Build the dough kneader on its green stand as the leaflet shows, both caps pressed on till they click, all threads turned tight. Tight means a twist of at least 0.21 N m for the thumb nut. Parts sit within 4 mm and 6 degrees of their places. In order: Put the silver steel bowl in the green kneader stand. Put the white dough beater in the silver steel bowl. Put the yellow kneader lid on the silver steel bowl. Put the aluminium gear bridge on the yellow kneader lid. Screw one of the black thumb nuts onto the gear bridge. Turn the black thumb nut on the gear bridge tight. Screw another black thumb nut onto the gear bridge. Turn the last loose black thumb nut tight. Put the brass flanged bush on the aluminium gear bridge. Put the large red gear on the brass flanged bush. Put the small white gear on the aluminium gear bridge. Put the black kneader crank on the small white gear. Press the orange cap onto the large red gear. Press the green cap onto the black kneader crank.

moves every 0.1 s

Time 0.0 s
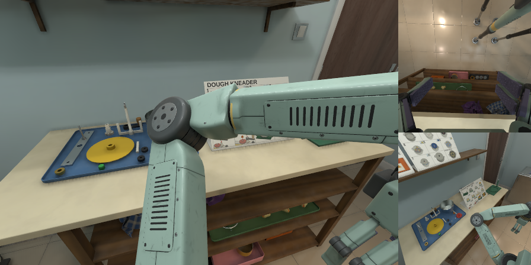C530 R563569279500600500404500471120e489536322

hold
R500497500
R500491500e500491500
R500483500e500482500
R500476500e500477500
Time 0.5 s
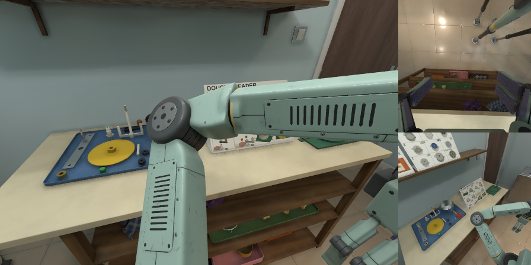C530 R563569279500600500404500471120e489537322

R500473500e501476499
R500475500e501477499
R500479500e500478500
R500482500e500480500
R500486500e499482501
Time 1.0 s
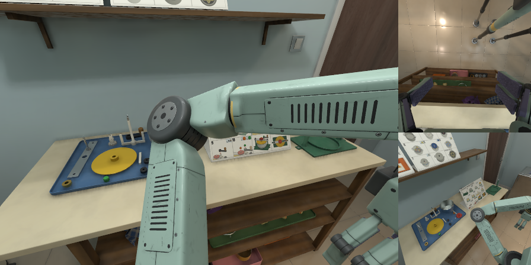C530 R563568279500600500404500471120e489536322

hold
R500499500
hold
hold
hold
hold
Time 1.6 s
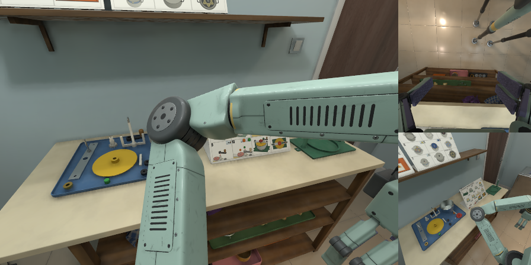C530 R563569279500600500404500471120e489536322

B503497500
B508492499
B513486499
B519480498
B523476498
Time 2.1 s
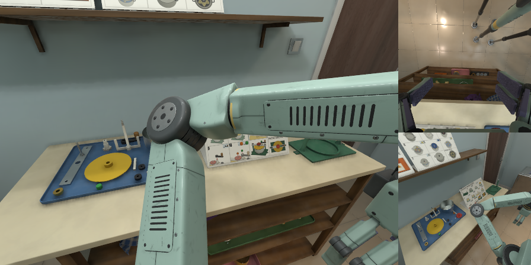C530 R563569279500600500404500471120e488536321

B527472498
B531467498
B535463497
B537461496
B540459496
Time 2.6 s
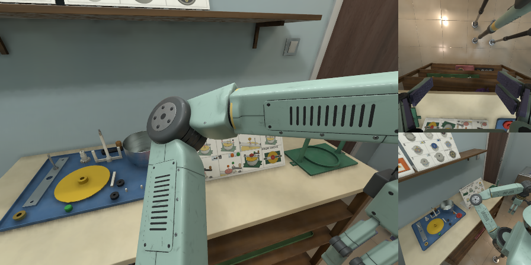C530 R563569279500600500404500471120e489536322

B541458497
B540458497
B539459497
B538460497
B537462497
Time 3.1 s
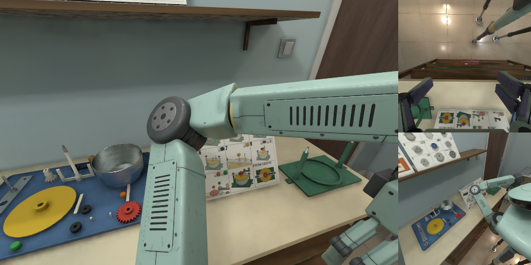C530 R563569279500600500404500471120e489536322

B534464497
B530468497
B526473497
B522477498
B517482499
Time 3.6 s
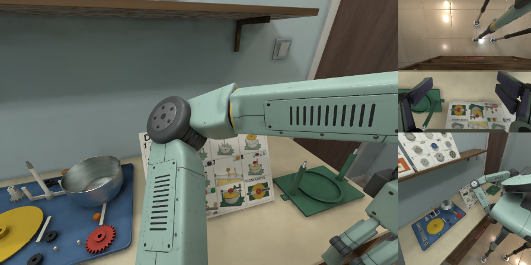C530 R563569279500600500404500471120e488536321

B511488499
B506494499
hold
hold
hold
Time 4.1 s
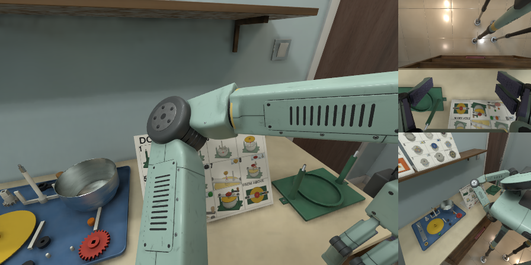C530 R563569279500600500404500471120e489536322

hold
hold
R490500508500500500460
R479501517500501500460
R467502526500502500460
R458502532500502501460e451517499
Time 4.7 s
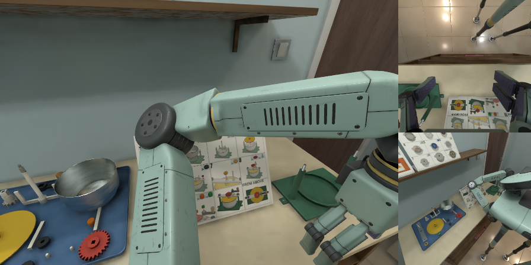C530 R555570286501600500404501472109e480541324

R451502534500502502460e438508487
R449502533500502502460e435502477
R448502531500503501460e436503471
R446502530500503501460e437499462
R446502526500503502461e442497456
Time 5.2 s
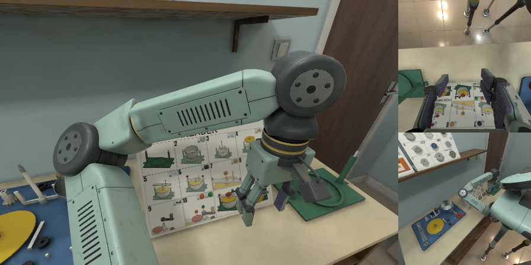C530 R531571302500600499403500477068e445545311

R444502524500503502500e448498453
R442502522500504501500e453499448
R441502519500504501500e458496443
R441502516501504502500e465495442
R442502513501504502500e473497446
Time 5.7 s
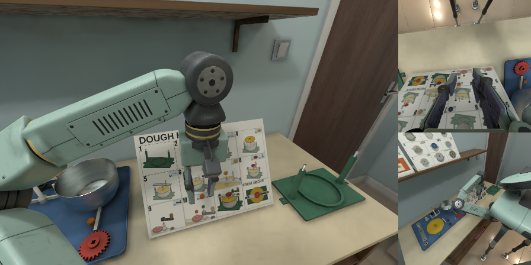C530 R500572314499600499401498483034e420544283

R441503511500504501500e478499447
R440503510500504501500e483499449
R440503511500504501500e489497454
R440504513500504501500e493497460
R442506516500503502500e495500471
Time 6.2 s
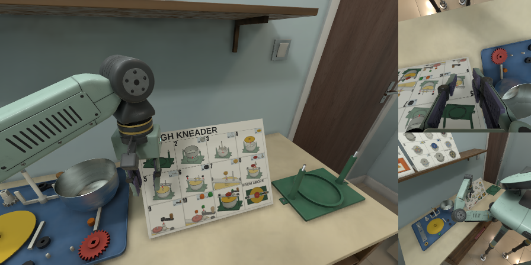C530 R464574321498600499400498492034e411545257

R443508520500503502500e495507485
R445511526500503502500e494513498
R450513530501503502500e496514508
R463514531e500505512
R474514530e504493511
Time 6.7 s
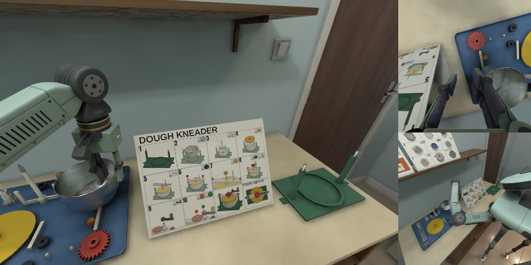C530 R438580335496600499400496496034e409550256

R482511526e505491512
R487509522
R490509521501500502500
R490509520
R490509519
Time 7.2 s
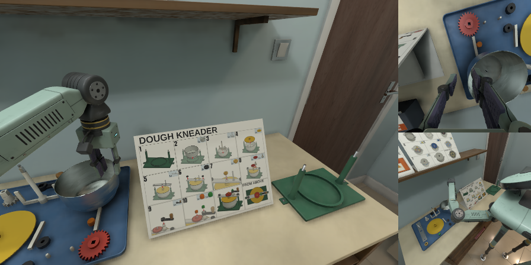C530 R430585347495600500400495496034e410549263

R490509518
R492508515
R495506511
R497503506
hold
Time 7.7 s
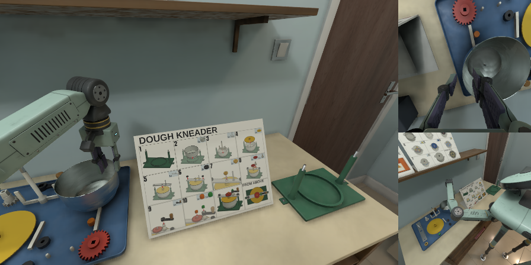C530 R426589354494600500400494496034e411551269

hold
hold
hold
R500501501
R499503503
hold
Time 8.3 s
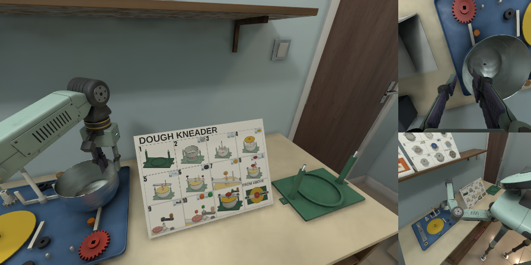C530 R426590355494600500400494496034e411551269

R500501501
hold
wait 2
R500511499
R500522499499500500500
R499528500
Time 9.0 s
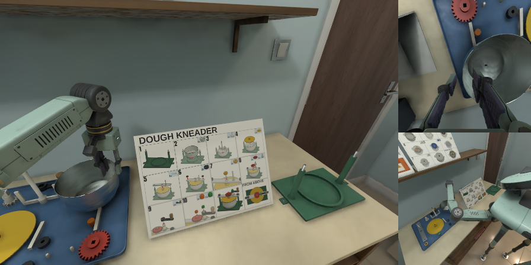C530 R426595355494600499400494496034e410554269

R500526500
R500518499
R500509500
hold
hold
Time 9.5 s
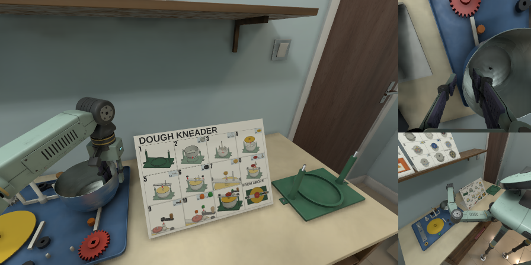C530 R426603355494600499400494496034e409558268

R500500500500500500467
hold
hold
hold
hold
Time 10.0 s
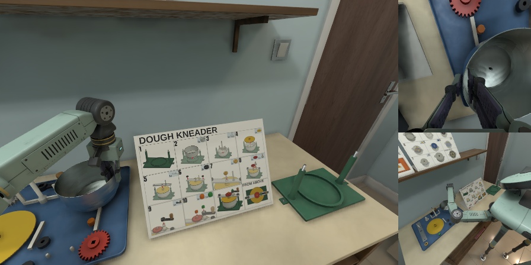C530 R426603355494600499400494496009e409558268

hold
hold
hold
hold
hold
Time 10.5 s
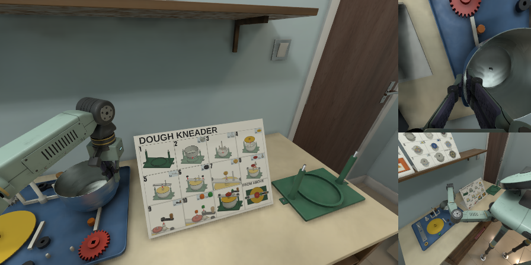C530 R426603355494600499400494496006e409558268

R502488498
R505476494500498500500
R510469485501495501500
R515466477501493501500
R517465473501492501500
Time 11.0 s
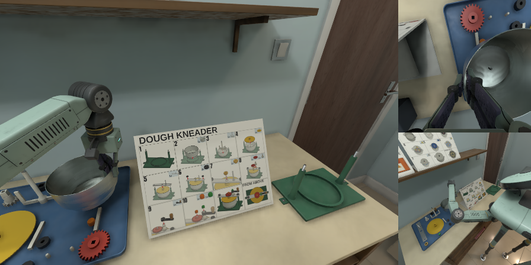C530 R431589347494600500401494488006e410551264

R518466472500492500500
R520467470500492500500
R522466469500491500500e507477478
R528465468500491500500
R535464468500492500500
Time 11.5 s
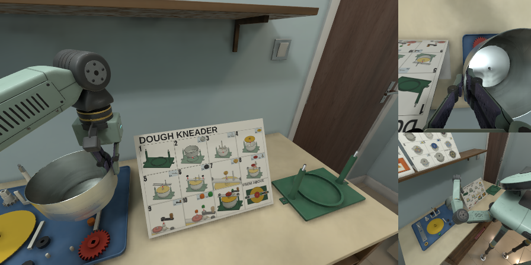C530 R444571331495600501404495472006e412540253

R542467472500493501500e509480492
R548470476500495500500e507487505
R553476481500497500500
R555482487500499500500
R559485492500501500500e515484527
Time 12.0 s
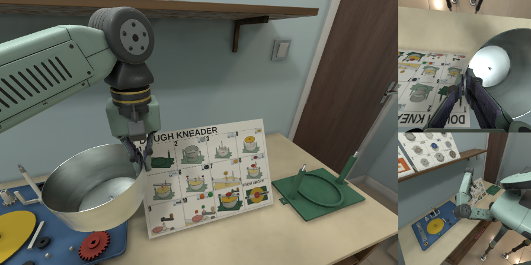C530 R468558320495600501406496465006e418530254

R560489496500503500500e515490537
R560492499500504500500e517494546
R562493500500504500500e521497555
R560494502500505500500e527494551
R561495504500506500500e534494550
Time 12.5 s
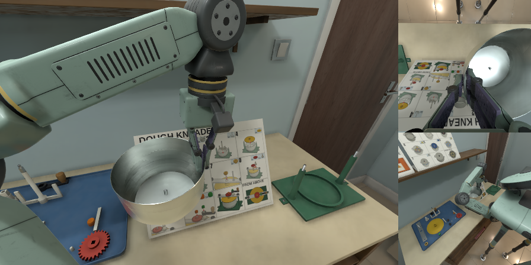C530 R503554319495600502404496473006e429526278

R562496505500507500500e539498553
R562496506500508499500e544501553
R560497508500509499500e547503548
R561498510501511500500e553503544
R561498512501514500500e556502537
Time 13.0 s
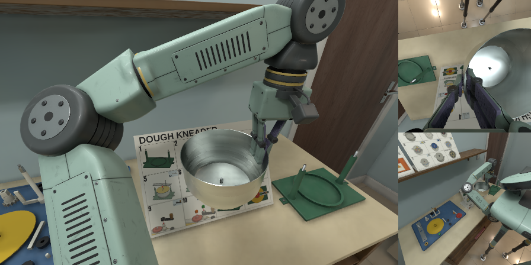C530 R537552323495600503401496490006e454526304

R561498513500516500500e558502531
R559498513500518500500e558503524
R560498513500520500500
R560498513500521500500
R561497512501522500500
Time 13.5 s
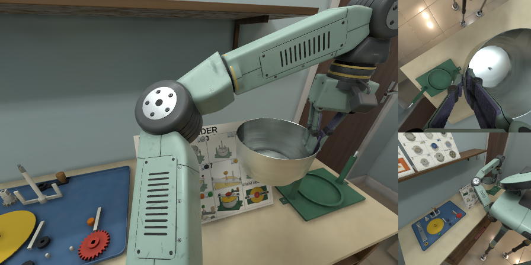C530 R569551329496600503404495526006e487528316

R561497512501523500500
R561498512500525501500e564501494
R560500512500525500500e563500487
R560501512501524500500e564502480
R559507512501524500500e567507476
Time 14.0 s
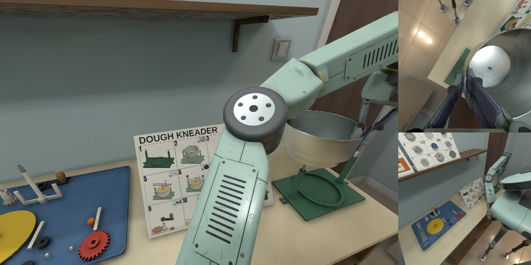C530 R598550335497600503422496563006e522529312

R556517511502523501500e563514475
R546532510502519501500e547521484
R535545508502515501500e526525497
R520554506501509500500e503524514
R510558504501504500500e488523522
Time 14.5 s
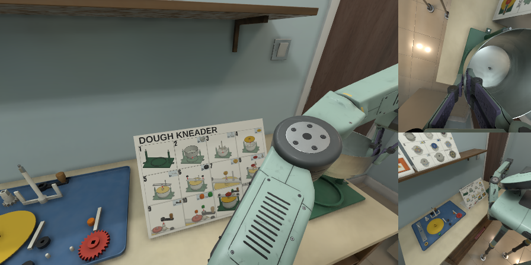C530 R620569339497600504446494584006e542540307

R503557503e484521523
R500550501
R499535500
R499520500
R500507500
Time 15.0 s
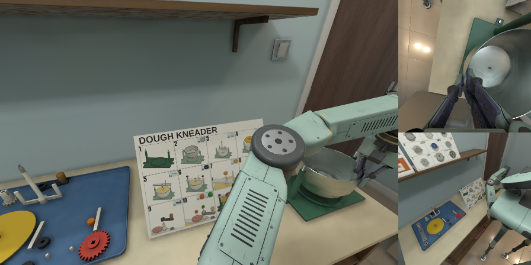C530 R621592339497600505447495584006e536549316

R500501500
hold
hold
hold
R500506498501500502500
R500513497502500503500
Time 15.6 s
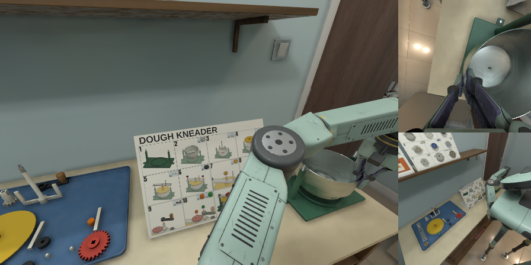C530 R621595338496600505447493584006e537550316

R501514498
R500512500
R499509500
R500508500
hold
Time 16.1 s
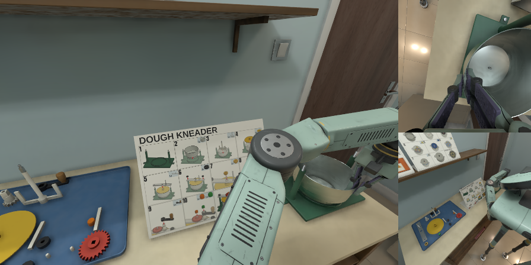C530 R621601338495600506447492584006e536552317

R500502500
hold
hold
R500501500500500500528
hold
hold
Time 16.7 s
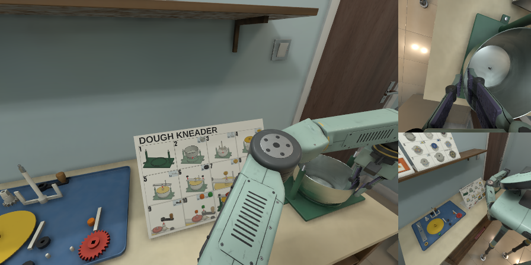C530 R621601338495600506447492584016e536553317

hold
hold
hold
hold
hold
R500493500
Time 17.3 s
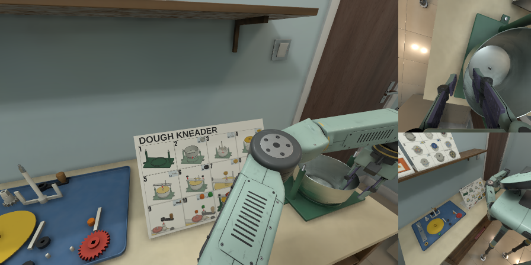C530 R621601338495600506447492584034e536553317

R500481500
R495472499
R485470497500498500500
R475473497500496500500
R468476496500496499500
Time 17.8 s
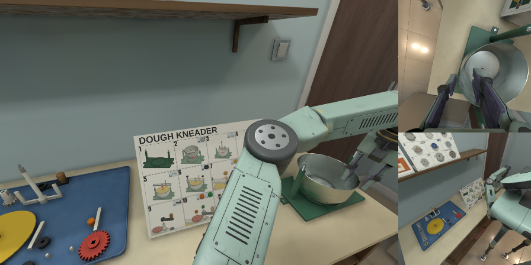C530 R615588337495600506444492583034e531546317

R465480495500495499500
R465482495499495500500
R464482495499495500500
R462482494499494500500
R455480494499492500500
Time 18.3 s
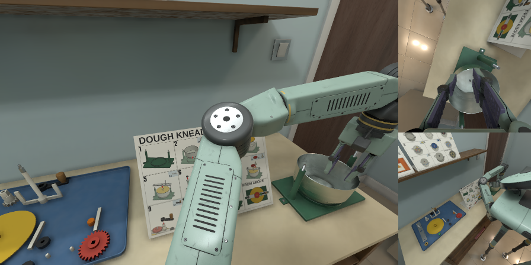C530 R596577335496600506437493577034e511538321

R447480493499489500500e451493503
R442481493500486500500e447497501
R439484494500484499500
R438486494499481499500
R438490493499479500500
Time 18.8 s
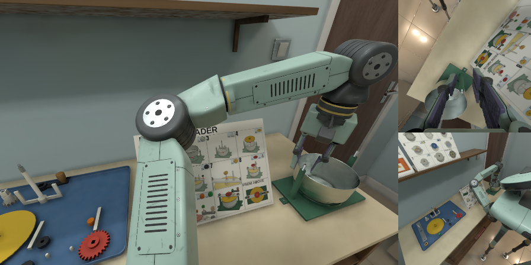C530 R565568332497600506418495558034e481534320

R437493494499477500500
R436495494499476499500
R436498495499474499500e442499472
R437500495499472499500e444500467
R438502495499472499500e447503465
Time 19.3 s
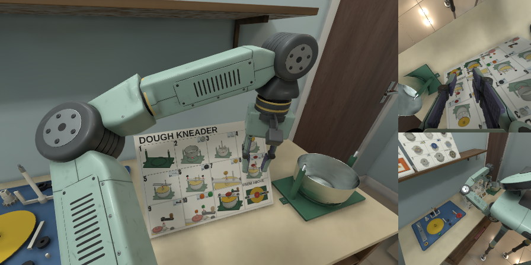C530 R531566329498600504401497515034e449534307

R439503496499472500500
R448504497500475500500
R462503498500481500500
R478502499499489500500
R491501500
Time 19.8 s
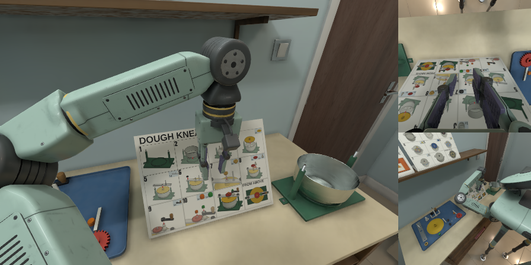C530 R507567327498600503403499476034e430537292

hold
hold
R500500500 B500503500
B500511501
B500520501
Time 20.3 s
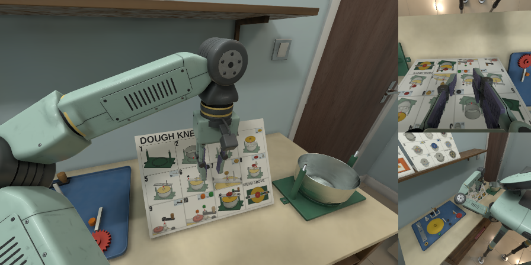C530 R506568327497600503403498476034e429537292

B501525501
B501526501
B501520501
B501510500
hold
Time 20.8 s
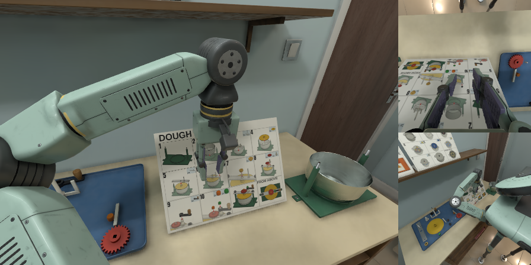C530 R506568327498600503403498476034e430537292

hold
hold
hold
hold
hold
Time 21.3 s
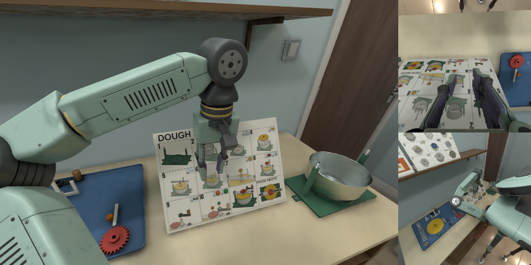C530 R506568327497600503403498476034e430537292

R487500501500499500500
R473501502500498500500
R456502503500496499500
R445502504500495499500e473511464
R439502504499494500500e474505455
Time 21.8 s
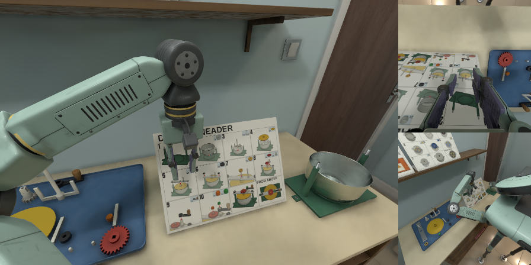C530 R486568329499600503405499470034e420543282

R439502504499494500500e481499455
R439502506500494500500e485500458
R439502506500494501500e489502465
R438502507500493501500e494497468
R439501508500493500500e495499474
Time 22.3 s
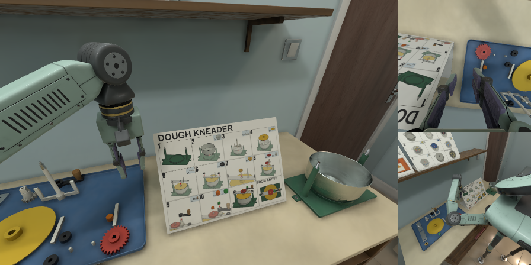C530 R452569333499600501409500458034e412543261

R438501509500493500500e495504483
R439502510500493501500e497504489
R440502511500492501500e502493490
R440501512500492501500e503492496
R439500514500491501500e502497505
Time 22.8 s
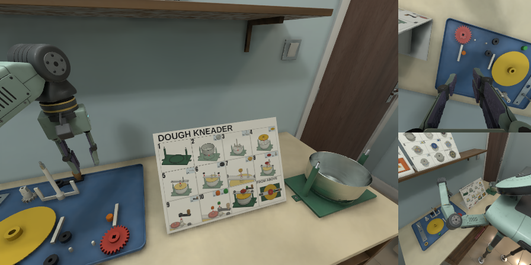C530 R419570338500600500416500446034e411543254

R442501516500491501500
R447501515500492501500
R456501514500493501500
R464500512501494501500
R468500512501494501500
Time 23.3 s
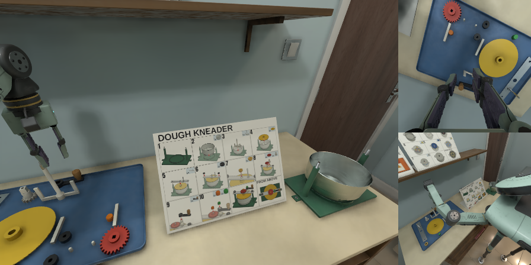C530 R394571345501600500424501435034e412544263

R468500511500494501500
R470501511500495501500
R470501511500495501500
R471502511500495502500
R478502509501496502500
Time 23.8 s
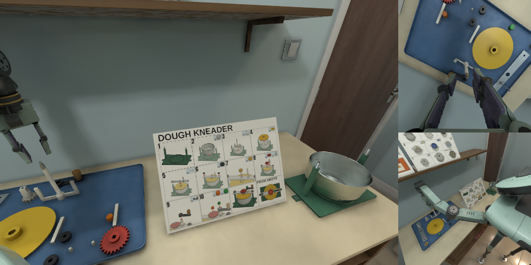C530 R379571350501600499430500428034e416545276

R486503507501498501500
R494501504500499501500
hold
hold
R500500501
hold
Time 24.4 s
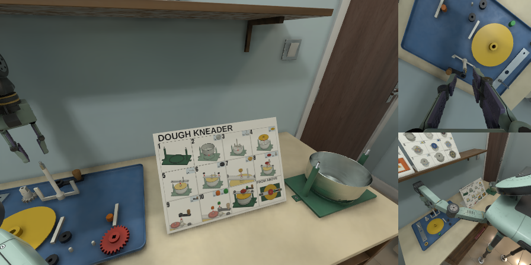C530 R375572352500600500432500427034e418545280

hold
hold
R500510499
R500522499
R499531499
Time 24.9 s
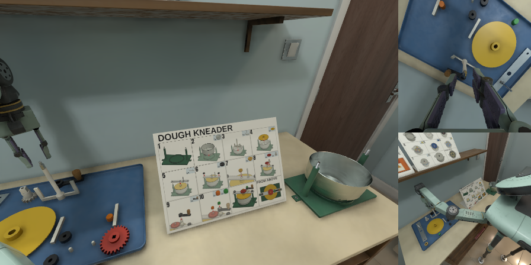C530 R375579352500600500432500427034e416548277

R500534500
R500533500
R500529500
R500518500
R500509500501500500466
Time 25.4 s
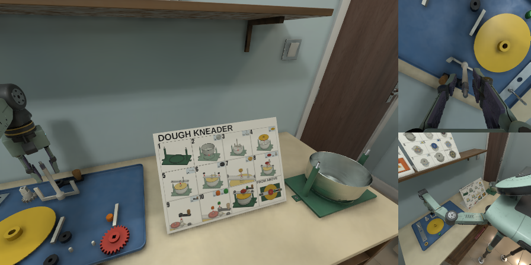C530 R375593352500600500432500427034e411555272

hold
hold
hold
hold
hold
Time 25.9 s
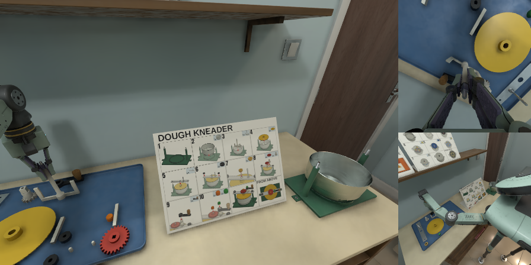C530 R375593352500600501432500427011e411556271

hold
hold
R500498500
R502491499
R506484497
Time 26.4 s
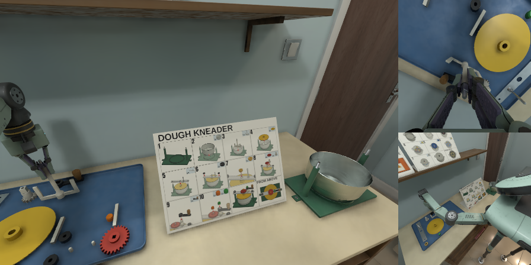C530 R376591351499600501432500427010e411555271

R514483493
R521488491
R524490489
R525491489
R526491488
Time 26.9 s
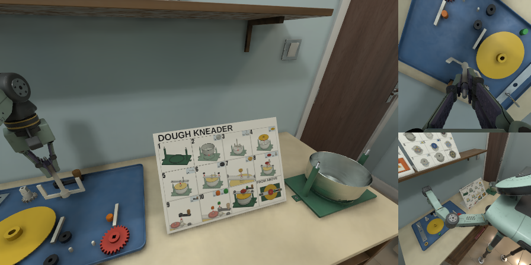C530 R387584346499600501432500427010e410551263

R525492488499500499500
R525492489
R526492489
R530491487
R536488484
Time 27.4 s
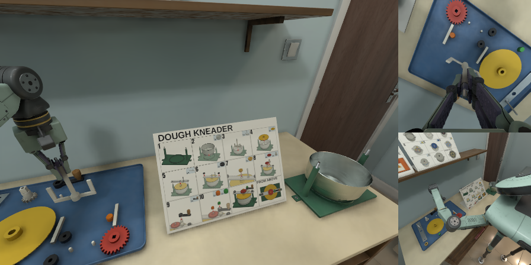C530 R403580339499600500432500427010e409548255

R544486482
R551484480
R556483479
R557483480e507484488
R557485482e508483492
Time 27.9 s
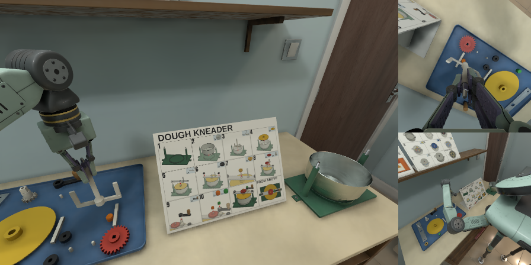C530 R427572329499600501432500427010e411542246

R558485483e506488499
R557485485e503494509
R558485487e504492514
R559486490
R561487492e508490526
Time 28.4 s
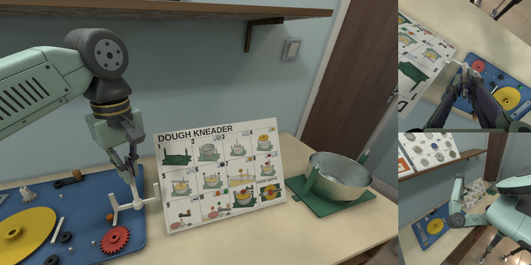C530 R462564321499600500432500427010e415535249

R561488494e511489531
R555490497
R543492499e513489525
R530494500e506499525
R514497501e501504516
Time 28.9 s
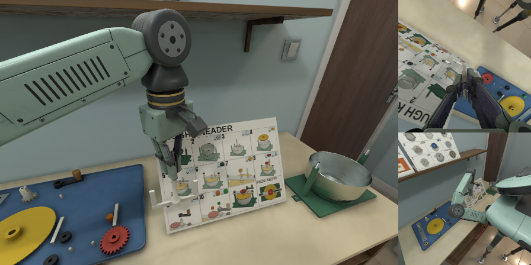C530 R484559319499600500432500427010e421530264

R505499501
hold
hold
B500499500
B500494500
B500486500
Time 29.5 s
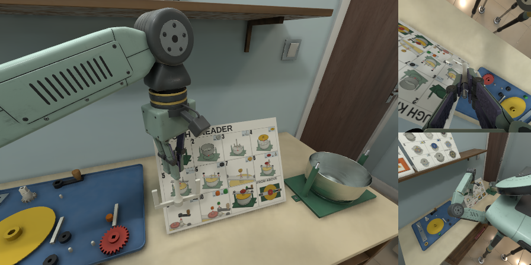C530 R486559319500600500432500427010e421530265

B500477501
B500470501
B500467501
B500468500
B500472500
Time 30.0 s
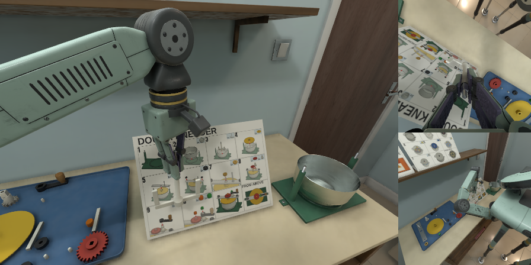C530 R486559319500600500432500427010e422530266

B500480500
B500490501
hold
hold
hold
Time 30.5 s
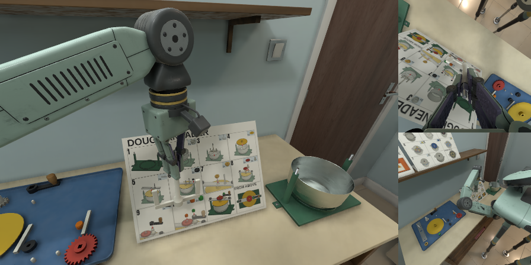C530 R486559319500600500432500427010e421530265

hold
hold
hold
R511498505e504501515
R523496511e510500530
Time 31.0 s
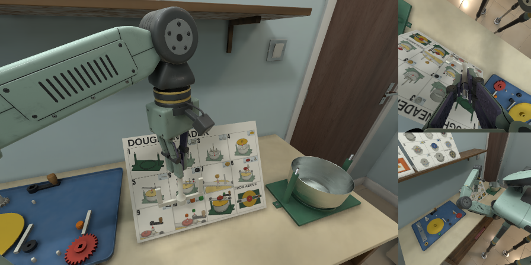C530 R489558321500600500432500427010e422531268

R536494518e520496541
R546492523e529495548
R553491525e536499555
R553492525501501499500e539500551
R554492525e543502550
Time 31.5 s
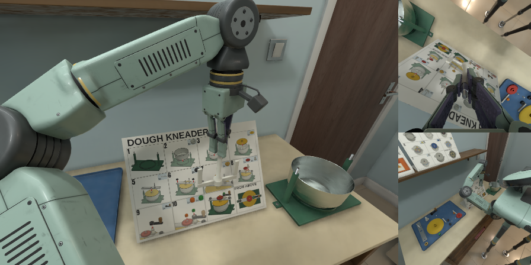C530 R515554333500600499431499427010e438529293

R555492525e547498541
R555494525e550494531
R555494525e553495528
R555494525e555499526
R555496524501501499500e556502523
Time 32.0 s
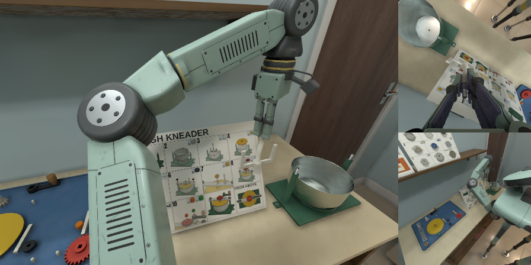C530 R545551346500600499431499427010e467527312

R555498523e557503518
R556499522
R558502520
R558506516
R556511510502501499500
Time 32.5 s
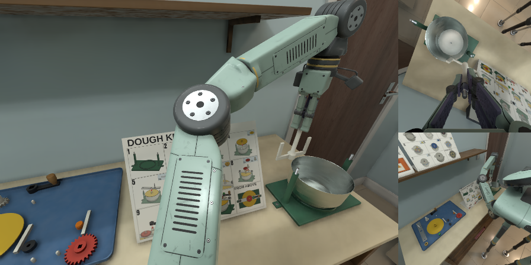C530 R576552355500600499431499428010e501530318

R555517505
R553526499
R548535494
R535542493
R524544495
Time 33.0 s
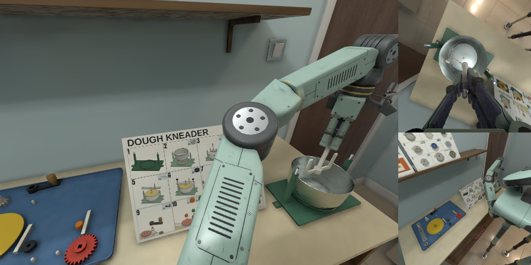C530 R600569353500600500430500429010e522538317

R513537498
R504524499
R500511500
hold
hold
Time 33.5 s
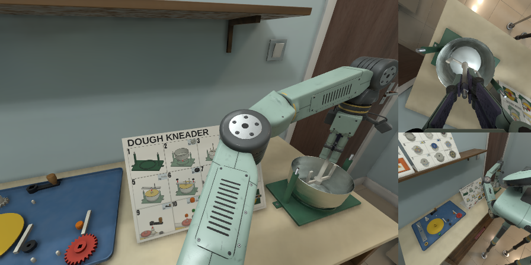C530 R602578353501600500430501428010e521543320

hold
hold
R499506500
R499512500499500500500
R499516501
R499516501
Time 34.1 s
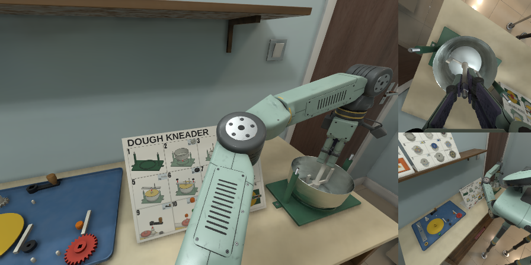C530 R602582353501600499430500429010e520545322

R499514500
R499511500
R500509500
R500508500
R500508500
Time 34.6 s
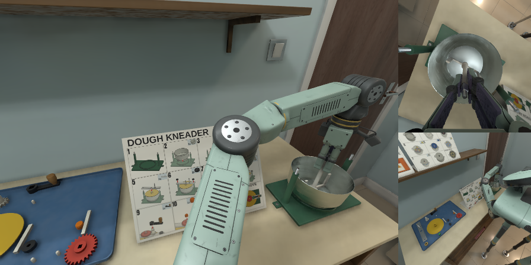C530 R602589353501600499430500429010e518547323

R500507500
R500504500
hold
R500501500
hold
R500501500500500500524
hold
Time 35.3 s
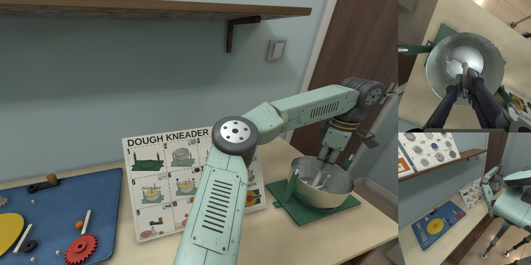C530 R602590353501600500430500429011e518548324

hold
hold
hold
hold
R500498500
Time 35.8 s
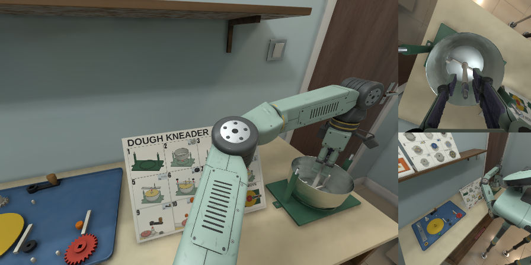C530 R602591353501600499430500429034e518548324

R500488500
R500475500
R500464500
R499459499500500500518
R491466499500499500500
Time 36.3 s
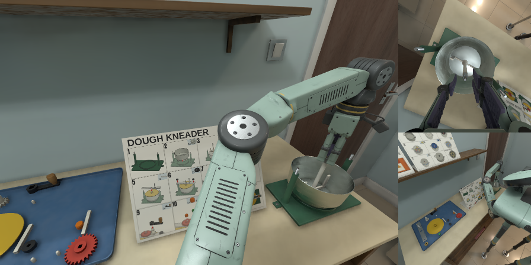C530 R601576353501600499430500429035e521542320

R482478498500498500500
R475484498500497500500
R471485497500497500500
R460487493500497501500
R447489489500497501500
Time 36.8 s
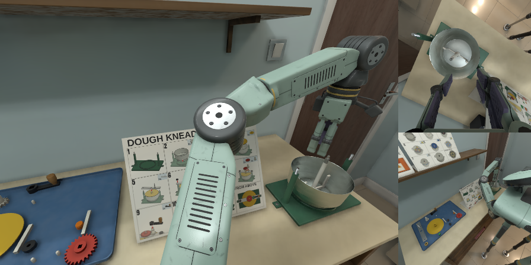C530 R586566351501600500434501425052e506536321

R438492486499497500500
R433496483499498500500
R431500481499498501500
R432502480
R432504481
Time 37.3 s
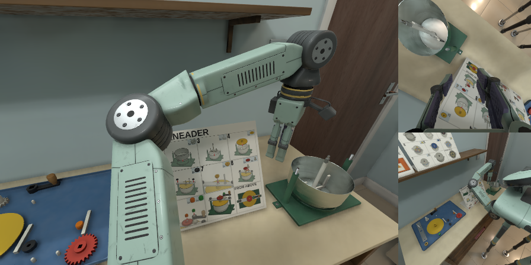C530 R551565342501600501437501423052e469534317

R431505481499499501500e436507475
R431506481
R431506481498499501500
R431508481
R432509482e449513456
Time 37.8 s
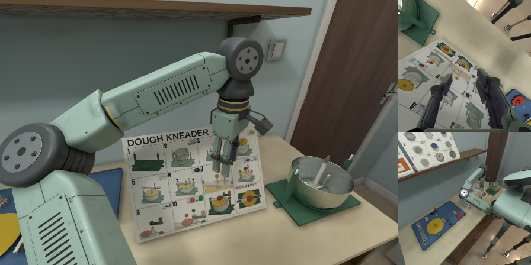C530 R514568332501600500438501422052e435542301

R433509482499499501500e452509447
R432509481e457506438
R432510482e464501430
R431510482e470505430
R432510483e478506433
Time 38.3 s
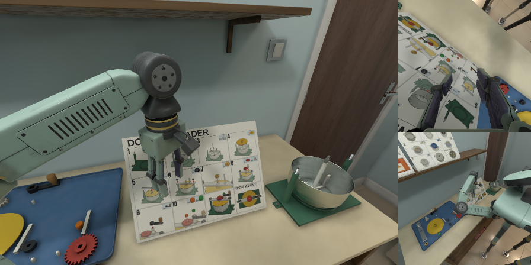C530 R477573323501600500439501421052e413545268

R436511485e487501434
R459507490500499501500e496496457
Re500497485
R498501501
hold
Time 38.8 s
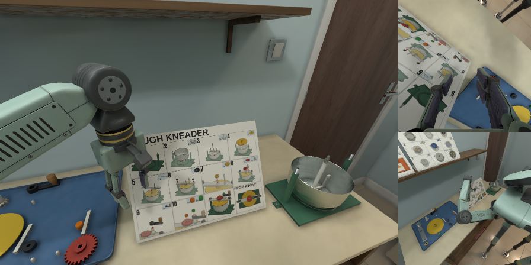C530 R459576318500600500439500421052e409546249

hold
hold
R472505495e499501476
R443511490e496509458
R430514487500499499500e499508453
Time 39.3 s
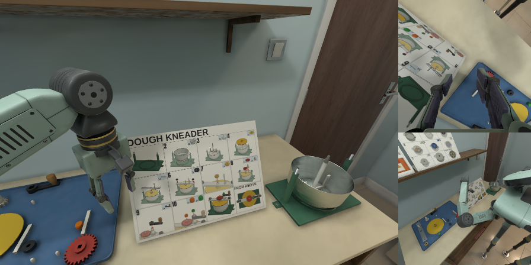C530 R447579317500600500439500420052e409547240

R432516489500498500500e501508462
R432517491e505501468
R431517492500499501500e504501476
R429517493500498501500e500508486
R431519496500498501500e496515495
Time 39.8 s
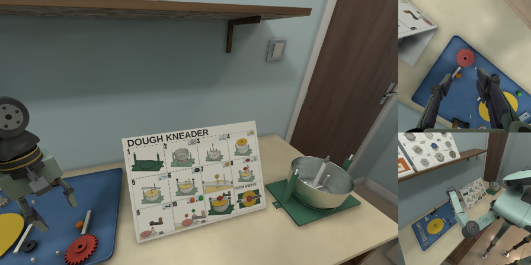C530 R410588312501600500442500419052e409551225

R433520498500498501500e495514502
R434520499500498501500e498502505
R435520499500498502500e498499510
R443517500500498502500e497504512
R456514500
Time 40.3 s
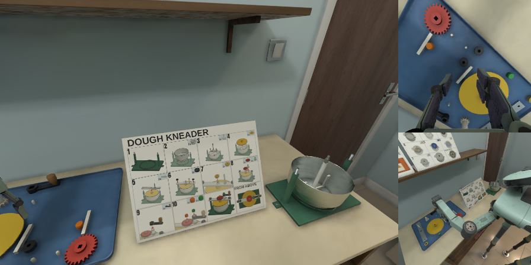C530 R379597311501600499445500417052e407555229

R469510500501499501500
R476507500
R477507501500499502500
R477507501
R478507501500499501500
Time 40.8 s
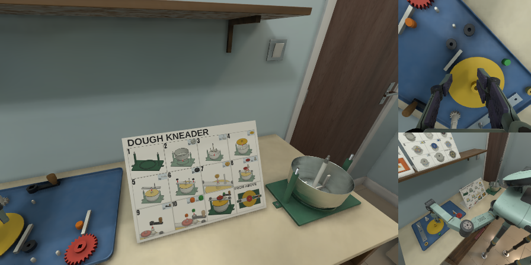C530 R361602312500600500446500416052e406558235

R477507500
R477507500
R478508500500499501500
R479508500
R483506500
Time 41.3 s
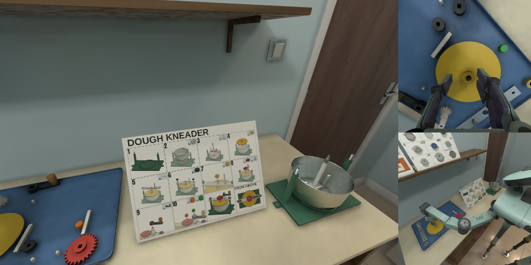C530 R349606312500600500448500415052e405560242

R488504500
R494502500
R498501500
hold
hold
hold
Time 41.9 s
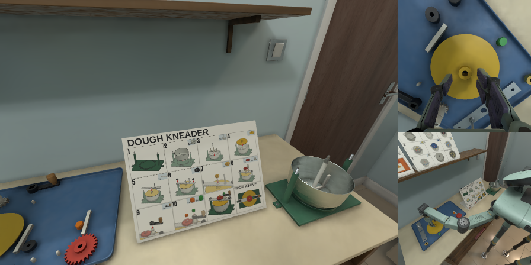C530 R346608312500600500448500415052e404561244

R499508500500499500500
R499517500
R499521500
R499518500
R500512500
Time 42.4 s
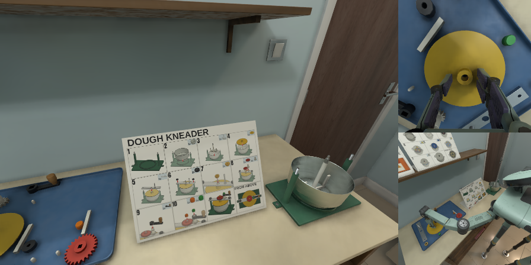C530 R345615312500600500448500414052e404565243

R500506500
hold
hold
R500500500500500500467
hold
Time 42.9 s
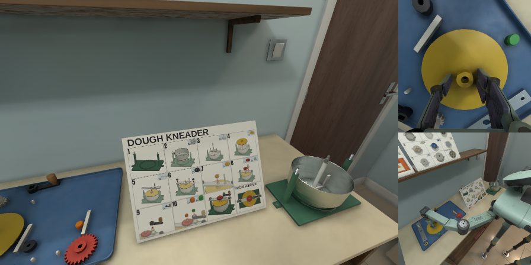C530 R345617312500600500448500414051e404566243

hold
hold
hold
hold
hold
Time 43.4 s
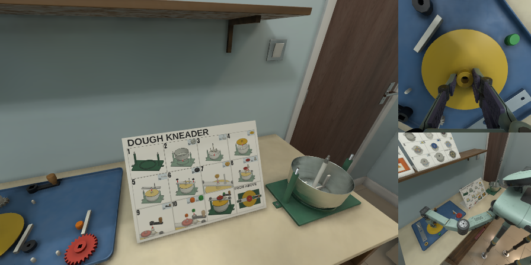C530 R346617312500600500448500414033e404566243

hold
hold
hold
R504489499
R509478498
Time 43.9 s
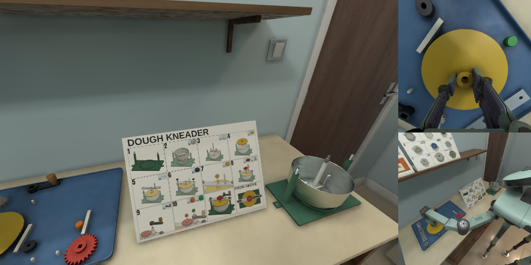C530 R346615311500600500448500414032e404565242

R520473497
R530474497
R535476496500499500500
R537477496500499499500
R538479495
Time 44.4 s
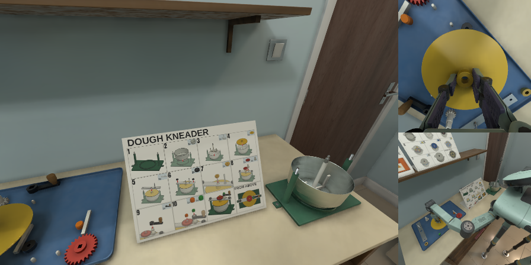C530 R363601309499600500449499414032e406557232

R540479495
R549474495500499499500
R559469495
R568467494500499499500
R574465495
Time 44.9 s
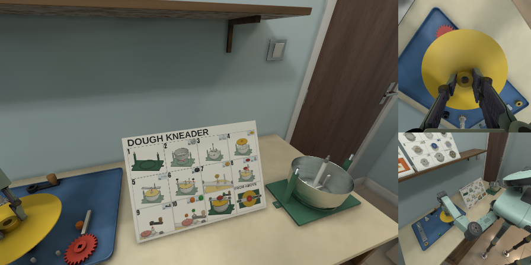C530 R394586306498600500451500413032e411548221

R580465497
R581467499499499498500e504489502
R581471501e496499515
R583474504e492500527
R583479508e493495539
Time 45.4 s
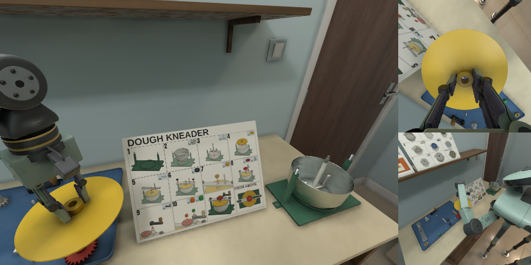C530 R438570306499600500451500413032e413542224

R585482512e496490551
R584486515e501487559
R584487517500500499500e512476560
R583489519e519474564
R580490520e527473562
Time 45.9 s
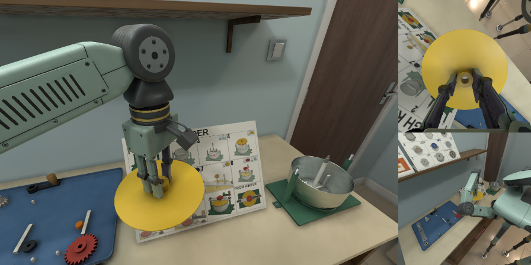C530 R478563313498600500452499412032e417532254

R579492522e533478566
R577493524501499498500e536491574
R577495525e542501579
R578497527e552504576
R581498528e563505570
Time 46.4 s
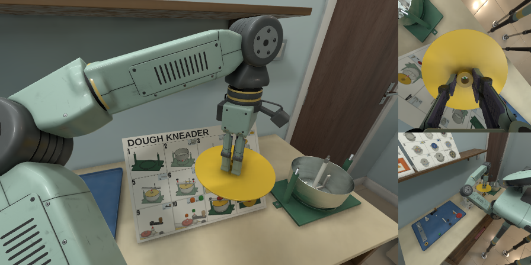C530 R524560327499600499452499412032e441526293

R583500528e570505559
R583503528e573505547
R582505528e576506537
R576507526e573516533
R567508523e567518524
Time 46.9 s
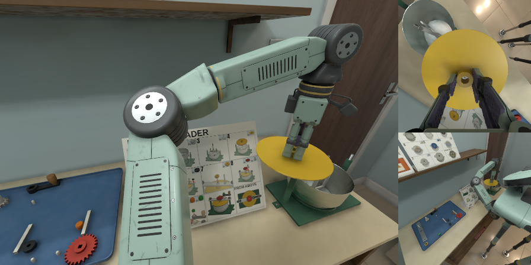C530 R566563341499600499452498412032e480530318

R552507518
R539505513
R528504509
R524504508
R523503508
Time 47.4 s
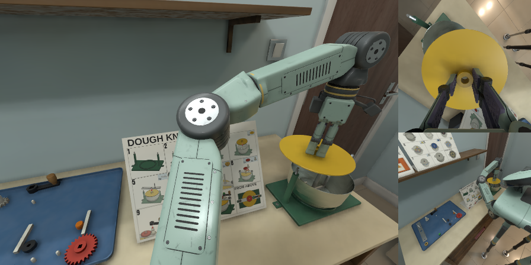C530 R584565347500600500452500412032e502534320

R523503508
R523503508
R522503508
R522503507
R522503507
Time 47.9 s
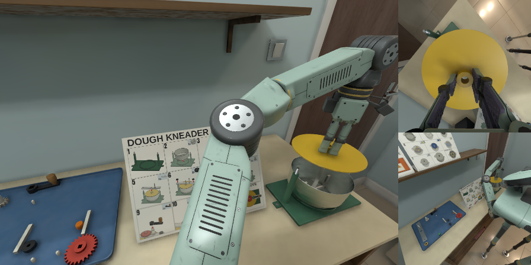C530 R596567351500600500452499412032e517537319

R520503507
R515503505
R509502503
hold
R501500500
hold
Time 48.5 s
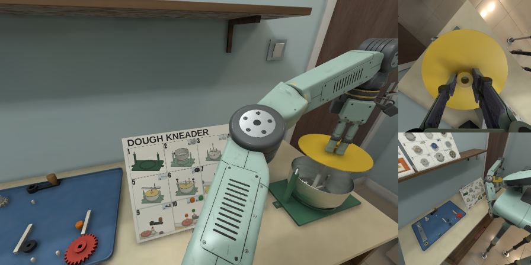C530 R602568353500600500452500412032e525539317

hold
hold
R499505501
R499511501499500500500
R499515501
R500517500
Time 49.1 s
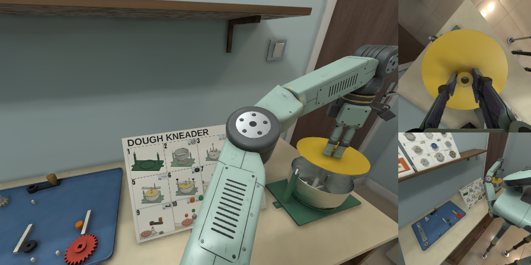C530 R602573353500600499452499412032e524541318

R500517500
R500518500
R500521500
R500524500
R499524500
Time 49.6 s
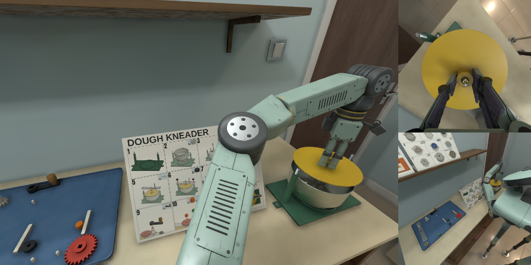C530 R602584353500600499452499412032e520545322

R500522500
R500516500
R500510500
R500504500
hold
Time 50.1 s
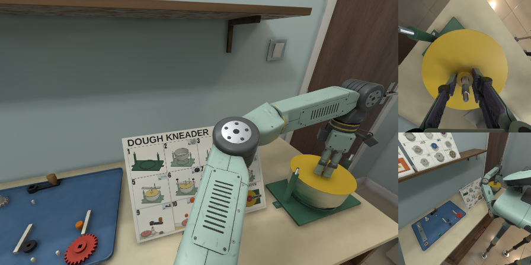C530 R602591353500600499452500412032e518548324

hold
R500501500500500500520
hold
hold
hold
hold
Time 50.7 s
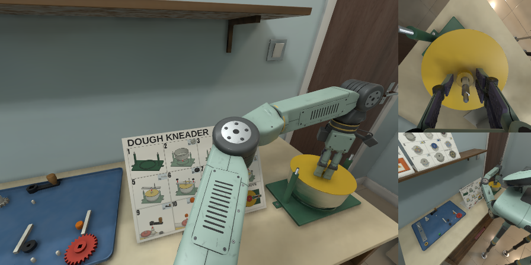C530 R602592353500600499452500412052e518548324

hold
R500494500
R499484500500499500500
R493478500500493501506
R484479501500486501500
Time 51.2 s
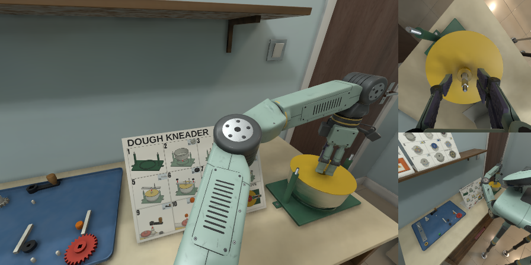C530 R600586353500600499456499410054e518546323

R478482503500481500500
R476482503500478500500
R475482502500477500500
R473482501500476500500
R465483499500471501500
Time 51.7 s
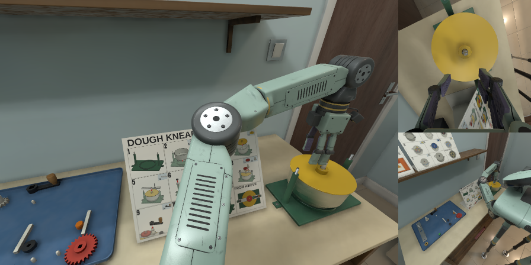C530 R589577354500600500490500400059e506539322

R452484494499463501500e454489498
R444486489499458500500e443493497
R439489486500456500500e439498495
R439493484500457501500e440499490
R441495482499459501500e443502488
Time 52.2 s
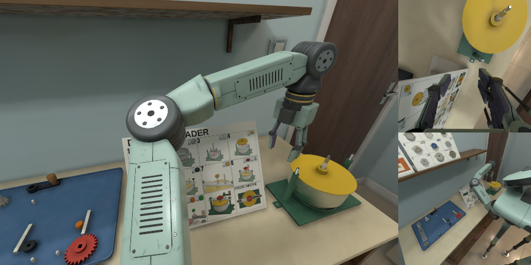C530 R558569349501600501565500424059e476535320

R440497481499459501500e443499481
R440498480499460501500e444495473
R442499480498462501500e448503474
R442500480498462500500e450506471
R450501483499468500500e458502469
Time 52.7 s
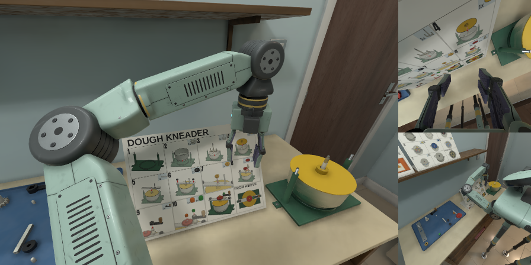C530 R526569338501600500599499488059e446536306

R464500487499476501500e472497474
R480500492499486501500
R491501498
R498500500
hold
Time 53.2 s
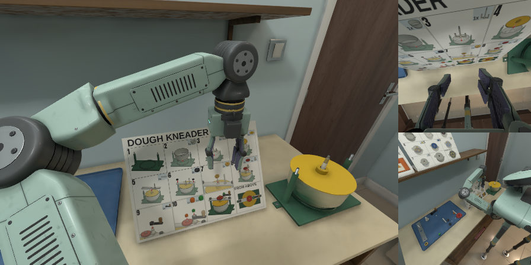C530 R515569335500600500599500512059e437535298

hold
B500502500
B500508500
B500516500
B500523500
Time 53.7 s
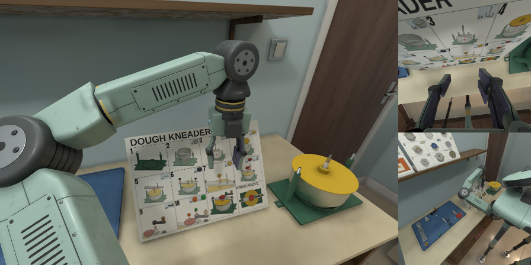C530 R516569335500600499599500512059e437535298

B500530499
B500535499
B500537499
B499537500
B499536500
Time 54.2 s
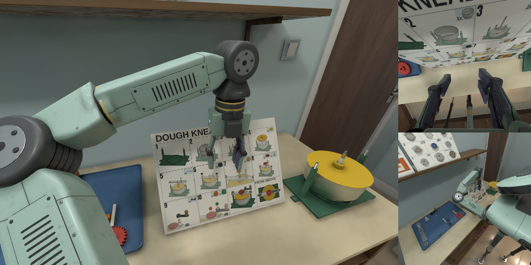C530 R516569335500600500599500512059e437535298

B500533500
B500528499
B500522499
B500515500
B500507500
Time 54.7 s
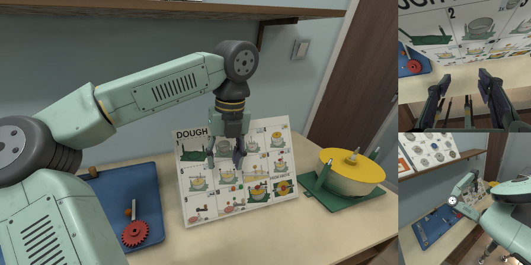C530 R516569335500600500599500512059e438535299

hold
hold
R488502498 B500500500
R473504495
R458507493
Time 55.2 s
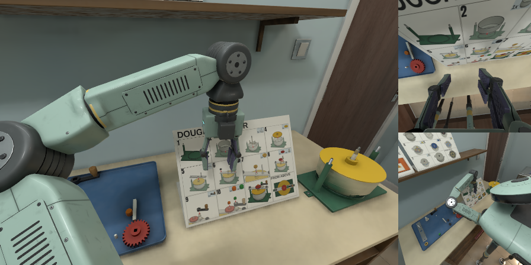C530 R510570334500600500599500512059e433537296

R448510492
R443511492
R441512492e469513456
R440513492500499501500e472511452
R441512493e479505450
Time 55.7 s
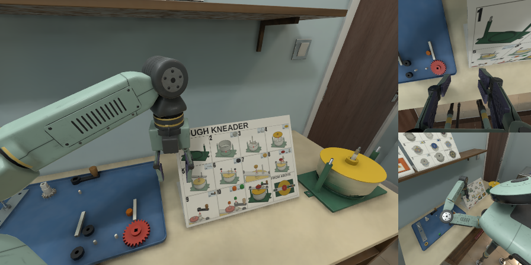C530 R483575330500600500599500512059e415546275

R441513495499499500500e484502450
R442513496e489500453
R442514496500499501500e490507461
R440515496e494503462
R441515497500498501500e496504467
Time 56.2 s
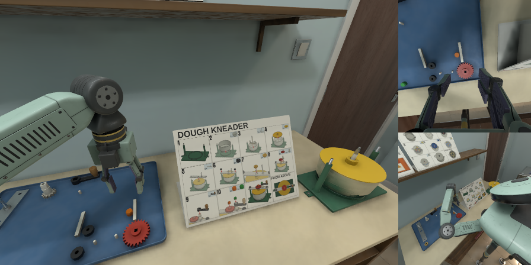C530 R447584328500600499599500514059e409548250

R442514498e495511475
R442515499e498505478
R441516499500499501500e501498481
R441516499500498501500
R442516500
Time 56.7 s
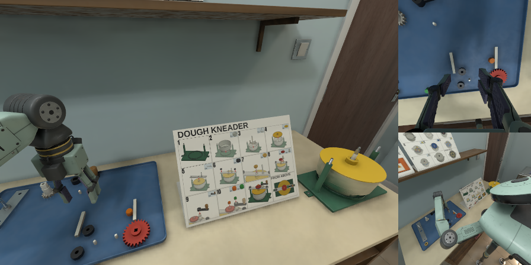C530 R415592327500600499599500517059e407551240

R442516500501499501500
R441516500501498501500
R441516501500498501500
R443516502500499501500
R444516501500499501500
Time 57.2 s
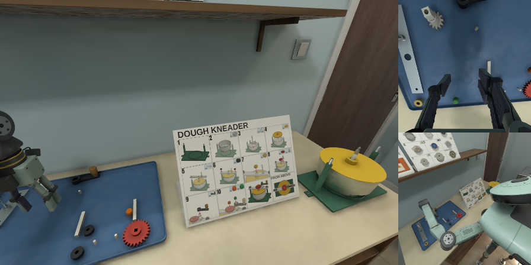C530 R386600327501600499598499519059e405558242

R450514501
R461511501501499502500
R470509502
R476506502500499501500
R478506502
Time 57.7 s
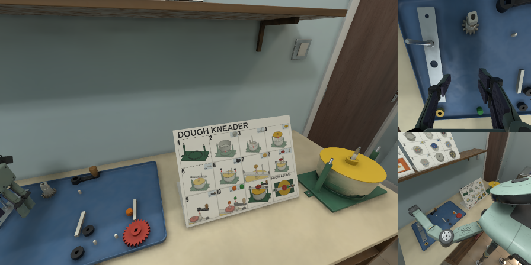C530 R362606327500600499598500521059e404562249

R478506501500499501500
R478506501
R478506500
R479507500
R478507500
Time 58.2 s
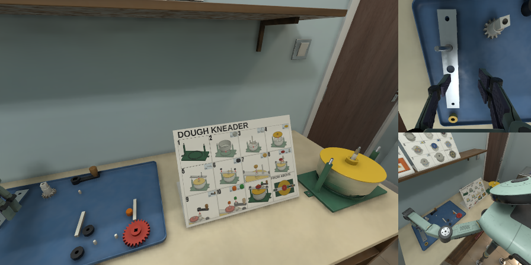C530 R350610327500600499598500522059e405564257

R479506501500499501500
R482505501
R488504500
R493502500
hold
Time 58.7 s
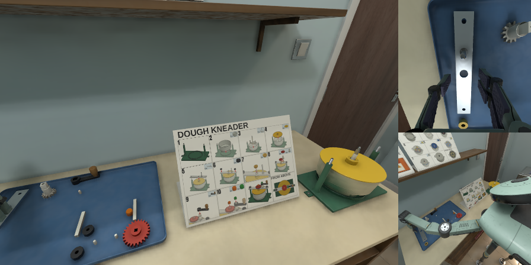C530 R342612327500600499597500523059e406565265

R500500500
hold
hold
hold
R500511499501500499500
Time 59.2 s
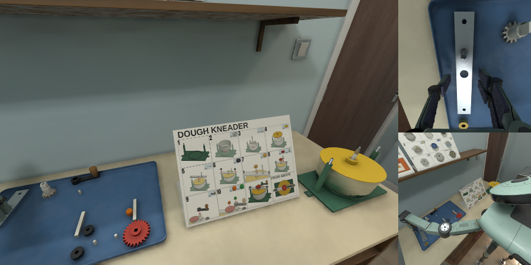C530 R342612327499600499597501523059e406565265

R499521498
R499519498
R500510500500500500468
hold
R500501500
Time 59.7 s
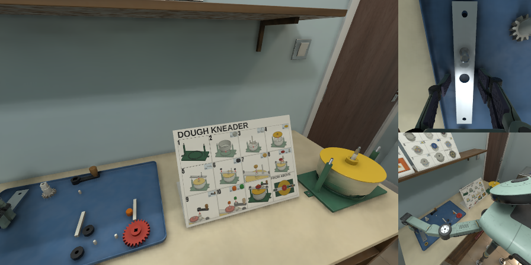C530 R342619326500600500597500523057e405569263

R500501500
hold
hold
hold
hold
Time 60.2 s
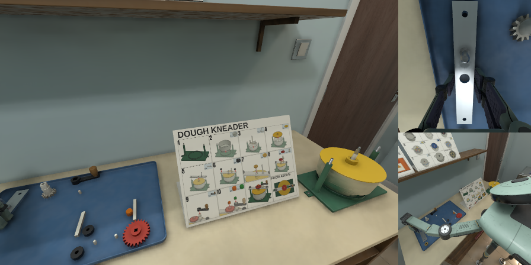C530 R342619326500600500597500523040e405569263

R500499500
R503491500
R507482499
R513477499
R519477499
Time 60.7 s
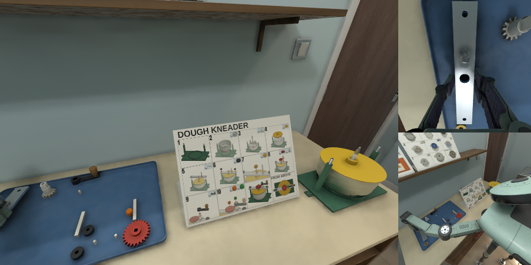C530 R344615326500600500597500523040e405566260

R522479499500500500500
R522480499
R523479499
R526478499500502499500
R536475499500506499500
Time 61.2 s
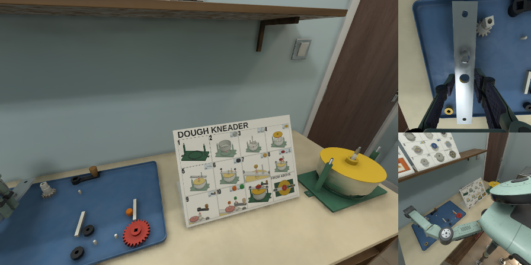C530 R358603325500600500598500522040e405560250

R547472499500511500500
R554472499500517500500
R557475500500522499500
R559477500499525499500
R559478500499526499500e505486491
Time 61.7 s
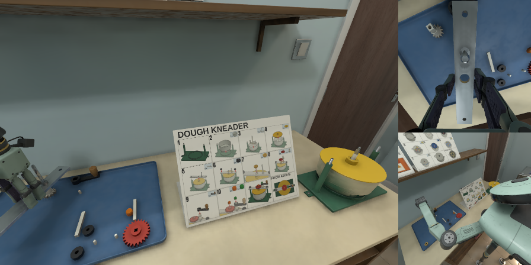C530 R383590325499600501600501494040e407553240

R561479500500528499500e507481493
R561480501500529499500e506485497
R560482501499530499500e503491503
R560482501499530499500
R562482502500532499500
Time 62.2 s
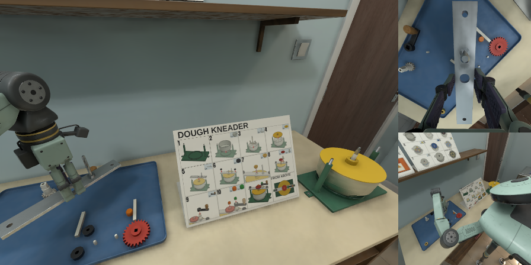C530 R419579325498600500579501439040e409546239

R561483502500532499500
R561484501500532499500
R557485501499530499500
R543488501499523499500
R529491501500515499500
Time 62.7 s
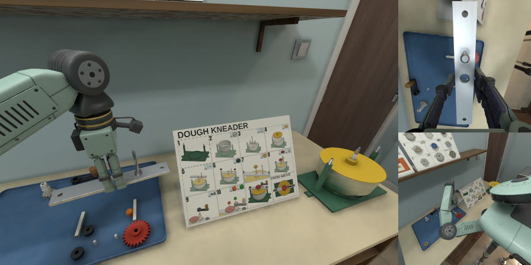C530 R449571325498600500536501407040e411543250

R515495501500508499500
R505498501500503499500
hold
hold
hold
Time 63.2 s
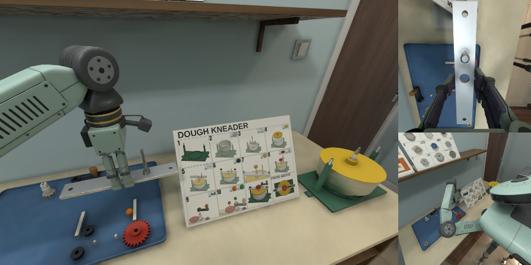C530 R453570325500600500530501405040e411543252

B500497500
B499492500
R501499500 B499486500
B498480500
B498475500
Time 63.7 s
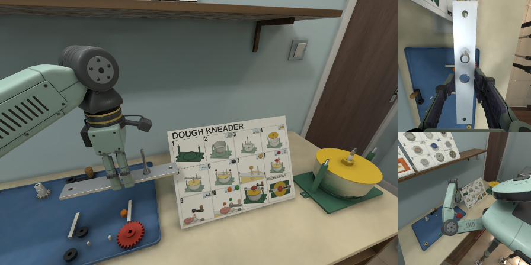C530 R453570325500600501530501405040e411543252

B498470500
B497466500
B497463501
B497461501
B497459500
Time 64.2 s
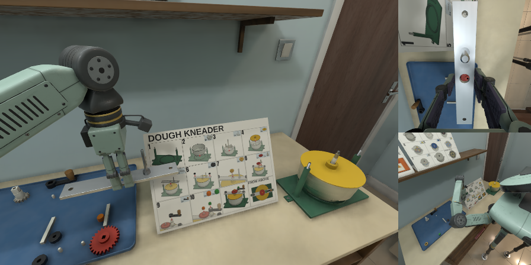C530 R453570325500600501530501405040e411543252

B496458500
B496459500
B497459500
B497461500
B497464500
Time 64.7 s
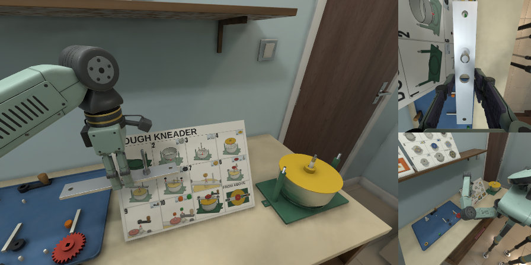C530 R453570325500600501530501405040e413543252

B497468500
B498472500
B499477501
B499482501
B499488500
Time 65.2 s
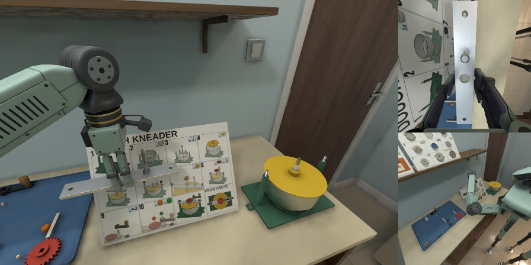C530 R453570325499600500530501405040e412543252

B499494499
hold
hold
hold
hold
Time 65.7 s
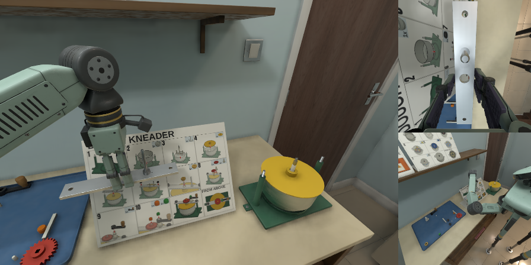C530 R453570325500600500530501405040e411543252

R502499500
R512498502
R524497505
R539496509
R551496511
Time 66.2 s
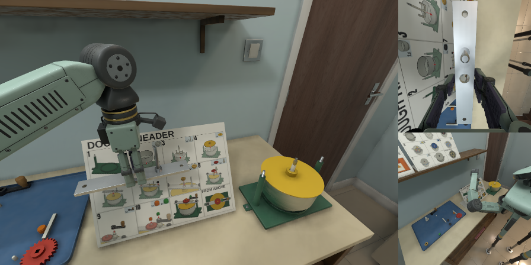C530 R463569327499600500530500405040e414539257

R557496512500501500500
R558495512e519490544
R558495513e520499551
R559495513e525501553
R558496513e529499549
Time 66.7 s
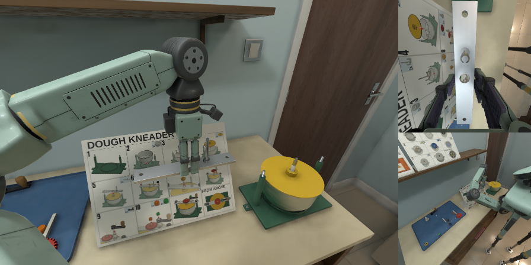C530 R494567333499600500529500404040e426533282

R557495513e533500548
R558496513e538501547
R559497513e542503545
R558498513e545499537
R559498514e548502535
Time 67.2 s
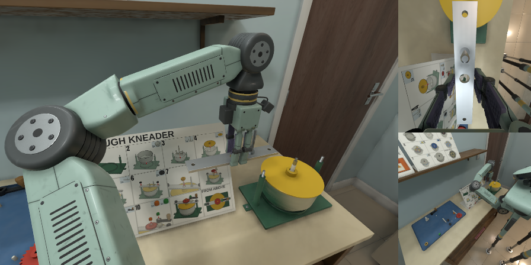C530 R523566339499600500529500404040e448533306

R560499514e551506534
R558501514
R554503513
R550504511
R540505509
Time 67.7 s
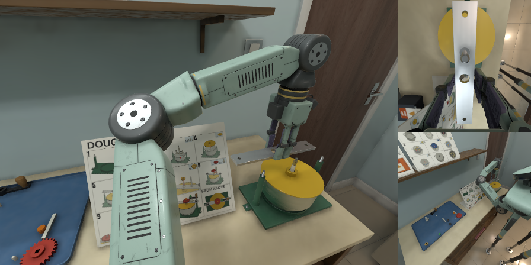C530 R556567346499600499529500404040e476534319

R529505508
R522504507500500499500
R520504506
R522505505
R521505505
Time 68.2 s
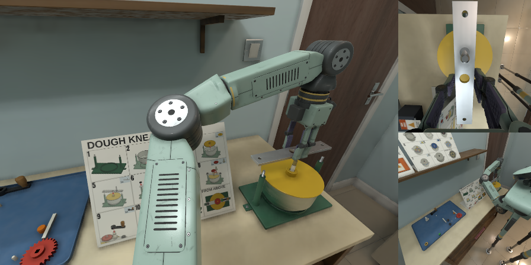C530 R569569349499600499529499404040e489535322

R516503504
R511503503
hold
R502500500
hold
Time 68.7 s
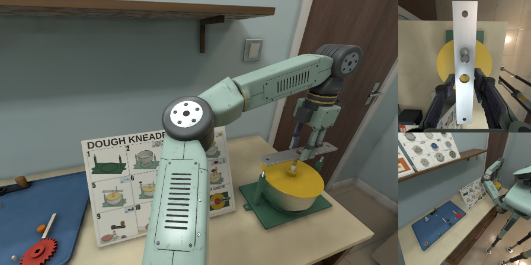C530 R576571351500600500529500404040e494536322

hold
hold
R499506500
R499513500
R499516500
R499516500
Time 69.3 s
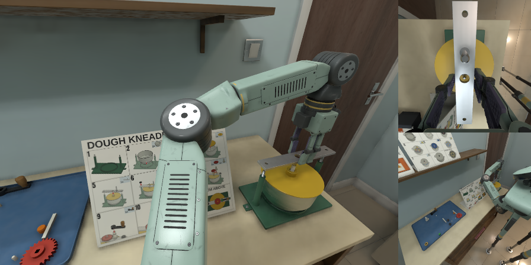C530 R576576350500600500529500404040e493538323

R499513499
R500510500
R500510500
R500511500
R500511500
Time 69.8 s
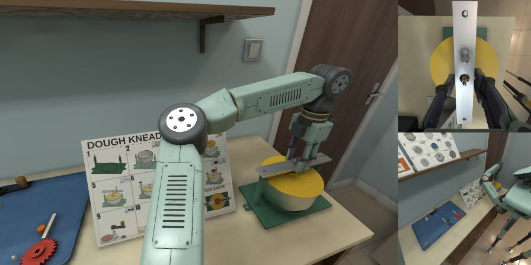C530 R576583351500600500529500404040e491541325

R500510499
R500506500
hold
hold
hold
R500500500500500500518
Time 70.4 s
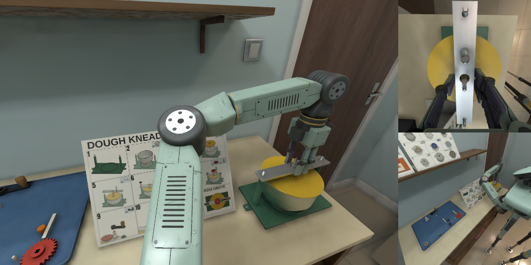C530 R576586351500600499529500404040e491542325

hold
hold
hold
hold
hold
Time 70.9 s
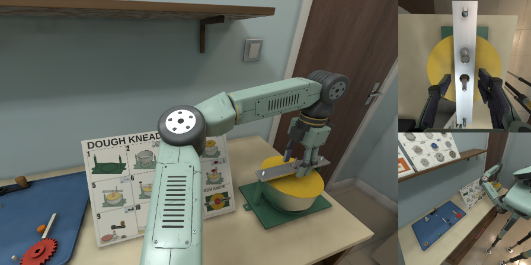C530 R576586351500600499529500404058e491542325

R498496499500500500487
R494488498
R487484496
R480486493500499500500
R476489491500498500500
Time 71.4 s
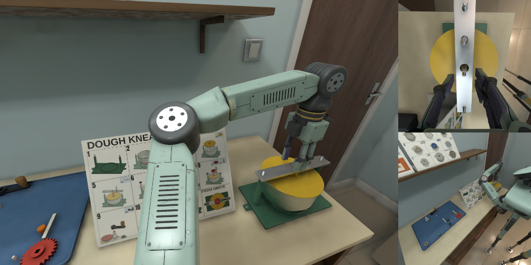C530 R570580349500600500530500404045e486539324

R476489491
R472488490500498500500
R466488489500497500500
R455490486499494501500
R441492483499489501500
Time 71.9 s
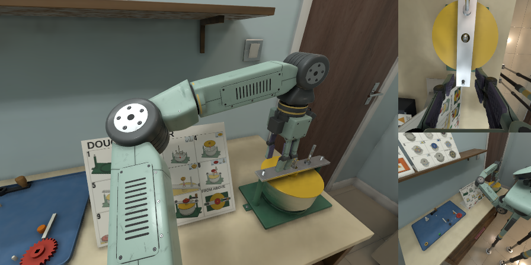C530 R552574343500600500535500406045e468536318

R431495480499485500500
R428500479499483500500
R426505479499482501500e437509460
R428507480499481501500
R427509480499479501500
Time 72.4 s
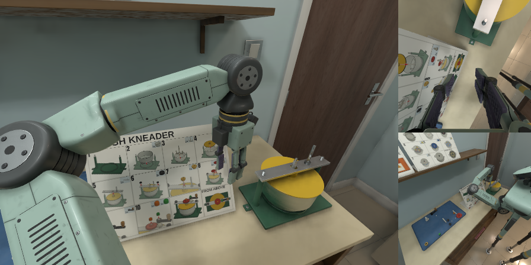C530 R514575332501600501562500422045e434539298

R426510479499479501500
R426510479499480501500
R428509479499481500500
R427510478499480500500e470519432
R427510477499480501500e481507425
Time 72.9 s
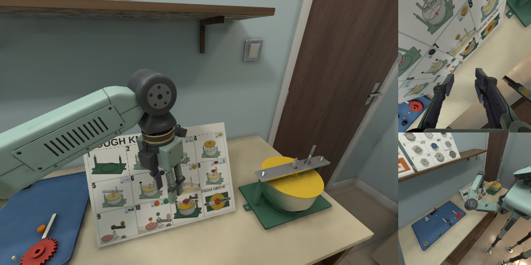C530 R475580321501600501587499450045e411549264

R426511478499480501500e492496419
R427511479499480501500e498500429
R427512481499477501500e505498438
R428514483499474501500e508497448
R426516485500471501500e508500459
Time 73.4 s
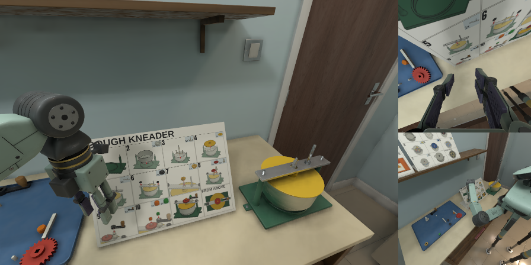C530 R435586311501600499599499490045e410549227

R425518488500468501500e504507473
R427519492500465501500e502507484
R427521495500462501500
R430521496500461501500
R438520498500464501500
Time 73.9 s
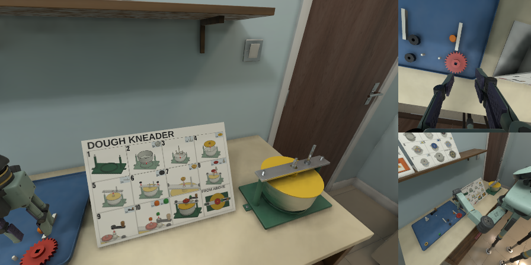C530 R399596307502600500588499548045e410552219

R449517500500469502500
R462513501500477502500
R472509501500483501500
R476508501500485501500
R478508501500486501500
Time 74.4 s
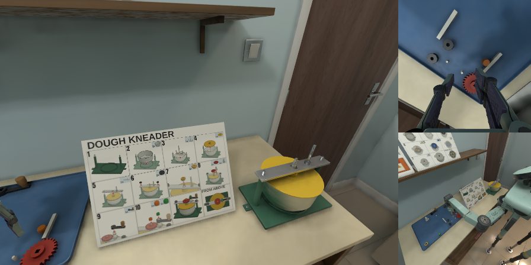C530 R377603306501600500557500582045e409554223

R478508501500487501500
R478508501500487501500
R478508500500486501500
R478508500500486501500
R477508500500487500500
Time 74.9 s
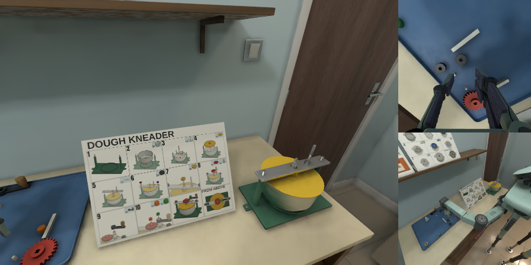C530 R363608306501600500531500595045e407556228

R480507500500489500500
R486505500500491501500
R491504500500494501500
hold
hold
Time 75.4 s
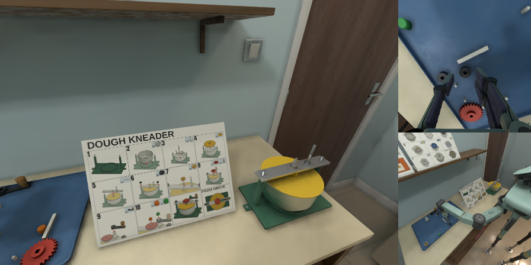C530 R357611307501600500517500598045e406558232

hold
hold
hold
R499508501
R499516501
R500519501
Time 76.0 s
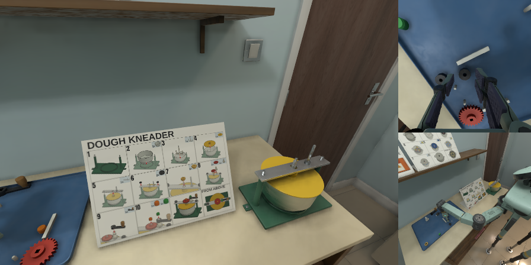C530 R356614307500600500518500598045e406559232

R500516500501500501500
R500510500
R500506500500500500500
hold
hold
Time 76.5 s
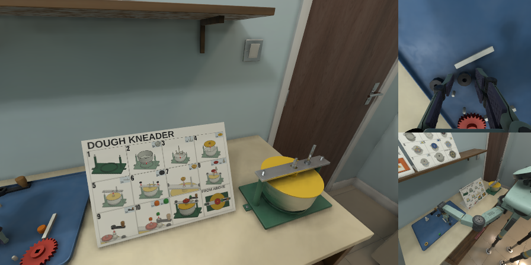C530 R356619307500600500517500598045e405562231

R500499500500500500470
hold
hold
hold
hold
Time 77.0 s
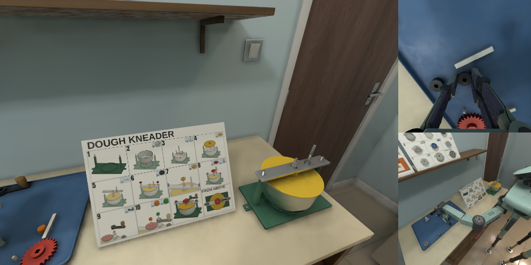C530 R356619307500600500517500598028e405562231

hold
hold
hold
hold
hold
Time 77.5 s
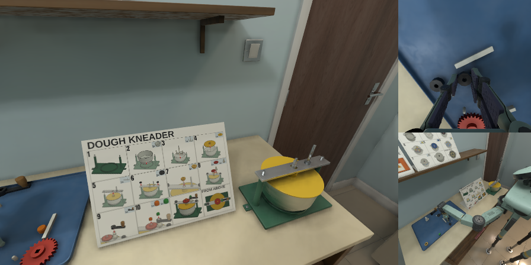C530 R356619307500600500517500598027e405562231

R504492500
R508483500
R515481500
R522484501
R524486501
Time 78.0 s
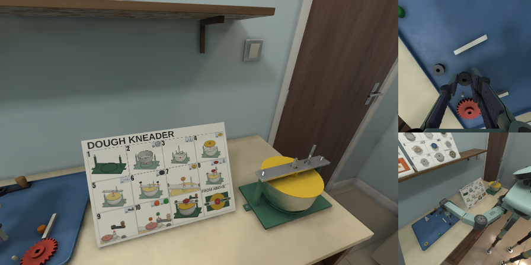C530 R364611307499600500517500598027e407557228

R524486500
R525486500
R526485501
R526486501
R529484501
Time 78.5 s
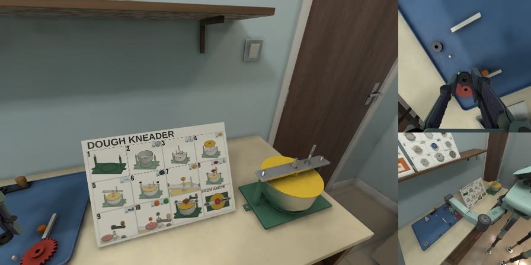C530 R376604307499600500517500598027e409552223

R539481501
R548478502e507487493
R554477503e507487494
R557478504e502497498
R558481505e500499502
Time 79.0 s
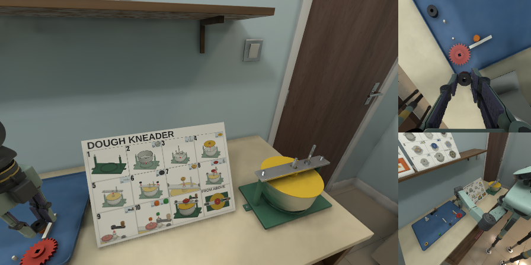C530 R402593308499600500517500598027e413545219

R559484506e500496507
R559486507e496501513
R560488508e496499518
R560490510e494500526
R560490511e495497531
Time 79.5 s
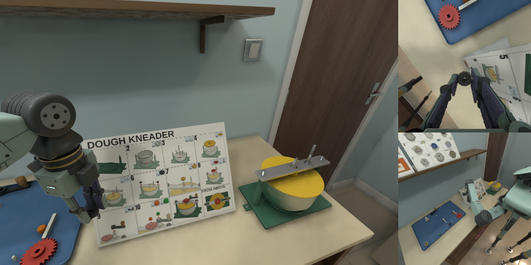C530 R438585312499600500517500598027e412544227

R561490513e496495537
R561491514e498495544
R560492516e503489545
R560492517e507488551
R559492518e509492555
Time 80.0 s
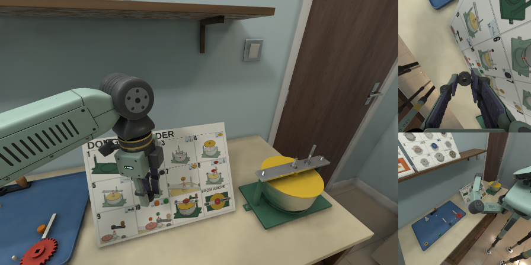C530 R471580320499600500517500598027e413539250

R559493519e512498561
R558493519e517499563
R560493519e523498563
R560493519e531492556
R559494518e535496555
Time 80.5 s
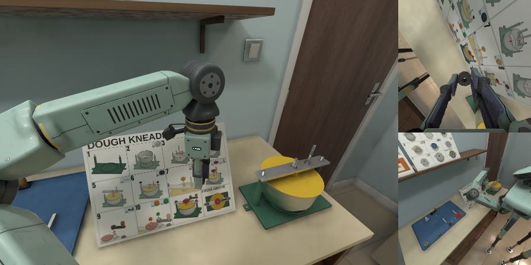C530 R503576329499600499517501598027e425536282

R558494517e537496549
R553494516e538492538
R542495513e532497531
R532496510e524506527
R526498509e520505521
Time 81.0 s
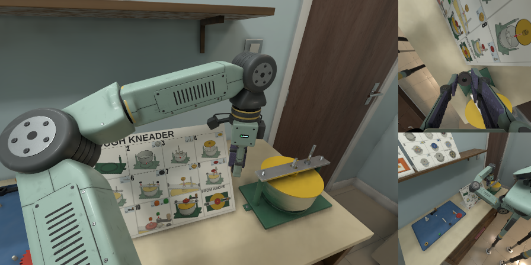C530 R526574336500600500517500598027e443534303

R523498508e519499514
R522497507
R523497507
R523498507
R522498506
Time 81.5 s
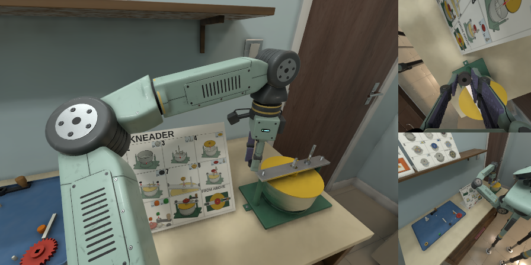C530 R539572340500600500517500598027e455532310

R522498506
R521498507
R517498506e516504510
R512499504e511509511
R507500502
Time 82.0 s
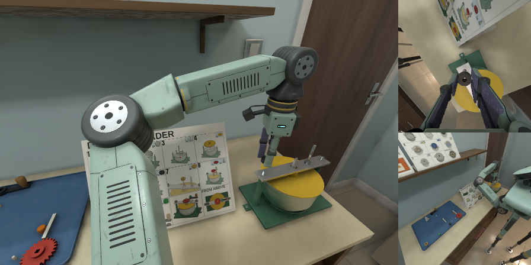C530 R548572342500600500518500598027e464533315

hold
hold
hold
hold
R500507500
R499514499
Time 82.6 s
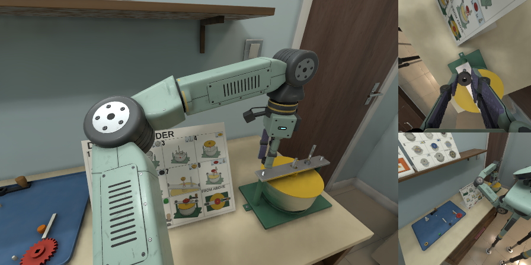C530 R548574342500600500517500598027e465534315

R499517500
R500516500
R500513499501500500500
R500510499
R500508500
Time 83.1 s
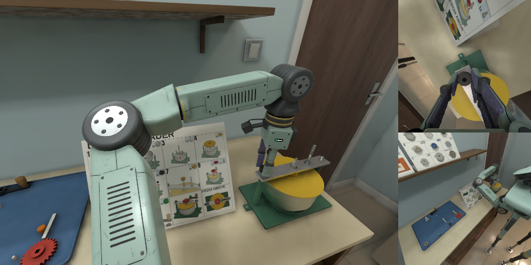C530 R548581342500600501517499598027e463536316

R500508500499503500500
R500505500500517500500
R500503500500532500500
R500503500500545501500e502520511
R500503500500552500500
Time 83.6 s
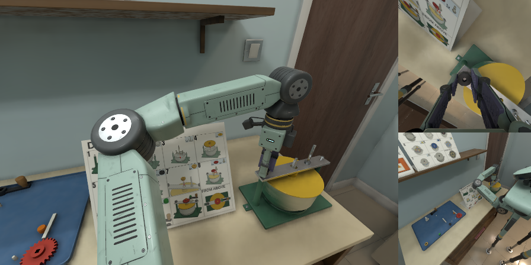C530 R548582342500600501565499576027e463541319

R500503500500555500500
R500503500500556500500
R500503500500557500500e501510505
R500503500500557500500
R500503500500556500500e499501500
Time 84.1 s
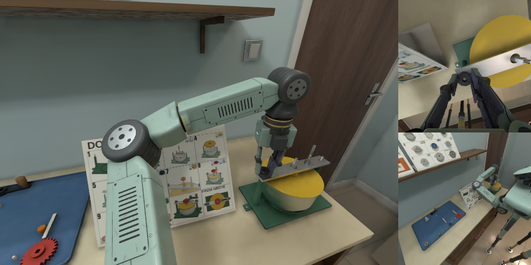C530 R548582342501600501599499484027e464549323

R500503500500557500500
R500503500500558500500e499499499
R500503500499557500500
R500503500500557500500e499498499
R500503500500556500500
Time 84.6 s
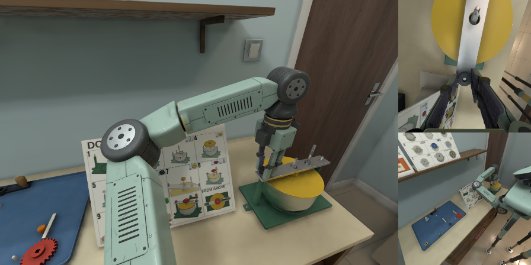C530 R548582342501600500543500410027e464549323

R500503500500556500500e501499500
R500503500500557501500e501501501
R500503500500556501500e501499500
R500503500500558500500e501502501
R500503500500557500500e500498499
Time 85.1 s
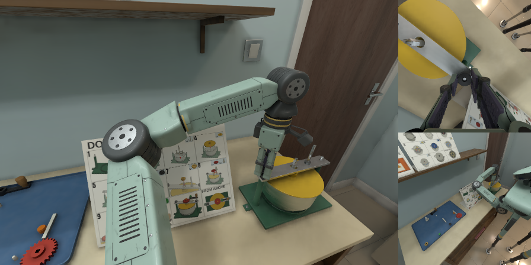C530 R548582342501600499435500424027e464549323

R500503500500556501500e501501501
R500503500500557500500e501499500
R500503500500556500500e501502501
R500503500500557500500e500498499
R500503500500557500500
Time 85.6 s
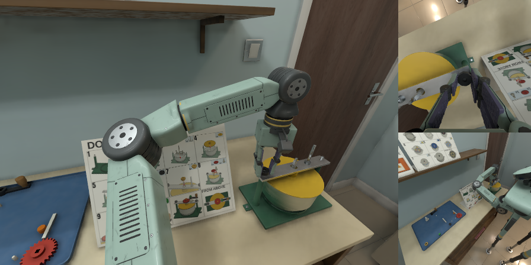C530 R548582342500600500402500518027e464548323

R500503500500556500500e500499500
R500503500500555500500e500500500
R500503500500550500500
R500503500500541500500
R500503500500524500500
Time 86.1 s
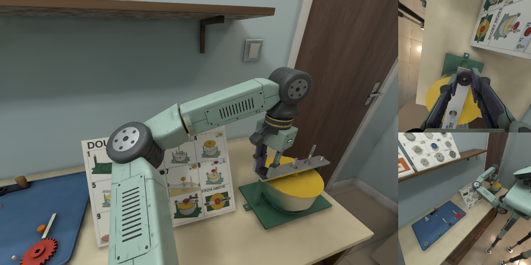C530 R548582342500600500450499587027e465551324

R500503500500509500500
hold
hold
R500503500500499500510
R500503500500493500500
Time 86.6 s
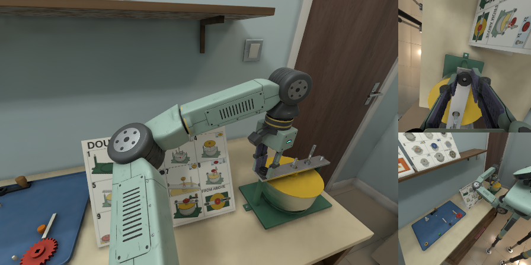C530 R548583342499600500451499587031e465552325

R500502500500473500500
R499499500500453500500
R500499500500443500500
R500500500500441500500
R500499500500441500500e496476487
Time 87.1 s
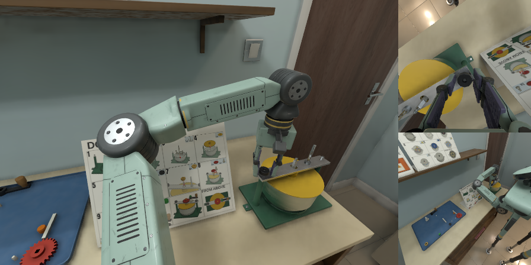C530 R548583342499600500401499515037e464545321

R500499500500443500500e497485492
R500499500500442500500e498493496
R500500500500441499500e498501500
R500500500500441500500e498500499
R500500500500442500500e499501500
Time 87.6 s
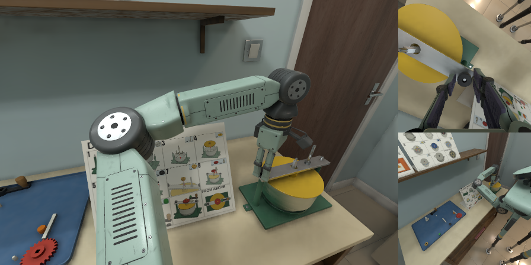C530 R548583342500600499442499419037e463540319

R500500500500442500500e499501500
R500500500500442500500e499500499
R500500500500441500500e499501500
R500499500500441500500e499498499
R500500500500442500500e500500500
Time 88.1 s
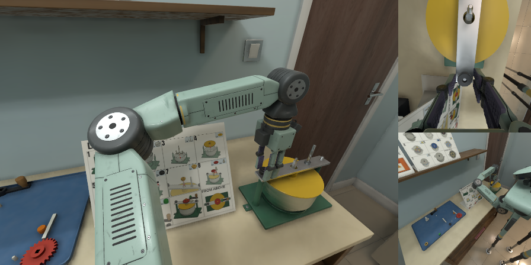C530 R548582342501600499545499411037e462540318

R500500500500442500500e500504502
R500500500500441500500e500501500
R500499500500441500500e501501501
R500499500500443501500e501498500
R500500500500441500500e501499500
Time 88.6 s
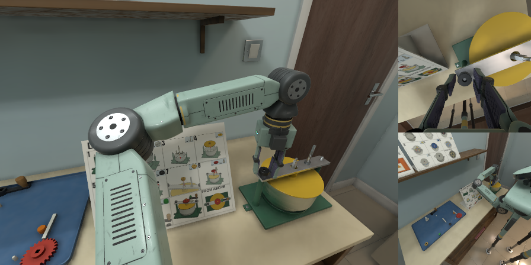C530 R548582342501600500599499489037e462541319

R500500500500442500500e501500500
R500500500500442500500e501499500
R500500500500442500500e502501501
R500500500500443500500e501498499
R500500500500447500500
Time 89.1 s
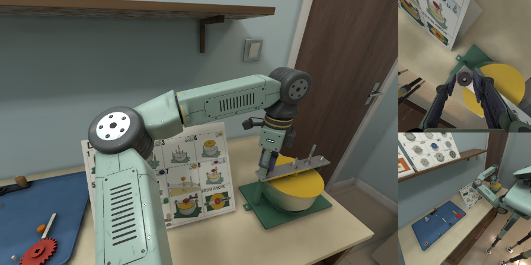C530 R548582342500600501556499583037e463540318

R500499500500454500500
R500500500500473500500
R500500500
hold
hold
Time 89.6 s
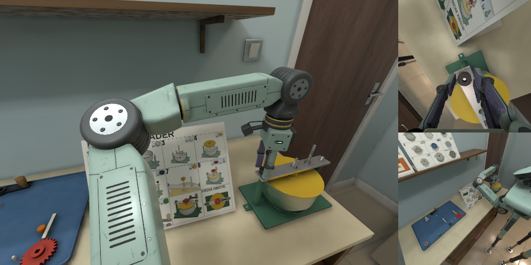C530 R548582342500600501515499599037e463535315

R500500500500502500478
R500500500500507500500
R500500500500526500500e500513508
R500500500500547500500
R500501500500556500500
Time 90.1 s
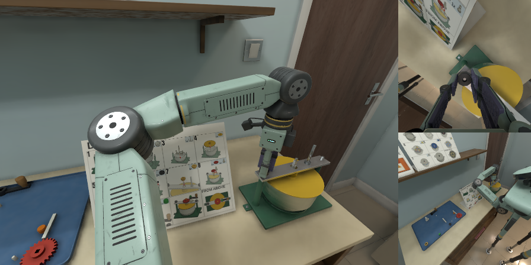C530 R548582342500600501560499580028e463540318

R500501500500558500500
R500501500500559500500e504523512
R500501500500559500500
R500501500500558500500e501507503
R500501500500560500500e499496498
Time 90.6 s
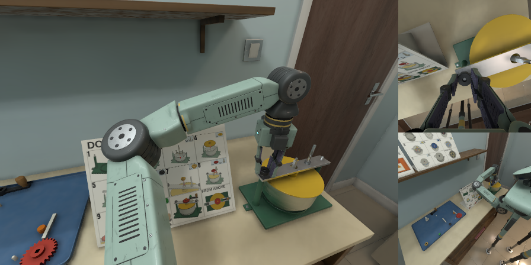C530 R548582342501600500599499483027e464549323

R500501500500558500500e499498499
R500501500500558500500e500502501
R500501500500558500500e501504502
R500501500500558500500e501500500
R500501500500558500500e500500500
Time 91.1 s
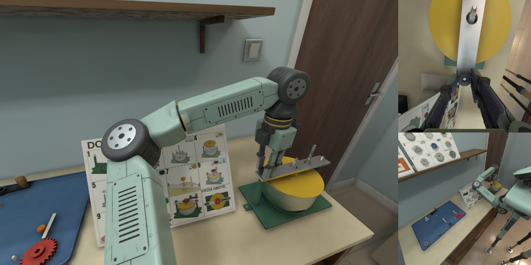C530 R548582342501600500529500404027e464549323

R500501500500558500500e500497499
R500501500500558500500e501502501
R500501500500558500500e501500500
R500501500499560500500e502502502
R500501500500560500500e501498500
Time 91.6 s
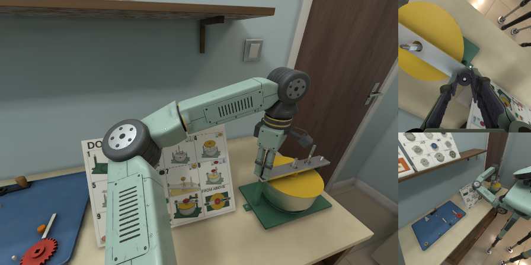C530 R548582342500600499428500430027e464549323

R500501500500559500500e501500500
R500501500500558501500e501498499
R500501500500558501500e502501501
R500501500500559500500e501499500
R500501500500559500500e501501501
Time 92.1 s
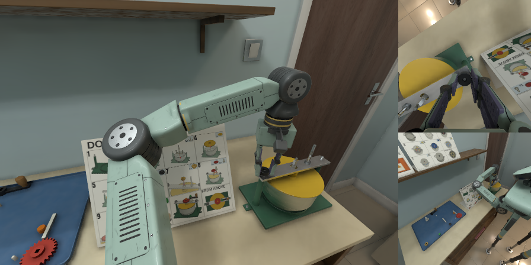C530 R548582342500600500405500532027e464548323

R500501500500557500500e500499500
R500501500500554500500
R500501500500547500500
R500501500500527500500
R500501500500510500500
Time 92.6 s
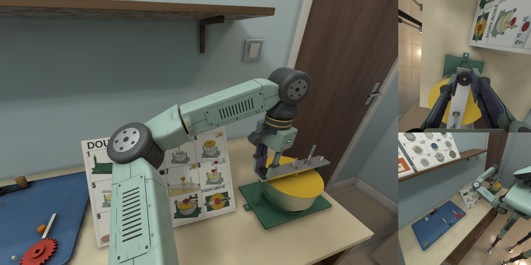C530 R548582342500600500454500589027e465552324

hold
hold
R500501500500498500510
R500501500500493500500
R500500500500473500500e498487494
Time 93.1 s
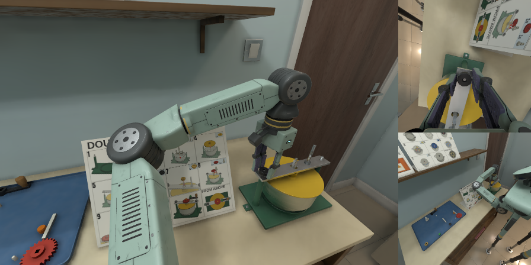C530 R548583342500600500446500584036e465552324

R500499500500453500500
R500499500500443500500
R500500500500442500500
R500500500500441500500
R500499499500443500500e499489495
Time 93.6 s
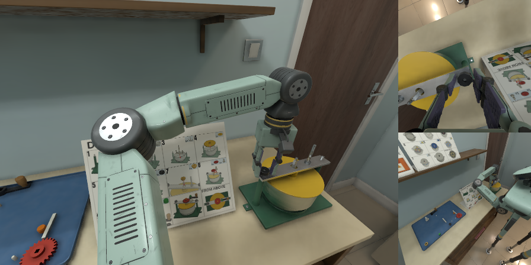C530 R548582342499600500400499495037e463541319

R500500500500441500500e499494497
R500501500500441500500e499500500
R500500500500440500500e499502500
R500499500500442500500e499501500
R500500500500442500500e499503501
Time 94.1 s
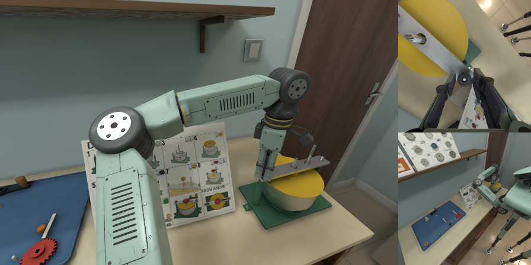C530 R548582342500600499459499409037e463540318

R500500500500441500500e499502501
R500500500500441500500e499501500
R500500500501442500500e499501500
R500500500501442500500e499499499
R500500500500441500500e500500500
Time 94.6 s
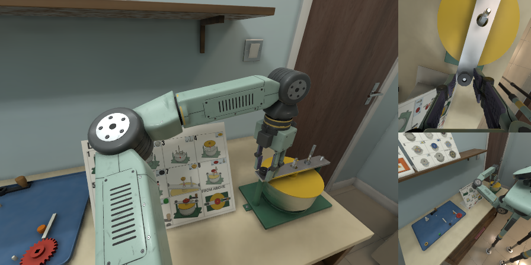C530 R548582342501600500555500416037e462541318

R500500500500442500500e500498499
R500500500500441500500e500500500
R500500500500441500500e500500500
R500500500500441500500e501499500
R500500500500441500500e501501501
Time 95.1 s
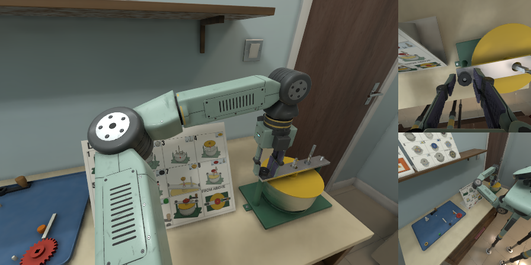C530 R548582342500600501600500510037e462540318

R500500500500440500500e501498499
R500500500500441500500e501500500
R500500500500442500500e501494497
R500500500500446500500e500490495
R500500500500453500500e500497499
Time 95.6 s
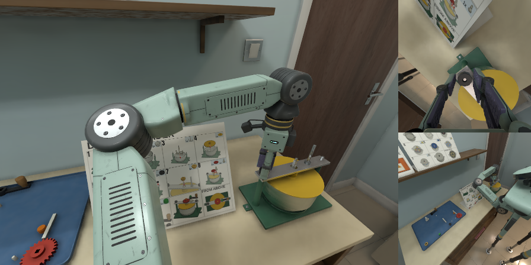C530 R548582342499600501531499595037e463538317

R500500500500473500500
R500500501500490500500
R500500500
R500500500500500500500
R500500500500500500478
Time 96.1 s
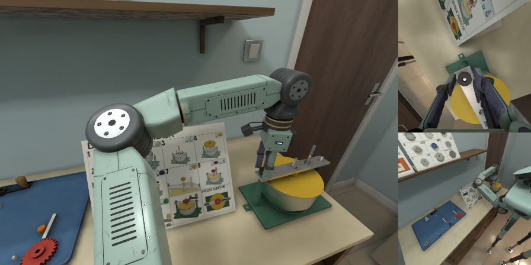C530 R548583342500600501514500599037e463538317

R500500500500502500500
R500500500500507500500
R500500500500526500500e500513507
R500500500500547500500
R500500500500556500500
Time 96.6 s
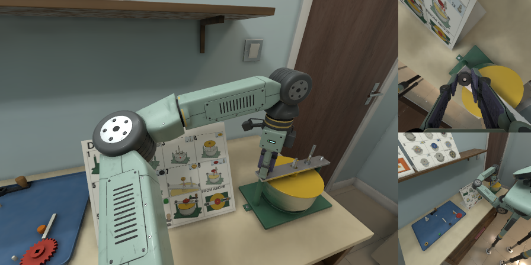C530 R548582342500600501551500586028e463543320

R500500500500558500500e503523511
R500500500500560500500e502517508
R500500500499558500500e500507503
R500500500499559500500e499498499
R500500500500559500500e499501500
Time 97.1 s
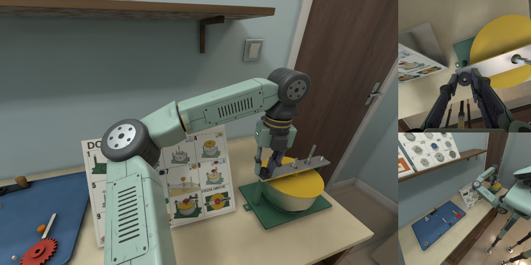C530 R548583342501600500599500483028e464549323

R500500500500559500500e500498499
R500500500500559500500e501502501
R500500500500559500500e500500500
R500500500500559500500e501501501
R500500500500558500500e500497499
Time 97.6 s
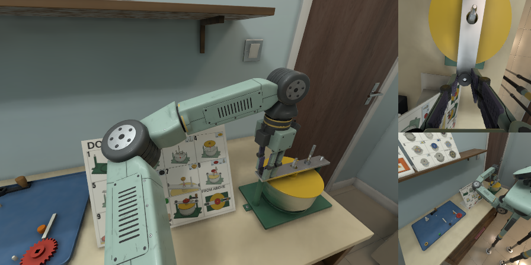C530 R548583342501600500529500404028e464549323

R500500500499559500500e502501501
R500500500500559500500e501499500
R500500500500559500500e501499500
R500500500500558500500e501497499
R500500500500559500500e502501501
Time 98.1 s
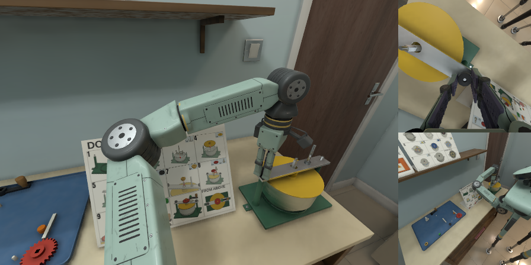C530 R548583342500600499435500424028e464548323

R500500500500559500500e501499500
R500500500500558500500e501501501
R500500500500558500500e501500500
R500500500500559500500e501501501
R500500500500560500500e501499500
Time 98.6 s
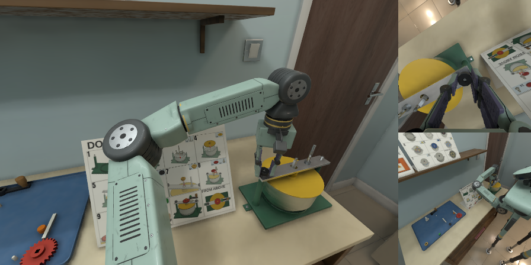C530 R548583342500600500406500533028e464549323

R500500500500558500500
R500500500500554500500e500503501
R500500500500547500500e500498499
R500500500500528500500
R500500500500510500500
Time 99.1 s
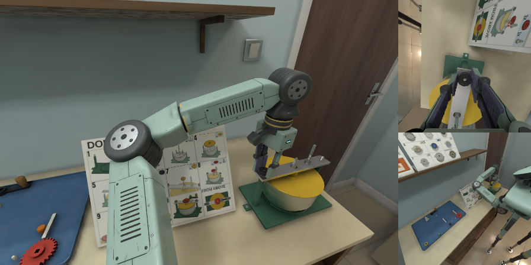C530 R548582342499600500456500590028e464550323

hold
hold
R500500500500499500510
R500500500500493500500
R500500500500473500500
R500500500500453500500
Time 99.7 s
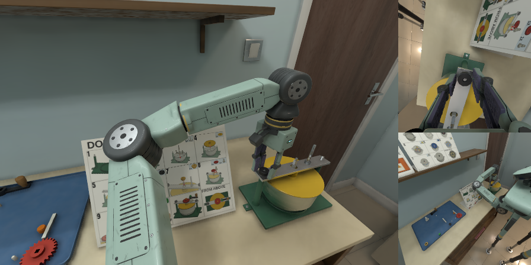C530 R548582342499600500448500585035e464548323

R500500500500443500500
R500500500500441500500e497476488
R500500500500442500500e498486493
R500499500500442500500e499494496
R500500500500441500500e499501500
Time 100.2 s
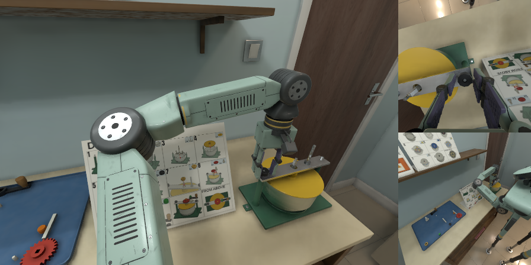C530 R548583342499600499400499496038e463540319

R500500500500442500500e499500500
R500500500500441500500e499500500
R500500500500442500500e499502500
R500500500500442500500e499499499
R500500500500442500500e499501500
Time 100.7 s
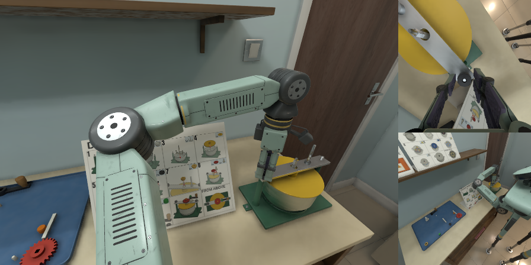C530 R548583342500600499459499409038e463540318

R500500500500441500500e499503501
R500500500500441500500e499501500
R500500500500442500500e500501501
R500500500500441500500e500498499
R500500500500442500500e500501500
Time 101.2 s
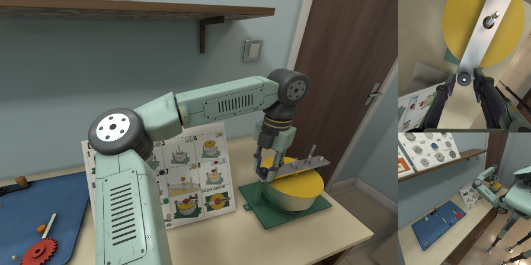C530 R548583342501600500572499430038e462540318

R500499500500442501500e501499500
R500500500500441500500e501499500
R500500500500441500500e500500500
R500500500500442500500e500498499
R500500500500441500500e501500501
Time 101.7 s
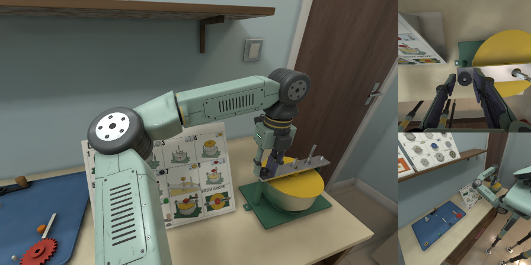C530 R548583342501600501595499532038e462540318

R500500500500441500500e501499500
R500500500500442500500e501501501
R500500500500446500500
R500500500500455500500e501488493
R499500500500473500500
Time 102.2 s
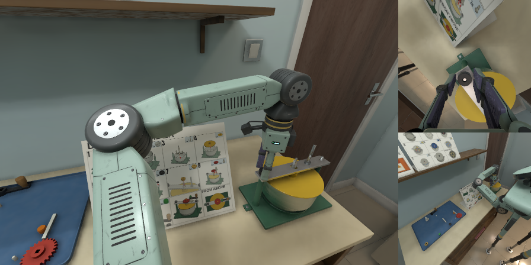C530 R548583342500600501522499598038e463537317

R500500500500491500500
hold
R500500500500500500500
R500500500500500500478
R500500500500502500500
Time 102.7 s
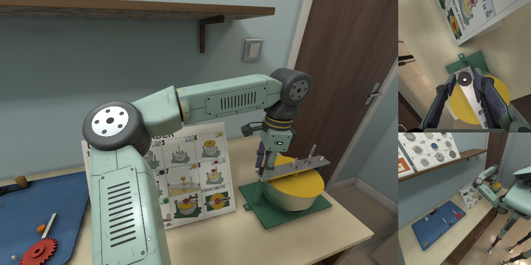C530 R548583342500600501514499599036e463536316

R500500500500507500500
R500500500500526500500
R500500501500547500500
R500500501500557500500e501524513
R500500501500559500500
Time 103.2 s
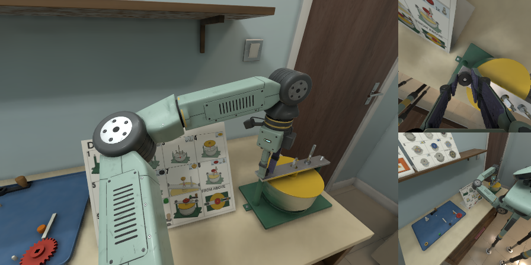C530 R548583342500600501575500566028e463543320

R500500501500558500500
R501500501500560500500e501510505
R501500500500560500500
R501500500500559500500e500500500
R501500500500559500500
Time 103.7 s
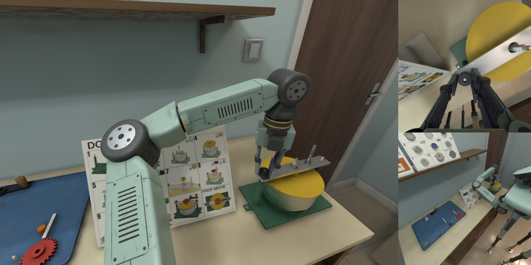C530 R548583342501600501592500462027e463549323

R501500500500558500500e500498499
R501500500499558500500e500498499
R501500500500558500500e500497499
R501500499500559500500e501501501
R501500499500558500500e501499500
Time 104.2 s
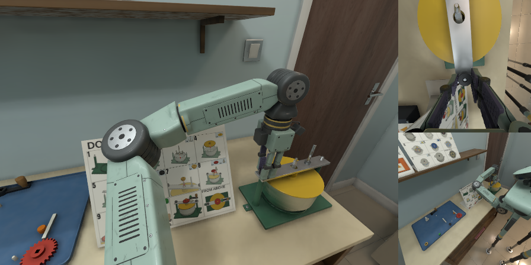C530 R548583342501600500508500400027e464549323

R501500499500559500500e501502501
R500500499500558500500e501499500
R500500499500559500500e500497499
R500500499500559500500e501499500
R500500499500560500500e501500500
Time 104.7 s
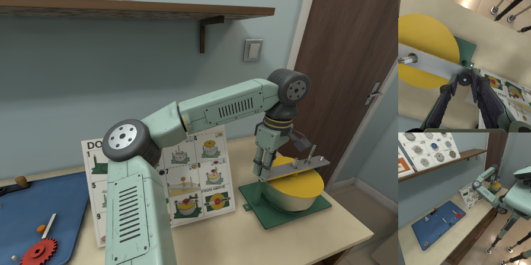C530 R548583342500600500414500448027e464549323

R500500499500559500500e501499500
R500500499500558500500e501499500
R500500499500558500500e501499500
R499500500500559500500e501500500
R499500500500559500500e500500500
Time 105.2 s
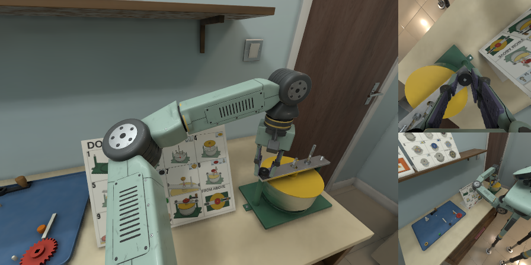C530 R548583342500600500410500543027e464549323

R499500500500554500500
R500500500500545500500
R500500500500527501500
R500500500500510500500
hold
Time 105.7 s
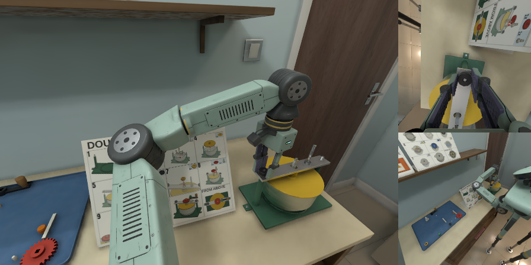C530 R548583342500600500455500590027e465553325

hold
R500500500500498500510
R500500500500493500500
R500500500500474500500
R499500500500454500500
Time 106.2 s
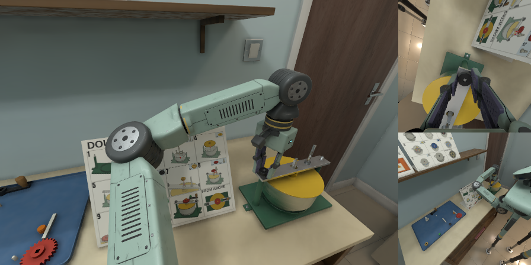C530 R548583342500600500440500580027e465551324

R499500500500445500500
R500500500500444500500e497478489
R500499501500442500500
R500499500500442500500
R500500500500442500500e499493496
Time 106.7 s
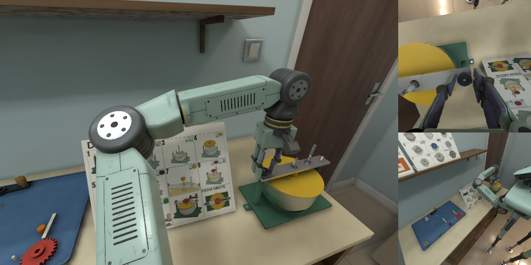C530 R548583342499600499403499477038e463540318

R500500500500443500500e499503502
R500500501500442500500e499500500
R500500500500443500500e499501500
R500500500501443500500e498501499
R500500500501443500500e499501500
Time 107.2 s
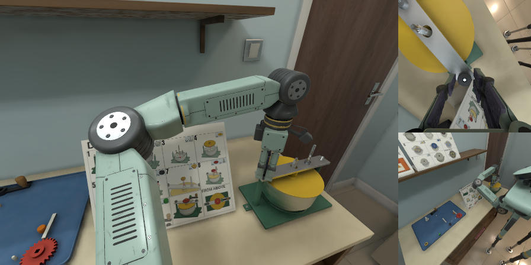C530 R548583342500600500475500403038e463540318

R500500500500442500500e499501501
R501500500500444499500e499500500
R501500500500443500500e499502500
R500500500500442500500e500499499
R500500500500443500500e499500500
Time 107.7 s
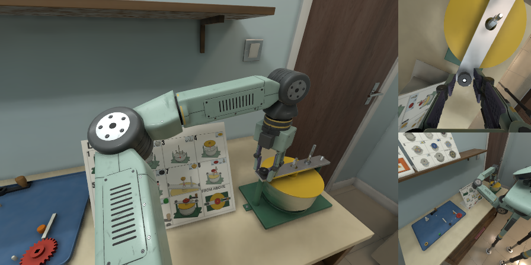C530 R548583342501600500566499425038e462540318

R499500499500444500500e500504502
R500500500500448500500e500503502
R500500500500455500500
R500500500500473500500
hold
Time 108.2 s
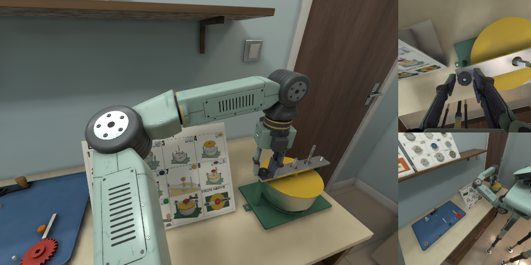C530 R548583342501600501600499499038e462539318

hold
hold
R500500500500501500478
R500500500500506500500
R500500500500526500500
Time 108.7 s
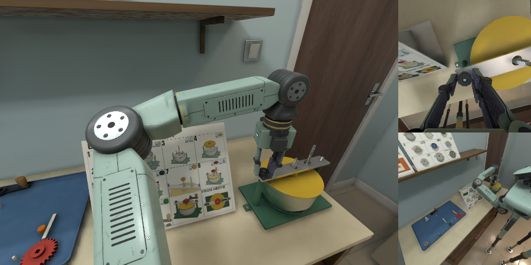C530 R548583342501600500600499492029e462539318

R500500500500547500500
R501500500500557500500
R501500500500558500500e504524512
R501500500500558500500e503517508
R501500500500557500500e502506503
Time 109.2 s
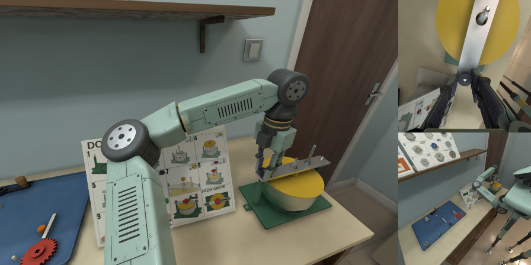C530 R548583342500600500543500410028e464549323

R501500499500557500500e500497499
R500500499499558500500e500500500
R500500499499557500500e500498499
R500500499499558500500e501502501
R500500499499558500500e501499500
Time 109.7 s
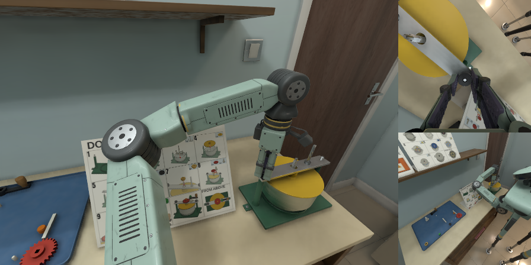C530 R548583342500600500440500420028e464549323

R500500499499558500500e502501501
R500500499499558500500e501499500
R500500499500556500500e501501501
R500500499500552500500e501497499
R500500500500548501500e501497499
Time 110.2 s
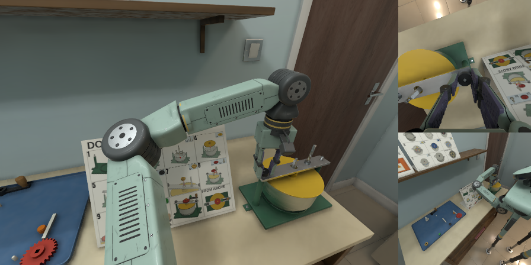C530 R548583342500600500400500501028e464549323

R499500500500536501500
R499500500500527500500
R500500500500525500500e500499500
R500500501500527500500e499493497
R500500501500526500500
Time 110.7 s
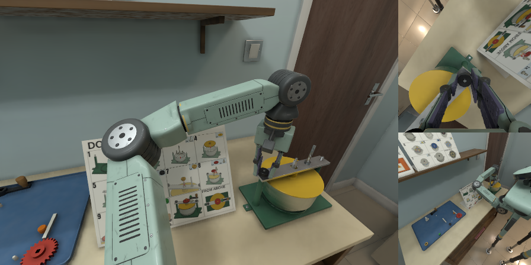C530 R548583342499600500419500558027e464549323

R501500502500522500500
R501500501500513500500
hold
hold
R501500501501502500518
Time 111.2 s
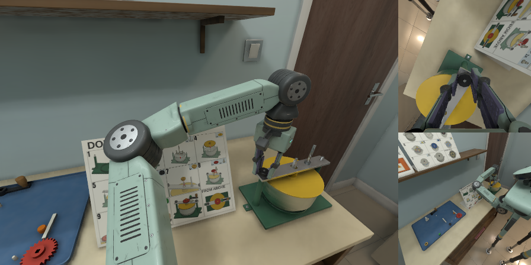C530 R548583342499600499428500569027e464550323

hold
hold
hold
hold
hold
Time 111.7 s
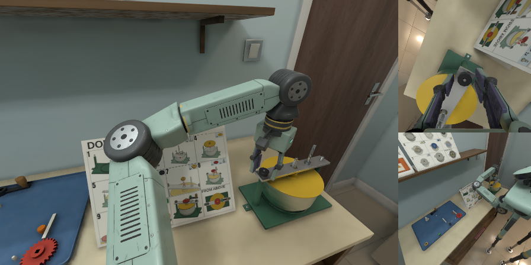C530 R548583342499600500429499570045e464550323

R500498500
R499490499500499500500
R496482498500497500496
R488482495500493500500
R479486491500487500500
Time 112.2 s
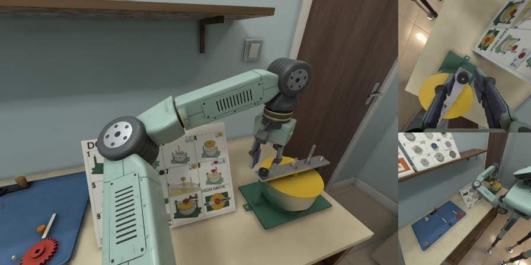C530 R546577341499600500425499566041e463547322

R471489488500482500500
R465491486500478500500
R455495484500471500500
R446499482500465500500e450492461
R442502481500462500500e449493454
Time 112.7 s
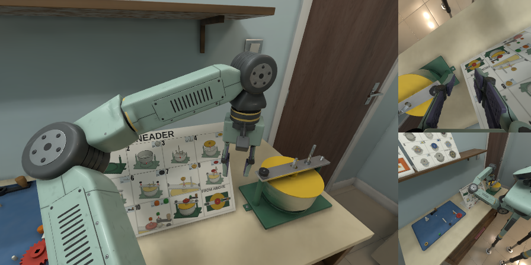C530 R521574332500600501402499517041e443542308

R441504481499461500500e451497450
R442506482499461500500
R442507482499460500500
R442508481499460500500
R441508482499460501500
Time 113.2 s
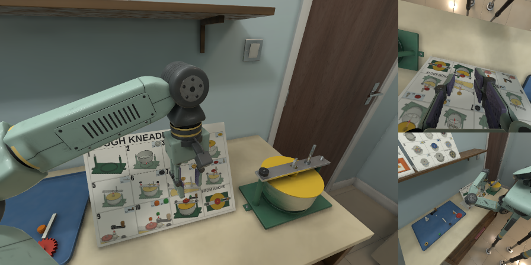C530 R489577322500600501416501446041e418543279

R441509482499459501500e476502435
R443510482500459501500e483501434
R442512483500457501500e488504435
R443512485500458500500e494505441
R443513486500458500500
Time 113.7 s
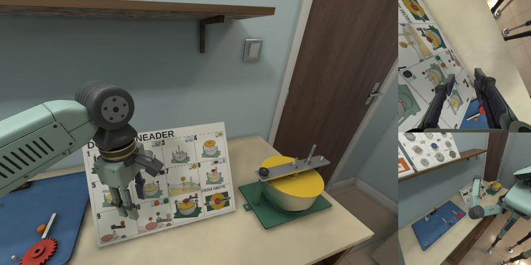C530 R457583314500600501480501402041e409546244

R443514486499457501500
R443515486499457501500
R443515487500457501500
R443514487500458501500
R442515487500457501500e509497471
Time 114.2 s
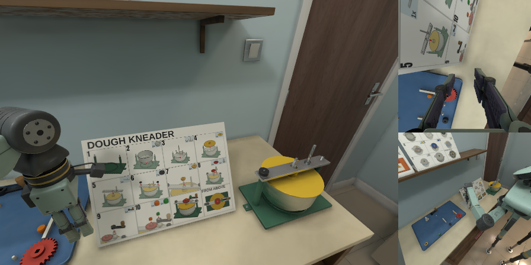C530 R429590307500600500550500413041e411548221

R442516488500456501500e509496477
R442515488500457501500
R443515488500458501500
R442516488500457501500
R445515489500459501500
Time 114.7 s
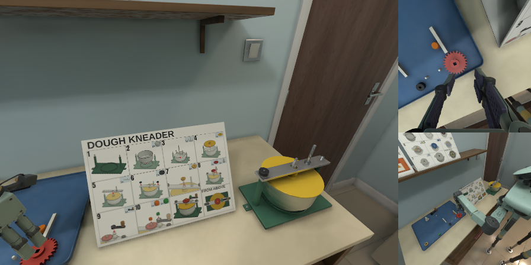C530 R395600300501600499599499486041e414548213

R449514490500462501500
R460510492500470501500
R470508494500477502500
R476506496500482502500
R478506497500484501500
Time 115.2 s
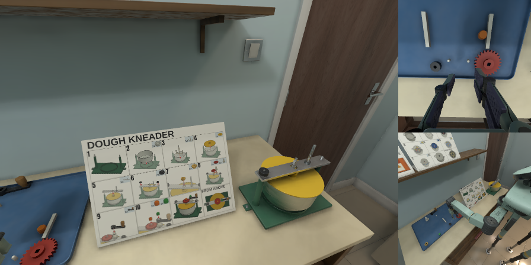C530 R376605296500600500594500534041e413548214

R478506497500484500500
R478506496500484501500
R479506496500484501500
R479507496500484500500
R478507496500484500500
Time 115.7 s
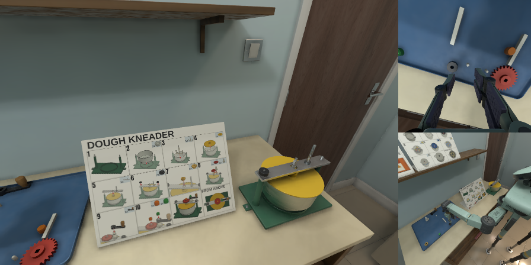C530 R364608294501600500579499561041e412550217

R479506495500484501500
R483505496500487501500
R488504497500491501500
R494503499
hold
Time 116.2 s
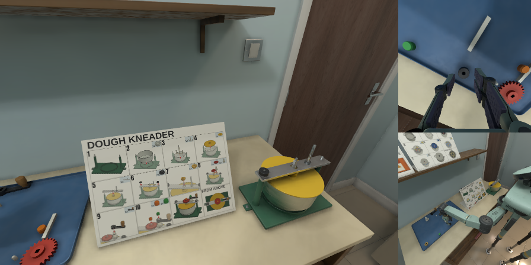C530 R358611292500600500568500574041e411551219

R500499500500500500500
hold
hold
R500500500
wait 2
R499508499
R499516499
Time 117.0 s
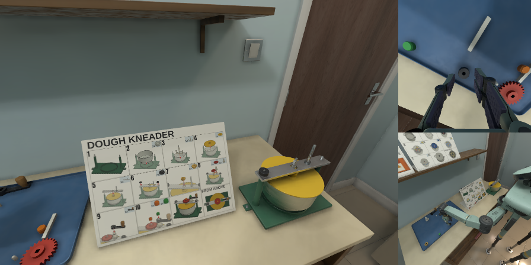C530 R357612292500600500568500574041e410552219

R499519499
R499517500
R500512500
R500506500
hold
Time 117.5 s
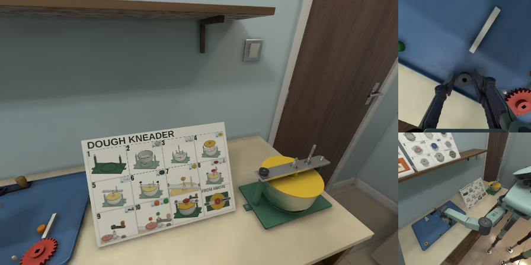C530 R357619292500600500568500574041e409555219

hold
R500500500500500500474
hold
hold
hold
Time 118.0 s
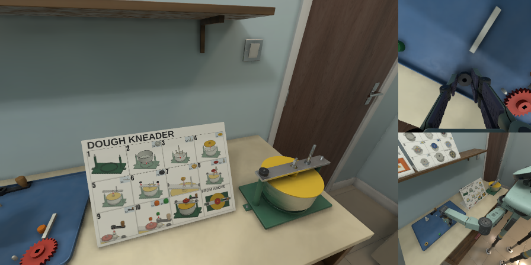C530 R357619292500600500568500574028e409555219

hold
hold
hold
hold
hold
hold
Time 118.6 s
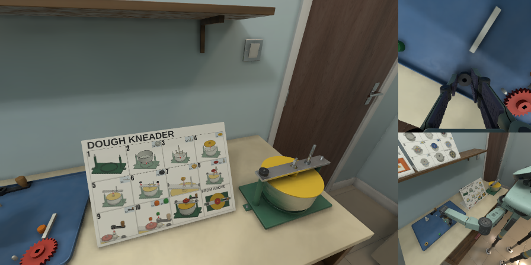C530 R357619292500600500568500574027e409555219

R504491501
R508483502500499500500
R514481502500498501500
R520484503500497500500
R523485504500497499500
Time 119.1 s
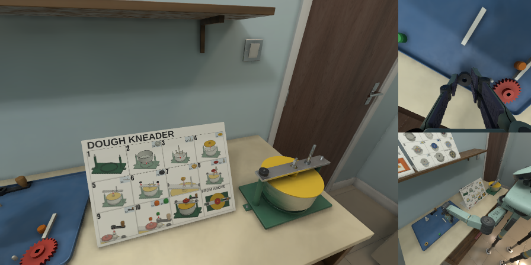C530 R363612293499600500566501575027e412551217

R524485504500497499500e504495494
R523485504500497500500e502501493
R524485505500497500500e502499494
R524485504500497499500
R525485504500497499500
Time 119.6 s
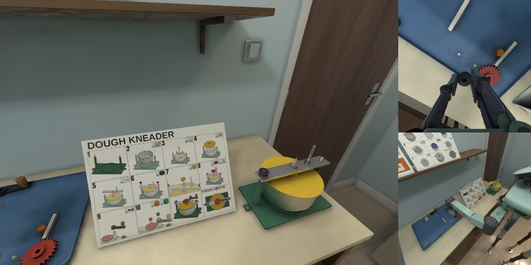C530 R377603295500600500561500579027e414548213

R528483505500497499500e502499497
R535480507500496500500e502500497
R548475510500495500500e501499499
R560469513500494499500e501494503
R567469515499495499500e499493510
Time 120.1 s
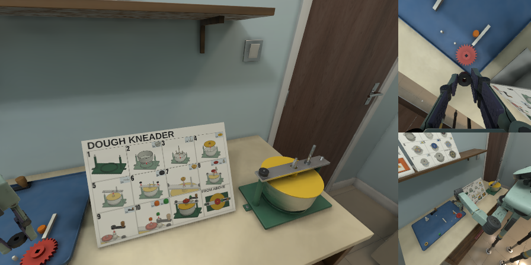C530 R403590300499600500553500585027e415546211

R571470517499495499500e496494518
R573472518500496499500e494494524
R574474519500497498500e492494533
R575477520500497498500e489498545
R576479521e492496553
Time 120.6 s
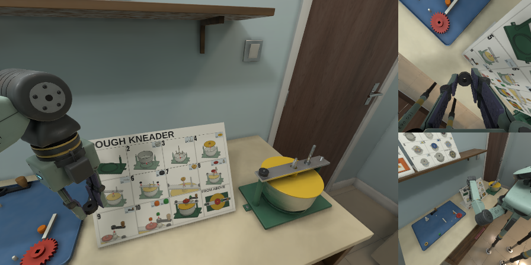C530 R438577309499600500548500588027e412542227

R575481521499499499500e498490559
R576482522e506481561
R575484522e515475558
R576485523e519481566
R576485523501499498500e524489573
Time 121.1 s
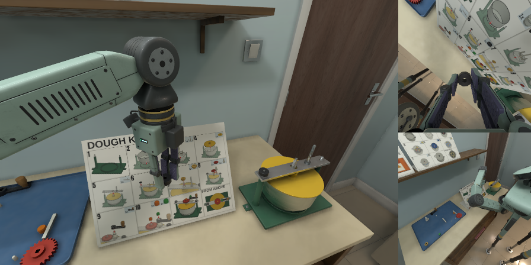C530 R483566321499600499547501588027e418532260

R576486524e534483565
R577487524501499499500e544483564
R578487523501498499500e549492567
R578488524501497499500e555501568
R577490525501496499500e561504562
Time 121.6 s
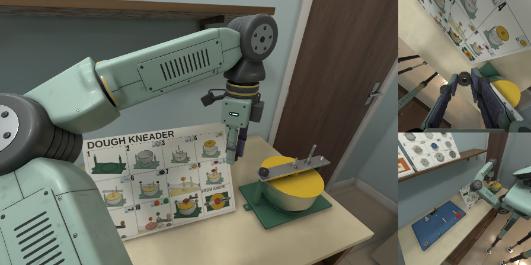C530 R520560332499600499544501590027e443526295

R578491524501494499500e567504553
R577491524501493499500e571503542
R576493524501491498500e574504532
R577495524501489498500e577505523
R576499524501488499500e579504513
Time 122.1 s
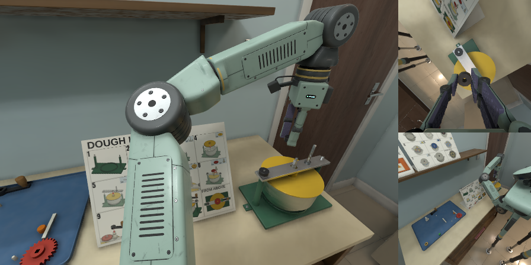C530 R561555344500600499530501596027e482528316

R575503525501487499500e582506506
R570509524502486499500
R562516523502486499500
R546521518502489499500
R531524513502491499500
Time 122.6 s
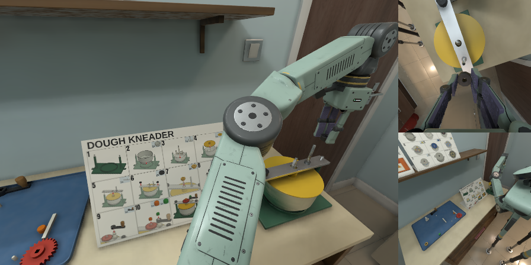C530 R595561355500600499506501600027e522534316

R521523511502493499500
R516521509501494500500
R512518506500495500500
R507513504
R503506502
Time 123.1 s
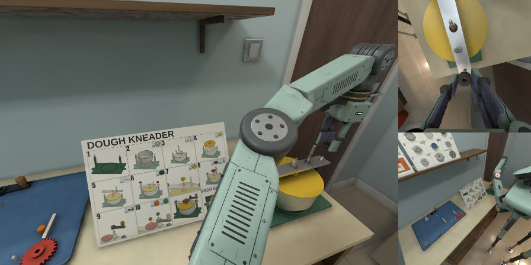C530 R603572359500600500496500600027e529540315

hold
R501500500500499500500
hold
hold
hold
R499507500
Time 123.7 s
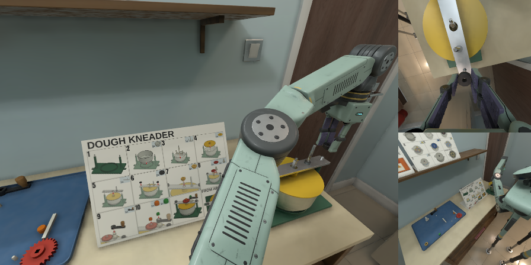C530 R603572359500600500495500600027e530540315

R499515500
R500518500
R500516500
R500512500
R500510500
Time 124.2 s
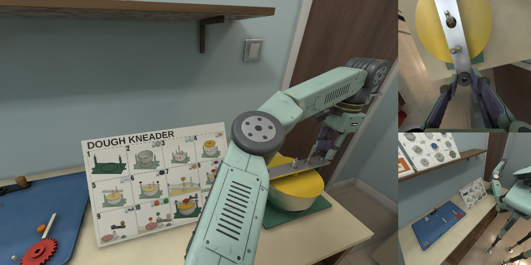C530 R603580359500600500496500600027e526543319

R500509500
R500508500500503500500
R500504501500517499500
R500503500500533500500
R500503500500545500500
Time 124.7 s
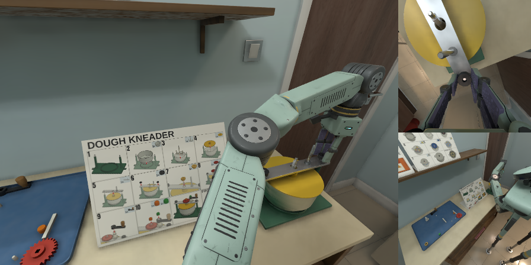C530 R603582359500600500520500598027e525544320

R501503500500553500500
R501503500500556500500
R501503500500556500500
R500503500500556500500
R500503500500557500500
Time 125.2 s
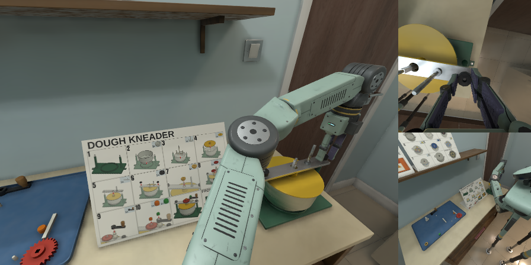C530 R603582359500600500594500535027e525546321

R501503500500557500500
R501503500499557500500
R501503500499557500500
R500503500500557500500
R500503500500556500500
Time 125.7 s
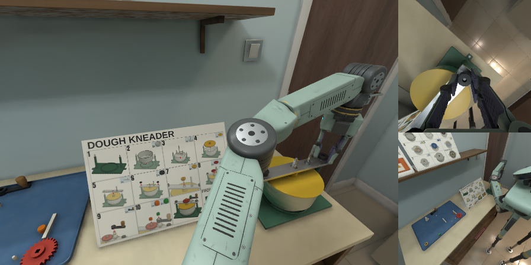C530 R603582359500600500577500437027e526548321

R501503500499557500500
R501503500500556500500
R501503500500556500500
R500503500500558500500
R500503500500557500500
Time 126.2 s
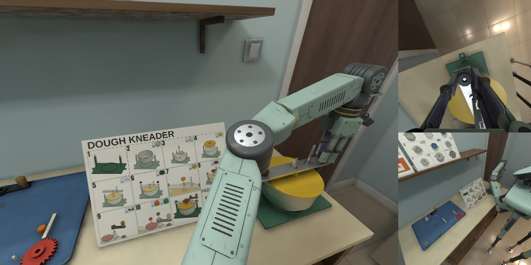C530 R603582359500600501482501402027e525549322

R500503500500556500500
R500503500500556500500
R500503500500556500500
R500503500500557500500
R500503500500556500500
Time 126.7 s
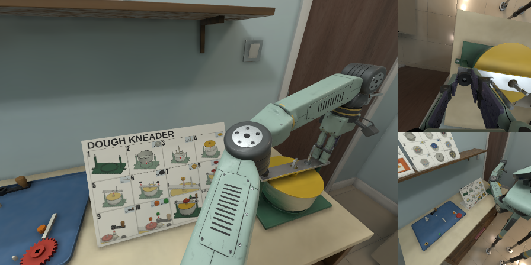C530 R603582359501600501406501466027e525551322

R500503500500557501500
R500503500500557501500
R500503500500555500500
R500503500500550500500
R500503500500540501500
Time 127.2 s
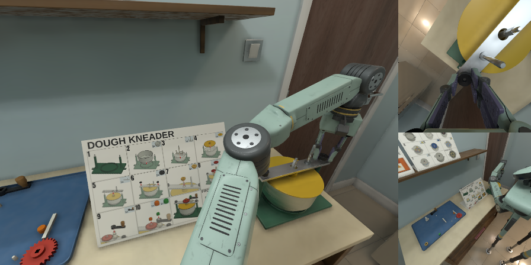C530 R603582359501600500421501561027e525552323

R500503500500524500500
R500503500500509500500
hold
hold
R500503500500499501510
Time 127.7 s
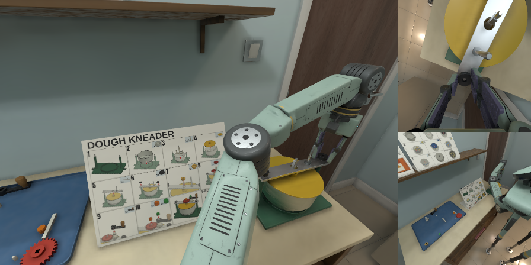C530 R603582359501600500436501577027e525552323

R500503500500493501500
R500503500500473500500
R500500500500453500500
R500499500500444500500
R501499500500442500500
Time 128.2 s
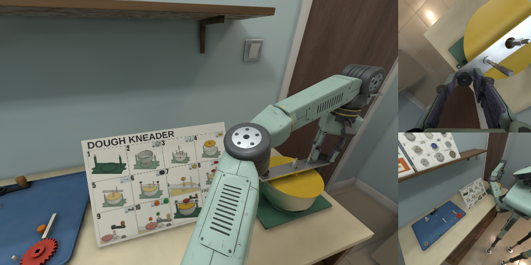C530 R603583359500600500404500527037e525551323

R500500500500441500500
R500500500500442500500
R500500500500441500500
R500499500500441500500e502501500
R500499500500441500500
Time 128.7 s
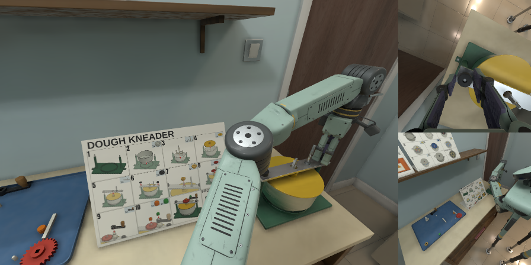C530 R603583359500600501424500435037e525550322

R500500500500441500500
R500500500500443500500
R500500500500441500500
R500500500500441500500
R500500500500441500500
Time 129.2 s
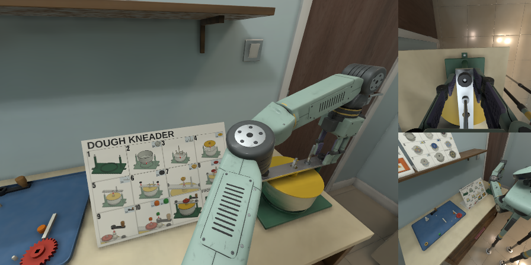C530 R603583359500600500525500403037e526549322

R500500500500442500500
R500500500500442500500
R500500500500442500500
R500499500500443500500
R500499500500443500500
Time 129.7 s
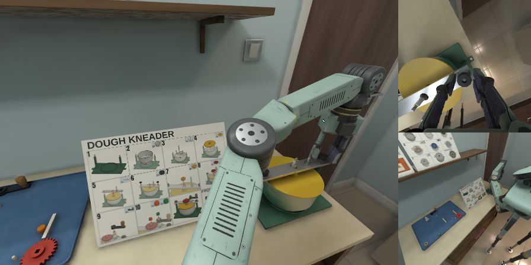C530 R603583359500600500599500489037e525548321

R500500500500442500500
R500500500500442500500
R500500500500441500500
R500500500500441500500
R500500500500441500500
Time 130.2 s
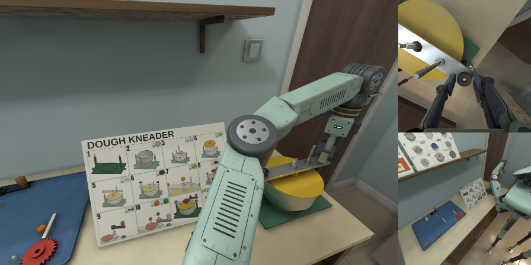C530 R603583359500600500555500584037e525545320

R500500500500447500500
R500500500500455500500
R500500500500472500500
hold
hold
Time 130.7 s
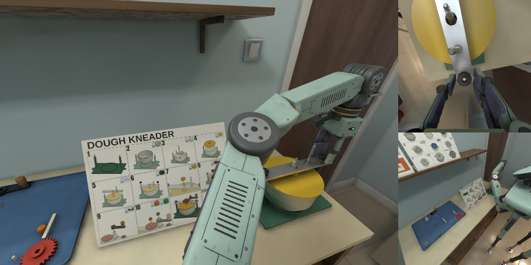C530 R603583359500600500493500600037e524544320

hold
R500499500500501500478
R500500500500506500500
R500500500500525500500
R500500500500544500500
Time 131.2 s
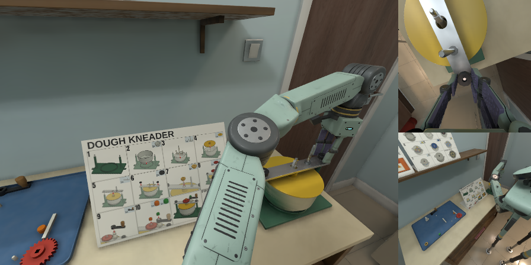C530 R603583359500600500519500598028e525544320

R500500500500553500500
R500500500500555500500
R500500501500555500500
R500500501500556500500
R500500501500555500500
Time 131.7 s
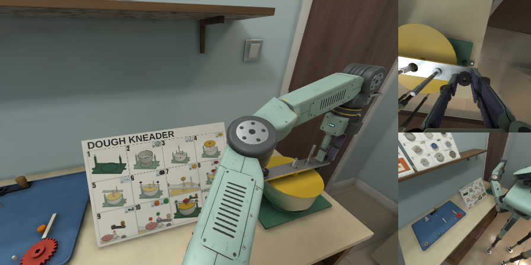C530 R603583358500600500594500535027e525546321

R500500501500555500500
R500500501500555500500
R500500501500554500500
R500500501500554500500
R501500501500555500500
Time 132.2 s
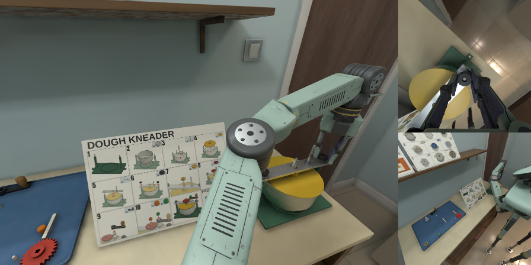C530 R603583358500600500584500446027e525548321

R501500501500556500500
R501500501500555500500
R501500501500554500500
R501500501500556500500
R501500501500556500500
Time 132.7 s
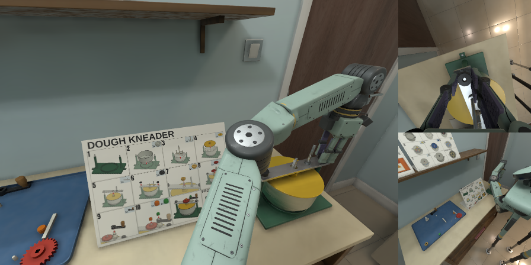C530 R603583359500600500486500401027e525549322

R501500500500556500500
R501500500500554500500
R501500500500555500500
R501500500500555500500
R501500500500556500500
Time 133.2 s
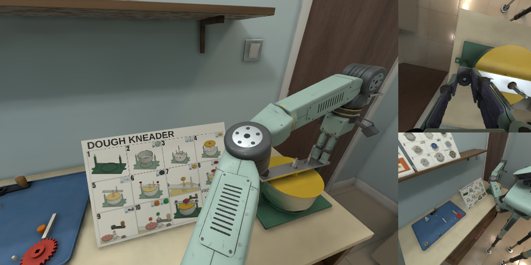C530 R603583359500600501412500452027e525550322

R501500500500555500500
R501500499500555500500
R501500499500555500500
R501500499500554500500
R500500499500550500500
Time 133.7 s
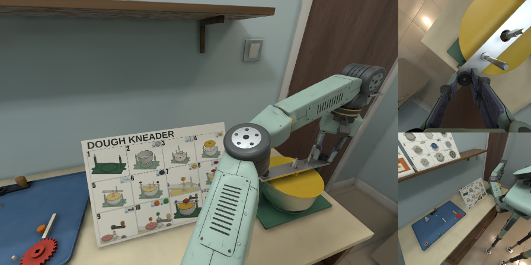C530 R603583359501600500419500558027e525552323

R500500499500543500500
R500500499500526501500
hold
hold
R500500500500500500500
hold
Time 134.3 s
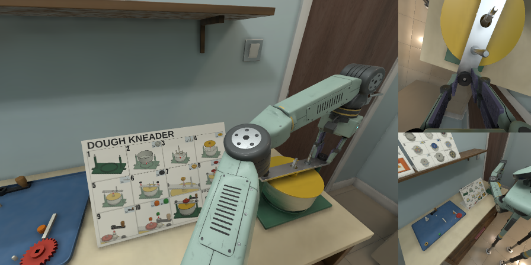C530 R603583359501600500441500581027e525552323

R500500500500499500510
R500500500500498500500
R500500500500494500500
R500500500500475500500
R500500500500456500500
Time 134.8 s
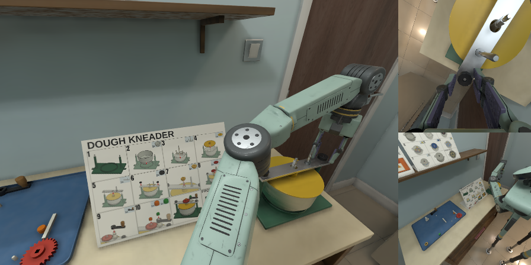C530 R603583359501600500422500563037e525552323

R500500500500447500500
R500500500500445500500
R500500500500444500500
R499500500500445500500
R499500500500445500500
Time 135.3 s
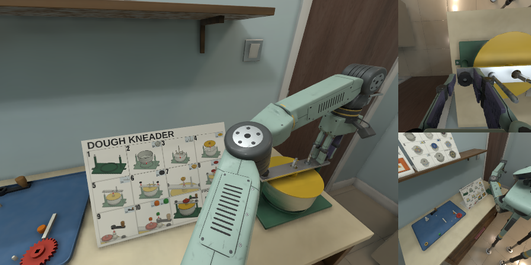C530 R603583359500600501406500466037e525550322

R500500500500445500500e502501500
R500499500500445500500
R500500500500444500500
R500500500500446500500
R500500500500445500500
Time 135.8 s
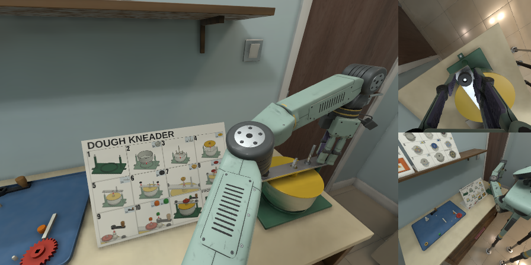C530 R603583359499600500481500402037e526550322

R500500500500446500500
R500500500500445500500
R500500500500445500500
R500500500500445500500
R500500500500446500500
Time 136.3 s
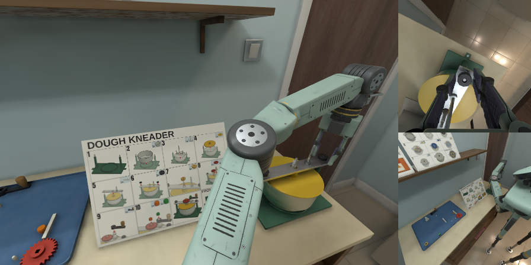C530 R603583359499600500575500434037e526549321

R500500500500445500500
R500500500500445500500
R500500500501446500500
R500500500500445500500
R500500500500444500500
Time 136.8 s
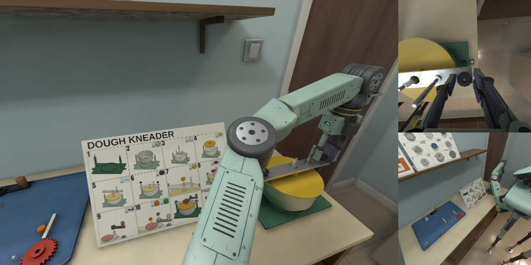C530 R603583359500600499595500530037e525547321

R500500500500445500500
R500500499500445500500
R500499500500445500500
R500500500500445500500
R500500500500450500500
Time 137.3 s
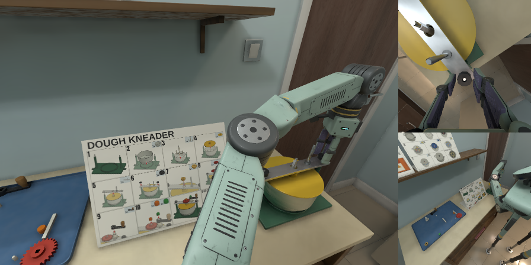C530 R603583359500600500525500597037e524545320

R500500500500457500500
R500500500500473500500
hold
hold
hold
R500500500500501500478
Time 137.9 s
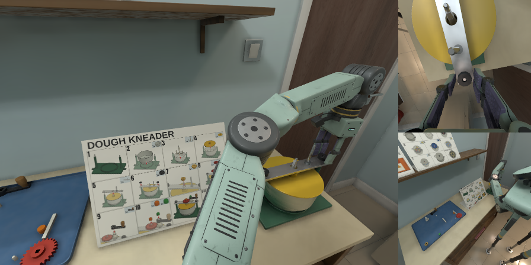C530 R603583359500600500493500600037e524544320

R500500500500506500500
R500500500500525500500
R500500500500544500500
R500500500500554500500
R500500500500556500500
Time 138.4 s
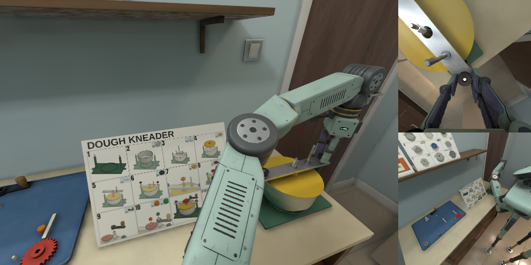C530 R603583359500600500538500593028e524545320

R500500501500555500500
R500500501500555500500
R500500501500555500500
R500500501500555500500
R500500501500554500500
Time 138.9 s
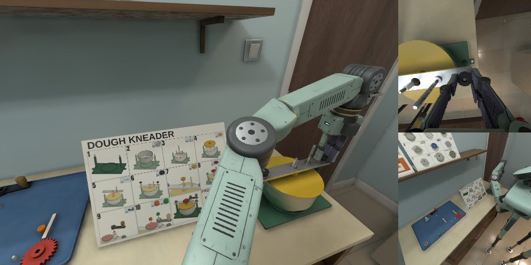C530 R603583358500600500600500505028e525547321

R500500501500555500500
R501500501500556500500
R501500501500556500500
R501500500500554500500
R501500500500556500500
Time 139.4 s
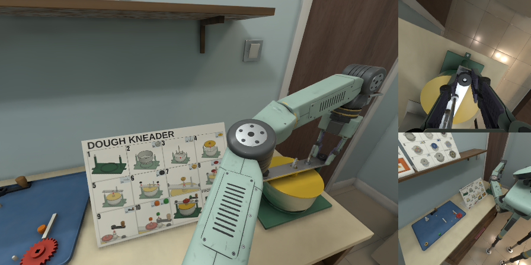C530 R603583359499600500555500416028e526549321

R501500500500555499500
R501500500500555499500
R501500500500555500500
R501500500500556500500
R501500500500555500500
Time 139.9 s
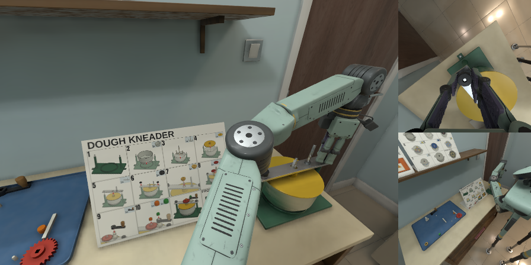C530 R603583359499600501456500410028e525550322

R501500500500554500500
R500500500500555500500
R500500500499556500500
R500500500499555500500
R500500500500555500500
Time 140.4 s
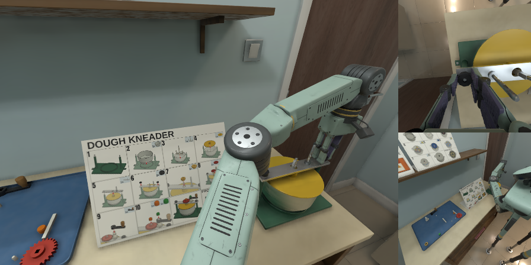C530 R603583359500600500400500491028e525551322

R500500500500556500500
R500500500500553500500
R500500500500551500500
R500500500500543500500
R500500500500526500500
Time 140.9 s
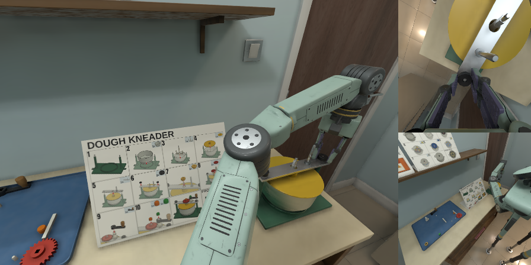C530 R603583359501600500435500576028e525552323

R500500500500509500500
hold
hold
R500500500500499500510
R500500500500494500500
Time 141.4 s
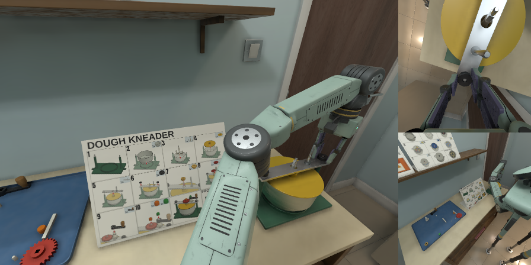C530 R603583359500600500441500581029e525552323

R500500500500475500500
R500500500500456500500
R500500500500447500500
R500500500500444500500
R500500500500444500500e501501500
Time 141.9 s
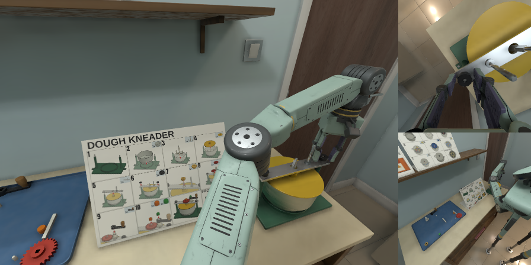C530 R603583359500600500404500527038e525551322

R500500500500445500500
R500500500500446500500
R500500500500445500500
R500500500500444500500
R500500500500444500500
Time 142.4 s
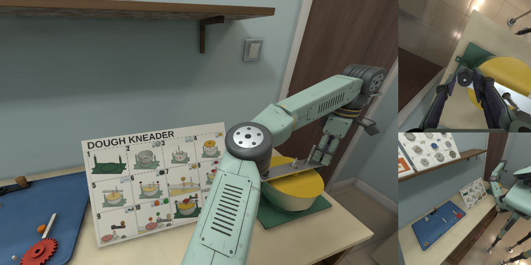C530 R603583359500600500427500432038e526551322

R500500500500445500500
R500499500500446500500
R500499500500446500500
R500500500500446500500
R500501500500445500500
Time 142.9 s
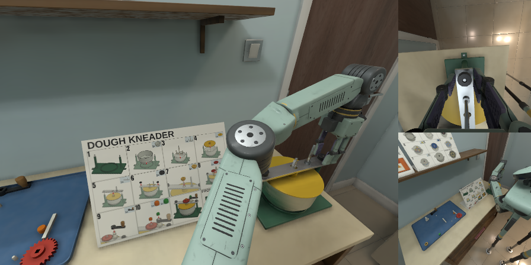C530 R603583359500600500531500405038e526549321

R500500500500445500500
R500500500500445500500
R500500500500446500500
R500500500500445500500
R500500500500445501500
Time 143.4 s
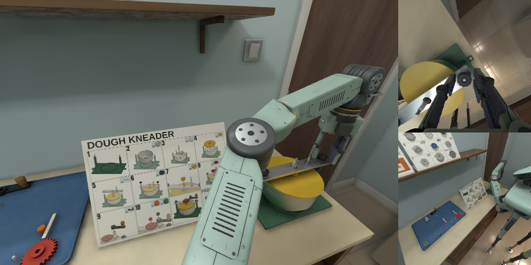C530 R603583359500600499597500478038e525548321

R500500500500444500500
R500500500500445500500
R499500500500445500500
R500500500500446500500e500500500
R500499500500444500500
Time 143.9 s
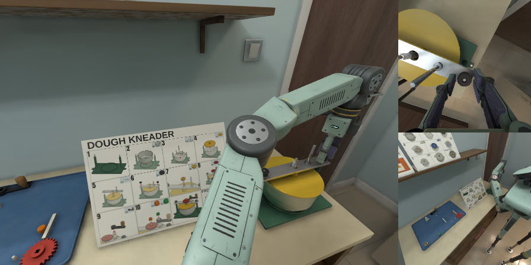C530 R603583359500600500569500572038e525546321

R500500500500445500500
R500500500500449500500
R500500500500458500500
R500500500500475500500
R500500500500491500500
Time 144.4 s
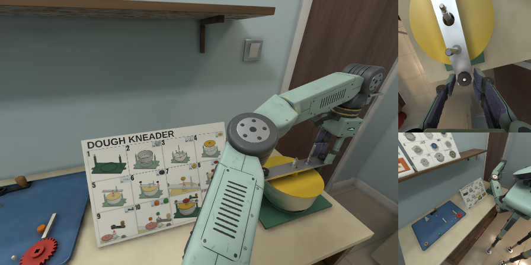C530 R603583359501600500495500600038e524544320

hold
hold
R500500500500502500477
R500500500500507500500
R500500500500525500500
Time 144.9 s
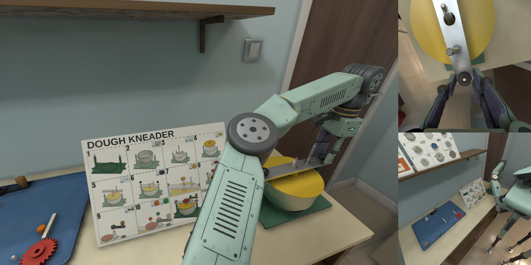C530 R603583359501600500497500600031e524544320

R500500500500544500500
R500500501500554500500
R500500501500554500500
R500500501500554500500
R500500501500555500500
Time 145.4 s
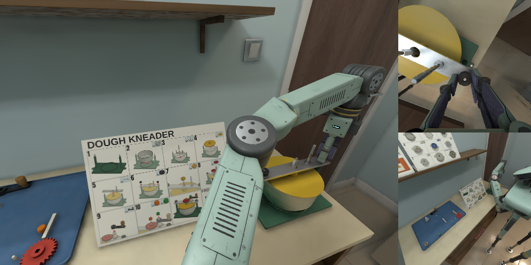C530 R603583358500600499579500561028e525546321

R500500501500554500500
R500500501500555500500
R501500501500556500500
R501500501500555500500
R501500501500554500500
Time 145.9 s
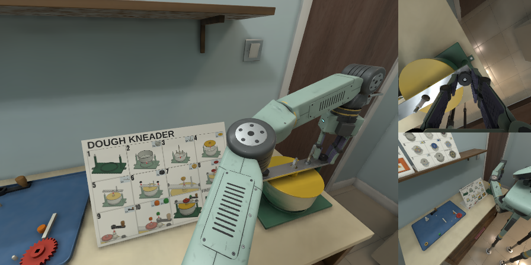C530 R603583358499600499593500464028e525548321

R501500501500555500500
R501500501500556500500
R501500501500555499500
R501500500500555499500
R501500500500554499500
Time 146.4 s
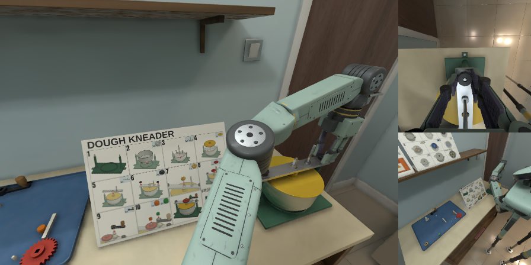C530 R603583359499600500517500401028e526549322

R501500500500555500500
R501500500500554500500
R501500500500555500500
R501500499500555500500
R501500499499554500500
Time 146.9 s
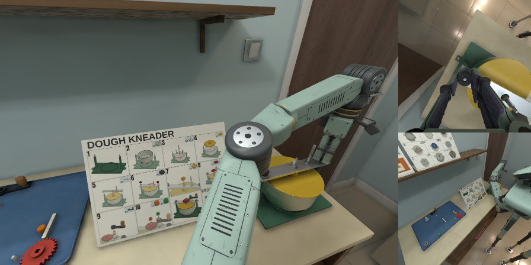C530 R603583359500600501431500428028e525550322

R501500499499556500500
R500500499500556500500
R500500499500555500500
R500500499499555500500
R500500499499554500500
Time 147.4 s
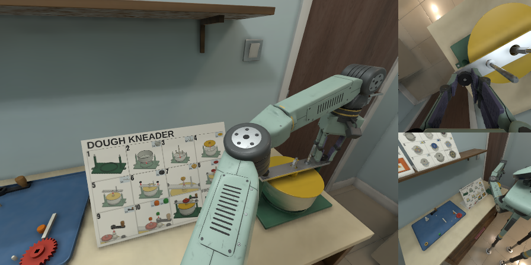C530 R603583359501600501406500533028e525552322

R500500500500550500500
R500500500500542500500
R500500500500526500500
R500500500500510500500
hold
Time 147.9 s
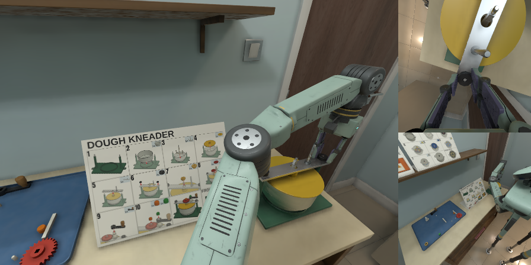C530 R603583359501600500442500581028e526552323

hold
R499500500500498500510
R499500500500493500509
R500500500500475500500
R500500500500455500500
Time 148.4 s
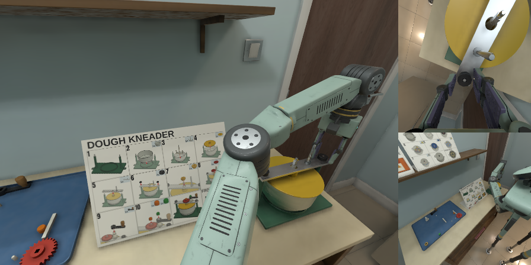C530 R603583359501600500435500576037e525552323

R500500500500447500500
R500500500500445500500
R500500500500445500500
R500500500500443500500
R500500500500443500500
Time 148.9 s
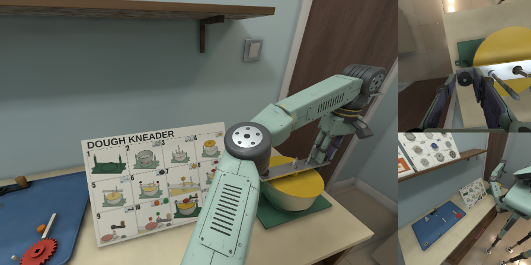C530 R603583359500600501403500474037e525551322

R500500500500445500500e501501500
R500500500500444500500
R500500500500443500500
R500500500500444500500
R500500500500445500500
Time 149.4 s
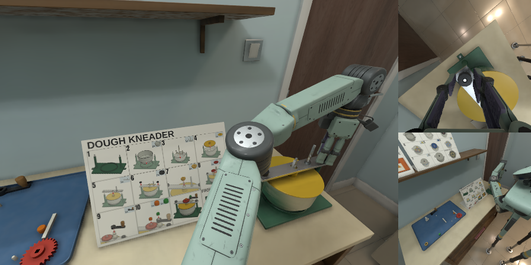C530 R603583359499600500473500404037e526550322

R500500500500444500500
R500500500500445500500
R500500500500443500500
R500500500500445500500
R500500500500445500500
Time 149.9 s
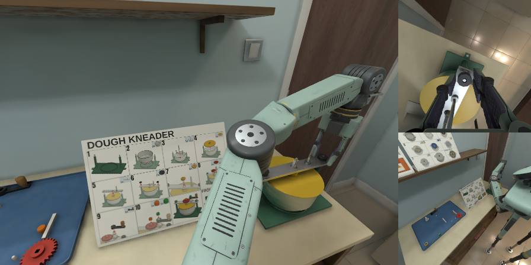C530 R603583359499600500571500429037e526549321

R500500500500445500500
R500500500500450500500
R500500500500455500500
R500500500500473500500
R500500500500491500500
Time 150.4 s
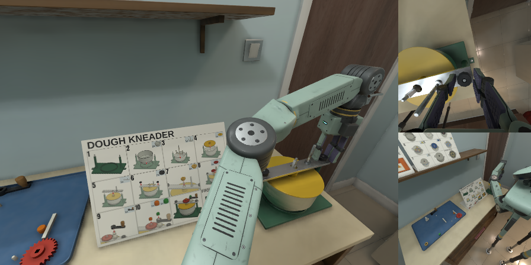C530 R603583359500600499600500504037e525547321

hold
hold
R500500500500502500478
R500500500500506500500
R500500500500524500500
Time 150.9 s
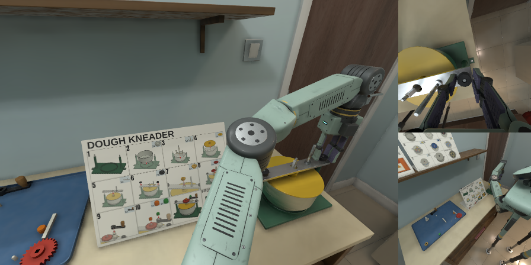C530 R603583359500600499600500501031e525547321

R500500500500544500500
R501500500500554500500
R501500500500555500500
R500500500500554500500
R500500500500555500500
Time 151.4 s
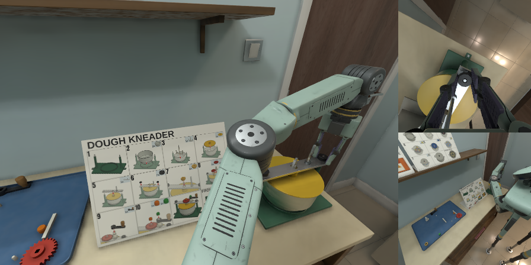C530 R603583359499600500561500421028e526549321

R500500500500555500500
R500500500500555500500
R500500500500556500500
R500500500500555500500
R500500500500554500500
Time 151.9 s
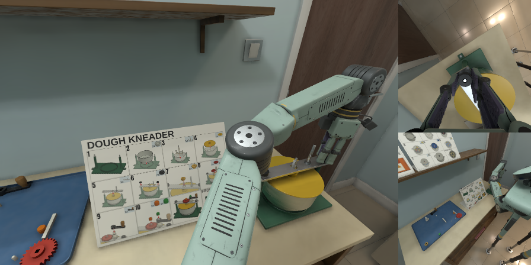C530 R603583359499600501473500404028e525550322

R500500500500555500500
R500500500500554500500
R500500500500553500500
R500500500500550500500
R500500500500545500500
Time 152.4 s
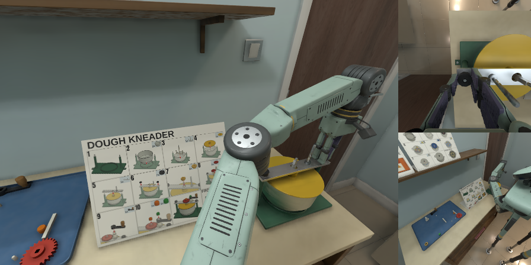C530 R603583359500600501402500480028e525551322

R500500500500534500500
R500500500500527500500
R500500501500526500500
R500500501500528500500
R500500502500526500500
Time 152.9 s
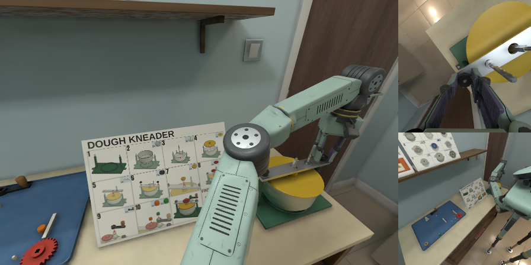C530 R603583358500600500404500529028e525552323

R501500502501522500500
R501500502501513500500
hold
hold
R501500501500502499517
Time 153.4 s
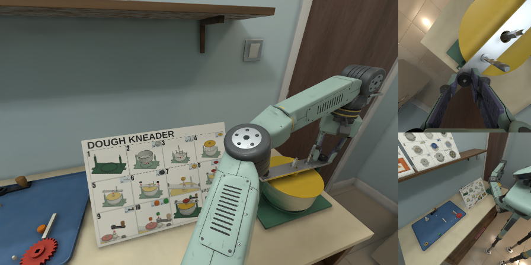C530 R603583358500600500414500551027e525552323

hold
hold
hold
hold
hold
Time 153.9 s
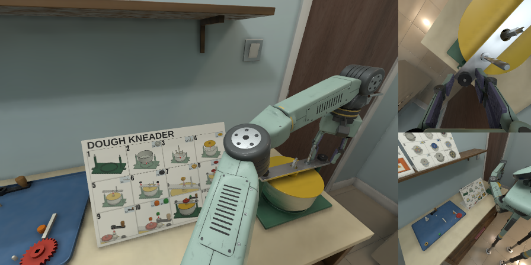C530 R603583359501600500415501553045e525552323

R500498500
R499490501
R496482503500499500500
R489480507500497500500
R483483511500496500500
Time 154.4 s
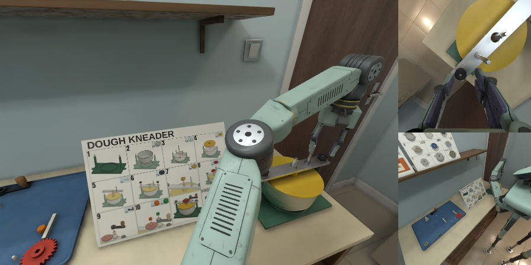C530 R600576361501600500413501550045e526549321

R480484514500495500500
R478485514500494501500
R472485513501490501500
R464485510501485500500
R453488502500478500500
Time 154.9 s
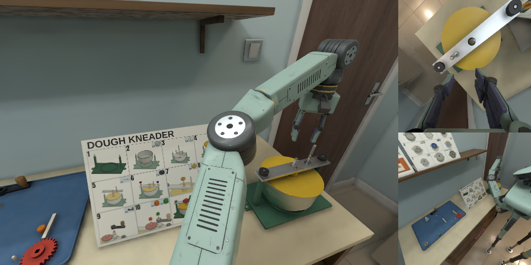C530 R587569367500600501407500536045e516545323

R443491494499470500500e438499511
R439495487499466500500e433502508
R439498483499465500500
R441500480499465500500
R442501478499464500500
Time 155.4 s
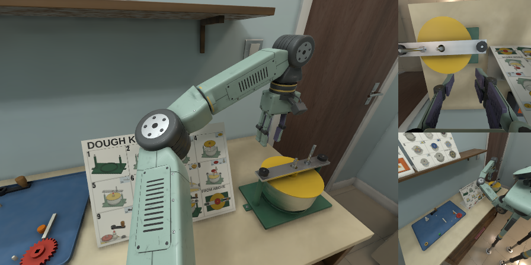C530 R552567359501600502405501469045e481544325

R442502477498463501500
R442502476498463501500
R443503476498464500500
R442503475499463500500
R442504474499463500500
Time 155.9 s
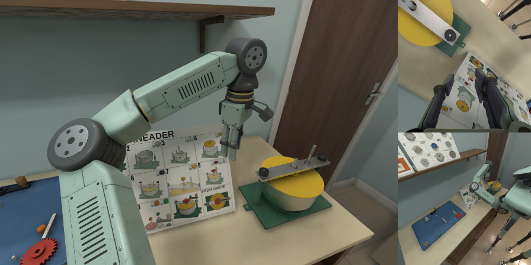C530 R521568347500600502446502416045e448543313

R443504474498463500500
R443504474498463500500
R444503475499463500500
R442504474499462501500
R444504475499464500500
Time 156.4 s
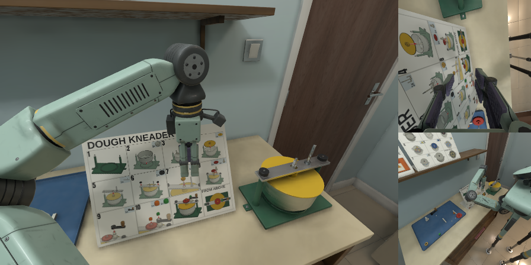C530 R489570333500600501513501401045e423543287

R445504476499465500500
R449503477499467500500
R460502482499474500500
R473501488499482500500
R487501495499491501500
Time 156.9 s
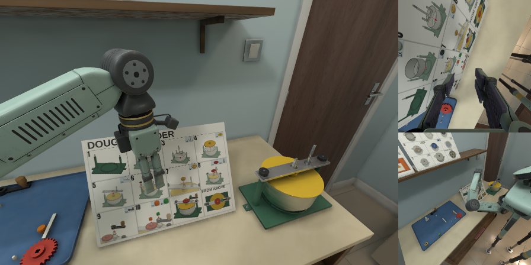C530 R468571324501600501558500418045e412544262

R496501499
hold
R500500500
B500501500
B501505500
B502512500
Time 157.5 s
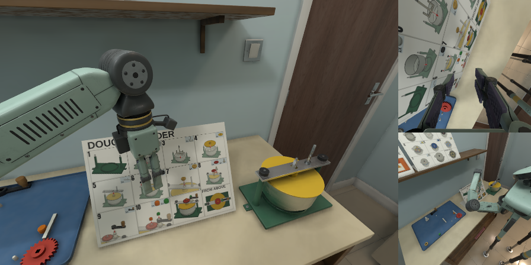C530 R468572324500600500558500418045e411544261

B503521500
B505528500
B506533499
B506536499
B506536500
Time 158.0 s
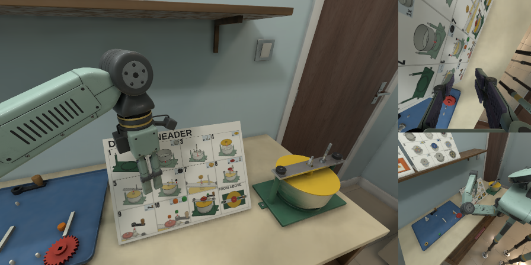C530 R468572324499600500558500418045e410544261

B506534500
B505530499
B504524499
B503517500
B502508500
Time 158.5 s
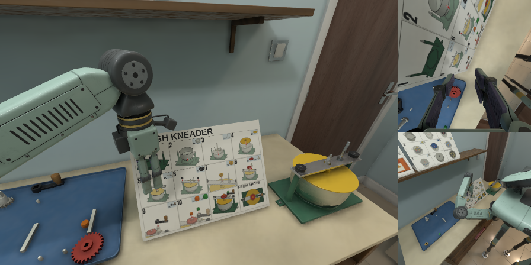C530 R468572324500600500558500418045e412544261

hold
hold
hold
hold
hold
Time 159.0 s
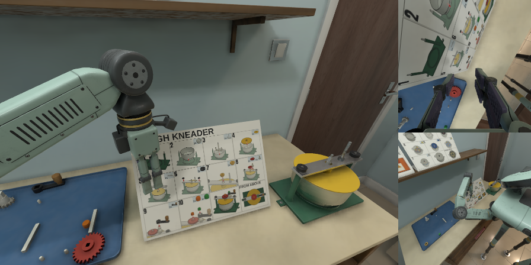C530 R468572324500600500558500418045e412544261

hold
R488503496500496500500
R475507491500492500500e495500471
R459511486500487500500e495499454
R449513483500484500500e494506451
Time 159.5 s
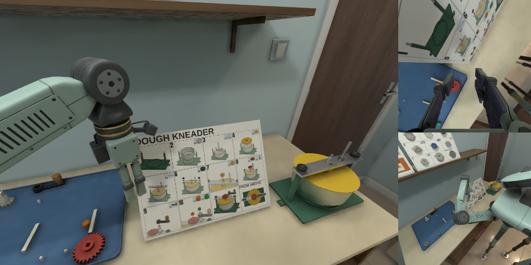C530 R455575319499600500569500428045e410544250

R443515481500481500500e496509450
R443515481500481500500e503501450
R443515480500481500500e505503455
R443515480500482501500e503510464
R443515482500482501500
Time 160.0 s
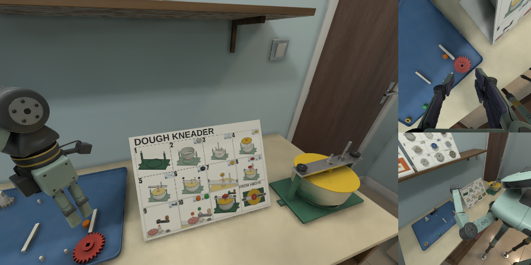C530 R423584309500600500590500456045e410549225

R443515482500482501500e504508474
R444515481500482501500e509495476
R443515481500481501500e509493480
R441515481500481501500e504502487
R442515481500481501500
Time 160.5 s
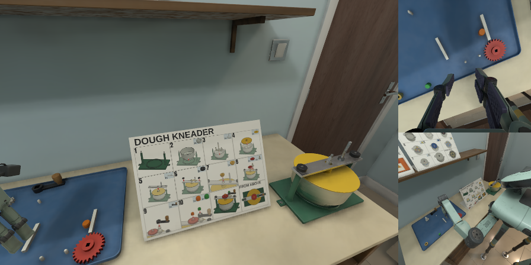C530 R395591300500600500599500487045e413550214

R443515482500482501500
R443514482500482501500
R442515482500481501500
R443515482500482501500
R443515482500482501500
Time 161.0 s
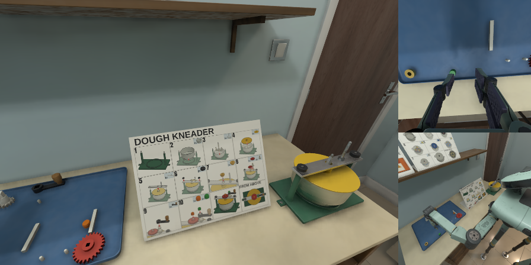C530 R363599289501600500598499521045e411555215

R447513484500483501500
R456511487500486501500
R467509491500490501500
R475506494499492502500
R478505495499493502500
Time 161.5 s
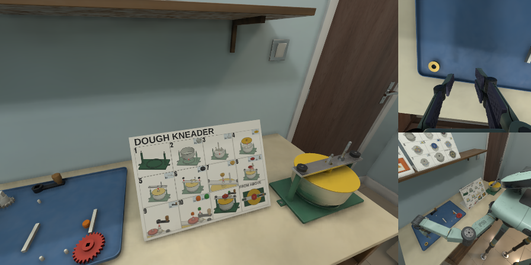C530 R341605282501600500589500545045e407559223

R478505495500493501500
R478506494500493501500
R478506494500493501500
R479506494500493501500
R479506494500493500500
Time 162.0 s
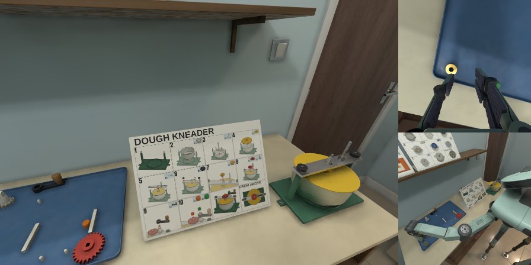C530 R329608278501600500582500557045e405561231

R479506494500494500500
R482505495500495501500
R487504496500496501500
R494502498
R498501500
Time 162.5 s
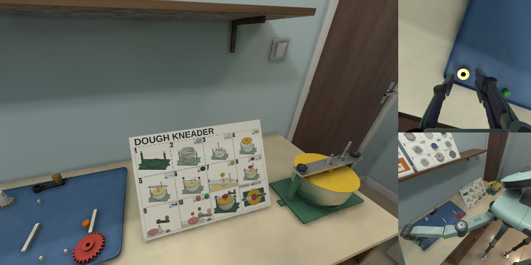C530 R322610276501600500578499563045e404563242

hold
hold
hold
R500511498
R499520497499499501500
R499519497
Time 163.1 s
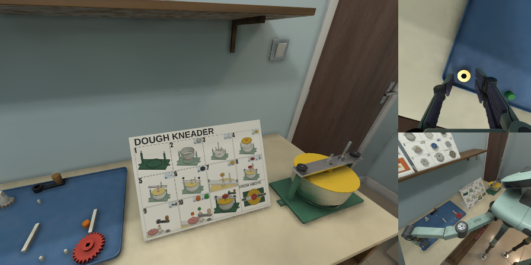C530 R322614276500600500578500563045e404565240

R500510499500500500471
hold
R500501501
hold
hold
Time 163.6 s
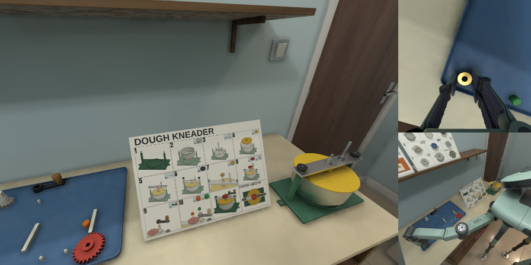C530 R321618275500600499578500563029e404567239

hold
hold
hold
R501499500
R504492501
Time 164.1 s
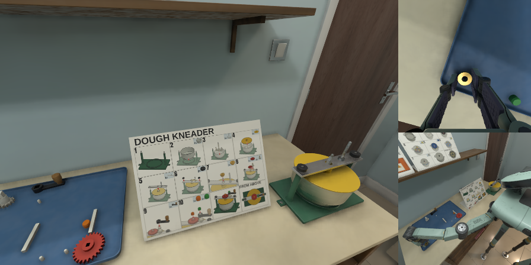C530 R322617275500600499578500563028e404566239

R508485503
R516485506
R522489508
R526491509
R526491509
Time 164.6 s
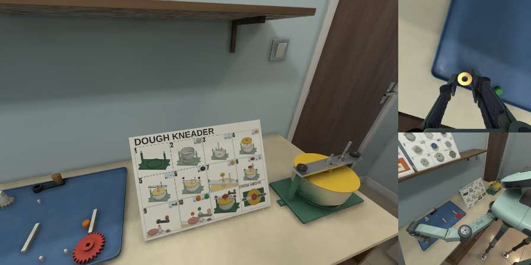C530 R331611279499600499578501563028e405562229

R526491509
R527492510
R526493510
R527492510
R534489512
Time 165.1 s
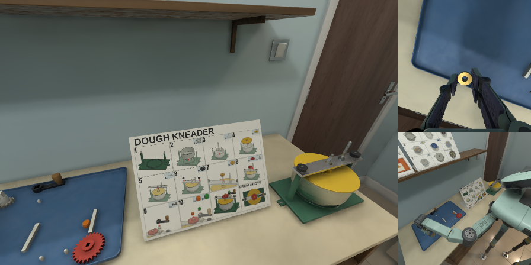C530 R345607284499600499578501563028e408558220

R541488515
R551486519
R562483522
R566482522500499499500
R568483522
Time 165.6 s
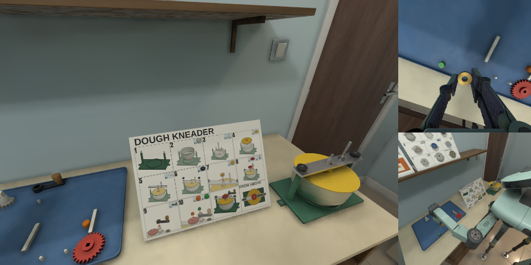C530 R375599294498600499577502563028e413551213

R567485521
R567486520
R569486520
R568487519500499499500e495499514
R569488519e492502519
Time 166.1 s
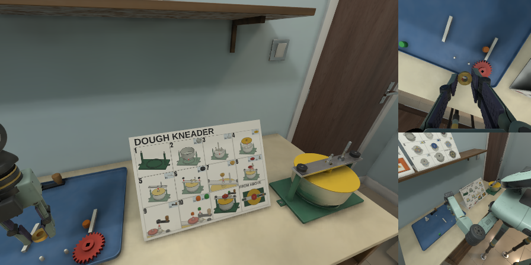C530 R408592303499600499577502564028e414544215

R569490518e492500525
R570489517500499499500e492498531
R569489517e490502540
R568490518500498498500e495494544
R564491517500498498500e500488545
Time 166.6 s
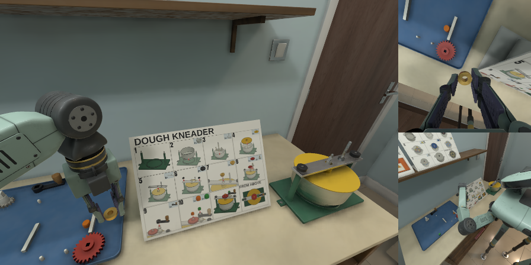C530 R445586312499600499576502565028e411542233

R541493511e500493531
R516497505
hold
hold
hold
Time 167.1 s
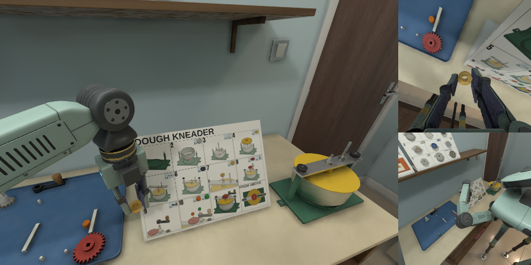C530 R460584316500600499575500566028e412541242

hold
hold
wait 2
R529495508500499500500e503495527
R558491516500498500500e508491555
R571489520500497501500e513493572
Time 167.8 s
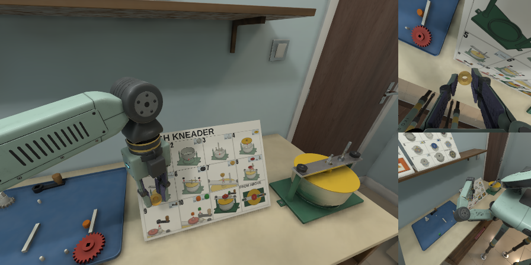C530 R475582320499600499573501568028e413539253

R571489519500496500500e518498575
R570489519501496499500e526500575
R570489520501496499500e535500573
R570490520500496499500e543499568
R569490519500496499500e549500562
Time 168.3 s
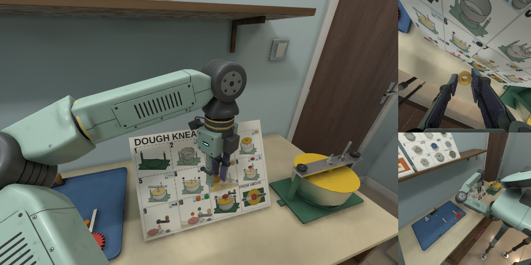C530 R513576330499600499568501573028e430537292

R568490519501496499500e553499553
R568491519501496499500e558499547
R569492519501495499500e561495538
R569493520501495499500e564499533
R570493520501495499500e568503529
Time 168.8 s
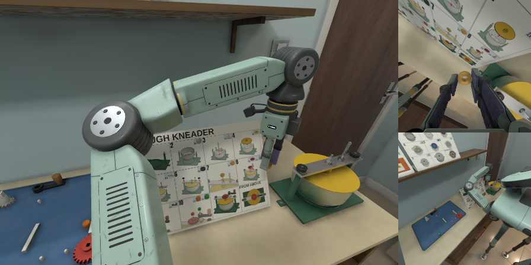C530 R546572339500600499562501578028e463536316

R570494520501494500500e570502521
R565495519502494500500e566498511
R560495517502495499500
R547496513501496499500
R535498510501497499500
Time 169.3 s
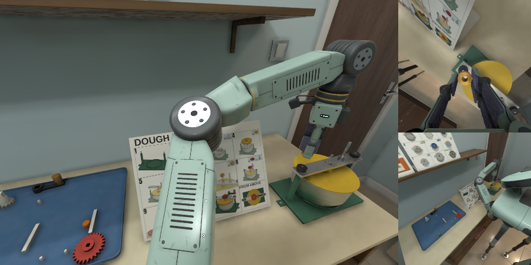C530 R581569348499600498554502584028e498536322

R527499509501497499500
R523498508501497499500
R522498507501498499500
R523499507501498499500
R523499507501498500500
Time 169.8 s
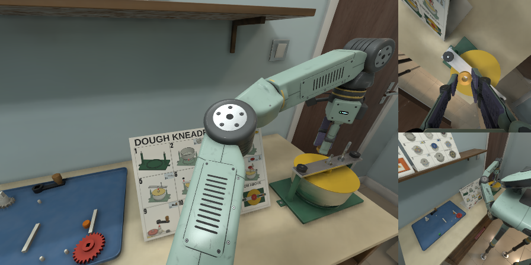C530 R594568352500600499550501586028e514537320

R523499507501498500500
R523498506501498500500
R522499506501498500500
R518500505
R513500504500499500500
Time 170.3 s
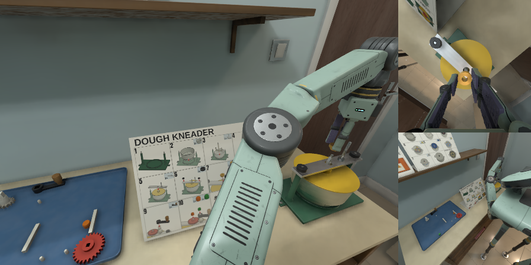C530 R605568354500600500548500588028e531539314

R507500502
hold
R500500500
hold
R500500500500500499500
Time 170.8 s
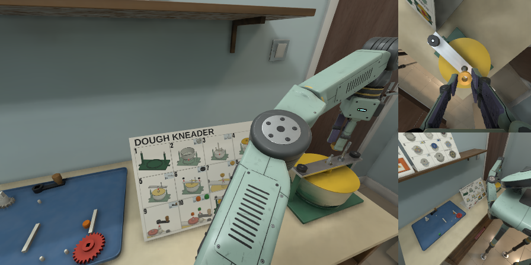C530 R606568355500600500547500588028e534540313

hold
hold
hold
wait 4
R499505499
R499510499
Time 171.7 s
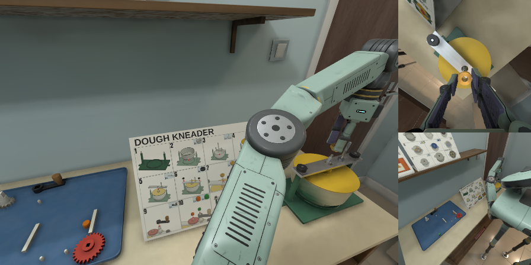C530 R606569355500600500547500588028e532540314

R499513499
R500512499500500500500
R500511500
R500509500
R500509500
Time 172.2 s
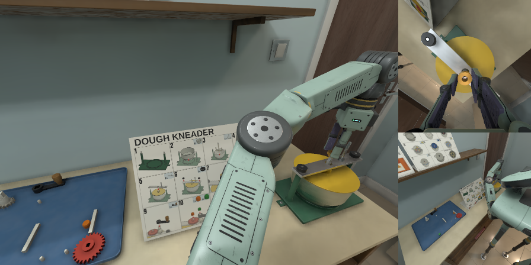C530 R606575354500600500547500588028e529542317

R500510500
R500511500
R500510500
R501509500
R501507501
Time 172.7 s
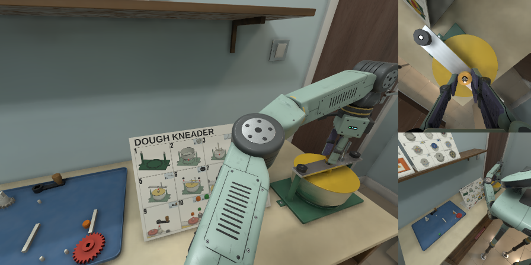C530 R606581355500600500547500588028e527544319

R501507500
R500506500
R500506500
R500505500
R500503500
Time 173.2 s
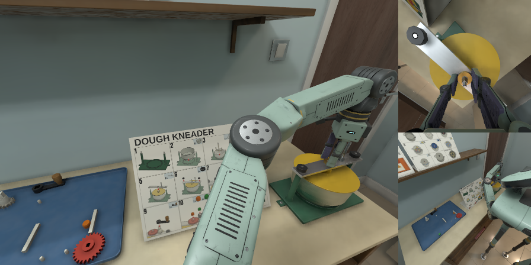C530 R606584355500600500547500588028e526546320

R500501500
hold
hold
R500500500500500500518
hold
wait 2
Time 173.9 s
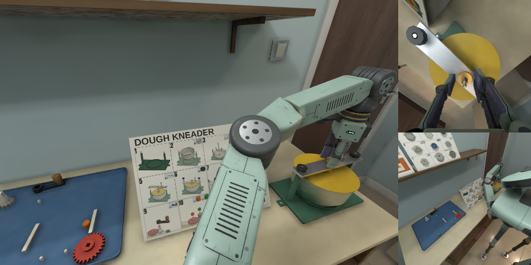C530 R606584355500600500547500588044e526546320

hold
hold
R499496501
R496487502
R491481504
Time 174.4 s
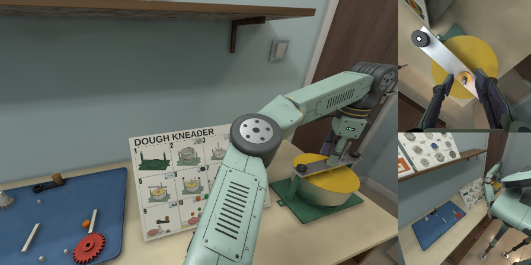C530 R605580355501600500547500588046e526545319

R485481506500499500500
R476483507
R465483504500501501500
R454485498500502501500
R447489492500503500500
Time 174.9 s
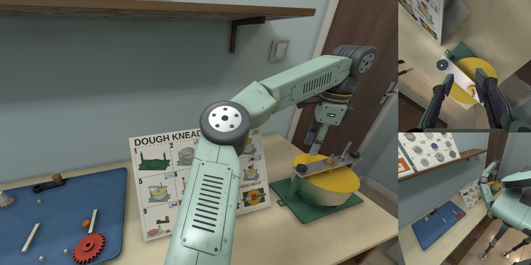C530 R587571356500600501548499587046e512539321

R444493487499504500500
R443495485499504500500e438496500
R442497483499504500500e439499496
R442500481499504501500e441500492
R444502480499504501500e444502488
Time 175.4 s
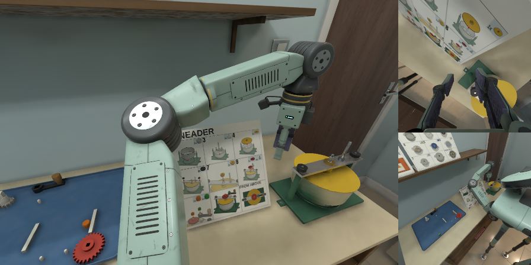C530 R559570349501600501554499584046e477536320

R444503478e443504485
R443505477499502501500e445507482
R445506477498502501500
R445508477
R445508476499501500500
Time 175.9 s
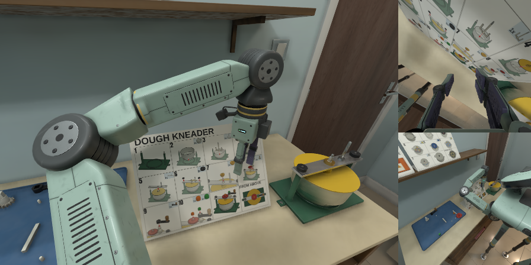C530 R526573336501600501558499582046e447539310

R446509475e452520472
R446510475e454521468
R445512476e456509454
R446512475e459507448
R446512475e463506442
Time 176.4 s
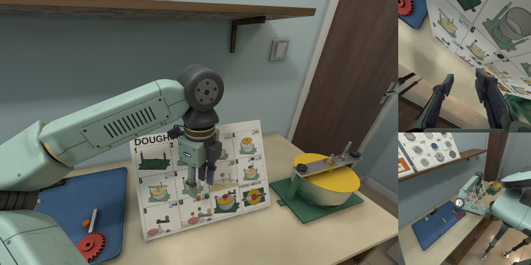C530 R497579323501600501558499581046e422547288

R446514478499501501500e468504437
R446515479e474503433
R446516481e480505433
R446518483499500500500e487505433
R447519486e494503436
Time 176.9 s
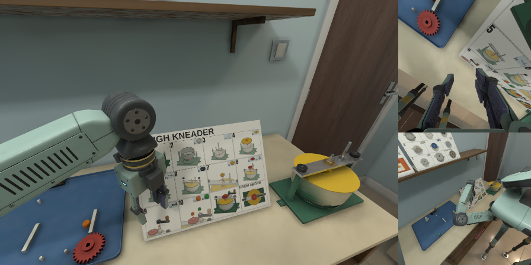C530 R467588313501600500559499581046e408550252

R446521488e498505442
R448522492e498512456
R455521495500501501500e501507465
R466518498e503501476
R475514499
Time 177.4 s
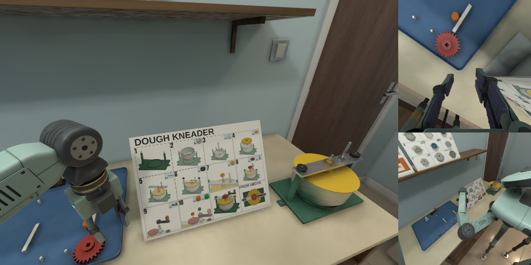C530 R445598309501600500559500580046e408554229

R478512500
R479511501
R480511500
R481510500
R480511500
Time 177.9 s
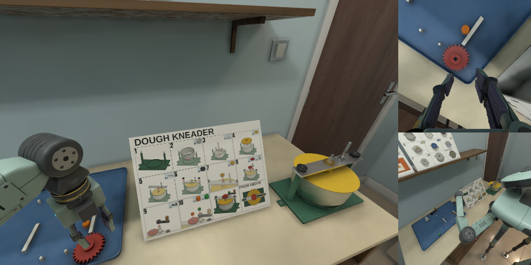C530 R432605309500600500559500580046e407559224

R481511500
R481512500500501500500
R482510500
R487508500
R492505500
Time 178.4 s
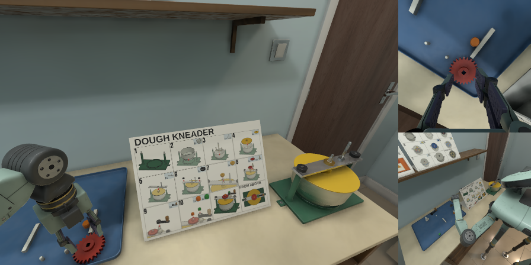C530 R424610309501600500560500580046e407563222

hold
hold
hold
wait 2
R501511500
R501520499
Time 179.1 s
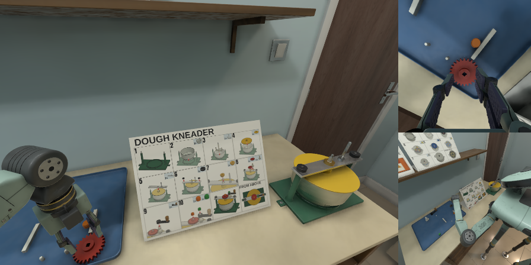C530 R423612309500600500560500580046e406565222

R500517500
R500509500
R500504500
hold
hold
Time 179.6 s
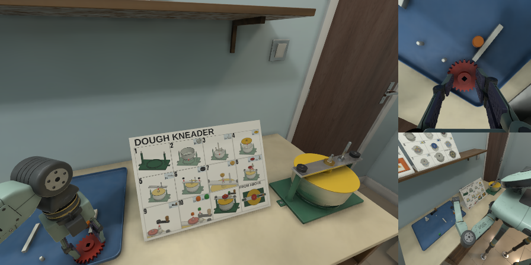C530 R423617309500600500560500580046e406567221

R500500500500499501468
hold
R500500500500500500500
hold
hold
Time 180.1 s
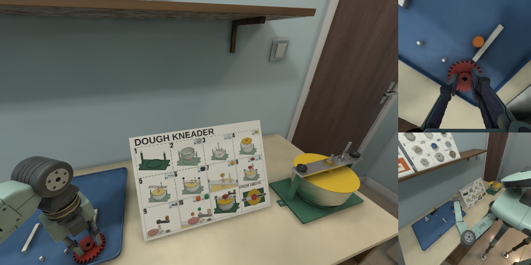C530 R423617309500600500560500580027e406567221

hold
hold
hold
hold
hold
R504490500
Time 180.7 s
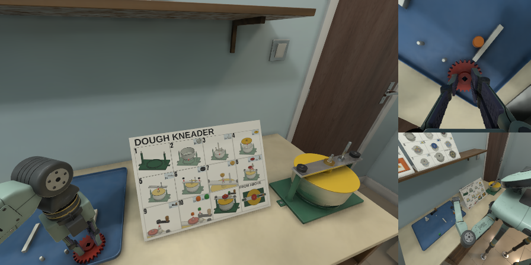C530 R423617309500600500560500580026e406567221

R508480500
R516477501
R523478501
R526479501500499500500
R527479501
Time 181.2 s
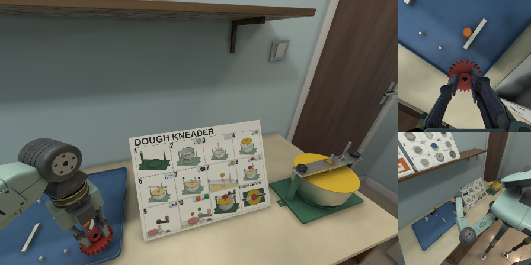C530 R431607310499600500560500580026e407559224

R528479501
R528480501499499499500e501487513
R530479502
R533477503
R541474504500499500500
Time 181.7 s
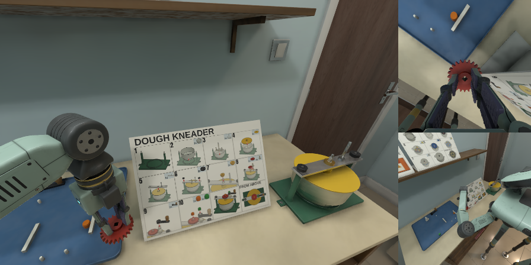C530 R449594310499600500558501581026e409550232

R548472506
R554473508500499499500e509474537
R555476511500498499500e508483547
R555479513e508491557
R556481515500499499500e512496564
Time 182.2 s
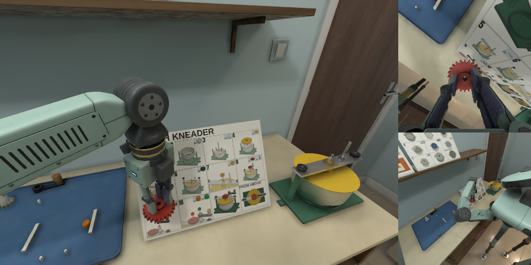C530 R475581314499600500556501583026e414537254

R557485517500499499500e517498568
R557488518500498499500e525497566
R556490519e531498563
R557490520501499499500e537497559
R556491520501498499500e541498554
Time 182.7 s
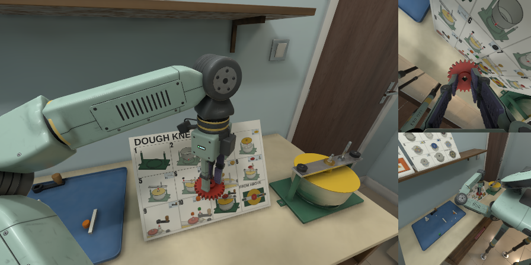C530 R506574323499600499554501584026e429535289

R558491520e546497550
R557491520501498500500e549500546
R557491520e551497537
R557492519501498499500e553496531
R557492519501498499500e555502530
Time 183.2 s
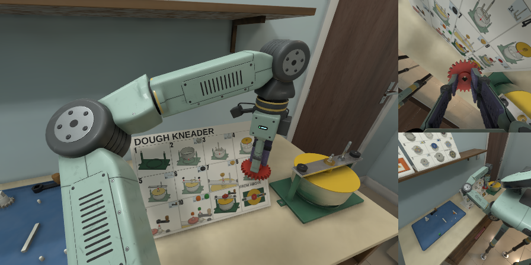C530 R537568333499600499551501586026e457533312

R558493519501498499500e557502525
R557496520501498499500e557498516
R558498520e558498511
R557499519501499499500e559501508
R552501518
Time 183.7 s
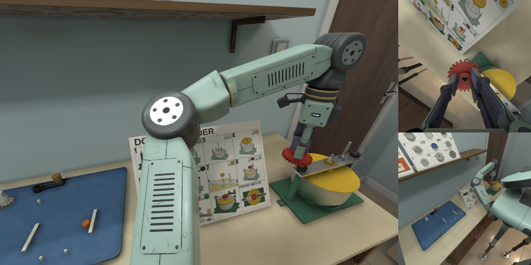C530 R572565344500600499548501588026e490534321

R547503517
R537503514
R527503511
R522502510
R521503509501499500500
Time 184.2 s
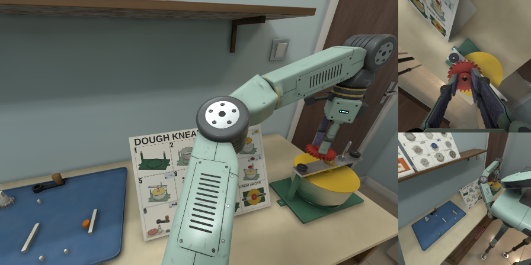C530 R590566349500600499548501588026e512536320

R521503508
R522503508
R522502508
R521502508
R517502507
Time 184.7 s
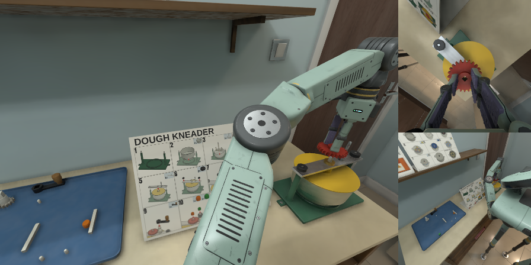C530 R603568354500600499547501588026e528539315

R512502504
R506501503
hold
hold
hold
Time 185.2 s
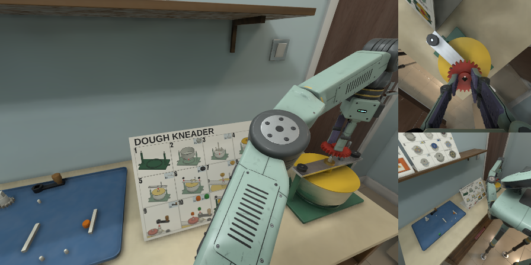C530 R607568355500600500547500588026e533540313

hold
R500505499
R500510499
R500512500
R500511500
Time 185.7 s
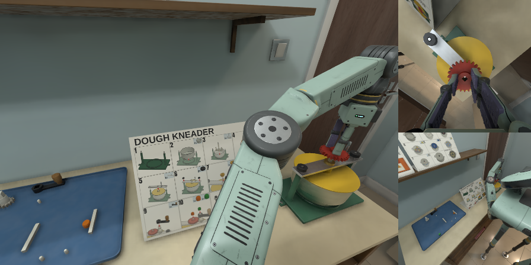C530 R607572355500600500547500588026e531541315

R500509500
R500509500
R500509500
R500509500
R500509500
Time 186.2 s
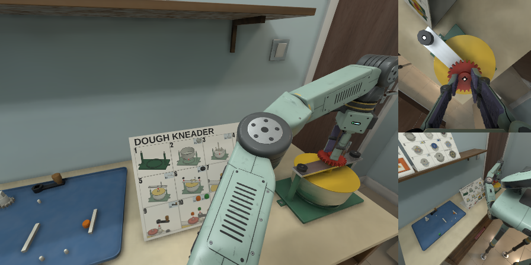C530 R607577355500600500547500588026e529543317

R500508500
R500505500
hold
hold
hold
R500501500500500500520
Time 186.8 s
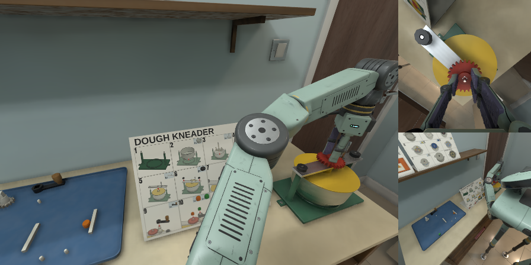C530 R607579355500600500547500588026e528544318

hold
hold
R500500501
hold
hold
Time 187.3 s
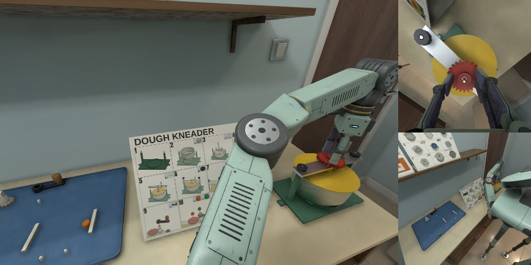C530 R607579355500600500547500588046e528544318

R499495500500499500496
R496487500
R491481499500498500500
R485481499500496500500
R479482500500495500500
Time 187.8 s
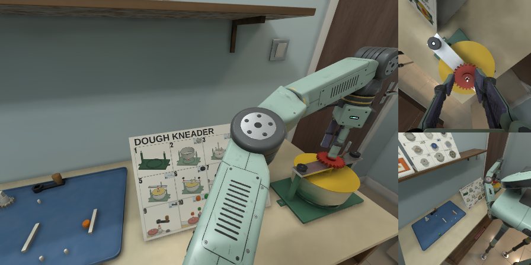C530 R602572355500600500543500590043e526540317

R476482499500495500500
R470483497499495500500
R459485494499495500500
R449488491500496500500
R445490489500497500500
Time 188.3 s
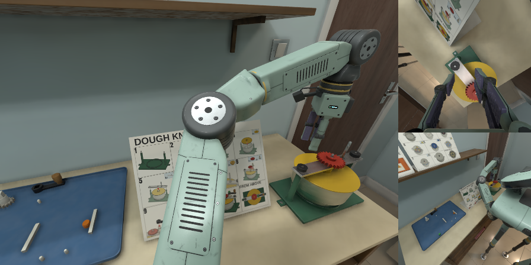C530 R580564352501600501535499594043e504533320

R444492488499498500500e442493499
R443494487499498501500e443496495
R444496487e446497491
R444496486498499501500e447499488
R445497487498499500500e449501486
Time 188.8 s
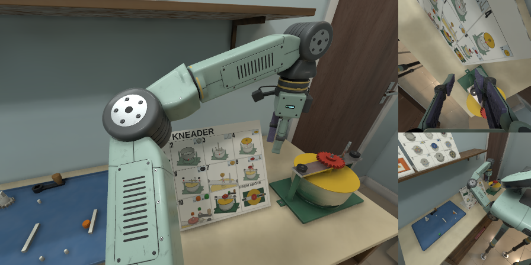C530 R550561345501600500532499595043e473531316

R446498487499499500500e451503483
R454498489e461504485
R468498492
R482499496
R492500498499500501500
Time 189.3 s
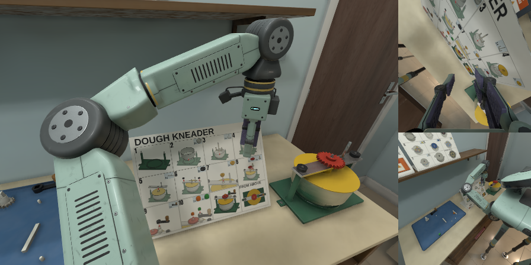C530 R532560341501600500532499595043e454533309

hold
hold
hold
B500502500
B500507500
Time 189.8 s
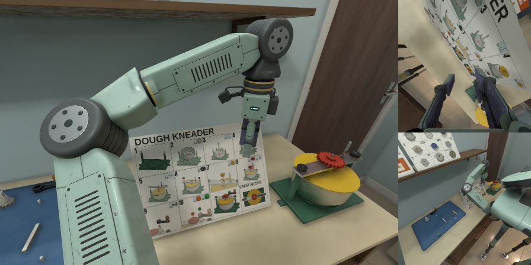C530 R531560341500600500532500595043e454532309

B500516500
B500524501
B500531501
B500534501
B500536501
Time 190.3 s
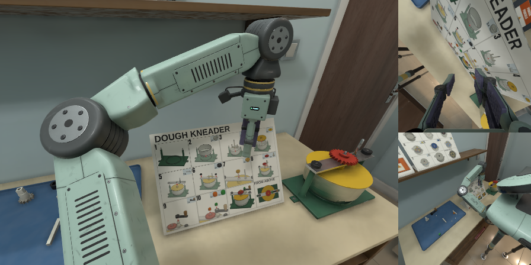C530 R531560341500600500532500595043e455532310

R500500500 B500537501
B500535501
B500531500
B500525500
B500518500
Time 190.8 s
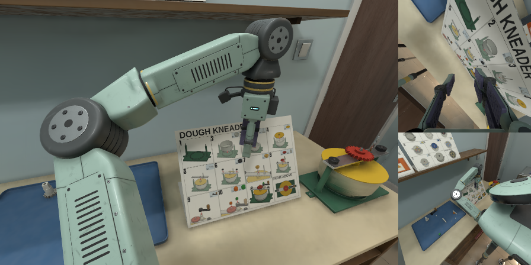C530 R532560341500600500532500595043e455532309

B500510501
hold
hold
hold
hold
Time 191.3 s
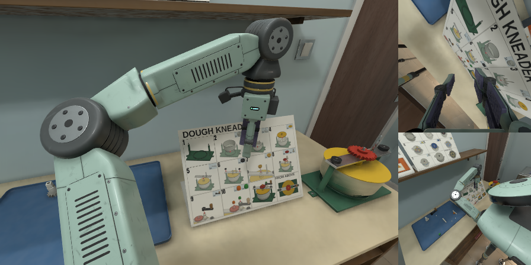C530 R532560341500600500532500595043e453532309

hold
R489501497
R475502494
R460503491
R449504490500499500500e460515478
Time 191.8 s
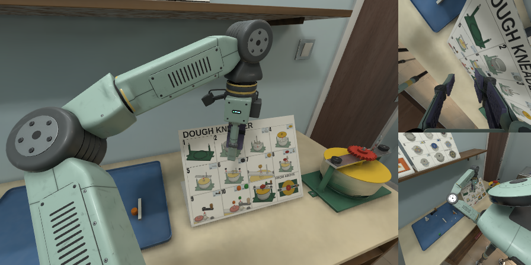C530 R522561338500600500532500595043e445534305

R442506490e457520475
R440507492e459518470
R440508494e463507460
R441510496499499501500e467506458
R441511499e472503456
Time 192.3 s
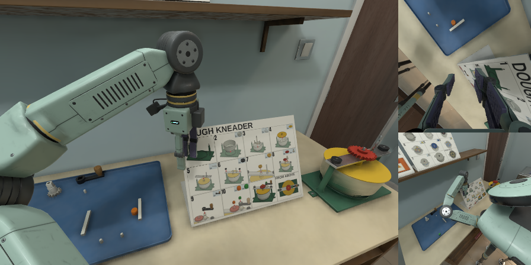C530 R487566335501600500530500595043e423542287

R440512501e476506459
R441512502e481503460
R442513503e484505464
R443514505e489501467
R442515507e491504473
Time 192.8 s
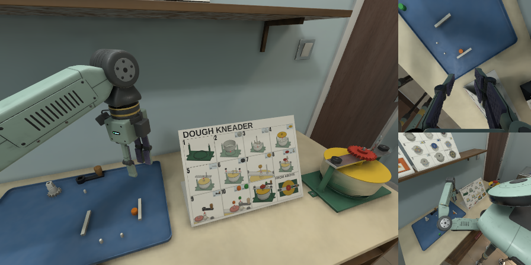C530 R455573337500600499530500595043e413544266

R443515508
R444516510e495504484
R445516511e497501488
R444516512e496507495
R443518513
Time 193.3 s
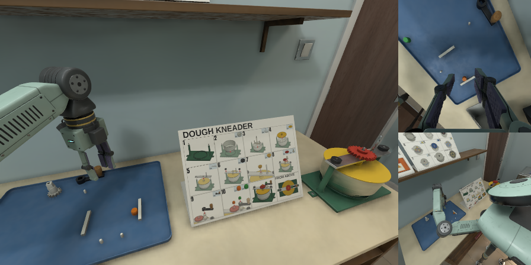C530 R424582343501600499530501595042e410548258

R445518513
R446517513
R446517513
R448517513
R454515512
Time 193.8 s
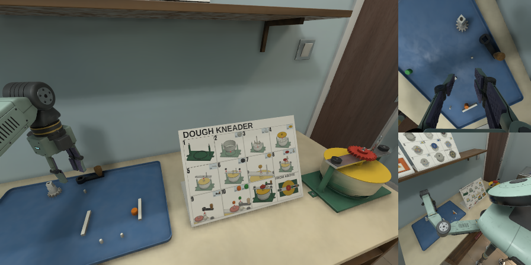C530 R395591349501600499530501595043e409554263

R464511510501499501500
R473508508
R479507507
R480507506
R480507506
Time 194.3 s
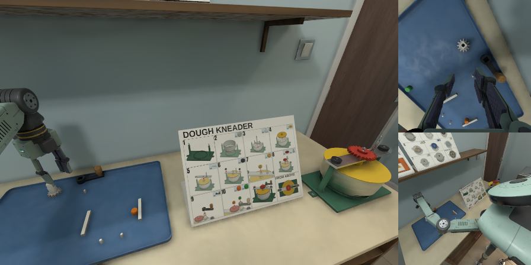C530 R381596353501600500529500596043e410557270

R479507506
R479507505
R480507505
R480507505
R479507505
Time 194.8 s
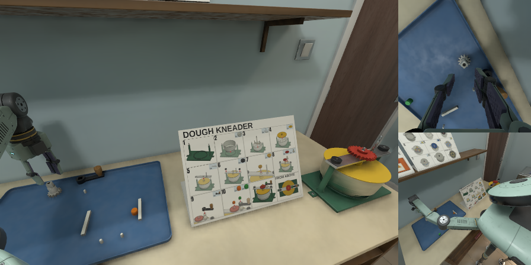C530 R369600355501600500529500596043e412559278

R484505505
R489504503
R494503502
hold
R500500500
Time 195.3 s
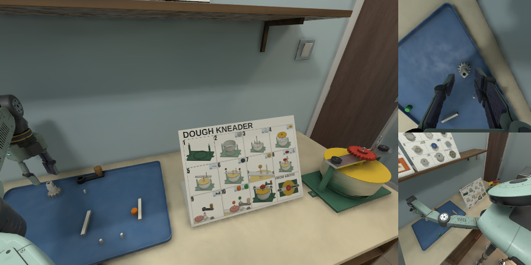C530 R365601357500600500529500596043e415560284

hold
hold
hold
R501511499
R501523499
R500530499
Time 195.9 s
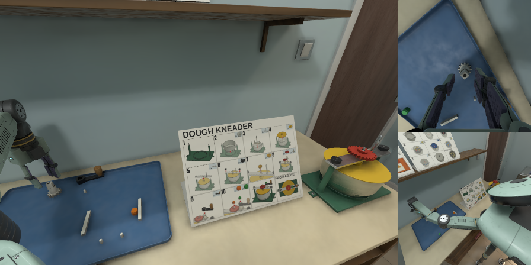C530 R365606356500600500529500596043e413562281

R500529500
R500521500
R500510500500501500467
hold
hold
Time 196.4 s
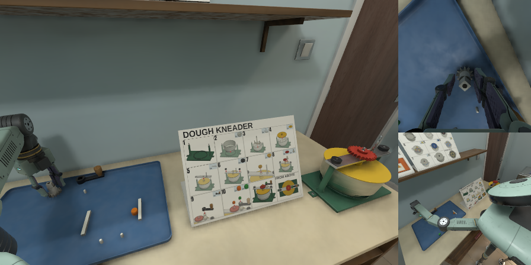C530 R365615356500600500530500595038e411567279

hold
hold
hold
hold
hold
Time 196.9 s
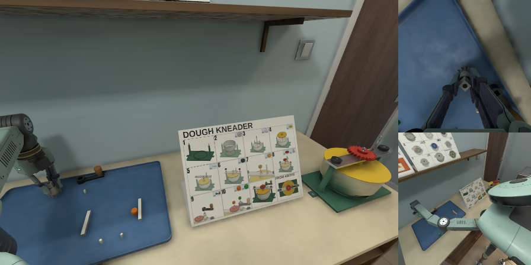C530 R365615356500600500530500595021e411567279

R501499500
R504492499
R508485498
R516484496
R522487495
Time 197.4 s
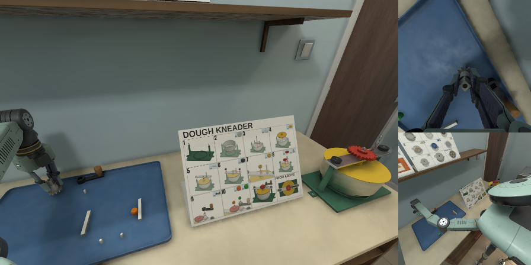C530 R368611356499600500530500595020e410564276

R526488494
R526488494
R526489494
R526490494
R526490494499500499500
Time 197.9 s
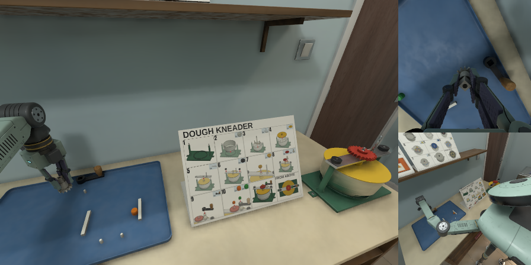C530 R381605352499600500530500595020e408561267

R527489493
R532487493
R539485491e502482485
R547481490
R554478488
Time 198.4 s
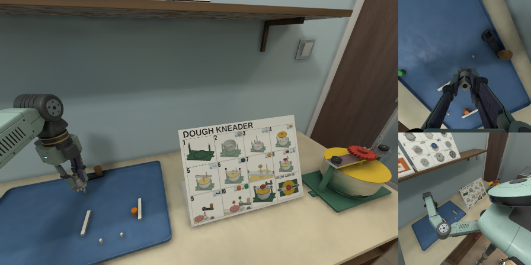C530 R402596347499600500530500595020e408553259

R555478487
R555478487
R557477487
R558477487e505487500
R557478487e505490505
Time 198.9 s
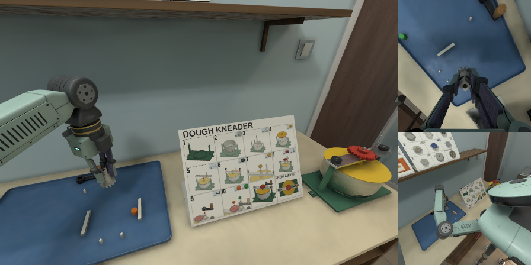C530 R433584340499600500530500595020e410545255

R556479488e507487507
R556478488e509483507
R556477488e511481510
R555478488e513481512
R551480488e511486516
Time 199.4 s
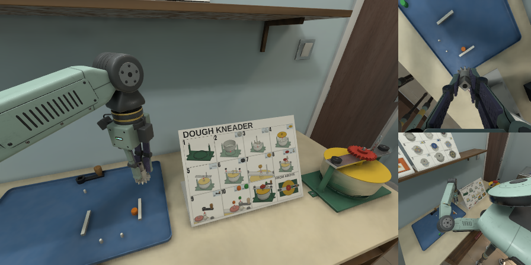C530 R460574333499600500530500595020e416535259

R540485491500501499500e508492515
R528489494e505498515
R513495498e501503510
R504498500
hold
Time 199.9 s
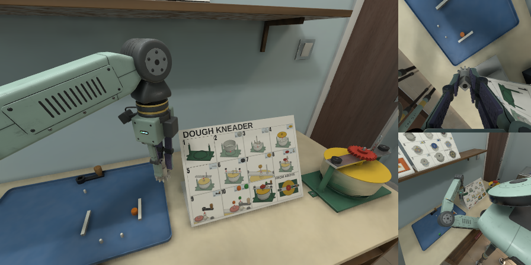C530 R475568329500600500531500595020e418534265

hold
R500500500 B500499500
B500496500
B500491500
B500484500
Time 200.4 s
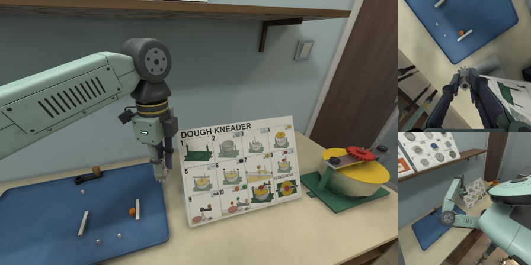C530 R476568329500600500531500595020e418534265

B500478500
B500472500
B499468499
B499464499
B500462500
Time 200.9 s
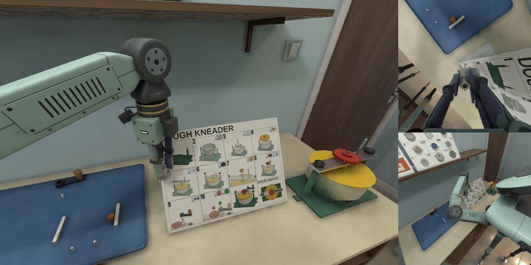C530 R475568329500600500531500595020e418534265

B500460500
B500459500
B500460499
B500461500
B499465500
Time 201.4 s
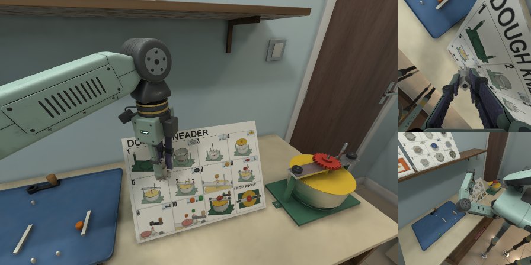C530 R475568329500600500531500595020e416534264

B499469500
B500473499
B500478499
B500484500
B500491500
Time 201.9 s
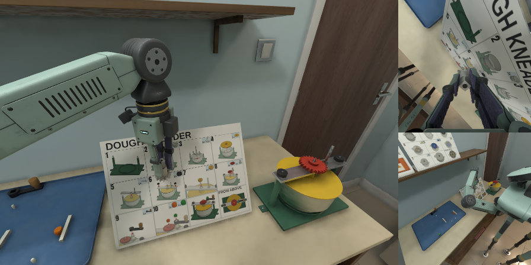C530 R475568329500600500531500595020e418534265

hold
hold
hold
hold
hold
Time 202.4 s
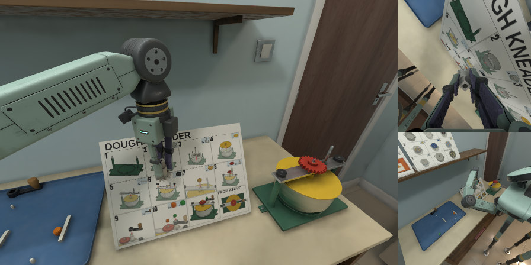C530 R475568329500600500531500595020e418534265

hold
R511499502
R525497505500501500500e507500523
R541495508500502500500e514500537
R551494511500503500500e521499546
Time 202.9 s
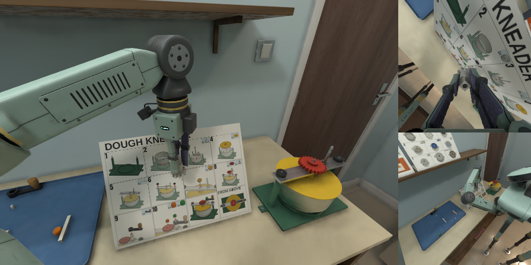C530 R488566332500600499532501595020e422533274

R557493512500503500500e529496549
R559493512e533499550
R558493511501502499500e536500546
R557493511501503499500e540497541
R559493512501503499500e545500542
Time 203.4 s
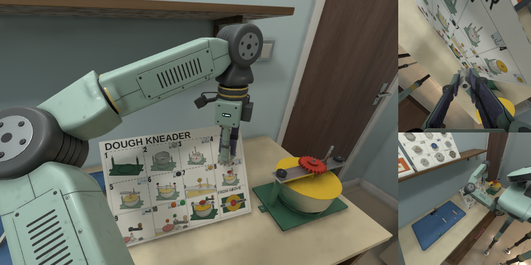C530 R520562338500600499537501593020e441532299

R559494512500503500500e548499536
R558495512500503500500e550494528
R557494512501502499500e550492521
R558494512501502499500e553503524
R558495512501503499500e556508523
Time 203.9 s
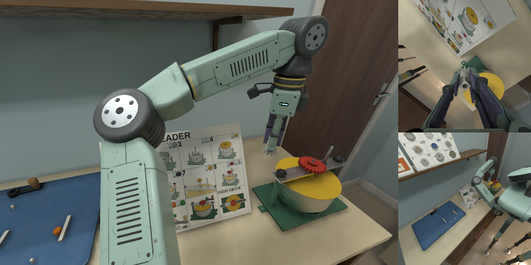C530 R549559343499600499541501591020e470531315

R559497512e558504516
R558496511501502499500e559500508
R551497510501502499500
R541499509501502499500
R532499508
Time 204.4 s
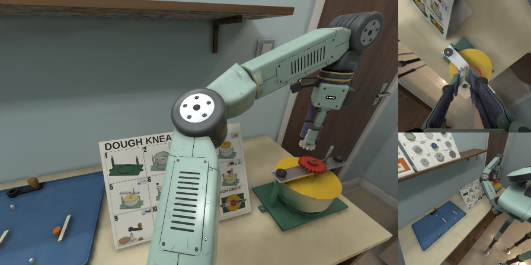C530 R579557348500600499545501589020e500532319

R525499506501501500500
R521500506
R521500506
R522500505501501499500
R523500504
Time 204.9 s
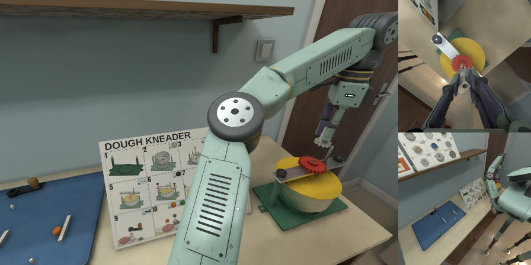C530 R592557351500600499546501589020e515533317

R522500505
R522500505500501500500
R518500504
R512501502
R506501501
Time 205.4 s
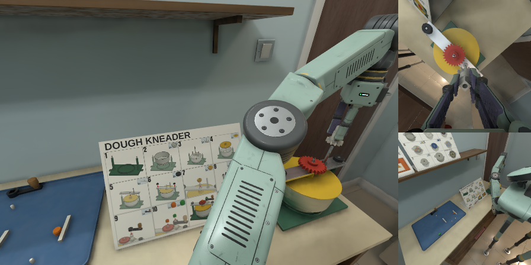C530 R601557353500600499547501588020e530535312

hold
hold
hold
R500499500
hold
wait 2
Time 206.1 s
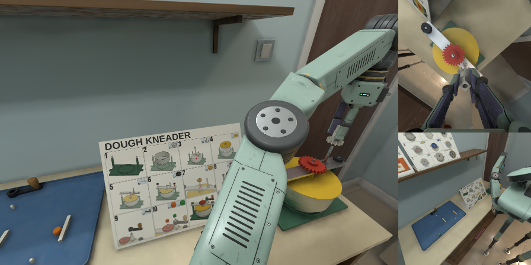C530 R601557353500600499547501588020e531535312

R501505500
R501509500
R500510500
R500509500
R500512500
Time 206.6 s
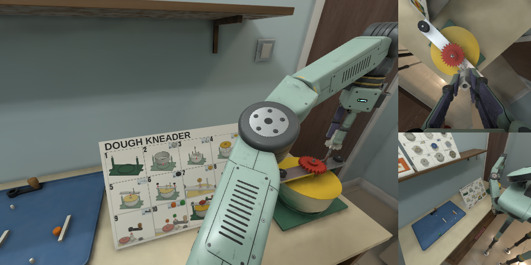C530 R601561353500600500547500588020e528536314

R500516500
R500520501
R500522500
R500521500
R500519500
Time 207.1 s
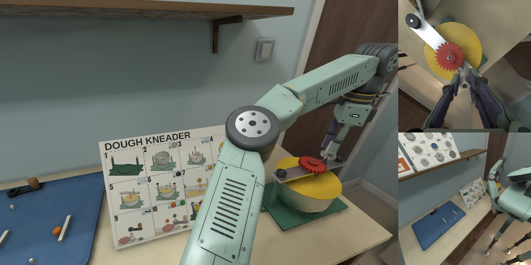C530 R601572353500600500547500588020e523540318

R500513500
R500508500
R500506500
R500506500
hold
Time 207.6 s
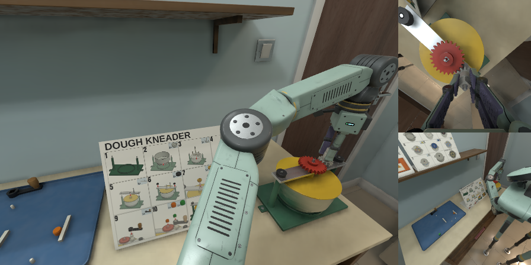C530 R601577353500600499547501588020e521542320

hold
hold
R500500500500500500522
hold
hold
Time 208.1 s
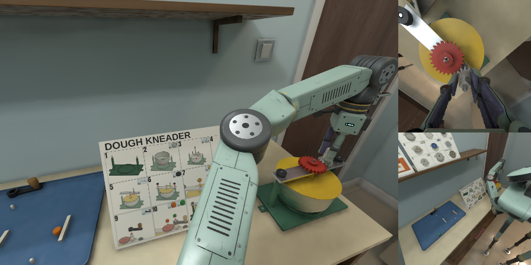C530 R601577353500600499547501588027e521542320

hold
hold
hold
R500494500
R500481500
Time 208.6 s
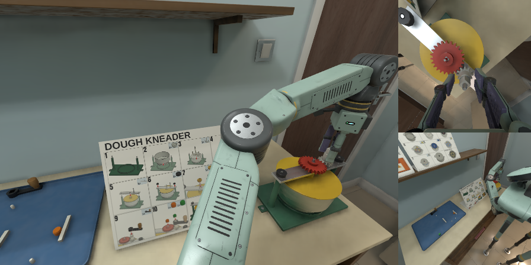C530 R601576353500600499547501588043e522542320

R497473500500500500508
R493472501
R487474504
R482478505
R474481504500502500500
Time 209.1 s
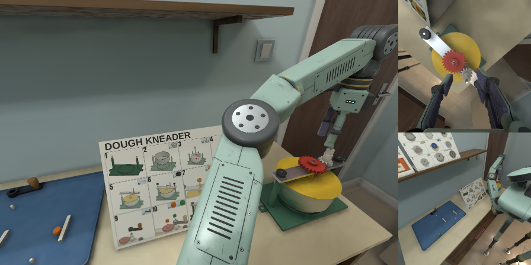C530 R595561354500600499548500588051e522536317

R465484503500505500500
R455486500500509500500
R446490495500513501500
R439493492500516501500e437498505
R437496491499518500500
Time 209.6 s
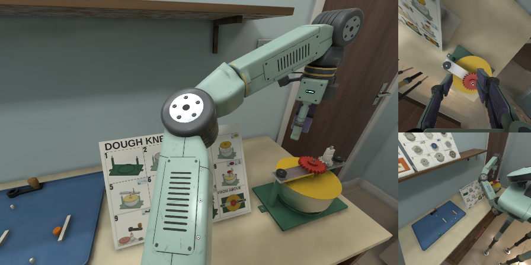C530 R567555353500600501566499575051e496532320

R437498490499519500500
R438499489499519501500
R437499488499519501500
R437500488499519501500
R439501489499519501500e448507482
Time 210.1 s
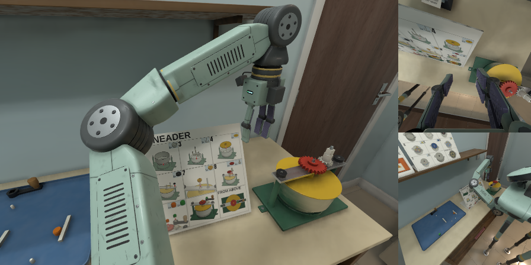C530 R534555347500600501588499548051e463535316

R440502489499519501500e449504475
R449502490499516501500e459502476
R463501492499512501500e472501481
R478500495499507500500e484500488
R492500499499503500500e495500496
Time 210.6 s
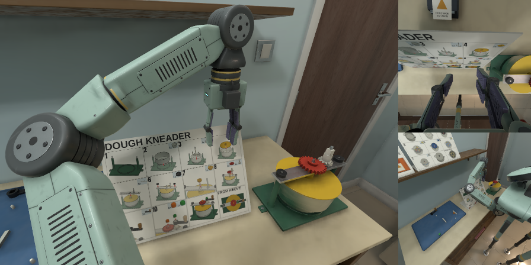C530 R513555343500600501596499527051e443537305

hold
hold
hold
B500502500
B500507500
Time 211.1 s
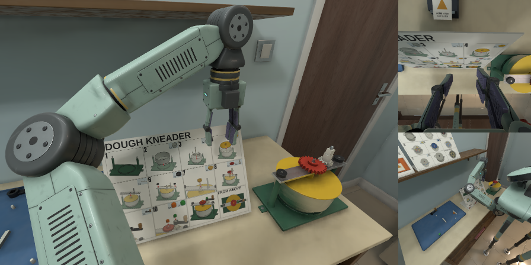C530 R513556343500600500596500527051e443537305

B500513500
R499500499 B500520500
B500527500
B500532500
R499500500 B500536500
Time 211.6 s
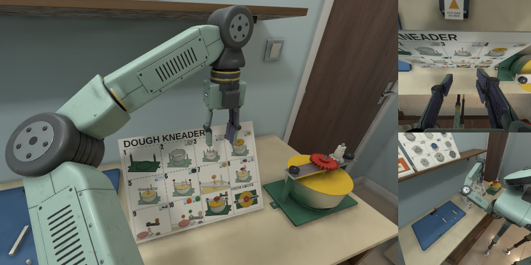C530 R513556343500600500596500527051e445537305

B500538500
B500540500
B500539500
B500538500
B501536500
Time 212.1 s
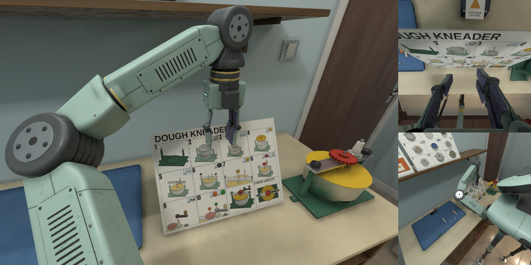C530 R513556343500600500596500527051e443537305

B501532501
B500527501
B500522500
B500515499
B500508500
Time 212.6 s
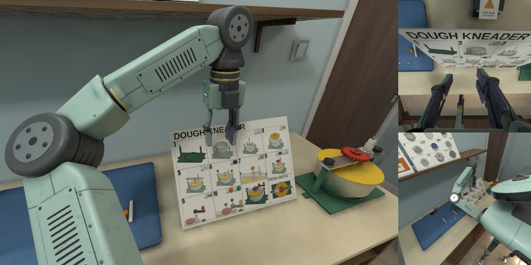C530 R513556343500600500596500527051e443537305

hold
hold
hold
hold
hold
R488502498500507500500e490503494
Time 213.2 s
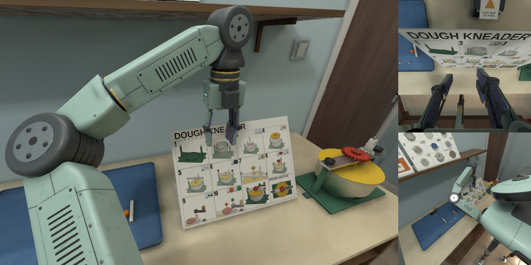C530 R513556343500600500596500527051e443537305

R474505495500515500500e480506486
R458508493500523500500e469508476
R447510493500528500500e464510468
R442512494500529500500e464512465
R441514495499528500500e468512464
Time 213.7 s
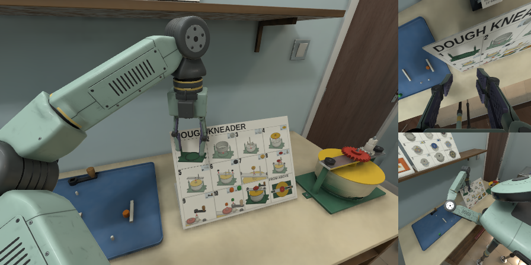C530 R490560340500600501599500485051e427542291

R441516498499526501500e472513465
R441517500500525501500e476510464
R442518503500522500500e482498459
R442519505500519500500e487491458
R442521507500517501500e489500469
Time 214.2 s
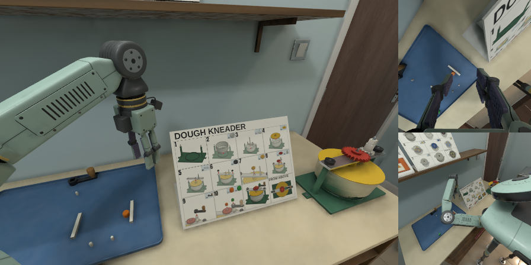C530 R461569341501600500585499447051e414544270

R444521509500515501500e492504478
R444523512500513501500e493508486
R445523514501510501500e493514494
R447525516501508500500e495512499
R447526518500506500500e498506500
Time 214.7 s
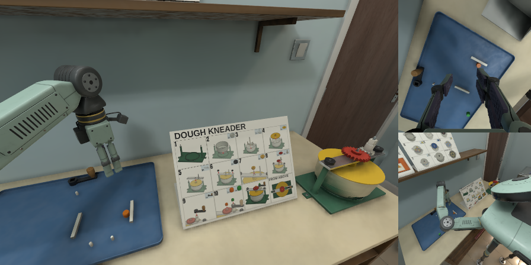C530 R428582348501600500569499428051e410549264

R447526520500504501500e499508507
R450525520501503501500e499512513
R452526520501503501500
R455524519
R466519516501501501500
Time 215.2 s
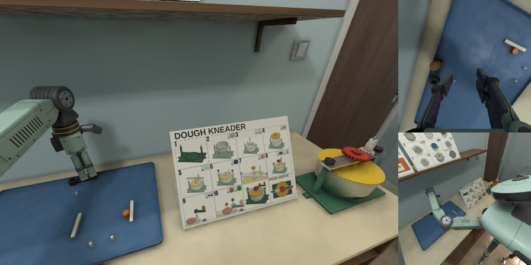C530 R403595357501600499564499424051e410556271

R474514512501502501500
R480510510
R481510509
R481510509500501501500
R481510509
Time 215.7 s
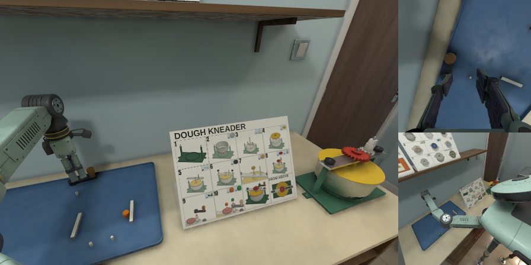C530 R389602363500600500563500422051e412560278

R481510509500501501500
R482511508
R481511508501501501500
R481510508
R485508506500501500500
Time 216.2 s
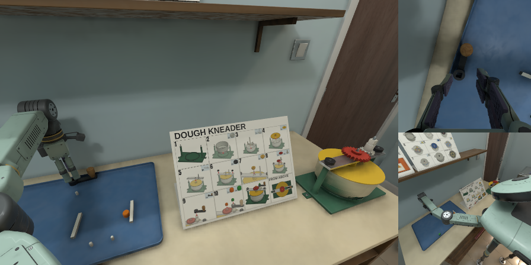C530 R378608368500600500561500421051e416563287

R489507505
hold
hold
hold
hold
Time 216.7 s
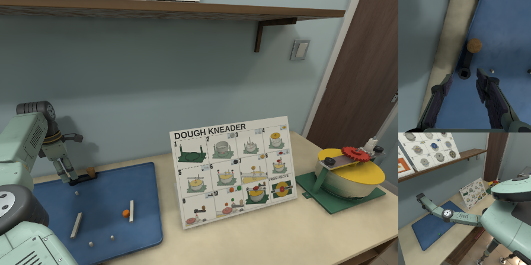C530 R375610369500600500561500421051e418564291

hold
R501507498
R501513496
R501515496
R501513498
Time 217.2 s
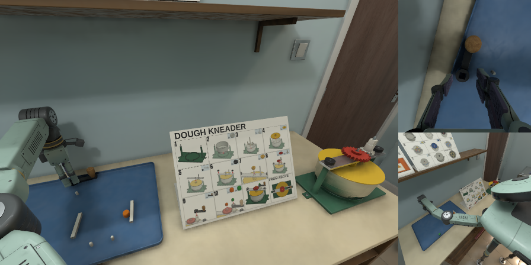C530 R375615368500600500561500421051e416566288

R501509499
R500505499
R502501497500500501500
R504500495
R505499493
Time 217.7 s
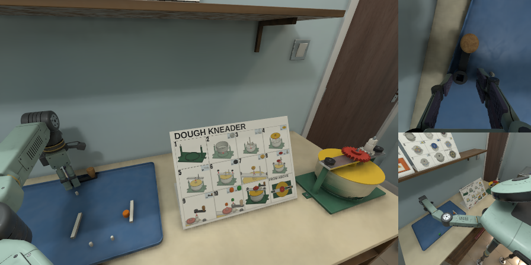C530 R376617366499600500561501421051e413567284

R505500493
R505500494
R504499496
R499495500
R496490505
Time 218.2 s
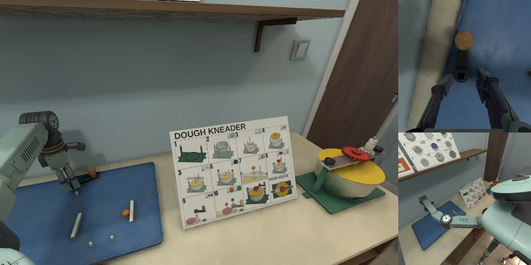C530 R378616364499600500561501421051e412566281

R497488506
R499489503
R499493500
hold
R500500500
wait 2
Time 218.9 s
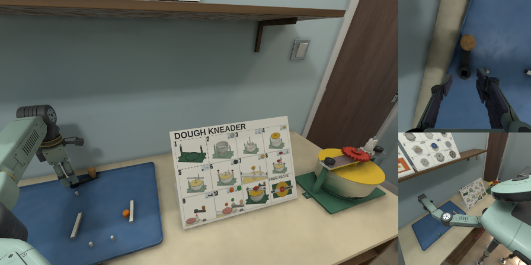C530 R377612365499600500561500421051e414564284

hold
R500512501500505499494
R500522502500509499500
R500520502500507500500
R500511501500503500471
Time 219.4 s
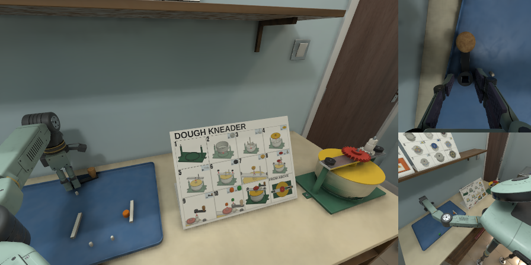C530 R377618366500600500554500416045e413567284

R500504500
hold
hold
hold
hold
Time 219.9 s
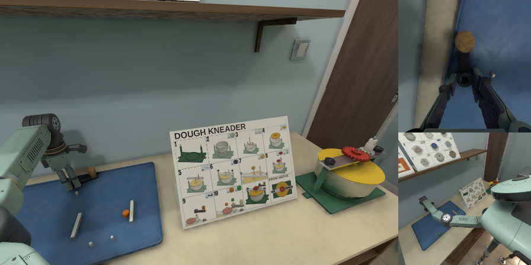C530 R377619366500600500553500415030e413568284

R501499500
R503492499
R507484497
R513481493500502500500
R519483491500503500500
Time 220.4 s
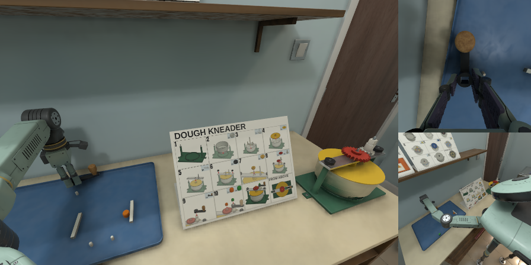C530 R380614365499600500552500415030e412565281

R521486490500503499500
R522486490500503499500
R523486490500503499500
R523486489500503499500
R522486489499503499500
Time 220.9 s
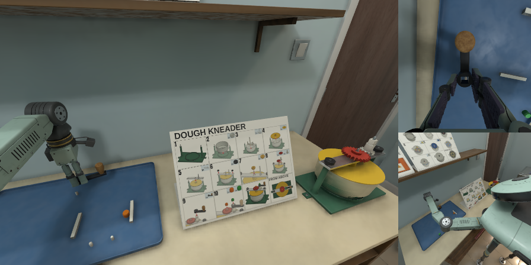C530 R393606358499600501547501412030e409561271

R522485489499503500500
R527484488500504500500
R532481486500504499500
R538477483499505499500
R545473480499506499500
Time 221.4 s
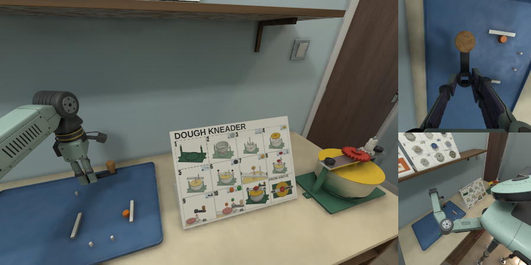C530 R411595350499600500539501408030e408555263

R550471479500505499500
R550471479500505499500
R549472480499505499500
R551472480499504499500
R551473481499503499500
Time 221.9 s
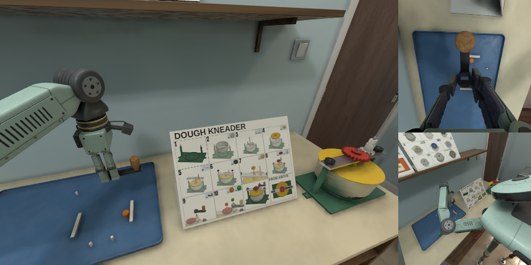C530 R438580339499600501532501405030e410546257

R551474482499503499500
R551474484
R548476485
R538482489500501499500
R526488493
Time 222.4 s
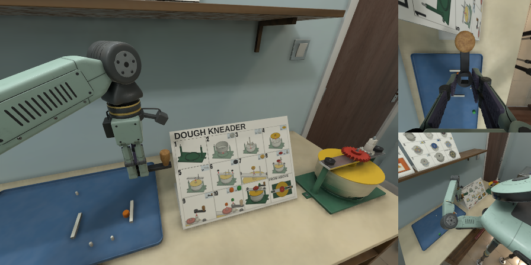C530 R461568331499600501529501404030e415536258

R512494497
hold
hold
hold
B500498500
B499494500
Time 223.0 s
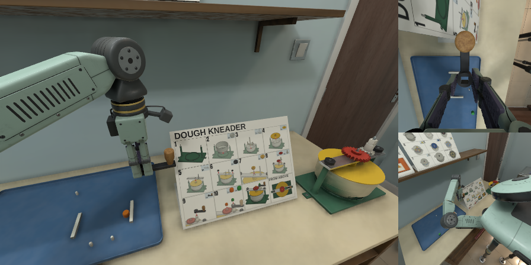C530 R463567330500600500529501404030e416535259

B499487500
B498481500
B497475500
R501500500 B497470500
B497466500
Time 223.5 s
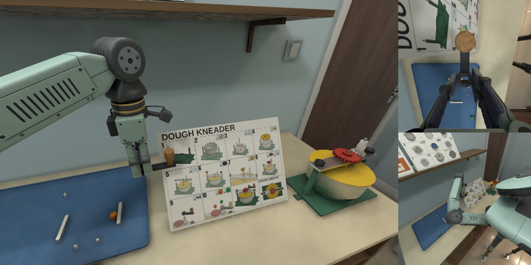C530 R463567330500600501529501404030e416535259

B496462499
B496460499
B496459500
B496459500
B496461500
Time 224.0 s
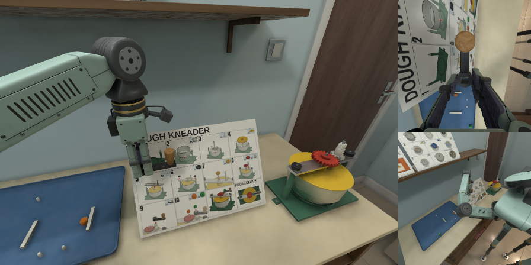C530 R463567330499600500529501404030e416535259

B496463500
B496466500
B497470499
B498475499
B498481500
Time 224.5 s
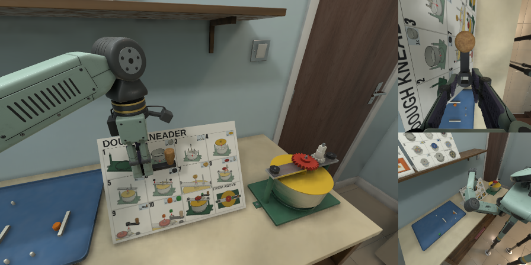C530 R463567330499600500529501404030e416535259

B499488500
B499494500
hold
hold
hold
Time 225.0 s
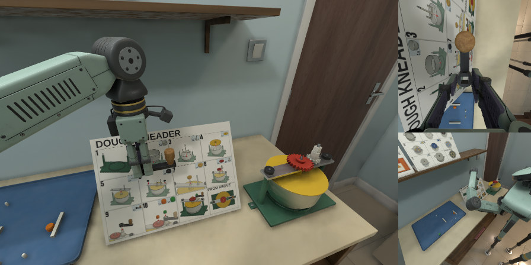C530 R463567330499600500529501404030e416535259

hold
R513498503
R527496505
R543495509e511497534
R554493512e516498545
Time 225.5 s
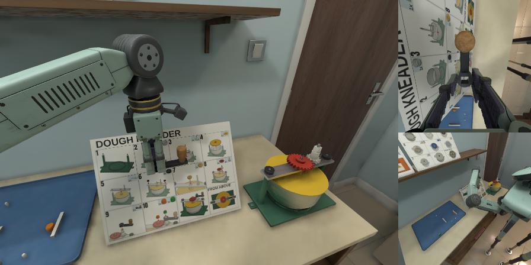C530 R474566332499600500529501404030e419533266

R560493513e522498551
R560492512e526500552
R561492512e532498550
R562492513e537499548
R562493513e541499545
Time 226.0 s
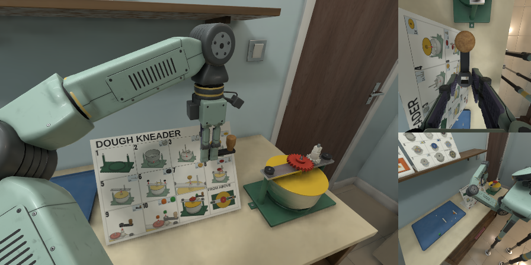C530 R504562338499600500529500404030e436532294

R561493513501500499500e545501543
R560493513e548502539
R562494513e552497531
R562495513e554492523
R560495513e556500523
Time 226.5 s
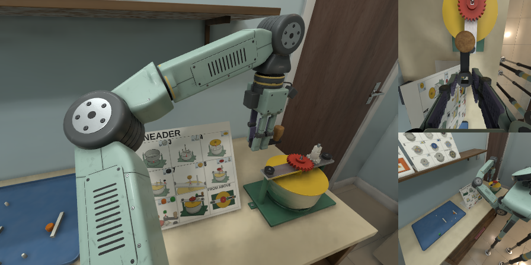C530 R541558345499600500529500404030e464530313

R562495513e560507523
R561498514e561505516
R558499513
R553500512
R542502510
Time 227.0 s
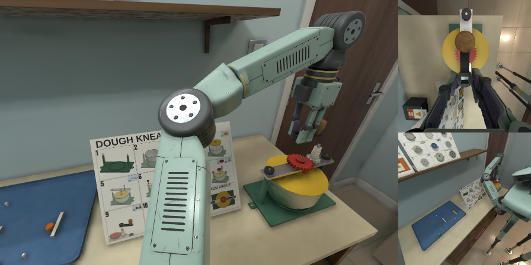C530 R573557351499600499529500404030e497532320

R530503508
R523503507
R523503507501500499500
R523503507
R522503506
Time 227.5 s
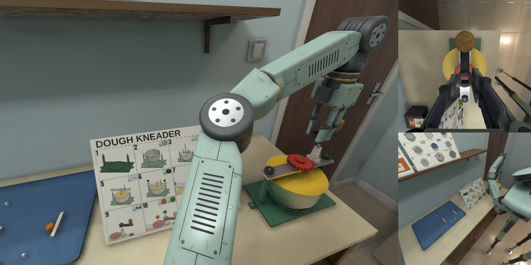C530 R588559355500600500529500404030e514534318

R518503504
R512503503
R506502502
hold
hold
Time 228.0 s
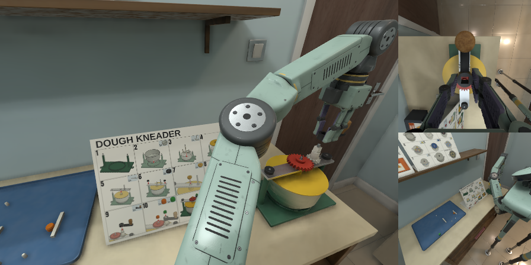C530 R593560356500600501529501404030e521535317

hold
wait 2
R500505501
R501510501499499500500
R500512501
R500512501
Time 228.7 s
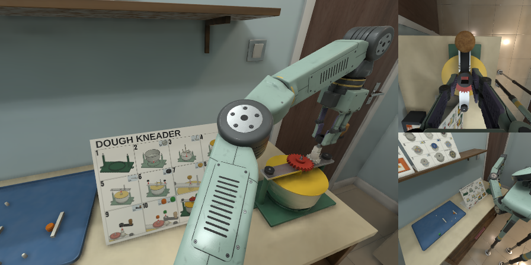C530 R594563356500600500530500404030e520537318

R500511500500499499500
R500509500
R500508500
R500507500
R500508500
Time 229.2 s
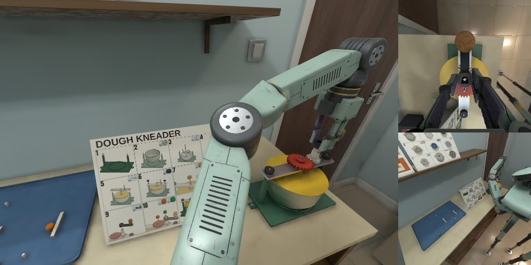C530 R593568356501600500530500405030e517539320

R500508500
R500508500
R500507500
R500504500
hold
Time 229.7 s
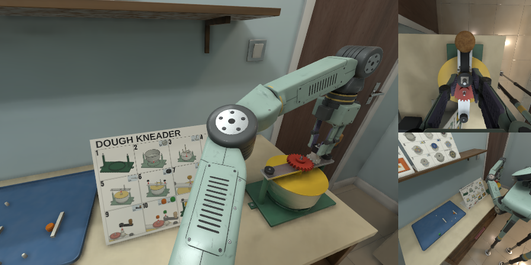C530 R593572356501600500530500405030e515540321

R500500500
hold
R500500500500500500520
hold
hold
hold
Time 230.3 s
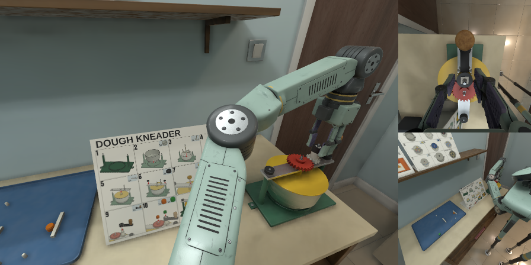C530 R593572356501600500530500405045e515540321

hold
hold
R500498500
R499490500
R496482498500500500483
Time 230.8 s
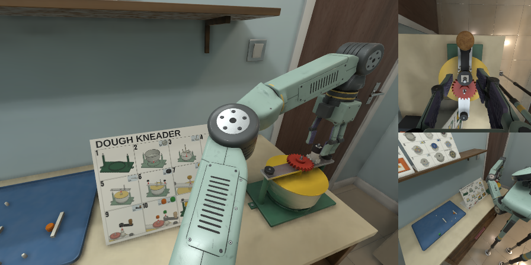C530 R593571356501600500530500405050e516540321

R488482494
R480486490500498501500
R476489488500497500500
R472491486500497500500
R461493484499494500500
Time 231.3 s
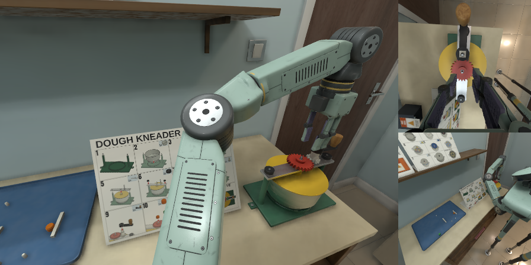C530 R581563350501600501535501406033e504535321

R448495481499490500500
R438499479499486500500
R433503479499483501500
R432506480498482501500
R431508480498482501500
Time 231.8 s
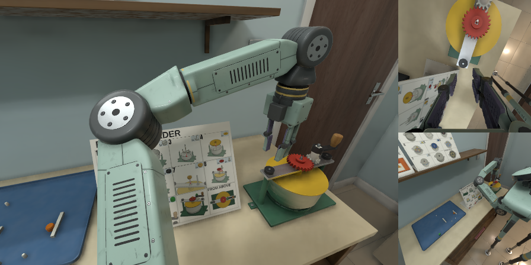C530 R547564340501600501559500420033e468531315

R431509481499482501500
R432509481499483500500e438510469
R432510481498485500500
R433511481498486501500
R431511480499487501500
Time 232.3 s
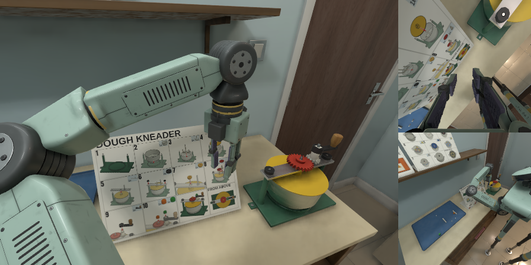C530 R510569330501600501580500440033e435537297

R431511480499488501500
R432512481499489501500
R434512481499489500500e464516440
R432512481499490500500e471508430
R432512481499491501500e480503427
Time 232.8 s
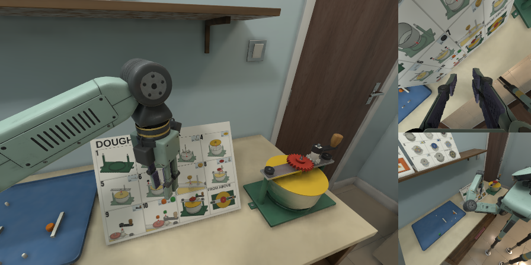C530 R477575321501600500590499455033e412546266

R432514482499490501500e489500427
R432515483499489501500e493505433
R432516485500489501500e499505442
R433517489500489501500e501507454
R432520492500487500500e505502461
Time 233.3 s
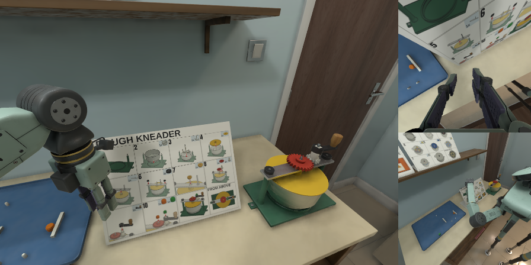C530 R437584312501600500597499476033e409549233

R433523496500486500500e505501471
R436525501500485501500
R439527506500484501500
R452524510500486501500
R466519511500489502500
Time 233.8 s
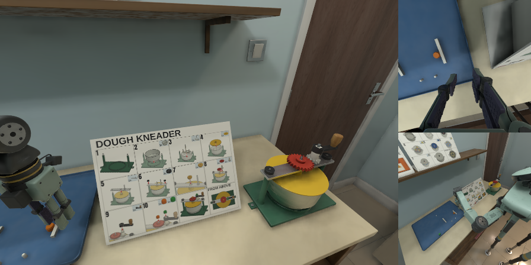C530 R407597314501600499600499503033e408553226

R476515510500491502500
R480513509500492501500
R481513509501493501500
R481513509501493501500
R482512508500493501500
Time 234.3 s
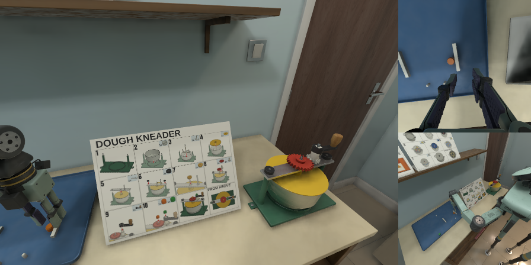C530 R396604319500600500599500517033e407556230

R482512508500493500500
R482512508500493500500
R483512507500494501500
R487510506500495501500
R490507505501496501500
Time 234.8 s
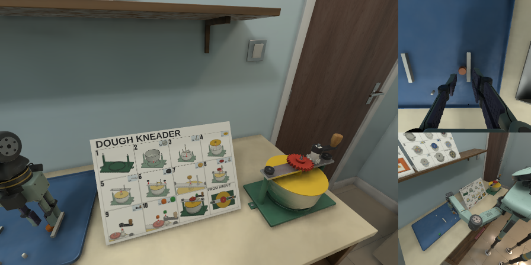C530 R388610323500600499596500528033e405559235

R495504502
hold
R500500500500500500500
hold
hold
hold
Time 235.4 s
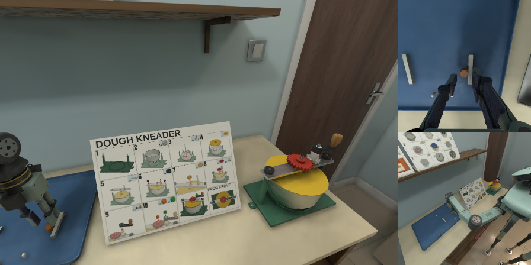C530 R386611323500600500596500529033e405560235

R498509499
R496518499
R496516499
R498509500
R496503499
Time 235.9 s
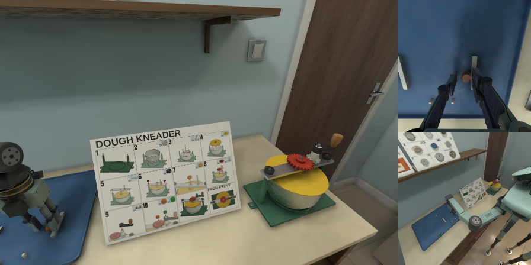C530 R385617323500600500596500529033e404563235

R492501497
R489500496
R489500496
R489501497
R491501497
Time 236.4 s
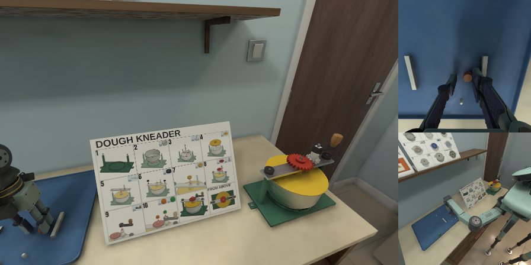C530 R379617321500600500596500529033e404563235

R498500499
R503500501
R504500502
hold
hold
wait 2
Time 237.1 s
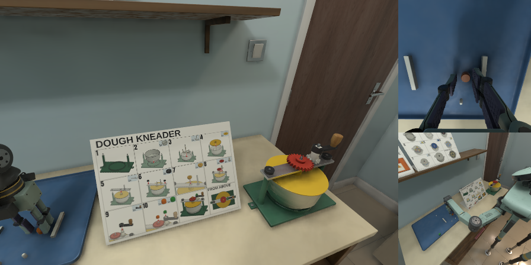C530 R380617322500600500596500529033e404563235

R501503500
R502506500
R502506500
R501503500
hold
R500500500500500500475
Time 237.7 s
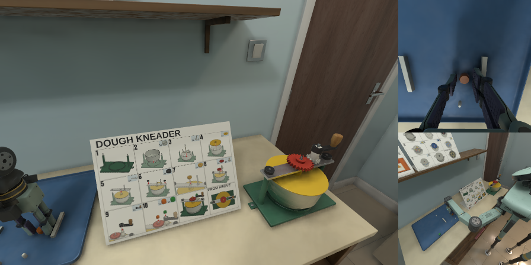C530 R381619322500600500596500529033e404564235

hold
hold
hold
hold
hold
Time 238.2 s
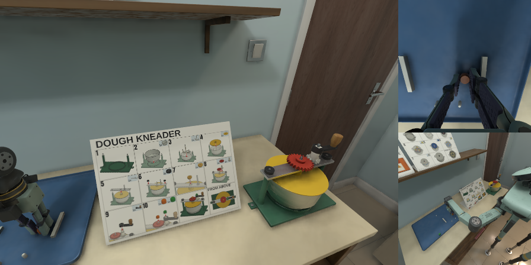C530 R381619322500600500596500529019e404564235

hold
hold
hold
hold
R504490499
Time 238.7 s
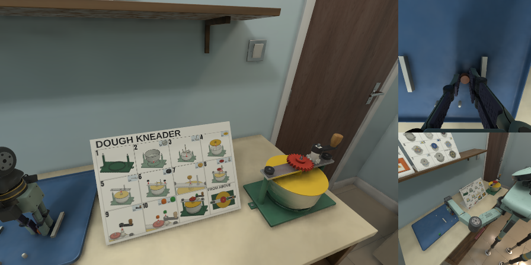C530 R381619322500600500596500529019e404564235

R508480498
R516475496
R524477494
R527478493
R528478492
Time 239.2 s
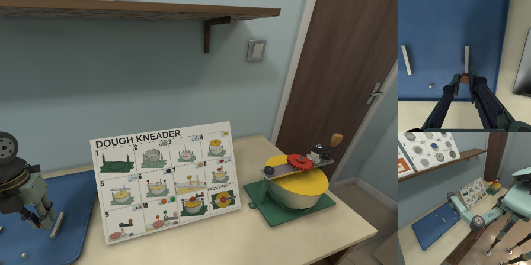C530 R392606319499600500596501529019e406557230

R528478493
R530478493
R535476492
R541473492
R548472494
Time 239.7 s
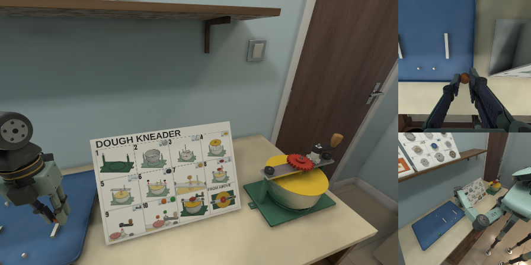C530 R409595315499600500596501529019e410549225

R553474497499502499500
R557477500499503499500e503488510
R560479503499503499500e498496519
R561484507500504499500e498495526
R560488511500504499500e497497535
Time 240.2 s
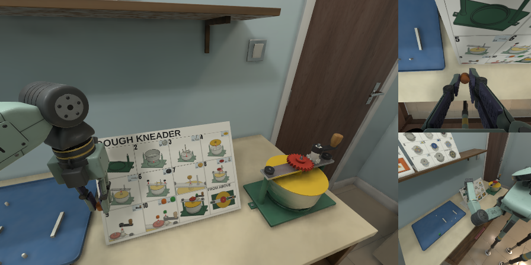C530 R439583315499600500597501524019e411543232

R561490513500505499500e497498543
R560492514500507499500e503491544
R561493515500508499500
R562493516500510499500e511489552
R562493517500513499500e512497560
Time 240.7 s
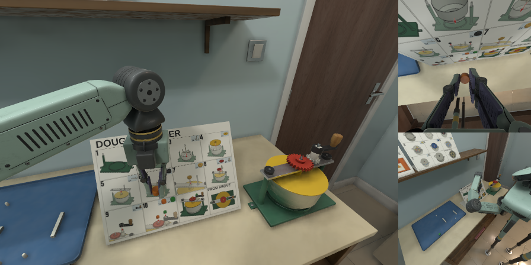C530 R475578323499600499600501509019e414537256

R561494517500515499500e517498561
R560495517500517499500e521503563
R562495517501519499500e528502563
R560496518500521499500
R559495518500523499500
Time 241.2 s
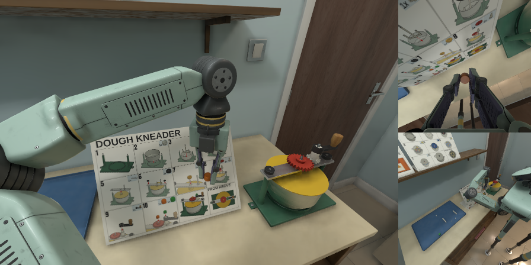C530 R508575331499600499596501474019e429536289

R560494518501524499500e543506554
R561495518501524499500e547512554
R560496519500524499500e551507545
R558495519501523499500e553500534
R559494518501524499500e555500529
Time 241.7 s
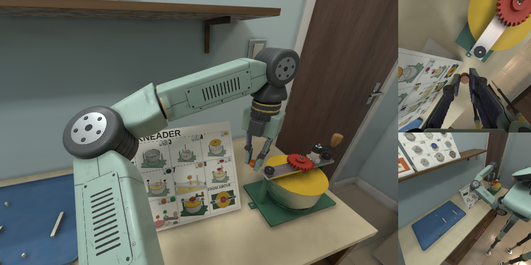C530 R538572340499600499578500438019e456538314

R554494517501522499500e553501523
R544495514501518499500
R532497511501513499500
R526497509501511499500
R523497509501510499500
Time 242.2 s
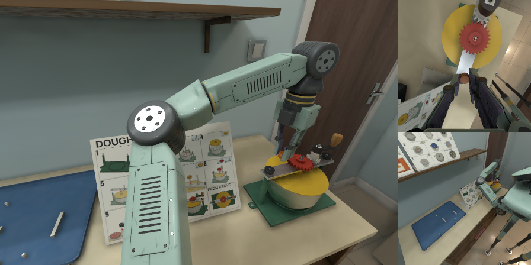C530 R561569346500600499554499416019e479538322

R521498508501509500500
R522498507501509500500
R523498507501509500500
R523498508500509500500
R522498507500509499500
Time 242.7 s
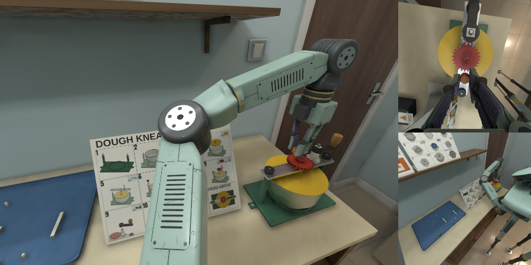C530 R573568350499600499538499408019e492539324

R522498507501509499500
R517499505501507500500
R513500504500505500500
R507500502500503500500
R502500501
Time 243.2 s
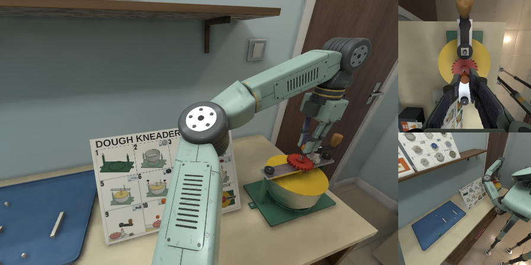C530 R580568353499600499529500404019e502540323

hold
hold
hold
R500506500500500499500
R500511500501500499500
R499514500
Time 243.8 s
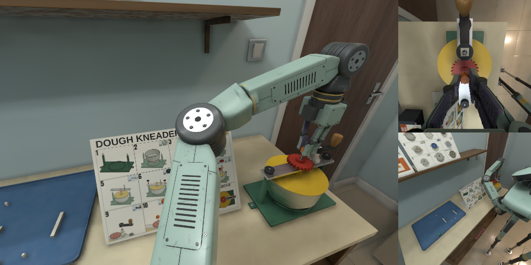C530 R581570353500600500529500404019e501541324

R499514500
R499511500
R500508500
R500507500
R500507500
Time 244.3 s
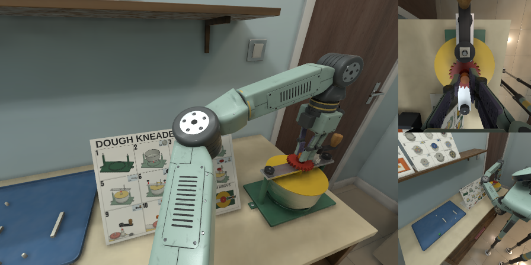C530 R580576352500600501529500404019e499543325

R500507500
R500507500
R500508501
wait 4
R500503501
R500499501
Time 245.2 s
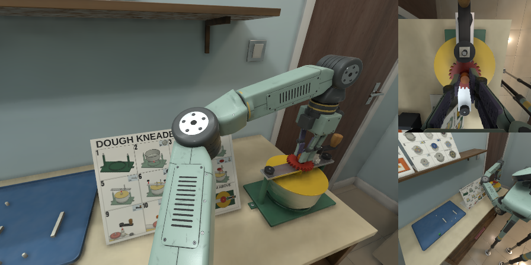C530 R580577353500600501529501404019e498543326

R501498500
hold
hold
R500499500500500499500
hold
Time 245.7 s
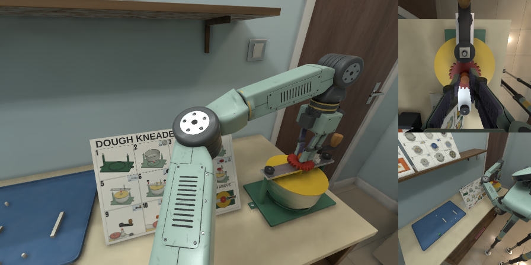C530 R580576352500600501529501404019e499543325

hold
hold
R500501500
R500502500500500500518
hold
hold
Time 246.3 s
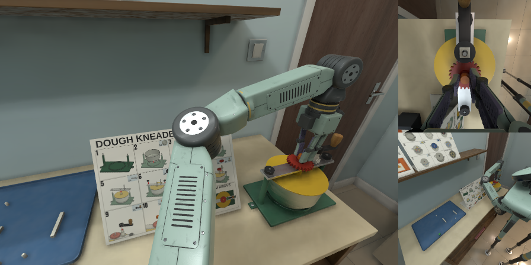C530 R580577352500600501529501404024e498543326

hold
hold
hold
hold
hold
R498491500
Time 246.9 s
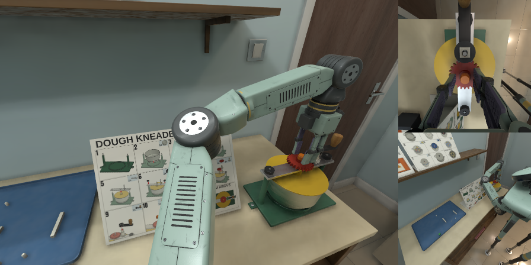C530 R580576352500600500529500404037e498543326

R494483498
R487483494500499500500
R479488492500498500500
R475491491
R473492490500499500500
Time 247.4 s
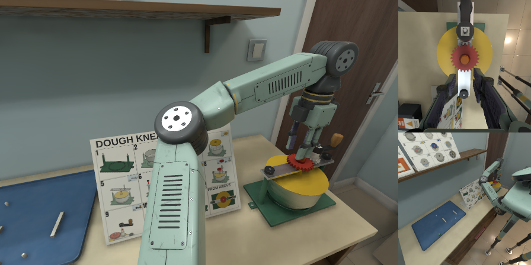C530 R570569349501600501531501405037e491540324

R468493488499498500500
R461495487499497500500
R446499483499495501500
R432503479499494501500e434507484
R421507476499493500500e425514477
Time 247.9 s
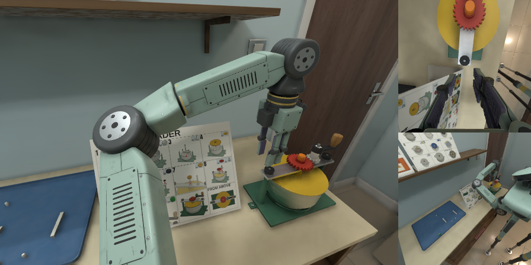C530 R542568340501600501538501408037e465540319

R418510476499493500500e425518470
R419512477499493501500e430521463
R418514476499493501500e433525456
R421514477498493501500e440525451
R423514479498493501500e445516438
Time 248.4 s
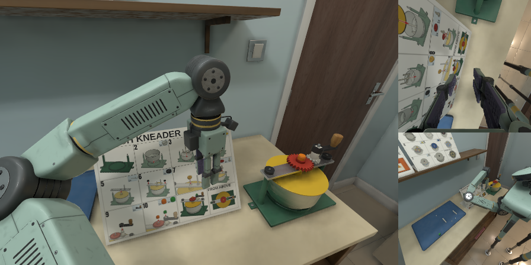C530 R499575328501600501550500413037e427552298

R425515479499492501500e452505424
R425515478499492501500e462492410
R422515478499492501500e475482399
R421516478499491500500e489483401
R419516477499490500500e496497414
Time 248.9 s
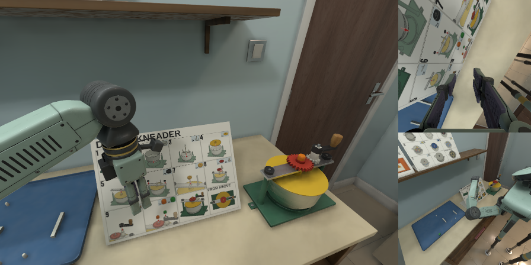C530 R456584317501600500563500423037e408549249

R420516477500489501500e503503429
R419517478500487501500e505508440
R421516478500486501500e507508454
R419517478499482501500e510500462
R419517478499478501500e509499471
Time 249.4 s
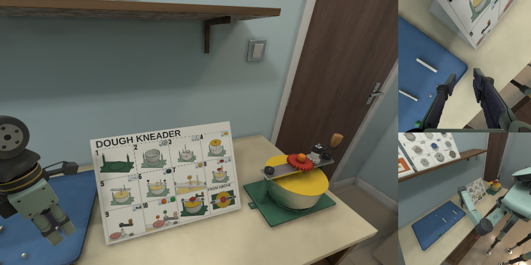C530 R413593305501600500582499443037e411552218

R420517479500475501500
R418518478500471502500
R420517479500469502500
R421516479500468502500
R428515481500469501500
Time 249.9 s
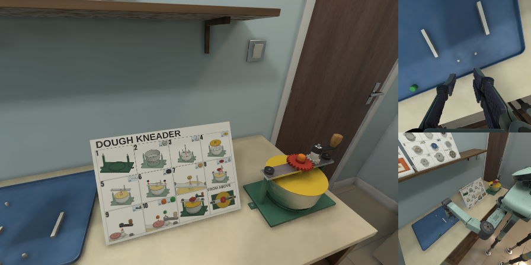C530 R369602293501600500600499495037e411556213

R438514484499472501500
R454510489499479502500
R467507492500485502500
R475505495500489502500
R477505496500489501500
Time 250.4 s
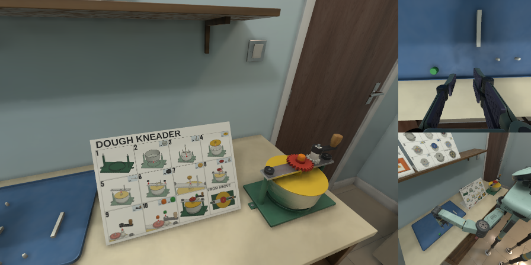C530 R348607287501600500596499528037e408559220

R478505496500490501500
R478505495500490501500
R478505495499490501500
R478505495499490501500
R479505495500490501500
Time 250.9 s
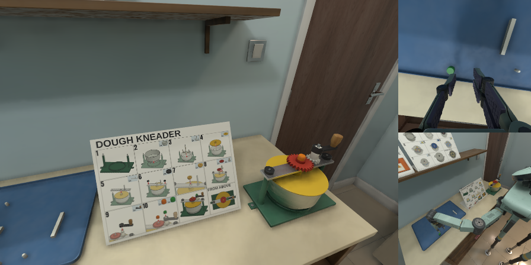C530 R336609284501600499589500545037e406561227

R478505494500490501500
R481505495500492500500
R486504496500494500500
R493502498500496501500
hold
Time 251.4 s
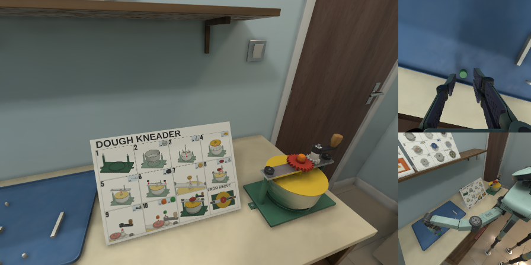C530 R329611282501600500583500556037e405563234

R499500499
hold
hold
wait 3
R499500501
hold
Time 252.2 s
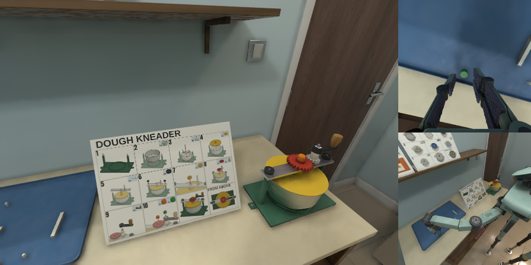C530 R329611282500600500583500556037e405563234

hold
hold
R499508499
R499516499
R499519499
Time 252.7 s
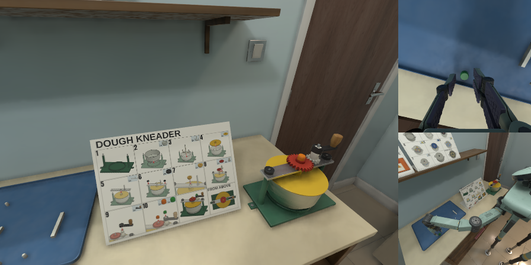C530 R328615282500600500583500556037e404564234

R500517500
R500511500
R500505500500500500472
hold
hold
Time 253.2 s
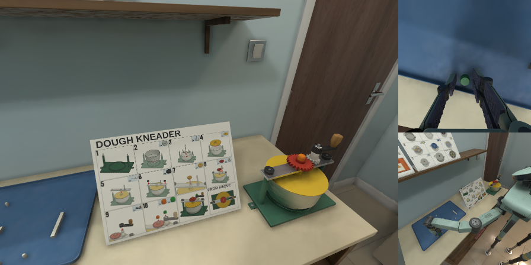C530 R328620281500600500583500556031e404567233

hold
hold
hold
hold
hold
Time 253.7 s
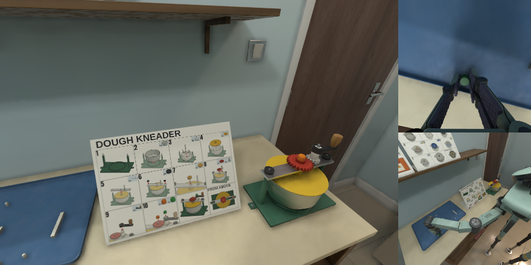C530 R328620281500600500583500556020e404567233

R501499500
R504492502500501500500
R507485503500503500500
R514483506500505500500
R520485508500507500500
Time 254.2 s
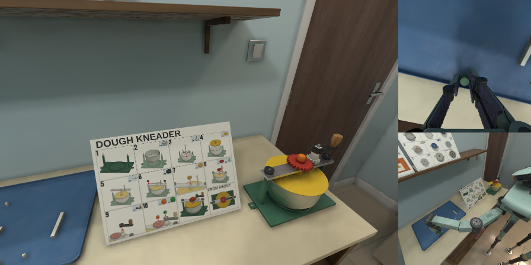C530 R332615283500600500585500552020e405564231

R523487510500508500500
R524488511500509499500
R524488511500509499500
R524489510500509499500
R524488510500508499500
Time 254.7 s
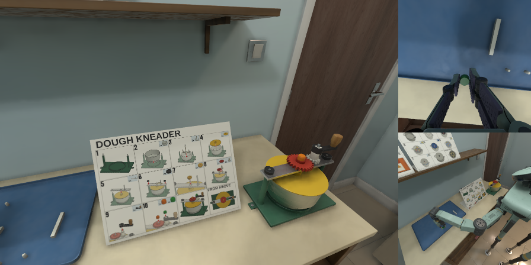C530 R345608289499600499593501538020e407559224

R527487512500509499500
R537484515500512499500
R549481519500516500500
R557481520500518500500
R563481521500519499500
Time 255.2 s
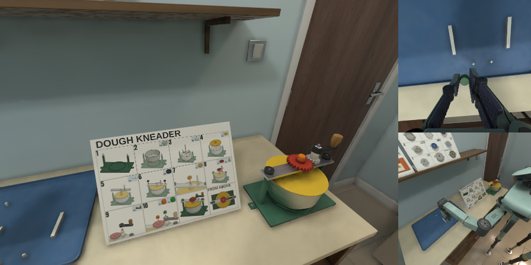C530 R367599297498600500599502513020e410553219

R565483520500518498500
R565484520500517498500
R567485519500517498500
R569487519500518499500
R568488518500517499500
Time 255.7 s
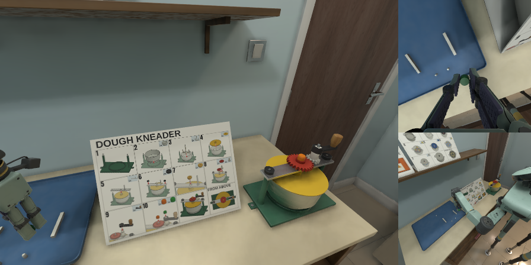C530 R403591307499600500598501480020e412548219

R569488518500517499500
R568489517500516499500
R568489517500515498500e495498531
R569489518500514498500e492503540
R564490517500513499500e497496542
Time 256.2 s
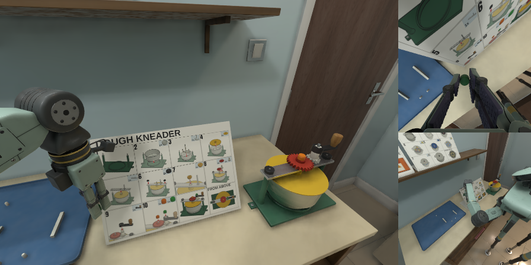C530 R437585315499600500589501455020e411544233

R541493511500508499500
R514497504
hold
hold
R529495509500506500500
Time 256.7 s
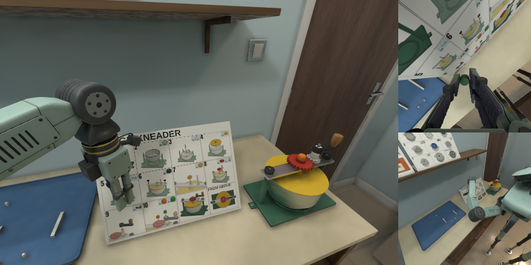C530 R451583318500600500585500447020e411542240

R557490516500511500500
R570488519500512501500e510489561
R569489518500510500500e511501569
R568489519500510499500e519499569
R569488519500510499500e527497568
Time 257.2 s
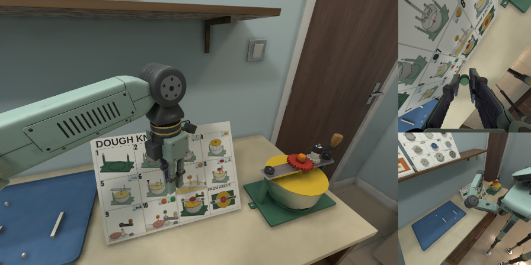C530 R481578326499600499574500433020e419537271

R568488519501509499500e534496564
R567488519501509499500e541499563
R568488519500509499500e547500559
R567489519500509499500e552494549
R567489519501509500500e556495543
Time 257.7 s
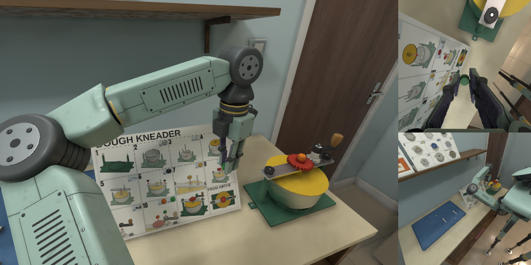C530 R522570337499600498560499420020e443535303

R568488519502509499500e561502542
R568489520501509499500e564502535
R567489520501509499500
R563489519501509499500
R556491517501508499500
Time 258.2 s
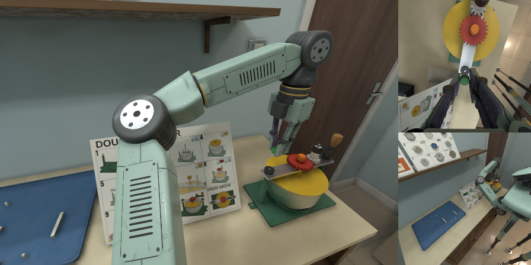C530 R558564346499600498545499411020e478534320

R543493514502506499500
R530495510502504499500
R524496508501503499500
R523496508501503500500
R522497508501503500500
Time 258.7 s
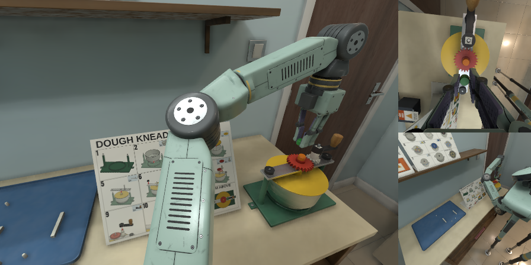C530 R576561352499600499537500407020e499534321

R522496507501503500500
R522496507500503500500
R522497506500504500500
R522497507501503500500
R521497507501503499500
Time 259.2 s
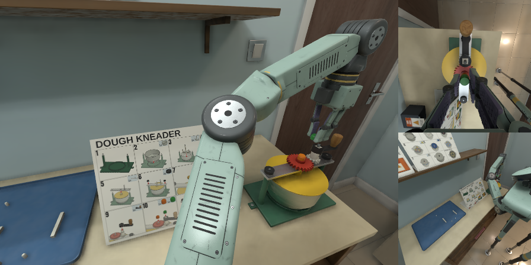C530 R588559355499600499532500405020e515535318

R518498505
R513499503501502500500
R506499502
hold
hold
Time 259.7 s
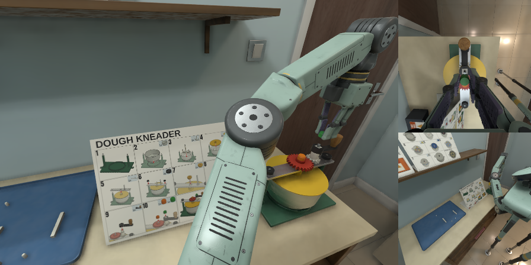C530 R594559357499600500529500404020e523535316

R500500500
hold
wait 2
R500505500
R501510500
R501512500
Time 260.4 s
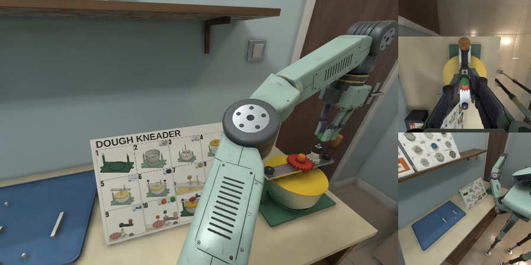C530 R594560357499600500529501404020e522536317

R501512500499500499500
R501511500
R500509500
R500507500
R500506500
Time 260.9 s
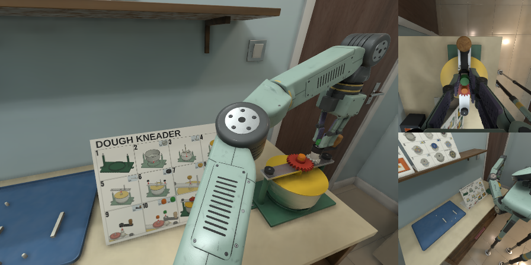C530 R594566357500600500529500404020e519538319

R500506500
R500506500
R500507500
R500508500
hold
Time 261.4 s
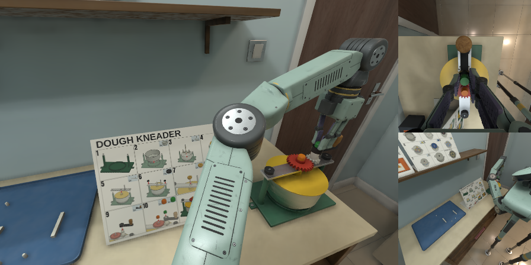C530 R594568357501600500529500404020e518539320

hold
R500502500
R500499500
R500498500
hold
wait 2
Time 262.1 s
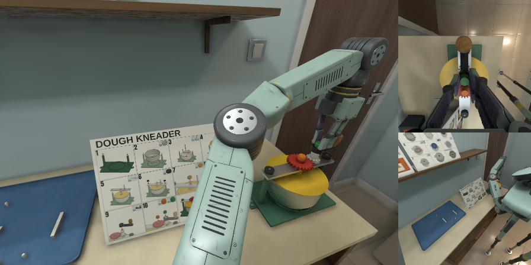C530 R594568357500600500529500404020e518539319

R500499500500500500517
R500500500
hold
R500501500
hold
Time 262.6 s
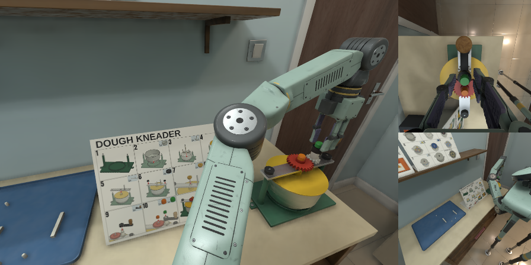C530 R594568357500600500529500404037e519539319

hold
R500498500500500500533
R500490500
R501480498
R504473488
R507473476
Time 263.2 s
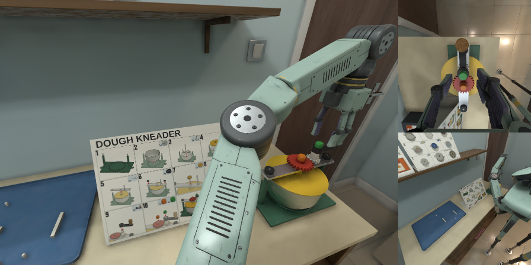C530 R595562356500600499529499404052e522536316

R510483466
R512492459
R513498457
R513500457
R514500457
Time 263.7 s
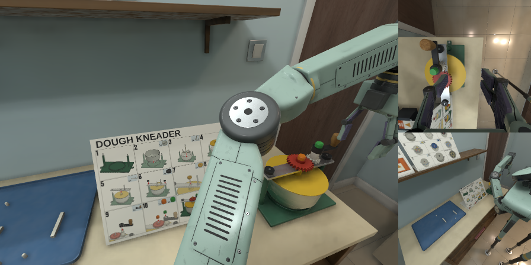C530 R601556333500600500529500404070e521532314

R513500459
R510500467
R506499478
R503499489
hold
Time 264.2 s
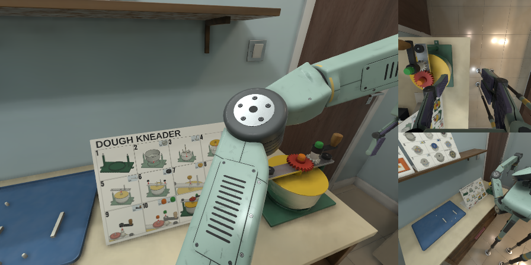C530 R605555318500600500529500404070e523530312

hold
hold
hold
hold
hold
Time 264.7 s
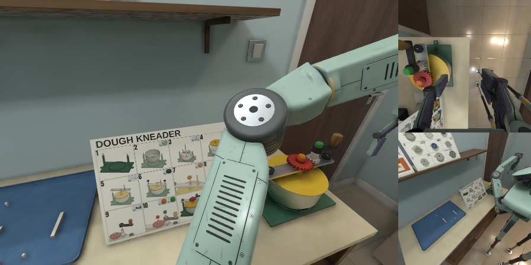C530 R605555318500600500529500404070e523530312

hold
hold
hold
hold
hold
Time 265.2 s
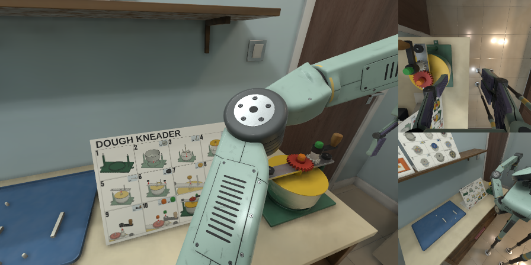C530 R605555318500600500529500404070e523530312

done
